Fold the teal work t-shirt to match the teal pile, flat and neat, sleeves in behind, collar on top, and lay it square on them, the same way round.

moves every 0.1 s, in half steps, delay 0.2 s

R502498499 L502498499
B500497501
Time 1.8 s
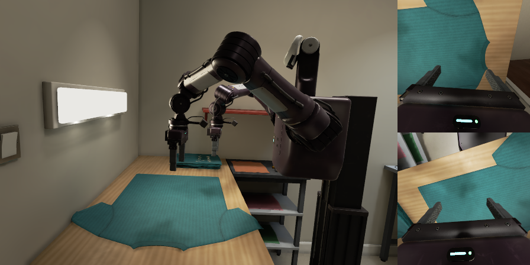C508 R525564533500600500484500401110e578480583 L486558453500600500484500401110e524474390

B502488505
B503477510
B505466514
B506456518
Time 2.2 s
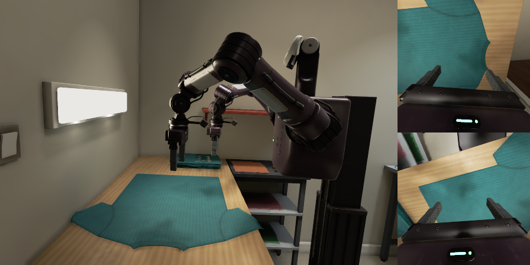C508 R524564536500600501485501401110e577480587 L486558455500600500485500401110e525474394

B507449521
B508446522
B508445523
L501500496 B508445523
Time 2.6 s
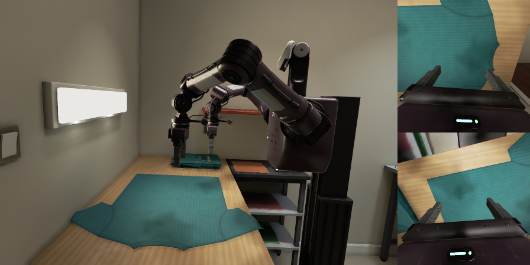C508 R520564554500600500491500400110e569480607 L487558471500600500491500400110e529474411

B508448522
B507454519
B505462516
B504471512
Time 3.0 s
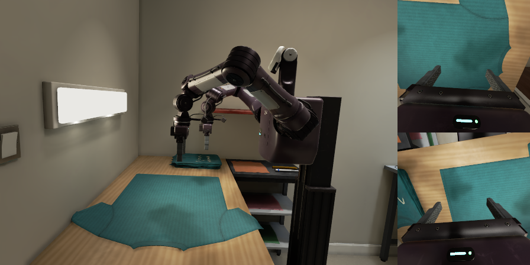C508 R514565571500600500498500400110e560480627 L486558486500600500498500400110e533474428

B502482508
hold
hold
hold
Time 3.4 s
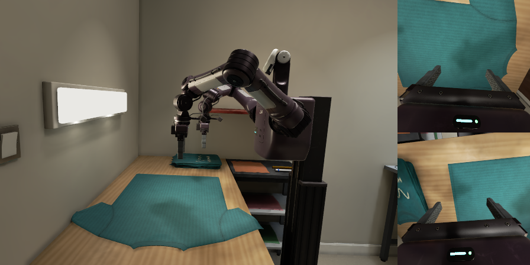C508 R511565577500600500501500400110e555480634 L486558492500600500501500400110e535475435

hold
hold
hold
hold
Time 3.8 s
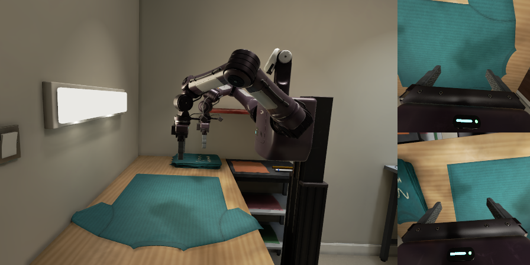C508 R512564576500600500501500400110e556480634 L486558491500600500501500400110e535474435

hold
hold
hold
R502490499e497492497 L502490499e497494503
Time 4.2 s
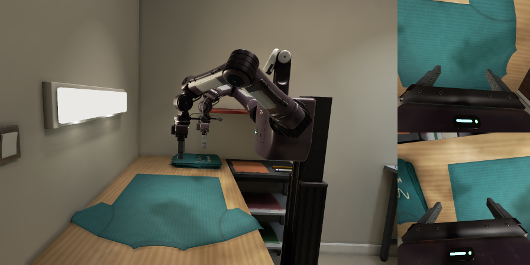C508 R511564577500600500501500400110e556480634 L486558491500600500501500400110e534474435

R502478501e497478497 L502476501e497480503
R502464499e497464497 L502462499e497466503
R502452499e497458497 L502454499e499458504
R502448499e497456497 L502450499e499458504
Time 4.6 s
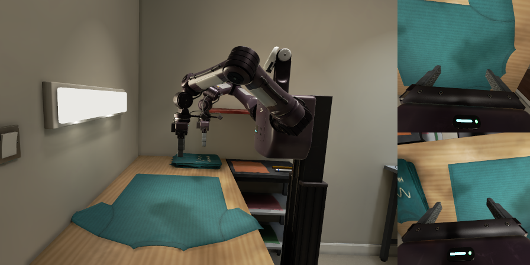C508 R511558577500600500501500400110e556476634 L486552491500600500501500400110e535470435

R502452499e497458497 L502454499e497460503
R502458499e495458497 L502458499e497460503
R502460499e495458497 L502460499e497460503
R502458499e497458497 L502458499e497460503
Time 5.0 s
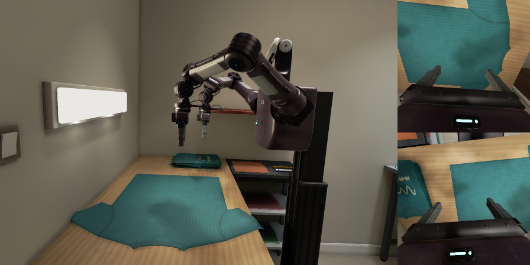C508 R511548577500600500501500400110e556466634 L486542491500600500501500400110e535460435

R502458499e497458497 L502458499e497460503
R504458499e497458497 L504458499e497460503
R502464499e494460498 L504464499e495464503
R502474499e492466498 L502474499e493470502
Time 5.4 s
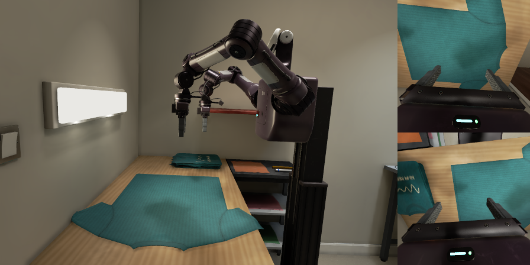C508 R511540577500600500501500400110e556457634 L486534491500600500501500400110e535451435

Le495484503
hold
hold
L502496499
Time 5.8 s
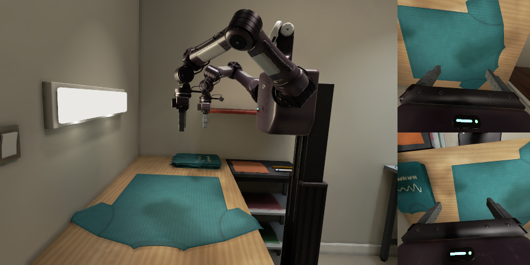C508 R511537577500600500501500400110e556453634 L486531491500600500501500400110e534447435

hold
L505498497
R504504501500496500500 L509502496504502499500
R506510502500492500500 L514508495509502498500
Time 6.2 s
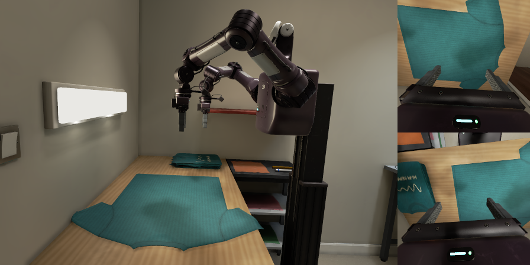C508 R511537577500600500501500400110e556453634 L487531491500600500501500400110e535447435

R510518503500486500500 L520514493515504498500
R512526503500480500500 L528518489519506497500
R515532506500478500500 L533522486524508494500
R516536508500476500500 L537526485528510495500
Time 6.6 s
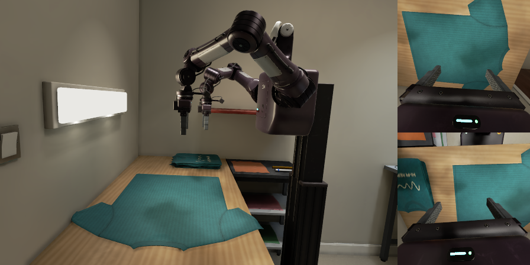C508 R513541578500600500511500401110e556455635 L490534490502599510498510401110e537451426

R516538508499474502500 L539528485528510495500
R516538508501472502500 L540526488529508493500
R514536510502472501500e496508501 L540526490529508493500
R514536508500474500500e496508501 L538528487528510495500
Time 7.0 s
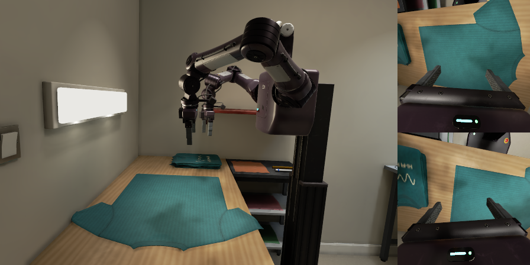C508 R516551580500600500533500406110e556459638 L499541487509594534491534406110e544461411

R514538508500474500500 L538528487526510494500
R516538510500474500500e496526509 L538526487526508494500
R515538512500474500500e497538512 L538526487529508493500
R516538510500474500500e497540512 L538526487528508495500
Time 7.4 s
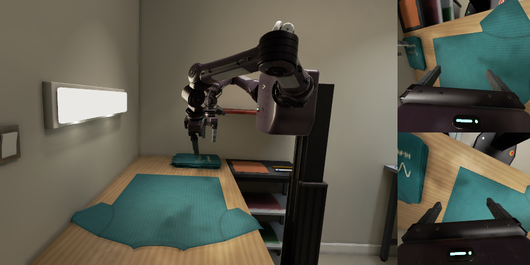C508 R519560582500600500552500414110e556463639 L507547484515584552487554417110e553471401

R513532507499478502500e499536510 L534524490524508496500
R511526507499482502500 L529520491520508495500
R509520506500486500500 L520514493514506495500
R507512504500490500500 L514508495509502498500
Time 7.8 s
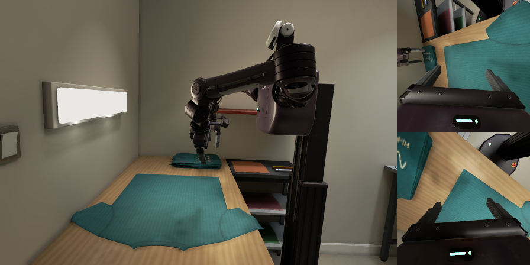C508 R521567584500600500565500424110e557470642 L514552482522573564484568428110e561478396

R504506501 L509504498504500499500
hold
hold
hold
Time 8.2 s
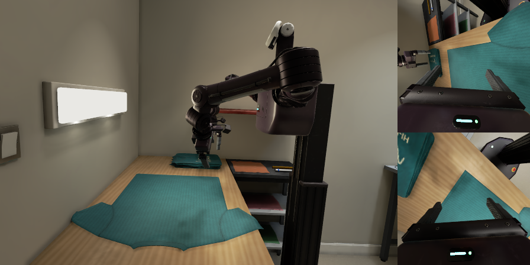C508 R522568584500600500567500426110e557471642 L515553481523571566485570430110e562479395

hold
hold
R504496501
L504496501
R504498501
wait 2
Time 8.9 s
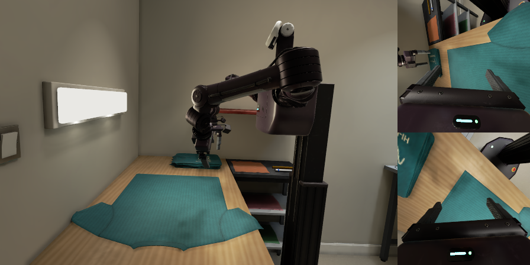C508 R522568584500600500567500426110e557471643 L515553481523571566485570430110e562479395

hold
B501506500
B501517500
B502529500
B503539500
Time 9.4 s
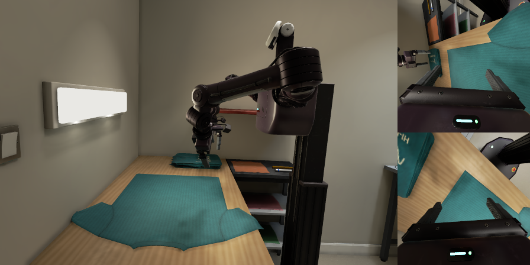C508 R522568582500600499567500426110e557471640 L515553480523572566485569430110e562479392

L502502486502500501500 B505548500
B505554499
B505556499
B505556500
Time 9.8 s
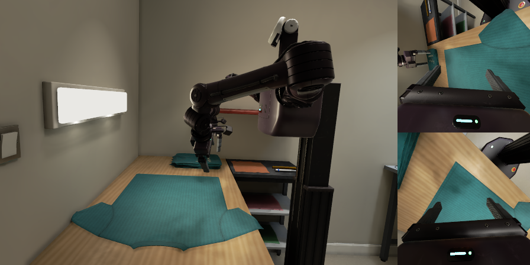C508 R521568564500600500567500426110e555471619 L514553461523571566484570430110e560479372

B505554500
B504550500
B503543500
B503534500
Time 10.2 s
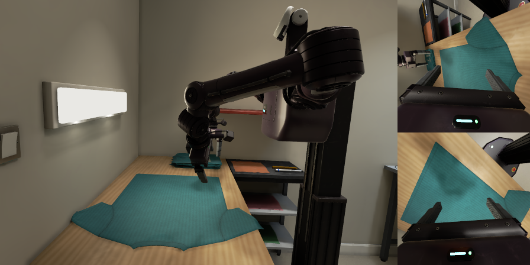C508 R518568536500600500567500426110e554471595 L511553434523571566484570430110e558479348

B502523499
B501511499
hold
hold
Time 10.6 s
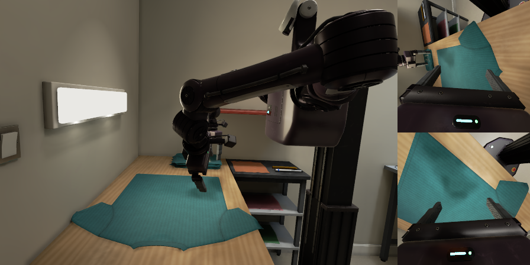C508 R517568525500600500567500426110e553471585 L510553422523571567484570431110e557479337

hold
hold
hold
hold
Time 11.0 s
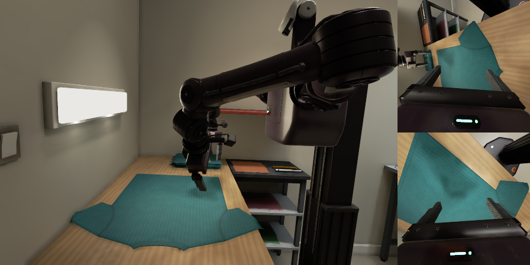C508 R518568527500600500567500426110e553471585 L511553424523571566484570430110e557479337

hold
hold
hold
R503500505500498500500 L505500503499504504500
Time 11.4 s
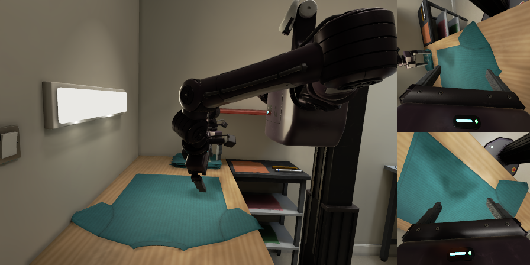C508 R517568526500600500567500426110e553471584 L510553423523571566484570430110e557479337

R504500509 L509504504498508508497
R506502516500496500500 L515508506497514512500
R509504521500492500495 L520510509498520516495
R508504525500492500500 L524512512497524520500
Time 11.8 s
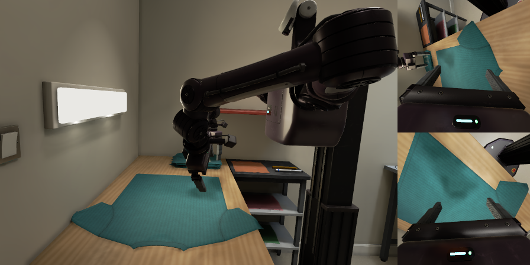C508 R518568528500600500568500427110e555472586 L512554424523573564476568431110e557479337

R507506529499492502493e529528516 L525512515494526521500
R508506531499490502500e535528517 L525514515494526521500
R511508530500490500500e528522511 L525514515496526522495
R509506529500490500500e527522509 L525514515496526522500
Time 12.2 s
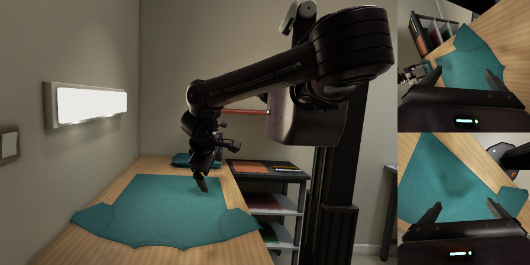C508 R519570533500600500573500431108e562477589 L516557427523578558456561435105e555478338

R509508527500490500496e527524509 L523516514494526521500
R507508529502492501500e523524508 L523516514494528521500
R509508529502492501497e525520507 L523516514496528522495
R509508527500490500500 L523516514496526524500
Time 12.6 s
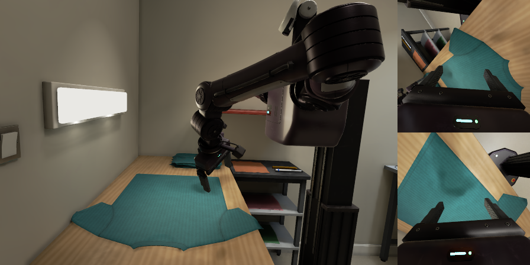C508 R521572539500600500578500437099e569483592 L521561430521584550434550444100e552476340

R507508527500490500500 L523514514496526524500
R507510527500490500500 L523514514496526522500
R507510527500492500496 L521516514494526521495
R508510525500492500500 L521518514494526521500
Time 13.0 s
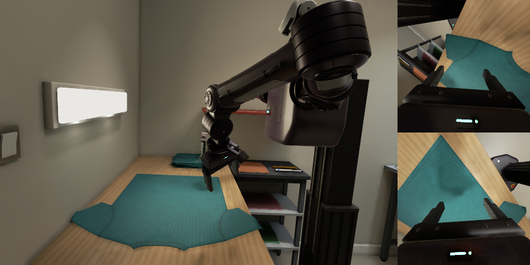C508 R522574547500600500583500444096e576487593 L526565434515589543414533460095e548476342

R508510525500490500500 L521518514496528522500
R509510527502490501500 L521516514495530519500
R510510525502490501495 L521516516494530515495
R508510525500492500500 L521518516495532511500
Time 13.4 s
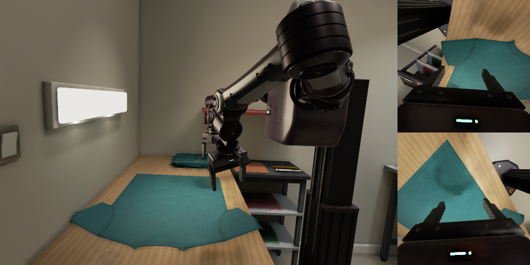C508 R524577553500600500587500450092e581490594 L531569437509593536404517479090e543475346

R506510526500492500500 L519518515493532511500
R508510525499490502500e516502502 L519516515493532511500
R508510525499490502496e516498500 L521518516493532511495
R510512525500490500500e513500499 L519518515493532511500
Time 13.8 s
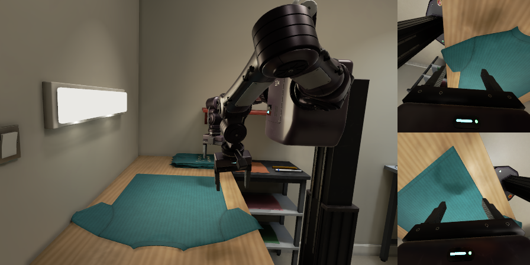C508 R525579558500600500590500455087e586491594 L534572441509595530400510500085e533474354

R508512523502492501500e508500500 L519518515495532511500
R507510522502492501500e508498500 L519518515495532511500
R507510522500490500495e508498500 L519518515493532511495
R507512522500490500500 L517520515493532511500
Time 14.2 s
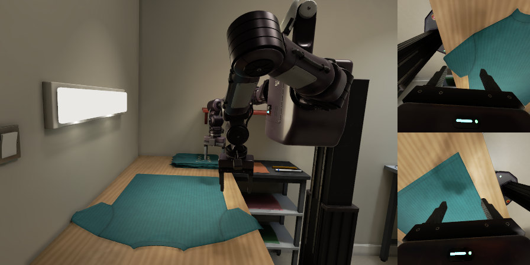C508 R526582564500600500592500462083e590491594 L538577445508597524403502525080e524474365

R508512525500490500497 L517520515493534511500
R508512523500490500500 L517518515493534511500
R508512523500490500497 L519518515493532511495e473502565
R508514523502490501500 L519520513495532511500e478504569
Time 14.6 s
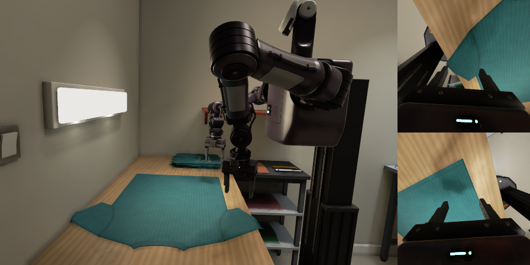C508 R527585569500600500595500469075e593491593 L541581449505599516413497549075e517475378

R507514522501490502497 L517520513495532511500
R507514520499490502500 L517520513494532509500
R507516520500490500500 L519520513495534505495
R507516520500490500500 L519522513495534503500
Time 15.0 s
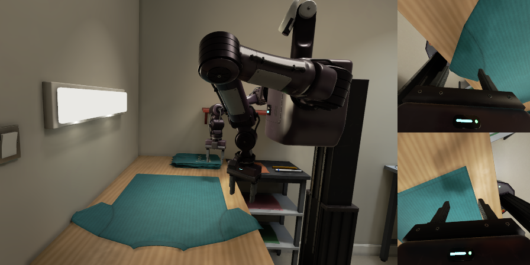C508 R529589575500600500598500478069e595491593 L545586453500600510430493571070e512477393

R507516520500490500495 L517522513497534503500
R507516520500490500500 L519522513498534501500
R507516520502490501497 L519522513496534501495
R507516520502490501500 L520522511496536501500e499508551
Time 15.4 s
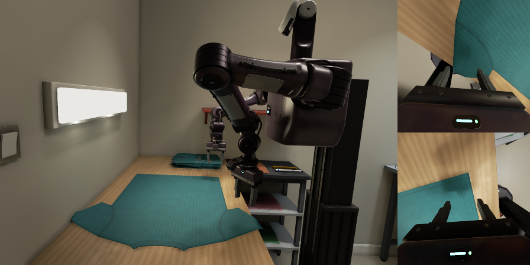C508 R530593580500600499599500485064e595491593 L549591456501600507449494586065e511480403

R507518522500490500497 L520522511495536503500
R507518520500488500500 L517522513495534503500
R507518520500490500500 L517522513498534501496
R506516518499492502500 L516520508498530501500
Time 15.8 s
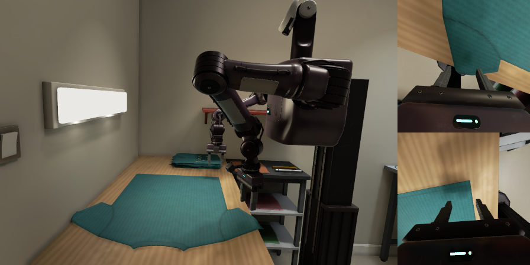C508 R531598586500600500600500494058e595491593 L553597459501600502478498597060e511483415

R505512512500492500497 L515516506498524501500e503520528
R504508509502494501500 L511510505498518501500e501524513
R503504505 L508506502498512499500e500522500
R502502501500498500500 L502504499500506500500e499514496
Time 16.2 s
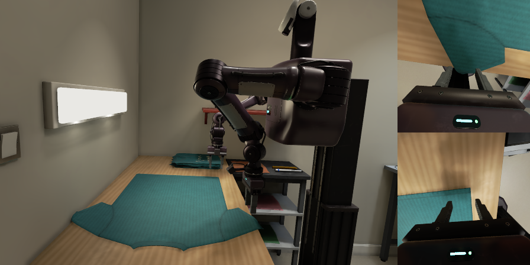C508 R532601589500600500600500499055e594491593 L556600461500600500495500600056e512487421

R502500499e498506499 L502502499
hold
hold
hold
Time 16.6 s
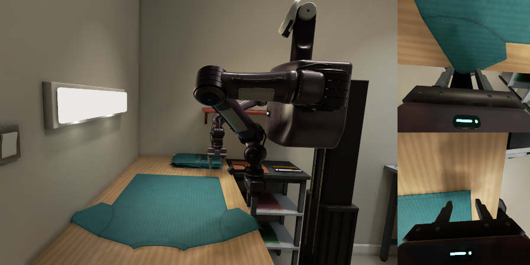C508 R532601590500600500600500501055e594491593 L556601462500600500500500600056e512488420

hold
R501496496
R499496496 L501500496
hold
hold
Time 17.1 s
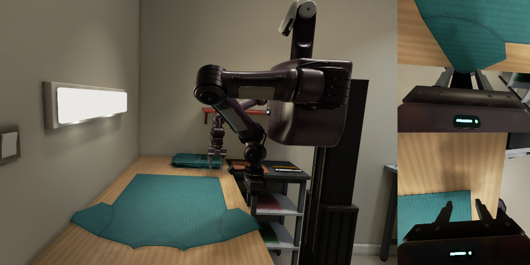C508 R532601589500600500600500501055e594491593 L556601461500600500500500600056e512489420

L502498499
hold
R502500499 L502502499
R504506499 L504508499
R504514499 L504516499500500500497e501522498
R504522501 L504522499e503540490
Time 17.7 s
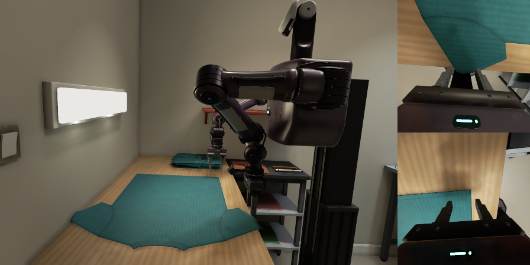C508 R532602589500600500600500501055e594491593 L556601461500600500499500600056e512489420

R504526501500500500497 L506526500e504546491
R504528499 L506530500499500502497
R504526499 L506528502
R504524501500500500496 L506526502e502526499
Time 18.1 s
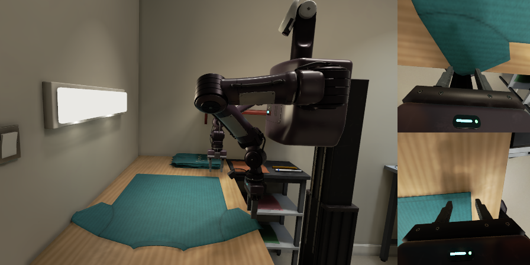C508 R532608590500600500600500501054e590491594 L557608462500600499499501600052e512498419

R504522501 L502522499e502530486
R501518496 L503520497e502530484
R503514497 L502516499502500501497e504526486
R502512499 L502514499e503522488
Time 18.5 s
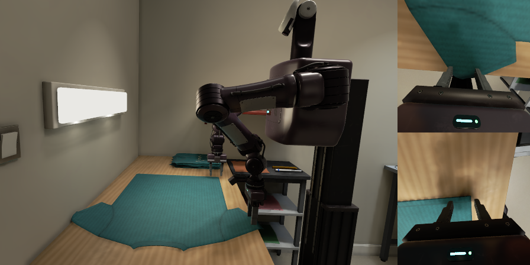C508 R532613590500600499600500501050e585491594 L558613462500600499500501600052e513504418

R502510499 L502512501500500500500e504518493
R501508498 L502508501
R502506499 L502506499
R502506499500500500500
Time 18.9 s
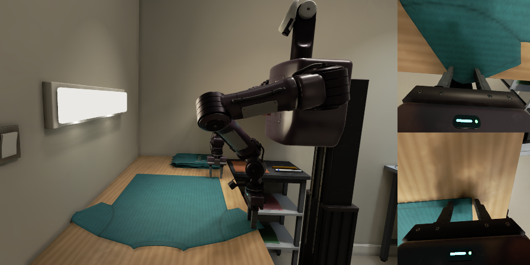C508 R532615590500600500600500501050e583491594 L558615462500600500499500600049e514508416

hold
hold
R502506499
hold
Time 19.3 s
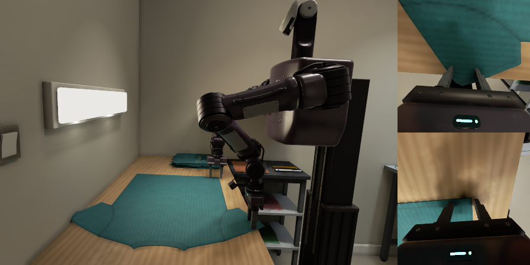C508 R532616590499600500600501501050e583491594 L558615462500600500500500600049e514508416

R502504499501500498495 L501506498500500500494
R499504498 L501504498
R496502499499500498489 L501504498498500499490
R496502499
R496504499501500498487 L502504499500500500490
R499502498 L503504497500500500490
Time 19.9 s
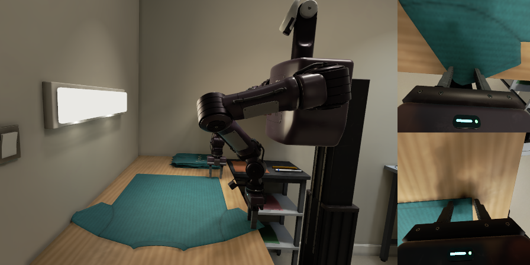C508 R531615590499600500600501500040e583491594 L558615462500600500500500600048e514508416

R501502498501500498494 L502504494500500500490
R498504499 L501504496500500500495
R501502498501500498495 L501504496498500499492
R496502499
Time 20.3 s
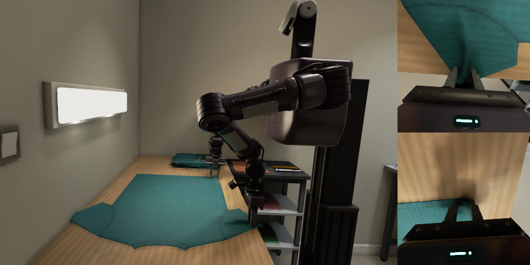C508 R530615590499600500600501500027e581491594 L558615462500600500500500600028e514508416

R498504499499500498494 L503504497500500500494
R496504499
R499502498500500500495 L501504496500500500494
R496504499
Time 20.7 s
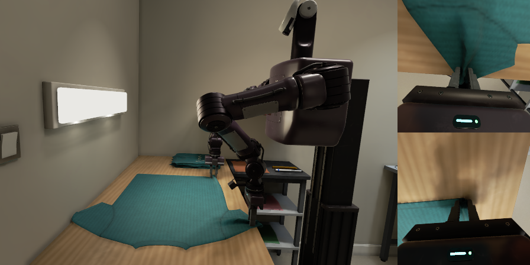C508 R529615590500600500600500500017e580491594 L558615462500600500500500600017e514508416

R498504499500500500494 L501504496498498499494
R496504499500500500494 L501504496498498499494
R498504499
hold
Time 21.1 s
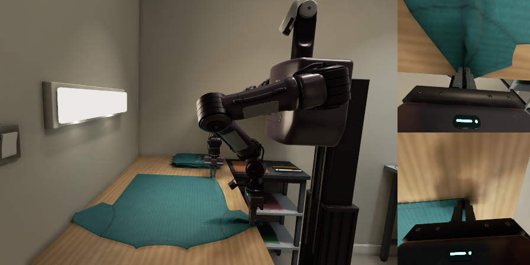C508 R528615590499600500600501500004e579491593 L558615462500600500499500600005e514508416

hold
L501504496500500500490
hold
hold
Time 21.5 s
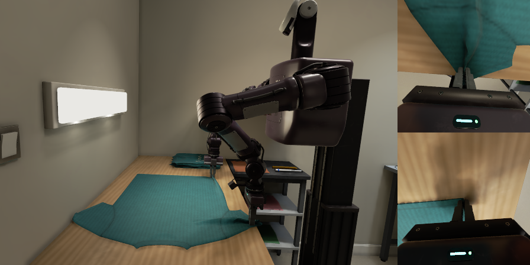C508 R527615590499600500600501500004e579491593 L558615462500600500499500600004e514508416

hold
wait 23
R499498498 L499494496
R499494498 L497482497
R498488499 L492472498
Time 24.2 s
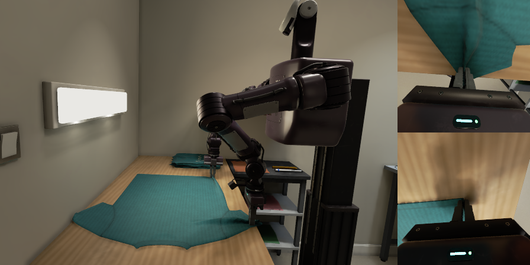C508 R527615590500600500600500500004e579491593 L557615462500600500499500600004e514507415

R498484499 L490462497
R497480497 L486454498
R495478497 L480450497
R492480498 L476450498
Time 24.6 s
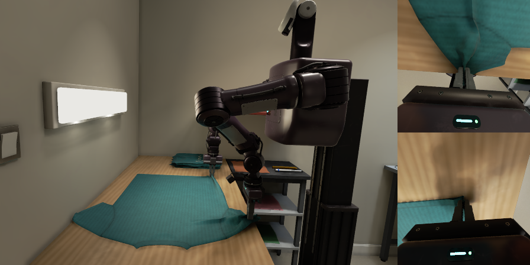C508 R526612590499600500600501500004e581491594 L554605462500600500499500600004e512502413

R490480499 L473452499
R490480499 L471454499
R490480497 L469454500
R488482497 L465456499
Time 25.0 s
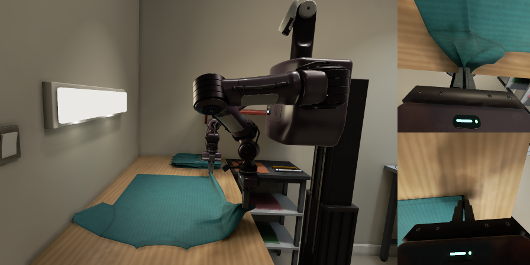C508 R524608590500600500600500500004e581491594 L548596462500600500499500600004e511493409

R488482499 L465460499
R488484499 L461462498
R486484498 L459464500e501464480
R484484498 L459468500e502464484
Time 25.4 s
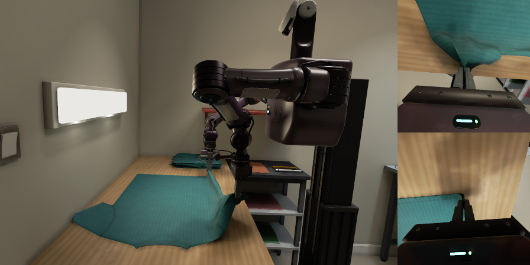C508 R521605590500600500600500500004e581490594 L540587463500600500499500600004e510486403

R484486498 L457470499e503472482
R486488498 L452474500
R486490498 L452476500
R484490498 L451480499
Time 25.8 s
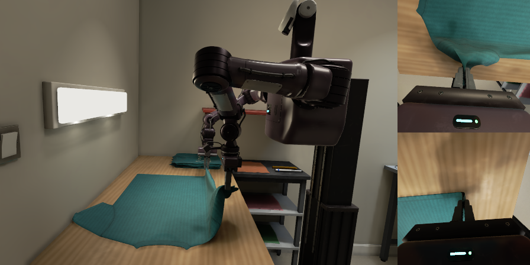C508 R516602590500600500600500500004e579490593 L528580463500600500499500600004e511480399

R482490497 L451484499
R482492497 L451488499
R484494498e476504496 L451492499
R484496500e477508494 L449496499
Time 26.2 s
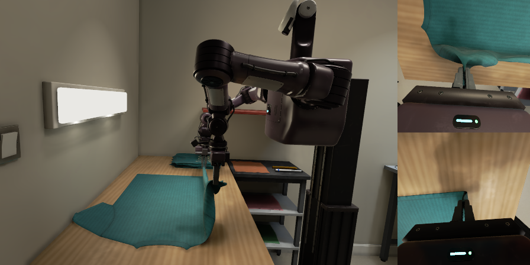C508 R513600590499600500600501500004e575490593 L518577463500600500499500600004e512477396

R484498500 L449498499
R484498498 L449502499
R482498497 L451506499
R482500497 L452510500
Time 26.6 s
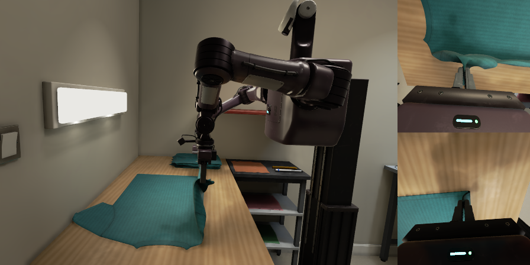C508 R508600590500600500600500500004e572490593 L505577463500600500499500600004e512476396

R482502497 L452514500
R484504498 L453518498
R486506498 L455522498
R486506498 L457526499e497512528
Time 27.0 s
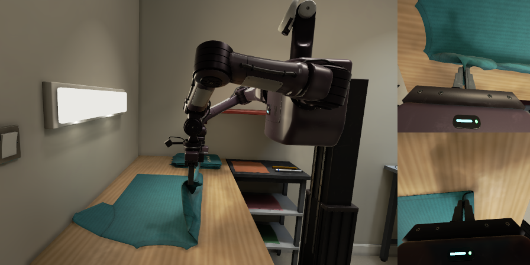C508 R504601590500600500600500500004e567491592 L495580464500600500499500600004e511478399

R486506498 L457528499
R486508498 L459530500
R488510499 L461534498
R488512497 L463536499
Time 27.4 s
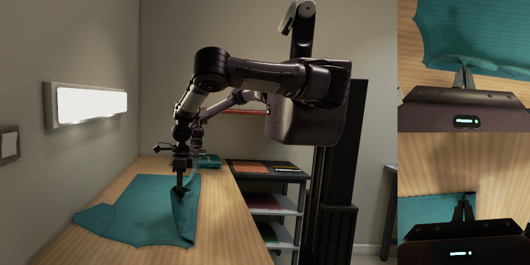C508 R500604590500600500600500500004e563492590 L484587464500600500499500600004e511482403

R488512497 L467538500
R492510498 L473534499
R494508498 L480528499
R497504497 L486522498
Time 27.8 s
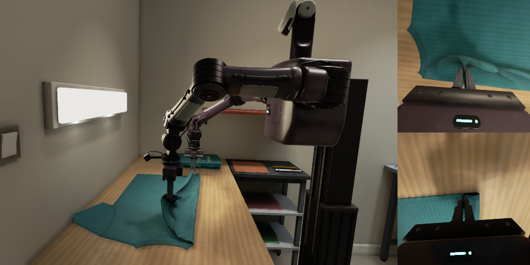C508 R498606590500600500600500500004e559493589 L477595464500600500499500600004e510487408

R499502498 L492514498
L499506498
hold
R502498499
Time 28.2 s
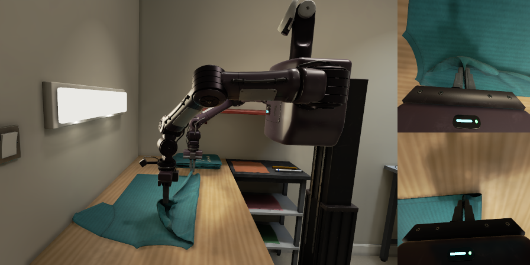C508 R497608590499600500600501500004e558493588 L475599464500600500499500600004e510490411

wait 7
R502496499 L507492498
R504494499 L511486497
R507490498 L517478498
R509488498 L523470498
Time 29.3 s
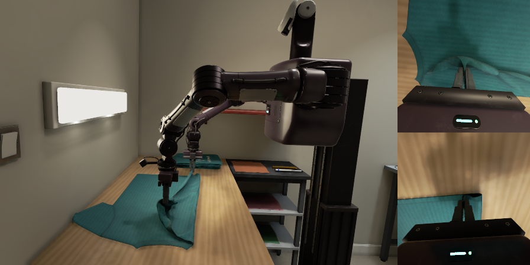C508 R497607590500600500600500500004e558493589 L475597464500600500499500600004e510489410

R511488499 L530464497
R513488497 L532464498
R515488498 L533464498
R515488500 L535466499
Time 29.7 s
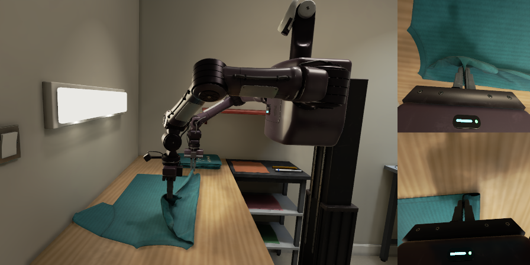C508 R499605590499600500600501500004e561493590 L481590464499600500499500600004e510485405

R515490500 L535468499
R515490498 L538470498
R515488498 L537470499
R515488498 L538472498e502482499
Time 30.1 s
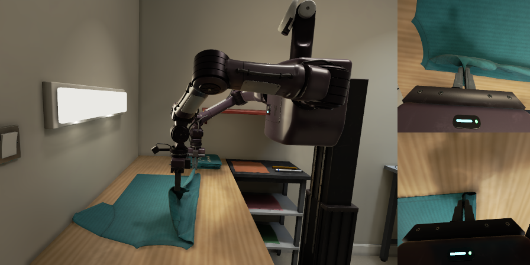C508 R502603590499600500600501500004e564492591 L489583465500600500499500600004e511480401

R517490498 L540474498e503480497
R519490499 L542474499
R519488499 L544476499
R521488497 L544476497
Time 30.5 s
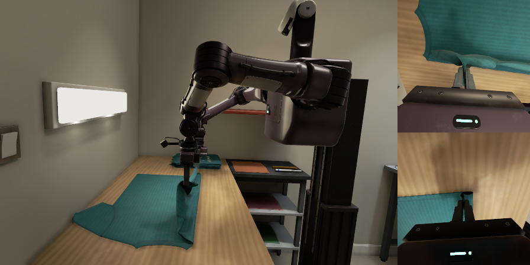C508 R505601590499600500600501500004e568491592 L497577465500600500499500600004e512476399

R521490497 L546478498
R521492499 L546482498
R519494499 L546490498
R519496499 L546496500
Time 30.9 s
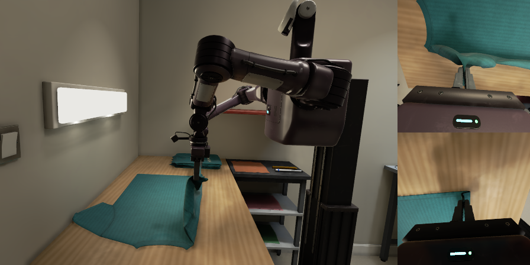C508 R509599590499600500600501500004e573491593 L507573465500600500499500600004e512474397

R517498498 L546502498
R517500498 L546508498
R515502498 L542512499
R513504497 L533512498
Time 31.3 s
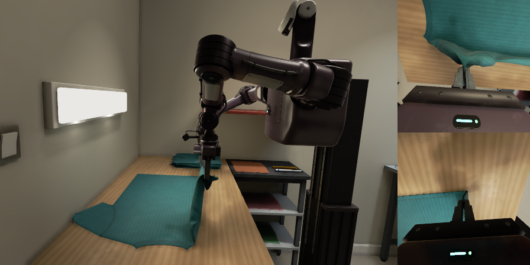C508 R512599590499600500600501500004e576490593 L515573465500600500499500600004e512475397

R511504499 L525510498
R509502498 L517508498
L509504498
hold
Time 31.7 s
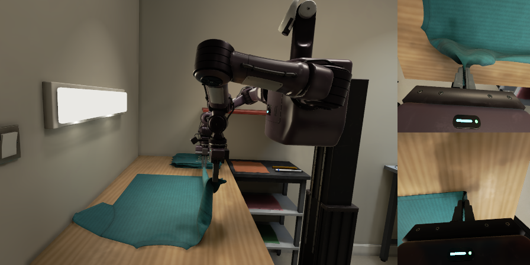C508 R514600590500600500600500500004e577490593 L522576465500600500499500600004e511477398

hold
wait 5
R499498498 L497500497
R494498498 L490500497
R490498499 L482502497
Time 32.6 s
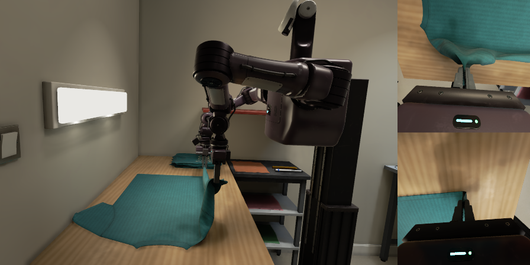C508 R514601590499600500600501500004e577490593 L521576465500600500499500600004e511477398

R486498498 L474504497
R484500498 L469508498
R484500498 L468510498e500498508
R484500498 L468514498
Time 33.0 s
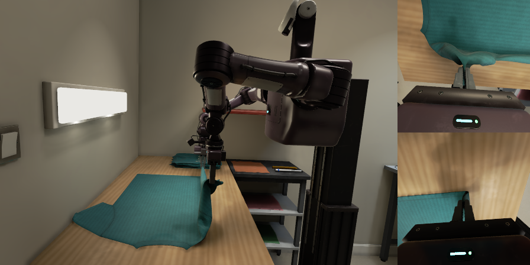C508 R511601590500600500600500500004e574491593 L515578465500600500499500600004e511478398

R486502498 L469518498
R490504497 L472524497
R490506497 L472526497
R490508497 L474528497
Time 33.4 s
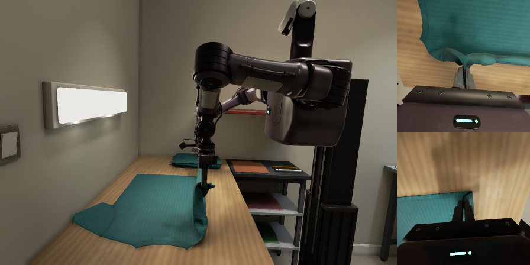C508 R507602590500600500600500500004e570491592 L508583465500600500499500600004e511479398

R492510498 L474530497
R492510498 L474530495
R492510498 L474530495
R492510500 L474530497
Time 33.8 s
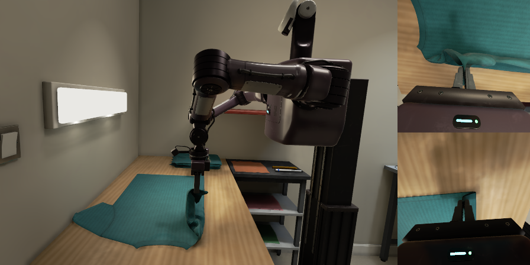C508 R505605590500600500600500500004e567492591 L501590464500600500499500600004e511483400

R492510500 L474530497
R492508498 L474528497
R492508498 L474526497
R490508497 L474526497
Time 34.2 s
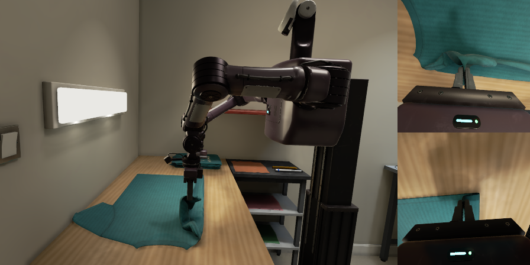C508 R503607590500600500600500500004e564493591 L496596464500600500499500600004e510487402

R490508497 L474526497
R492508498 L474528497
R492508498 L474528497
R492508498e473502491 L474526497
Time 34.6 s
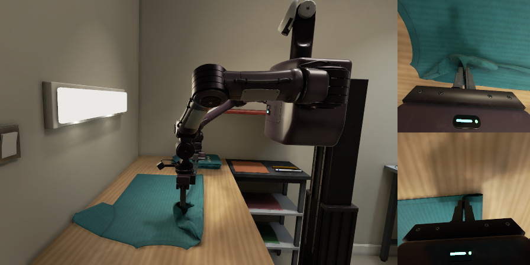C508 R500610590500600500600500500004e561494589 L489603464500600500499500600004e510491405

R492508498 L474526495
R492506500 L476524496
R495504497 L482520497
R497502497 L486512498
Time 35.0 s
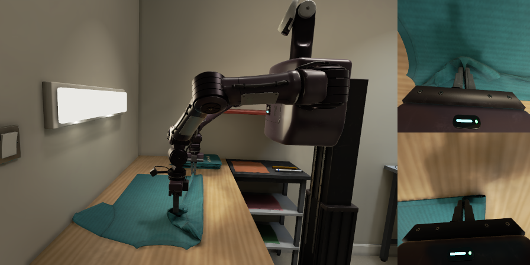C508 R498612590500600500600500500004e557495588 L483608464500600500499500600004e511496409

L492508498
R501500498 L499504498
hold
hold
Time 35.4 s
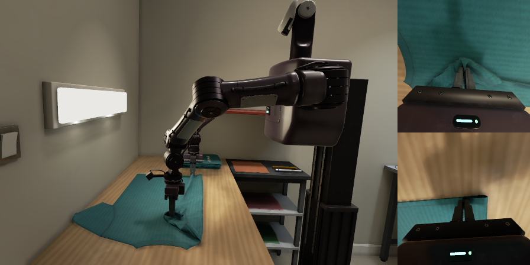C508 R497613590500600500600500500004e556495588 L481611464500600500499500600004e511497410

hold
R499498498500500500511 L501504498500500500511
R494500498500500500526 L499510498500500500526
R490502499 L499508498
R486500498500500500538 L499504498500500500540
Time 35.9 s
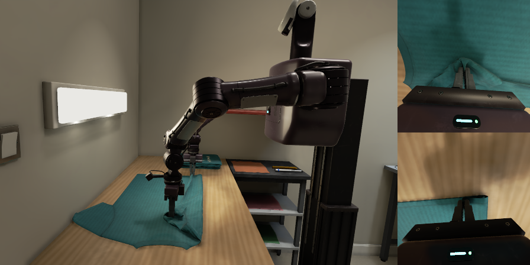C508 R496613590500600500600500500005e555495587 L480612464500600500499500600004e511498411

R484498498 L501502498500500500540
R482498497500500500525 L501500498500500500537
R478498498 L499496498
R474498497 L499494498
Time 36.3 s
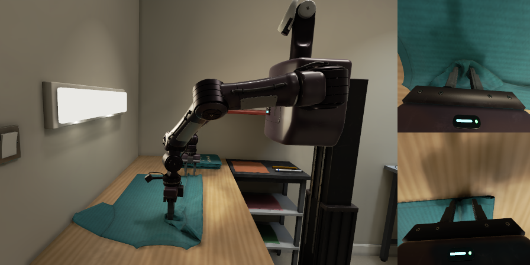C508 R493613590500600499600500500050e552496585 L480613464500600500499500600041e511499411

R471496499502500501500 L496490499
R469496498 L492486498
R470498496 L490480497501500504500
R472498497 L488474499500500508500
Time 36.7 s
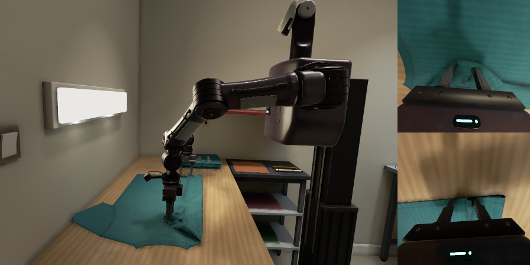C508 R486613590500600500600500500050e546498582 L478611464500600500499500600049e511498412

R473496499499500502500 L486468498499500512500
R473494499501500504500 L484466498500500515500
R474490497500500506500 L482464497501500513500e500472494
R474484497500500508500 L480462497501500513500
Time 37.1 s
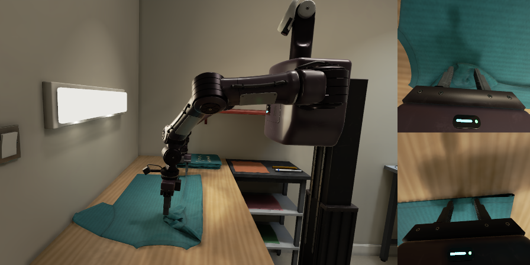C508 R479613590499600500600501500050e541500578 L475605464492600500499500600049e511493409

R471472499501500513500 L476462498500500515500
R473462499500500515500 L476464498498500514500
R478452498500500515500 L478468498498500514500
R480450497501500513500 L482476499501500513500
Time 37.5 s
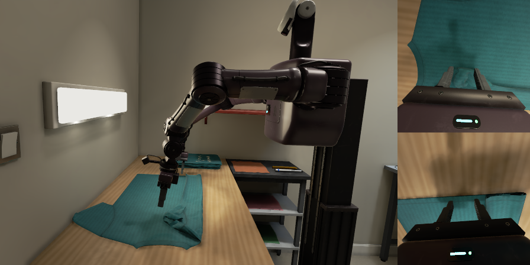C508 R472608590490600500600510500050e542498580 L469597463482598499499500600049e510487407

R486456498499500510500 L486482498502500509500
R492468498500500506500 L488486497500500506500
R497482497 L495492497
hold
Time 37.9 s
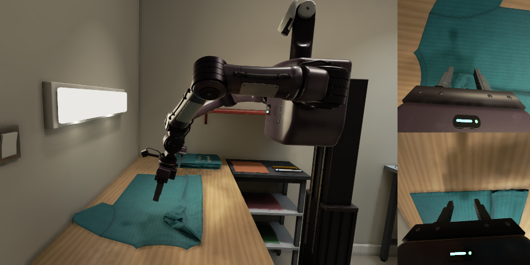C508 R468599590482598500598518501050e547494583 L465592463474597500499500600049e510485407

hold
L509500498501500498500
L515502498501500496500
L524506496500500494500
L530508496500500492500
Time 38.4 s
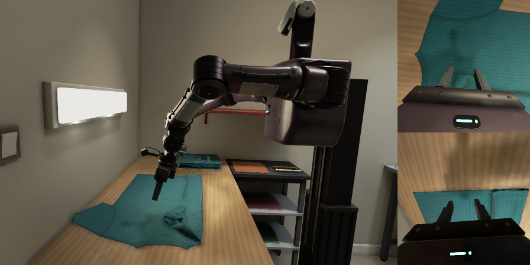C508 R468599590483598500598517501050e547494583 L466593464476597500499500600049e510485406

L535510495501500490500
L536514495501500490500
L538516496499500487500
L538516496499500487500
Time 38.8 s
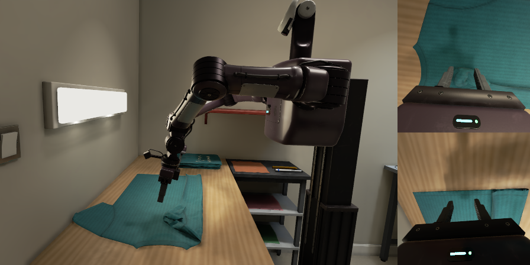C508 R468599590483598500598517501050e547494583 L473595463483598500499500600049e510486405

L534516497501500490500
L535520495501500490500
L533522494501500490500
L530522496501500490500
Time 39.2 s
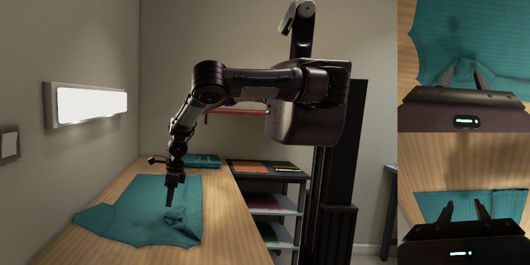C508 R468599590483598500598517501050e547494583 L480599462490600500499500600049e510489405

L528522497500500492500
L524518496500500494500e502508509
L518514496502500494500
L511510497501500496500
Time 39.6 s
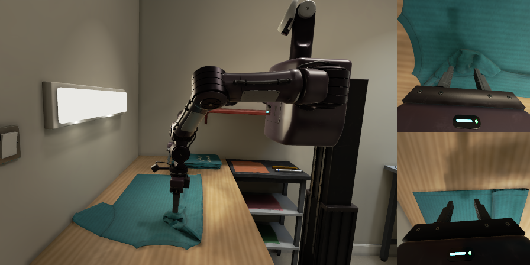C508 R468599590483598500598517501050e547493583 L486604462497600500499500600049e510492405

hold
hold
hold
L502498499
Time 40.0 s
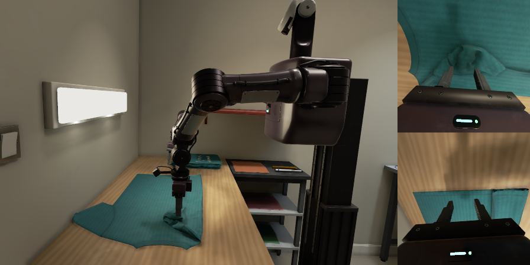C508 R468599590483598500598517501050e546493583 L488606462500600500499500600049e511493405

hold
L502502499
L502506499
L502512499
L504516499
L505516497
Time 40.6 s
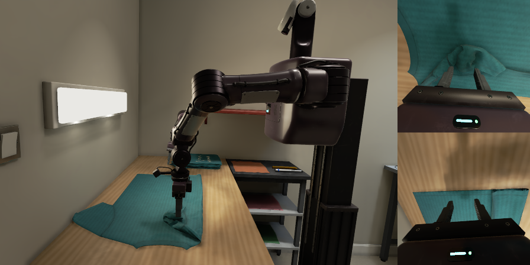C508 R468599590483598500598517501050e547493583 L488608462500600500499500600049e511494406

L505516497
L502516499
L502516499
L502512499
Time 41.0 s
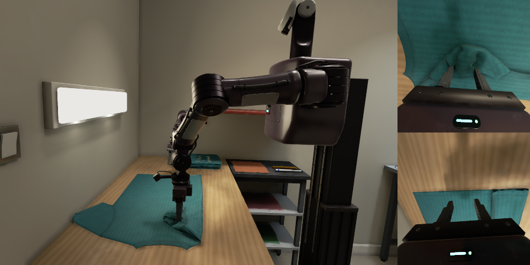C508 R468599590483598500598517501050e547493583 L488612462500600500499500600049e511497407

L504508499
hold
hold
L502498499500500500490
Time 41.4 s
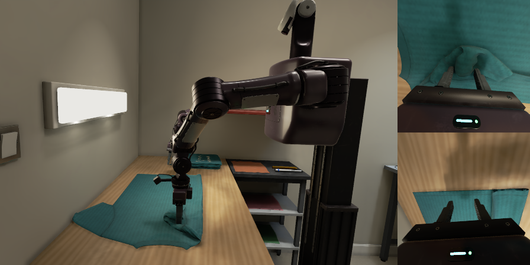C508 R468599590483598500598517501050e547493583 L488614462500600500499500600049e511498407

hold
hold
hold
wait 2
L501500496500500500490
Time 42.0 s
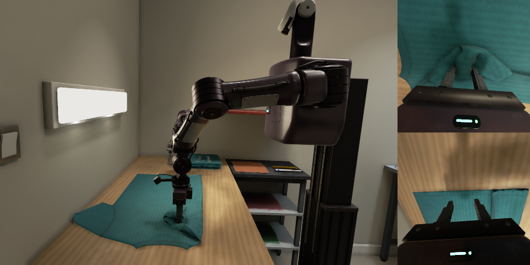C508 R468599590483598500598517501050e547493583 L488614462500600500499500600039e511498407

hold
hold
L502498499
L502498499500500500490
hold
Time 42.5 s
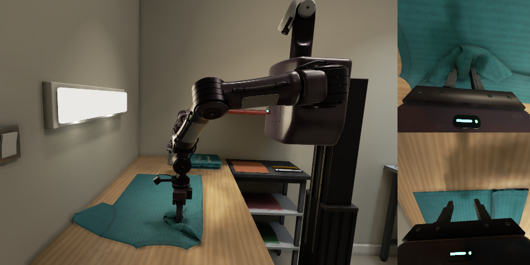C508 R468599590483598500598517501050e546493583 L488614462500600500499500600030e511498407

hold
hold
L502500499500500500490
L502500499500500500490
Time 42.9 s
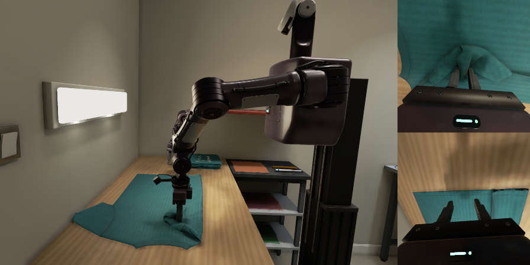C508 R468599590483598500598517501050e546493583 L488614462500600500499500600013e511498407

hold
L503498497
L503498497500500500495
L501498498500500500495
L501498498500500500495
hold
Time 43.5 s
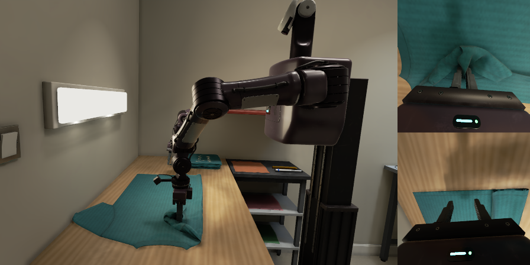C508 R468599590483598500598517501050e547493583 L488614462500600500499500600009e511498407

hold
hold
hold
hold
L502498499500500500490
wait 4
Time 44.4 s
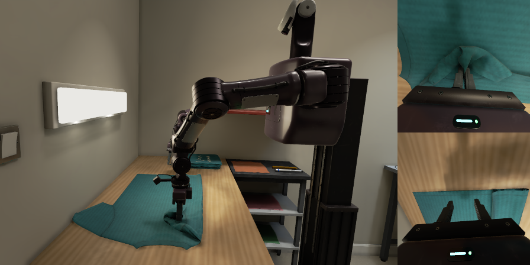C508 R468599590483598500598517501050e547493583 L488614462500600500499500600003e511498408

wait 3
L505496495
L510492494
L512488493
L515486491
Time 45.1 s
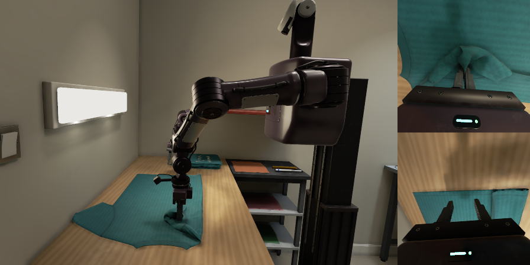C508 R468599590483598500598517501050e547493583 L489613462500600500499500600003e511497407

L517484490
L521486489
L521490489
L521494489
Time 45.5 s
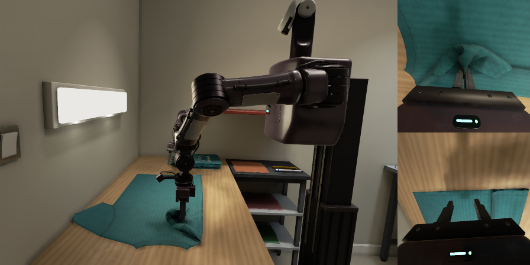C508 R468599590483598500598517501050e547493583 L493610460500600500499500600003e511495403

L521498489
L521502489
L523504490
L524506488
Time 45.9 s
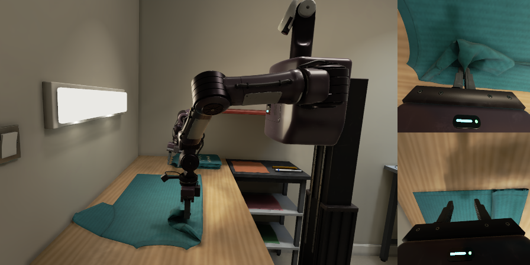C508 R468599590483598500598517501050e546493583 L497610458500600500499500600003e511495400

L521506489
L519508491
L515508491
L510504494
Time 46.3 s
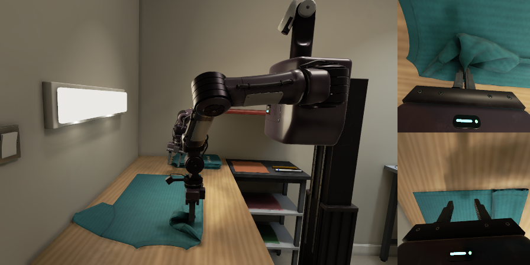C508 R468599590483598500598517501050e546493583 L501611456500600500499500600003e511496398

hold
L503500497
hold
hold
hold
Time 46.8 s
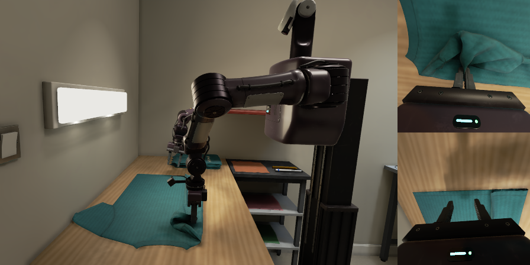C508 R468599590483598500598517501050e546493583 L502612455500600500499500600003e511496398

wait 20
L504498499
L506498500 B502500500
L509500498 B503500500
L511500497 B505500500
L513500497 B506500500
L515498498 B508500500
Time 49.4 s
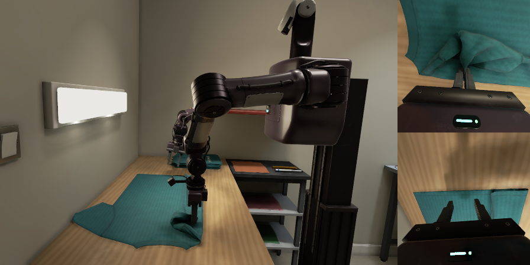C508 R468599590483598500598517501050e545493583 L503612456500600500499500600003e510497398

L519498499e498498506 B509500500
L523498500e498498506 B510500500
L525500498e499500502 B511500500
L525498498 B512500500
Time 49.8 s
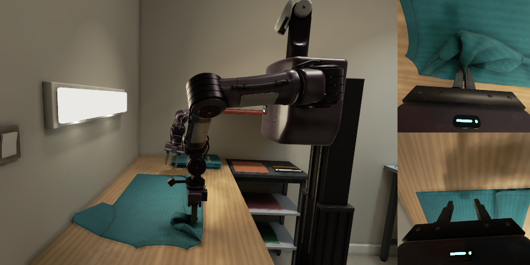C508 R464599590483598500598517501050e541494583 L502612455500600500499500600003e506496398

L527498499 B513501500
L530500497 B514501500
L532500498 B514500500
L532500498 B515500500
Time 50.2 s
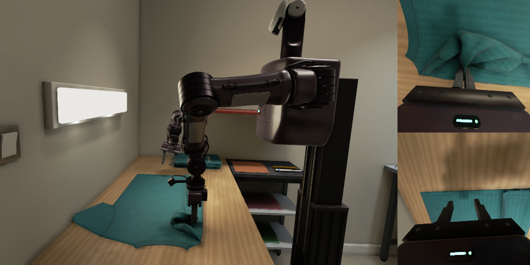C508 R458599590483598500598517501050e536494583 L502612456500600500499500600003e501497397

L535498499 B516500500
L535498499 B516500500
L533500498 B516500500
L535500499 B516500500
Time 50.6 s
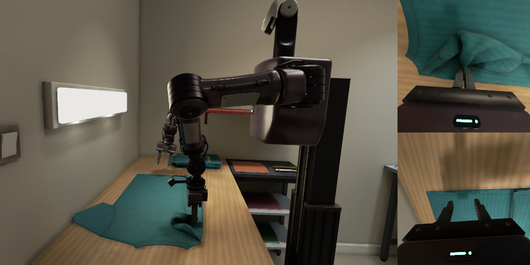C508 R452599590483598500598517501050e529494583 L503612455500600500499500600003e494498397

L533498498 B517500500
L533498498 B516500500
L533500498 B516500500
L535500499 B515500500
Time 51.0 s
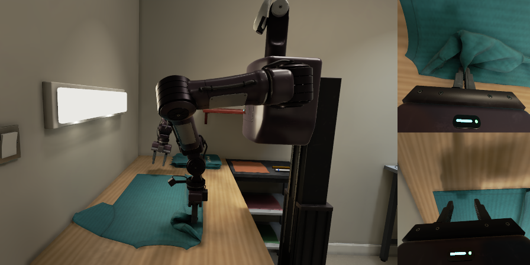C508 R444599589483598500598517501050e522494583 L502612455500600500499500600003e487499397

L532498498 B515501500
L530498497 B514501499
L527500499e499504510 B513500499
L527500499e499502512 B512500500
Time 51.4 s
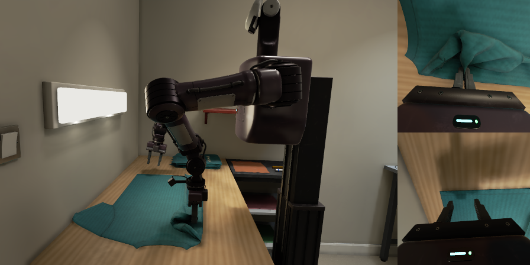C508 R437599589483598500598517500050e515494582 L502612455500600500499500600003e480501398

L525498500 B511500501
L521498497 B510500500
L521500497 B509500500
L519500499 B508500500
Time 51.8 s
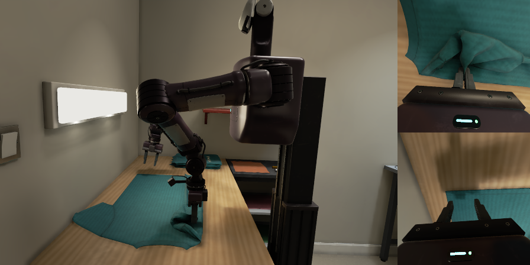C508 R432599589483598500598517500050e510494582 L502612455500600500499500600003e475502400

L515500500 B507500500
L511498499 B505500500
L509498498 B503500500
B502500500
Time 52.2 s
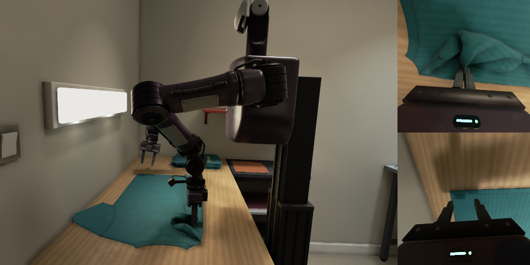C508 R429599589483598500598517500050e507494582 L502612456501600500499500600003e472503401

hold
hold
L498494499
L494488498501500498500
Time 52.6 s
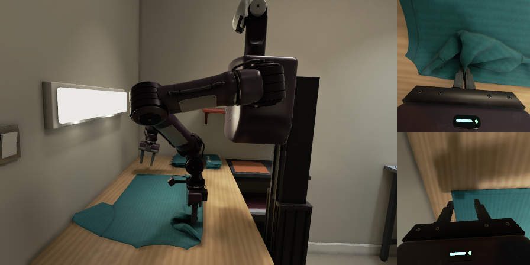C508 R428599589483598500598517500050e507494582 L502612456500600500499500600003e472503401

L490482499500500494500
L485478500500500494500
L481474501500500494500
L477470500500500492500
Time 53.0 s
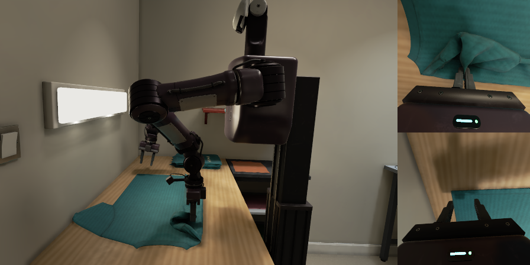C508 R428599589483598500598517500050e506494582 L500609456503600499499501600003e471500399

L477470500500500492500
L477470500500500492500
L477470502501500490500
L475472502501500490500
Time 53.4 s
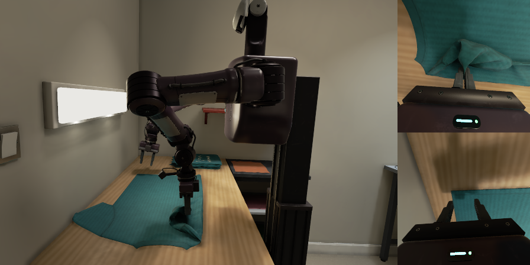C508 R428599589483598500598517500050e506494582 L495602456510599499499501600003e471495395

L475472502501500490500
L473468501501500488500
L473468501501500488500
L472470503499500487500
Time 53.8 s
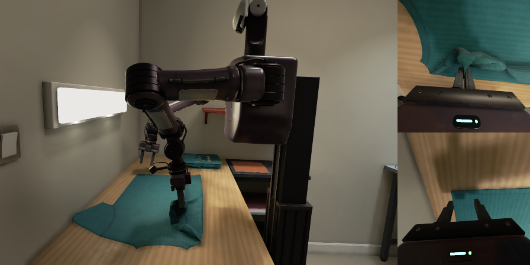C508 R428599589483598500598517500050e507494582 L489597457517598500499500600003e471491393

L470474503499500487500
L470480503501500488500
L473492501500500485500
L473502501500500485500
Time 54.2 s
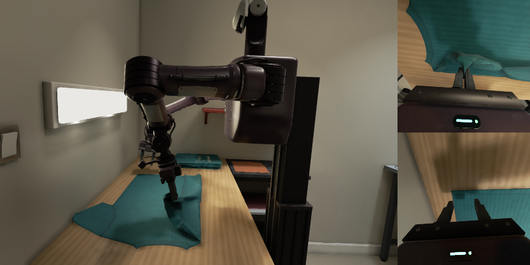C508 R428599589483598500598517500050e507494582 L482590458528596500499500600003e471488393

L471512501501500488500
L471522501501500488500
L473526501500500485500
L471528501499500487500
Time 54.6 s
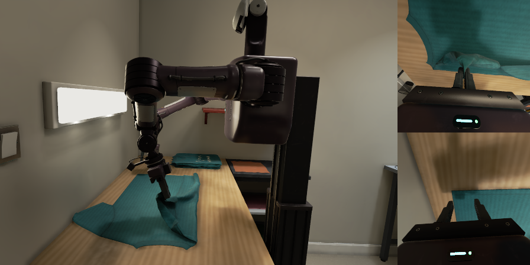C508 R428599589483598500598517500050e507494582 L476592459537593500499500600003e471491398

L471528499501500488500
L473526499501500488500
L473526499499500489500
L476526498498500491500
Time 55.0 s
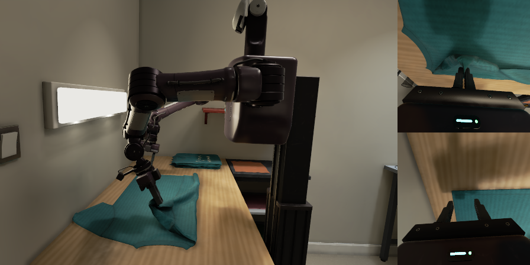C508 R428599589483598500598517500050e507494582 L469598459547588501499500600003e470496407

L476526498500500492500
L476526498500500492500
L480524499500500492500
L484518500502500494500
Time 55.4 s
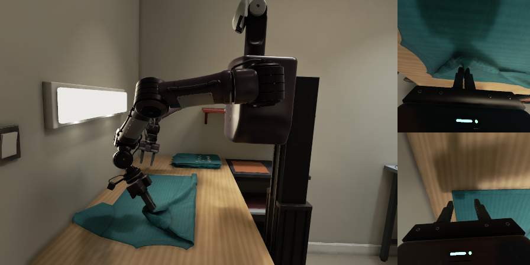C508 R428599589483598500598517500050e507494583 L463605459554584500499500600003e473502420

L492512500501500496500e519520544
L499506498e512512526
L501502496e507508514
L503500497500498500500e504504509
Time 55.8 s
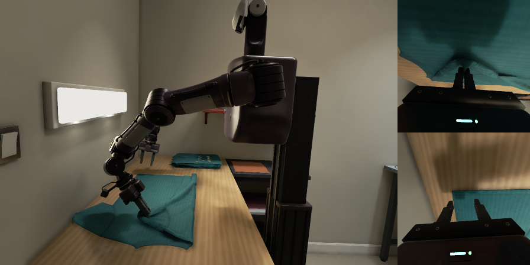C508 R428599589483598500598517500050e507494583 L459609460558581500500500600003e476506429

hold
hold
hold
hold
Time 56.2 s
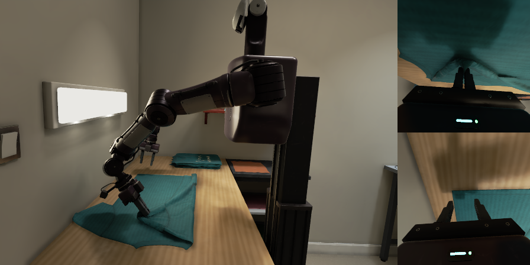C508 R428599589483598500598517500050e507494582 L459609460558581501499500600003e477507430

hold
R511496497
R521496497501500498500
R534498497
R544498497499500496497
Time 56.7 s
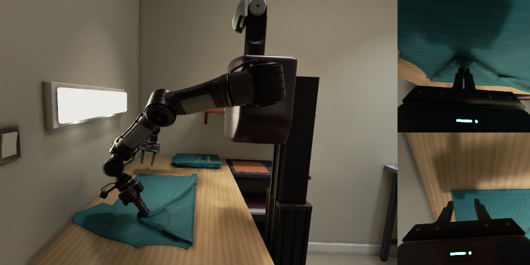C508 R431599589483599500599517501050e508493583 L459609460558581501499500600003e477506429

R554500498500500494497
R559500497
R561500495502500494500
R559500495500500494500
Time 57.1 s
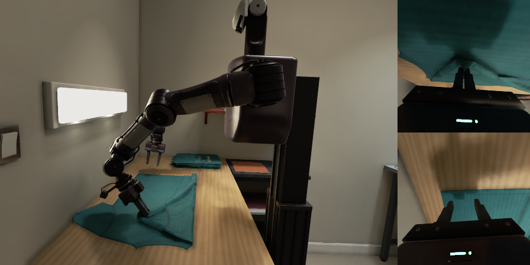C508 R443599589487599500599513500047e516492587 L459609460558581501499500600003e477506429

R559502497500500494500
R559504497500500494500
R559504497500500494500
R559504497500500494497
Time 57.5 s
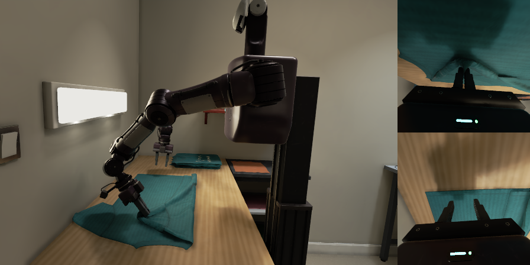C508 R455600588491600500600509500047e524492590 L459609460558581501499500600003e477507429

R559504497500500494500
R559506497
R557510496501500496500
R557514496501500496497
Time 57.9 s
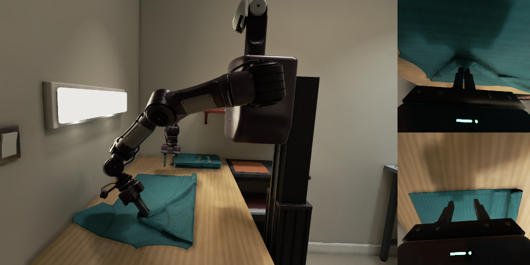C508 R468602588495600500600505500044e533491592 L459609460558581501499500600003e477507430

R557516496499500496500
R555518496499500496500
R549518496
R540516498501500498500
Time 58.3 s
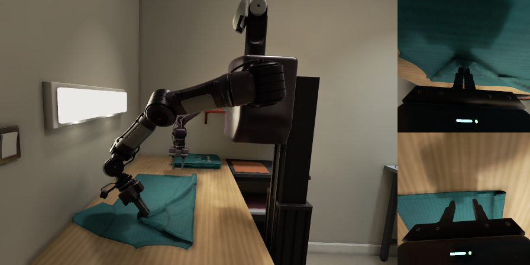C508 R480606588499600500600501500041e539491593 L459609460558581501499500600003e477507430

R530510497
R519506497501500498500
R511502499
hold
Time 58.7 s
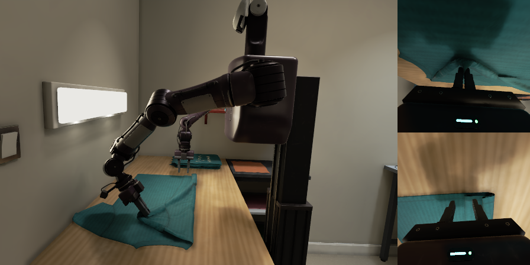C508 R485608587500600500600500500041e542490593 L459609460558581501499500600003e477507430

R502498499
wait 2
R505502497
R509508496
R511512497
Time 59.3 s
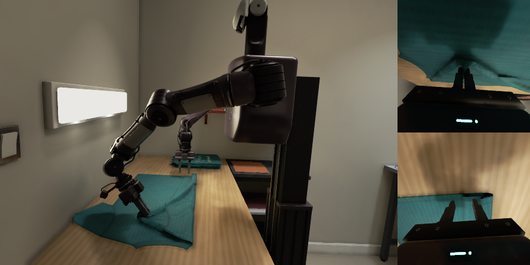C508 R486609587500600500600500500041e542490593 L459609460558581501499500600003e477507430

R511514497
R509514496
R507512498
R504510499
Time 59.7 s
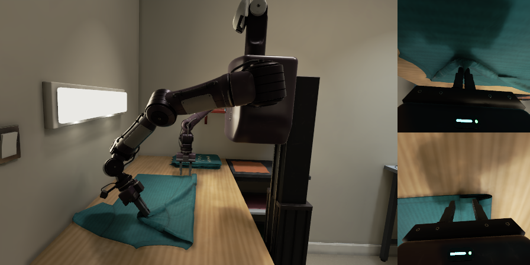C508 R488613587500600500600500500041e542491593 L459609460558581501499500600003e477507430

R502508499
R501504496
R501502496500500500492
R505500497
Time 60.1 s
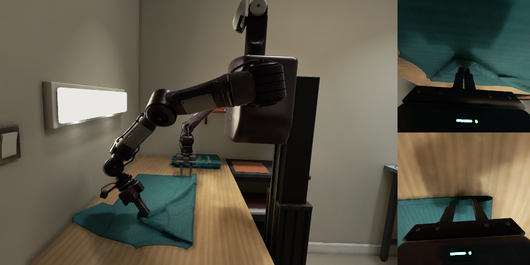C508 R488615587500600500600500500041e540491593 L459609460558581501499500600003e477507430

R509500498500500500490
R511498499
R511498499 L505498497
R509500498499500502490
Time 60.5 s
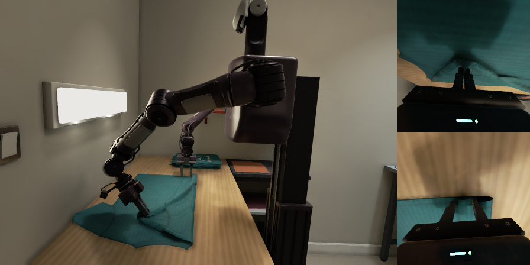C508 R489615587500600500600500500031e541491593 L459609460558581501499500600003e477507430

R511500499500500500490
R509498498500500500490
R511500499500500500490
R511500499500500500494
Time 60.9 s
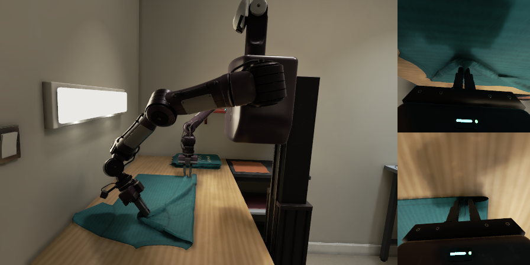C508 R491615587500600500600500500012e542491593 L459609460558581501499500600003e477507430

R511498499500500500494
hold
hold
hold
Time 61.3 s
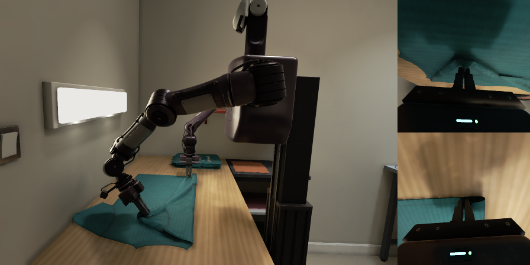C508 R492615587500600500600500501004e543490593 L459609460558581501499500600003e477507430

R501500498500500500490
R502498499 L505496497
R502496499 L509492496
R502492499 L516488496
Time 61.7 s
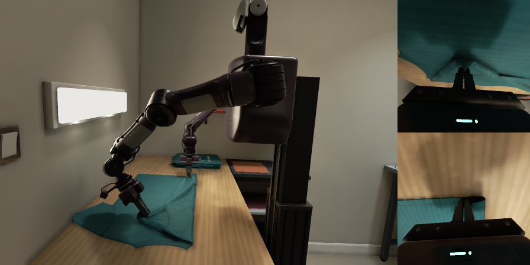C508 R492614587500600500600500501003e543490593 L459609460558581501499500600003e476506429

R504490499 L523482498
R506488500 L530476497499500502500
R506486502 L533472498
R506484502 L535470499499500502500
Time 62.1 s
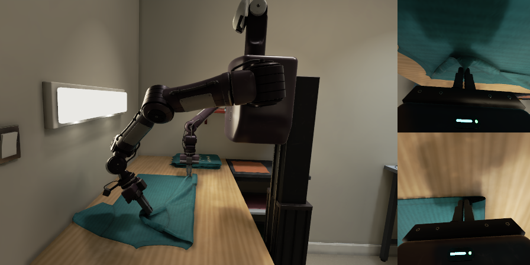C508 R493613587500600500600500501003e545490593 L463605460558582501499500600003e473502422

R506484500 L535470499499500502500
R506484500e511502499 L533470500499500502500
R506484502e513502499 L535472501501500502500
R506484502e511500499 L533470498501500502500
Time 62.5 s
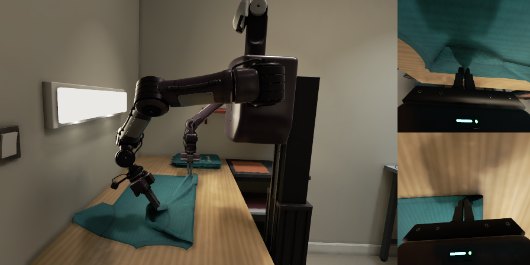C508 R494610588500600500600500501003e548489593 L470599460556583500499500600003e471498412

R506484500e511498497 L533470498499500502500
R507486498 L533472500499500502500
R508486500 L533470500
R508484502 L531470500499500502500
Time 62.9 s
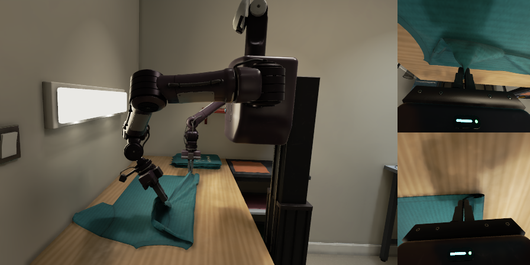C508 R495607588500600500600500501003e552489593 L478592461554584501499500600003e470494404

R508484500 L532470498
R509484498 L531470500499502502500e498474491
R508484500e513500499 L531470500501502502500e502468492
R510482501 L532468498499500502500e501476490
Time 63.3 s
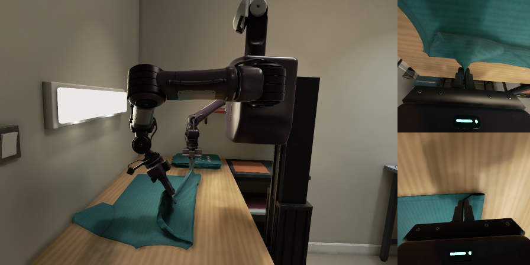C508 R496604588500600500600500501003e556489592 L484586461553585500500500600003e470490400

R508484500 L529468499
R511488499 L531472500499500502500
R511484499 L531470500501500502500
R512486501 L531472500501500502500
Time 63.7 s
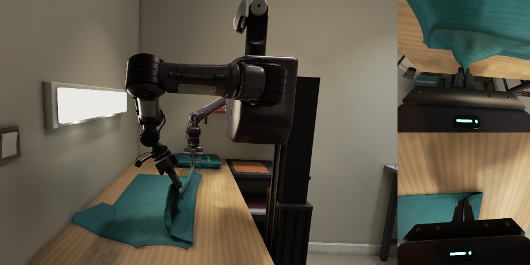C508 R498600589500600500600500501003e558488592 L490579462551586500499500600003e471486396

R513486499 L531474500
R515488500 L531474500499500502500
R514488502 L533476500499500502500
R514488502 L535476501499500502500
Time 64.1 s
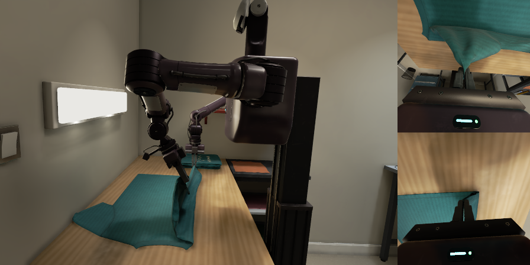C508 R500598589500600500600500501003e562487591 L496574462550587500499500600003e471485393

R516488500 L535476499499500502500
R519490499 L537476499
R523490500 L537478499501500502500
R523492500 L537482499
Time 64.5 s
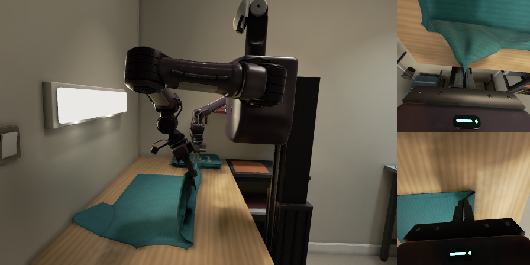C508 R503596590500600500600500500003e566486590 L504569462549587500499500600003e471484391

R521494499 L535488499499500502500
R521496499 L535494501
R523500500 L535500499
R523506500 L536506497
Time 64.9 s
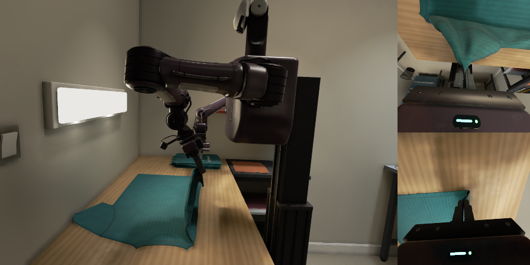C508 R508595590500600500600500500003e570485589 L511566463547588500499500600003e472484391

R523512498 L535510499
R523514498e511504497 L533514498e499506512
R521514499 L530516497e499504512
R516512500 L523512498e498510508
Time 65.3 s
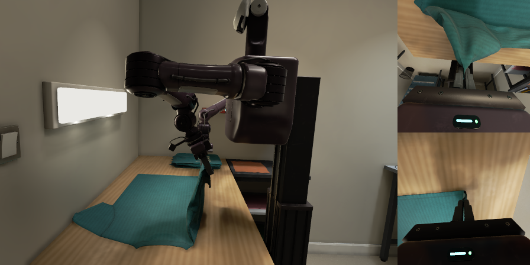C508 R513598590500600500600500501003e573484588 L519569463547588500499500600003e471486393

R513510497 L515510498
R507506498 L509506498
L505502497
R502498499
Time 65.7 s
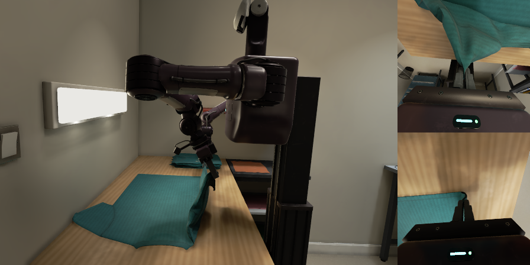C508 R515600590500600500600500501003e574484587 L522571463547588500499500600003e471488394

hold
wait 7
L503496497
L503492497
R502496499 L503484495
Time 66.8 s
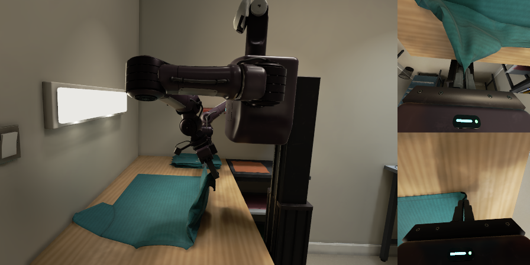C508 R515600590500600500600500501003e574484587 L522571463547588500499500600003e471488394

R504496499 L506480493
L506478493501500498500
R505496497 L506478493
L504478491501500498500
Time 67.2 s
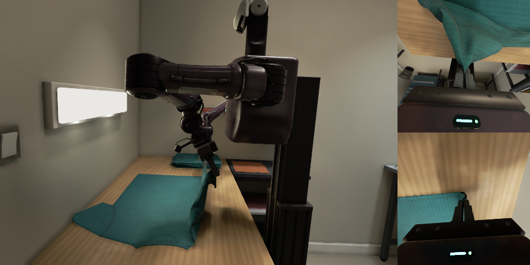C508 R516600590500600500600500501003e574484587 L523567462548588500499500600003e471486392

R502496499 L506478493
R502496499 L506478493499500498500
R504496499 L504480493
L503484495501500498500
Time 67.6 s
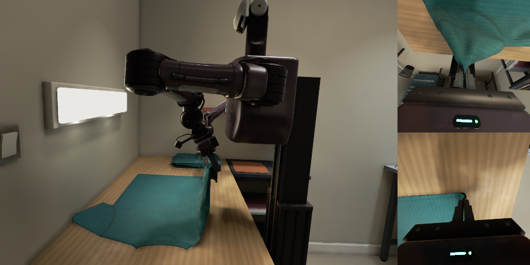C508 R516599590500600500600500501003e575484587 L524562461549587500499500600003e472484390

L503490495
R502498499
L503498497
hold
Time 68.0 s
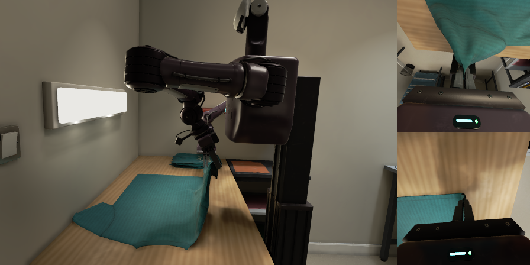C508 R516599590500600500600500501003e575484587 L524560460550587501499500600003e472484389

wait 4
R499498498 L499502498
R494498498 L494508498
R490498499 L488512499
R486498498 L484516500499500502500
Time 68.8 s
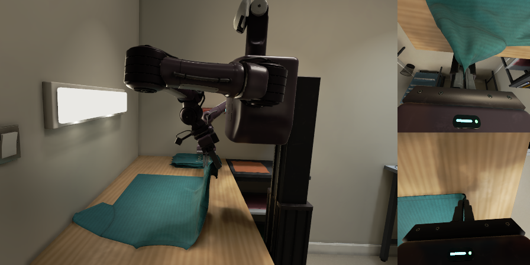C508 R516599590500600500600500500003e574484587 L523561460550587500499500600003e472484389

R484498498 L480520499
R482498497 L478522498
R482498499 L476524498
R482498499 L475524500
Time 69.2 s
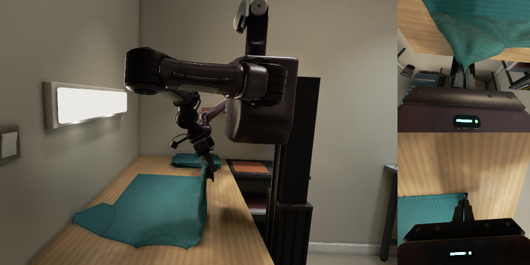C508 R511599590500600499600500501003e571485588 L518566460549587500499500600003e472485389

R482498497 L475524500499500502500
R484498498 L477524500
R486500498 L477526500501500504500
R486504498 L475526500
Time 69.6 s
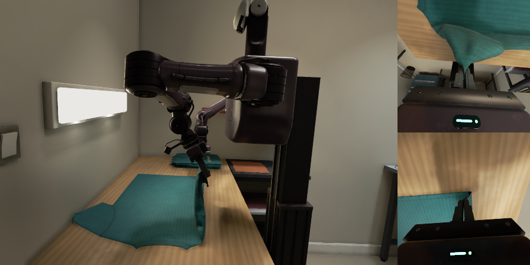C508 R507599590500600500600500501003e568486590 L512571461549587500499500600003e472486390

R486510498 L476524498501500504500
R484514498 L478524498
R486516498 L475524500499500504500
R486518498 L475526500499500504500
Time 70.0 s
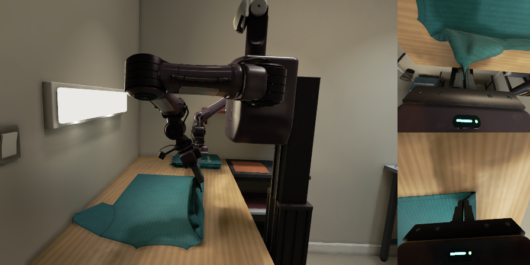C508 R504601590500600500600500501003e563486591 L507577461547588500499500600003e471488391

R488518499 L477526500501500504500
R488516499 L477526500
R488514497 L476524498501500504500
R488512497 L476524498500500506500
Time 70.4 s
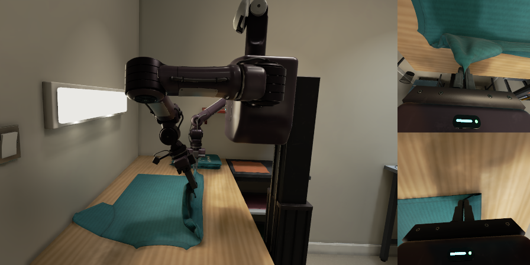C508 R500606590500600499600500501003e557488592 L501583461545589500499500600003e471490393

R488512497 L478526498498500506500e497500518
R488512499 L477526500498500506500
R488510499 L475524500500500506500
R490510497 L478524498500500506500
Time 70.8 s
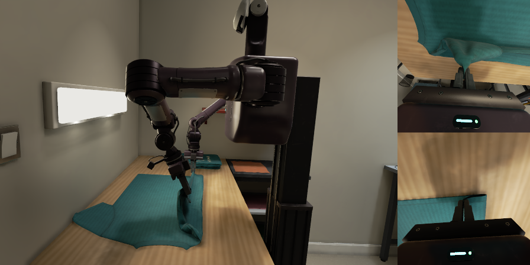C508 R497609590500600500600500501003e552489593 L494589462541591500499501600003e471490396

R492510498 L478524498500500506500
R490508497 L478524498500500506500
R490506497 L480522499500500506500
R494506498 L484518500500500506500
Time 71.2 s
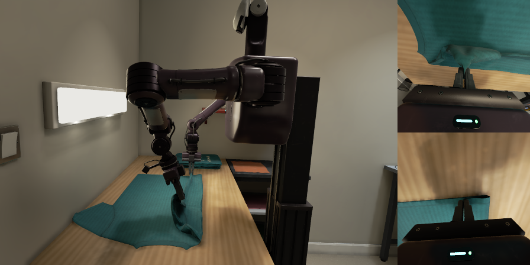C508 R494612590500600500600500500003e548490593 L489595462537593500499500600003e471492397

R496504499 L490512499
R498502499 L494508498
hold
L501500498
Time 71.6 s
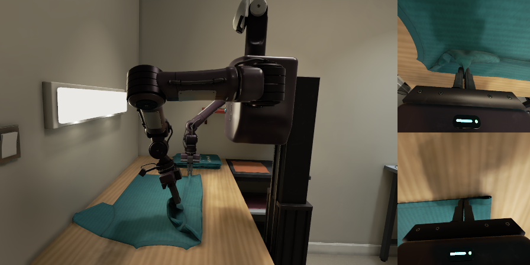C508 R493613590500600500600500501003e546490593 L486598462535594500500500600003e471493399

hold
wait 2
L505502497501500504500
L507506498500500508500
R501498498 L511512497500500515500
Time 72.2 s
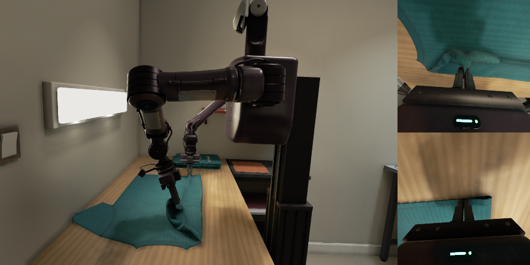C508 R493613590500600500600500501003e546490593 L486598462533594500500500600003e471494398

L516516496501500519500
R501500498 L518518494501500521500
L518520494500500523500
L519522497500500523500
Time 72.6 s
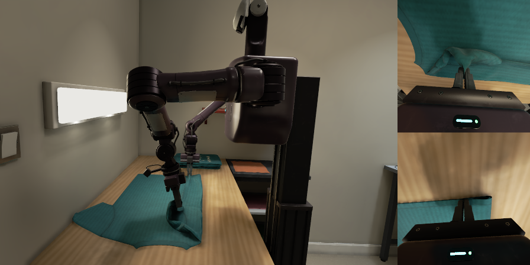C508 R493613590500600500600500501003e546490593 L490602461519598500500500600003e471495398

L519520497500500523500
R501500498 L518520494500500525500
L518520494500500525500
R501498498 L518520494498500522500
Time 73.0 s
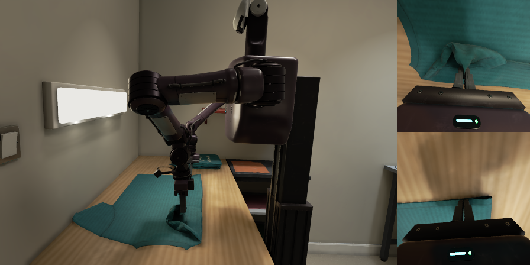C508 R493614590500600500600500501003e545490593 L493607461501600500499500600003e471497401

R500498500 L518518496498500522500
L516516496501500521500
R501500498 L516512496501500519500e503512534
L511510497500500515500
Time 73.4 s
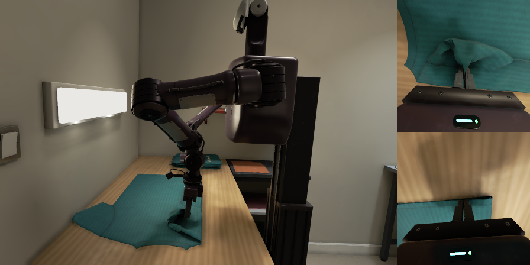C508 R493614590500600500600500501003e545490593 L497611460485599500499500600003e471502407

R501498498502500501512 L507506498500500508511
R496498499 L505504497
R490498497500500500525 L503504497499500502526
R488498497
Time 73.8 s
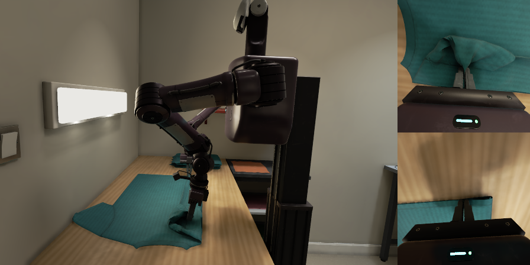C508 R492614590500600500600500501008e544490593 L498612460479598500499500600003e472503412

R486498498499500502525 L502502499500500500540
R486498498 L504500499500500500530
R488498499500500500510 L504500499500500500531
R486496498 L504498499
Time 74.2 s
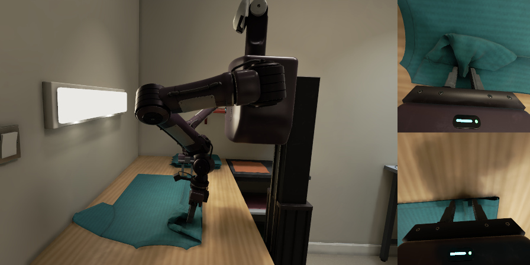C508 R489614590500600500600500501040e542491593 L498613460479598500499500600043e472504412

R484496498 L505498497
R482494497 L505496497
R480492499 L504492499
R474488497 L502484499501500498500
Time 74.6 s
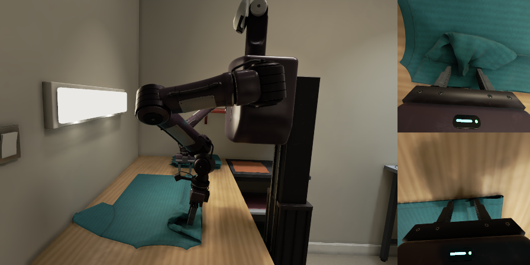C508 R484613590500600500600500501050e539492593 L499612460479598500499500600060e472504412

R469484498 L501476498501500496500
R463476499 L499466498500500492500
R457468497 L494460498499500487500
R453464496 L484458498500500485500
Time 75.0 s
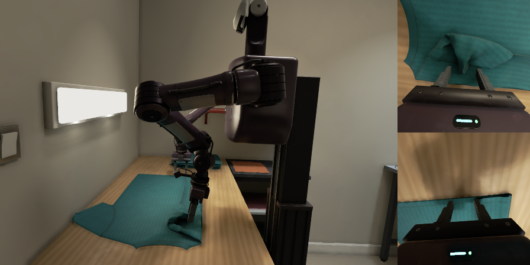C508 R478610590500600500600500501050e535492592 L499607460482598500499500600060e471501410

R449464497e458494495 L476456498500500484500
R447466498 L469458498501500482500
R451470499 L465466499501500482500
R466480497 L469476498500500485500
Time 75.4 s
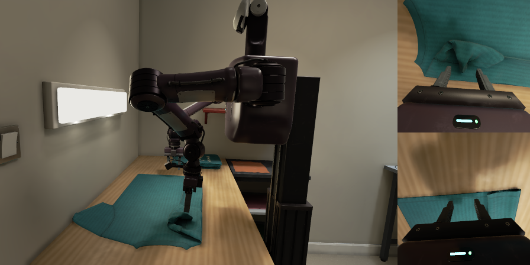C508 R466603590500600500600500501050e528491591 L493598460495600500499500600060e470493401

R476486498 L480484499501500490500
R490492499 L490492499
hold
L502500499500500500500
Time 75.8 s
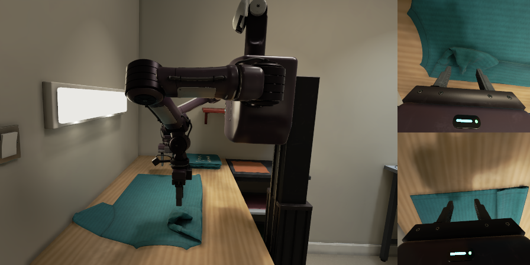C508 R460600590500600500600500500050e523491590 L488594460503600500499500600060e471490397

hold
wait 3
R504498499
hold
hold
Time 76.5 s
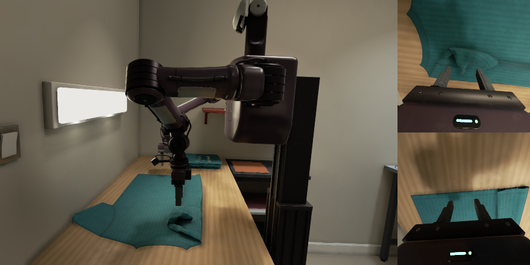C508 R460600590500600500600500501050e524491590 L488595460503600500499500600060e471490397

hold
hold
Re496506499 L503498497e499496502
Re500512500 Le500500500
Re504518501 L502496499e501508498
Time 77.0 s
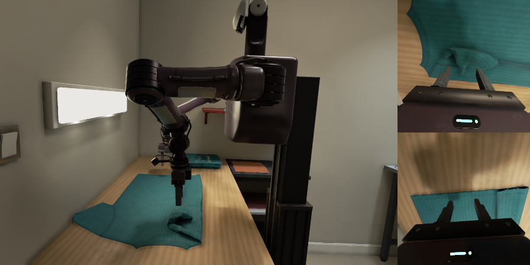C508 R460600590500600500600500501050e524491590 L488595460503600500499500600060e471490397

R501494498e504522501 Le501510496
Re506526502 Le501512496
Re506528502 Le501514496
R503498497e506528502 Le501514496
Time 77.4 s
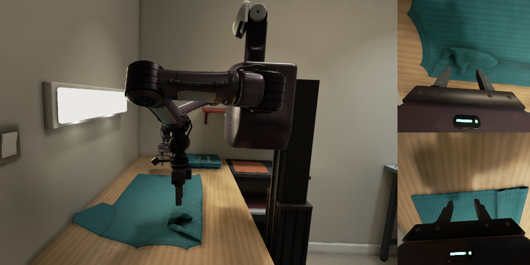C508 R460600590500600500600500501050e526496591 L488594460503600500499500600060e471492396

Re504526501 Le503514497
Re504532501 Le503514495
Re506538502 L501498498e503516495
Re504536501 Le503518495
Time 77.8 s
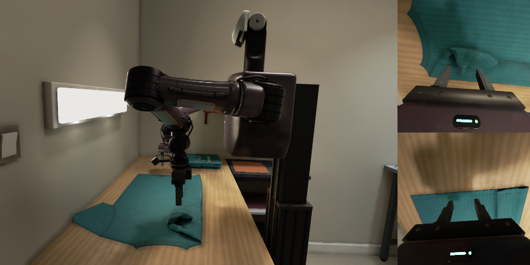C508 R460600590500600500600500501050e529502591 L488594460503600500499500600060e471495394

Re502532501 L501500498e503518495
Re500530500 Le503516497
R501498498e498524499 L502500499e502512499
R502500499e496516499 Le502508501
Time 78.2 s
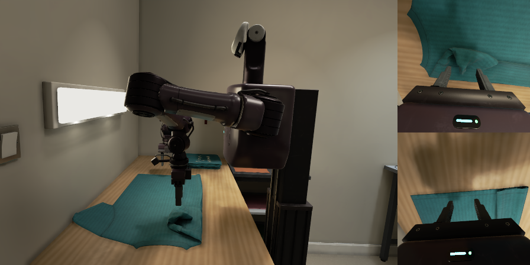C508 R460600590500600500600500501050e531510592 L488594460503600500499500600060e472498393

R502500499e496510499
Re494504498
hold
hold
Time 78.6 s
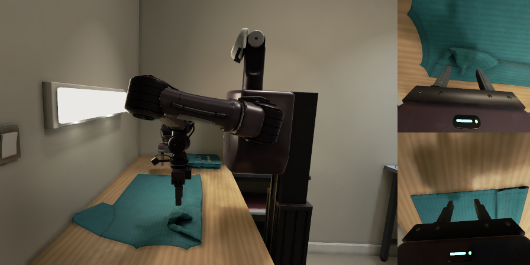C508 R460600590500600500600500501050e531512592 L488594460503600500499500600060e472499392

hold
R499498498 L495500497500496500500e501494502
R494500498 L487500495500490500500e502490499
R488500499 L479498494500484500500e503492497
R482500497 L470498494499480502497e502494494
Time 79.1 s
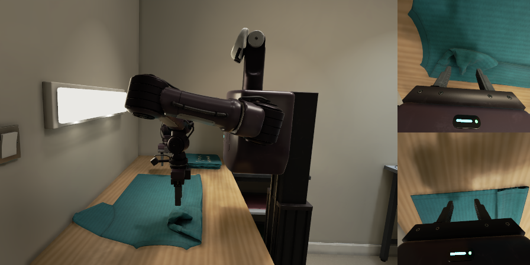C508 R459600590500600500600500501050e530512592 L486594460503600500496500600060e473498392

R480500497 L463498492499476502500e503488495
R478500496 L459498491499472502500e505480497
R478502496 L457498491499472502500e503486495
R478502498 L457498491499472502500e502496494
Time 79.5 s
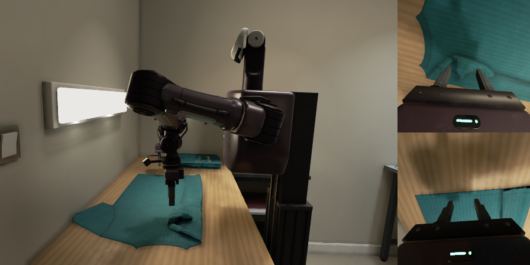C508 R454600590500600500600500501050e526512591 L478594458503600500478500597057e474495391

R478502498 L457498491500472500500
R476500498 L455498490499472502496
R476500498 L455498490499470502500
R476500498 L457498491499470502500
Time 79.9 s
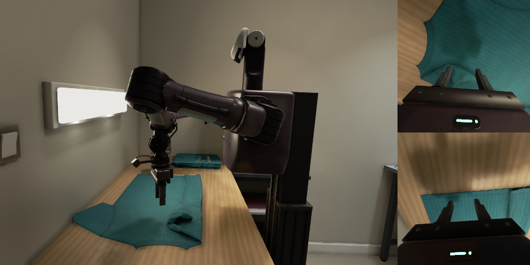C508 R449601590500600500600500501050e520512589 L468594457502600500457501590053e474495389

R476500498 L457498491499472502500
R478500496 L457500491499472502500
R478502496 L457500491499472502500
R476502498 L457498491499472502497
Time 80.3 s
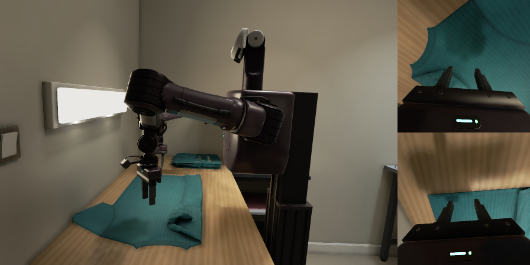C508 R442602589500600500600500501050e514512587 L456594455501600500436501577053e474497388

R476500498 L454498492499472502500
R478500498 L454500492499472502495
R478500498 L457502491502472501500
R478500498 L457502491502472501496e496504514
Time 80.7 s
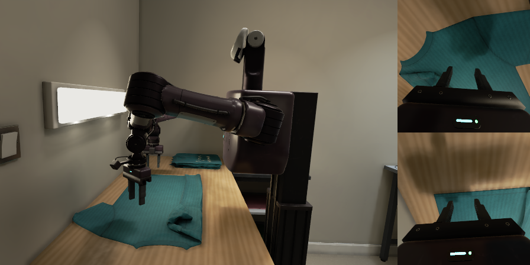C508 R437603589500600500600500501050e508512584 L446594453500600500421500561048e473498389

R478500496e466498479 L455504490500470500500
R476500496e463494476 L453508490499470502500
R476500498502500501500e463502474 L455512490499472502500
R476500498 L455514490500472500497
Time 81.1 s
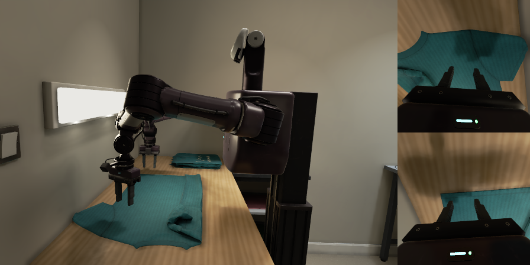C508 R432603589500600500600500501050e502511580 L436595452500600500410500544047e472500392

R478502498 L455516490500472500500
R480502499 L453516492499472502500
R480500499 L455516490500472500500
R478500496 L457516491502472501500
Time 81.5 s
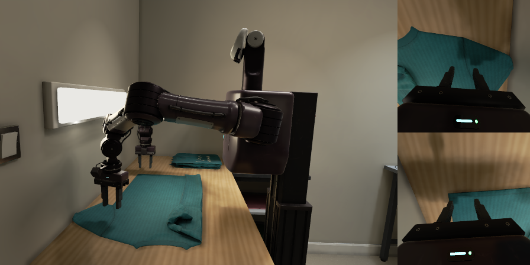C508 R425604589500600500600500501050e496512575 L424599450500600500402500520044e471504397

R481500495 L461516492501474502500
R485500496 L465514491499478502497
R490498497 L477510494500486500497
R496498499 L486506496500490500497
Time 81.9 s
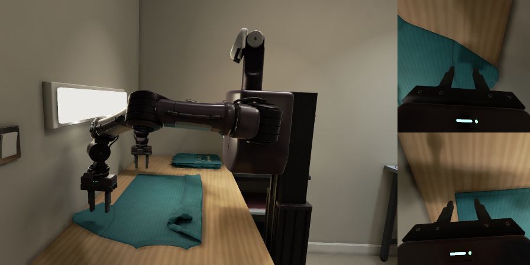C508 R421605589500600500600500501050e490514569 L416603448500600500400500504044e470509402

hold
L501498498
hold
hold
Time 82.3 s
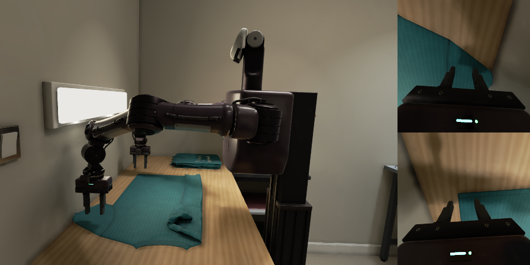C508 R420605589500600500600500501050e489514568 L414604448500600500400500499041e470510405

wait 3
L505500497
R507496496
L505498497
hold
hold
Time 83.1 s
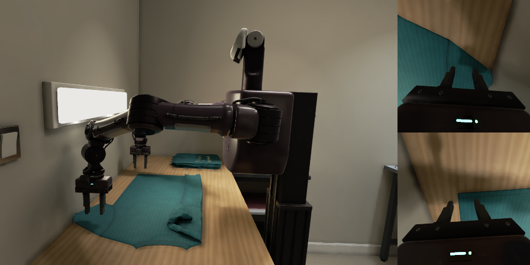C508 R420605589500600500600500501050e489514568 L414604448500600500400500499041e470510405

hold
R505502495 L501504498
R505506495 L496510499500500500504
R503512497 L490516499
R503518497500500500497 L486520498500500500506
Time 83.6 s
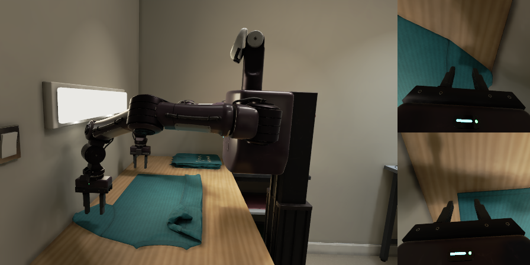C508 R420605589500600500600500501050e489515568 L413604448500600500400500499041e470511406

R505520497 L486524498
R503518497 L488524499499500502508
R503516495 L492520498
R505514495 L497518497
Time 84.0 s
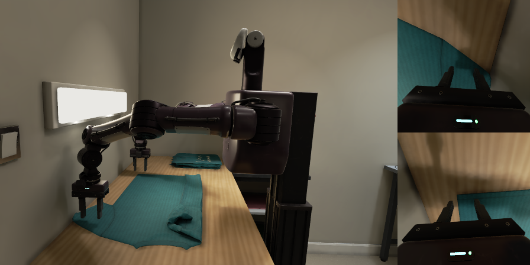C508 R420610589500600500600500501047e488517567 L409610449500600500400500499050e470516412

R507514498 L499516496
R505514497 L502516499
R505510495 L505512497
R505506495 L505510497
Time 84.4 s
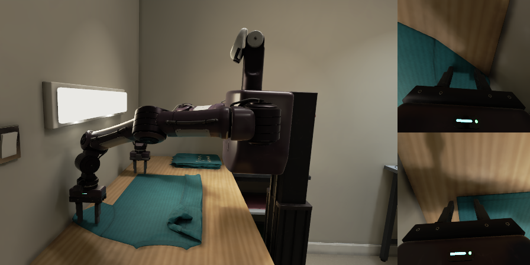C508 R420614589500600500600500501047e487520565 L408614449500600500400500499050e471519416

R507504498 L505506497
R505502497
R505502497
hold
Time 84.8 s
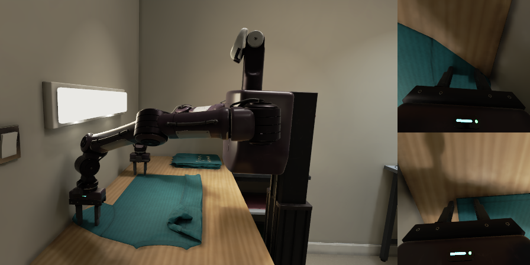C508 R420615589500600500600500501047e486521565 L408615449500600500400500499050e471520417

hold
R507502498500500500494 L509504496500500500494
R509500496500500500489 L511504497500500500490
R511500497 L511504497
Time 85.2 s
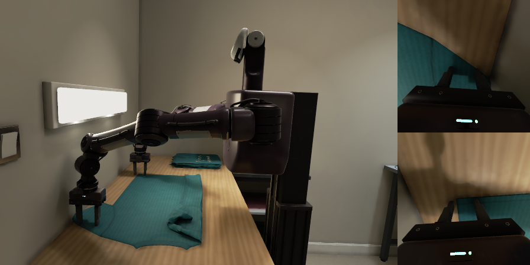C508 R420615589500600500600500501047e486521564 L408615449500600500400500499050e471520417

R511500497499500502486 L513504497500500500490
R511500499 L515504498
R511500499500500500495 L513504497500500500490
R511500497 L513504497500500500490
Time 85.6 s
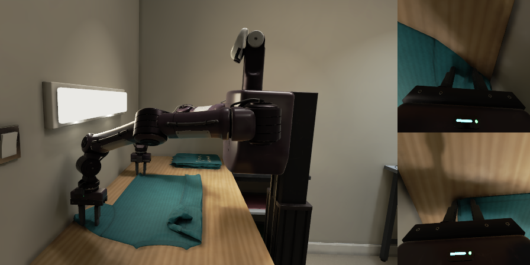C508 R421615589500600500600500501031e489520567 L409615449500600500400500499039e471519414

R509502496500500500495 L511504497500500500490
R509500498 L511504497
R509500498500500500495 L509504496500500500496
R511502497 L513504497
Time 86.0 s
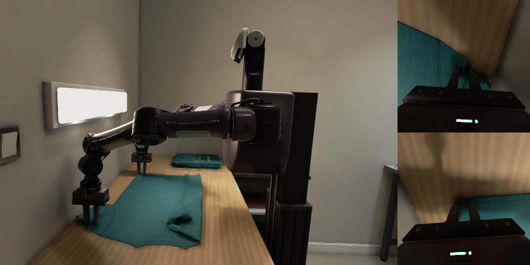C508 R422615589500600500600500501021e490519569 L411615449500600500400500499020e471519412

R511500497500500500495 L513504497500500500495
R511500497 L513504497
R511502499500500500494 L511504497500500500494
R511500499500500500494 L511504497500500500494
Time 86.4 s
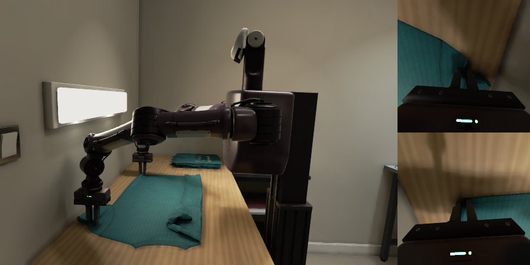C508 R423615589500600500600500501011e491519570 L412615449500600500400500499012e470518410

R511500499 L511504497
L511504497501500498500
R509500498
R507500498500500500490
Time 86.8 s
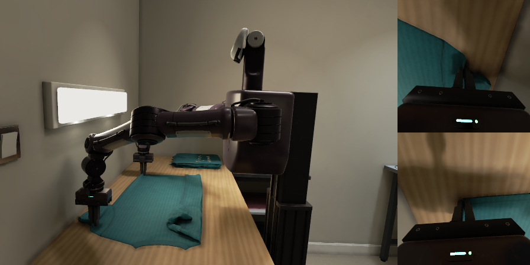C508 R424615589500600500600500501005e492519572 L413615449500600500400500499004e470518408

hold
hold
R507498498 L509498496
R509494498 L513492497
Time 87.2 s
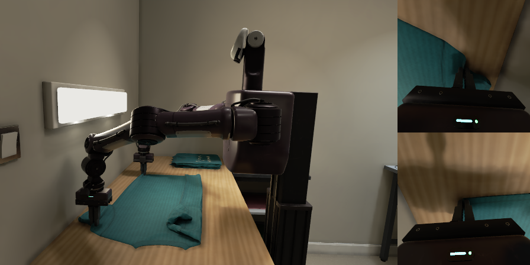C508 R425615589500600500600500501004e493519572 L413615449500600500400500499004e470518408

R511488499 L515482498
R513482497 L517472498
R515478498 L522468495
R517476498 L524464496
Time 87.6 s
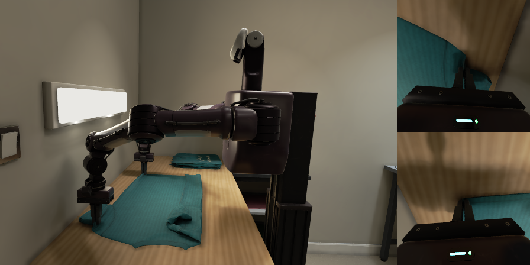C508 R426614589500600500600500501004e495517574 L416612449500600500400500499004e470515405

R517476498 L526464496e500474484
R517480498 L525466498
R516480500 L527466499500500500500
R516480500 L528466497
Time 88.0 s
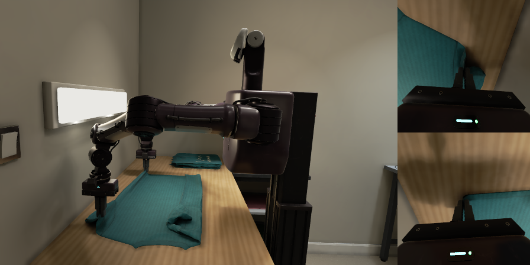C508 R430609589500600500600500501004e499515578 L421604449500600500400500499004e470510399

R517480498 L528466497499500502500e505472483
R518480496 L528466495e506464485
R519480499 L532468496499500502500e506470485
R519482499 L532468496501500502500e507476483
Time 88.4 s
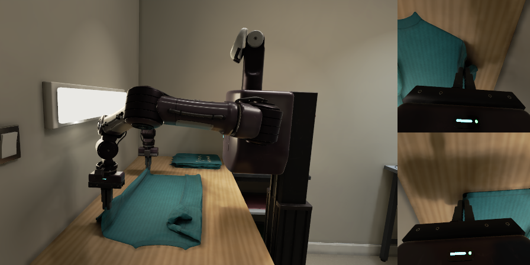C508 R433604589500600500600500501004e503513580 L427596448498600500400498499004e472503394

R519484499 L532472498501500502500e508474486
R519484497 L534476497499500502500e509470490
R521488499 L538480498499500502500
R525490500 L540482498501500504500
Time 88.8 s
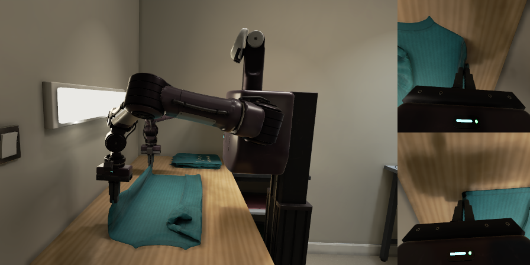C508 R436602589500600500600500501004e507512583 L433591448497600500400497499004e474496389

R523492498 L540486498501500504500
R523494498 L538492498499500504500
R519498497 L535500499499500504500
R517504498 L532508498500500506500
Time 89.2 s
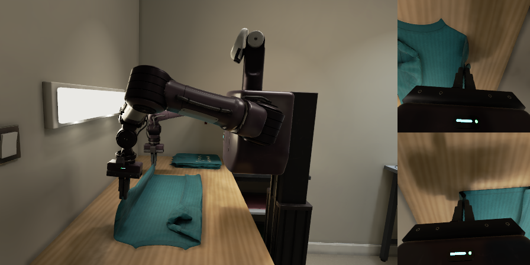C508 R441600589500600500600500501004e512512586 L441588448493600500400493499004e475495385

R515508498 L528516497500500506500
R515510498 L526522496500500506500
R515512498 L525526498
R515512500 L525530500501500504500
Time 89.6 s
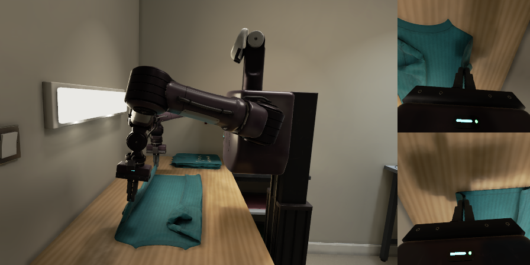C508 R444603589500600500600500501004e515512587 L448592448488599500401488499004e476496382

R515512500 L523528500500500506500
R515512498 L523526498498500506500e496506509
R513512497 L525524498498500506500
R513510499 L525522498500500506500
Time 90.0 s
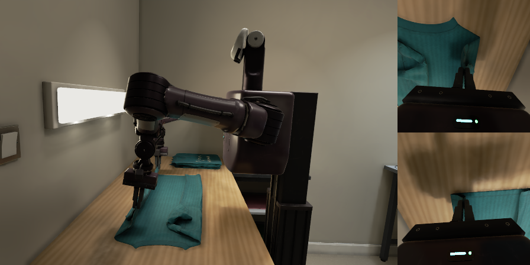C508 R446605589500600500600500501004e517513588 L452598448485599500401485499004e475499382

R515510500 L525522498500500506500e496524499
R515510498 L523522498500500506500e496526501
R515510498 L525522498501500504500e496524501
R515510498 L525520498501500504500e496514507
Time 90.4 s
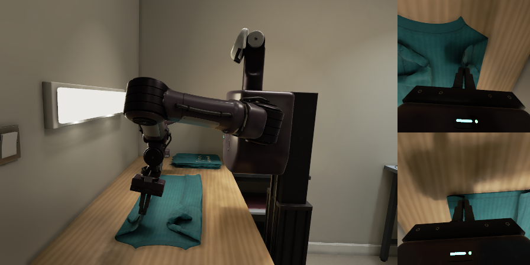C508 R449609589500600500600500501004e519514589 L458604448480598500402480499004e474503382

R513510497 L525520498500500506500e496514507
R513510499 L523520500500500506500e496516509
R513508499 L521518499501500504500
R511506499 L519516499499500504500
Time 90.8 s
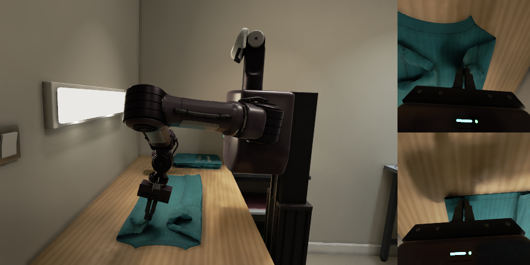C508 R452611589500600500600500501004e521514589 L462608448476597500403476499004e474506383

R509504498 L515510498
L511506499499502502500
hold
R502498499 L502502499
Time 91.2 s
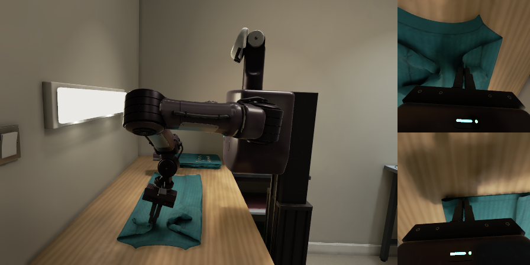C508 R453613590500600500600500501004e522514590 L465611449474597500403474499004e473508385

L501500498
hold
hold
hold
R501498498
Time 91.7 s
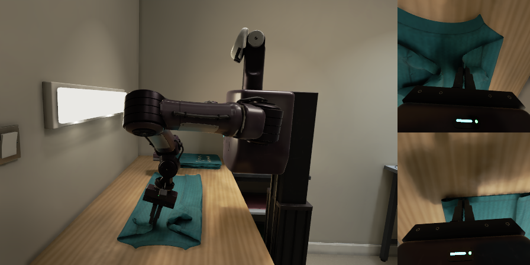C508 R453613590500600500600500501004e522514590 L465611449474597500403474500004e473508385

L501498498
R501498498
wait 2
R504498499 L504500499501500504500
R509500498 L509500498500500508500
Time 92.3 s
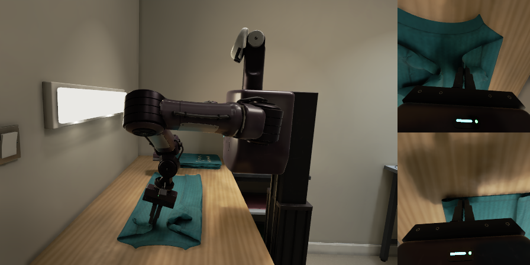C508 R453613590500600500600500501004e522514589 L465611449474597500403474500004e473508385

R515500498 L513500497499498510500
R519498499 L515500500501500513500
R519498499 L515502498500500515500
R517500498 L513502497500500515500
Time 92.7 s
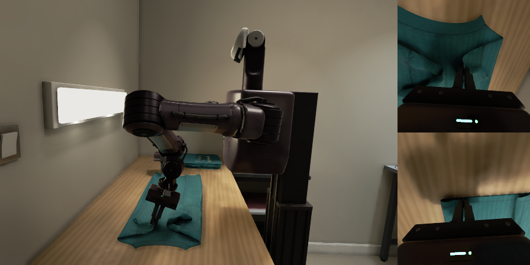C508 R455613590500600500600500501004e524514590 L467611449467594500406467499004e472509387

R515500500 L513500499501500513500
R515498498500500500511 L511498499499500510509
R513498497
R513498499502500501524 L504498499499500502518
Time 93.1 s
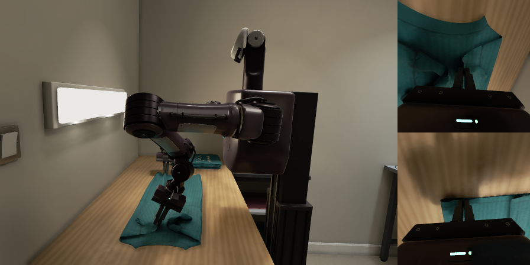C508 R459613590500600500600500501004e527514591 L470612449458591500409458499004e471510391

R513498499 L505496497
R517500498500500500530 L507494498500500500520
R521498497 L507494498
R523498498 L509494498
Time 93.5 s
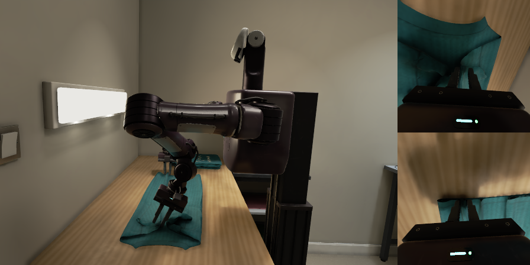C508 R462613590499600500600501501034e530514592 L470611449457591500410457499026e471510392

R525498498 L513496499
R529498499 L515496500
R529498499 L517496498501500498500
R530498497 L519494499501500496500e498492506
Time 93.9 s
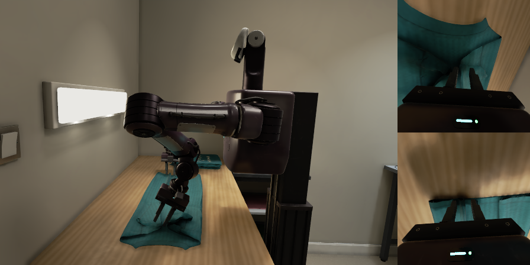C508 R467613590499600500600501501034e535514592 L473610449458591500409458499026e471510393

R528498497 L521494499500500494500e500484508
R527496499 L521492499500500492500e500480506
R525494498 L521488499501500490500e502478499
R521490497500500500504 L521484499500500485504e504474491
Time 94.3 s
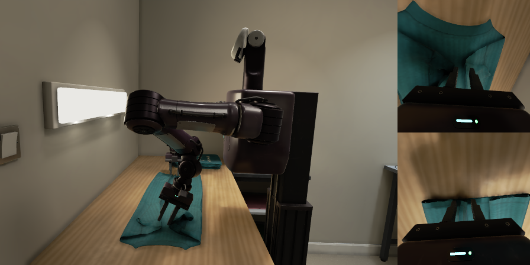C508 R472613590499600500600501501034e540514593 L476609449462592500408462499026e471507394

R518480496 L516474500501500482500e507472481
R516470496501500498510 L512466503501500480514
R511460490 L508458508500500477500
R507452483500500500508 L505452514500500477523
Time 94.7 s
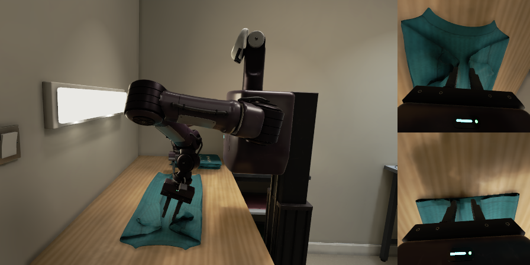C508 R476609589500600500600500501042e545514593 L480604449474597500403474499027e473501390

R501446480 L502450517500500477500
R497446479 L499452518500500477500e509466498
R495456480 L496462515500500484500e508462502
R496472484 L497476512501500490500e505474505
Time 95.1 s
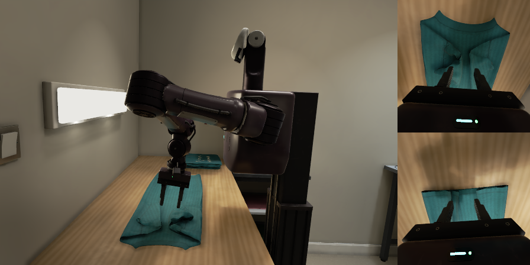C508 R476597585500600500600500501050e547514593 L480592454493600500400493499050e475495387

R498486491 L500488506e501488502
L502496501501500498500e501494504
hold
hold
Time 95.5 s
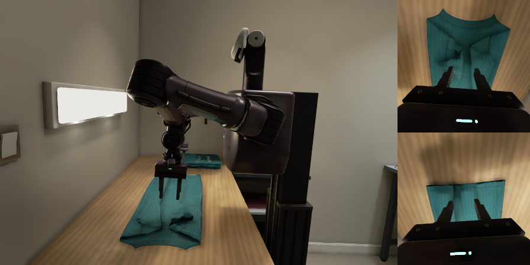C508 R475595584500600500600500501050e547514593 L479590455497600500400497499050e475491388

hold
hold
L501500496
L501502496
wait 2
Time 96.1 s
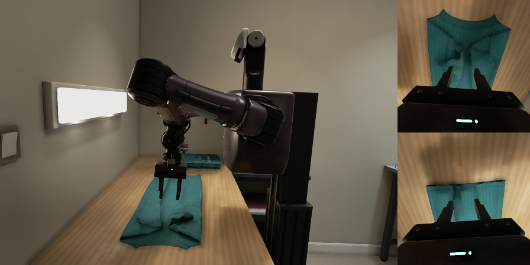C508 R475595584500600500600500501050e547514593 L479590455497600500400497499050e475491388

hold
L509506498500500500497
L515514500500502500493
L522522502500504500500
L527528501501506498487
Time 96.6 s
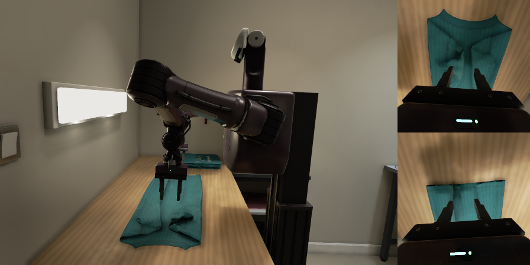C508 R475595584500600500600500501050e547514593 L480592455497600500400497500050e475492388

L531532502501506498500
L533536500501506498494
L531536500501506498500
L524534502501508498495
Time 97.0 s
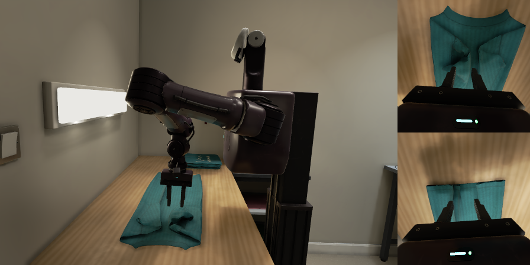C508 R475595584500600500600500501050e547514593 L487599456498600500400498504031e473497391

L518532501501506498500
L512528501501506498500
L510526501
L506526500e496510514
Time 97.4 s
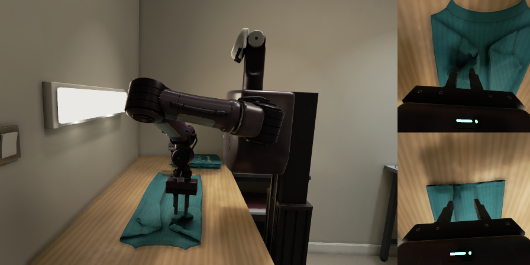C508 R475595584500600500600500501050e547514593 L491606456500600500400500509026e472502394

L504524499e497510510
L504520499
L504516501
L502512499
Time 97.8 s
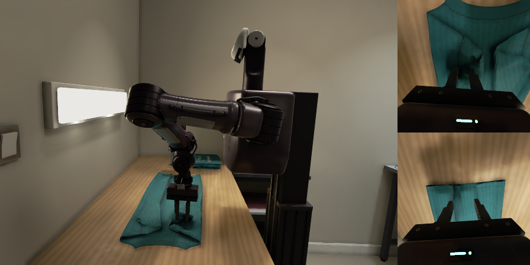C508 R475595584500600500600500501050e547514593 L491612457500600500400500510026e471505396

L502510499
L502506499
hold
hold
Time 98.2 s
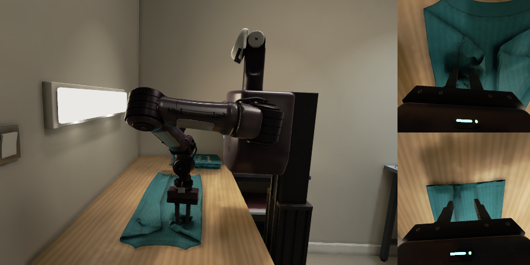C508 R475595584500600500600500501050e547514593 L492614457500600500400500510026e471507397

hold
R502498499500496500500 L502496499
R502500499502490501500 L502490499
R504500499501484502500 L501484496
R504500499501480502500 L499480496
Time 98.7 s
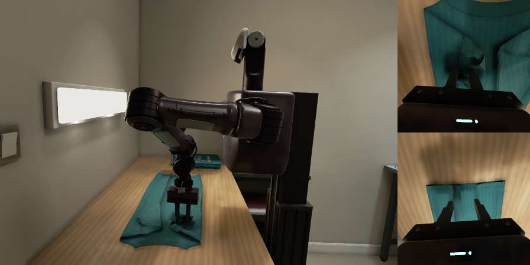C508 R475595584500600501600500505050e547514593 L492613457500600500400500510026e471506397

R504500501503476503500 L501474496
R506500502503472503500 L499472496500500500503
R506500500503472503500 L492472492500504500500
R504500499503472503500 L487470486500508500506
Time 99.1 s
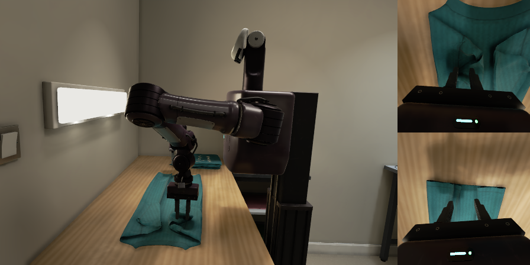C508 R476596584498600502597502526050e549514593 L491607456500600500401500510026e472503395

R504500499503472505500 L479470478500510500500
R504500499503472505500 L473470470500510500504
R506500500503470503500 L465472466500510500500e515470458
R504500499503470503503 L462474463500510500503e517474459
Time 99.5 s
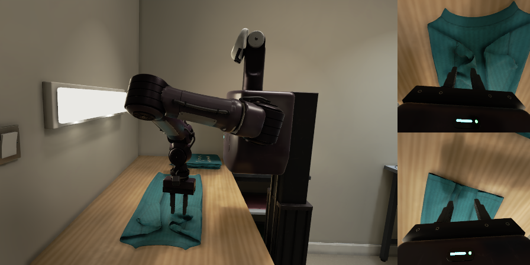C508 R477596585494600503590503544050e552514593 L486602452500600500401500517036e474498388

R504502501503472503500 L460478463500508500500e518478461
R506502502503472503500 L458482462500508500500
R506500500503472503500 L460488463500510500500
R504500499503472503500 L462492463499512502504
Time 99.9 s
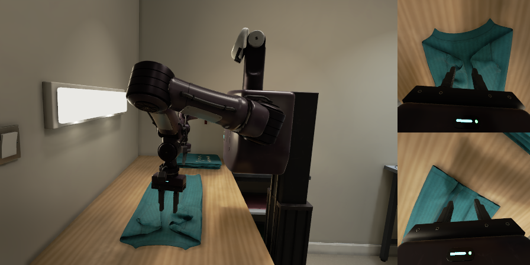C508 R477597585492600504578504563053e554514593 L477597444500600500403500523039e478493379

R504500501503472503500 L462494463499514502500
R506500502503472505500 L462494463500514500500
R506500500501472504500 L461496461500512500500
R504500499501472502500 L459496460500512500504
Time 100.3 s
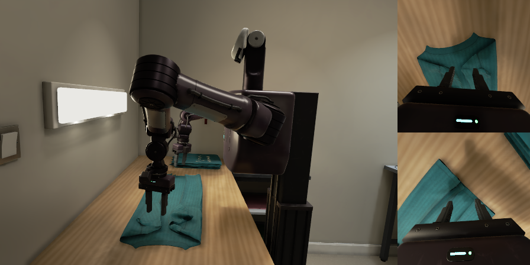C508 R478597586488599504560504580053e558513592 L467595435500600500406500534043e482491372

R504502499503472503500 L459496460500514500500
R504502499503472503500 L457494460499514502500e512490487
R506500500503472503500 L457496458499514502500e508492492
R506500502503470505500 L455496457500512500504e507498489
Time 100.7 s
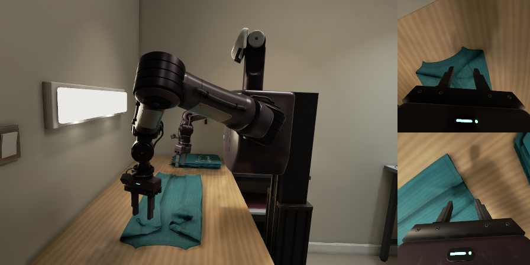C508 R479598586485599503541503591053e560513592 L457595426500600500410500544047e485490367

R506502502503470505500 L456496455500512500500e506498491
R506502500503472503500 L454496455500514500500e504506491
R504500499503472503500 L452498454500514500500e503514488
R504500499503472503503 L452500454499512502503e501522488
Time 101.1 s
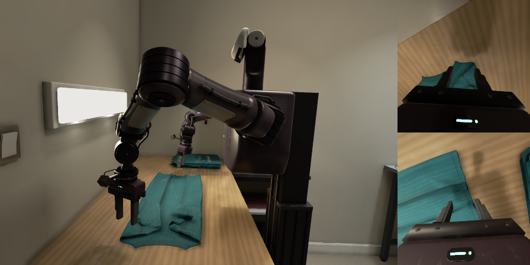C508 R480599586482598502522502598053e564512591 L448594418500600500415500552051e487490364

R504500499503476503500 L457498458499512502500e500516492
R504500499501480502500 L464498464500510500500
R504500499501486502500 L476498475500506500500
R502498501501490502500 L484500483500504500500
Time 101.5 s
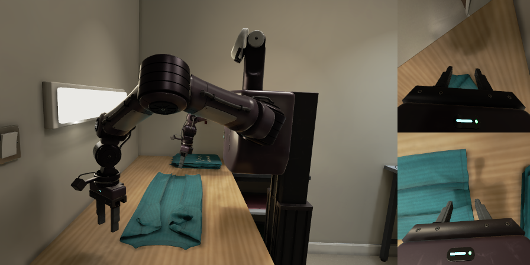C508 R480599586480598500503500600055e566512590 L438594409500600500420500559054e487493362

R502498499 L492500490
hold
L502498499
hold
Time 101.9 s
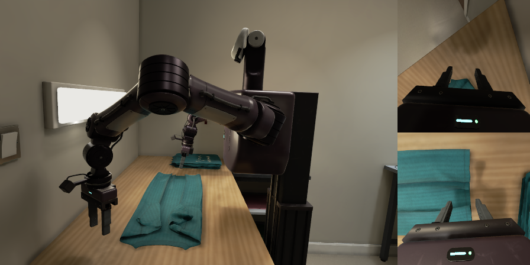C508 R480599586479598500499500600056e566512590 L435594407501600500421500561054e487493363

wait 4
L502498499
hold
hold
hold
R501498498
R499498498 B500500499
R497498495500498500500 B500500497
R494498492 B500500496
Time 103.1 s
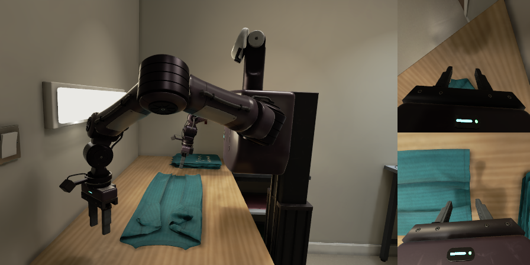C508 R480599586479598500499500600056e566512590 L435594407500600500421500561054e487493363

R492498490500498500500 B499499494
R488498489500496500500 B499499493
R487498488500496500500 B499499492
R485498486500496500500 B499499491
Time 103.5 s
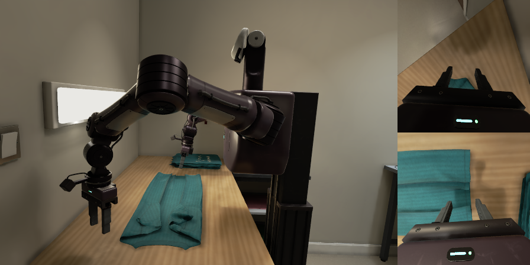C508 R480599586479598500499500600056e566512591 L435594409500600500421500562054e485493364

R482498483500496500500 L502500499 B499499489
R480498482500496500500 B499499488
R476498481500496500500 B499499487
R475498479500494500500 B499499486
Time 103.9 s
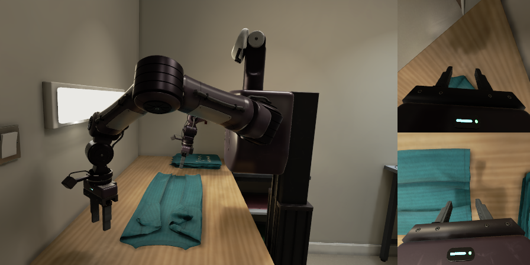C508 R480599586479598499498500600056e566512593 L434594414500600500424500565054e482493367

R473498478500494500500 B499499485
R471498476502494501500 B499498484
R470498473502492501500 B498498483
R468498473500492500500 B498498482
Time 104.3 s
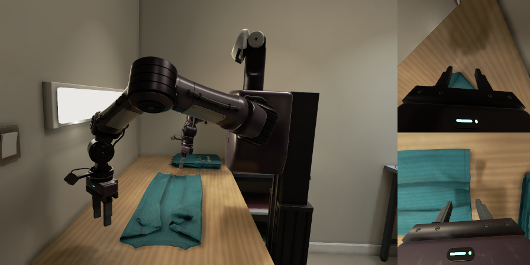C508 R480599586480598500499500600056e565513595 L432594421500600500427500568054e479493372

R468498473500492500500 B498499481
R464498470499492502500 B498498480
R463498469499492502500 B498498479
R463498469500492500500 B498498479
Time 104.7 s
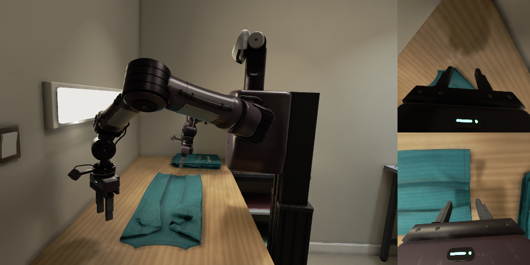C508 R480599586480598500498500600056e566513597 L431594428500600500430500572054e474493378

R461498469500492500500 B498498478
R459496468500492500500 B498498477
R459496467500490500500 B498498477
R457498466500490500500 B498498477
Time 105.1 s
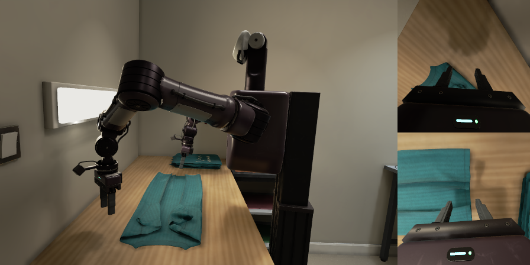C508 R480599587479598500499500600056e566514598 L430594438500600500435500576054e470493385

R457498466500490500500 B498498476
R457498466500490500500 B498498476
R456498464500490500500e447500498 B498498476
R456498464501492502500e443494497 B498498476
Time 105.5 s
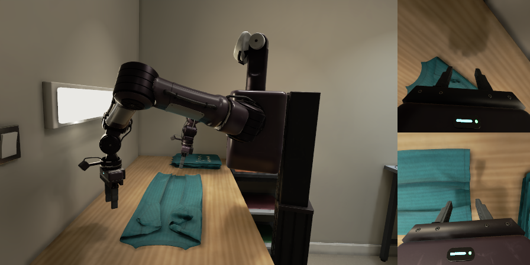C508 R480599587480598499498500600056e566515599 L429594449500600500441500581054e465493393

R455498466501492502500e443496495 B497498476
R457496466500490500500e448504495 B497497476
R458496464500490500500 B498497476
R457500466500490500500 B498498476
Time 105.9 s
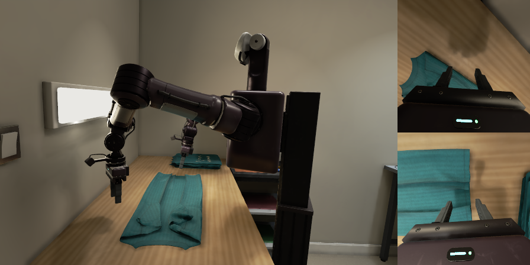C508 R480599587479598500499500600056e566515599 L430594460500600500447500585054e462493401

R457500466500490500500 B498498476
R459498467500490500500 B498498477
R459496467500492500500 B498498477
R461498469500492500500 B498498478
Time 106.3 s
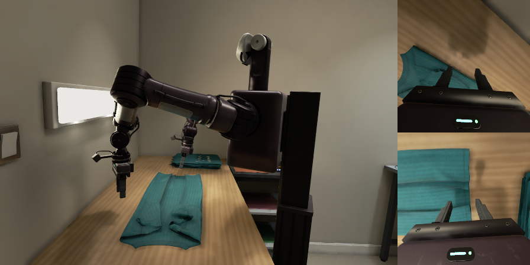C508 R480599587480598500498500600056e566516599 L431594472500600500455500589054e458493410

R461498469499492502500 B498498478
R463498469499492502500 B498498479
R464498472502492501500 B498498480
R464498472502492501500 B498498481
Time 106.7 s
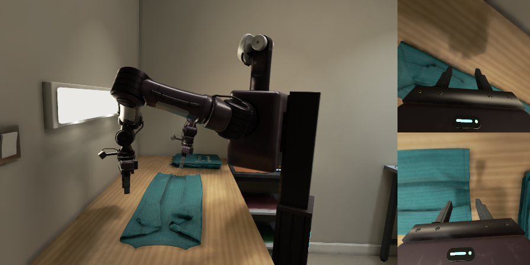C508 R481599587479598499499501600056e567516598 L433594480500600500460500592054e456493418

R466498472500492500500 B498499481
R469498475500492500500 B498499482
R471498476500494500500 B498498483
R473498478500494500500 B499498485
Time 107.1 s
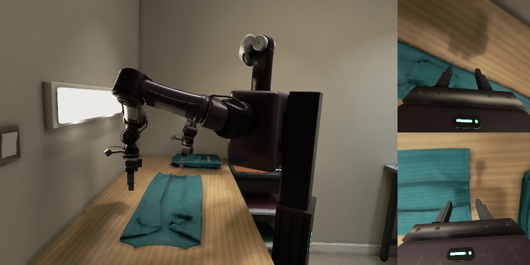C508 R481599587480598500499500600056e567517596 L435594490500600500466500594054e454493425

R474498481499494502500 B499499486
R476498479499494502500 B499499486
R478498480500496500500 B499499487
R482498483500496500500 B499499489
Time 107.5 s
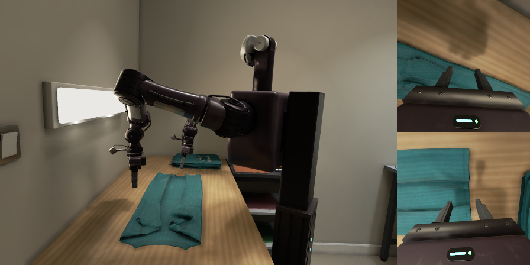C508 R481599587479598499499500600056e567517595 L437594495500600500470500595054e453493430

R483498485500496500500 B499499490
R487498488 B499499491
R488498489502498501500 B499499493
R492498492502498501500e485494494 B499499494
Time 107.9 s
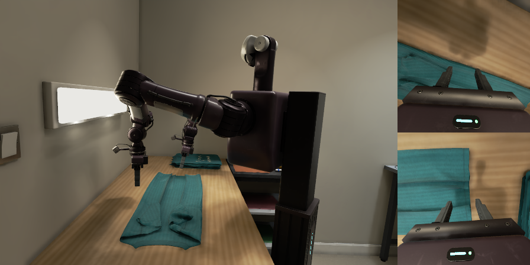C508 R481599587480598499499500600056e568517593 L439594500500600500473500596054e453493434

R493498494500498500500 B500500496
R495498495 B500500497
R497498495500498500500
R495498495 B500500499
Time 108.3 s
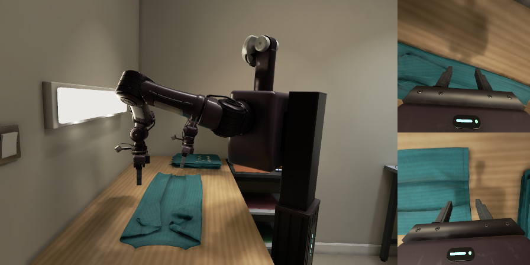C508 R481599587480598500499500600056e567516593 L440594502500600500475500597054e453493436

R494498490500498500500 B500499498
R490498485500496500500 B501498495
R487498480 B502497492
R483500477499496502500 B502496489
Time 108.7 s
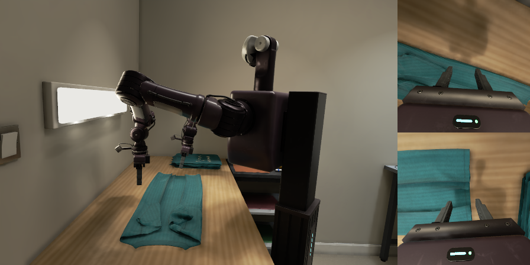C508 R480599586480598500498500600056e566516592 L440594503500600500475500597054e452493437

R479500472499494502500 B502495486
R474498464500494500500 B503494484
R471498459500492500500 B504493482
R468498458500492500500 B504492480
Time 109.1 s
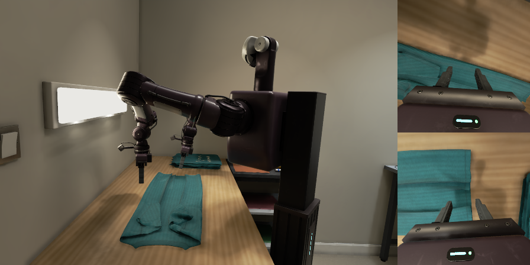C508 R480599586479598500498500600056e567517592 L442594510500600500479500598054e452493445

R464500455500492500500 B504492479
R465500452500492500500 B504492478
R464498449500492500500 B504492478
R463498451500490500500 B504492478
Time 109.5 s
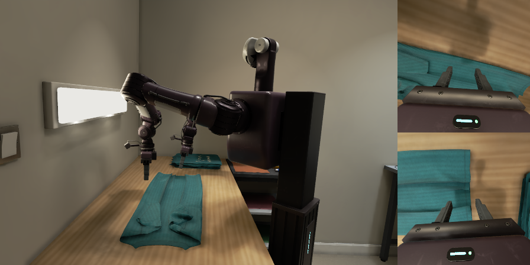C508 R480599586480598499498500600056e566517592 L445594522500600500485500599054e451493456

R465498452499490502500 B504492479
R467498454499492502500 B504492479
R469498459500494500500 B503492480
R473498462500494500500 B503493482
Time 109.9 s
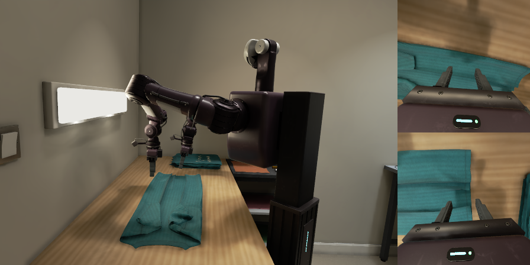C508 R480599586479598499498500600056e567517592 L451594536500600500493500600054e452493468

R476498465502494501500 B503494485
R479498470502494501500 B503495487
R483498477500496500500 B502496490
R490498485 B501498492
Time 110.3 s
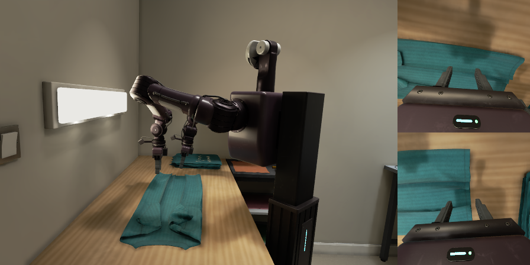C508 R480599586480598500499500600056e567517591 L455594544500600500497500600054e453493477

R497498489499498502500 B501499495
R500498494
hold
hold
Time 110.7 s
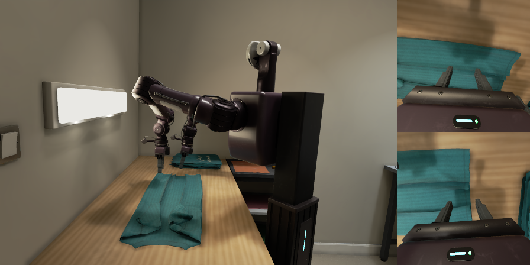C508 R480599586479598500499500600056e567517590 L456594548500600500499500600054e453493480

hold
hold
R508500500 L502498507
R515500500 L500498515
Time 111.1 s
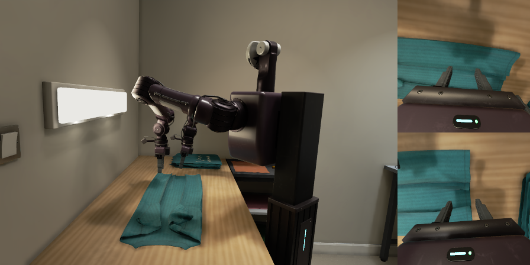C508 R480599586479598500499500600056e567517590 L456594548500600500499500600054e453493480

R523502500498500499500 L498500524499500502500
R529502501498500499497 L496500532
R532504502499500498500 L498502539501500502500
R534506503 L498502541501500504500
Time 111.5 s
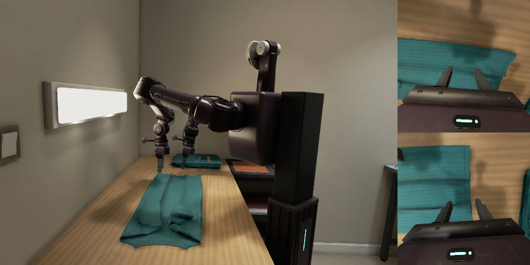C508 R484600586479598499499501600056e571518593 L455594553500600499499501600054e454493485

R533508500499500498500 L498504541
R529506499 L500506541501500502500
R525506500498500499500 L500506541501500502500
R523506500497500497500 L500506539501500504497
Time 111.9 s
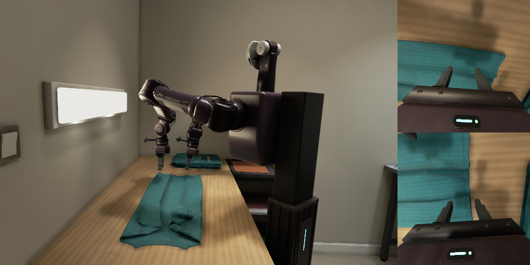C508 R491602587481598498499502600053e576519596 L454596564497600500499500600054e458495494

R518508501 L501508537501500504497
R515508500 L501510537
R513508499498500499500 L501510535499500502500
R510508501 L503512536498500501500
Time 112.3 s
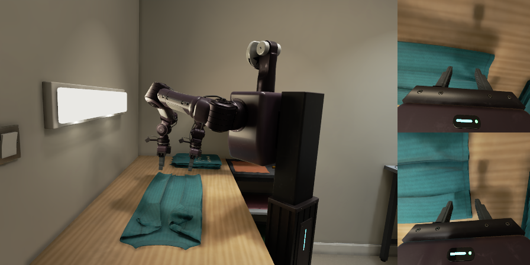C508 R494604587482598496499503600053e578520597 L454598572496600500499500600051e462498502

R508510502 L505516536
R508510500499500498500 L505520535498500499500
R506508500 L506522533496500499500
R504508499 L508524531496500499500
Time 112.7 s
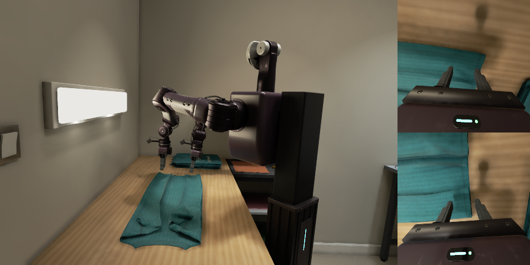C508 R496606588483598495499505600053e579521597 L454602580496600498499502600051e469503512

R504508499 L510524525
R504506499 L509520519498500499500
R502504499 L507514512
R501504498498500499500 L504508507
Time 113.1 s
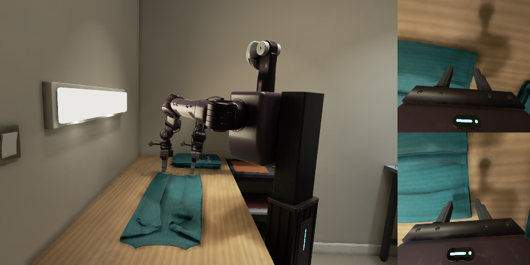C508 R496608588484599495499505600053e579522597 L456607586497600495499505600051e478510521

L502504501
hold
hold
hold
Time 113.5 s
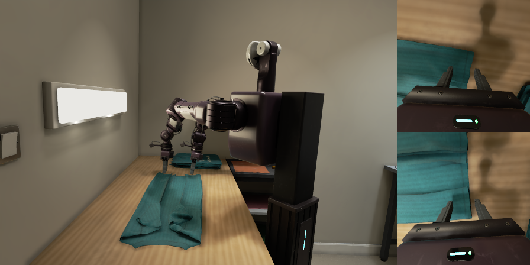C508 R496609588484599494499506600053e579522597 L456609588497600495499505600051e480512523

hold
R502498499 L503496495
R504498499
hold
L503498495
hold
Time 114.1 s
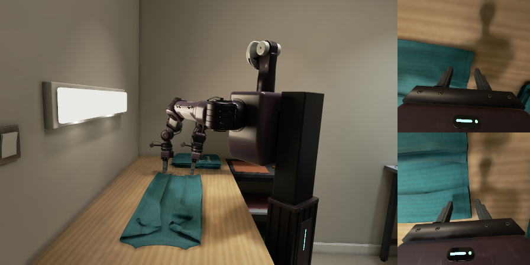C508 R496609588484599494499506600053e579522597 L456608588497600495499505600051e480512522

hold
R501502498 L502502494
R501506496 L502506492
R501510496 L502510492
R501514498 L502514494
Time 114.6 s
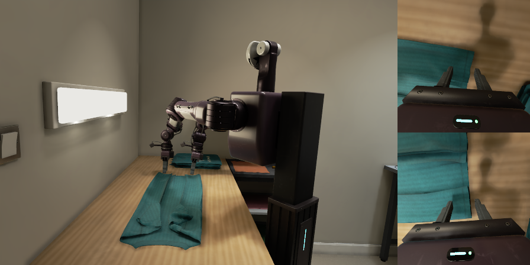C508 R496609588484599494499506600053e579522597 L457609588496600495499505600051e480512522

R501516498 L502516494
R501514498 L502516494
R501514498 L500514494
R501514496 L502514494
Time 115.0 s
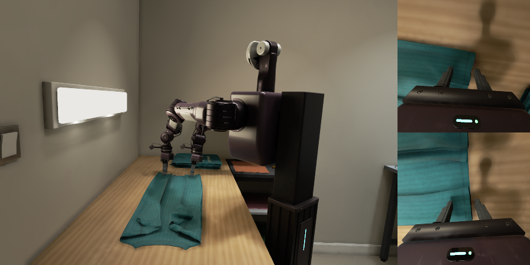C508 R496612588484599494499506600053e578524596 L456612587497600495499505600051e481515523

R501510496 L502510492
R501506498 L502506494
L502502494
hold
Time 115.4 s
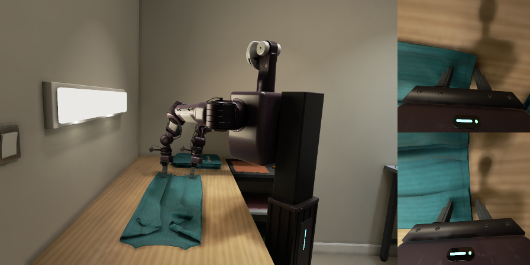C508 R496615587484599494499506600053e578525596 L456615587497600495499505600051e481517523

hold
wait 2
R501504496502500499493 L502502492500500500495
R502502492502500499488 L503500490500500500490
R503502490 L503500488
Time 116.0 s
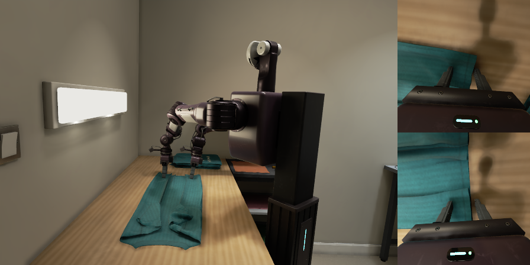C508 R496615587484599494499506600053e577525596 L456615587497600495499505600051e481517523

R501504490500500500482 L501502488500500500484
R502504494 L501500488
R502504494500500500493 L501500490500500500478
R502504492 L501502490
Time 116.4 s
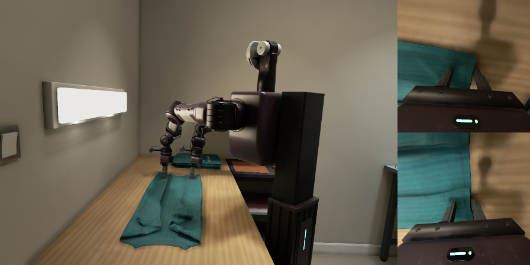C508 R496615586484599494499506600035e577525595 L456615585497600495499505600051e479516522

R502504492502500501494 L503500490500500500490
R503504490 L503502490500500500493
R502504492500500500494 L501502490500500500490
R503504490 L501502490
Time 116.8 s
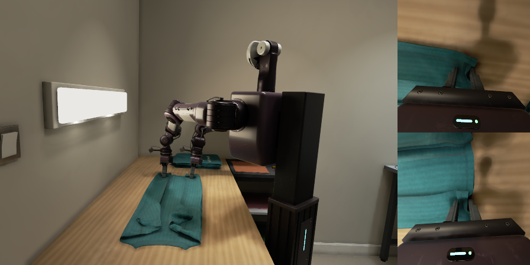C508 R496615585484599495499505600022e577526595 L456615584497600495499505600029e478515521

R502504492500500500494 L501502488500500500490
R503504490 L503502488500500500490
R502506492500500500494 L503502490500500500490
R503506490500500500494 L501502490500500500490
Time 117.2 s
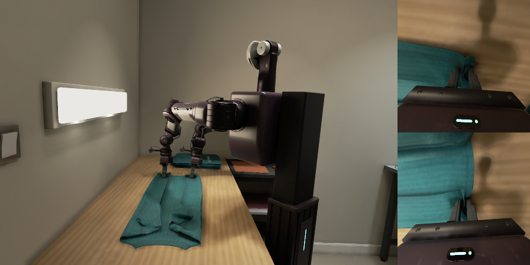C508 R496615583484599494499506600012e577526595 L456615583497600495499505600019e476514519

R503506488 L501502490500500500492
R503506490501500498500 L500502492500500500495
hold
hold
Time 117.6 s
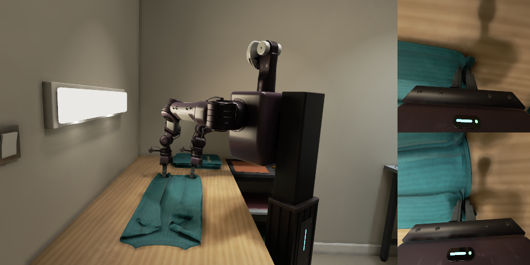C508 R496615582484599495499505600007e577526595 L456615582497600495500505600007e475513518

R503506497500500500500
hold
hold
R504498493 L501496490502500501500
R503492488500500500500 L500490485
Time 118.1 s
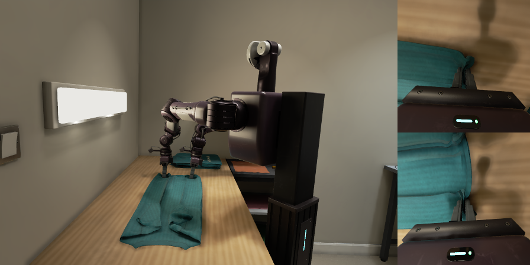C508 R496615582484599495499505600007e577526595 L456615581497600495500505600007e475513518

R503480482501500502500 L498480483504500501500
R502468478 L499468479506500500500
R502462476501500502500 L500460475508500500500
R503462472501500504500 L499460471508500500500
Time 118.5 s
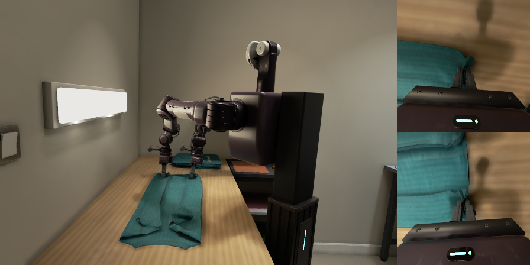C508 R496610578483598495499505600007e578524596 L456610578497600499499501600007e468509512

R503462472501500504500 L499460471508500500500
R503462472501500502500 L499462471508500500500
R502462469501500502500 L501462471508500500500
R500464467501500502500e490476497 L500462469506500500500
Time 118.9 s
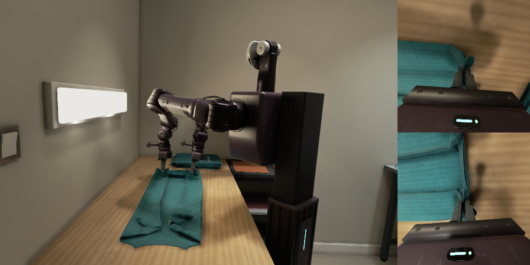C508 R496602572480598496499503600007e579521597 L455601572496600505500495600007e460502501

R502464468501500502500e488464497 L500464467506500500500e480488458
R504464468501500502500e488468497 L502466468506500500500
R504468470e490470497 L502470468504500501500
R503474474499500502500e491468496 L503472474504500501500e495494486
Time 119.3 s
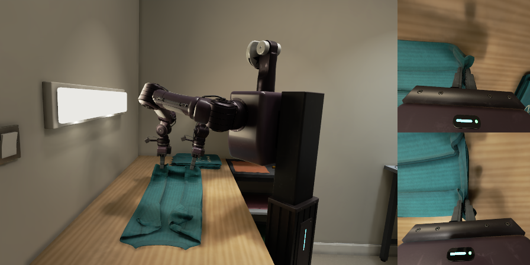C508 R496595566479598498499502600007e578515597 L455595565496599510499490600007e455498489

R503482480e493476496 L501482480
R501486488e493490496 L501488488504500499500
L502494492
hold
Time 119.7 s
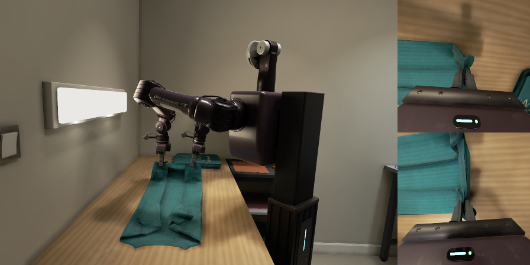C508 R496590562478597497499502600007e576510596 L455590561496599513499487599007e453495483

R502498499
R502498499501502502500
hold
R504498499500500500500
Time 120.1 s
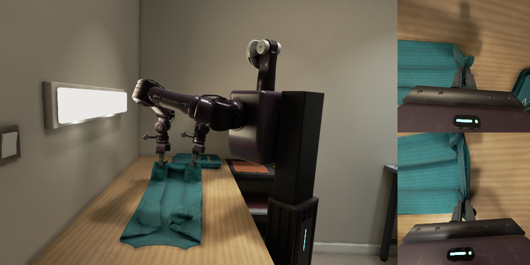C508 R496590561477597498499502600007e576510596 L455590561496599513499487599007e453495482

hold
hold
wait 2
L504498501
L503498503
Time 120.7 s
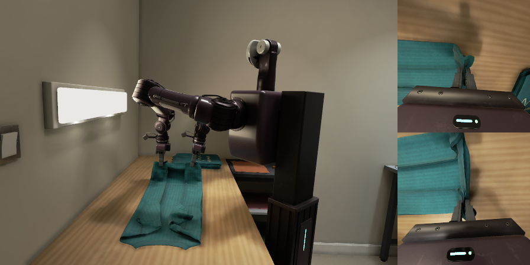C508 R496590561477597498499502600007e576510596 L455590561496599513499487599007e453495482

L503498503
hold
hold
hold
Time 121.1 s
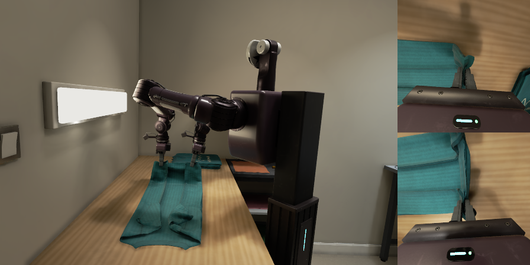C508 R496590561477597498499502600007e576510596 L455590561496599513499487599007e453495483

hold
R502494492 L502492492
R504486486 L504486486502500501500
R504478478e491478494 L504478478506500502500
R502472469e485462488 L502470469508500502500
R501464463e483458485 L501464463508500502500
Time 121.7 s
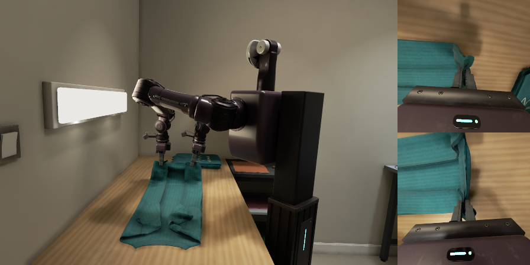C508 R496589560477597498499502600007e575508595 L455588560496599514500486599007e452495478

R502460459502500499500e478454480 L502460459508500502500
R504460460e481452478 L502460459508500502500
R504460460e485450478 L502460459510500503500
R502460459e485458478 L504460460510500503500
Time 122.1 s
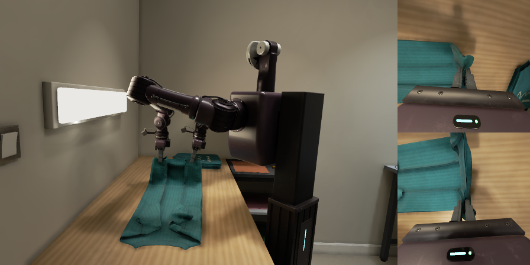C508 R496580550478598499499501600007e571497591 L455580550495598521500479598007e450493465

R502460459e486458476 L502460459508500502500
R502460459e487454472 L502460459508500502500
R502460459 L502460459508500502500
R504460460 L502460459508500502500
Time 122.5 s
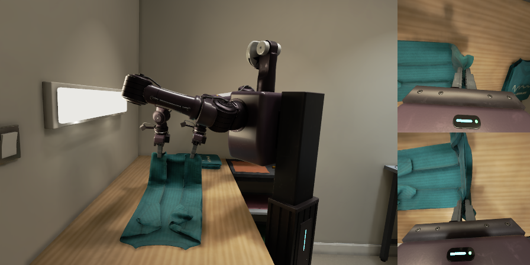C508 R496571541478598499499501600007e569487586 L455571541493596528500472596007e451494450

R504460460501500498500e489466472 L504460460510500503500
R502460459e491454464 L504460460510500503500
R503460457e490464466 L503460457508500502500
R502460459 L502460459508500502500
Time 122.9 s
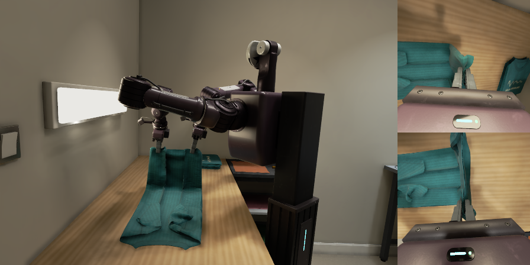C508 R496564533479598499499501600007e566479580 L455564533491594534501466594007e453498435

R504460462e494470469 L504460462508502502500
R503464466e499462465 L503464466508500502500
R504470470e497472470 L503470472506500502500
R504478478 L504478478504500501500
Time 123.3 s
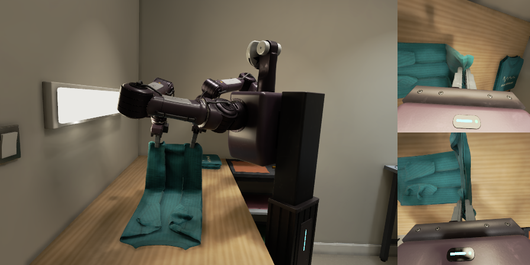C508 R496554524479598499500500600007e566471573 L455554523490591540501460591006e457504424

R504486486500500500500 L502486486
L502492494
hold
R502498501 L504498501
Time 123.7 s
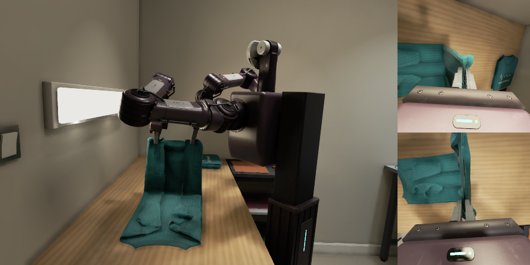C508 R496551520479598500499500600007e565469570 L455551520490590542501458591006e459507421

hold
L504498499502500501500
hold
L502498499
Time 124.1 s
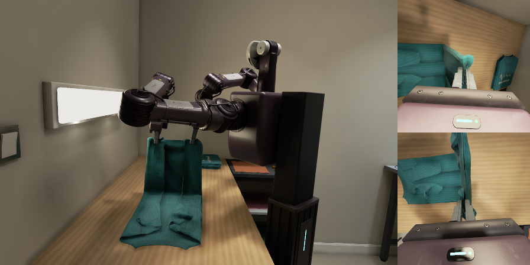C508 R496551520479598499499500600007e565469570 L455551520490590542502458591006e459507421

hold
hold
R504498501 L504498501
L505498503 B500500501
R505498503500502500500 L505498505499502502500 B500500503
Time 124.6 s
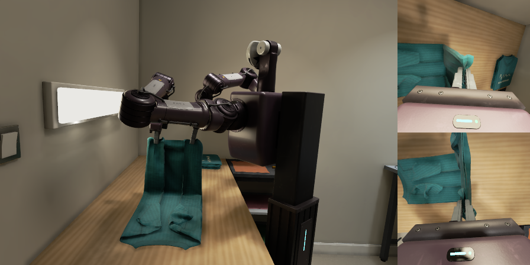C508 R496551520479598499499500600007e565469570 L455551520490590542501458591006e459507421

R507498506 L504498507 B499500504
R506500508500502500500 L506498510500502500500 B499500505
R506500508 L507498512 B499501506
R506498510502504501500 L507498514500504500500 B499501508
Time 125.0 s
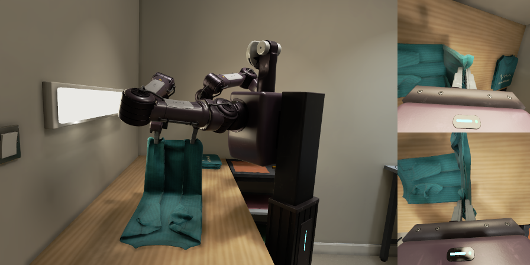C508 R496551520479598499499500600007e565469571 L455551520489590542502458591006e459506421

R506498510 L507498514 B499500508
R507498512500504500500 L508498517502504501500 B499500509
R510498515500504500500 L509496521502504501500 B499501510
R510500517500504500500 L508498523500504500500 B499501512
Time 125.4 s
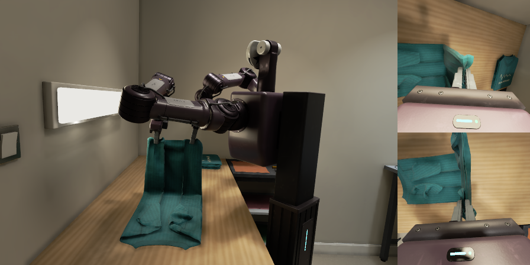C508 R496551520479598500500500600007e564469571 L455551520490590542502457590006e460503420

R508500517500506500500 L508498525500506500500 B498500513
R510498517500506500500 L510498525500506500500 B498500514
R511498520500506500500 L511498528500506500500 B498501514
R511498521500506500500 L511496530502506501500 B498501515
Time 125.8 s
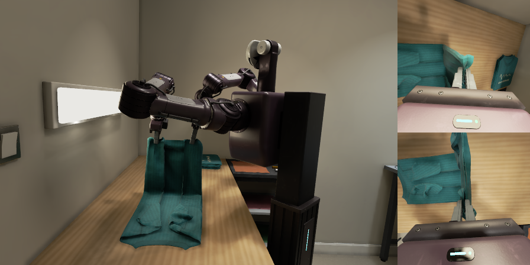C508 R496551520479598500500500600007e563470572 L455551520490590542502458591006e460500419

R511500521500506500500 L510498532502506501500 B498501516
R511498521500506500500 L510498532500506500500e492474531 B498501517
R512498524500508500500 L512498534499506502500 B498501518
R514498526500508500500 L513498537501508502500 B497501518
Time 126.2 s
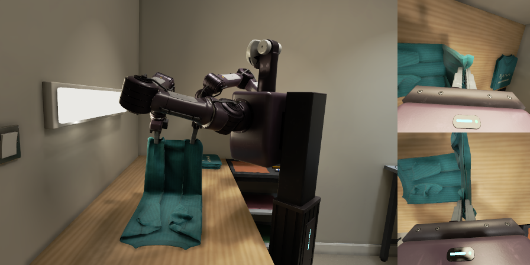C508 R496551520479598500499500600007e561470574 L455551520490590542502458591006e461495418

R513498528500508500500 L513498537500508500500 B497501519
R513498528500508500500 L513498538500508500500 B497501520
R514500526500508500500 L514498541502508501500 B498501521
R513500528500508500500 L514498541502508501500 B498501521
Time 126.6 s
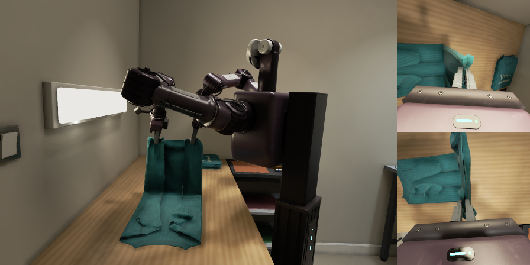C508 R496551520479598500500500600007e559470575 L455551520489590542502458591006e463491417

R513498530500508500500 L514498543500510500500 B497501522
R514498533500510500500 L514496543500510500500 B497501522
R517498531502510501500 L515496543500508500500 B497501523
R515498531502508501500 L515498545500508500500e490484545 B497501523
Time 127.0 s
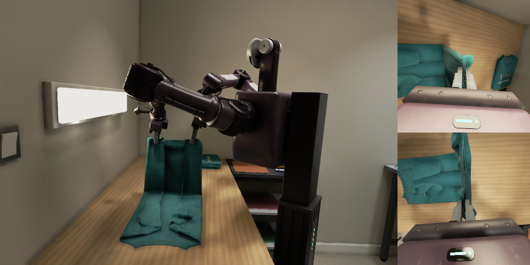C508 R496551520480598500500500600007e557471577 L455551520490590542502458591006e465488417

R514498533499508502500 L515498545502510501500e493484544 B497502523
R514500535499510502500 L515498545502510501500e493486544 B497502524
R514500533500510500500 L515500545500510500500 B497501524
R514498533501510498500 L514498547500510500500 B496501524
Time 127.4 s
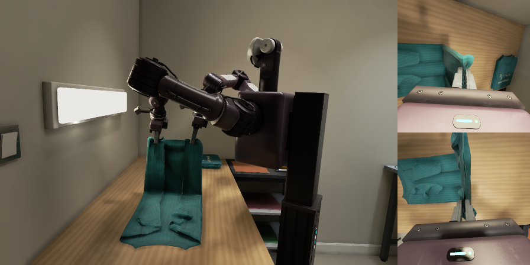C508 R496551520479598500499500600007e555472579 L455551520490590542502458591006e468485416

R518498536500510500500 L516498550500510500500 B496501524
R518498534500510500500 L516498548501510502500 B497501525
R516498533500510500500 L516498548501510502500 B497501525
R514500535500510500500e524500519 L514498549500508500500 B497501525
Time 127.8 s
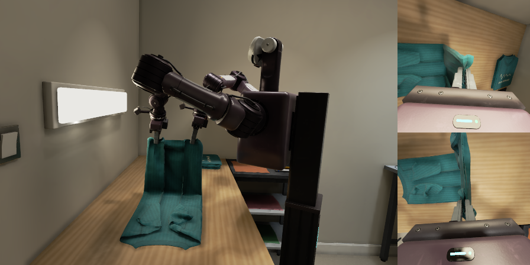C508 R497551520479598500499500600007e552473581 L455551520489590542502458591006e472483417

R514500535500510500500 L514498547500508500500 B497501524
R516498533500510500500 L516498548502510501500 B497502524
R514498533500510500500 L514498547502510501500 B497502524
R515498531502508501500 L513496545500510500500e498490547 B497501524
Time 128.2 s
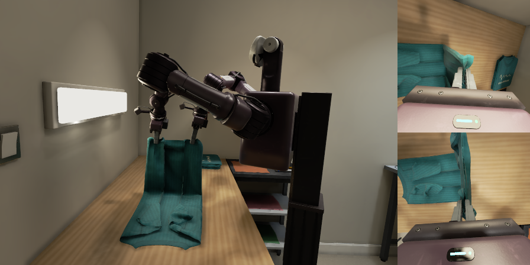C508 R496551520479598500500500600007e550473582 L455551520489590542502458591006e475482417

R514498533502508501500 L515498545500510500500 B497501524
R514498533500510500500 L515498545500510500500 B497501523
R513500530500510500500 L514498543500508500500 B497501523
R513500530500510500500 L514498543502508501500 B497501522
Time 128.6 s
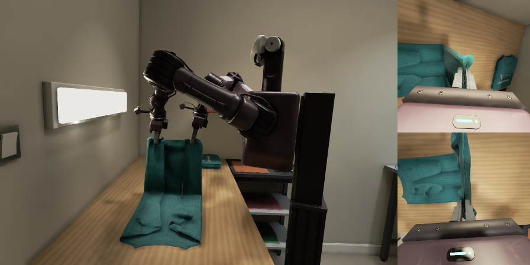C508 R496551520479598500499500600007e548475583 L455551520490590542502458591006e480480418

R513498530500508500500 L514498543502510501500 B497501522
R513498528500508500500 L512498540500508500500 B497501521
R513498528500508500500 L513498538500508500500 B497501521
R512498526500508500500 L513498538500508500500 B497501520
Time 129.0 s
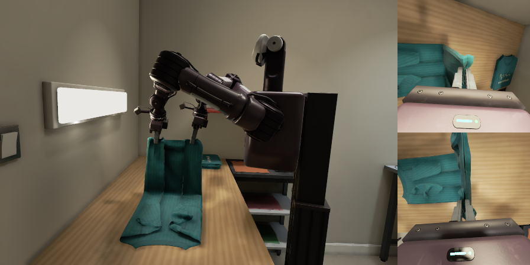C508 R496551520479598500499500600007e546476584 L455551520490590542501458591006e484480419

R512498524500508500500 L511498536502508501500 B497501520
R512500524502508501500 L512500534502508501500 B498501519
R510500523502508501500 L510498532500506500500 B498501518
R508498523500506500500 L510498534499506502500 B498501517
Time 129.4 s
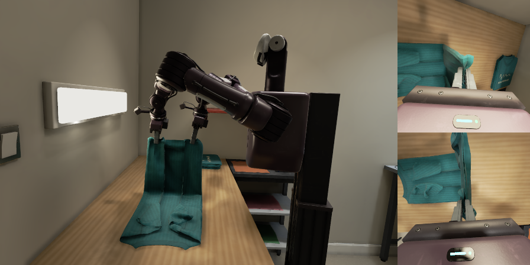C508 R497551520479598500499500600007e545478585 L455551520490590542501458591006e488481419

R509498521500506500500e519502513 L510498532501506502500 B498501517
R511498520500506500500 L511498528502506501500e504494530 B498501516
R510498517500506500500 L508498525500506500500e504496532 B498501515
R508498517500506500500 L508498525500506500500 B498501514
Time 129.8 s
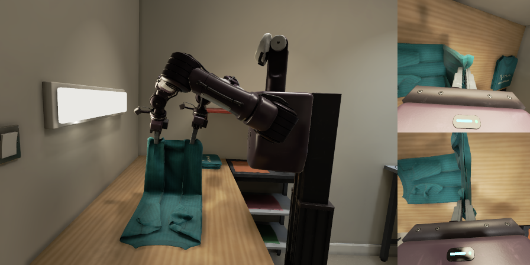C508 R496551520479598499499500600007e544479585 L455551520489590542501457591006e492480420

R507498514500506500500 L508498523500506500500 B498501513
R507498514 L507498520 B498501511
R509498513502504501500 L508498519502504501500 B499500510
R508498510502504501500 L506498516502504501500 B499500510
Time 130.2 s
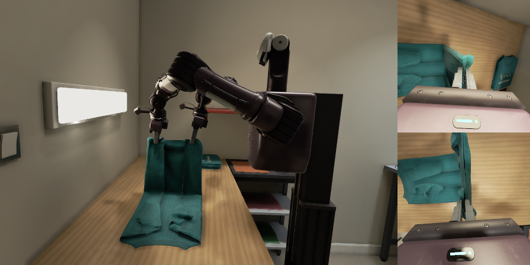C508 R496551520479598499499501600007e543480586 L455551520489590542501458591006e495480422

R506498510500504500500 L507498514500504500500 B499500509
R506500508 L505498512 B499501508
R507498506500502500500e508496502 L506498510500502500500 B499501507
R503498503 L507498506 B499500505
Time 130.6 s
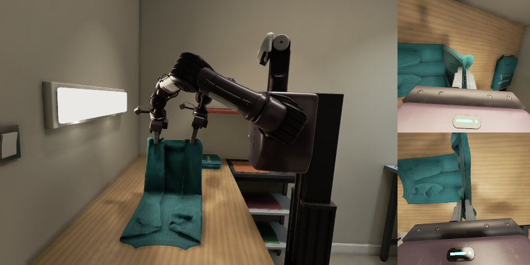C508 R496551520479598499499500600007e542481586 L455551520489590542501458591006e497480422

R503498503500502500500 L505498503502502501500 B499500504
L503498505 B500500503
R504498501 B500500502
hold
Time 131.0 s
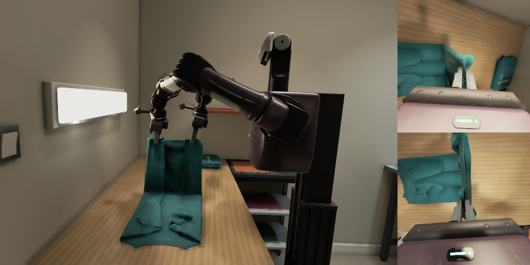C508 R496551520479598499499501600007e542481586 L455551520489590542501458591006e498481422

L502498499
hold
hold
hold
hold
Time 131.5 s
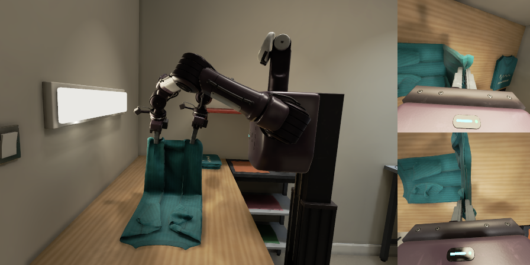C508 R496551520479598499498500600007e542481586 L455551520489590542501458591006e498481422

hold
R503492490 L503492490
R502484484e495480486 L502484484
R500476475e498464477 L500476475500500500500
R500474467e497458470 L500472467
R500476461e495458465 L502476461498502499500
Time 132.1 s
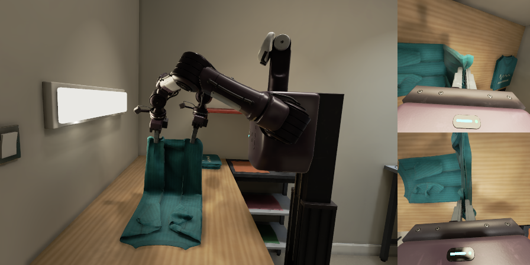C508 R496548517479598499498500600007e542476583 L455548517489590542501458591006e498479420

R500480459500502500500e494458461 L500482459
R500490459e492460461 L500492459498500499500
R500502459e488466460 L501502457496500499500
R503516457e484472459 L501514457
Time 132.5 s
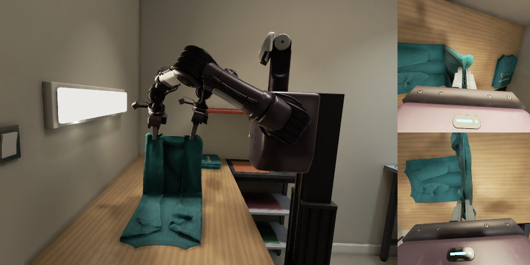C508 R496544509479598500499500600007e541467575 L455544509490591541501459591006e499477413

R503524457500500500500e475484460 L501524457496500499500
R501530457e465496462 L501532457
R500534459e462502463 L502534459498500499500
R502534461 L502534461496500499500
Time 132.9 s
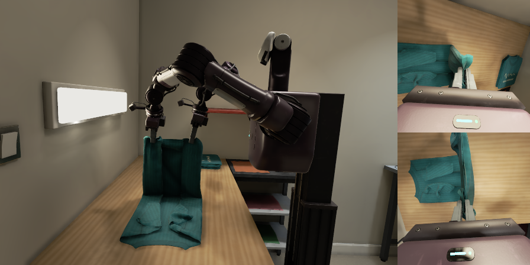C508 R496550500479598500499500600007e536463567 L454549499490592538501461592006e499478407

R503530464 L501530463496500499500
R505528466498500499500 L503526466496500499500
R503528466 L505528466496500499500
R502528468 L505530466496500499500
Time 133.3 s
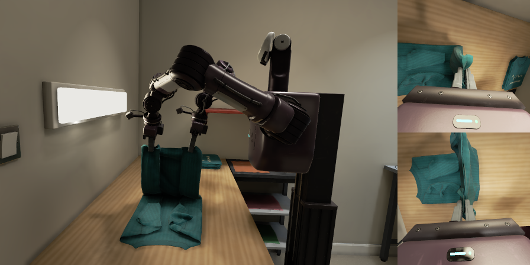C508 R495556492479598500500500600007e529464559 L454556492491593536501464593006e499480401

R502528468498500501500 L502528468496500499500
R502528468 L502528469496500501500
R504528470498498499500 L502528469494500500500
R503530472 L504528470
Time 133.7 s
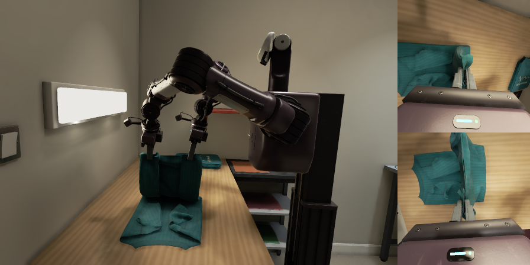C508 R496563485479598498500501600007e523466552 L454563485492594534501466594006e498483397

R501530471498500501500 L503528472496500499500
R503528472 L502530469496500499500
R503528472498500499500e481512468 L501530471494500500500
R503530472498500499500 L503528472
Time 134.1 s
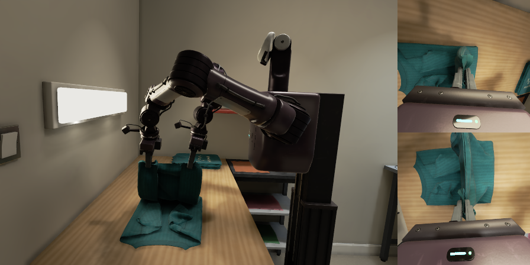C508 R496570478479598497499503600007e517469546 L454570477493595530501470595006e498485394

R503528472498500501500 L503528472496500499500
R503528472498500501500 L503528472494500498500e499506496
R501528471 L503528472e499504498
R503528472498500499500 L501528471496500501500
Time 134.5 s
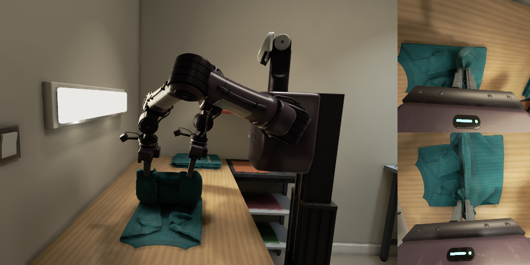C508 R496577471479598496499504600007e513472538 L455577471493596526500474596006e498487392

R503528472 L501528471496500501500
R503528472496500501500 L503528472494500498500
R503528472 L503528472
R501528473 L503528472496498501500
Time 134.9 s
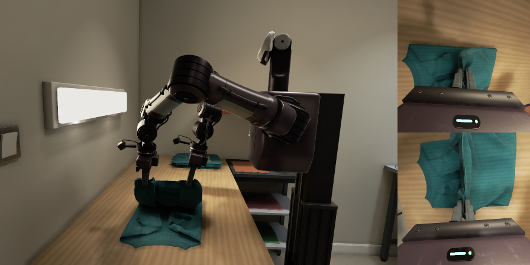C508 R496583466480598495499505600007e510477532 L454583465493597524501476597006e498488390

R503528472498500499500e484534475 L503528472494500500500
R503526472 L501526471
R503526474498498501500 L501526471496500499500
R503528472496498501500 L503528472494498500500
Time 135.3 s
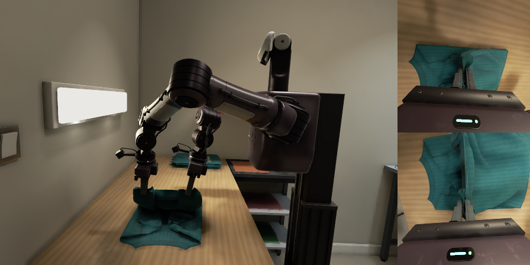C508 R496590458480598493499507600007e507483525 L454590458494598520500480598006e498491388

R501528471 L503528472
R503526474 L503528472496500499500
R503526474498500499500 L501526473494500498500
R503528474 L503526474
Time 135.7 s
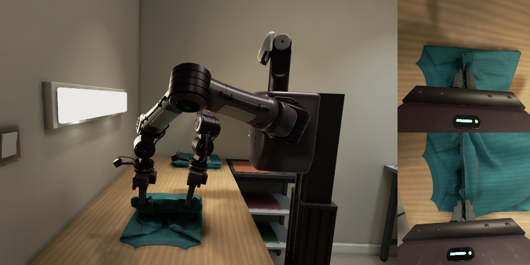C508 R496597452480597491498509600007e505488519 L455597451494598517500483599006e498494386

R503528474496500501500 L503526474496500501500e499526489
R503526472 L503526474496500501500e499526489
R503524474e495532480 L503526472494500498500e497520497
R502522478498500501500e493538488 L502522476e498512499
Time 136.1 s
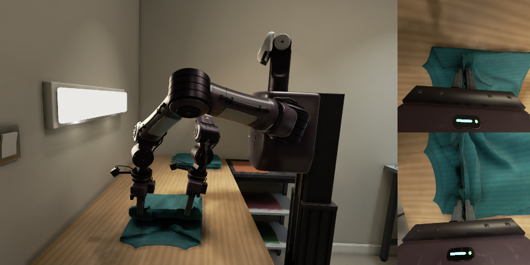C508 R496603445480597489498510599007e504493514 L455603445494599514499486599006e498498383

R503520482e494538490 L503518482496500501500
R502514486e495532495 L502514486
R503508490498500499500e496524499 L502508492
L503502497
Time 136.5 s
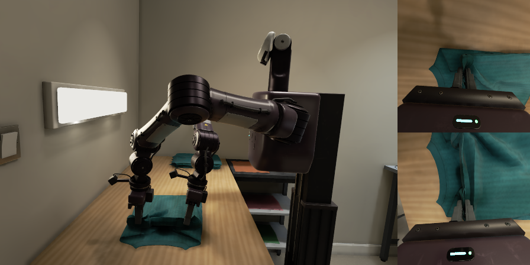C508 R496608441479597489498511599007e503501511 L455607441494599511500489599006e498499383

hold
hold
L502498501498500499500
hold
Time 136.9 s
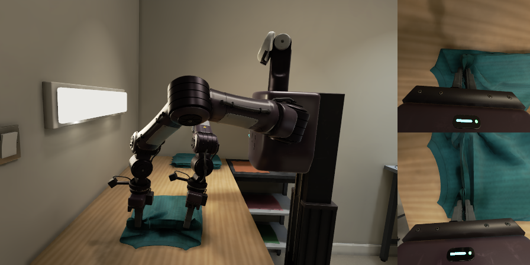C508 R496608440479597488498512599007e503502511 L455608440494599511500489599006e498500382

hold
hold
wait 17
R503502497e499514498 L501502496494500500500
R502504492e498520501 L502504492487500501500
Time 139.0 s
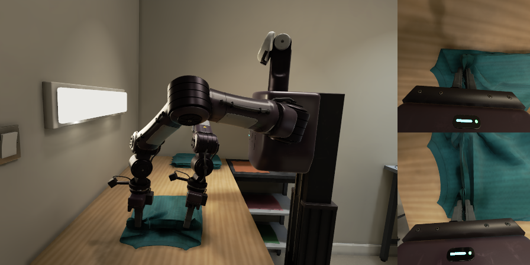C508 R496608440479597488498512599007e503502511 L455608440495599510500490599006e498500383

R503508488496500501500e497524505 L503506490485500500500
R501508488492500500500e495526513 L501508488485498500500e492510516
R503508490490498499500 L501508488485498500500e489522518
R503508490489498501509 L503508488488500499509
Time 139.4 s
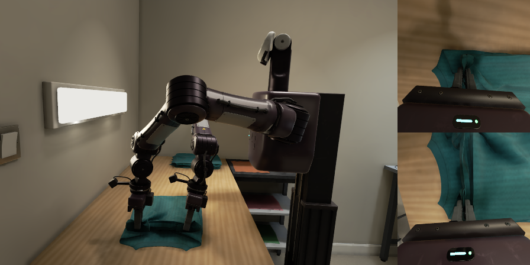C508 R496610438480597485498515599007e502507512 L455610438494600501499499600006e496500387

R503506490492500500500 L503506490490500499500
R503502490494500500521 L503504490489500501521
R503500488494498500500 L503500488492500500500
R504500486496500501520 L502500486494500500528
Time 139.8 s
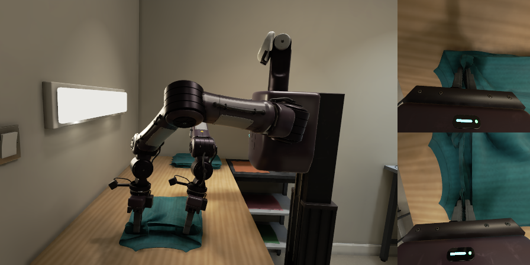C508 R496611435479596479497521598015e502509514 L455611435495600493499507600007e495502390

R500500484496500499500 L502500484494500500500
R501500480 L503498480
R502498478496500501500 L502498478496500501500
R505498474 L503498474494500500500
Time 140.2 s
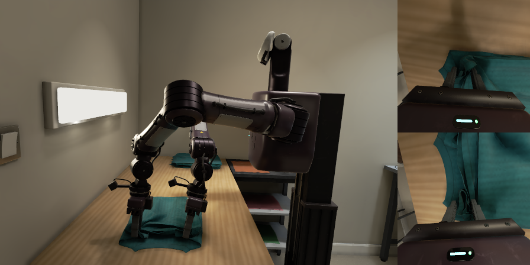C508 R496612432480595477497523597035e502510513 L455612431495599489499511599035e495501389

R503500472496500501500 L503498474
R501500473 L503500474496500499500e503510488
R503500474496498499500 L503500474494500500500e504514486
R503500474e502520492 L503500474494500500500e503514490
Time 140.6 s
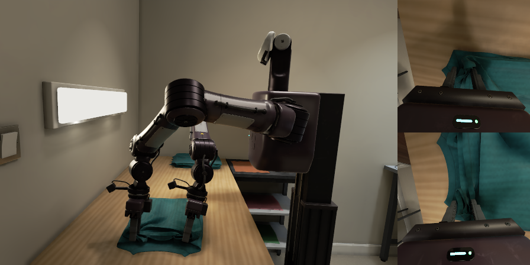C508 R496612425480594474497526597035e503511509 L455612424495599485499515599035e496502387

R502500476496500501500e501528496 L502498478
R501498480496500501500e501518496 L501496480496500501500
R502490484496500501500e501508498 L503490482494498500500
R503482488496500501505 L504482486494498498505
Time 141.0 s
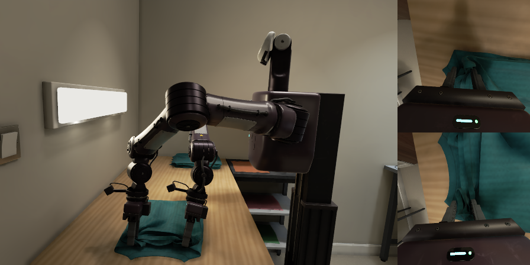C508 R496611419480594471496528596035e503515507 L455611419495598481499519598035e497503384

R501470496 L502468494
R501460504500500500510 L500458506499500502510
R502452515502500501500 L502452517504500501500
R504448526504500499510 L504448526506502500513
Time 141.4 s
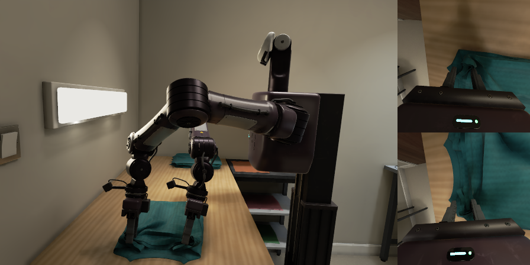C508 R496604419480593471496529596045e503513508 L455604419495598480498520598043e498500383

R501450535506502500500 L502450533508500500500
R500456539506502500500 L502454540508500500500
R501466535506500500500 L503464536506500500500
R503476530504500501500 L501474529504500499500
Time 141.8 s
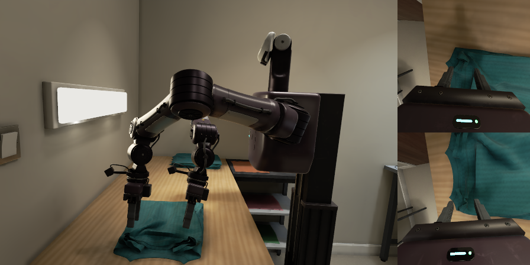C508 R496595425480594474497526597050e502506513 L455595425495599485499514599049e499495382

R502488517 L502488517
L502496507502500501500
R502498501
hold
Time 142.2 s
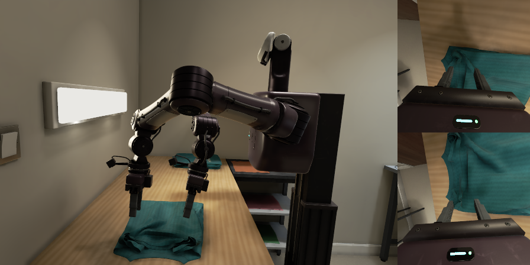C508 R496592429479595476497524597050e502504516 L455592429495599488499512599049e499494383

L502498501
hold
R503498505500500500503
R501498511501504498500
R501498519501508498507
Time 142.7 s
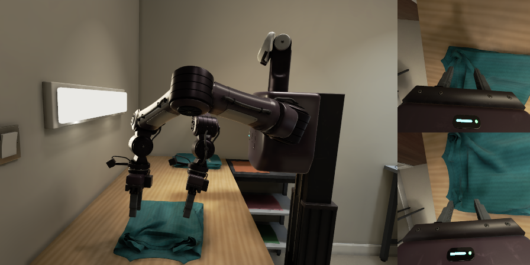C508 R496592429480595476497524597050e502504516 L455592429495599488499512599049e499494383

R500498531503512497500
R500496541503516495514
R499496549504522493500
R498498553504524493507
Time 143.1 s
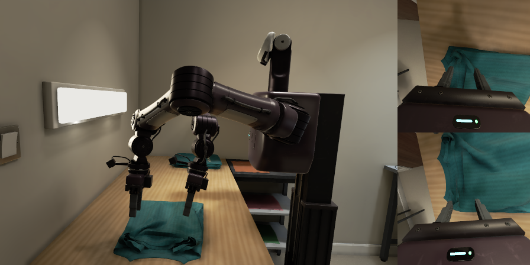C508 R496592434480596479504522597063e501504520 L455592429495599488499512599049e499494383

R495498552504524493500
R493498552506524491506e500496525
R494498546506524491500e501492521
R493498542504524493505e502486515
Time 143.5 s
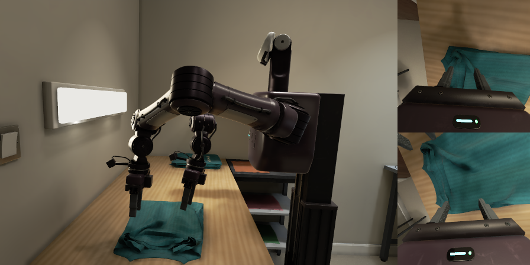C508 R494591447483598486526518595077e501504526 L455592429495599488499512599049e499494383

R495500536504526493500e503476511
R491498533502528494503e505474512
R490500530501532496500e503490513
R490500529499534496503e501500519
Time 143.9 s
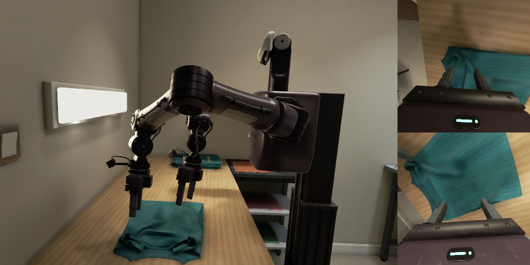C508 R492591455486599492545514588085e502499530 L455592429495599488499512599049e499494383

R490502529499534496500e502494517
R489504528499534496503e503488511
R485506525499534498500e502494509
R485508525499534498500
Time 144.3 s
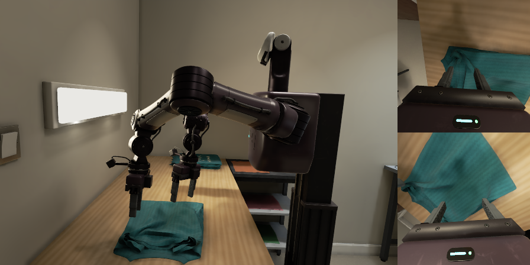C508 R489592461488599495567512573091e502498533 L455592429495599488499512599049e500494383

R485508525499534496500
R481508524499534496505
R480510522499534496500
R480512520501534496503e499504502
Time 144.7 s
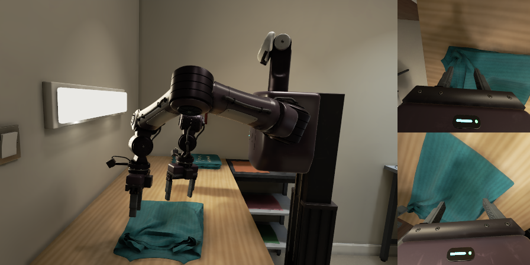C508 R486594465489599497582511556095e502500536 L455592429495599488499512599049e499494383

R481512518501534498500e500498500
R478512515499534498503
R478514513499534496500
R477514510499534498500
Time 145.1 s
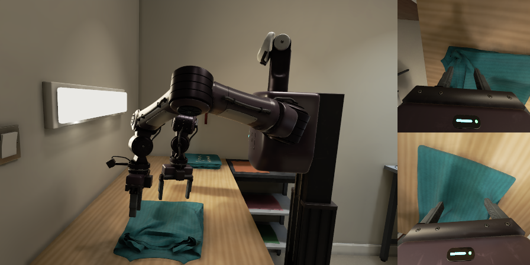C508 R480597469492600499595508529102e502501537 L455592429495599488499512599049e500494383

R480514507499530498500
R484512506499524498503
R489506503501516498500
R493504502500512500500
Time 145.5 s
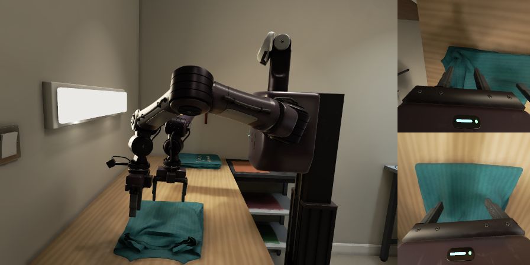C508 R475600471494600500600506508105e501505536 L455592429495599488499512599049e500494383

R498502501500506500500
hold
hold
hold
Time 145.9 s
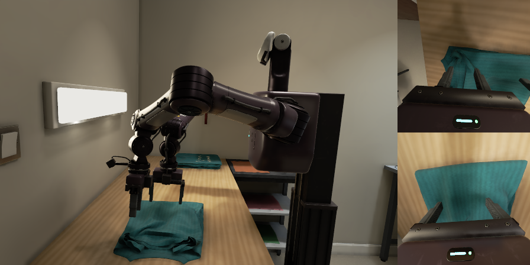C508 R474601471495600500600505501105e501506535 L455592429495599488499512599049e500494383

hold
R502500494 L505502497500500500497
R502500486 L506508491
R502502478 L511514482502500499500
R501506471 L514518479505500497500
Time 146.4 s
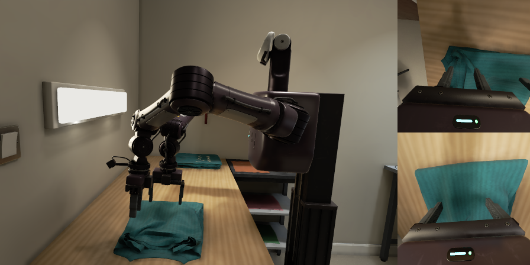C508 R474601469495600500600505501105e501506534 L455593427495599488499512599049e500495382

R500510467 L514522477505500497484
R501510465 L513524474505500497478
R500512469499500498500 L512524478507500498500
R501512473 L511524482507500498494
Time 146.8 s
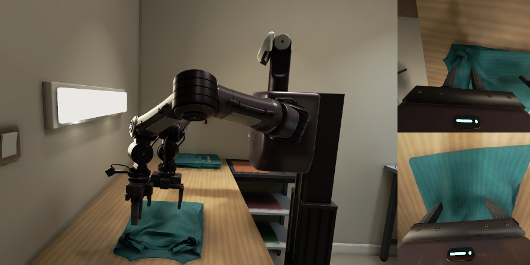C508 R473604461495600500600505501105e500508527 L458599421498600493499507600024e502497376

R502514478 L507524487505500495500
R503514482500500500500 L504524491505500495500e498510501
R502516486 L503524495503500495500
R503516488501500498500 L502524499503500495500
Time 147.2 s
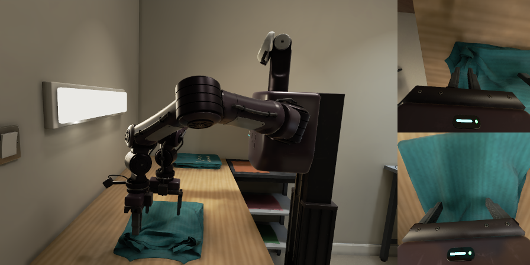C508 R473607456497600500600503501105e501511521 L459604418501600497499503600018e504500373

R502518492499500496500 L502524499502500494500
R502520492 L502522499502500494500
R501520496501500498500 L502520501503500495500
R502516499 L502516501503500495500
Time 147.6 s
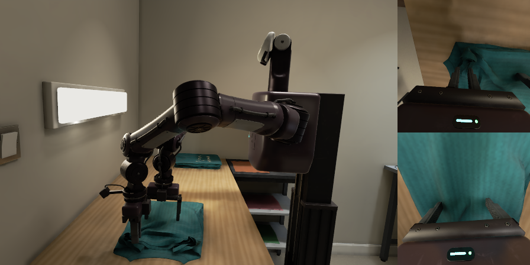C508 R473612454499600500600501501105e501514517 L459610418506600499500501600018e502503374

R504512499 L502512501
R502508501498500499500 L502508501501500498500
R502508501 L498502499
Re500498492 L494500498
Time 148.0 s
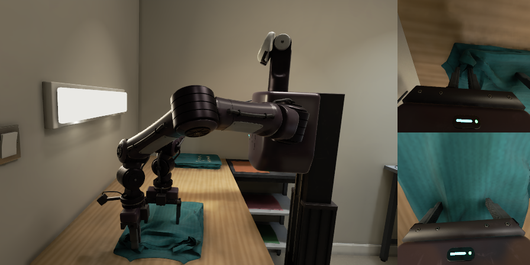C508 R473613454500600500600500501105e501515516 L459613418508600500499500600018e501505375

L488500497499500502500
L485500496
L481500495499500504497
L478500496499500504491
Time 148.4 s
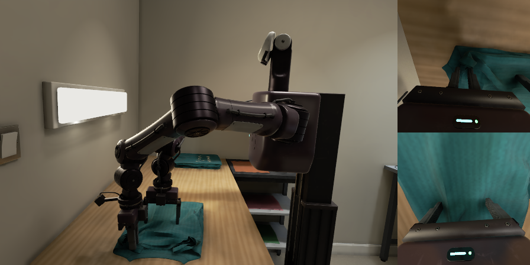C508 R473613454500600500600500501105e501514515 L456613417507600500500500600018e501505376

R504506499 L479500494499500504491
L479500494501500504497
L477500494501500504506
L477498494
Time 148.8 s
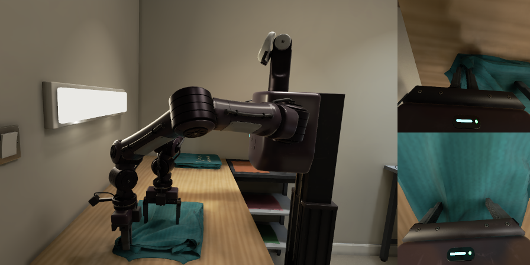C508 R473613454500600500600500501105e501514515 L451613416505600500500500600009e500506378

L477498494499500504500e493512513
L477500494e495516505
L479502494499498504500
L479500494499500504500
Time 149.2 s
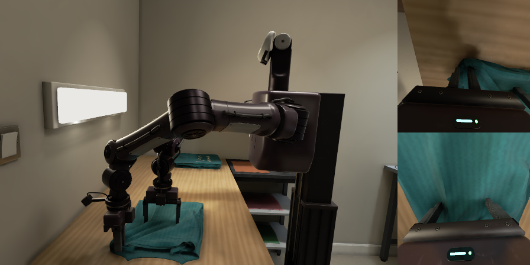C508 R473613453500600500600500501105e501514515 L446613414503600500500500600018e499508379

L479500494499500504500
L483500495
L483492495501500504500
L484482498500500506500
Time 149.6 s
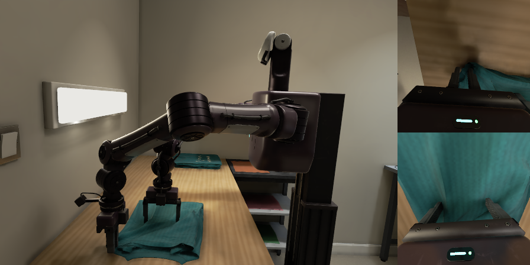C508 R473613453500600500600500501105e501514515 L441613413501600500499500600018e498508380

L491468502500500508500
L500454506499500510500
L508450510499500510500
L512456511500500508500
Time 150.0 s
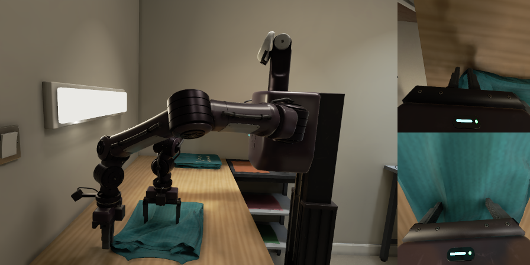C508 R473613453500600500600500501105e501514515 L439607413495600500499500600018e500505377

L508474508
L505490503
hold
hold
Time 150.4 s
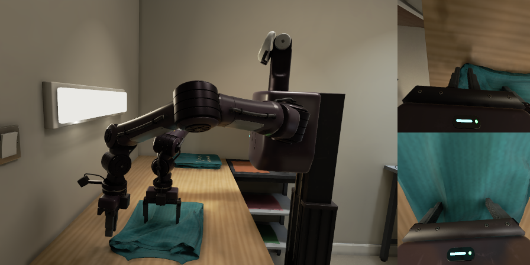C508 R473613453500600500600500501105e501514515 L440601414491600500500500600018e502502374

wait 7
R504506501
R504502501 L501498502498498499500
R504494501 L501498502498496499500
R504486501 L503496505498496499500
R504478501 L505494505499494498503
R503472503500502500500 L504492507499492498500
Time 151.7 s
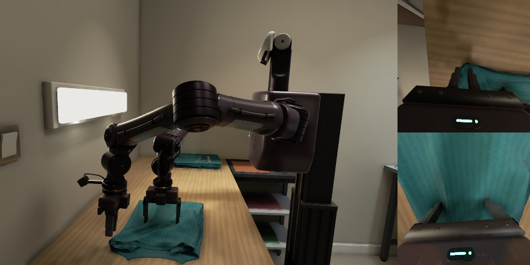C508 R473612453500600500600500501105e501513516 L440601415492600499497501600018e502502375

R503472503500506500490 L504492507499492498505
R502474501499518498491 L504492507499492498500
R502476499499530498482e501492498 L505492505499492498503
R503478497499534498500e502484494 L505492505499490498500
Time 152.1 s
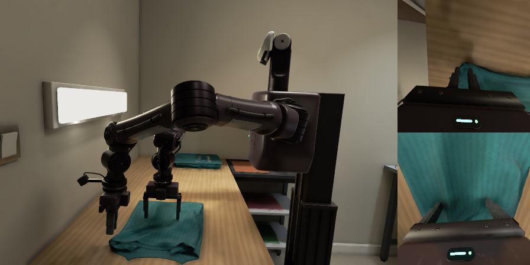C508 R473607453500600500600500497105e501511517 L441600416494600498492502600023e501502377

R506478493499536498473e503484490 L504492507499490498500
R506480491499536498500e502488494 L502492507496492499500
R506480491498536499485 L505494505497492497503e491496518
R507480489499536498500 L504492507499492498500
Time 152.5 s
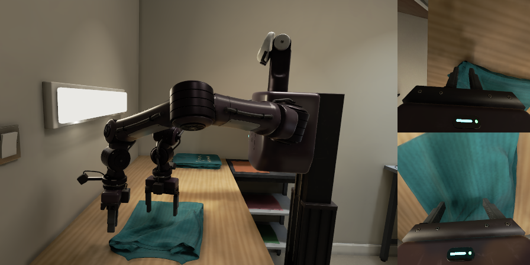C508 R474602452502600499596498471078e501507516 L441598417496600496485503599024e500502379

R507482487497536497492e502490492 L502492507499492498500
R510486484499534498500 L505494505499490498500
R508484484499534498491 L505492505499490498503
R509486482499536498500e501502488 L504492507497492497500
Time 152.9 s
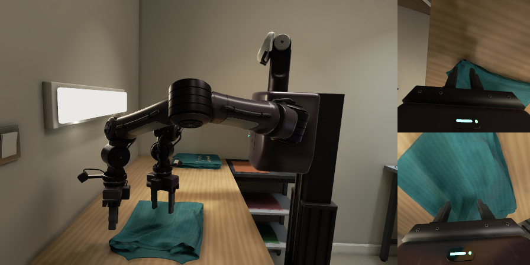C508 R475598448503600496582496443061e502506515 L441597418499600495478505597027e499501381

R509488480498536499491e504490486 L504494507497492497500
R512490478498536499500e502498484 L504494507499492498500
R512492476497534497494e502508484 L505492505499492498503
R510494478497530497500 L503492505498492499500
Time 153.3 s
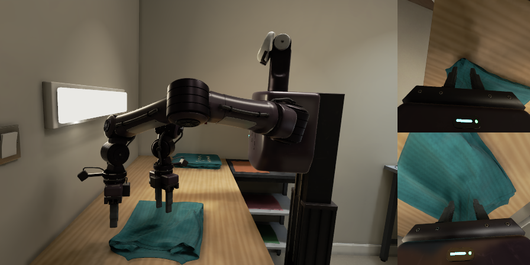C508 R476596444503600495566494425043e502505513 L442596419501600493472507596030e498501383

R509496482498526499497 L505496505498494499500
R507496487500520500500 L503494505498496499500
R506498493500512500500 L503496503499496498500
R505498497498506499500 Le494496515
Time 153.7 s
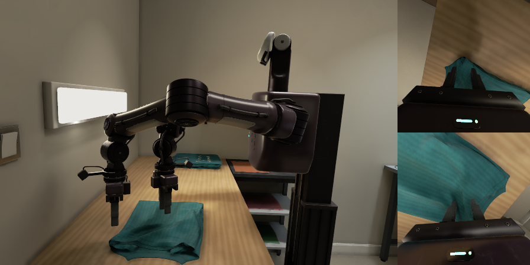C508 R478595439503600493546492412034e502507511 L442595420502600492467508594033e497501385

hold
hold
hold
hold
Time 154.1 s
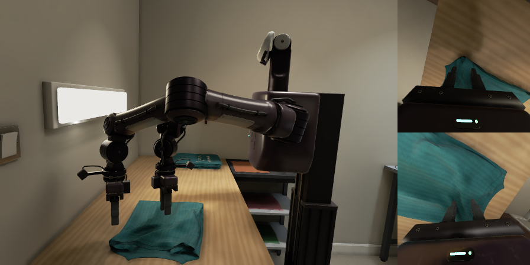C508 R478595438503600492544491410034e502507511 L442595420503600492466509594033e497500386

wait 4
B499498496
B494492484
R503498505500500500500 B487484467
B481477451
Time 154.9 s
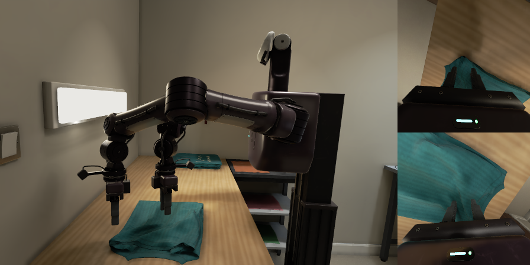C508 R478595440503600492543491410034e504507514 L442595421503600492467509594033e496500389

B478473441
B476470436
B476471437
B478474444
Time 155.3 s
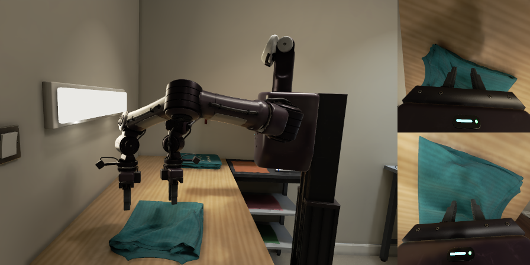C508 R485595467502600491528491404034e524507538 L446594455502600491482509598033e495499416

B482479454
B488486468
B495494485
hold
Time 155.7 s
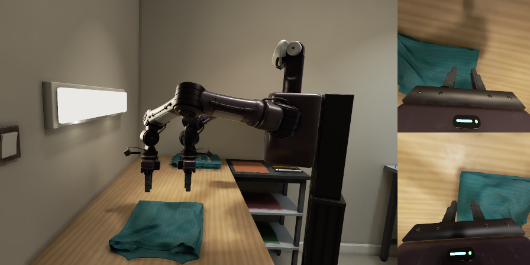C508 R497595493500600491513491401034e543507554 L456594488500600491498509600033e497500439

hold
hold
hold
hold
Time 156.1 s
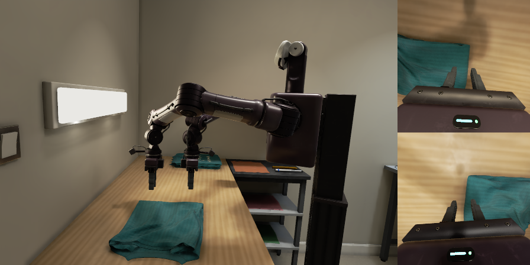C508 R496595495500600491511491401034e544507555 L456595489501600491499509600033e497500439

hold
hold
hold
hold
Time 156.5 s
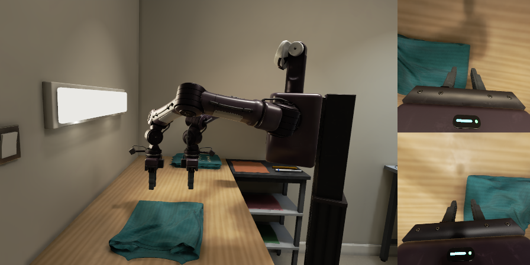C508 R497595495500600491511491401034e544507555 L457595490500600491499509600033e497500439

R502504499 L504502501
R503508497498502499500 L504508499498500501500
R502516492496504499500 L504516499496500501500
R501522490496506501500 L502522499496500501500
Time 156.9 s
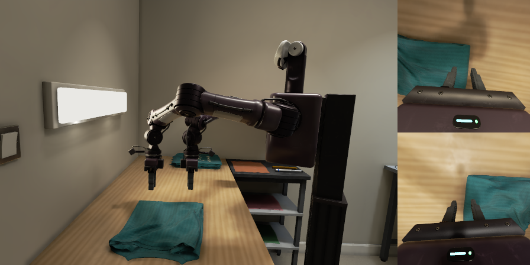C508 R497596494500600491510491401034e544508555 L457596489500600491499509600033e497500440

R501526488496506501500 L503526497496500501500
R501526488494506500500 L503526497496500501500
R502526486494506498500 L503524497496500501500
R501524488496506499500 L504524499496500501500
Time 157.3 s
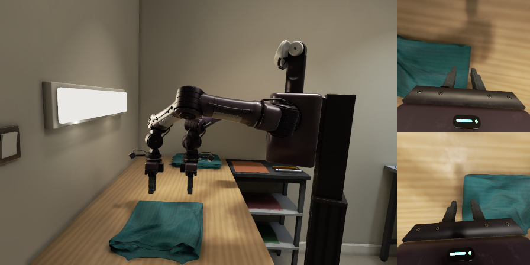C508 R496601492500599488507488401034e544512554 L457601489500599488499512599033e497503442

R501524488496504501500 L504524499496500499500
R501522490496504501500 L503522497496500499500
R502518492496504499500 L502516499496500501500
R502510494 L502510499
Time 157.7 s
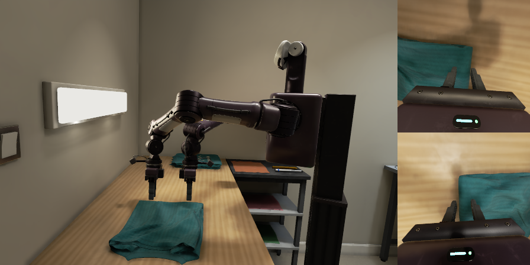C508 R496607489500599484502484401034e544517553 L457607488500599484499516599033e496506446

L504504499
R504500499
hold
hold
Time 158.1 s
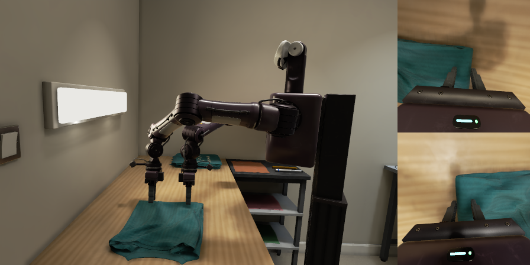C508 R496609488500599483501483401034e544518552 L457609488500599483499517599033e496507446

R503500503 L501498502
L503502505
R503504505 L505506505
R503506505 L503508505
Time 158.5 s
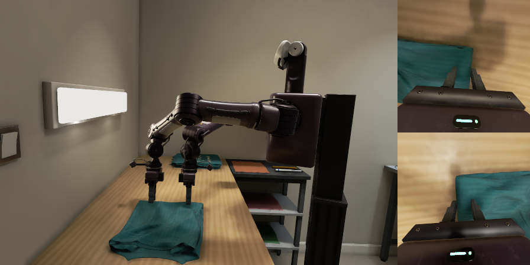C508 R496609488500599483501483401034e544518552 L457609488500599483499517599033e496507447

R503508503 L501508502
R502510501 L504510501
R502512501 L504512501
R504514501 L502512501
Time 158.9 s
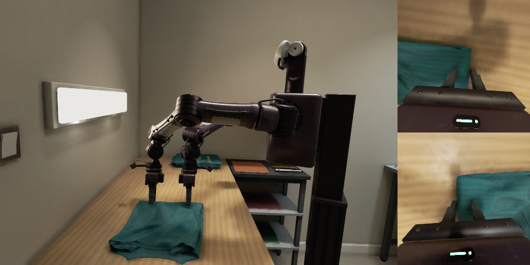C508 R496611489501599483501483401034e544519552 L457611489500599483499517599033e496509448

R504512501 L502508501
R504508501 L504506501
hold
hold
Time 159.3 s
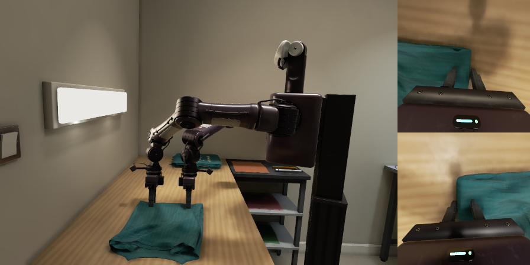C508 R496614489500599483501483401034e544521551 L457614489500599483499517599034e496510449

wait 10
R502500501
hold
hold
hold
hold
hold
hold
hold
hold
R503500503499502502496 L502500501500500500496
R503500505499502502491 L501500502500500500491
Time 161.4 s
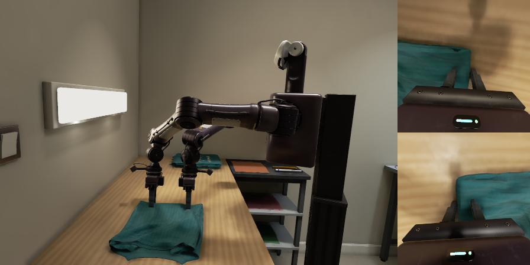C508 R496614489500599483501483401034e544521551 L457614489500599483499517599034e496510449

R503500505500500500500 L503500503
R503500505500500500490 L503498503500500500490
R501500504500500500500 L503500505
R501500504500500500494 L502500507500500500495
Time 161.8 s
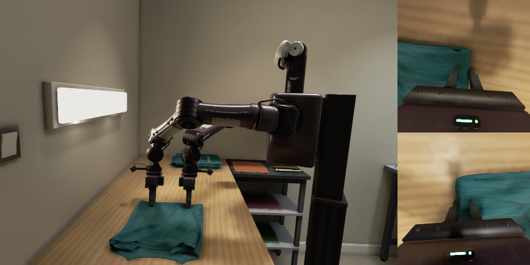C508 R496614489500598483501483402024e544521553 L457614490500598482499518598024e496511449

R502500507
R502500507500500500496 L503500505502500501495
R502500507 L503500505
R502500507502500501494 L503500505500500500495
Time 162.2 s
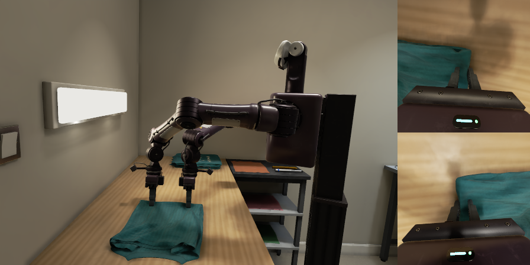C508 R496614490500598482501482402017e544521553 L457614490500598482499518598016e496511450

L502500507
R502502507500500500493 L502500507502500501493
R502500509500500500493 L502500507502500501493
R501502511 L502502507502500501495
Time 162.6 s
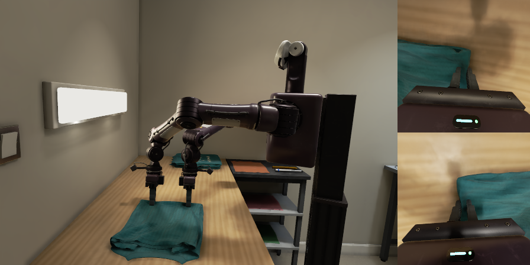C508 R496613490500598482501482402008e544521554 L457613491500598482499518598010e496511451

L502504507500500500495
hold
hold
hold
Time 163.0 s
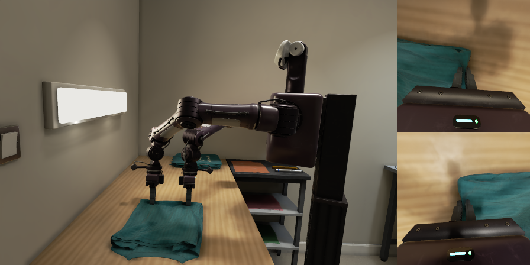C508 R496613491500598482501482402008e544521554 L457613492500598482499518598008e496511452

hold
R502496507 L503496505504502499500
R502488509501500502500 L504488507
R501478511e500478508 L504478509506500502500
R503466511501502504500e500472515 L503466511508500502500
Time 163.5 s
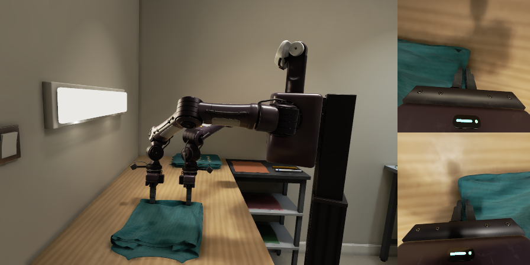C508 R496612492499598482501482402006e544520556 L457612492500599484500516599006e496510451

R503454513e503476519 L503454511508500500500
R505448514501500504500 L505446514510500501500
R502440515500500506500 L502440515512500501500
R502434517500500508500 L502434517512500501500
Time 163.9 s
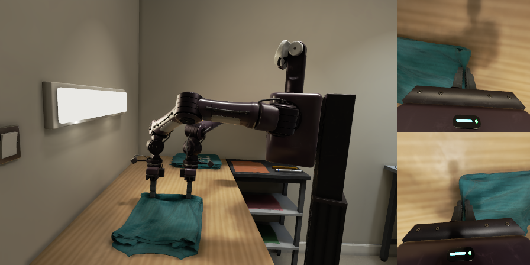C508 R496602495496598483501483401006e545514560 L457602495499600491499509600006e496505446

R503434519502502509500 L502432517512500501500
R501434519502502507500 L502432517512500501500e505468487
R502432517500500506490 L504432518510500501500e510456492
R504432518500500506500e511462520 L502432517512500501500e510458492
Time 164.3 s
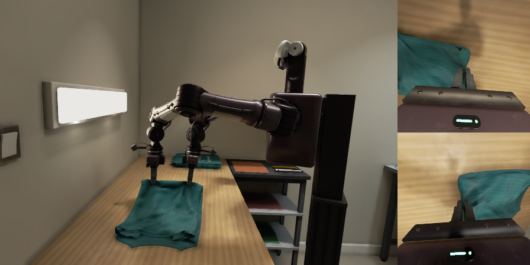C508 R495587498490598484501484401006e546507567 L456587499498600500499500600006e497498440

R504434518500502506500e512452516 L501432519512502501500
R502434517500502508500e515442512 L504434518512502501500
R502434517500500508500e517450515 L502434517512500501500
R502432517500500506500 L502432517512500501500e512468495
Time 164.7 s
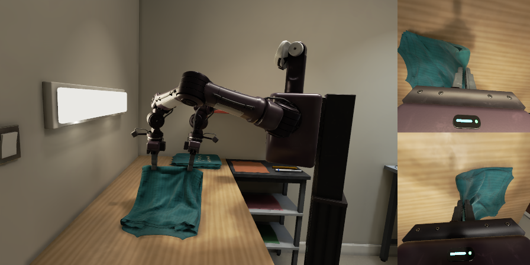C508 R495574502484598484501484401005e550496571 L456574502498600508500492600006e500490436

R501432519500500506500 L504432518512500501500e513466497
R503432519500502506500e520458511 L504432518512500501500e512474495
R504432518500502508500e525448509 L501432519512500501500
R502434515502500509500e525454509 L502432517512500501500
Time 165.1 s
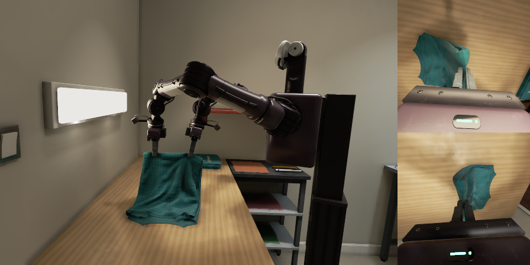C508 R495557506479597485501485401005e554487575 L456557506497598519500481598006e503483433

R501434519502500507500e525460507 L502434515512500501500
R501434519500502506500e530454504 L504434518512502501500e514472502
R503432519500502508500e530456506 L503432519512502501500e515468504
R504432518500500508500e525466507 L503432519512500501500
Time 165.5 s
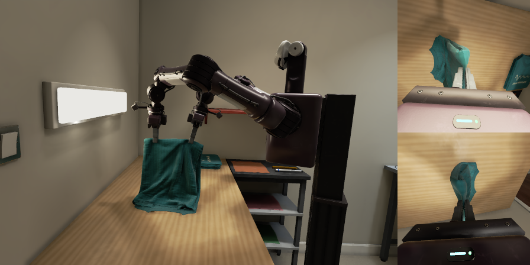C508 R495543510473595486501486401005e561476576 L456543510497596527501473596006e506478432

R504434518500500506500e526468503 L503434519512500501500
R502436517500502506500e532460498 L502436517512500501500
R502442515500502506500e530464497 L502440515512500501500
R503448513500500506500 L503448513510500503500
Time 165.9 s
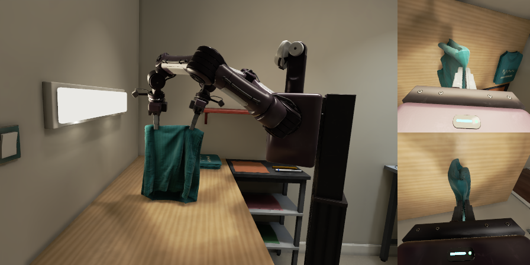C508 R495530513469594486501486401005e568467577 L456530514496594535501465594006e508473431

R503456511500500506500 L503458511508500502500
R502466509 L504466509506500502500e508486510
R502476509501500502500 L502476507504500501500e508486510
R503482505501500502500 L503482505504500501500e506490508
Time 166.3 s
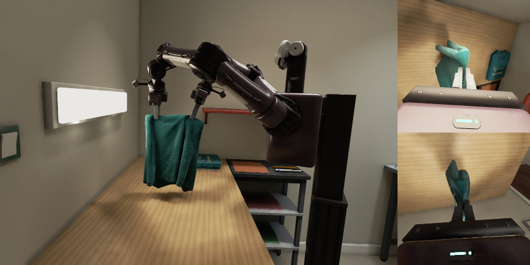C508 R495520516465593487501486401005e572463577 L456520516495591541502459591006e510470431

R503488503 L503490503e502494507
hold
hold
hold
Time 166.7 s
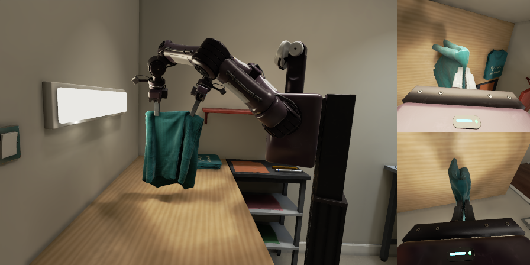C508 R495518516464593487502487401005e573462577 L456518516495591542502458591006e511468432

hold
L504498501
hold
hold
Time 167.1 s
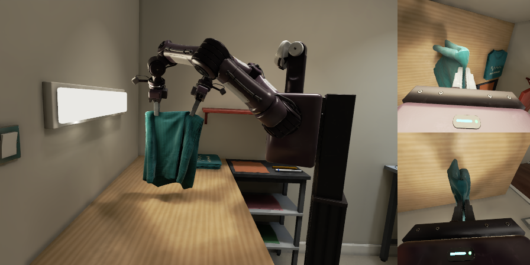C508 R495518516464593487502487401005e573462577 L456518516495590542502458591006e511468431

hold
hold
hold
hold
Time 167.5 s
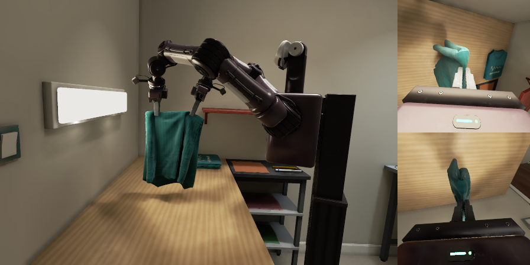C508 R495518516464593487502487401005e573462577 L456518516495590542502458591006e511468431

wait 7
R501498504502498501500 L502498501502498501500
R498498508504496499500e504488486 L498498501504496499500
R495498511509494498500e506482477 L496498501507494498500
R494498515511492497500e501482471 L494498498509492498500
R491498518514490495500e498484467 L490496497511490497500
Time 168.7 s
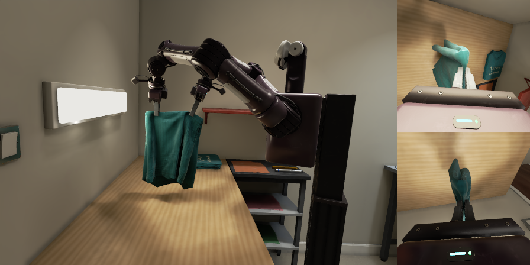C508 R494518518465593490504491401005e574460575 L455518517495589545499455589006e511470430

R488496524518488496500e499480456 L490496499513488497500
R485498527521488497500e501478449 L487498501515484498500
R482498530523486498500e498484446 L487496501517484498500
R480496530525484498500e493492448 L488496499519484499500
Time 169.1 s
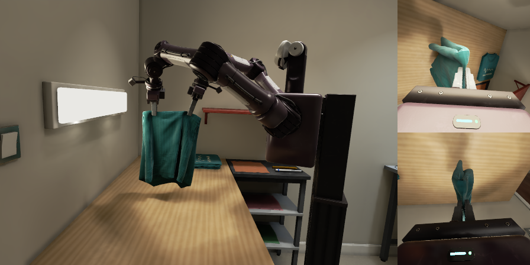C508 R490518522469595499513503401005e574455566 L452518516492585553490447584006e509474425

R479496532525484498500e490496452 L487496501519484499500
R479496532525486500500e489498456 L487496501516484500500
R479496532524486502500e490500458 L489498501516484500500
R480498530524484502500 L489496501518484501500
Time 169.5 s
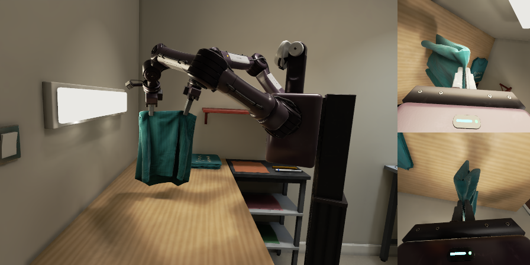C508 R485518529470594514525521405005e573453556 L448518516486577562479436574006e509480417

R478498527524484502500 L489496501518484503500
R476496529524484504500 L491496502517482505500
R476498529523484506500 L491498502518482503500
R476498529523486506500 L491496502517484505500
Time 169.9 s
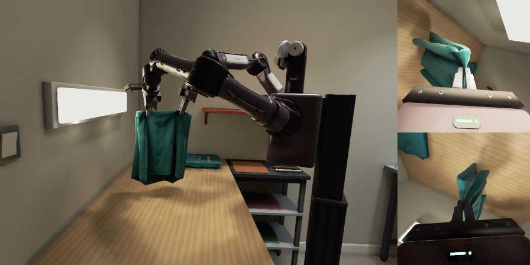C508 R480518534467591525534536413005e572453549 L445518516478569569472428564006e509486410

R476498529523486506500 L493498502517484505500
R474496526523484508500 L493496504517484507500
R474498526522484510500e487510501 L493498504517484507500
R474498526522484510500e483514510 L495496505517484507500
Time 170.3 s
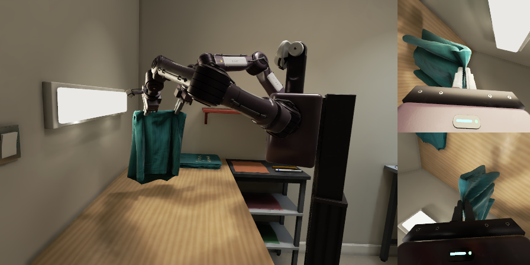C508 R473518540460584537541552426005e571454545 L443518516467559574467420550005e510491404

R474498528522484512500e485512509 L495496505514484508500
R473496526522486512500e487512509 L495496505514484510500
R473496524521486514500e485514517 L497498505516484510500
R471496523521484514500e486514521 L497496505516484510500
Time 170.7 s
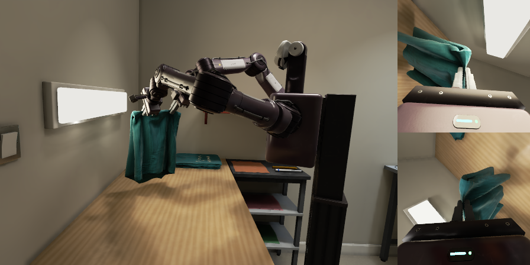C508 R466517546448573544545567441005e569456548 L440517517454548575467413536005e511495401

R473498526519484513500 L495496505514484510500
R471498525519484515500 L496496507514484510500
R471496523518484517500e491512518 L498498508513484512500
R472496521518484517500e487518527 L498498508513482514500
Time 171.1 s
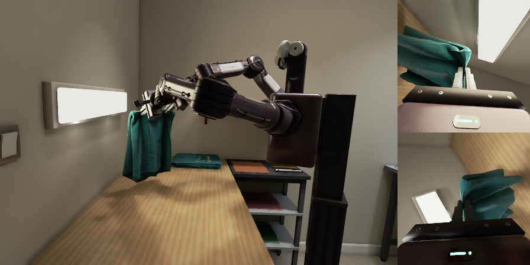C508 R458517552435559548543581460005e568457552 L438517518441534573470407520005e512498399

R472498521516484519500e485520533 L496496507513482514500
R469498523516484519500e485522533 L497496510513484514500
R469498523516484519500e487520527 L497498512511484513500
R468496520515486521500e486522529 L497496512510484515500
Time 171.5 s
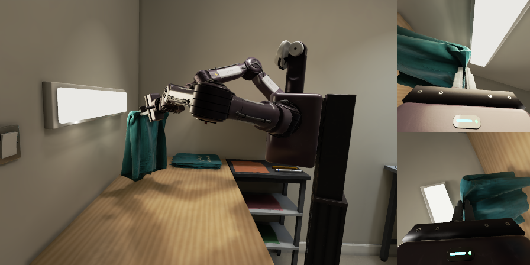C508 R452517556424545546537589473005e566460559 L437517520430523568477403509005e511501400

R469494517513484522500e486526536 L499494510510484515500
R470498519513484522500e488530538 L499496512510484515500
R470498519513484522500e488532538 L499498512508484517500
R469496517511484521500e488532536 L498496514508484517500
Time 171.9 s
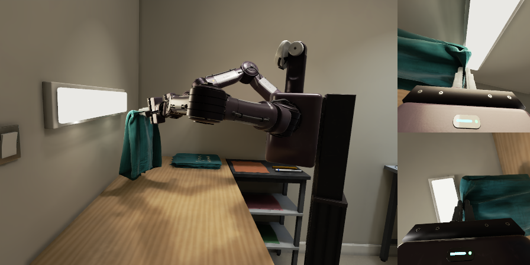C508 R443517560412526540523597489004e564465567 L436517522419508559488401498005e508502404

R469496517510484523500e489532532 L498496514508484517500
R469496517508484523500e487534526 L498494514508484519500
R469496515508484523500e485534519 L498496514506482518500
R467496514508484525500e482536512 L498496514506482518500
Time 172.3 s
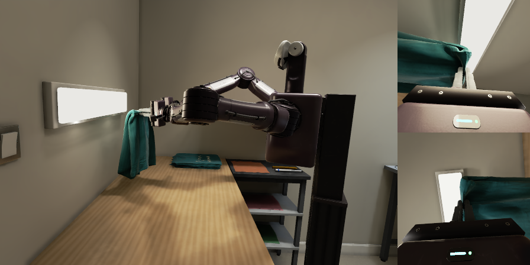C508 R436517564406510531510600498004e563471574 L435516525413496550500400492005e503503412

R467496514506484524500e478538507 L498496514506484518500
R470496513504484524500e475544502 L500496516504484518500
R470496511504484524500e472550497 L500494516504484518500e487476581
R473496509502486523500e470558496 L500494515504486516500
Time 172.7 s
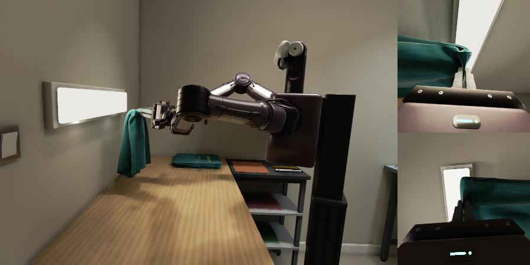C508 R428516567402492520492600503004e559478577 L433517528409484538513401490005e499500426

R476494506501486521500e473562501 L500494515502486515500
R480496505502488517500e476566504 L501498513501488513500
R484496506502490515500e479564501 L501496511501490511500
R488496505500492515500e481560495 L502496509499492510500
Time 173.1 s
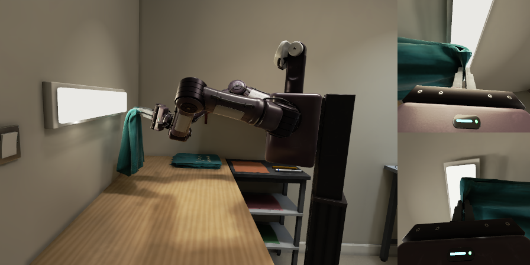C508 R421516569403476510476597503004e554490577 L433516532408473528526404490005e498495442

R491496502499494512500e484552492 L502496507500492508500
R494496500500496508500e487544493 L503498503500494506500
R498496501500498506500 L504498501
L504496501501498502500
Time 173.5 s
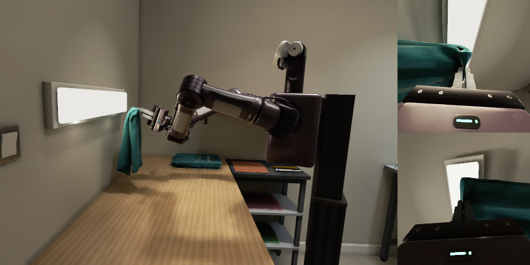C508 R418516570406467504467594502004e551499577 L432516534408466522533406492005e499493451

hold
R504496499
L506500500
hold
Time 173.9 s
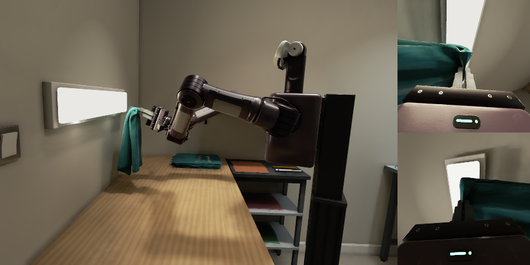C508 R417516570406466503466594502004e551500577 L432516534408466520534406492005e499493452

hold
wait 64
R504496501 L504496499
Le496518491
hold
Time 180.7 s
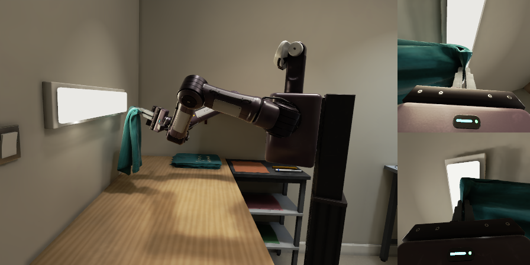C508 R417516570406466503466594502004e551500577 L432516534408466521533406492005e499493452

Re498520499 Le495526486
Le493530486
Re500522500 Le496534482
Re501522498 Le496534482
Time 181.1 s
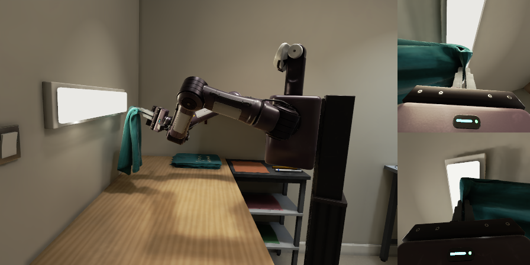C508 R417516570406466503466594502004e552502577 L432516534408466520533406492005e499497449

Re500526500 L504496499e497540481
Re502526501 Le497542481
Re502528499 Le497546479
Re502528499 Le497548481
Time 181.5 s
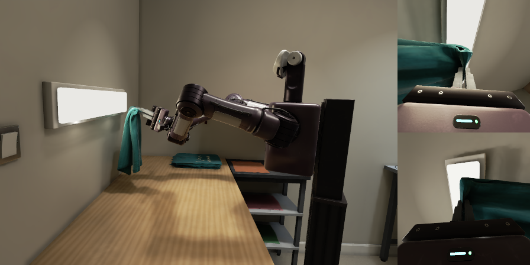C508 R417516570406466503466594502004e553505578 L432516534408466520533406492005e499503445

Re502530499 Le497550481
R504494501e502532499 Le496552482
Re501532498 Le496554484
Re501532496 Le497552487
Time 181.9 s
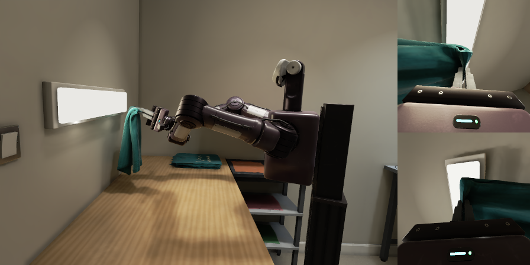C508 R417516570406466503466594502004e555509578 L432516534408466520533406492005e499513440

Re501534496 Le497552487
Re501534496 Le499550489
Re499532496 Le498548491
Re497530495 Le497544495
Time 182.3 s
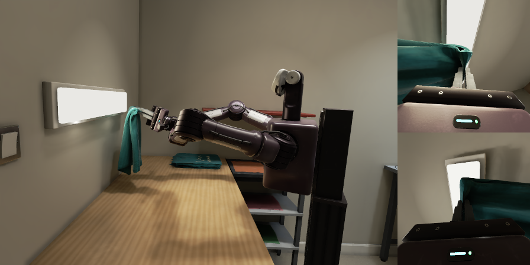C508 R417516570406466503466594502004e557515578 L432516534408466520533406492005e499523437

R504498501e497530495 Le497540497
Re497528495 Le499536498
Re495526495 Le498532499
L504498499
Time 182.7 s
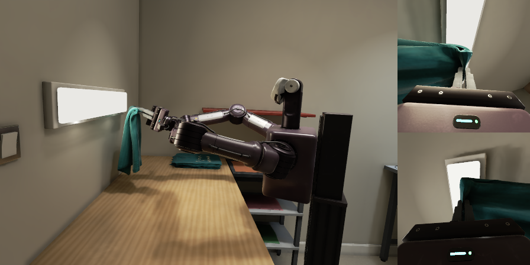C508 R417516570406466503466594502004e558519578 L432516534408466521533406492005e499532435

Re493520494 L504500499e498522501
R504500499 Le496520501
hold
hold
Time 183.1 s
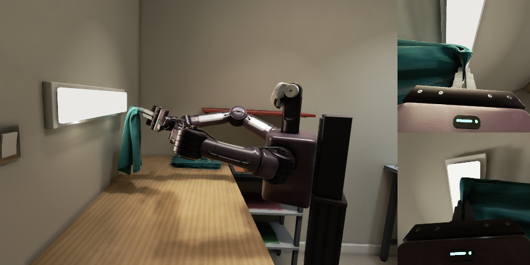C508 R417516570406466503466594502004e559522578 L432516534408466521533406492005e498536435

R504498501
hold
hold
hold
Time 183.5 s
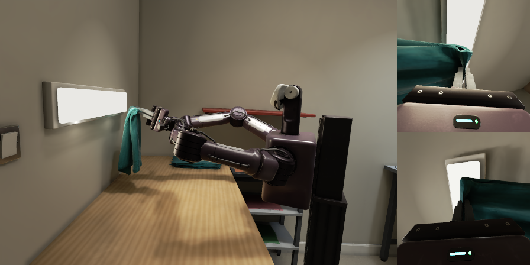C508 R417516570406466503466594502004e559521578 L432516534408466521533406492005e498536435

hold
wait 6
Re493526511
Re492540521
R503500503e492546523
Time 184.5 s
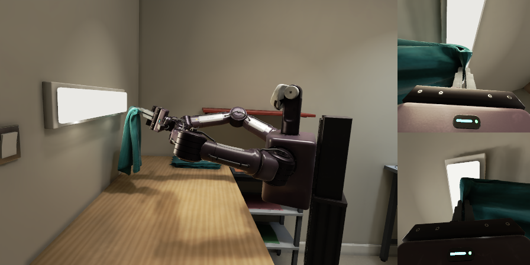C508 R417516570406466503466594502004e558523579 L432516534408466520533406492005e498536435

Re491548518
Re492550516
Re491548512
Re492546508
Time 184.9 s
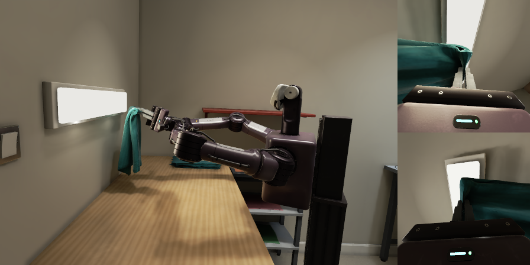C508 R417516570406466503466594502004e558532585 L432516534408466521533406492005e498536435

Re490550506
Re489548501
Re488546497
Re489546495
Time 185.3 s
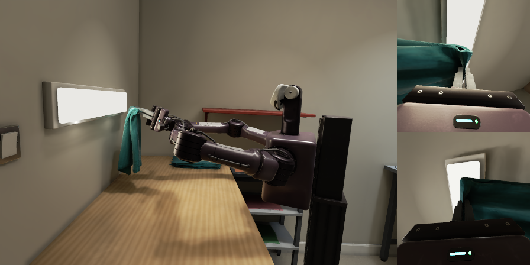C508 R417516570406466503466594502004e557541587 L432516534408466521533406492005e498536435

Re489546493
Re490548491
Re487546486
hold
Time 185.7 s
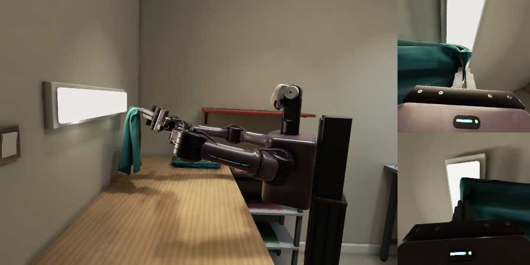C508 R417516570406466503466594502004e556550588 L432516534408466521533406492005e499536435

Re490512489
R504494499
hold
hold
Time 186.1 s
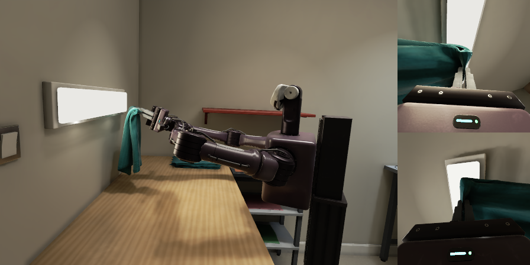C508 R417516570406466503466594502004e556554587 L432516534408466521533406492005e498536435

hold
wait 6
R507498506 L505498505
R509500513 L505500512
R511502521499502502500 L508502519
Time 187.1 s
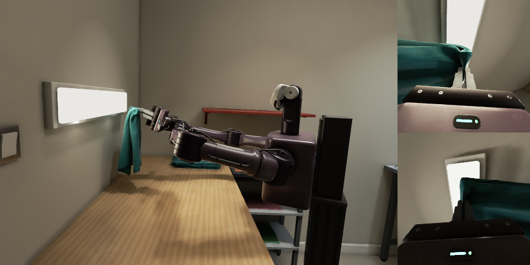C508 R418516570406466503466594502004e556554587 L432516534408466521533406492005e498536435

R511502528 L508502523499500502500
R514502533499504502500 L509504529
R516502535 L508504533499498502500
R515504537499504502500 L510504534
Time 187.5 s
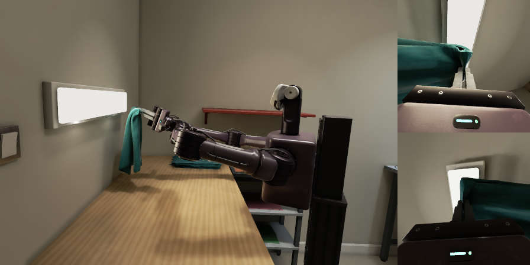C508 R420517577406465505465594502004e558555590 L433517540409465520534406492005e498535440

R516504535499504502500 L510504534
R518504536 L508506533
R516504535499504502500 L508504533501498502500
R515504537 L510504532
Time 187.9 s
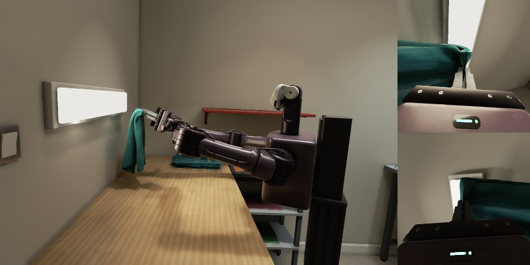C508 R422518584407465507465594502004e561557594 L434519547409465520534406493005e498536448

R516504535501504502500 L510504532
R518502536501504502500 L508504531
R516504533500504500500 L510504534499498502500
R516504535500504500500 L510504534
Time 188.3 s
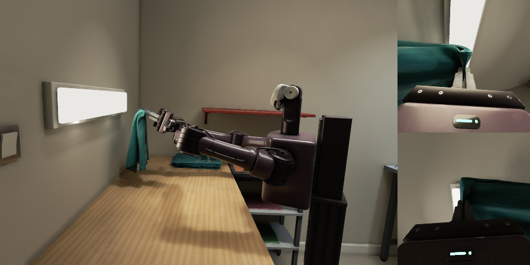C508 R426520593407464510464593504004e564558597 L436520556409464519535407493005e499536457

R516504535499504502500 L508504531
R514504535499504502500 L508504531
R514504533499504502500 L508504531499498502500
R516502533 L508504531
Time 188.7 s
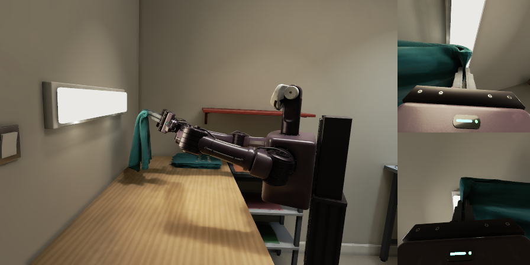C508 R428521601408463513464593505004e567560600 L437521563409464518536407493005e501537465

R516502533501504502500 L508504531
R513504528 L508504525
R510504523500502500500 L505504520501498502500
R508500517500502500500 L505500514
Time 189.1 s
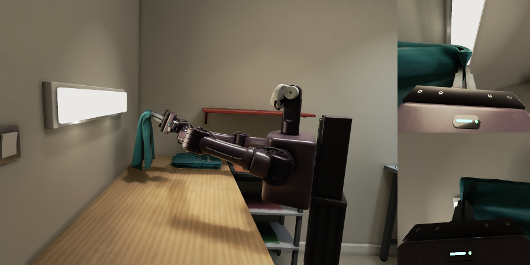C508 R431523609409463515463593506004e570561602 L438523571409463517537407494005e503539473

R506498508 L504500507
R506498502 L502498501
hold
hold
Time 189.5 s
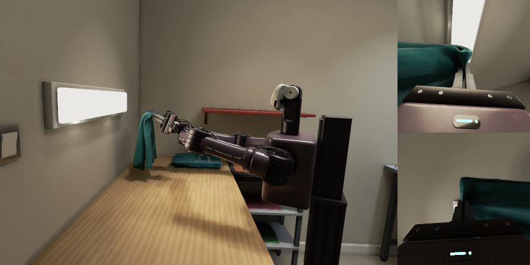C508 R432523612409463516463593506004e571561603 L439523573409462516537407494005e505540476

hold
hold
R501496496 L503498495
R502496494e493496494 L502498492500500500500
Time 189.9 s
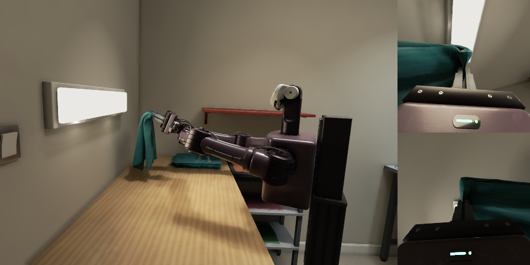C508 R432523612409463516463593506004e571561603 L439523573409462516537407494005e505540476

Re495496495
R502496494 L502496492
hold
hold
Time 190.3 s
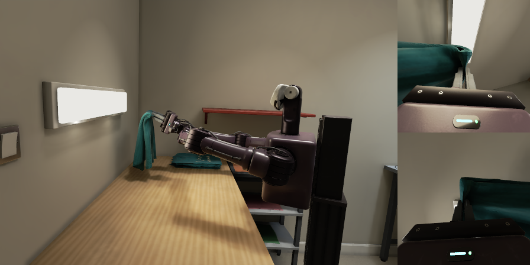C508 R432523611409463516463593506004e571560603 L439523573409463517537407494005e505540475

hold
hold
hold
hold
hold
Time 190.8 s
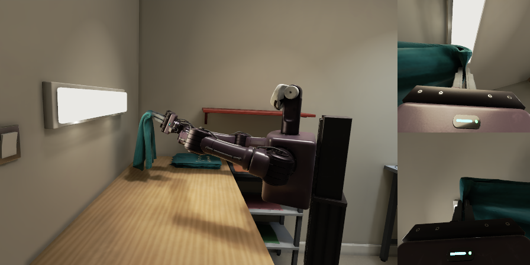C508 R432523611409463516463593506004e571560603 L439523573409463517537407494005e505539475

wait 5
R499496496499502502500 L497498495
R495498495 L493498494
R490500491501502502500 L488500491499502502500
R484500490501502504500 L485500488
R480498489501502504500 L483500487501502502500
R480500489501502504500 L480500489
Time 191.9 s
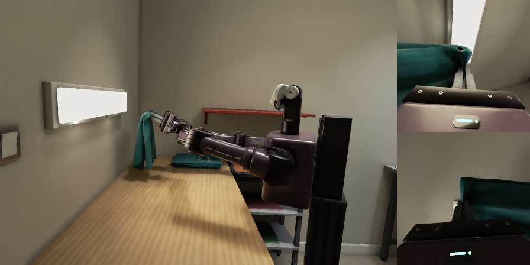C508 R429523610410461517461592507004e568561600 L436523572409462517537407494005e504540474

R482498489501504504500 L480500489501502502500
R482500489 L482500489
R483498487501502502500 L483500487499502502500
R482498489501504504500 L481500487499502502500
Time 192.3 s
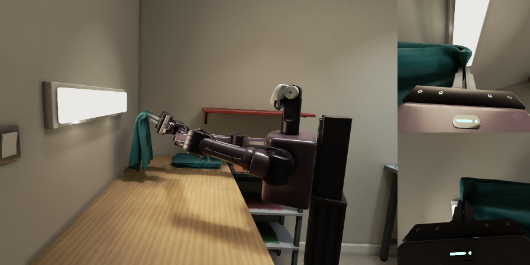C508 R425524609411459518460591508004e562561595 L432524570410461518538408493005e503541473

R482500489 L482500489501502502500
R487500488501502504500 L484500490
R494498492 L490498491
R498498493 L495498495499500502500
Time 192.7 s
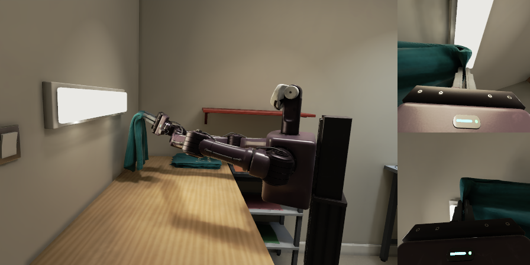C508 R420524607412457520458590509004e557560588 L427525568410460519539408492005e503542472

R501496496
L503498497
hold
hold
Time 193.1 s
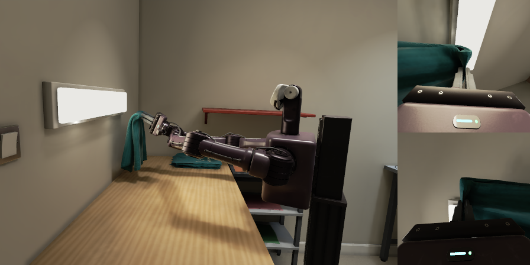C508 R418525606412456520457590509004e555560586 L426525568411460519540409492005e503542472

hold
hold
hold
R506496500
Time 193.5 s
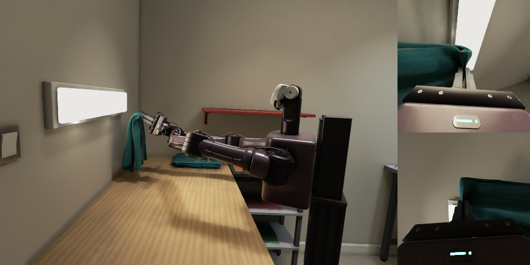C508 R418525606412456520457590509004e555560586 L425525568411460519540409492005e503542472

hold
R507498498
hold
hold
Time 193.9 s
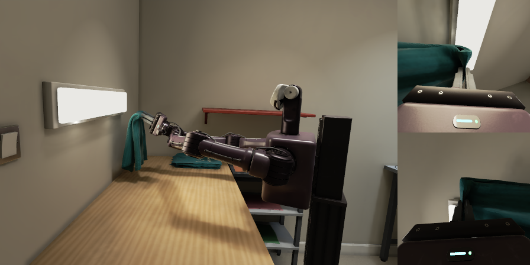C508 R419524606412456520457590509004e556560586 L425525568411460519540409492005e503542472

hold
hold
hold
hold
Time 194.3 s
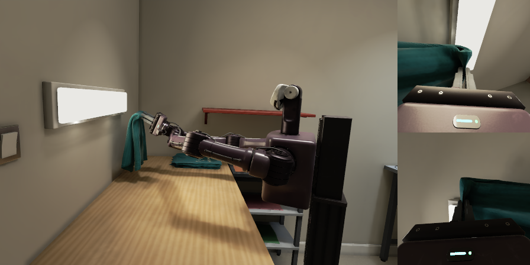C508 R419525606412456520457590509004e556560587 L425525568411460519540409492005e503542472

B501495498
B503485493
B505472488
B508460482
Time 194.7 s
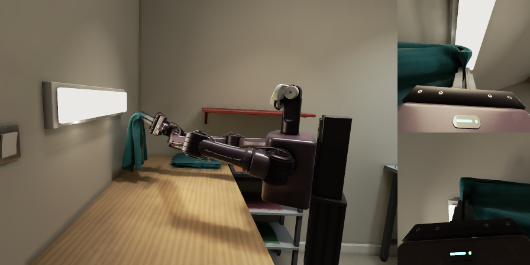C508 R420524609412456520457590510004e557560590 L426524570411460520540409491005e503542475

B509450478
B510444475
B510442474
B510443474
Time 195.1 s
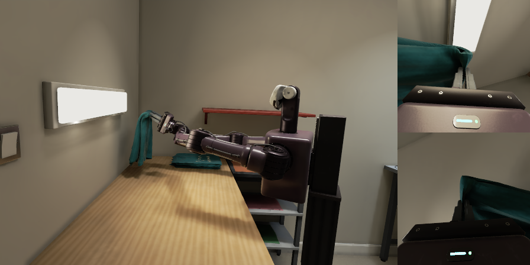C508 R432525638414456525458590512004e570560613 L436525599412460525539409490005e508542503

B510447476
B509454479
B507464484
B504475489
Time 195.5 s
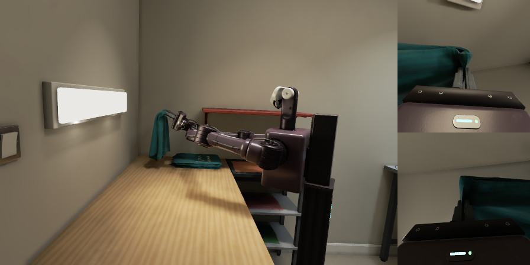C508 R451525676416456532459590515004e586560639 L452525637414459532538409487005e516542534

B502488495
hold
R500496492500502500500
hold
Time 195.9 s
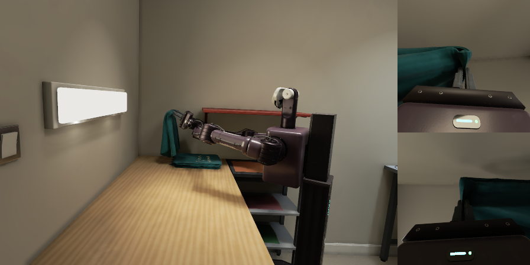C508 R459524689417456534459590516004e590560647 L459525650415459534538409486005e518542542

R507498504
hold
hold
hold
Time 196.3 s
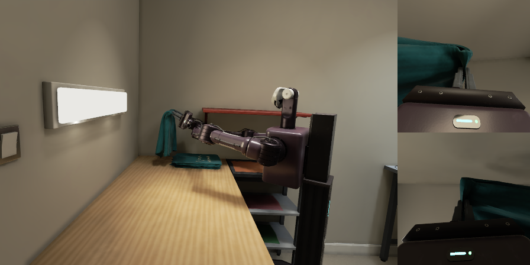C508 R458525689417456535459590516004e590560646 L459525649415460534538409486005e519542542

hold
hold
hold
hold
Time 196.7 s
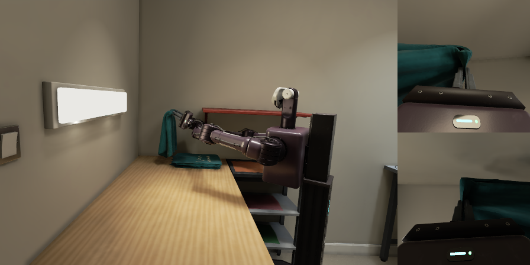C508 R458525689417456535459590516004e590560646 L459525649415460534538409486005e519542542

hold
hold
hold
hold
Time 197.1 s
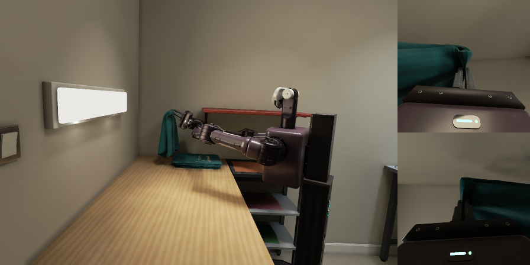C508 R458525689417456535459590516004e590560646 L459525649415460534538409486005e519542542

L503498497
hold
hold
hold
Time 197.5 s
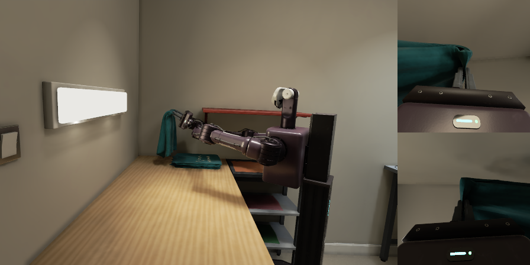C508 R458525689417456535459590516004e590560646 L459525649415459534538409486005e519542542

hold
hold
hold
hold
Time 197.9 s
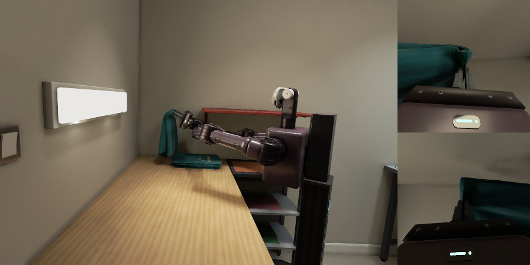C508 R458525689417456535459590516004e590560646 L459525649415460534538409486005e519542542

hold
hold
hold
hold
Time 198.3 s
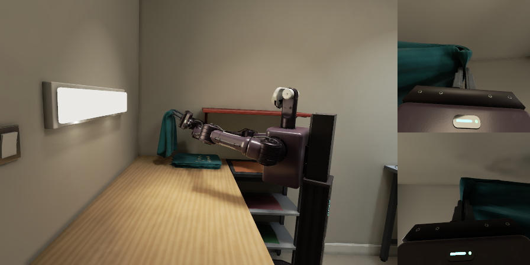C508 R458525689417456535459590516004e590560646 L459525649415460534538409486005e519542542

hold
hold
hold
hold
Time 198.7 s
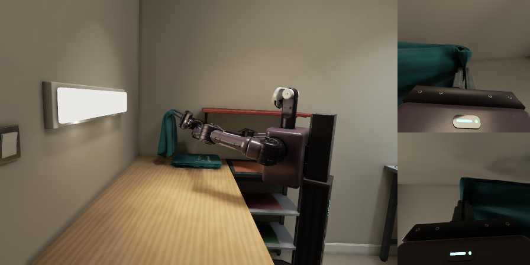C508 R458525689417456535459590516004e590560646 L459525649415460534538409486005e519542542

hold
hold
hold
hold
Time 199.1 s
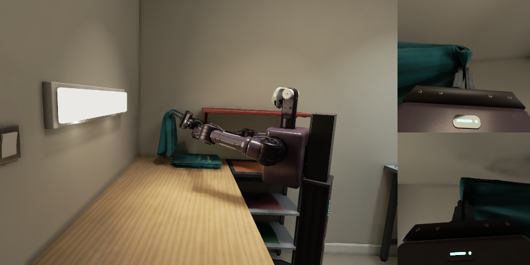C508 R458525689417456535459590516004e590560646 L459525649415460534538409486005e519542542

R507502496 L505502497
R509510496 L507508496
R513516497 L511516497
R518522496502500501500 L514522495502500501500
R521526497 L519526497
R524526496502500499500 L523528498502498499500
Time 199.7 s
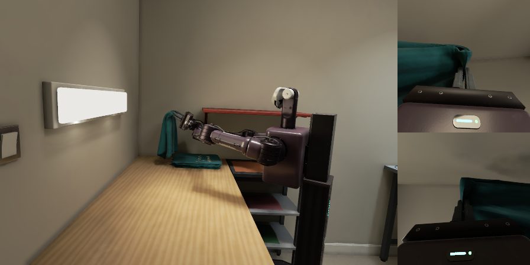C508 R460528688417456535459590516004e593563649 L460528649415460534538409486005e519543543

R528526497 L526526496
R530524497501500498500 L528524497501500498500
R530526497501500496500 L530524497501500496500
R530524497501500496500 L530526496
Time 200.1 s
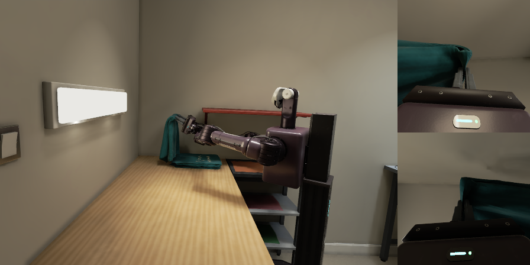C508 R466535688416457534461590517004e599567654 L466535649414460533537408485005e519544544

R530524497501500496500 L530524496501500496500
R530522497501500496500 L532522498502500494500
R532522498500498494500 L532522498502500494500
R532522496500498492500 L532524496502500492500
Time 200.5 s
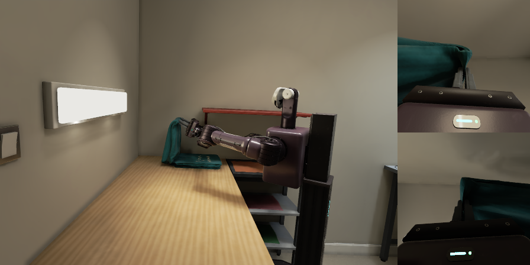C508 R472541689415460534464592517004e607570658 L472541650413464533533407484005e520544545

R532522496503500490500 L530524496502498492500
R530524497503500490500 L530522496502498492500
R530524497500500492500 L530522497502500492500
R532522498500500492500 L532524498503500490500
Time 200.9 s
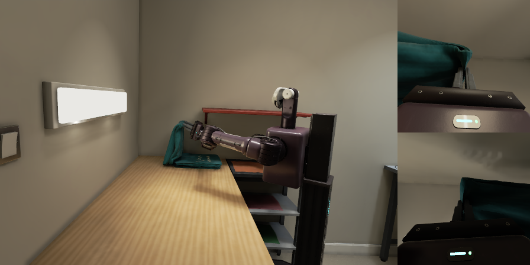C508 R478546688412465533470594518004e616571663 L478546650411468532528405484005e521545546

R532522496502498492500 L532524496503500490500
R532522496503498490500e532492513 L532522496502500492500
R528518497502500492500 L530518497502500492500
R523512498502500494500 L524514496502498494500
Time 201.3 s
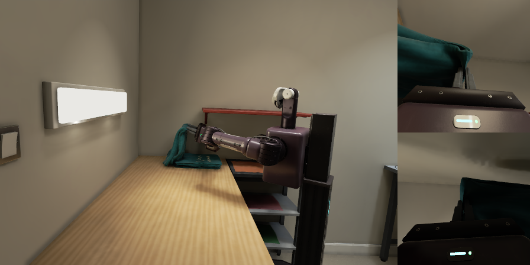C508 R485552688410471533476595518004e625570666 L485552650409474532522404483005e522546548

R518512496 L518510496501500496500
R513506499501500496500 L511506497501500496500
L505502495
L503500497500500500500
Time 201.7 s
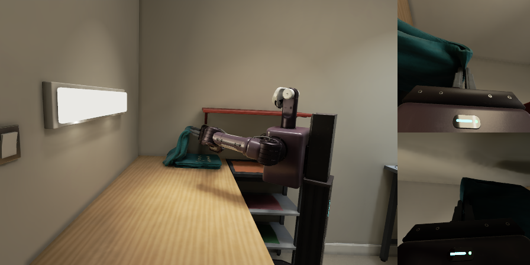C508 R490555689409475532480596518004e630570667 L490555650408477532518403482005e523547549

R501498496500500500500 L501498496
hold
hold
hold
R499496498
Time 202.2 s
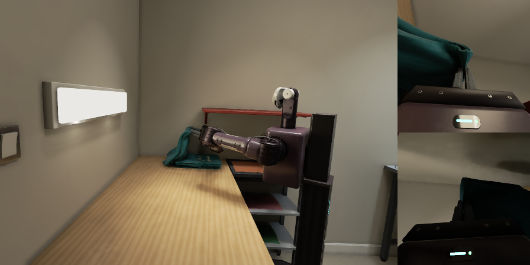C508 R490555689409475532481596518004e630570667 L490555650408478532517403482005e523547549

hold
hold
hold
R501498496
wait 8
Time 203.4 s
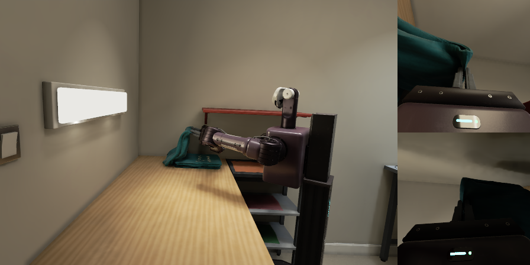C508 R490555689409475532480596518004e630570667 L490555650408478532517403482005e523547549

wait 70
Le495498495
hold
Le496496493
hold
Le497496495
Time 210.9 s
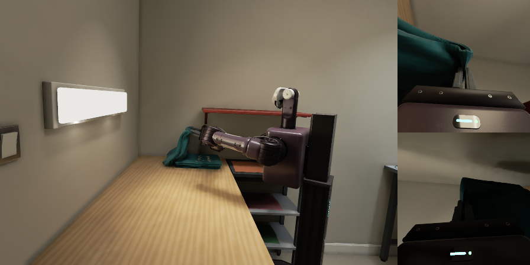C508 R490555689409475532480596518004e630570667 L490555650408477531518403482005e522545548

R501498498
hold
hold
R507502498501500498500 L507502498501500496500e503504503
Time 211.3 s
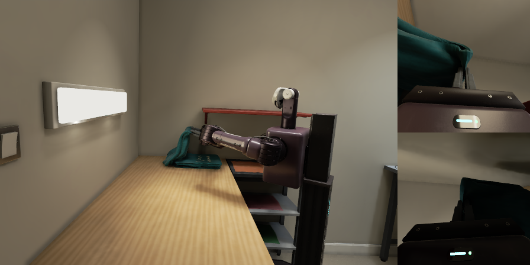C508 R490555689409475532480596518004e630570667 L490555650408478532517403482005e521544547

R513506497500500494500 L513506497502500494500e501508502
R521512497501500490500 L521512497501500490500e503520505
R526516496502498486500 L528520497502498486500e506530510
R532522498502498484500 L532522496504498485500
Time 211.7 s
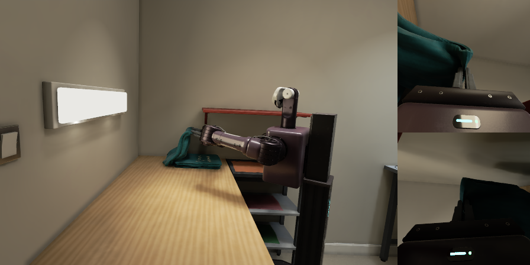C508 R493558689407481532486597518004e633569668 L493558650406483531511402482005e521546547

R536526497503498482500 L536526497503500482500
R538528498501498480500 L536528497503500482500
R536526497501498480500 L536528497503498482500
R536526497503498482500 L536528497503498482500
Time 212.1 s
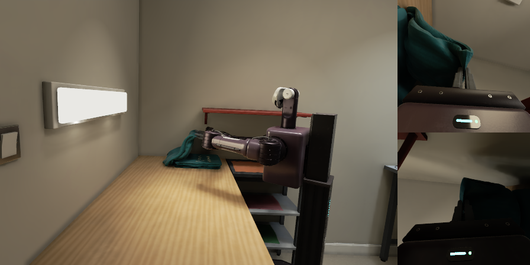C508 R501564689405494530500598519004e643566669 L501564650405495530498402480005e522553549

R536528497503498482500 L536528497503500482500
R536528497501498480500 L536528497503500482500
R536528497502500478500 L536528497503498480500
R535528499502500478500 L538528498503498480500
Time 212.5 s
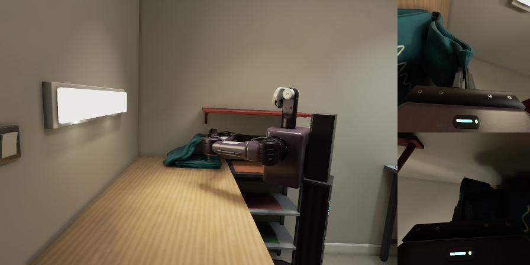C508 R508570689404506529512597520004e651563670 L508570650405507530486403478005e524561550

R535530499502498478500 L536530497506500479500
R535528499502498478500 L536530497506500479500
R536528497502498478500 L536530497504498478500
R536530497502498478500 L536530497504498478500
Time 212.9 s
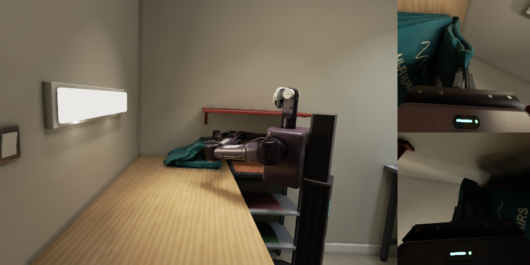C508 R517577689407523528530593522004e657560669 L517578650407523530469408475005e527569552

R536530497502498478500 L534530497503500480500e523540508
R530526497501498482500 L532526498503500482500e525538509
R525522498502498484500 L525522498502498484500
R519516499501498488500 L519516499501500488500
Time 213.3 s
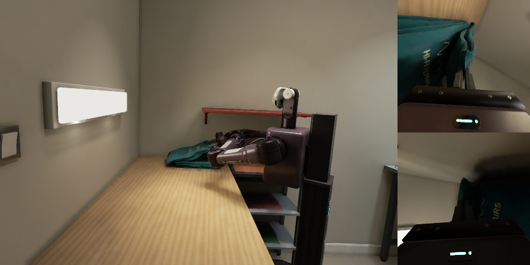C508 R524584689411536527543587523004e662558668 L524584650412536529456414473005e532577554

R513508497500500492500 L511510497502500492500
L507504496
R501500496
R501498498
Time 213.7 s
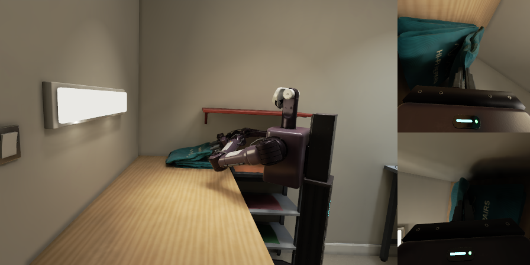C508 R526586689413541527547585523004e663558668 L526587650413540529452417472005e534580554

hold
hold
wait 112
R505502497501500498500 L503500497
R507506498501500496500 L507504498501500498500
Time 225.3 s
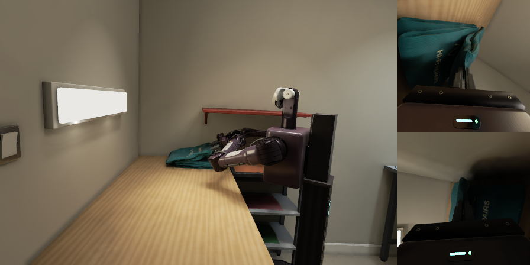C508 R526586689413541527547585523004e663558668 L526586650413540529452417472005e534580554

R511508497502498492500 L513510497501498496500
R515512498503498490500 L515512498502496494500
R519514499503498490500 L518516496502496492500
R519516497501498490500 L519518497504498493500
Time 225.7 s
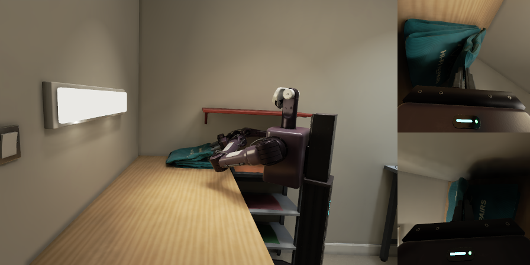C508 R528589689415545527551582525004e663558668 L529589650414542528450418471005e535581555

R519518497501498488500 L519518497504498493500
R519518497501498488500 L521516497502496492500
R519518497501498488500 L521518497502496494500
R521518497501498488500 L519518497502496494500
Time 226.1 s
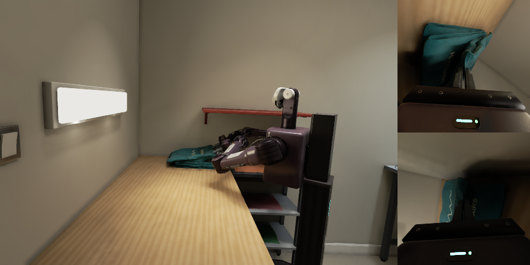C508 R533594689419553525558577526004e665557668 L533593650416547527446422468005e538583556

R521518497501498488500 L519518497502496492500
R519516499503498490500 L519518497504498493500
R517514498503500490500 L517516498503498495500
R516514496501500490500 L515512498502498494500
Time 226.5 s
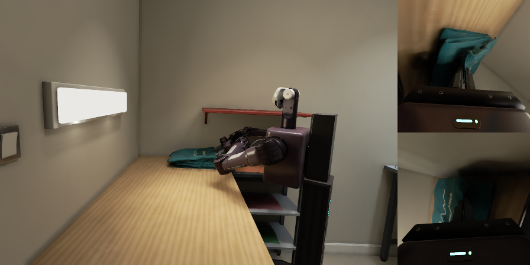C508 R537597689422558525563573528004e666557667 L537597650418550526443425466005e541585557

R511510497 L511510497501498496500
R507506498501498496500 L507506498501498496500
L505502497
hold
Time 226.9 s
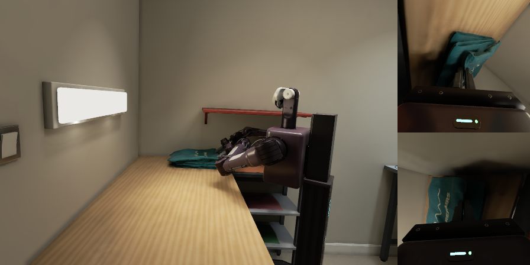C508 R539600689425562524567569529004e666557667 L539600650419553525441427464005e542587557

hold
hold
R502498499
hold
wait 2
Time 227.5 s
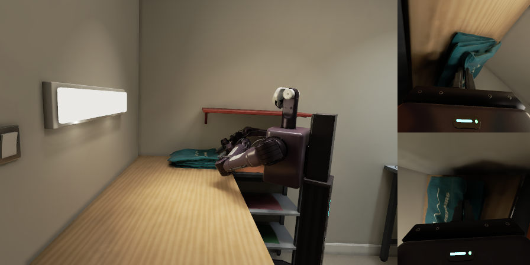C508 R539600689425562524567569529004e666557667 L540600650419553525441427464005e542587557

R503498497 L503498497502500501500
R505498497 L507500498
R509498498 L509500498501500502500
R511500499499500502500 L511500497
R513502499 L511500497502498501500
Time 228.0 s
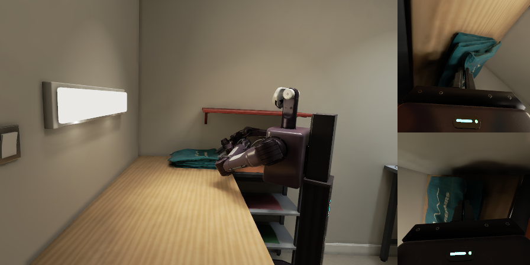C508 R540600689425562524566569529004e667557667 L541601650418552525442427464005e543586558

R513502497501500502500 L513502497
R513500497 L513502497499498502500
R513500497 L511502497
R511500497499498502500 L511500497502500501500
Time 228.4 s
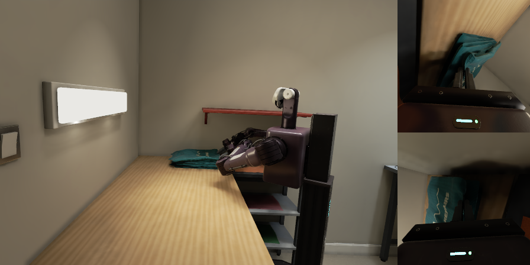C508 R543601689424561524565570529004e671556666 L543601650418551525443427463005e544586559

R511500497 L511500497504500501500
R509500498 L511500499
R507500498
L503500497
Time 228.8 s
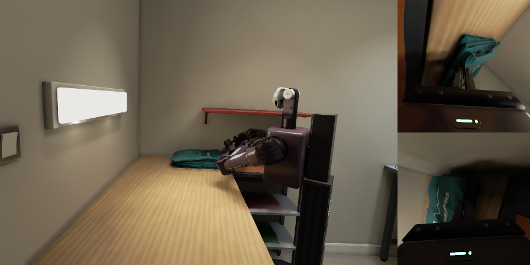C508 R545602689423560523564571529004e673556665 L545602650417550525444426462005e545586559

hold
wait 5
R501496498502500501510 L501496498500500500510
R499496498502500501516 L501496496500500500515
R499496498500500500500 L499496496
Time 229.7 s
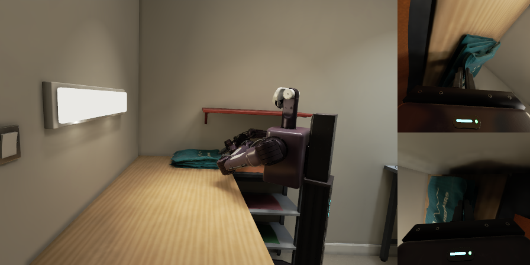C508 R545602689423560524564571529004e674556665 L545602650417550525444426462005e545586560

R499494496500500500522 L497496495500500500521
R500492494 L502492494
R504490493500500500505 L506490493500500500517
R508488494 L510490492
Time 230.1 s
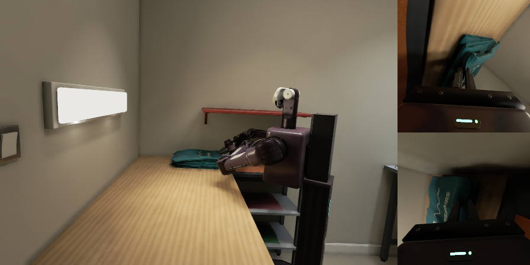C508 R545601689423560524564571529026e673556665 L545601650417550525444426462020e544586559

R512486493 L512488493
R515484491 L515486491
R515482491 L515484490
R511478490 L514480487
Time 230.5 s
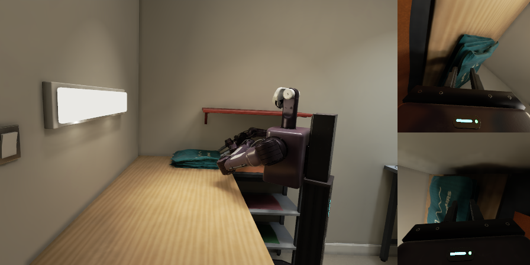C508 R547598688423560524564571529030e676555664 L548599649417550525444426462030e545586560

R509476490 L511480488
R506484491 L506486491
hold
hold
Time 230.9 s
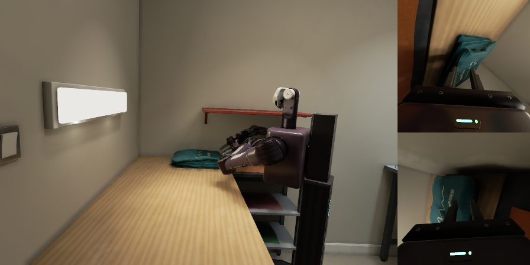C508 R549594686423560524564571529030e677554663 L550595647417550525444426462030e545585560

hold
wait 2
L501500498
L500500500
hold
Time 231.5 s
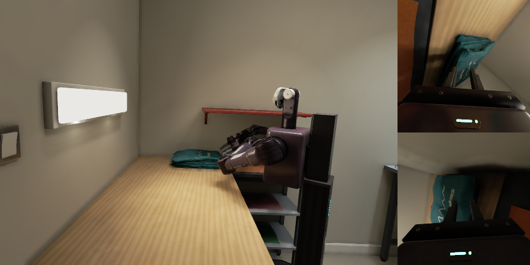C508 R549594686423560524564571529030e677554663 L550595647417550525444426462030e545585560

hold
hold
R495494497 L495492497502498501500
R488488497499498502500 L486486496501498502500
R482482497499498504500 L478480498
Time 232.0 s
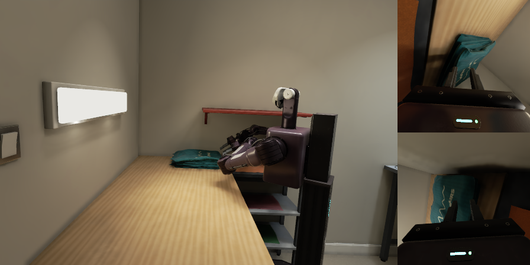C508 R549594686423560524564571529030e677554663 L550595647417550525444426462030e545585560

R478478496499498504500 L471474499499498504500
R472474495501498504500 L464470497498498506500
R468472496500498506500 L459466498500498506500
R466472497498498506500e475494510 L457466497501496504500e492490500
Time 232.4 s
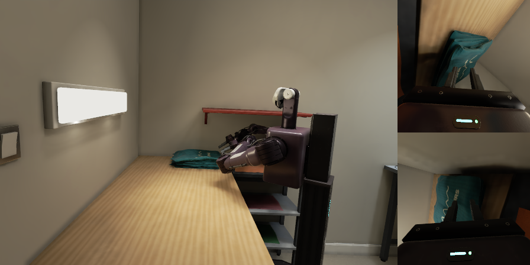C508 R544590686421557522561573530030e673555665 L543590647415547523447424461030e542583560

R466474495498498506500 L455470497501496504500e485484496
R466476497500498506500 L455474497501498504500e479482492
R464480497498498506500 L455472498501498504500e483486493
R464480497498498506500 L453474498501498504500e487490495
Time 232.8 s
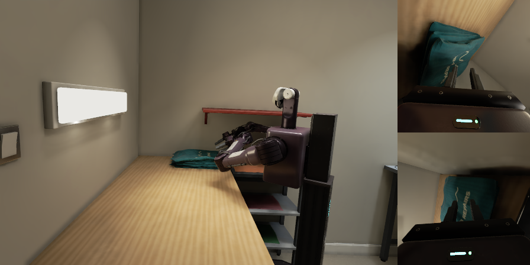C508 R536585686418554520558576530030e668554667 L533583647413544522451423460030e538579558

R464482497 L453474498
R464480497501498504500 L453474496499500504500
R462482496500498506500 L453476496499498504500
R462484496498500506500 L453476498501498504500
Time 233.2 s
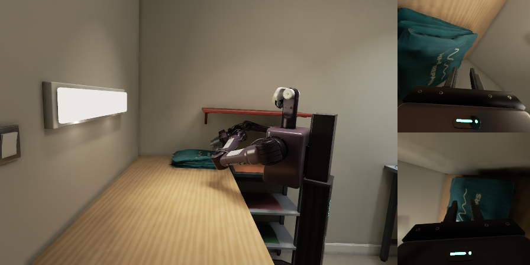C508 R528581686416551518554578530030e660554669 L523578647412542521453421460030e535577557

R462484496499500504500 L451478499501498504500
R461484498501498504500 L449480497501498504500
R459486498501498504500 L451478497
R460488496498498506500 L449480497499498502500
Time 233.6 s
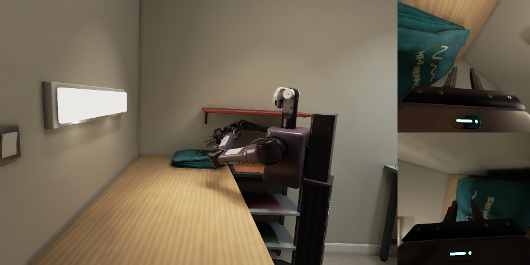C508 R520578686414549518552580530030e653554670 L513574648410540519456420459030e531574555

R460488496 L449482497499498504500
R464492497501498504500 L457484497501500504500
R470492496 L462488496
R480496497499500502500 L472490497501498502500
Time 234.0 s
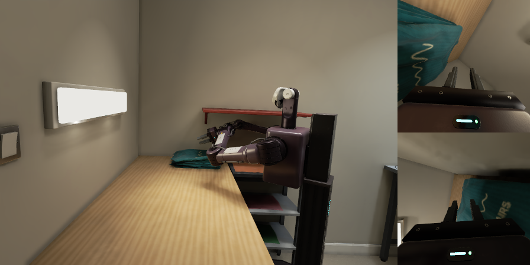C508 R509576685412545516548582531030e645555670 L501570648409537518459419458030e529571553

R486494498499500502500 L485492496
L495496497
R499498496 L499498498
R501498496
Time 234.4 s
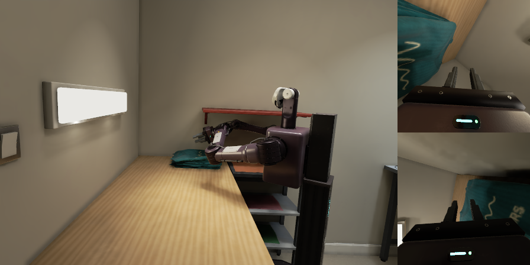C508 R506575686412544515547583531030e642555670 L496568648408536517460419458030e527570552

hold
B499501500
B495506500
B487517500
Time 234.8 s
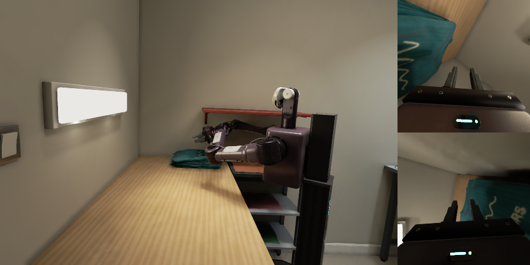C508 R506576685412544515547583531030e642555670 L496569648408536517460419458030e528570552

B478528500
B471538500
B466544500
B465545500
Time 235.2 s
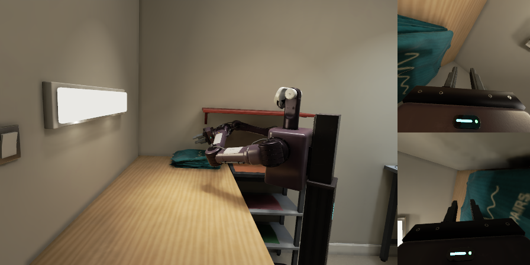C508 R507575668412544515547583531030e643555656 L497568630408536517460419458030e528570538

B466543500
B470538500
B477530500
B485519501
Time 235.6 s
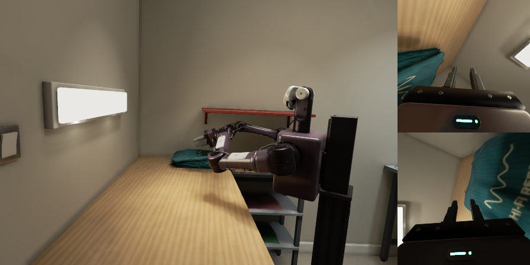C508 R509575644412544516547583531030e644555632 L499568606408536518460419458030e530570514

B494508501
hold
hold
hold
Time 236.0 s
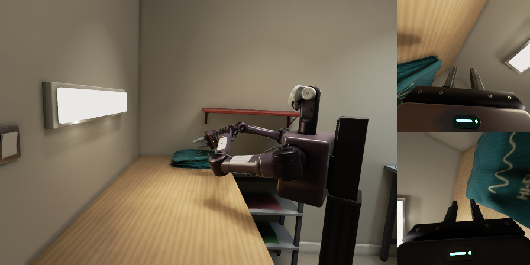C508 R508575640412544515547583531030e644555625 L499568602408536518460419458030e530569507

hold
hold
hold
hold
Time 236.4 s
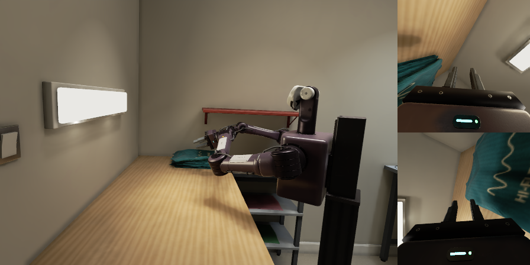C508 R508575640412544515547583531030e645555626 L499568602408536517460419458030e530570507

hold
hold
R502498499496504499500
R506498500492506498497
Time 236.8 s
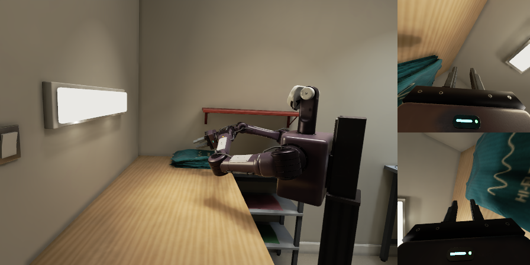C508 R508576640412545515547583530030e645555625 L499568603408536517460419458030e530570507

R508500502488510497500
R509504504485514494500
R511506505481518493500
R513506505479520492495
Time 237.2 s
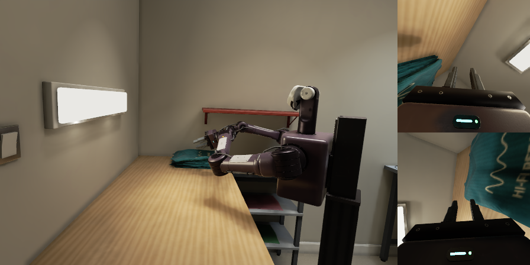C508 R510576642415549518552584517027e644555625 L499568603408536517460419458030e530570507

R513508505477522492500
R511510505477522492497
R511510505477520492500
R511512505477520492497
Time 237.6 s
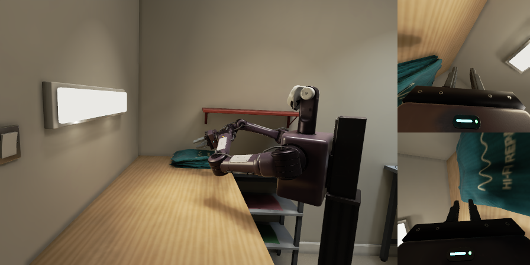C508 R513579644421558522558581493019e641554625 L499568603408536517460419458030e530570507

R510514503477520492500
R510514503477522492497
R510514503477522492500
R508516502477520492497
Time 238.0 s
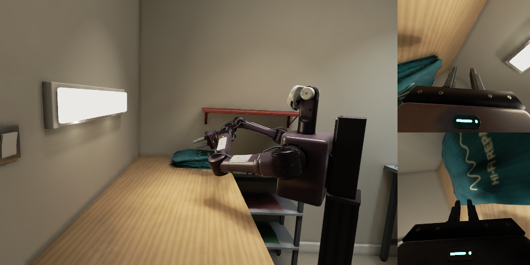C508 R515582645428565523559576473013e637553625 L499568603408536517460419458030e530570507

R508518500477520492500
R506518500477520492500
R506518500477520492500
R507518498479520492500
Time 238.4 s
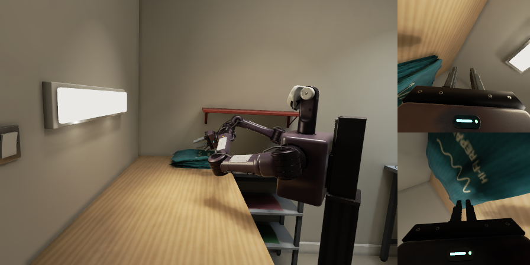C508 R516587646436574521557564448009e632553624 L499568603408536517460419458030e530570507

R505518497485516494500
R504520499491510496503
R503524497494504498503
R503526497498500499503
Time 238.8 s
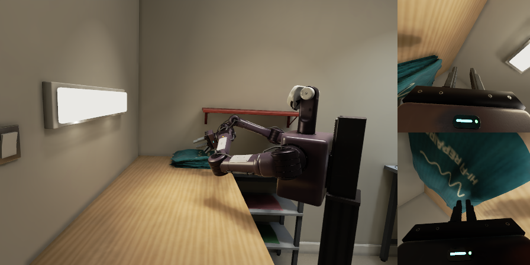C508 R517591646442579519554555436009e629554623 L499568603408536517460419458030e530570507

R502526499500500500503
R503528497502500501503
R503526497502500501495
R503522497
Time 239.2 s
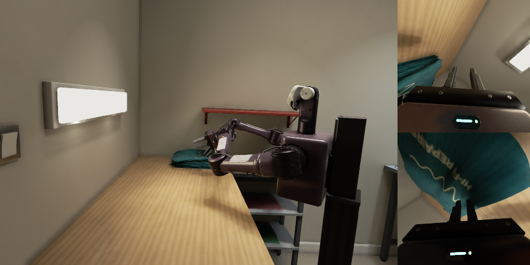C508 R517597646442579519553555436012e630556623 L499568603408536517460419458030e530570507

R501516498
R501510498
hold
hold
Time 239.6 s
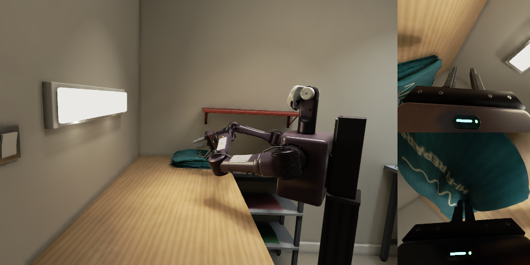C508 R517601646442579519553555436005e631558623 L499568603408536517460419458030e530570507

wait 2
R502500494
R502498492
R501498490
R501498490
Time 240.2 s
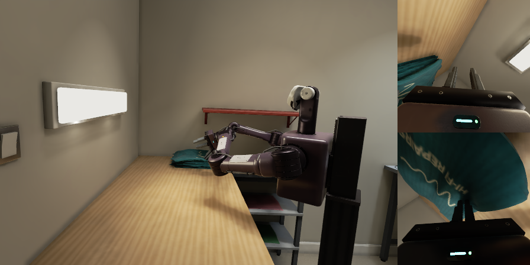C508 R518601645442579519553555436005e631558624 L499568603408536517460419458030e530570507

R501498488
R501498488
R501500490
R501500490
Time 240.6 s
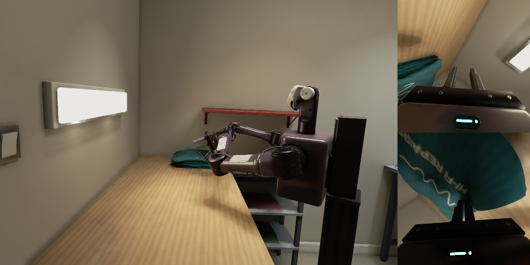C508 R518601644442579519553555436005e631558624 L499568603408536517460419458030e530570507

R501498490
R501496490
R501492490e494494498
R502486492e494490498
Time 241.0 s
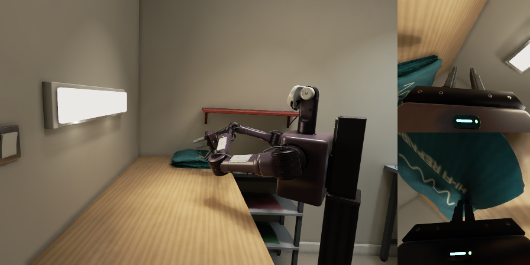C508 R518601642442579519553555436005e631559624 L499568603408536517460419458030e530570507

R502476494e496486501
R503468497e494488500
R503460497
R503456495
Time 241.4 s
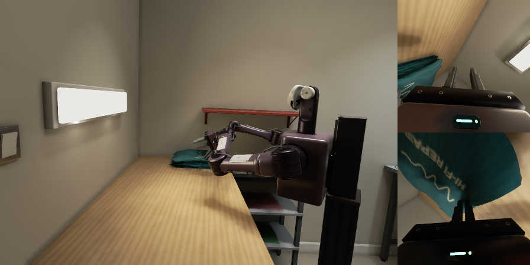C508 R518596642442579519553555436005e631556624 L499569603408536517460419458030e530570507

R503460495
R503464495
R501472496
R501480496
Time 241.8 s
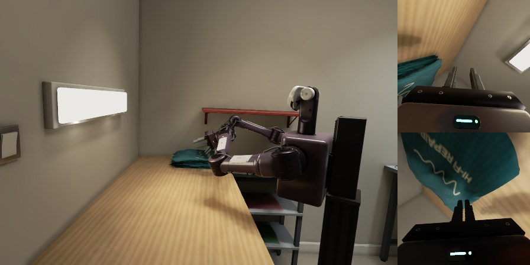C508 R519589641442579519553555436005e630553623 L499568603408536517460419458030e530570507

R499480498
hold
hold
hold
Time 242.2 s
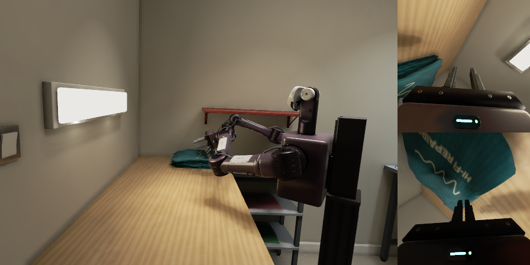C508 R520589641443580519554554436005e630552623 L499568603408536517460419458030e530570507

R496492499501500511500
R499498496500500500500 L499498496
hold
hold
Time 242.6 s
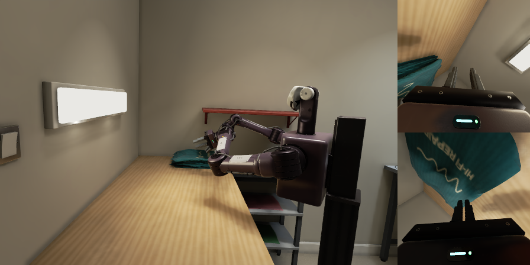C508 R519589640443580518555554436005e630552624 L498568602408536517460419458030e530570507

R502496499
L501498496
R501498498501500502500
R501504498502500509500
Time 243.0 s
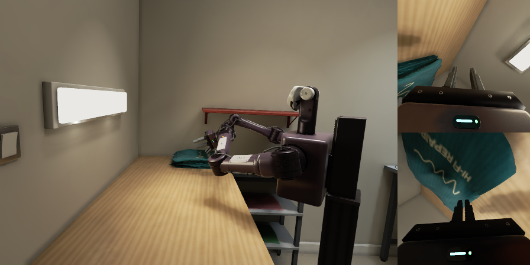C508 R519589641443580519554554436005e630552623 L499568603408536517460419458030e530570507

R501512496501500513500
R501512496501500513500
R501508498500500515500
R501502498500498516500
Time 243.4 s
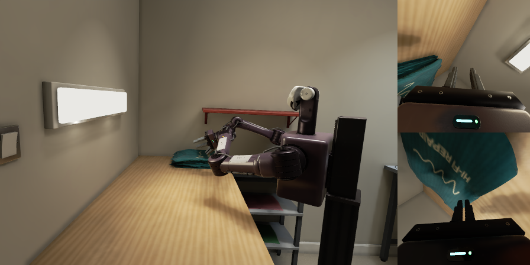C508 R519591640436574519549559436005e635556624 L499568603408536517460419458030e530570507

R499496498500498516500
R499492498502498517500
R499492496502498517500
R499492496500498516500
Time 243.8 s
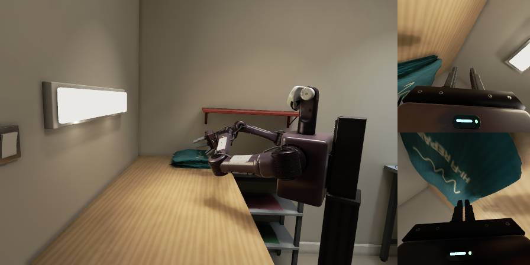C508 R519591641428567519543564437005e642559625 L499568603408536517460419458030e530570507

R499492498500498516500
R499492498502498517500
R499492496500498515500
hold
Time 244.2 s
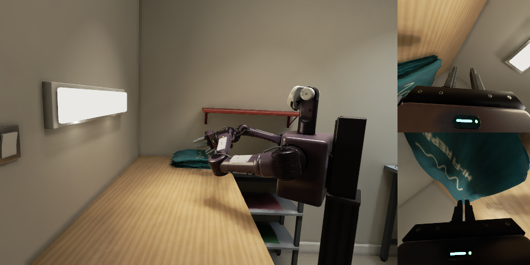C508 R518590640420557518536570438005e648562625 L499568603408536517460419458030e530570507

hold
R499498498506498500500 L499498496
R500498500511494499503
R500496500515490498500 L500498494
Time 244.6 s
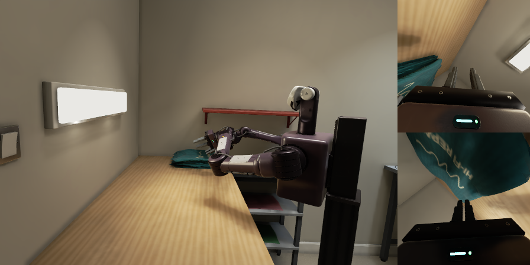C508 R518590640418554518534572439005e650563625 L499568602408536517460419458030e530570507

R499496502519488497504 L498496491499500502500
R498496501524486494500 L496496491
R498496499527484493500 L496496491499498502500
R498496499527482493500 L496498491
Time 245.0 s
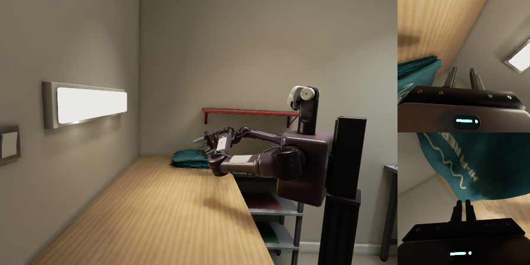C508 R518589641418554518543579456008e649562625 L498568601408535517461418458030e529570506

R498496501529482493500 L498498491499500502500
R498496501529482493500 L498498491
R498496501529482493505 L497496489499500502500
R498494501529482493500 L497496489499498502500
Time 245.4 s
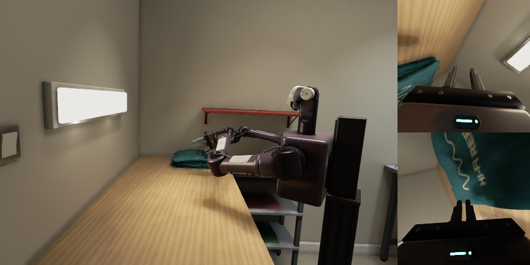C508 R517589642419555519552583480008e648561625 L497568600408534517462418458030e529570506

R498496501528482495503 L496498491
R498496501526484494500 L496498491498500501500
R498496501527484493504 L496496491498500501500
R498496499529482493500 L496496491
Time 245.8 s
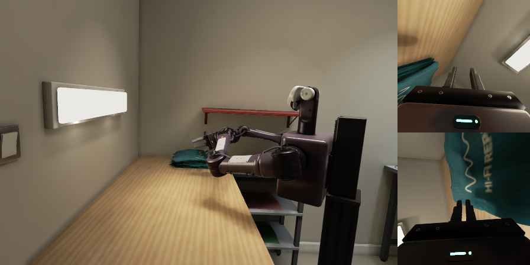C508 R516589643419555519556583502013e648559625 L496568599407534516463417459030e528570504

R498496501529482493500 L498496491499498502500
R498496501529482493500 L498498491
R498496501529482493500e495488503 L498498491499500502500
R498496501529484493500 L497498489499500502500
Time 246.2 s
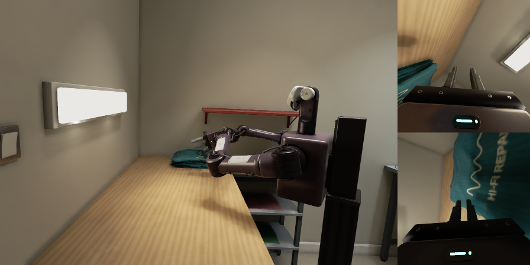C508 R515588644419555520559575531012e647558625 L496567597407533515464416459030e527570504

R499494502528484495500 L497496489
R498494499526482494500 L496494491
R499496502527482493503 L496498491499500502500
R498496501529482493500 L496498491
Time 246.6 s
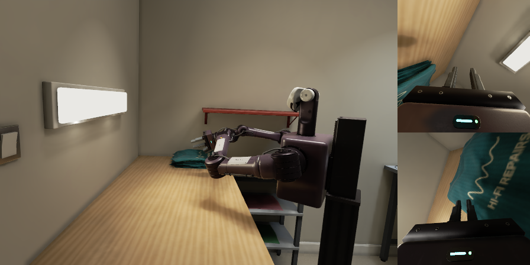C508 R515588645419555521556563554012e647556626 L495567596406532514465415459030e526571503

R498496501529482493504 L496496491499498502500
R498496501529484493500 L498496491
R498496501529484493503 L498498491499500502500
R498496501529482493500 L496498491499500502500
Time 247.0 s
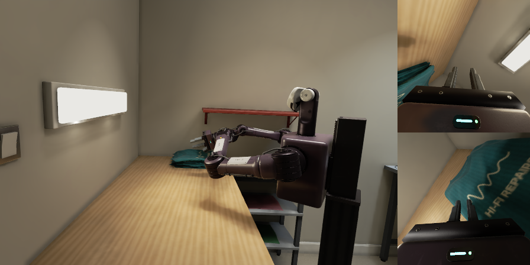C508 R514587646419554522551546573017e646555626 L494567594406531514467415460030e525571502

R498496501528482495500 L494496490
R498496499526482494500 L496496491499498502500
R498496499527482493500 L499498489
R498494501529484493503 L499496489499500502500
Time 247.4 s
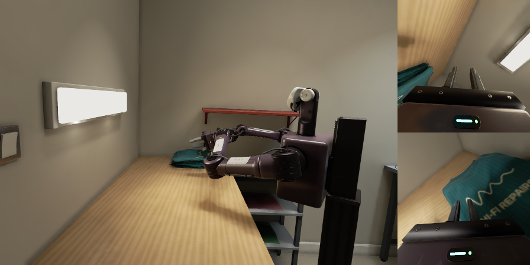C508 R514587647419554522541526587017e646554626 L493566593405529513468414460030e525571501

R498494501529484493500 L496496491498500501500
R498496499524484494500 L496498491
R498496499520486495500 L498498493
R500496500515490498500 L500498494
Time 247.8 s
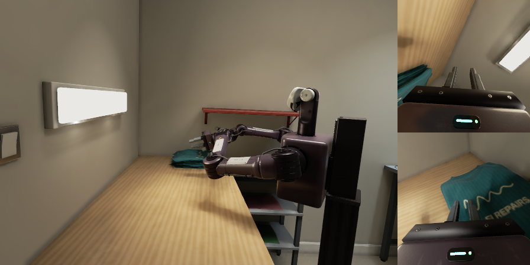C508 R513586647419553523531506595020e645552625 L492566592405529512469413461030e524571500

R501498498511494499500 L500498494
hold
hold
R501498498
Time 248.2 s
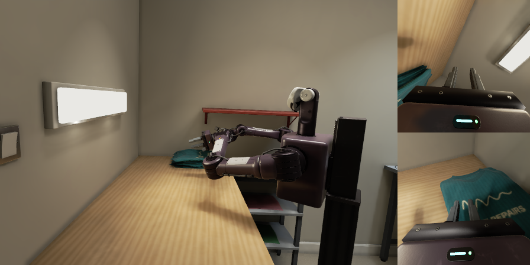C508 R513586648418553523527500596020e645552625 L492566591405529512469413461030e524571499

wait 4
R503498497
hold
hold
hold
B502498499
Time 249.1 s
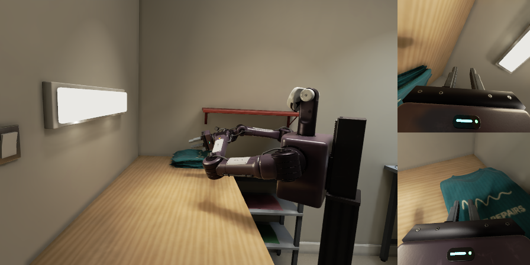C508 R513586648418553523527500596020e645552625 L492566591405529512469413461030e524571499

B510492499
B521484500
B531477501
L498504506 B537472500
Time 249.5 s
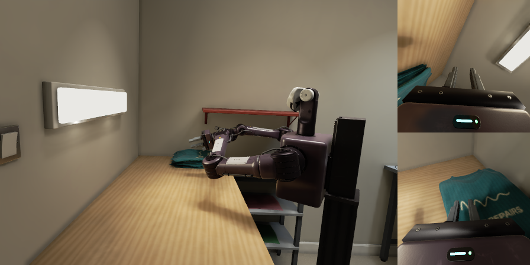C508 R511586654418553523527499596020e644552631 L490566598405529513469413461030e522571505

B540469500
B540469500
B536472500
B530478500
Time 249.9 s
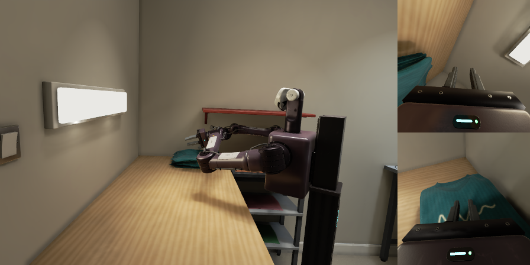C508 R505587674418553523527500596020e637552651 L484566618405529512469413461030e515571525

B521485500
B510493500
L502496492501500502500
L504494493
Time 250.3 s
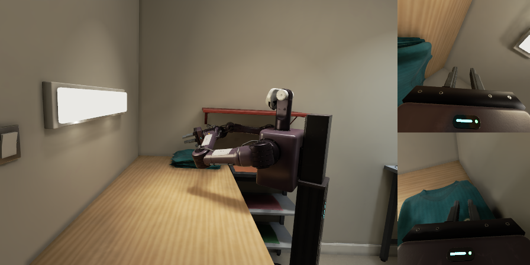C508 R500587686418553523527500596020e633552663 L479566629405529512469413461030e511571536

L503496497500500500500
hold
hold
hold
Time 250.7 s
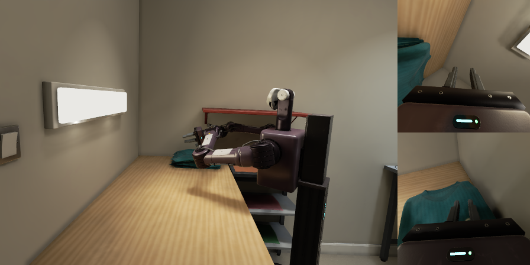C508 R501586685418553523527500596020e633552662 L480566628405528512469413461030e511571536

hold
hold
hold
R494498500
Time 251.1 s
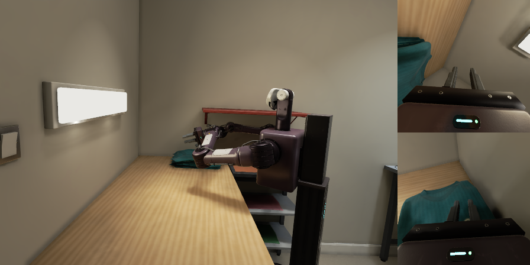C508 R501586685418553523527500596020e633552663 L480566628405528512469413461030e511571537

R486500505500502500500
R479502509501504498500
R474504514499504498500
R467504516499504498500
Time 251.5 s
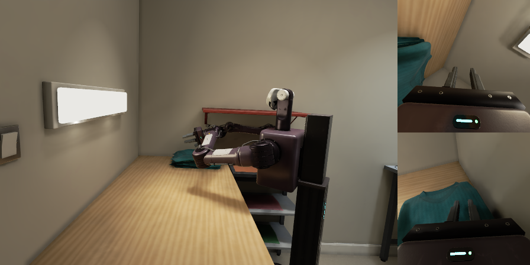C508 R498587687419553524529500596020e630552662 L480566628405528512469413461030e511571537

R465506516499506498500
R469508515501506498500
R474510512501506498500
R479510511499506498500
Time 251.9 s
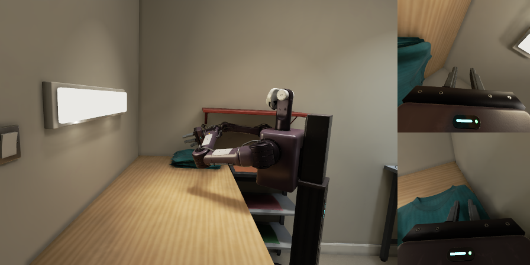C508 R490589691421555527532500595020e620552661 L480566628405528512469413461030e511571537

R483510508499506498500
R491512504501506498500
R498514501501504498500
R500514500
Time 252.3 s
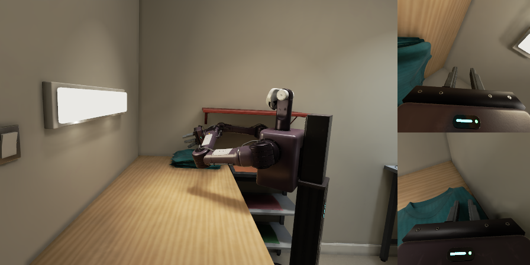C508 R487592693423557530536500593020e615552660 L480566628405528512469413461030e511571537

R501516498
R501520498
R501522498
R501520498
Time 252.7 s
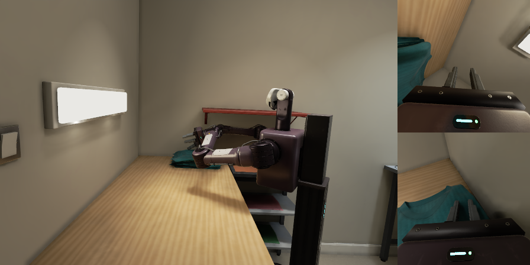C508 R486596693424557530537500593020e614554660 L480566628405528512469413461030e511571537

R501516498
R502514499
R502510499
R501506498
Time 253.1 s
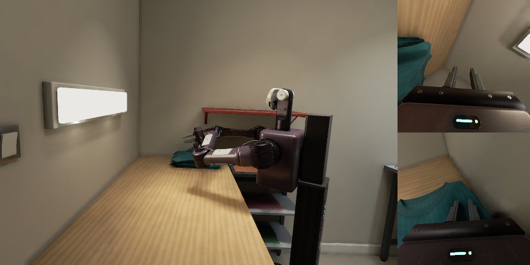C508 R486600694424557530537500593020e614556660 L480566628405528512469413461030e511571537

hold
hold
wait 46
R503498497
R503492497
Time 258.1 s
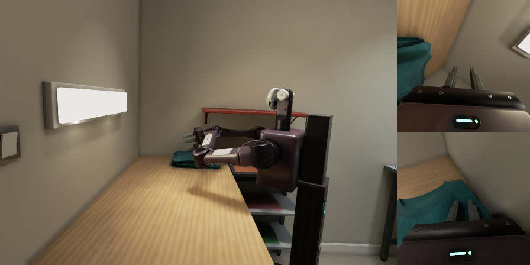C508 R486601694423557530537500593020e614556660 L480566628405528512469413461030e511571537

R503486497
R503482497
R505478497
R507476496
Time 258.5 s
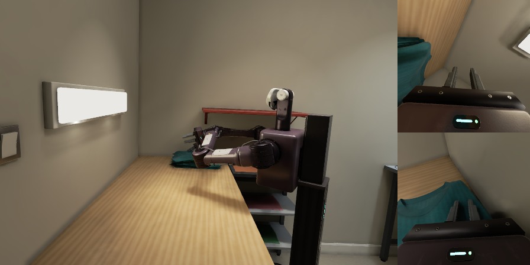C508 R487598694424557530537500593020e615555660 L480566628405528512469413461030e511571537

R518478496
R529480499
R539484500
R546488500
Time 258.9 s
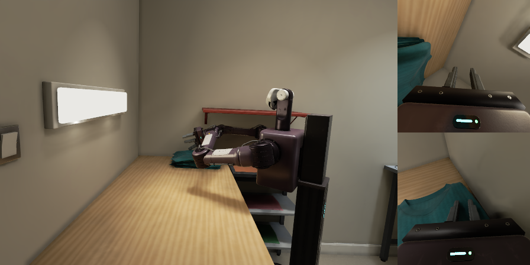C508 R491594694424557530537500593020e618554661 L480566628405528512469413461030e511571537

R550498499
R548506500
R537512499
R525514498
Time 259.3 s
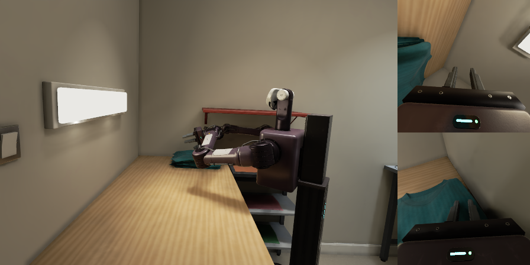C508 R502594694424557530537500593020e629554662 L480566628405528512469413461030e511571537

R515518500
R506520500
R504520499
R502518499500500500497
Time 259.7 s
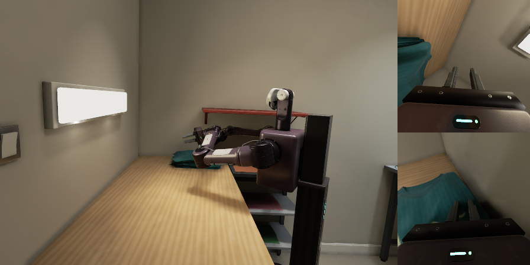C508 R504599694424557530537500593020e633556663 L480566628405528512469413461030e511571537

R501512498500500500509
R501508496
R501504496500500500490
hold
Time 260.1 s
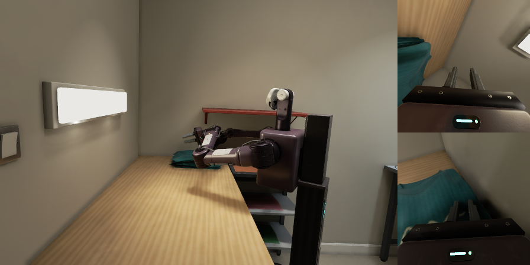C508 R505601694424557530537500593017e633557663 L480566628405528512469413461030e511571537

R502492499
R503484497
R503478495501500498505e494488500
R503476495e494488500
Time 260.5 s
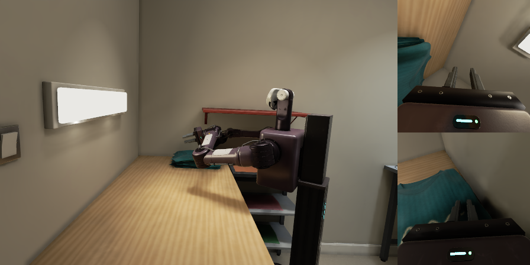C508 R505600694424557530537500593010e633556663 L480566628405528512469413461030e511571537

R502474494e494490500
R503478495500500500514
R502482492501500502500
R501486488501498502510
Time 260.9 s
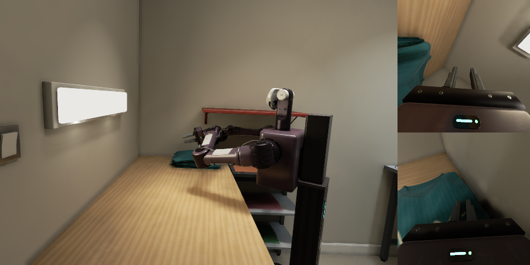C508 R506595694424558530537500593024e633554663 L480566628405528512469413461030e511570537

R501484480501496502500
R502480476501496504512
R501478471501496504500
R502476469503496505510
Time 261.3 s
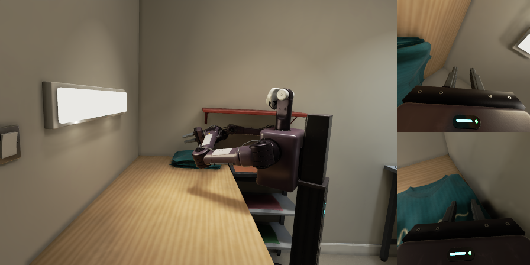C508 R506592690422555529534500594046e635554663 L480566628405528512469413461030e511571536

R502478469503494505500
R503480472501494504503
R502484478
R502488486501498502500
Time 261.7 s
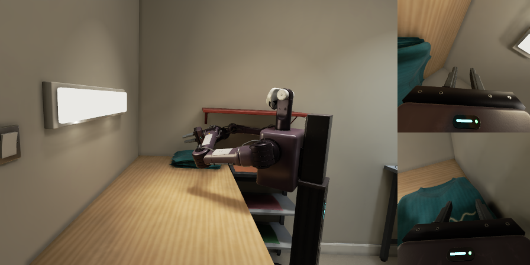C508 R506588684419552526531500595059e638553663 L480566628405528512469413461030e511571536

R500494492
hold
hold
hold
hold
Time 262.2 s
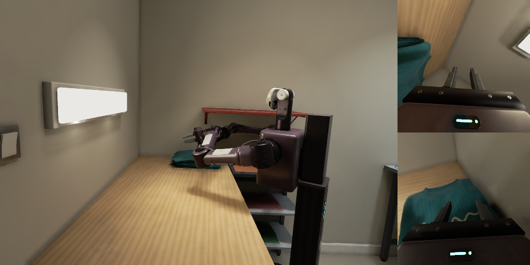C508 R506587683418551526530500595059e639553663 L480566628405528512469413461030e511571537

R499498498
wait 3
B498502500
B492509500
R502496494 B483518500
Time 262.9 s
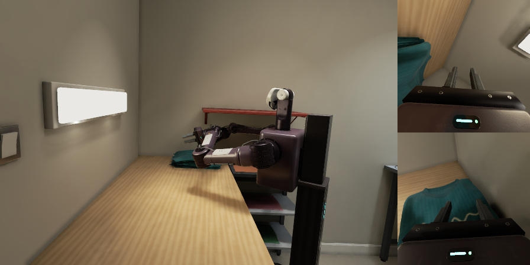C508 R506587683418551526530500595059e638553662 L480566628405528512469413461030e511571536

B475527500
B468535501
B462541501
B459544500
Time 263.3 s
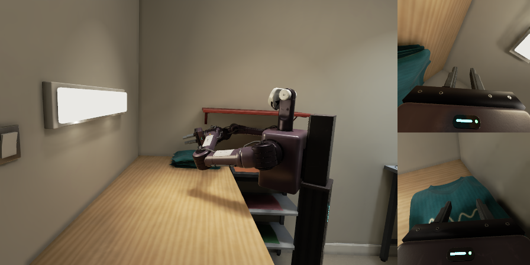C508 R508587671418551526530500595059e641553647 L482566616405528512469413461030e513571521

B458545500
B458544501
B460542501
B465538500
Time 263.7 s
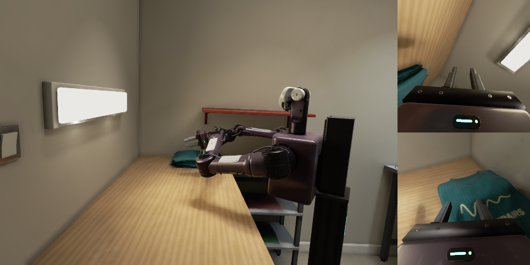C508 R512586640418551526530500595059e644553620 L486566586405528512469413461030e518571494

B471532500
B477525500
B485516500
B494507500
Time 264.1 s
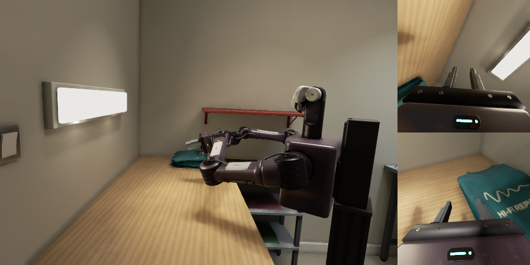C508 R515586620418551526530500595059e647553601 L489566566405528512469413461030e521570474

hold
hold
hold
hold
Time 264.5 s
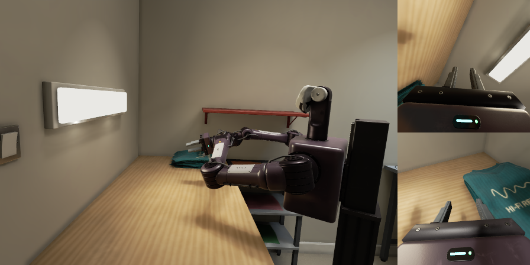C508 R515587619418552526530500595059e647553598 L489566564405528512469413461030e521570472

hold
hold
hold
hold
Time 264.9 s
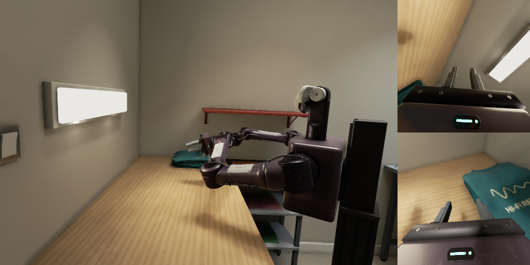C508 R515586618418551526530500595059e648553598 L489566564405528512469413461030e521571472

hold
R501496490 L496496491500500500503
R499492481500502500504 L491496485502500501509
R497490472501502502500 L487496478
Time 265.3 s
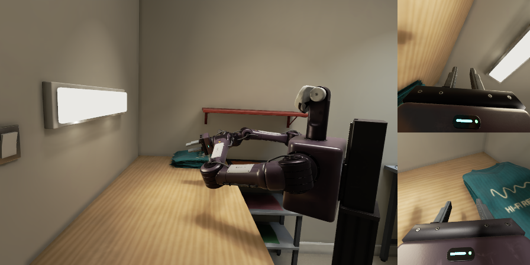C508 R515587618418551526530500595059e648553598 L489566563405528512469413461030e521571472

R497490464501502502507 L484494473502500501517
R498488460 L480492468502500499500
R495486455501502502511 L476490465504500499509
R496486451501504502500 L474490464
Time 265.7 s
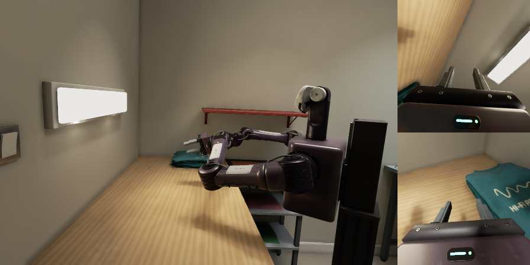C508 R514585611418550527531500595067e647553598 L485565558405528512469414460047e518572467

R496486451501504502503 L476490465502500501508
R496484453 L476492465502500501500
R496486453501502502503 L476492465504500501508
R496486453501504502500 L476490465
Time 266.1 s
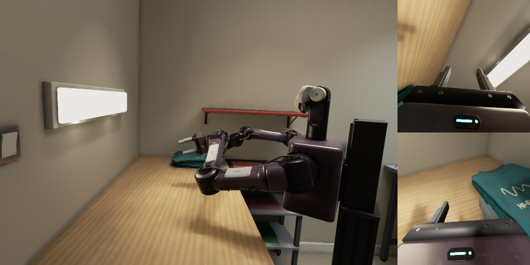C508 R513582601418549529534500594073e644552598 L480563551405528513469415458064e515574459

R497488456 L476490465502500501506
R497488458500502500500 L478492467504500499500
R497490464499502502504 L482494473
R497492472501502502500 L487494478
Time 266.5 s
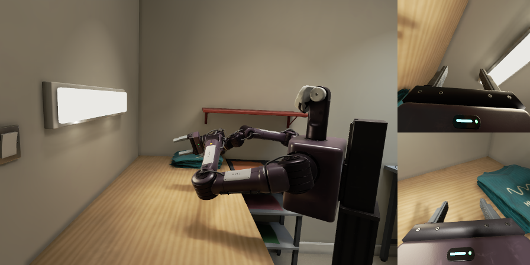C508 R512580593418548531535500594076e640551598 L475562545405527514469415456078e513575452

R498494483 L493496486
R501496490 L498498493
L499498496502500501503
hold
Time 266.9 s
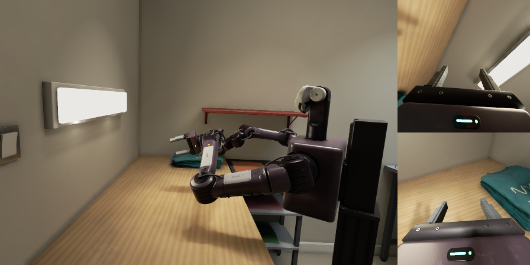C508 R512578588418547533537500593080e638551598 L472561541405528514469416456078e512576450

hold
hold
hold
hold
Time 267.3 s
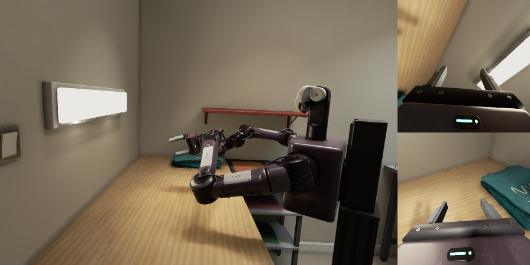C508 R512578588418547532537500593080e638551598 L472561541405527514469416455081e512576449

hold
hold
L501498498
hold
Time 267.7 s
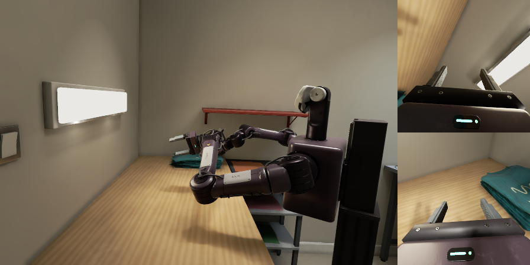C508 R512579588418547532537500593080e638551598 L472561541405527514469416455081e512576449

hold
hold
hold
hold
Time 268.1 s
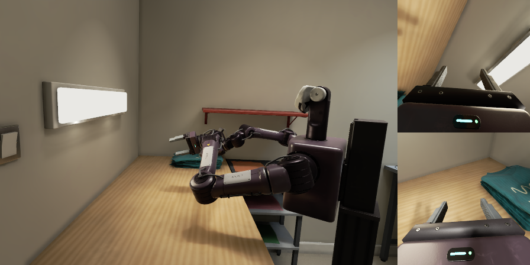C508 R512579588418547532537500593080e638551598 L472561541405527514469416455081e512576450

done
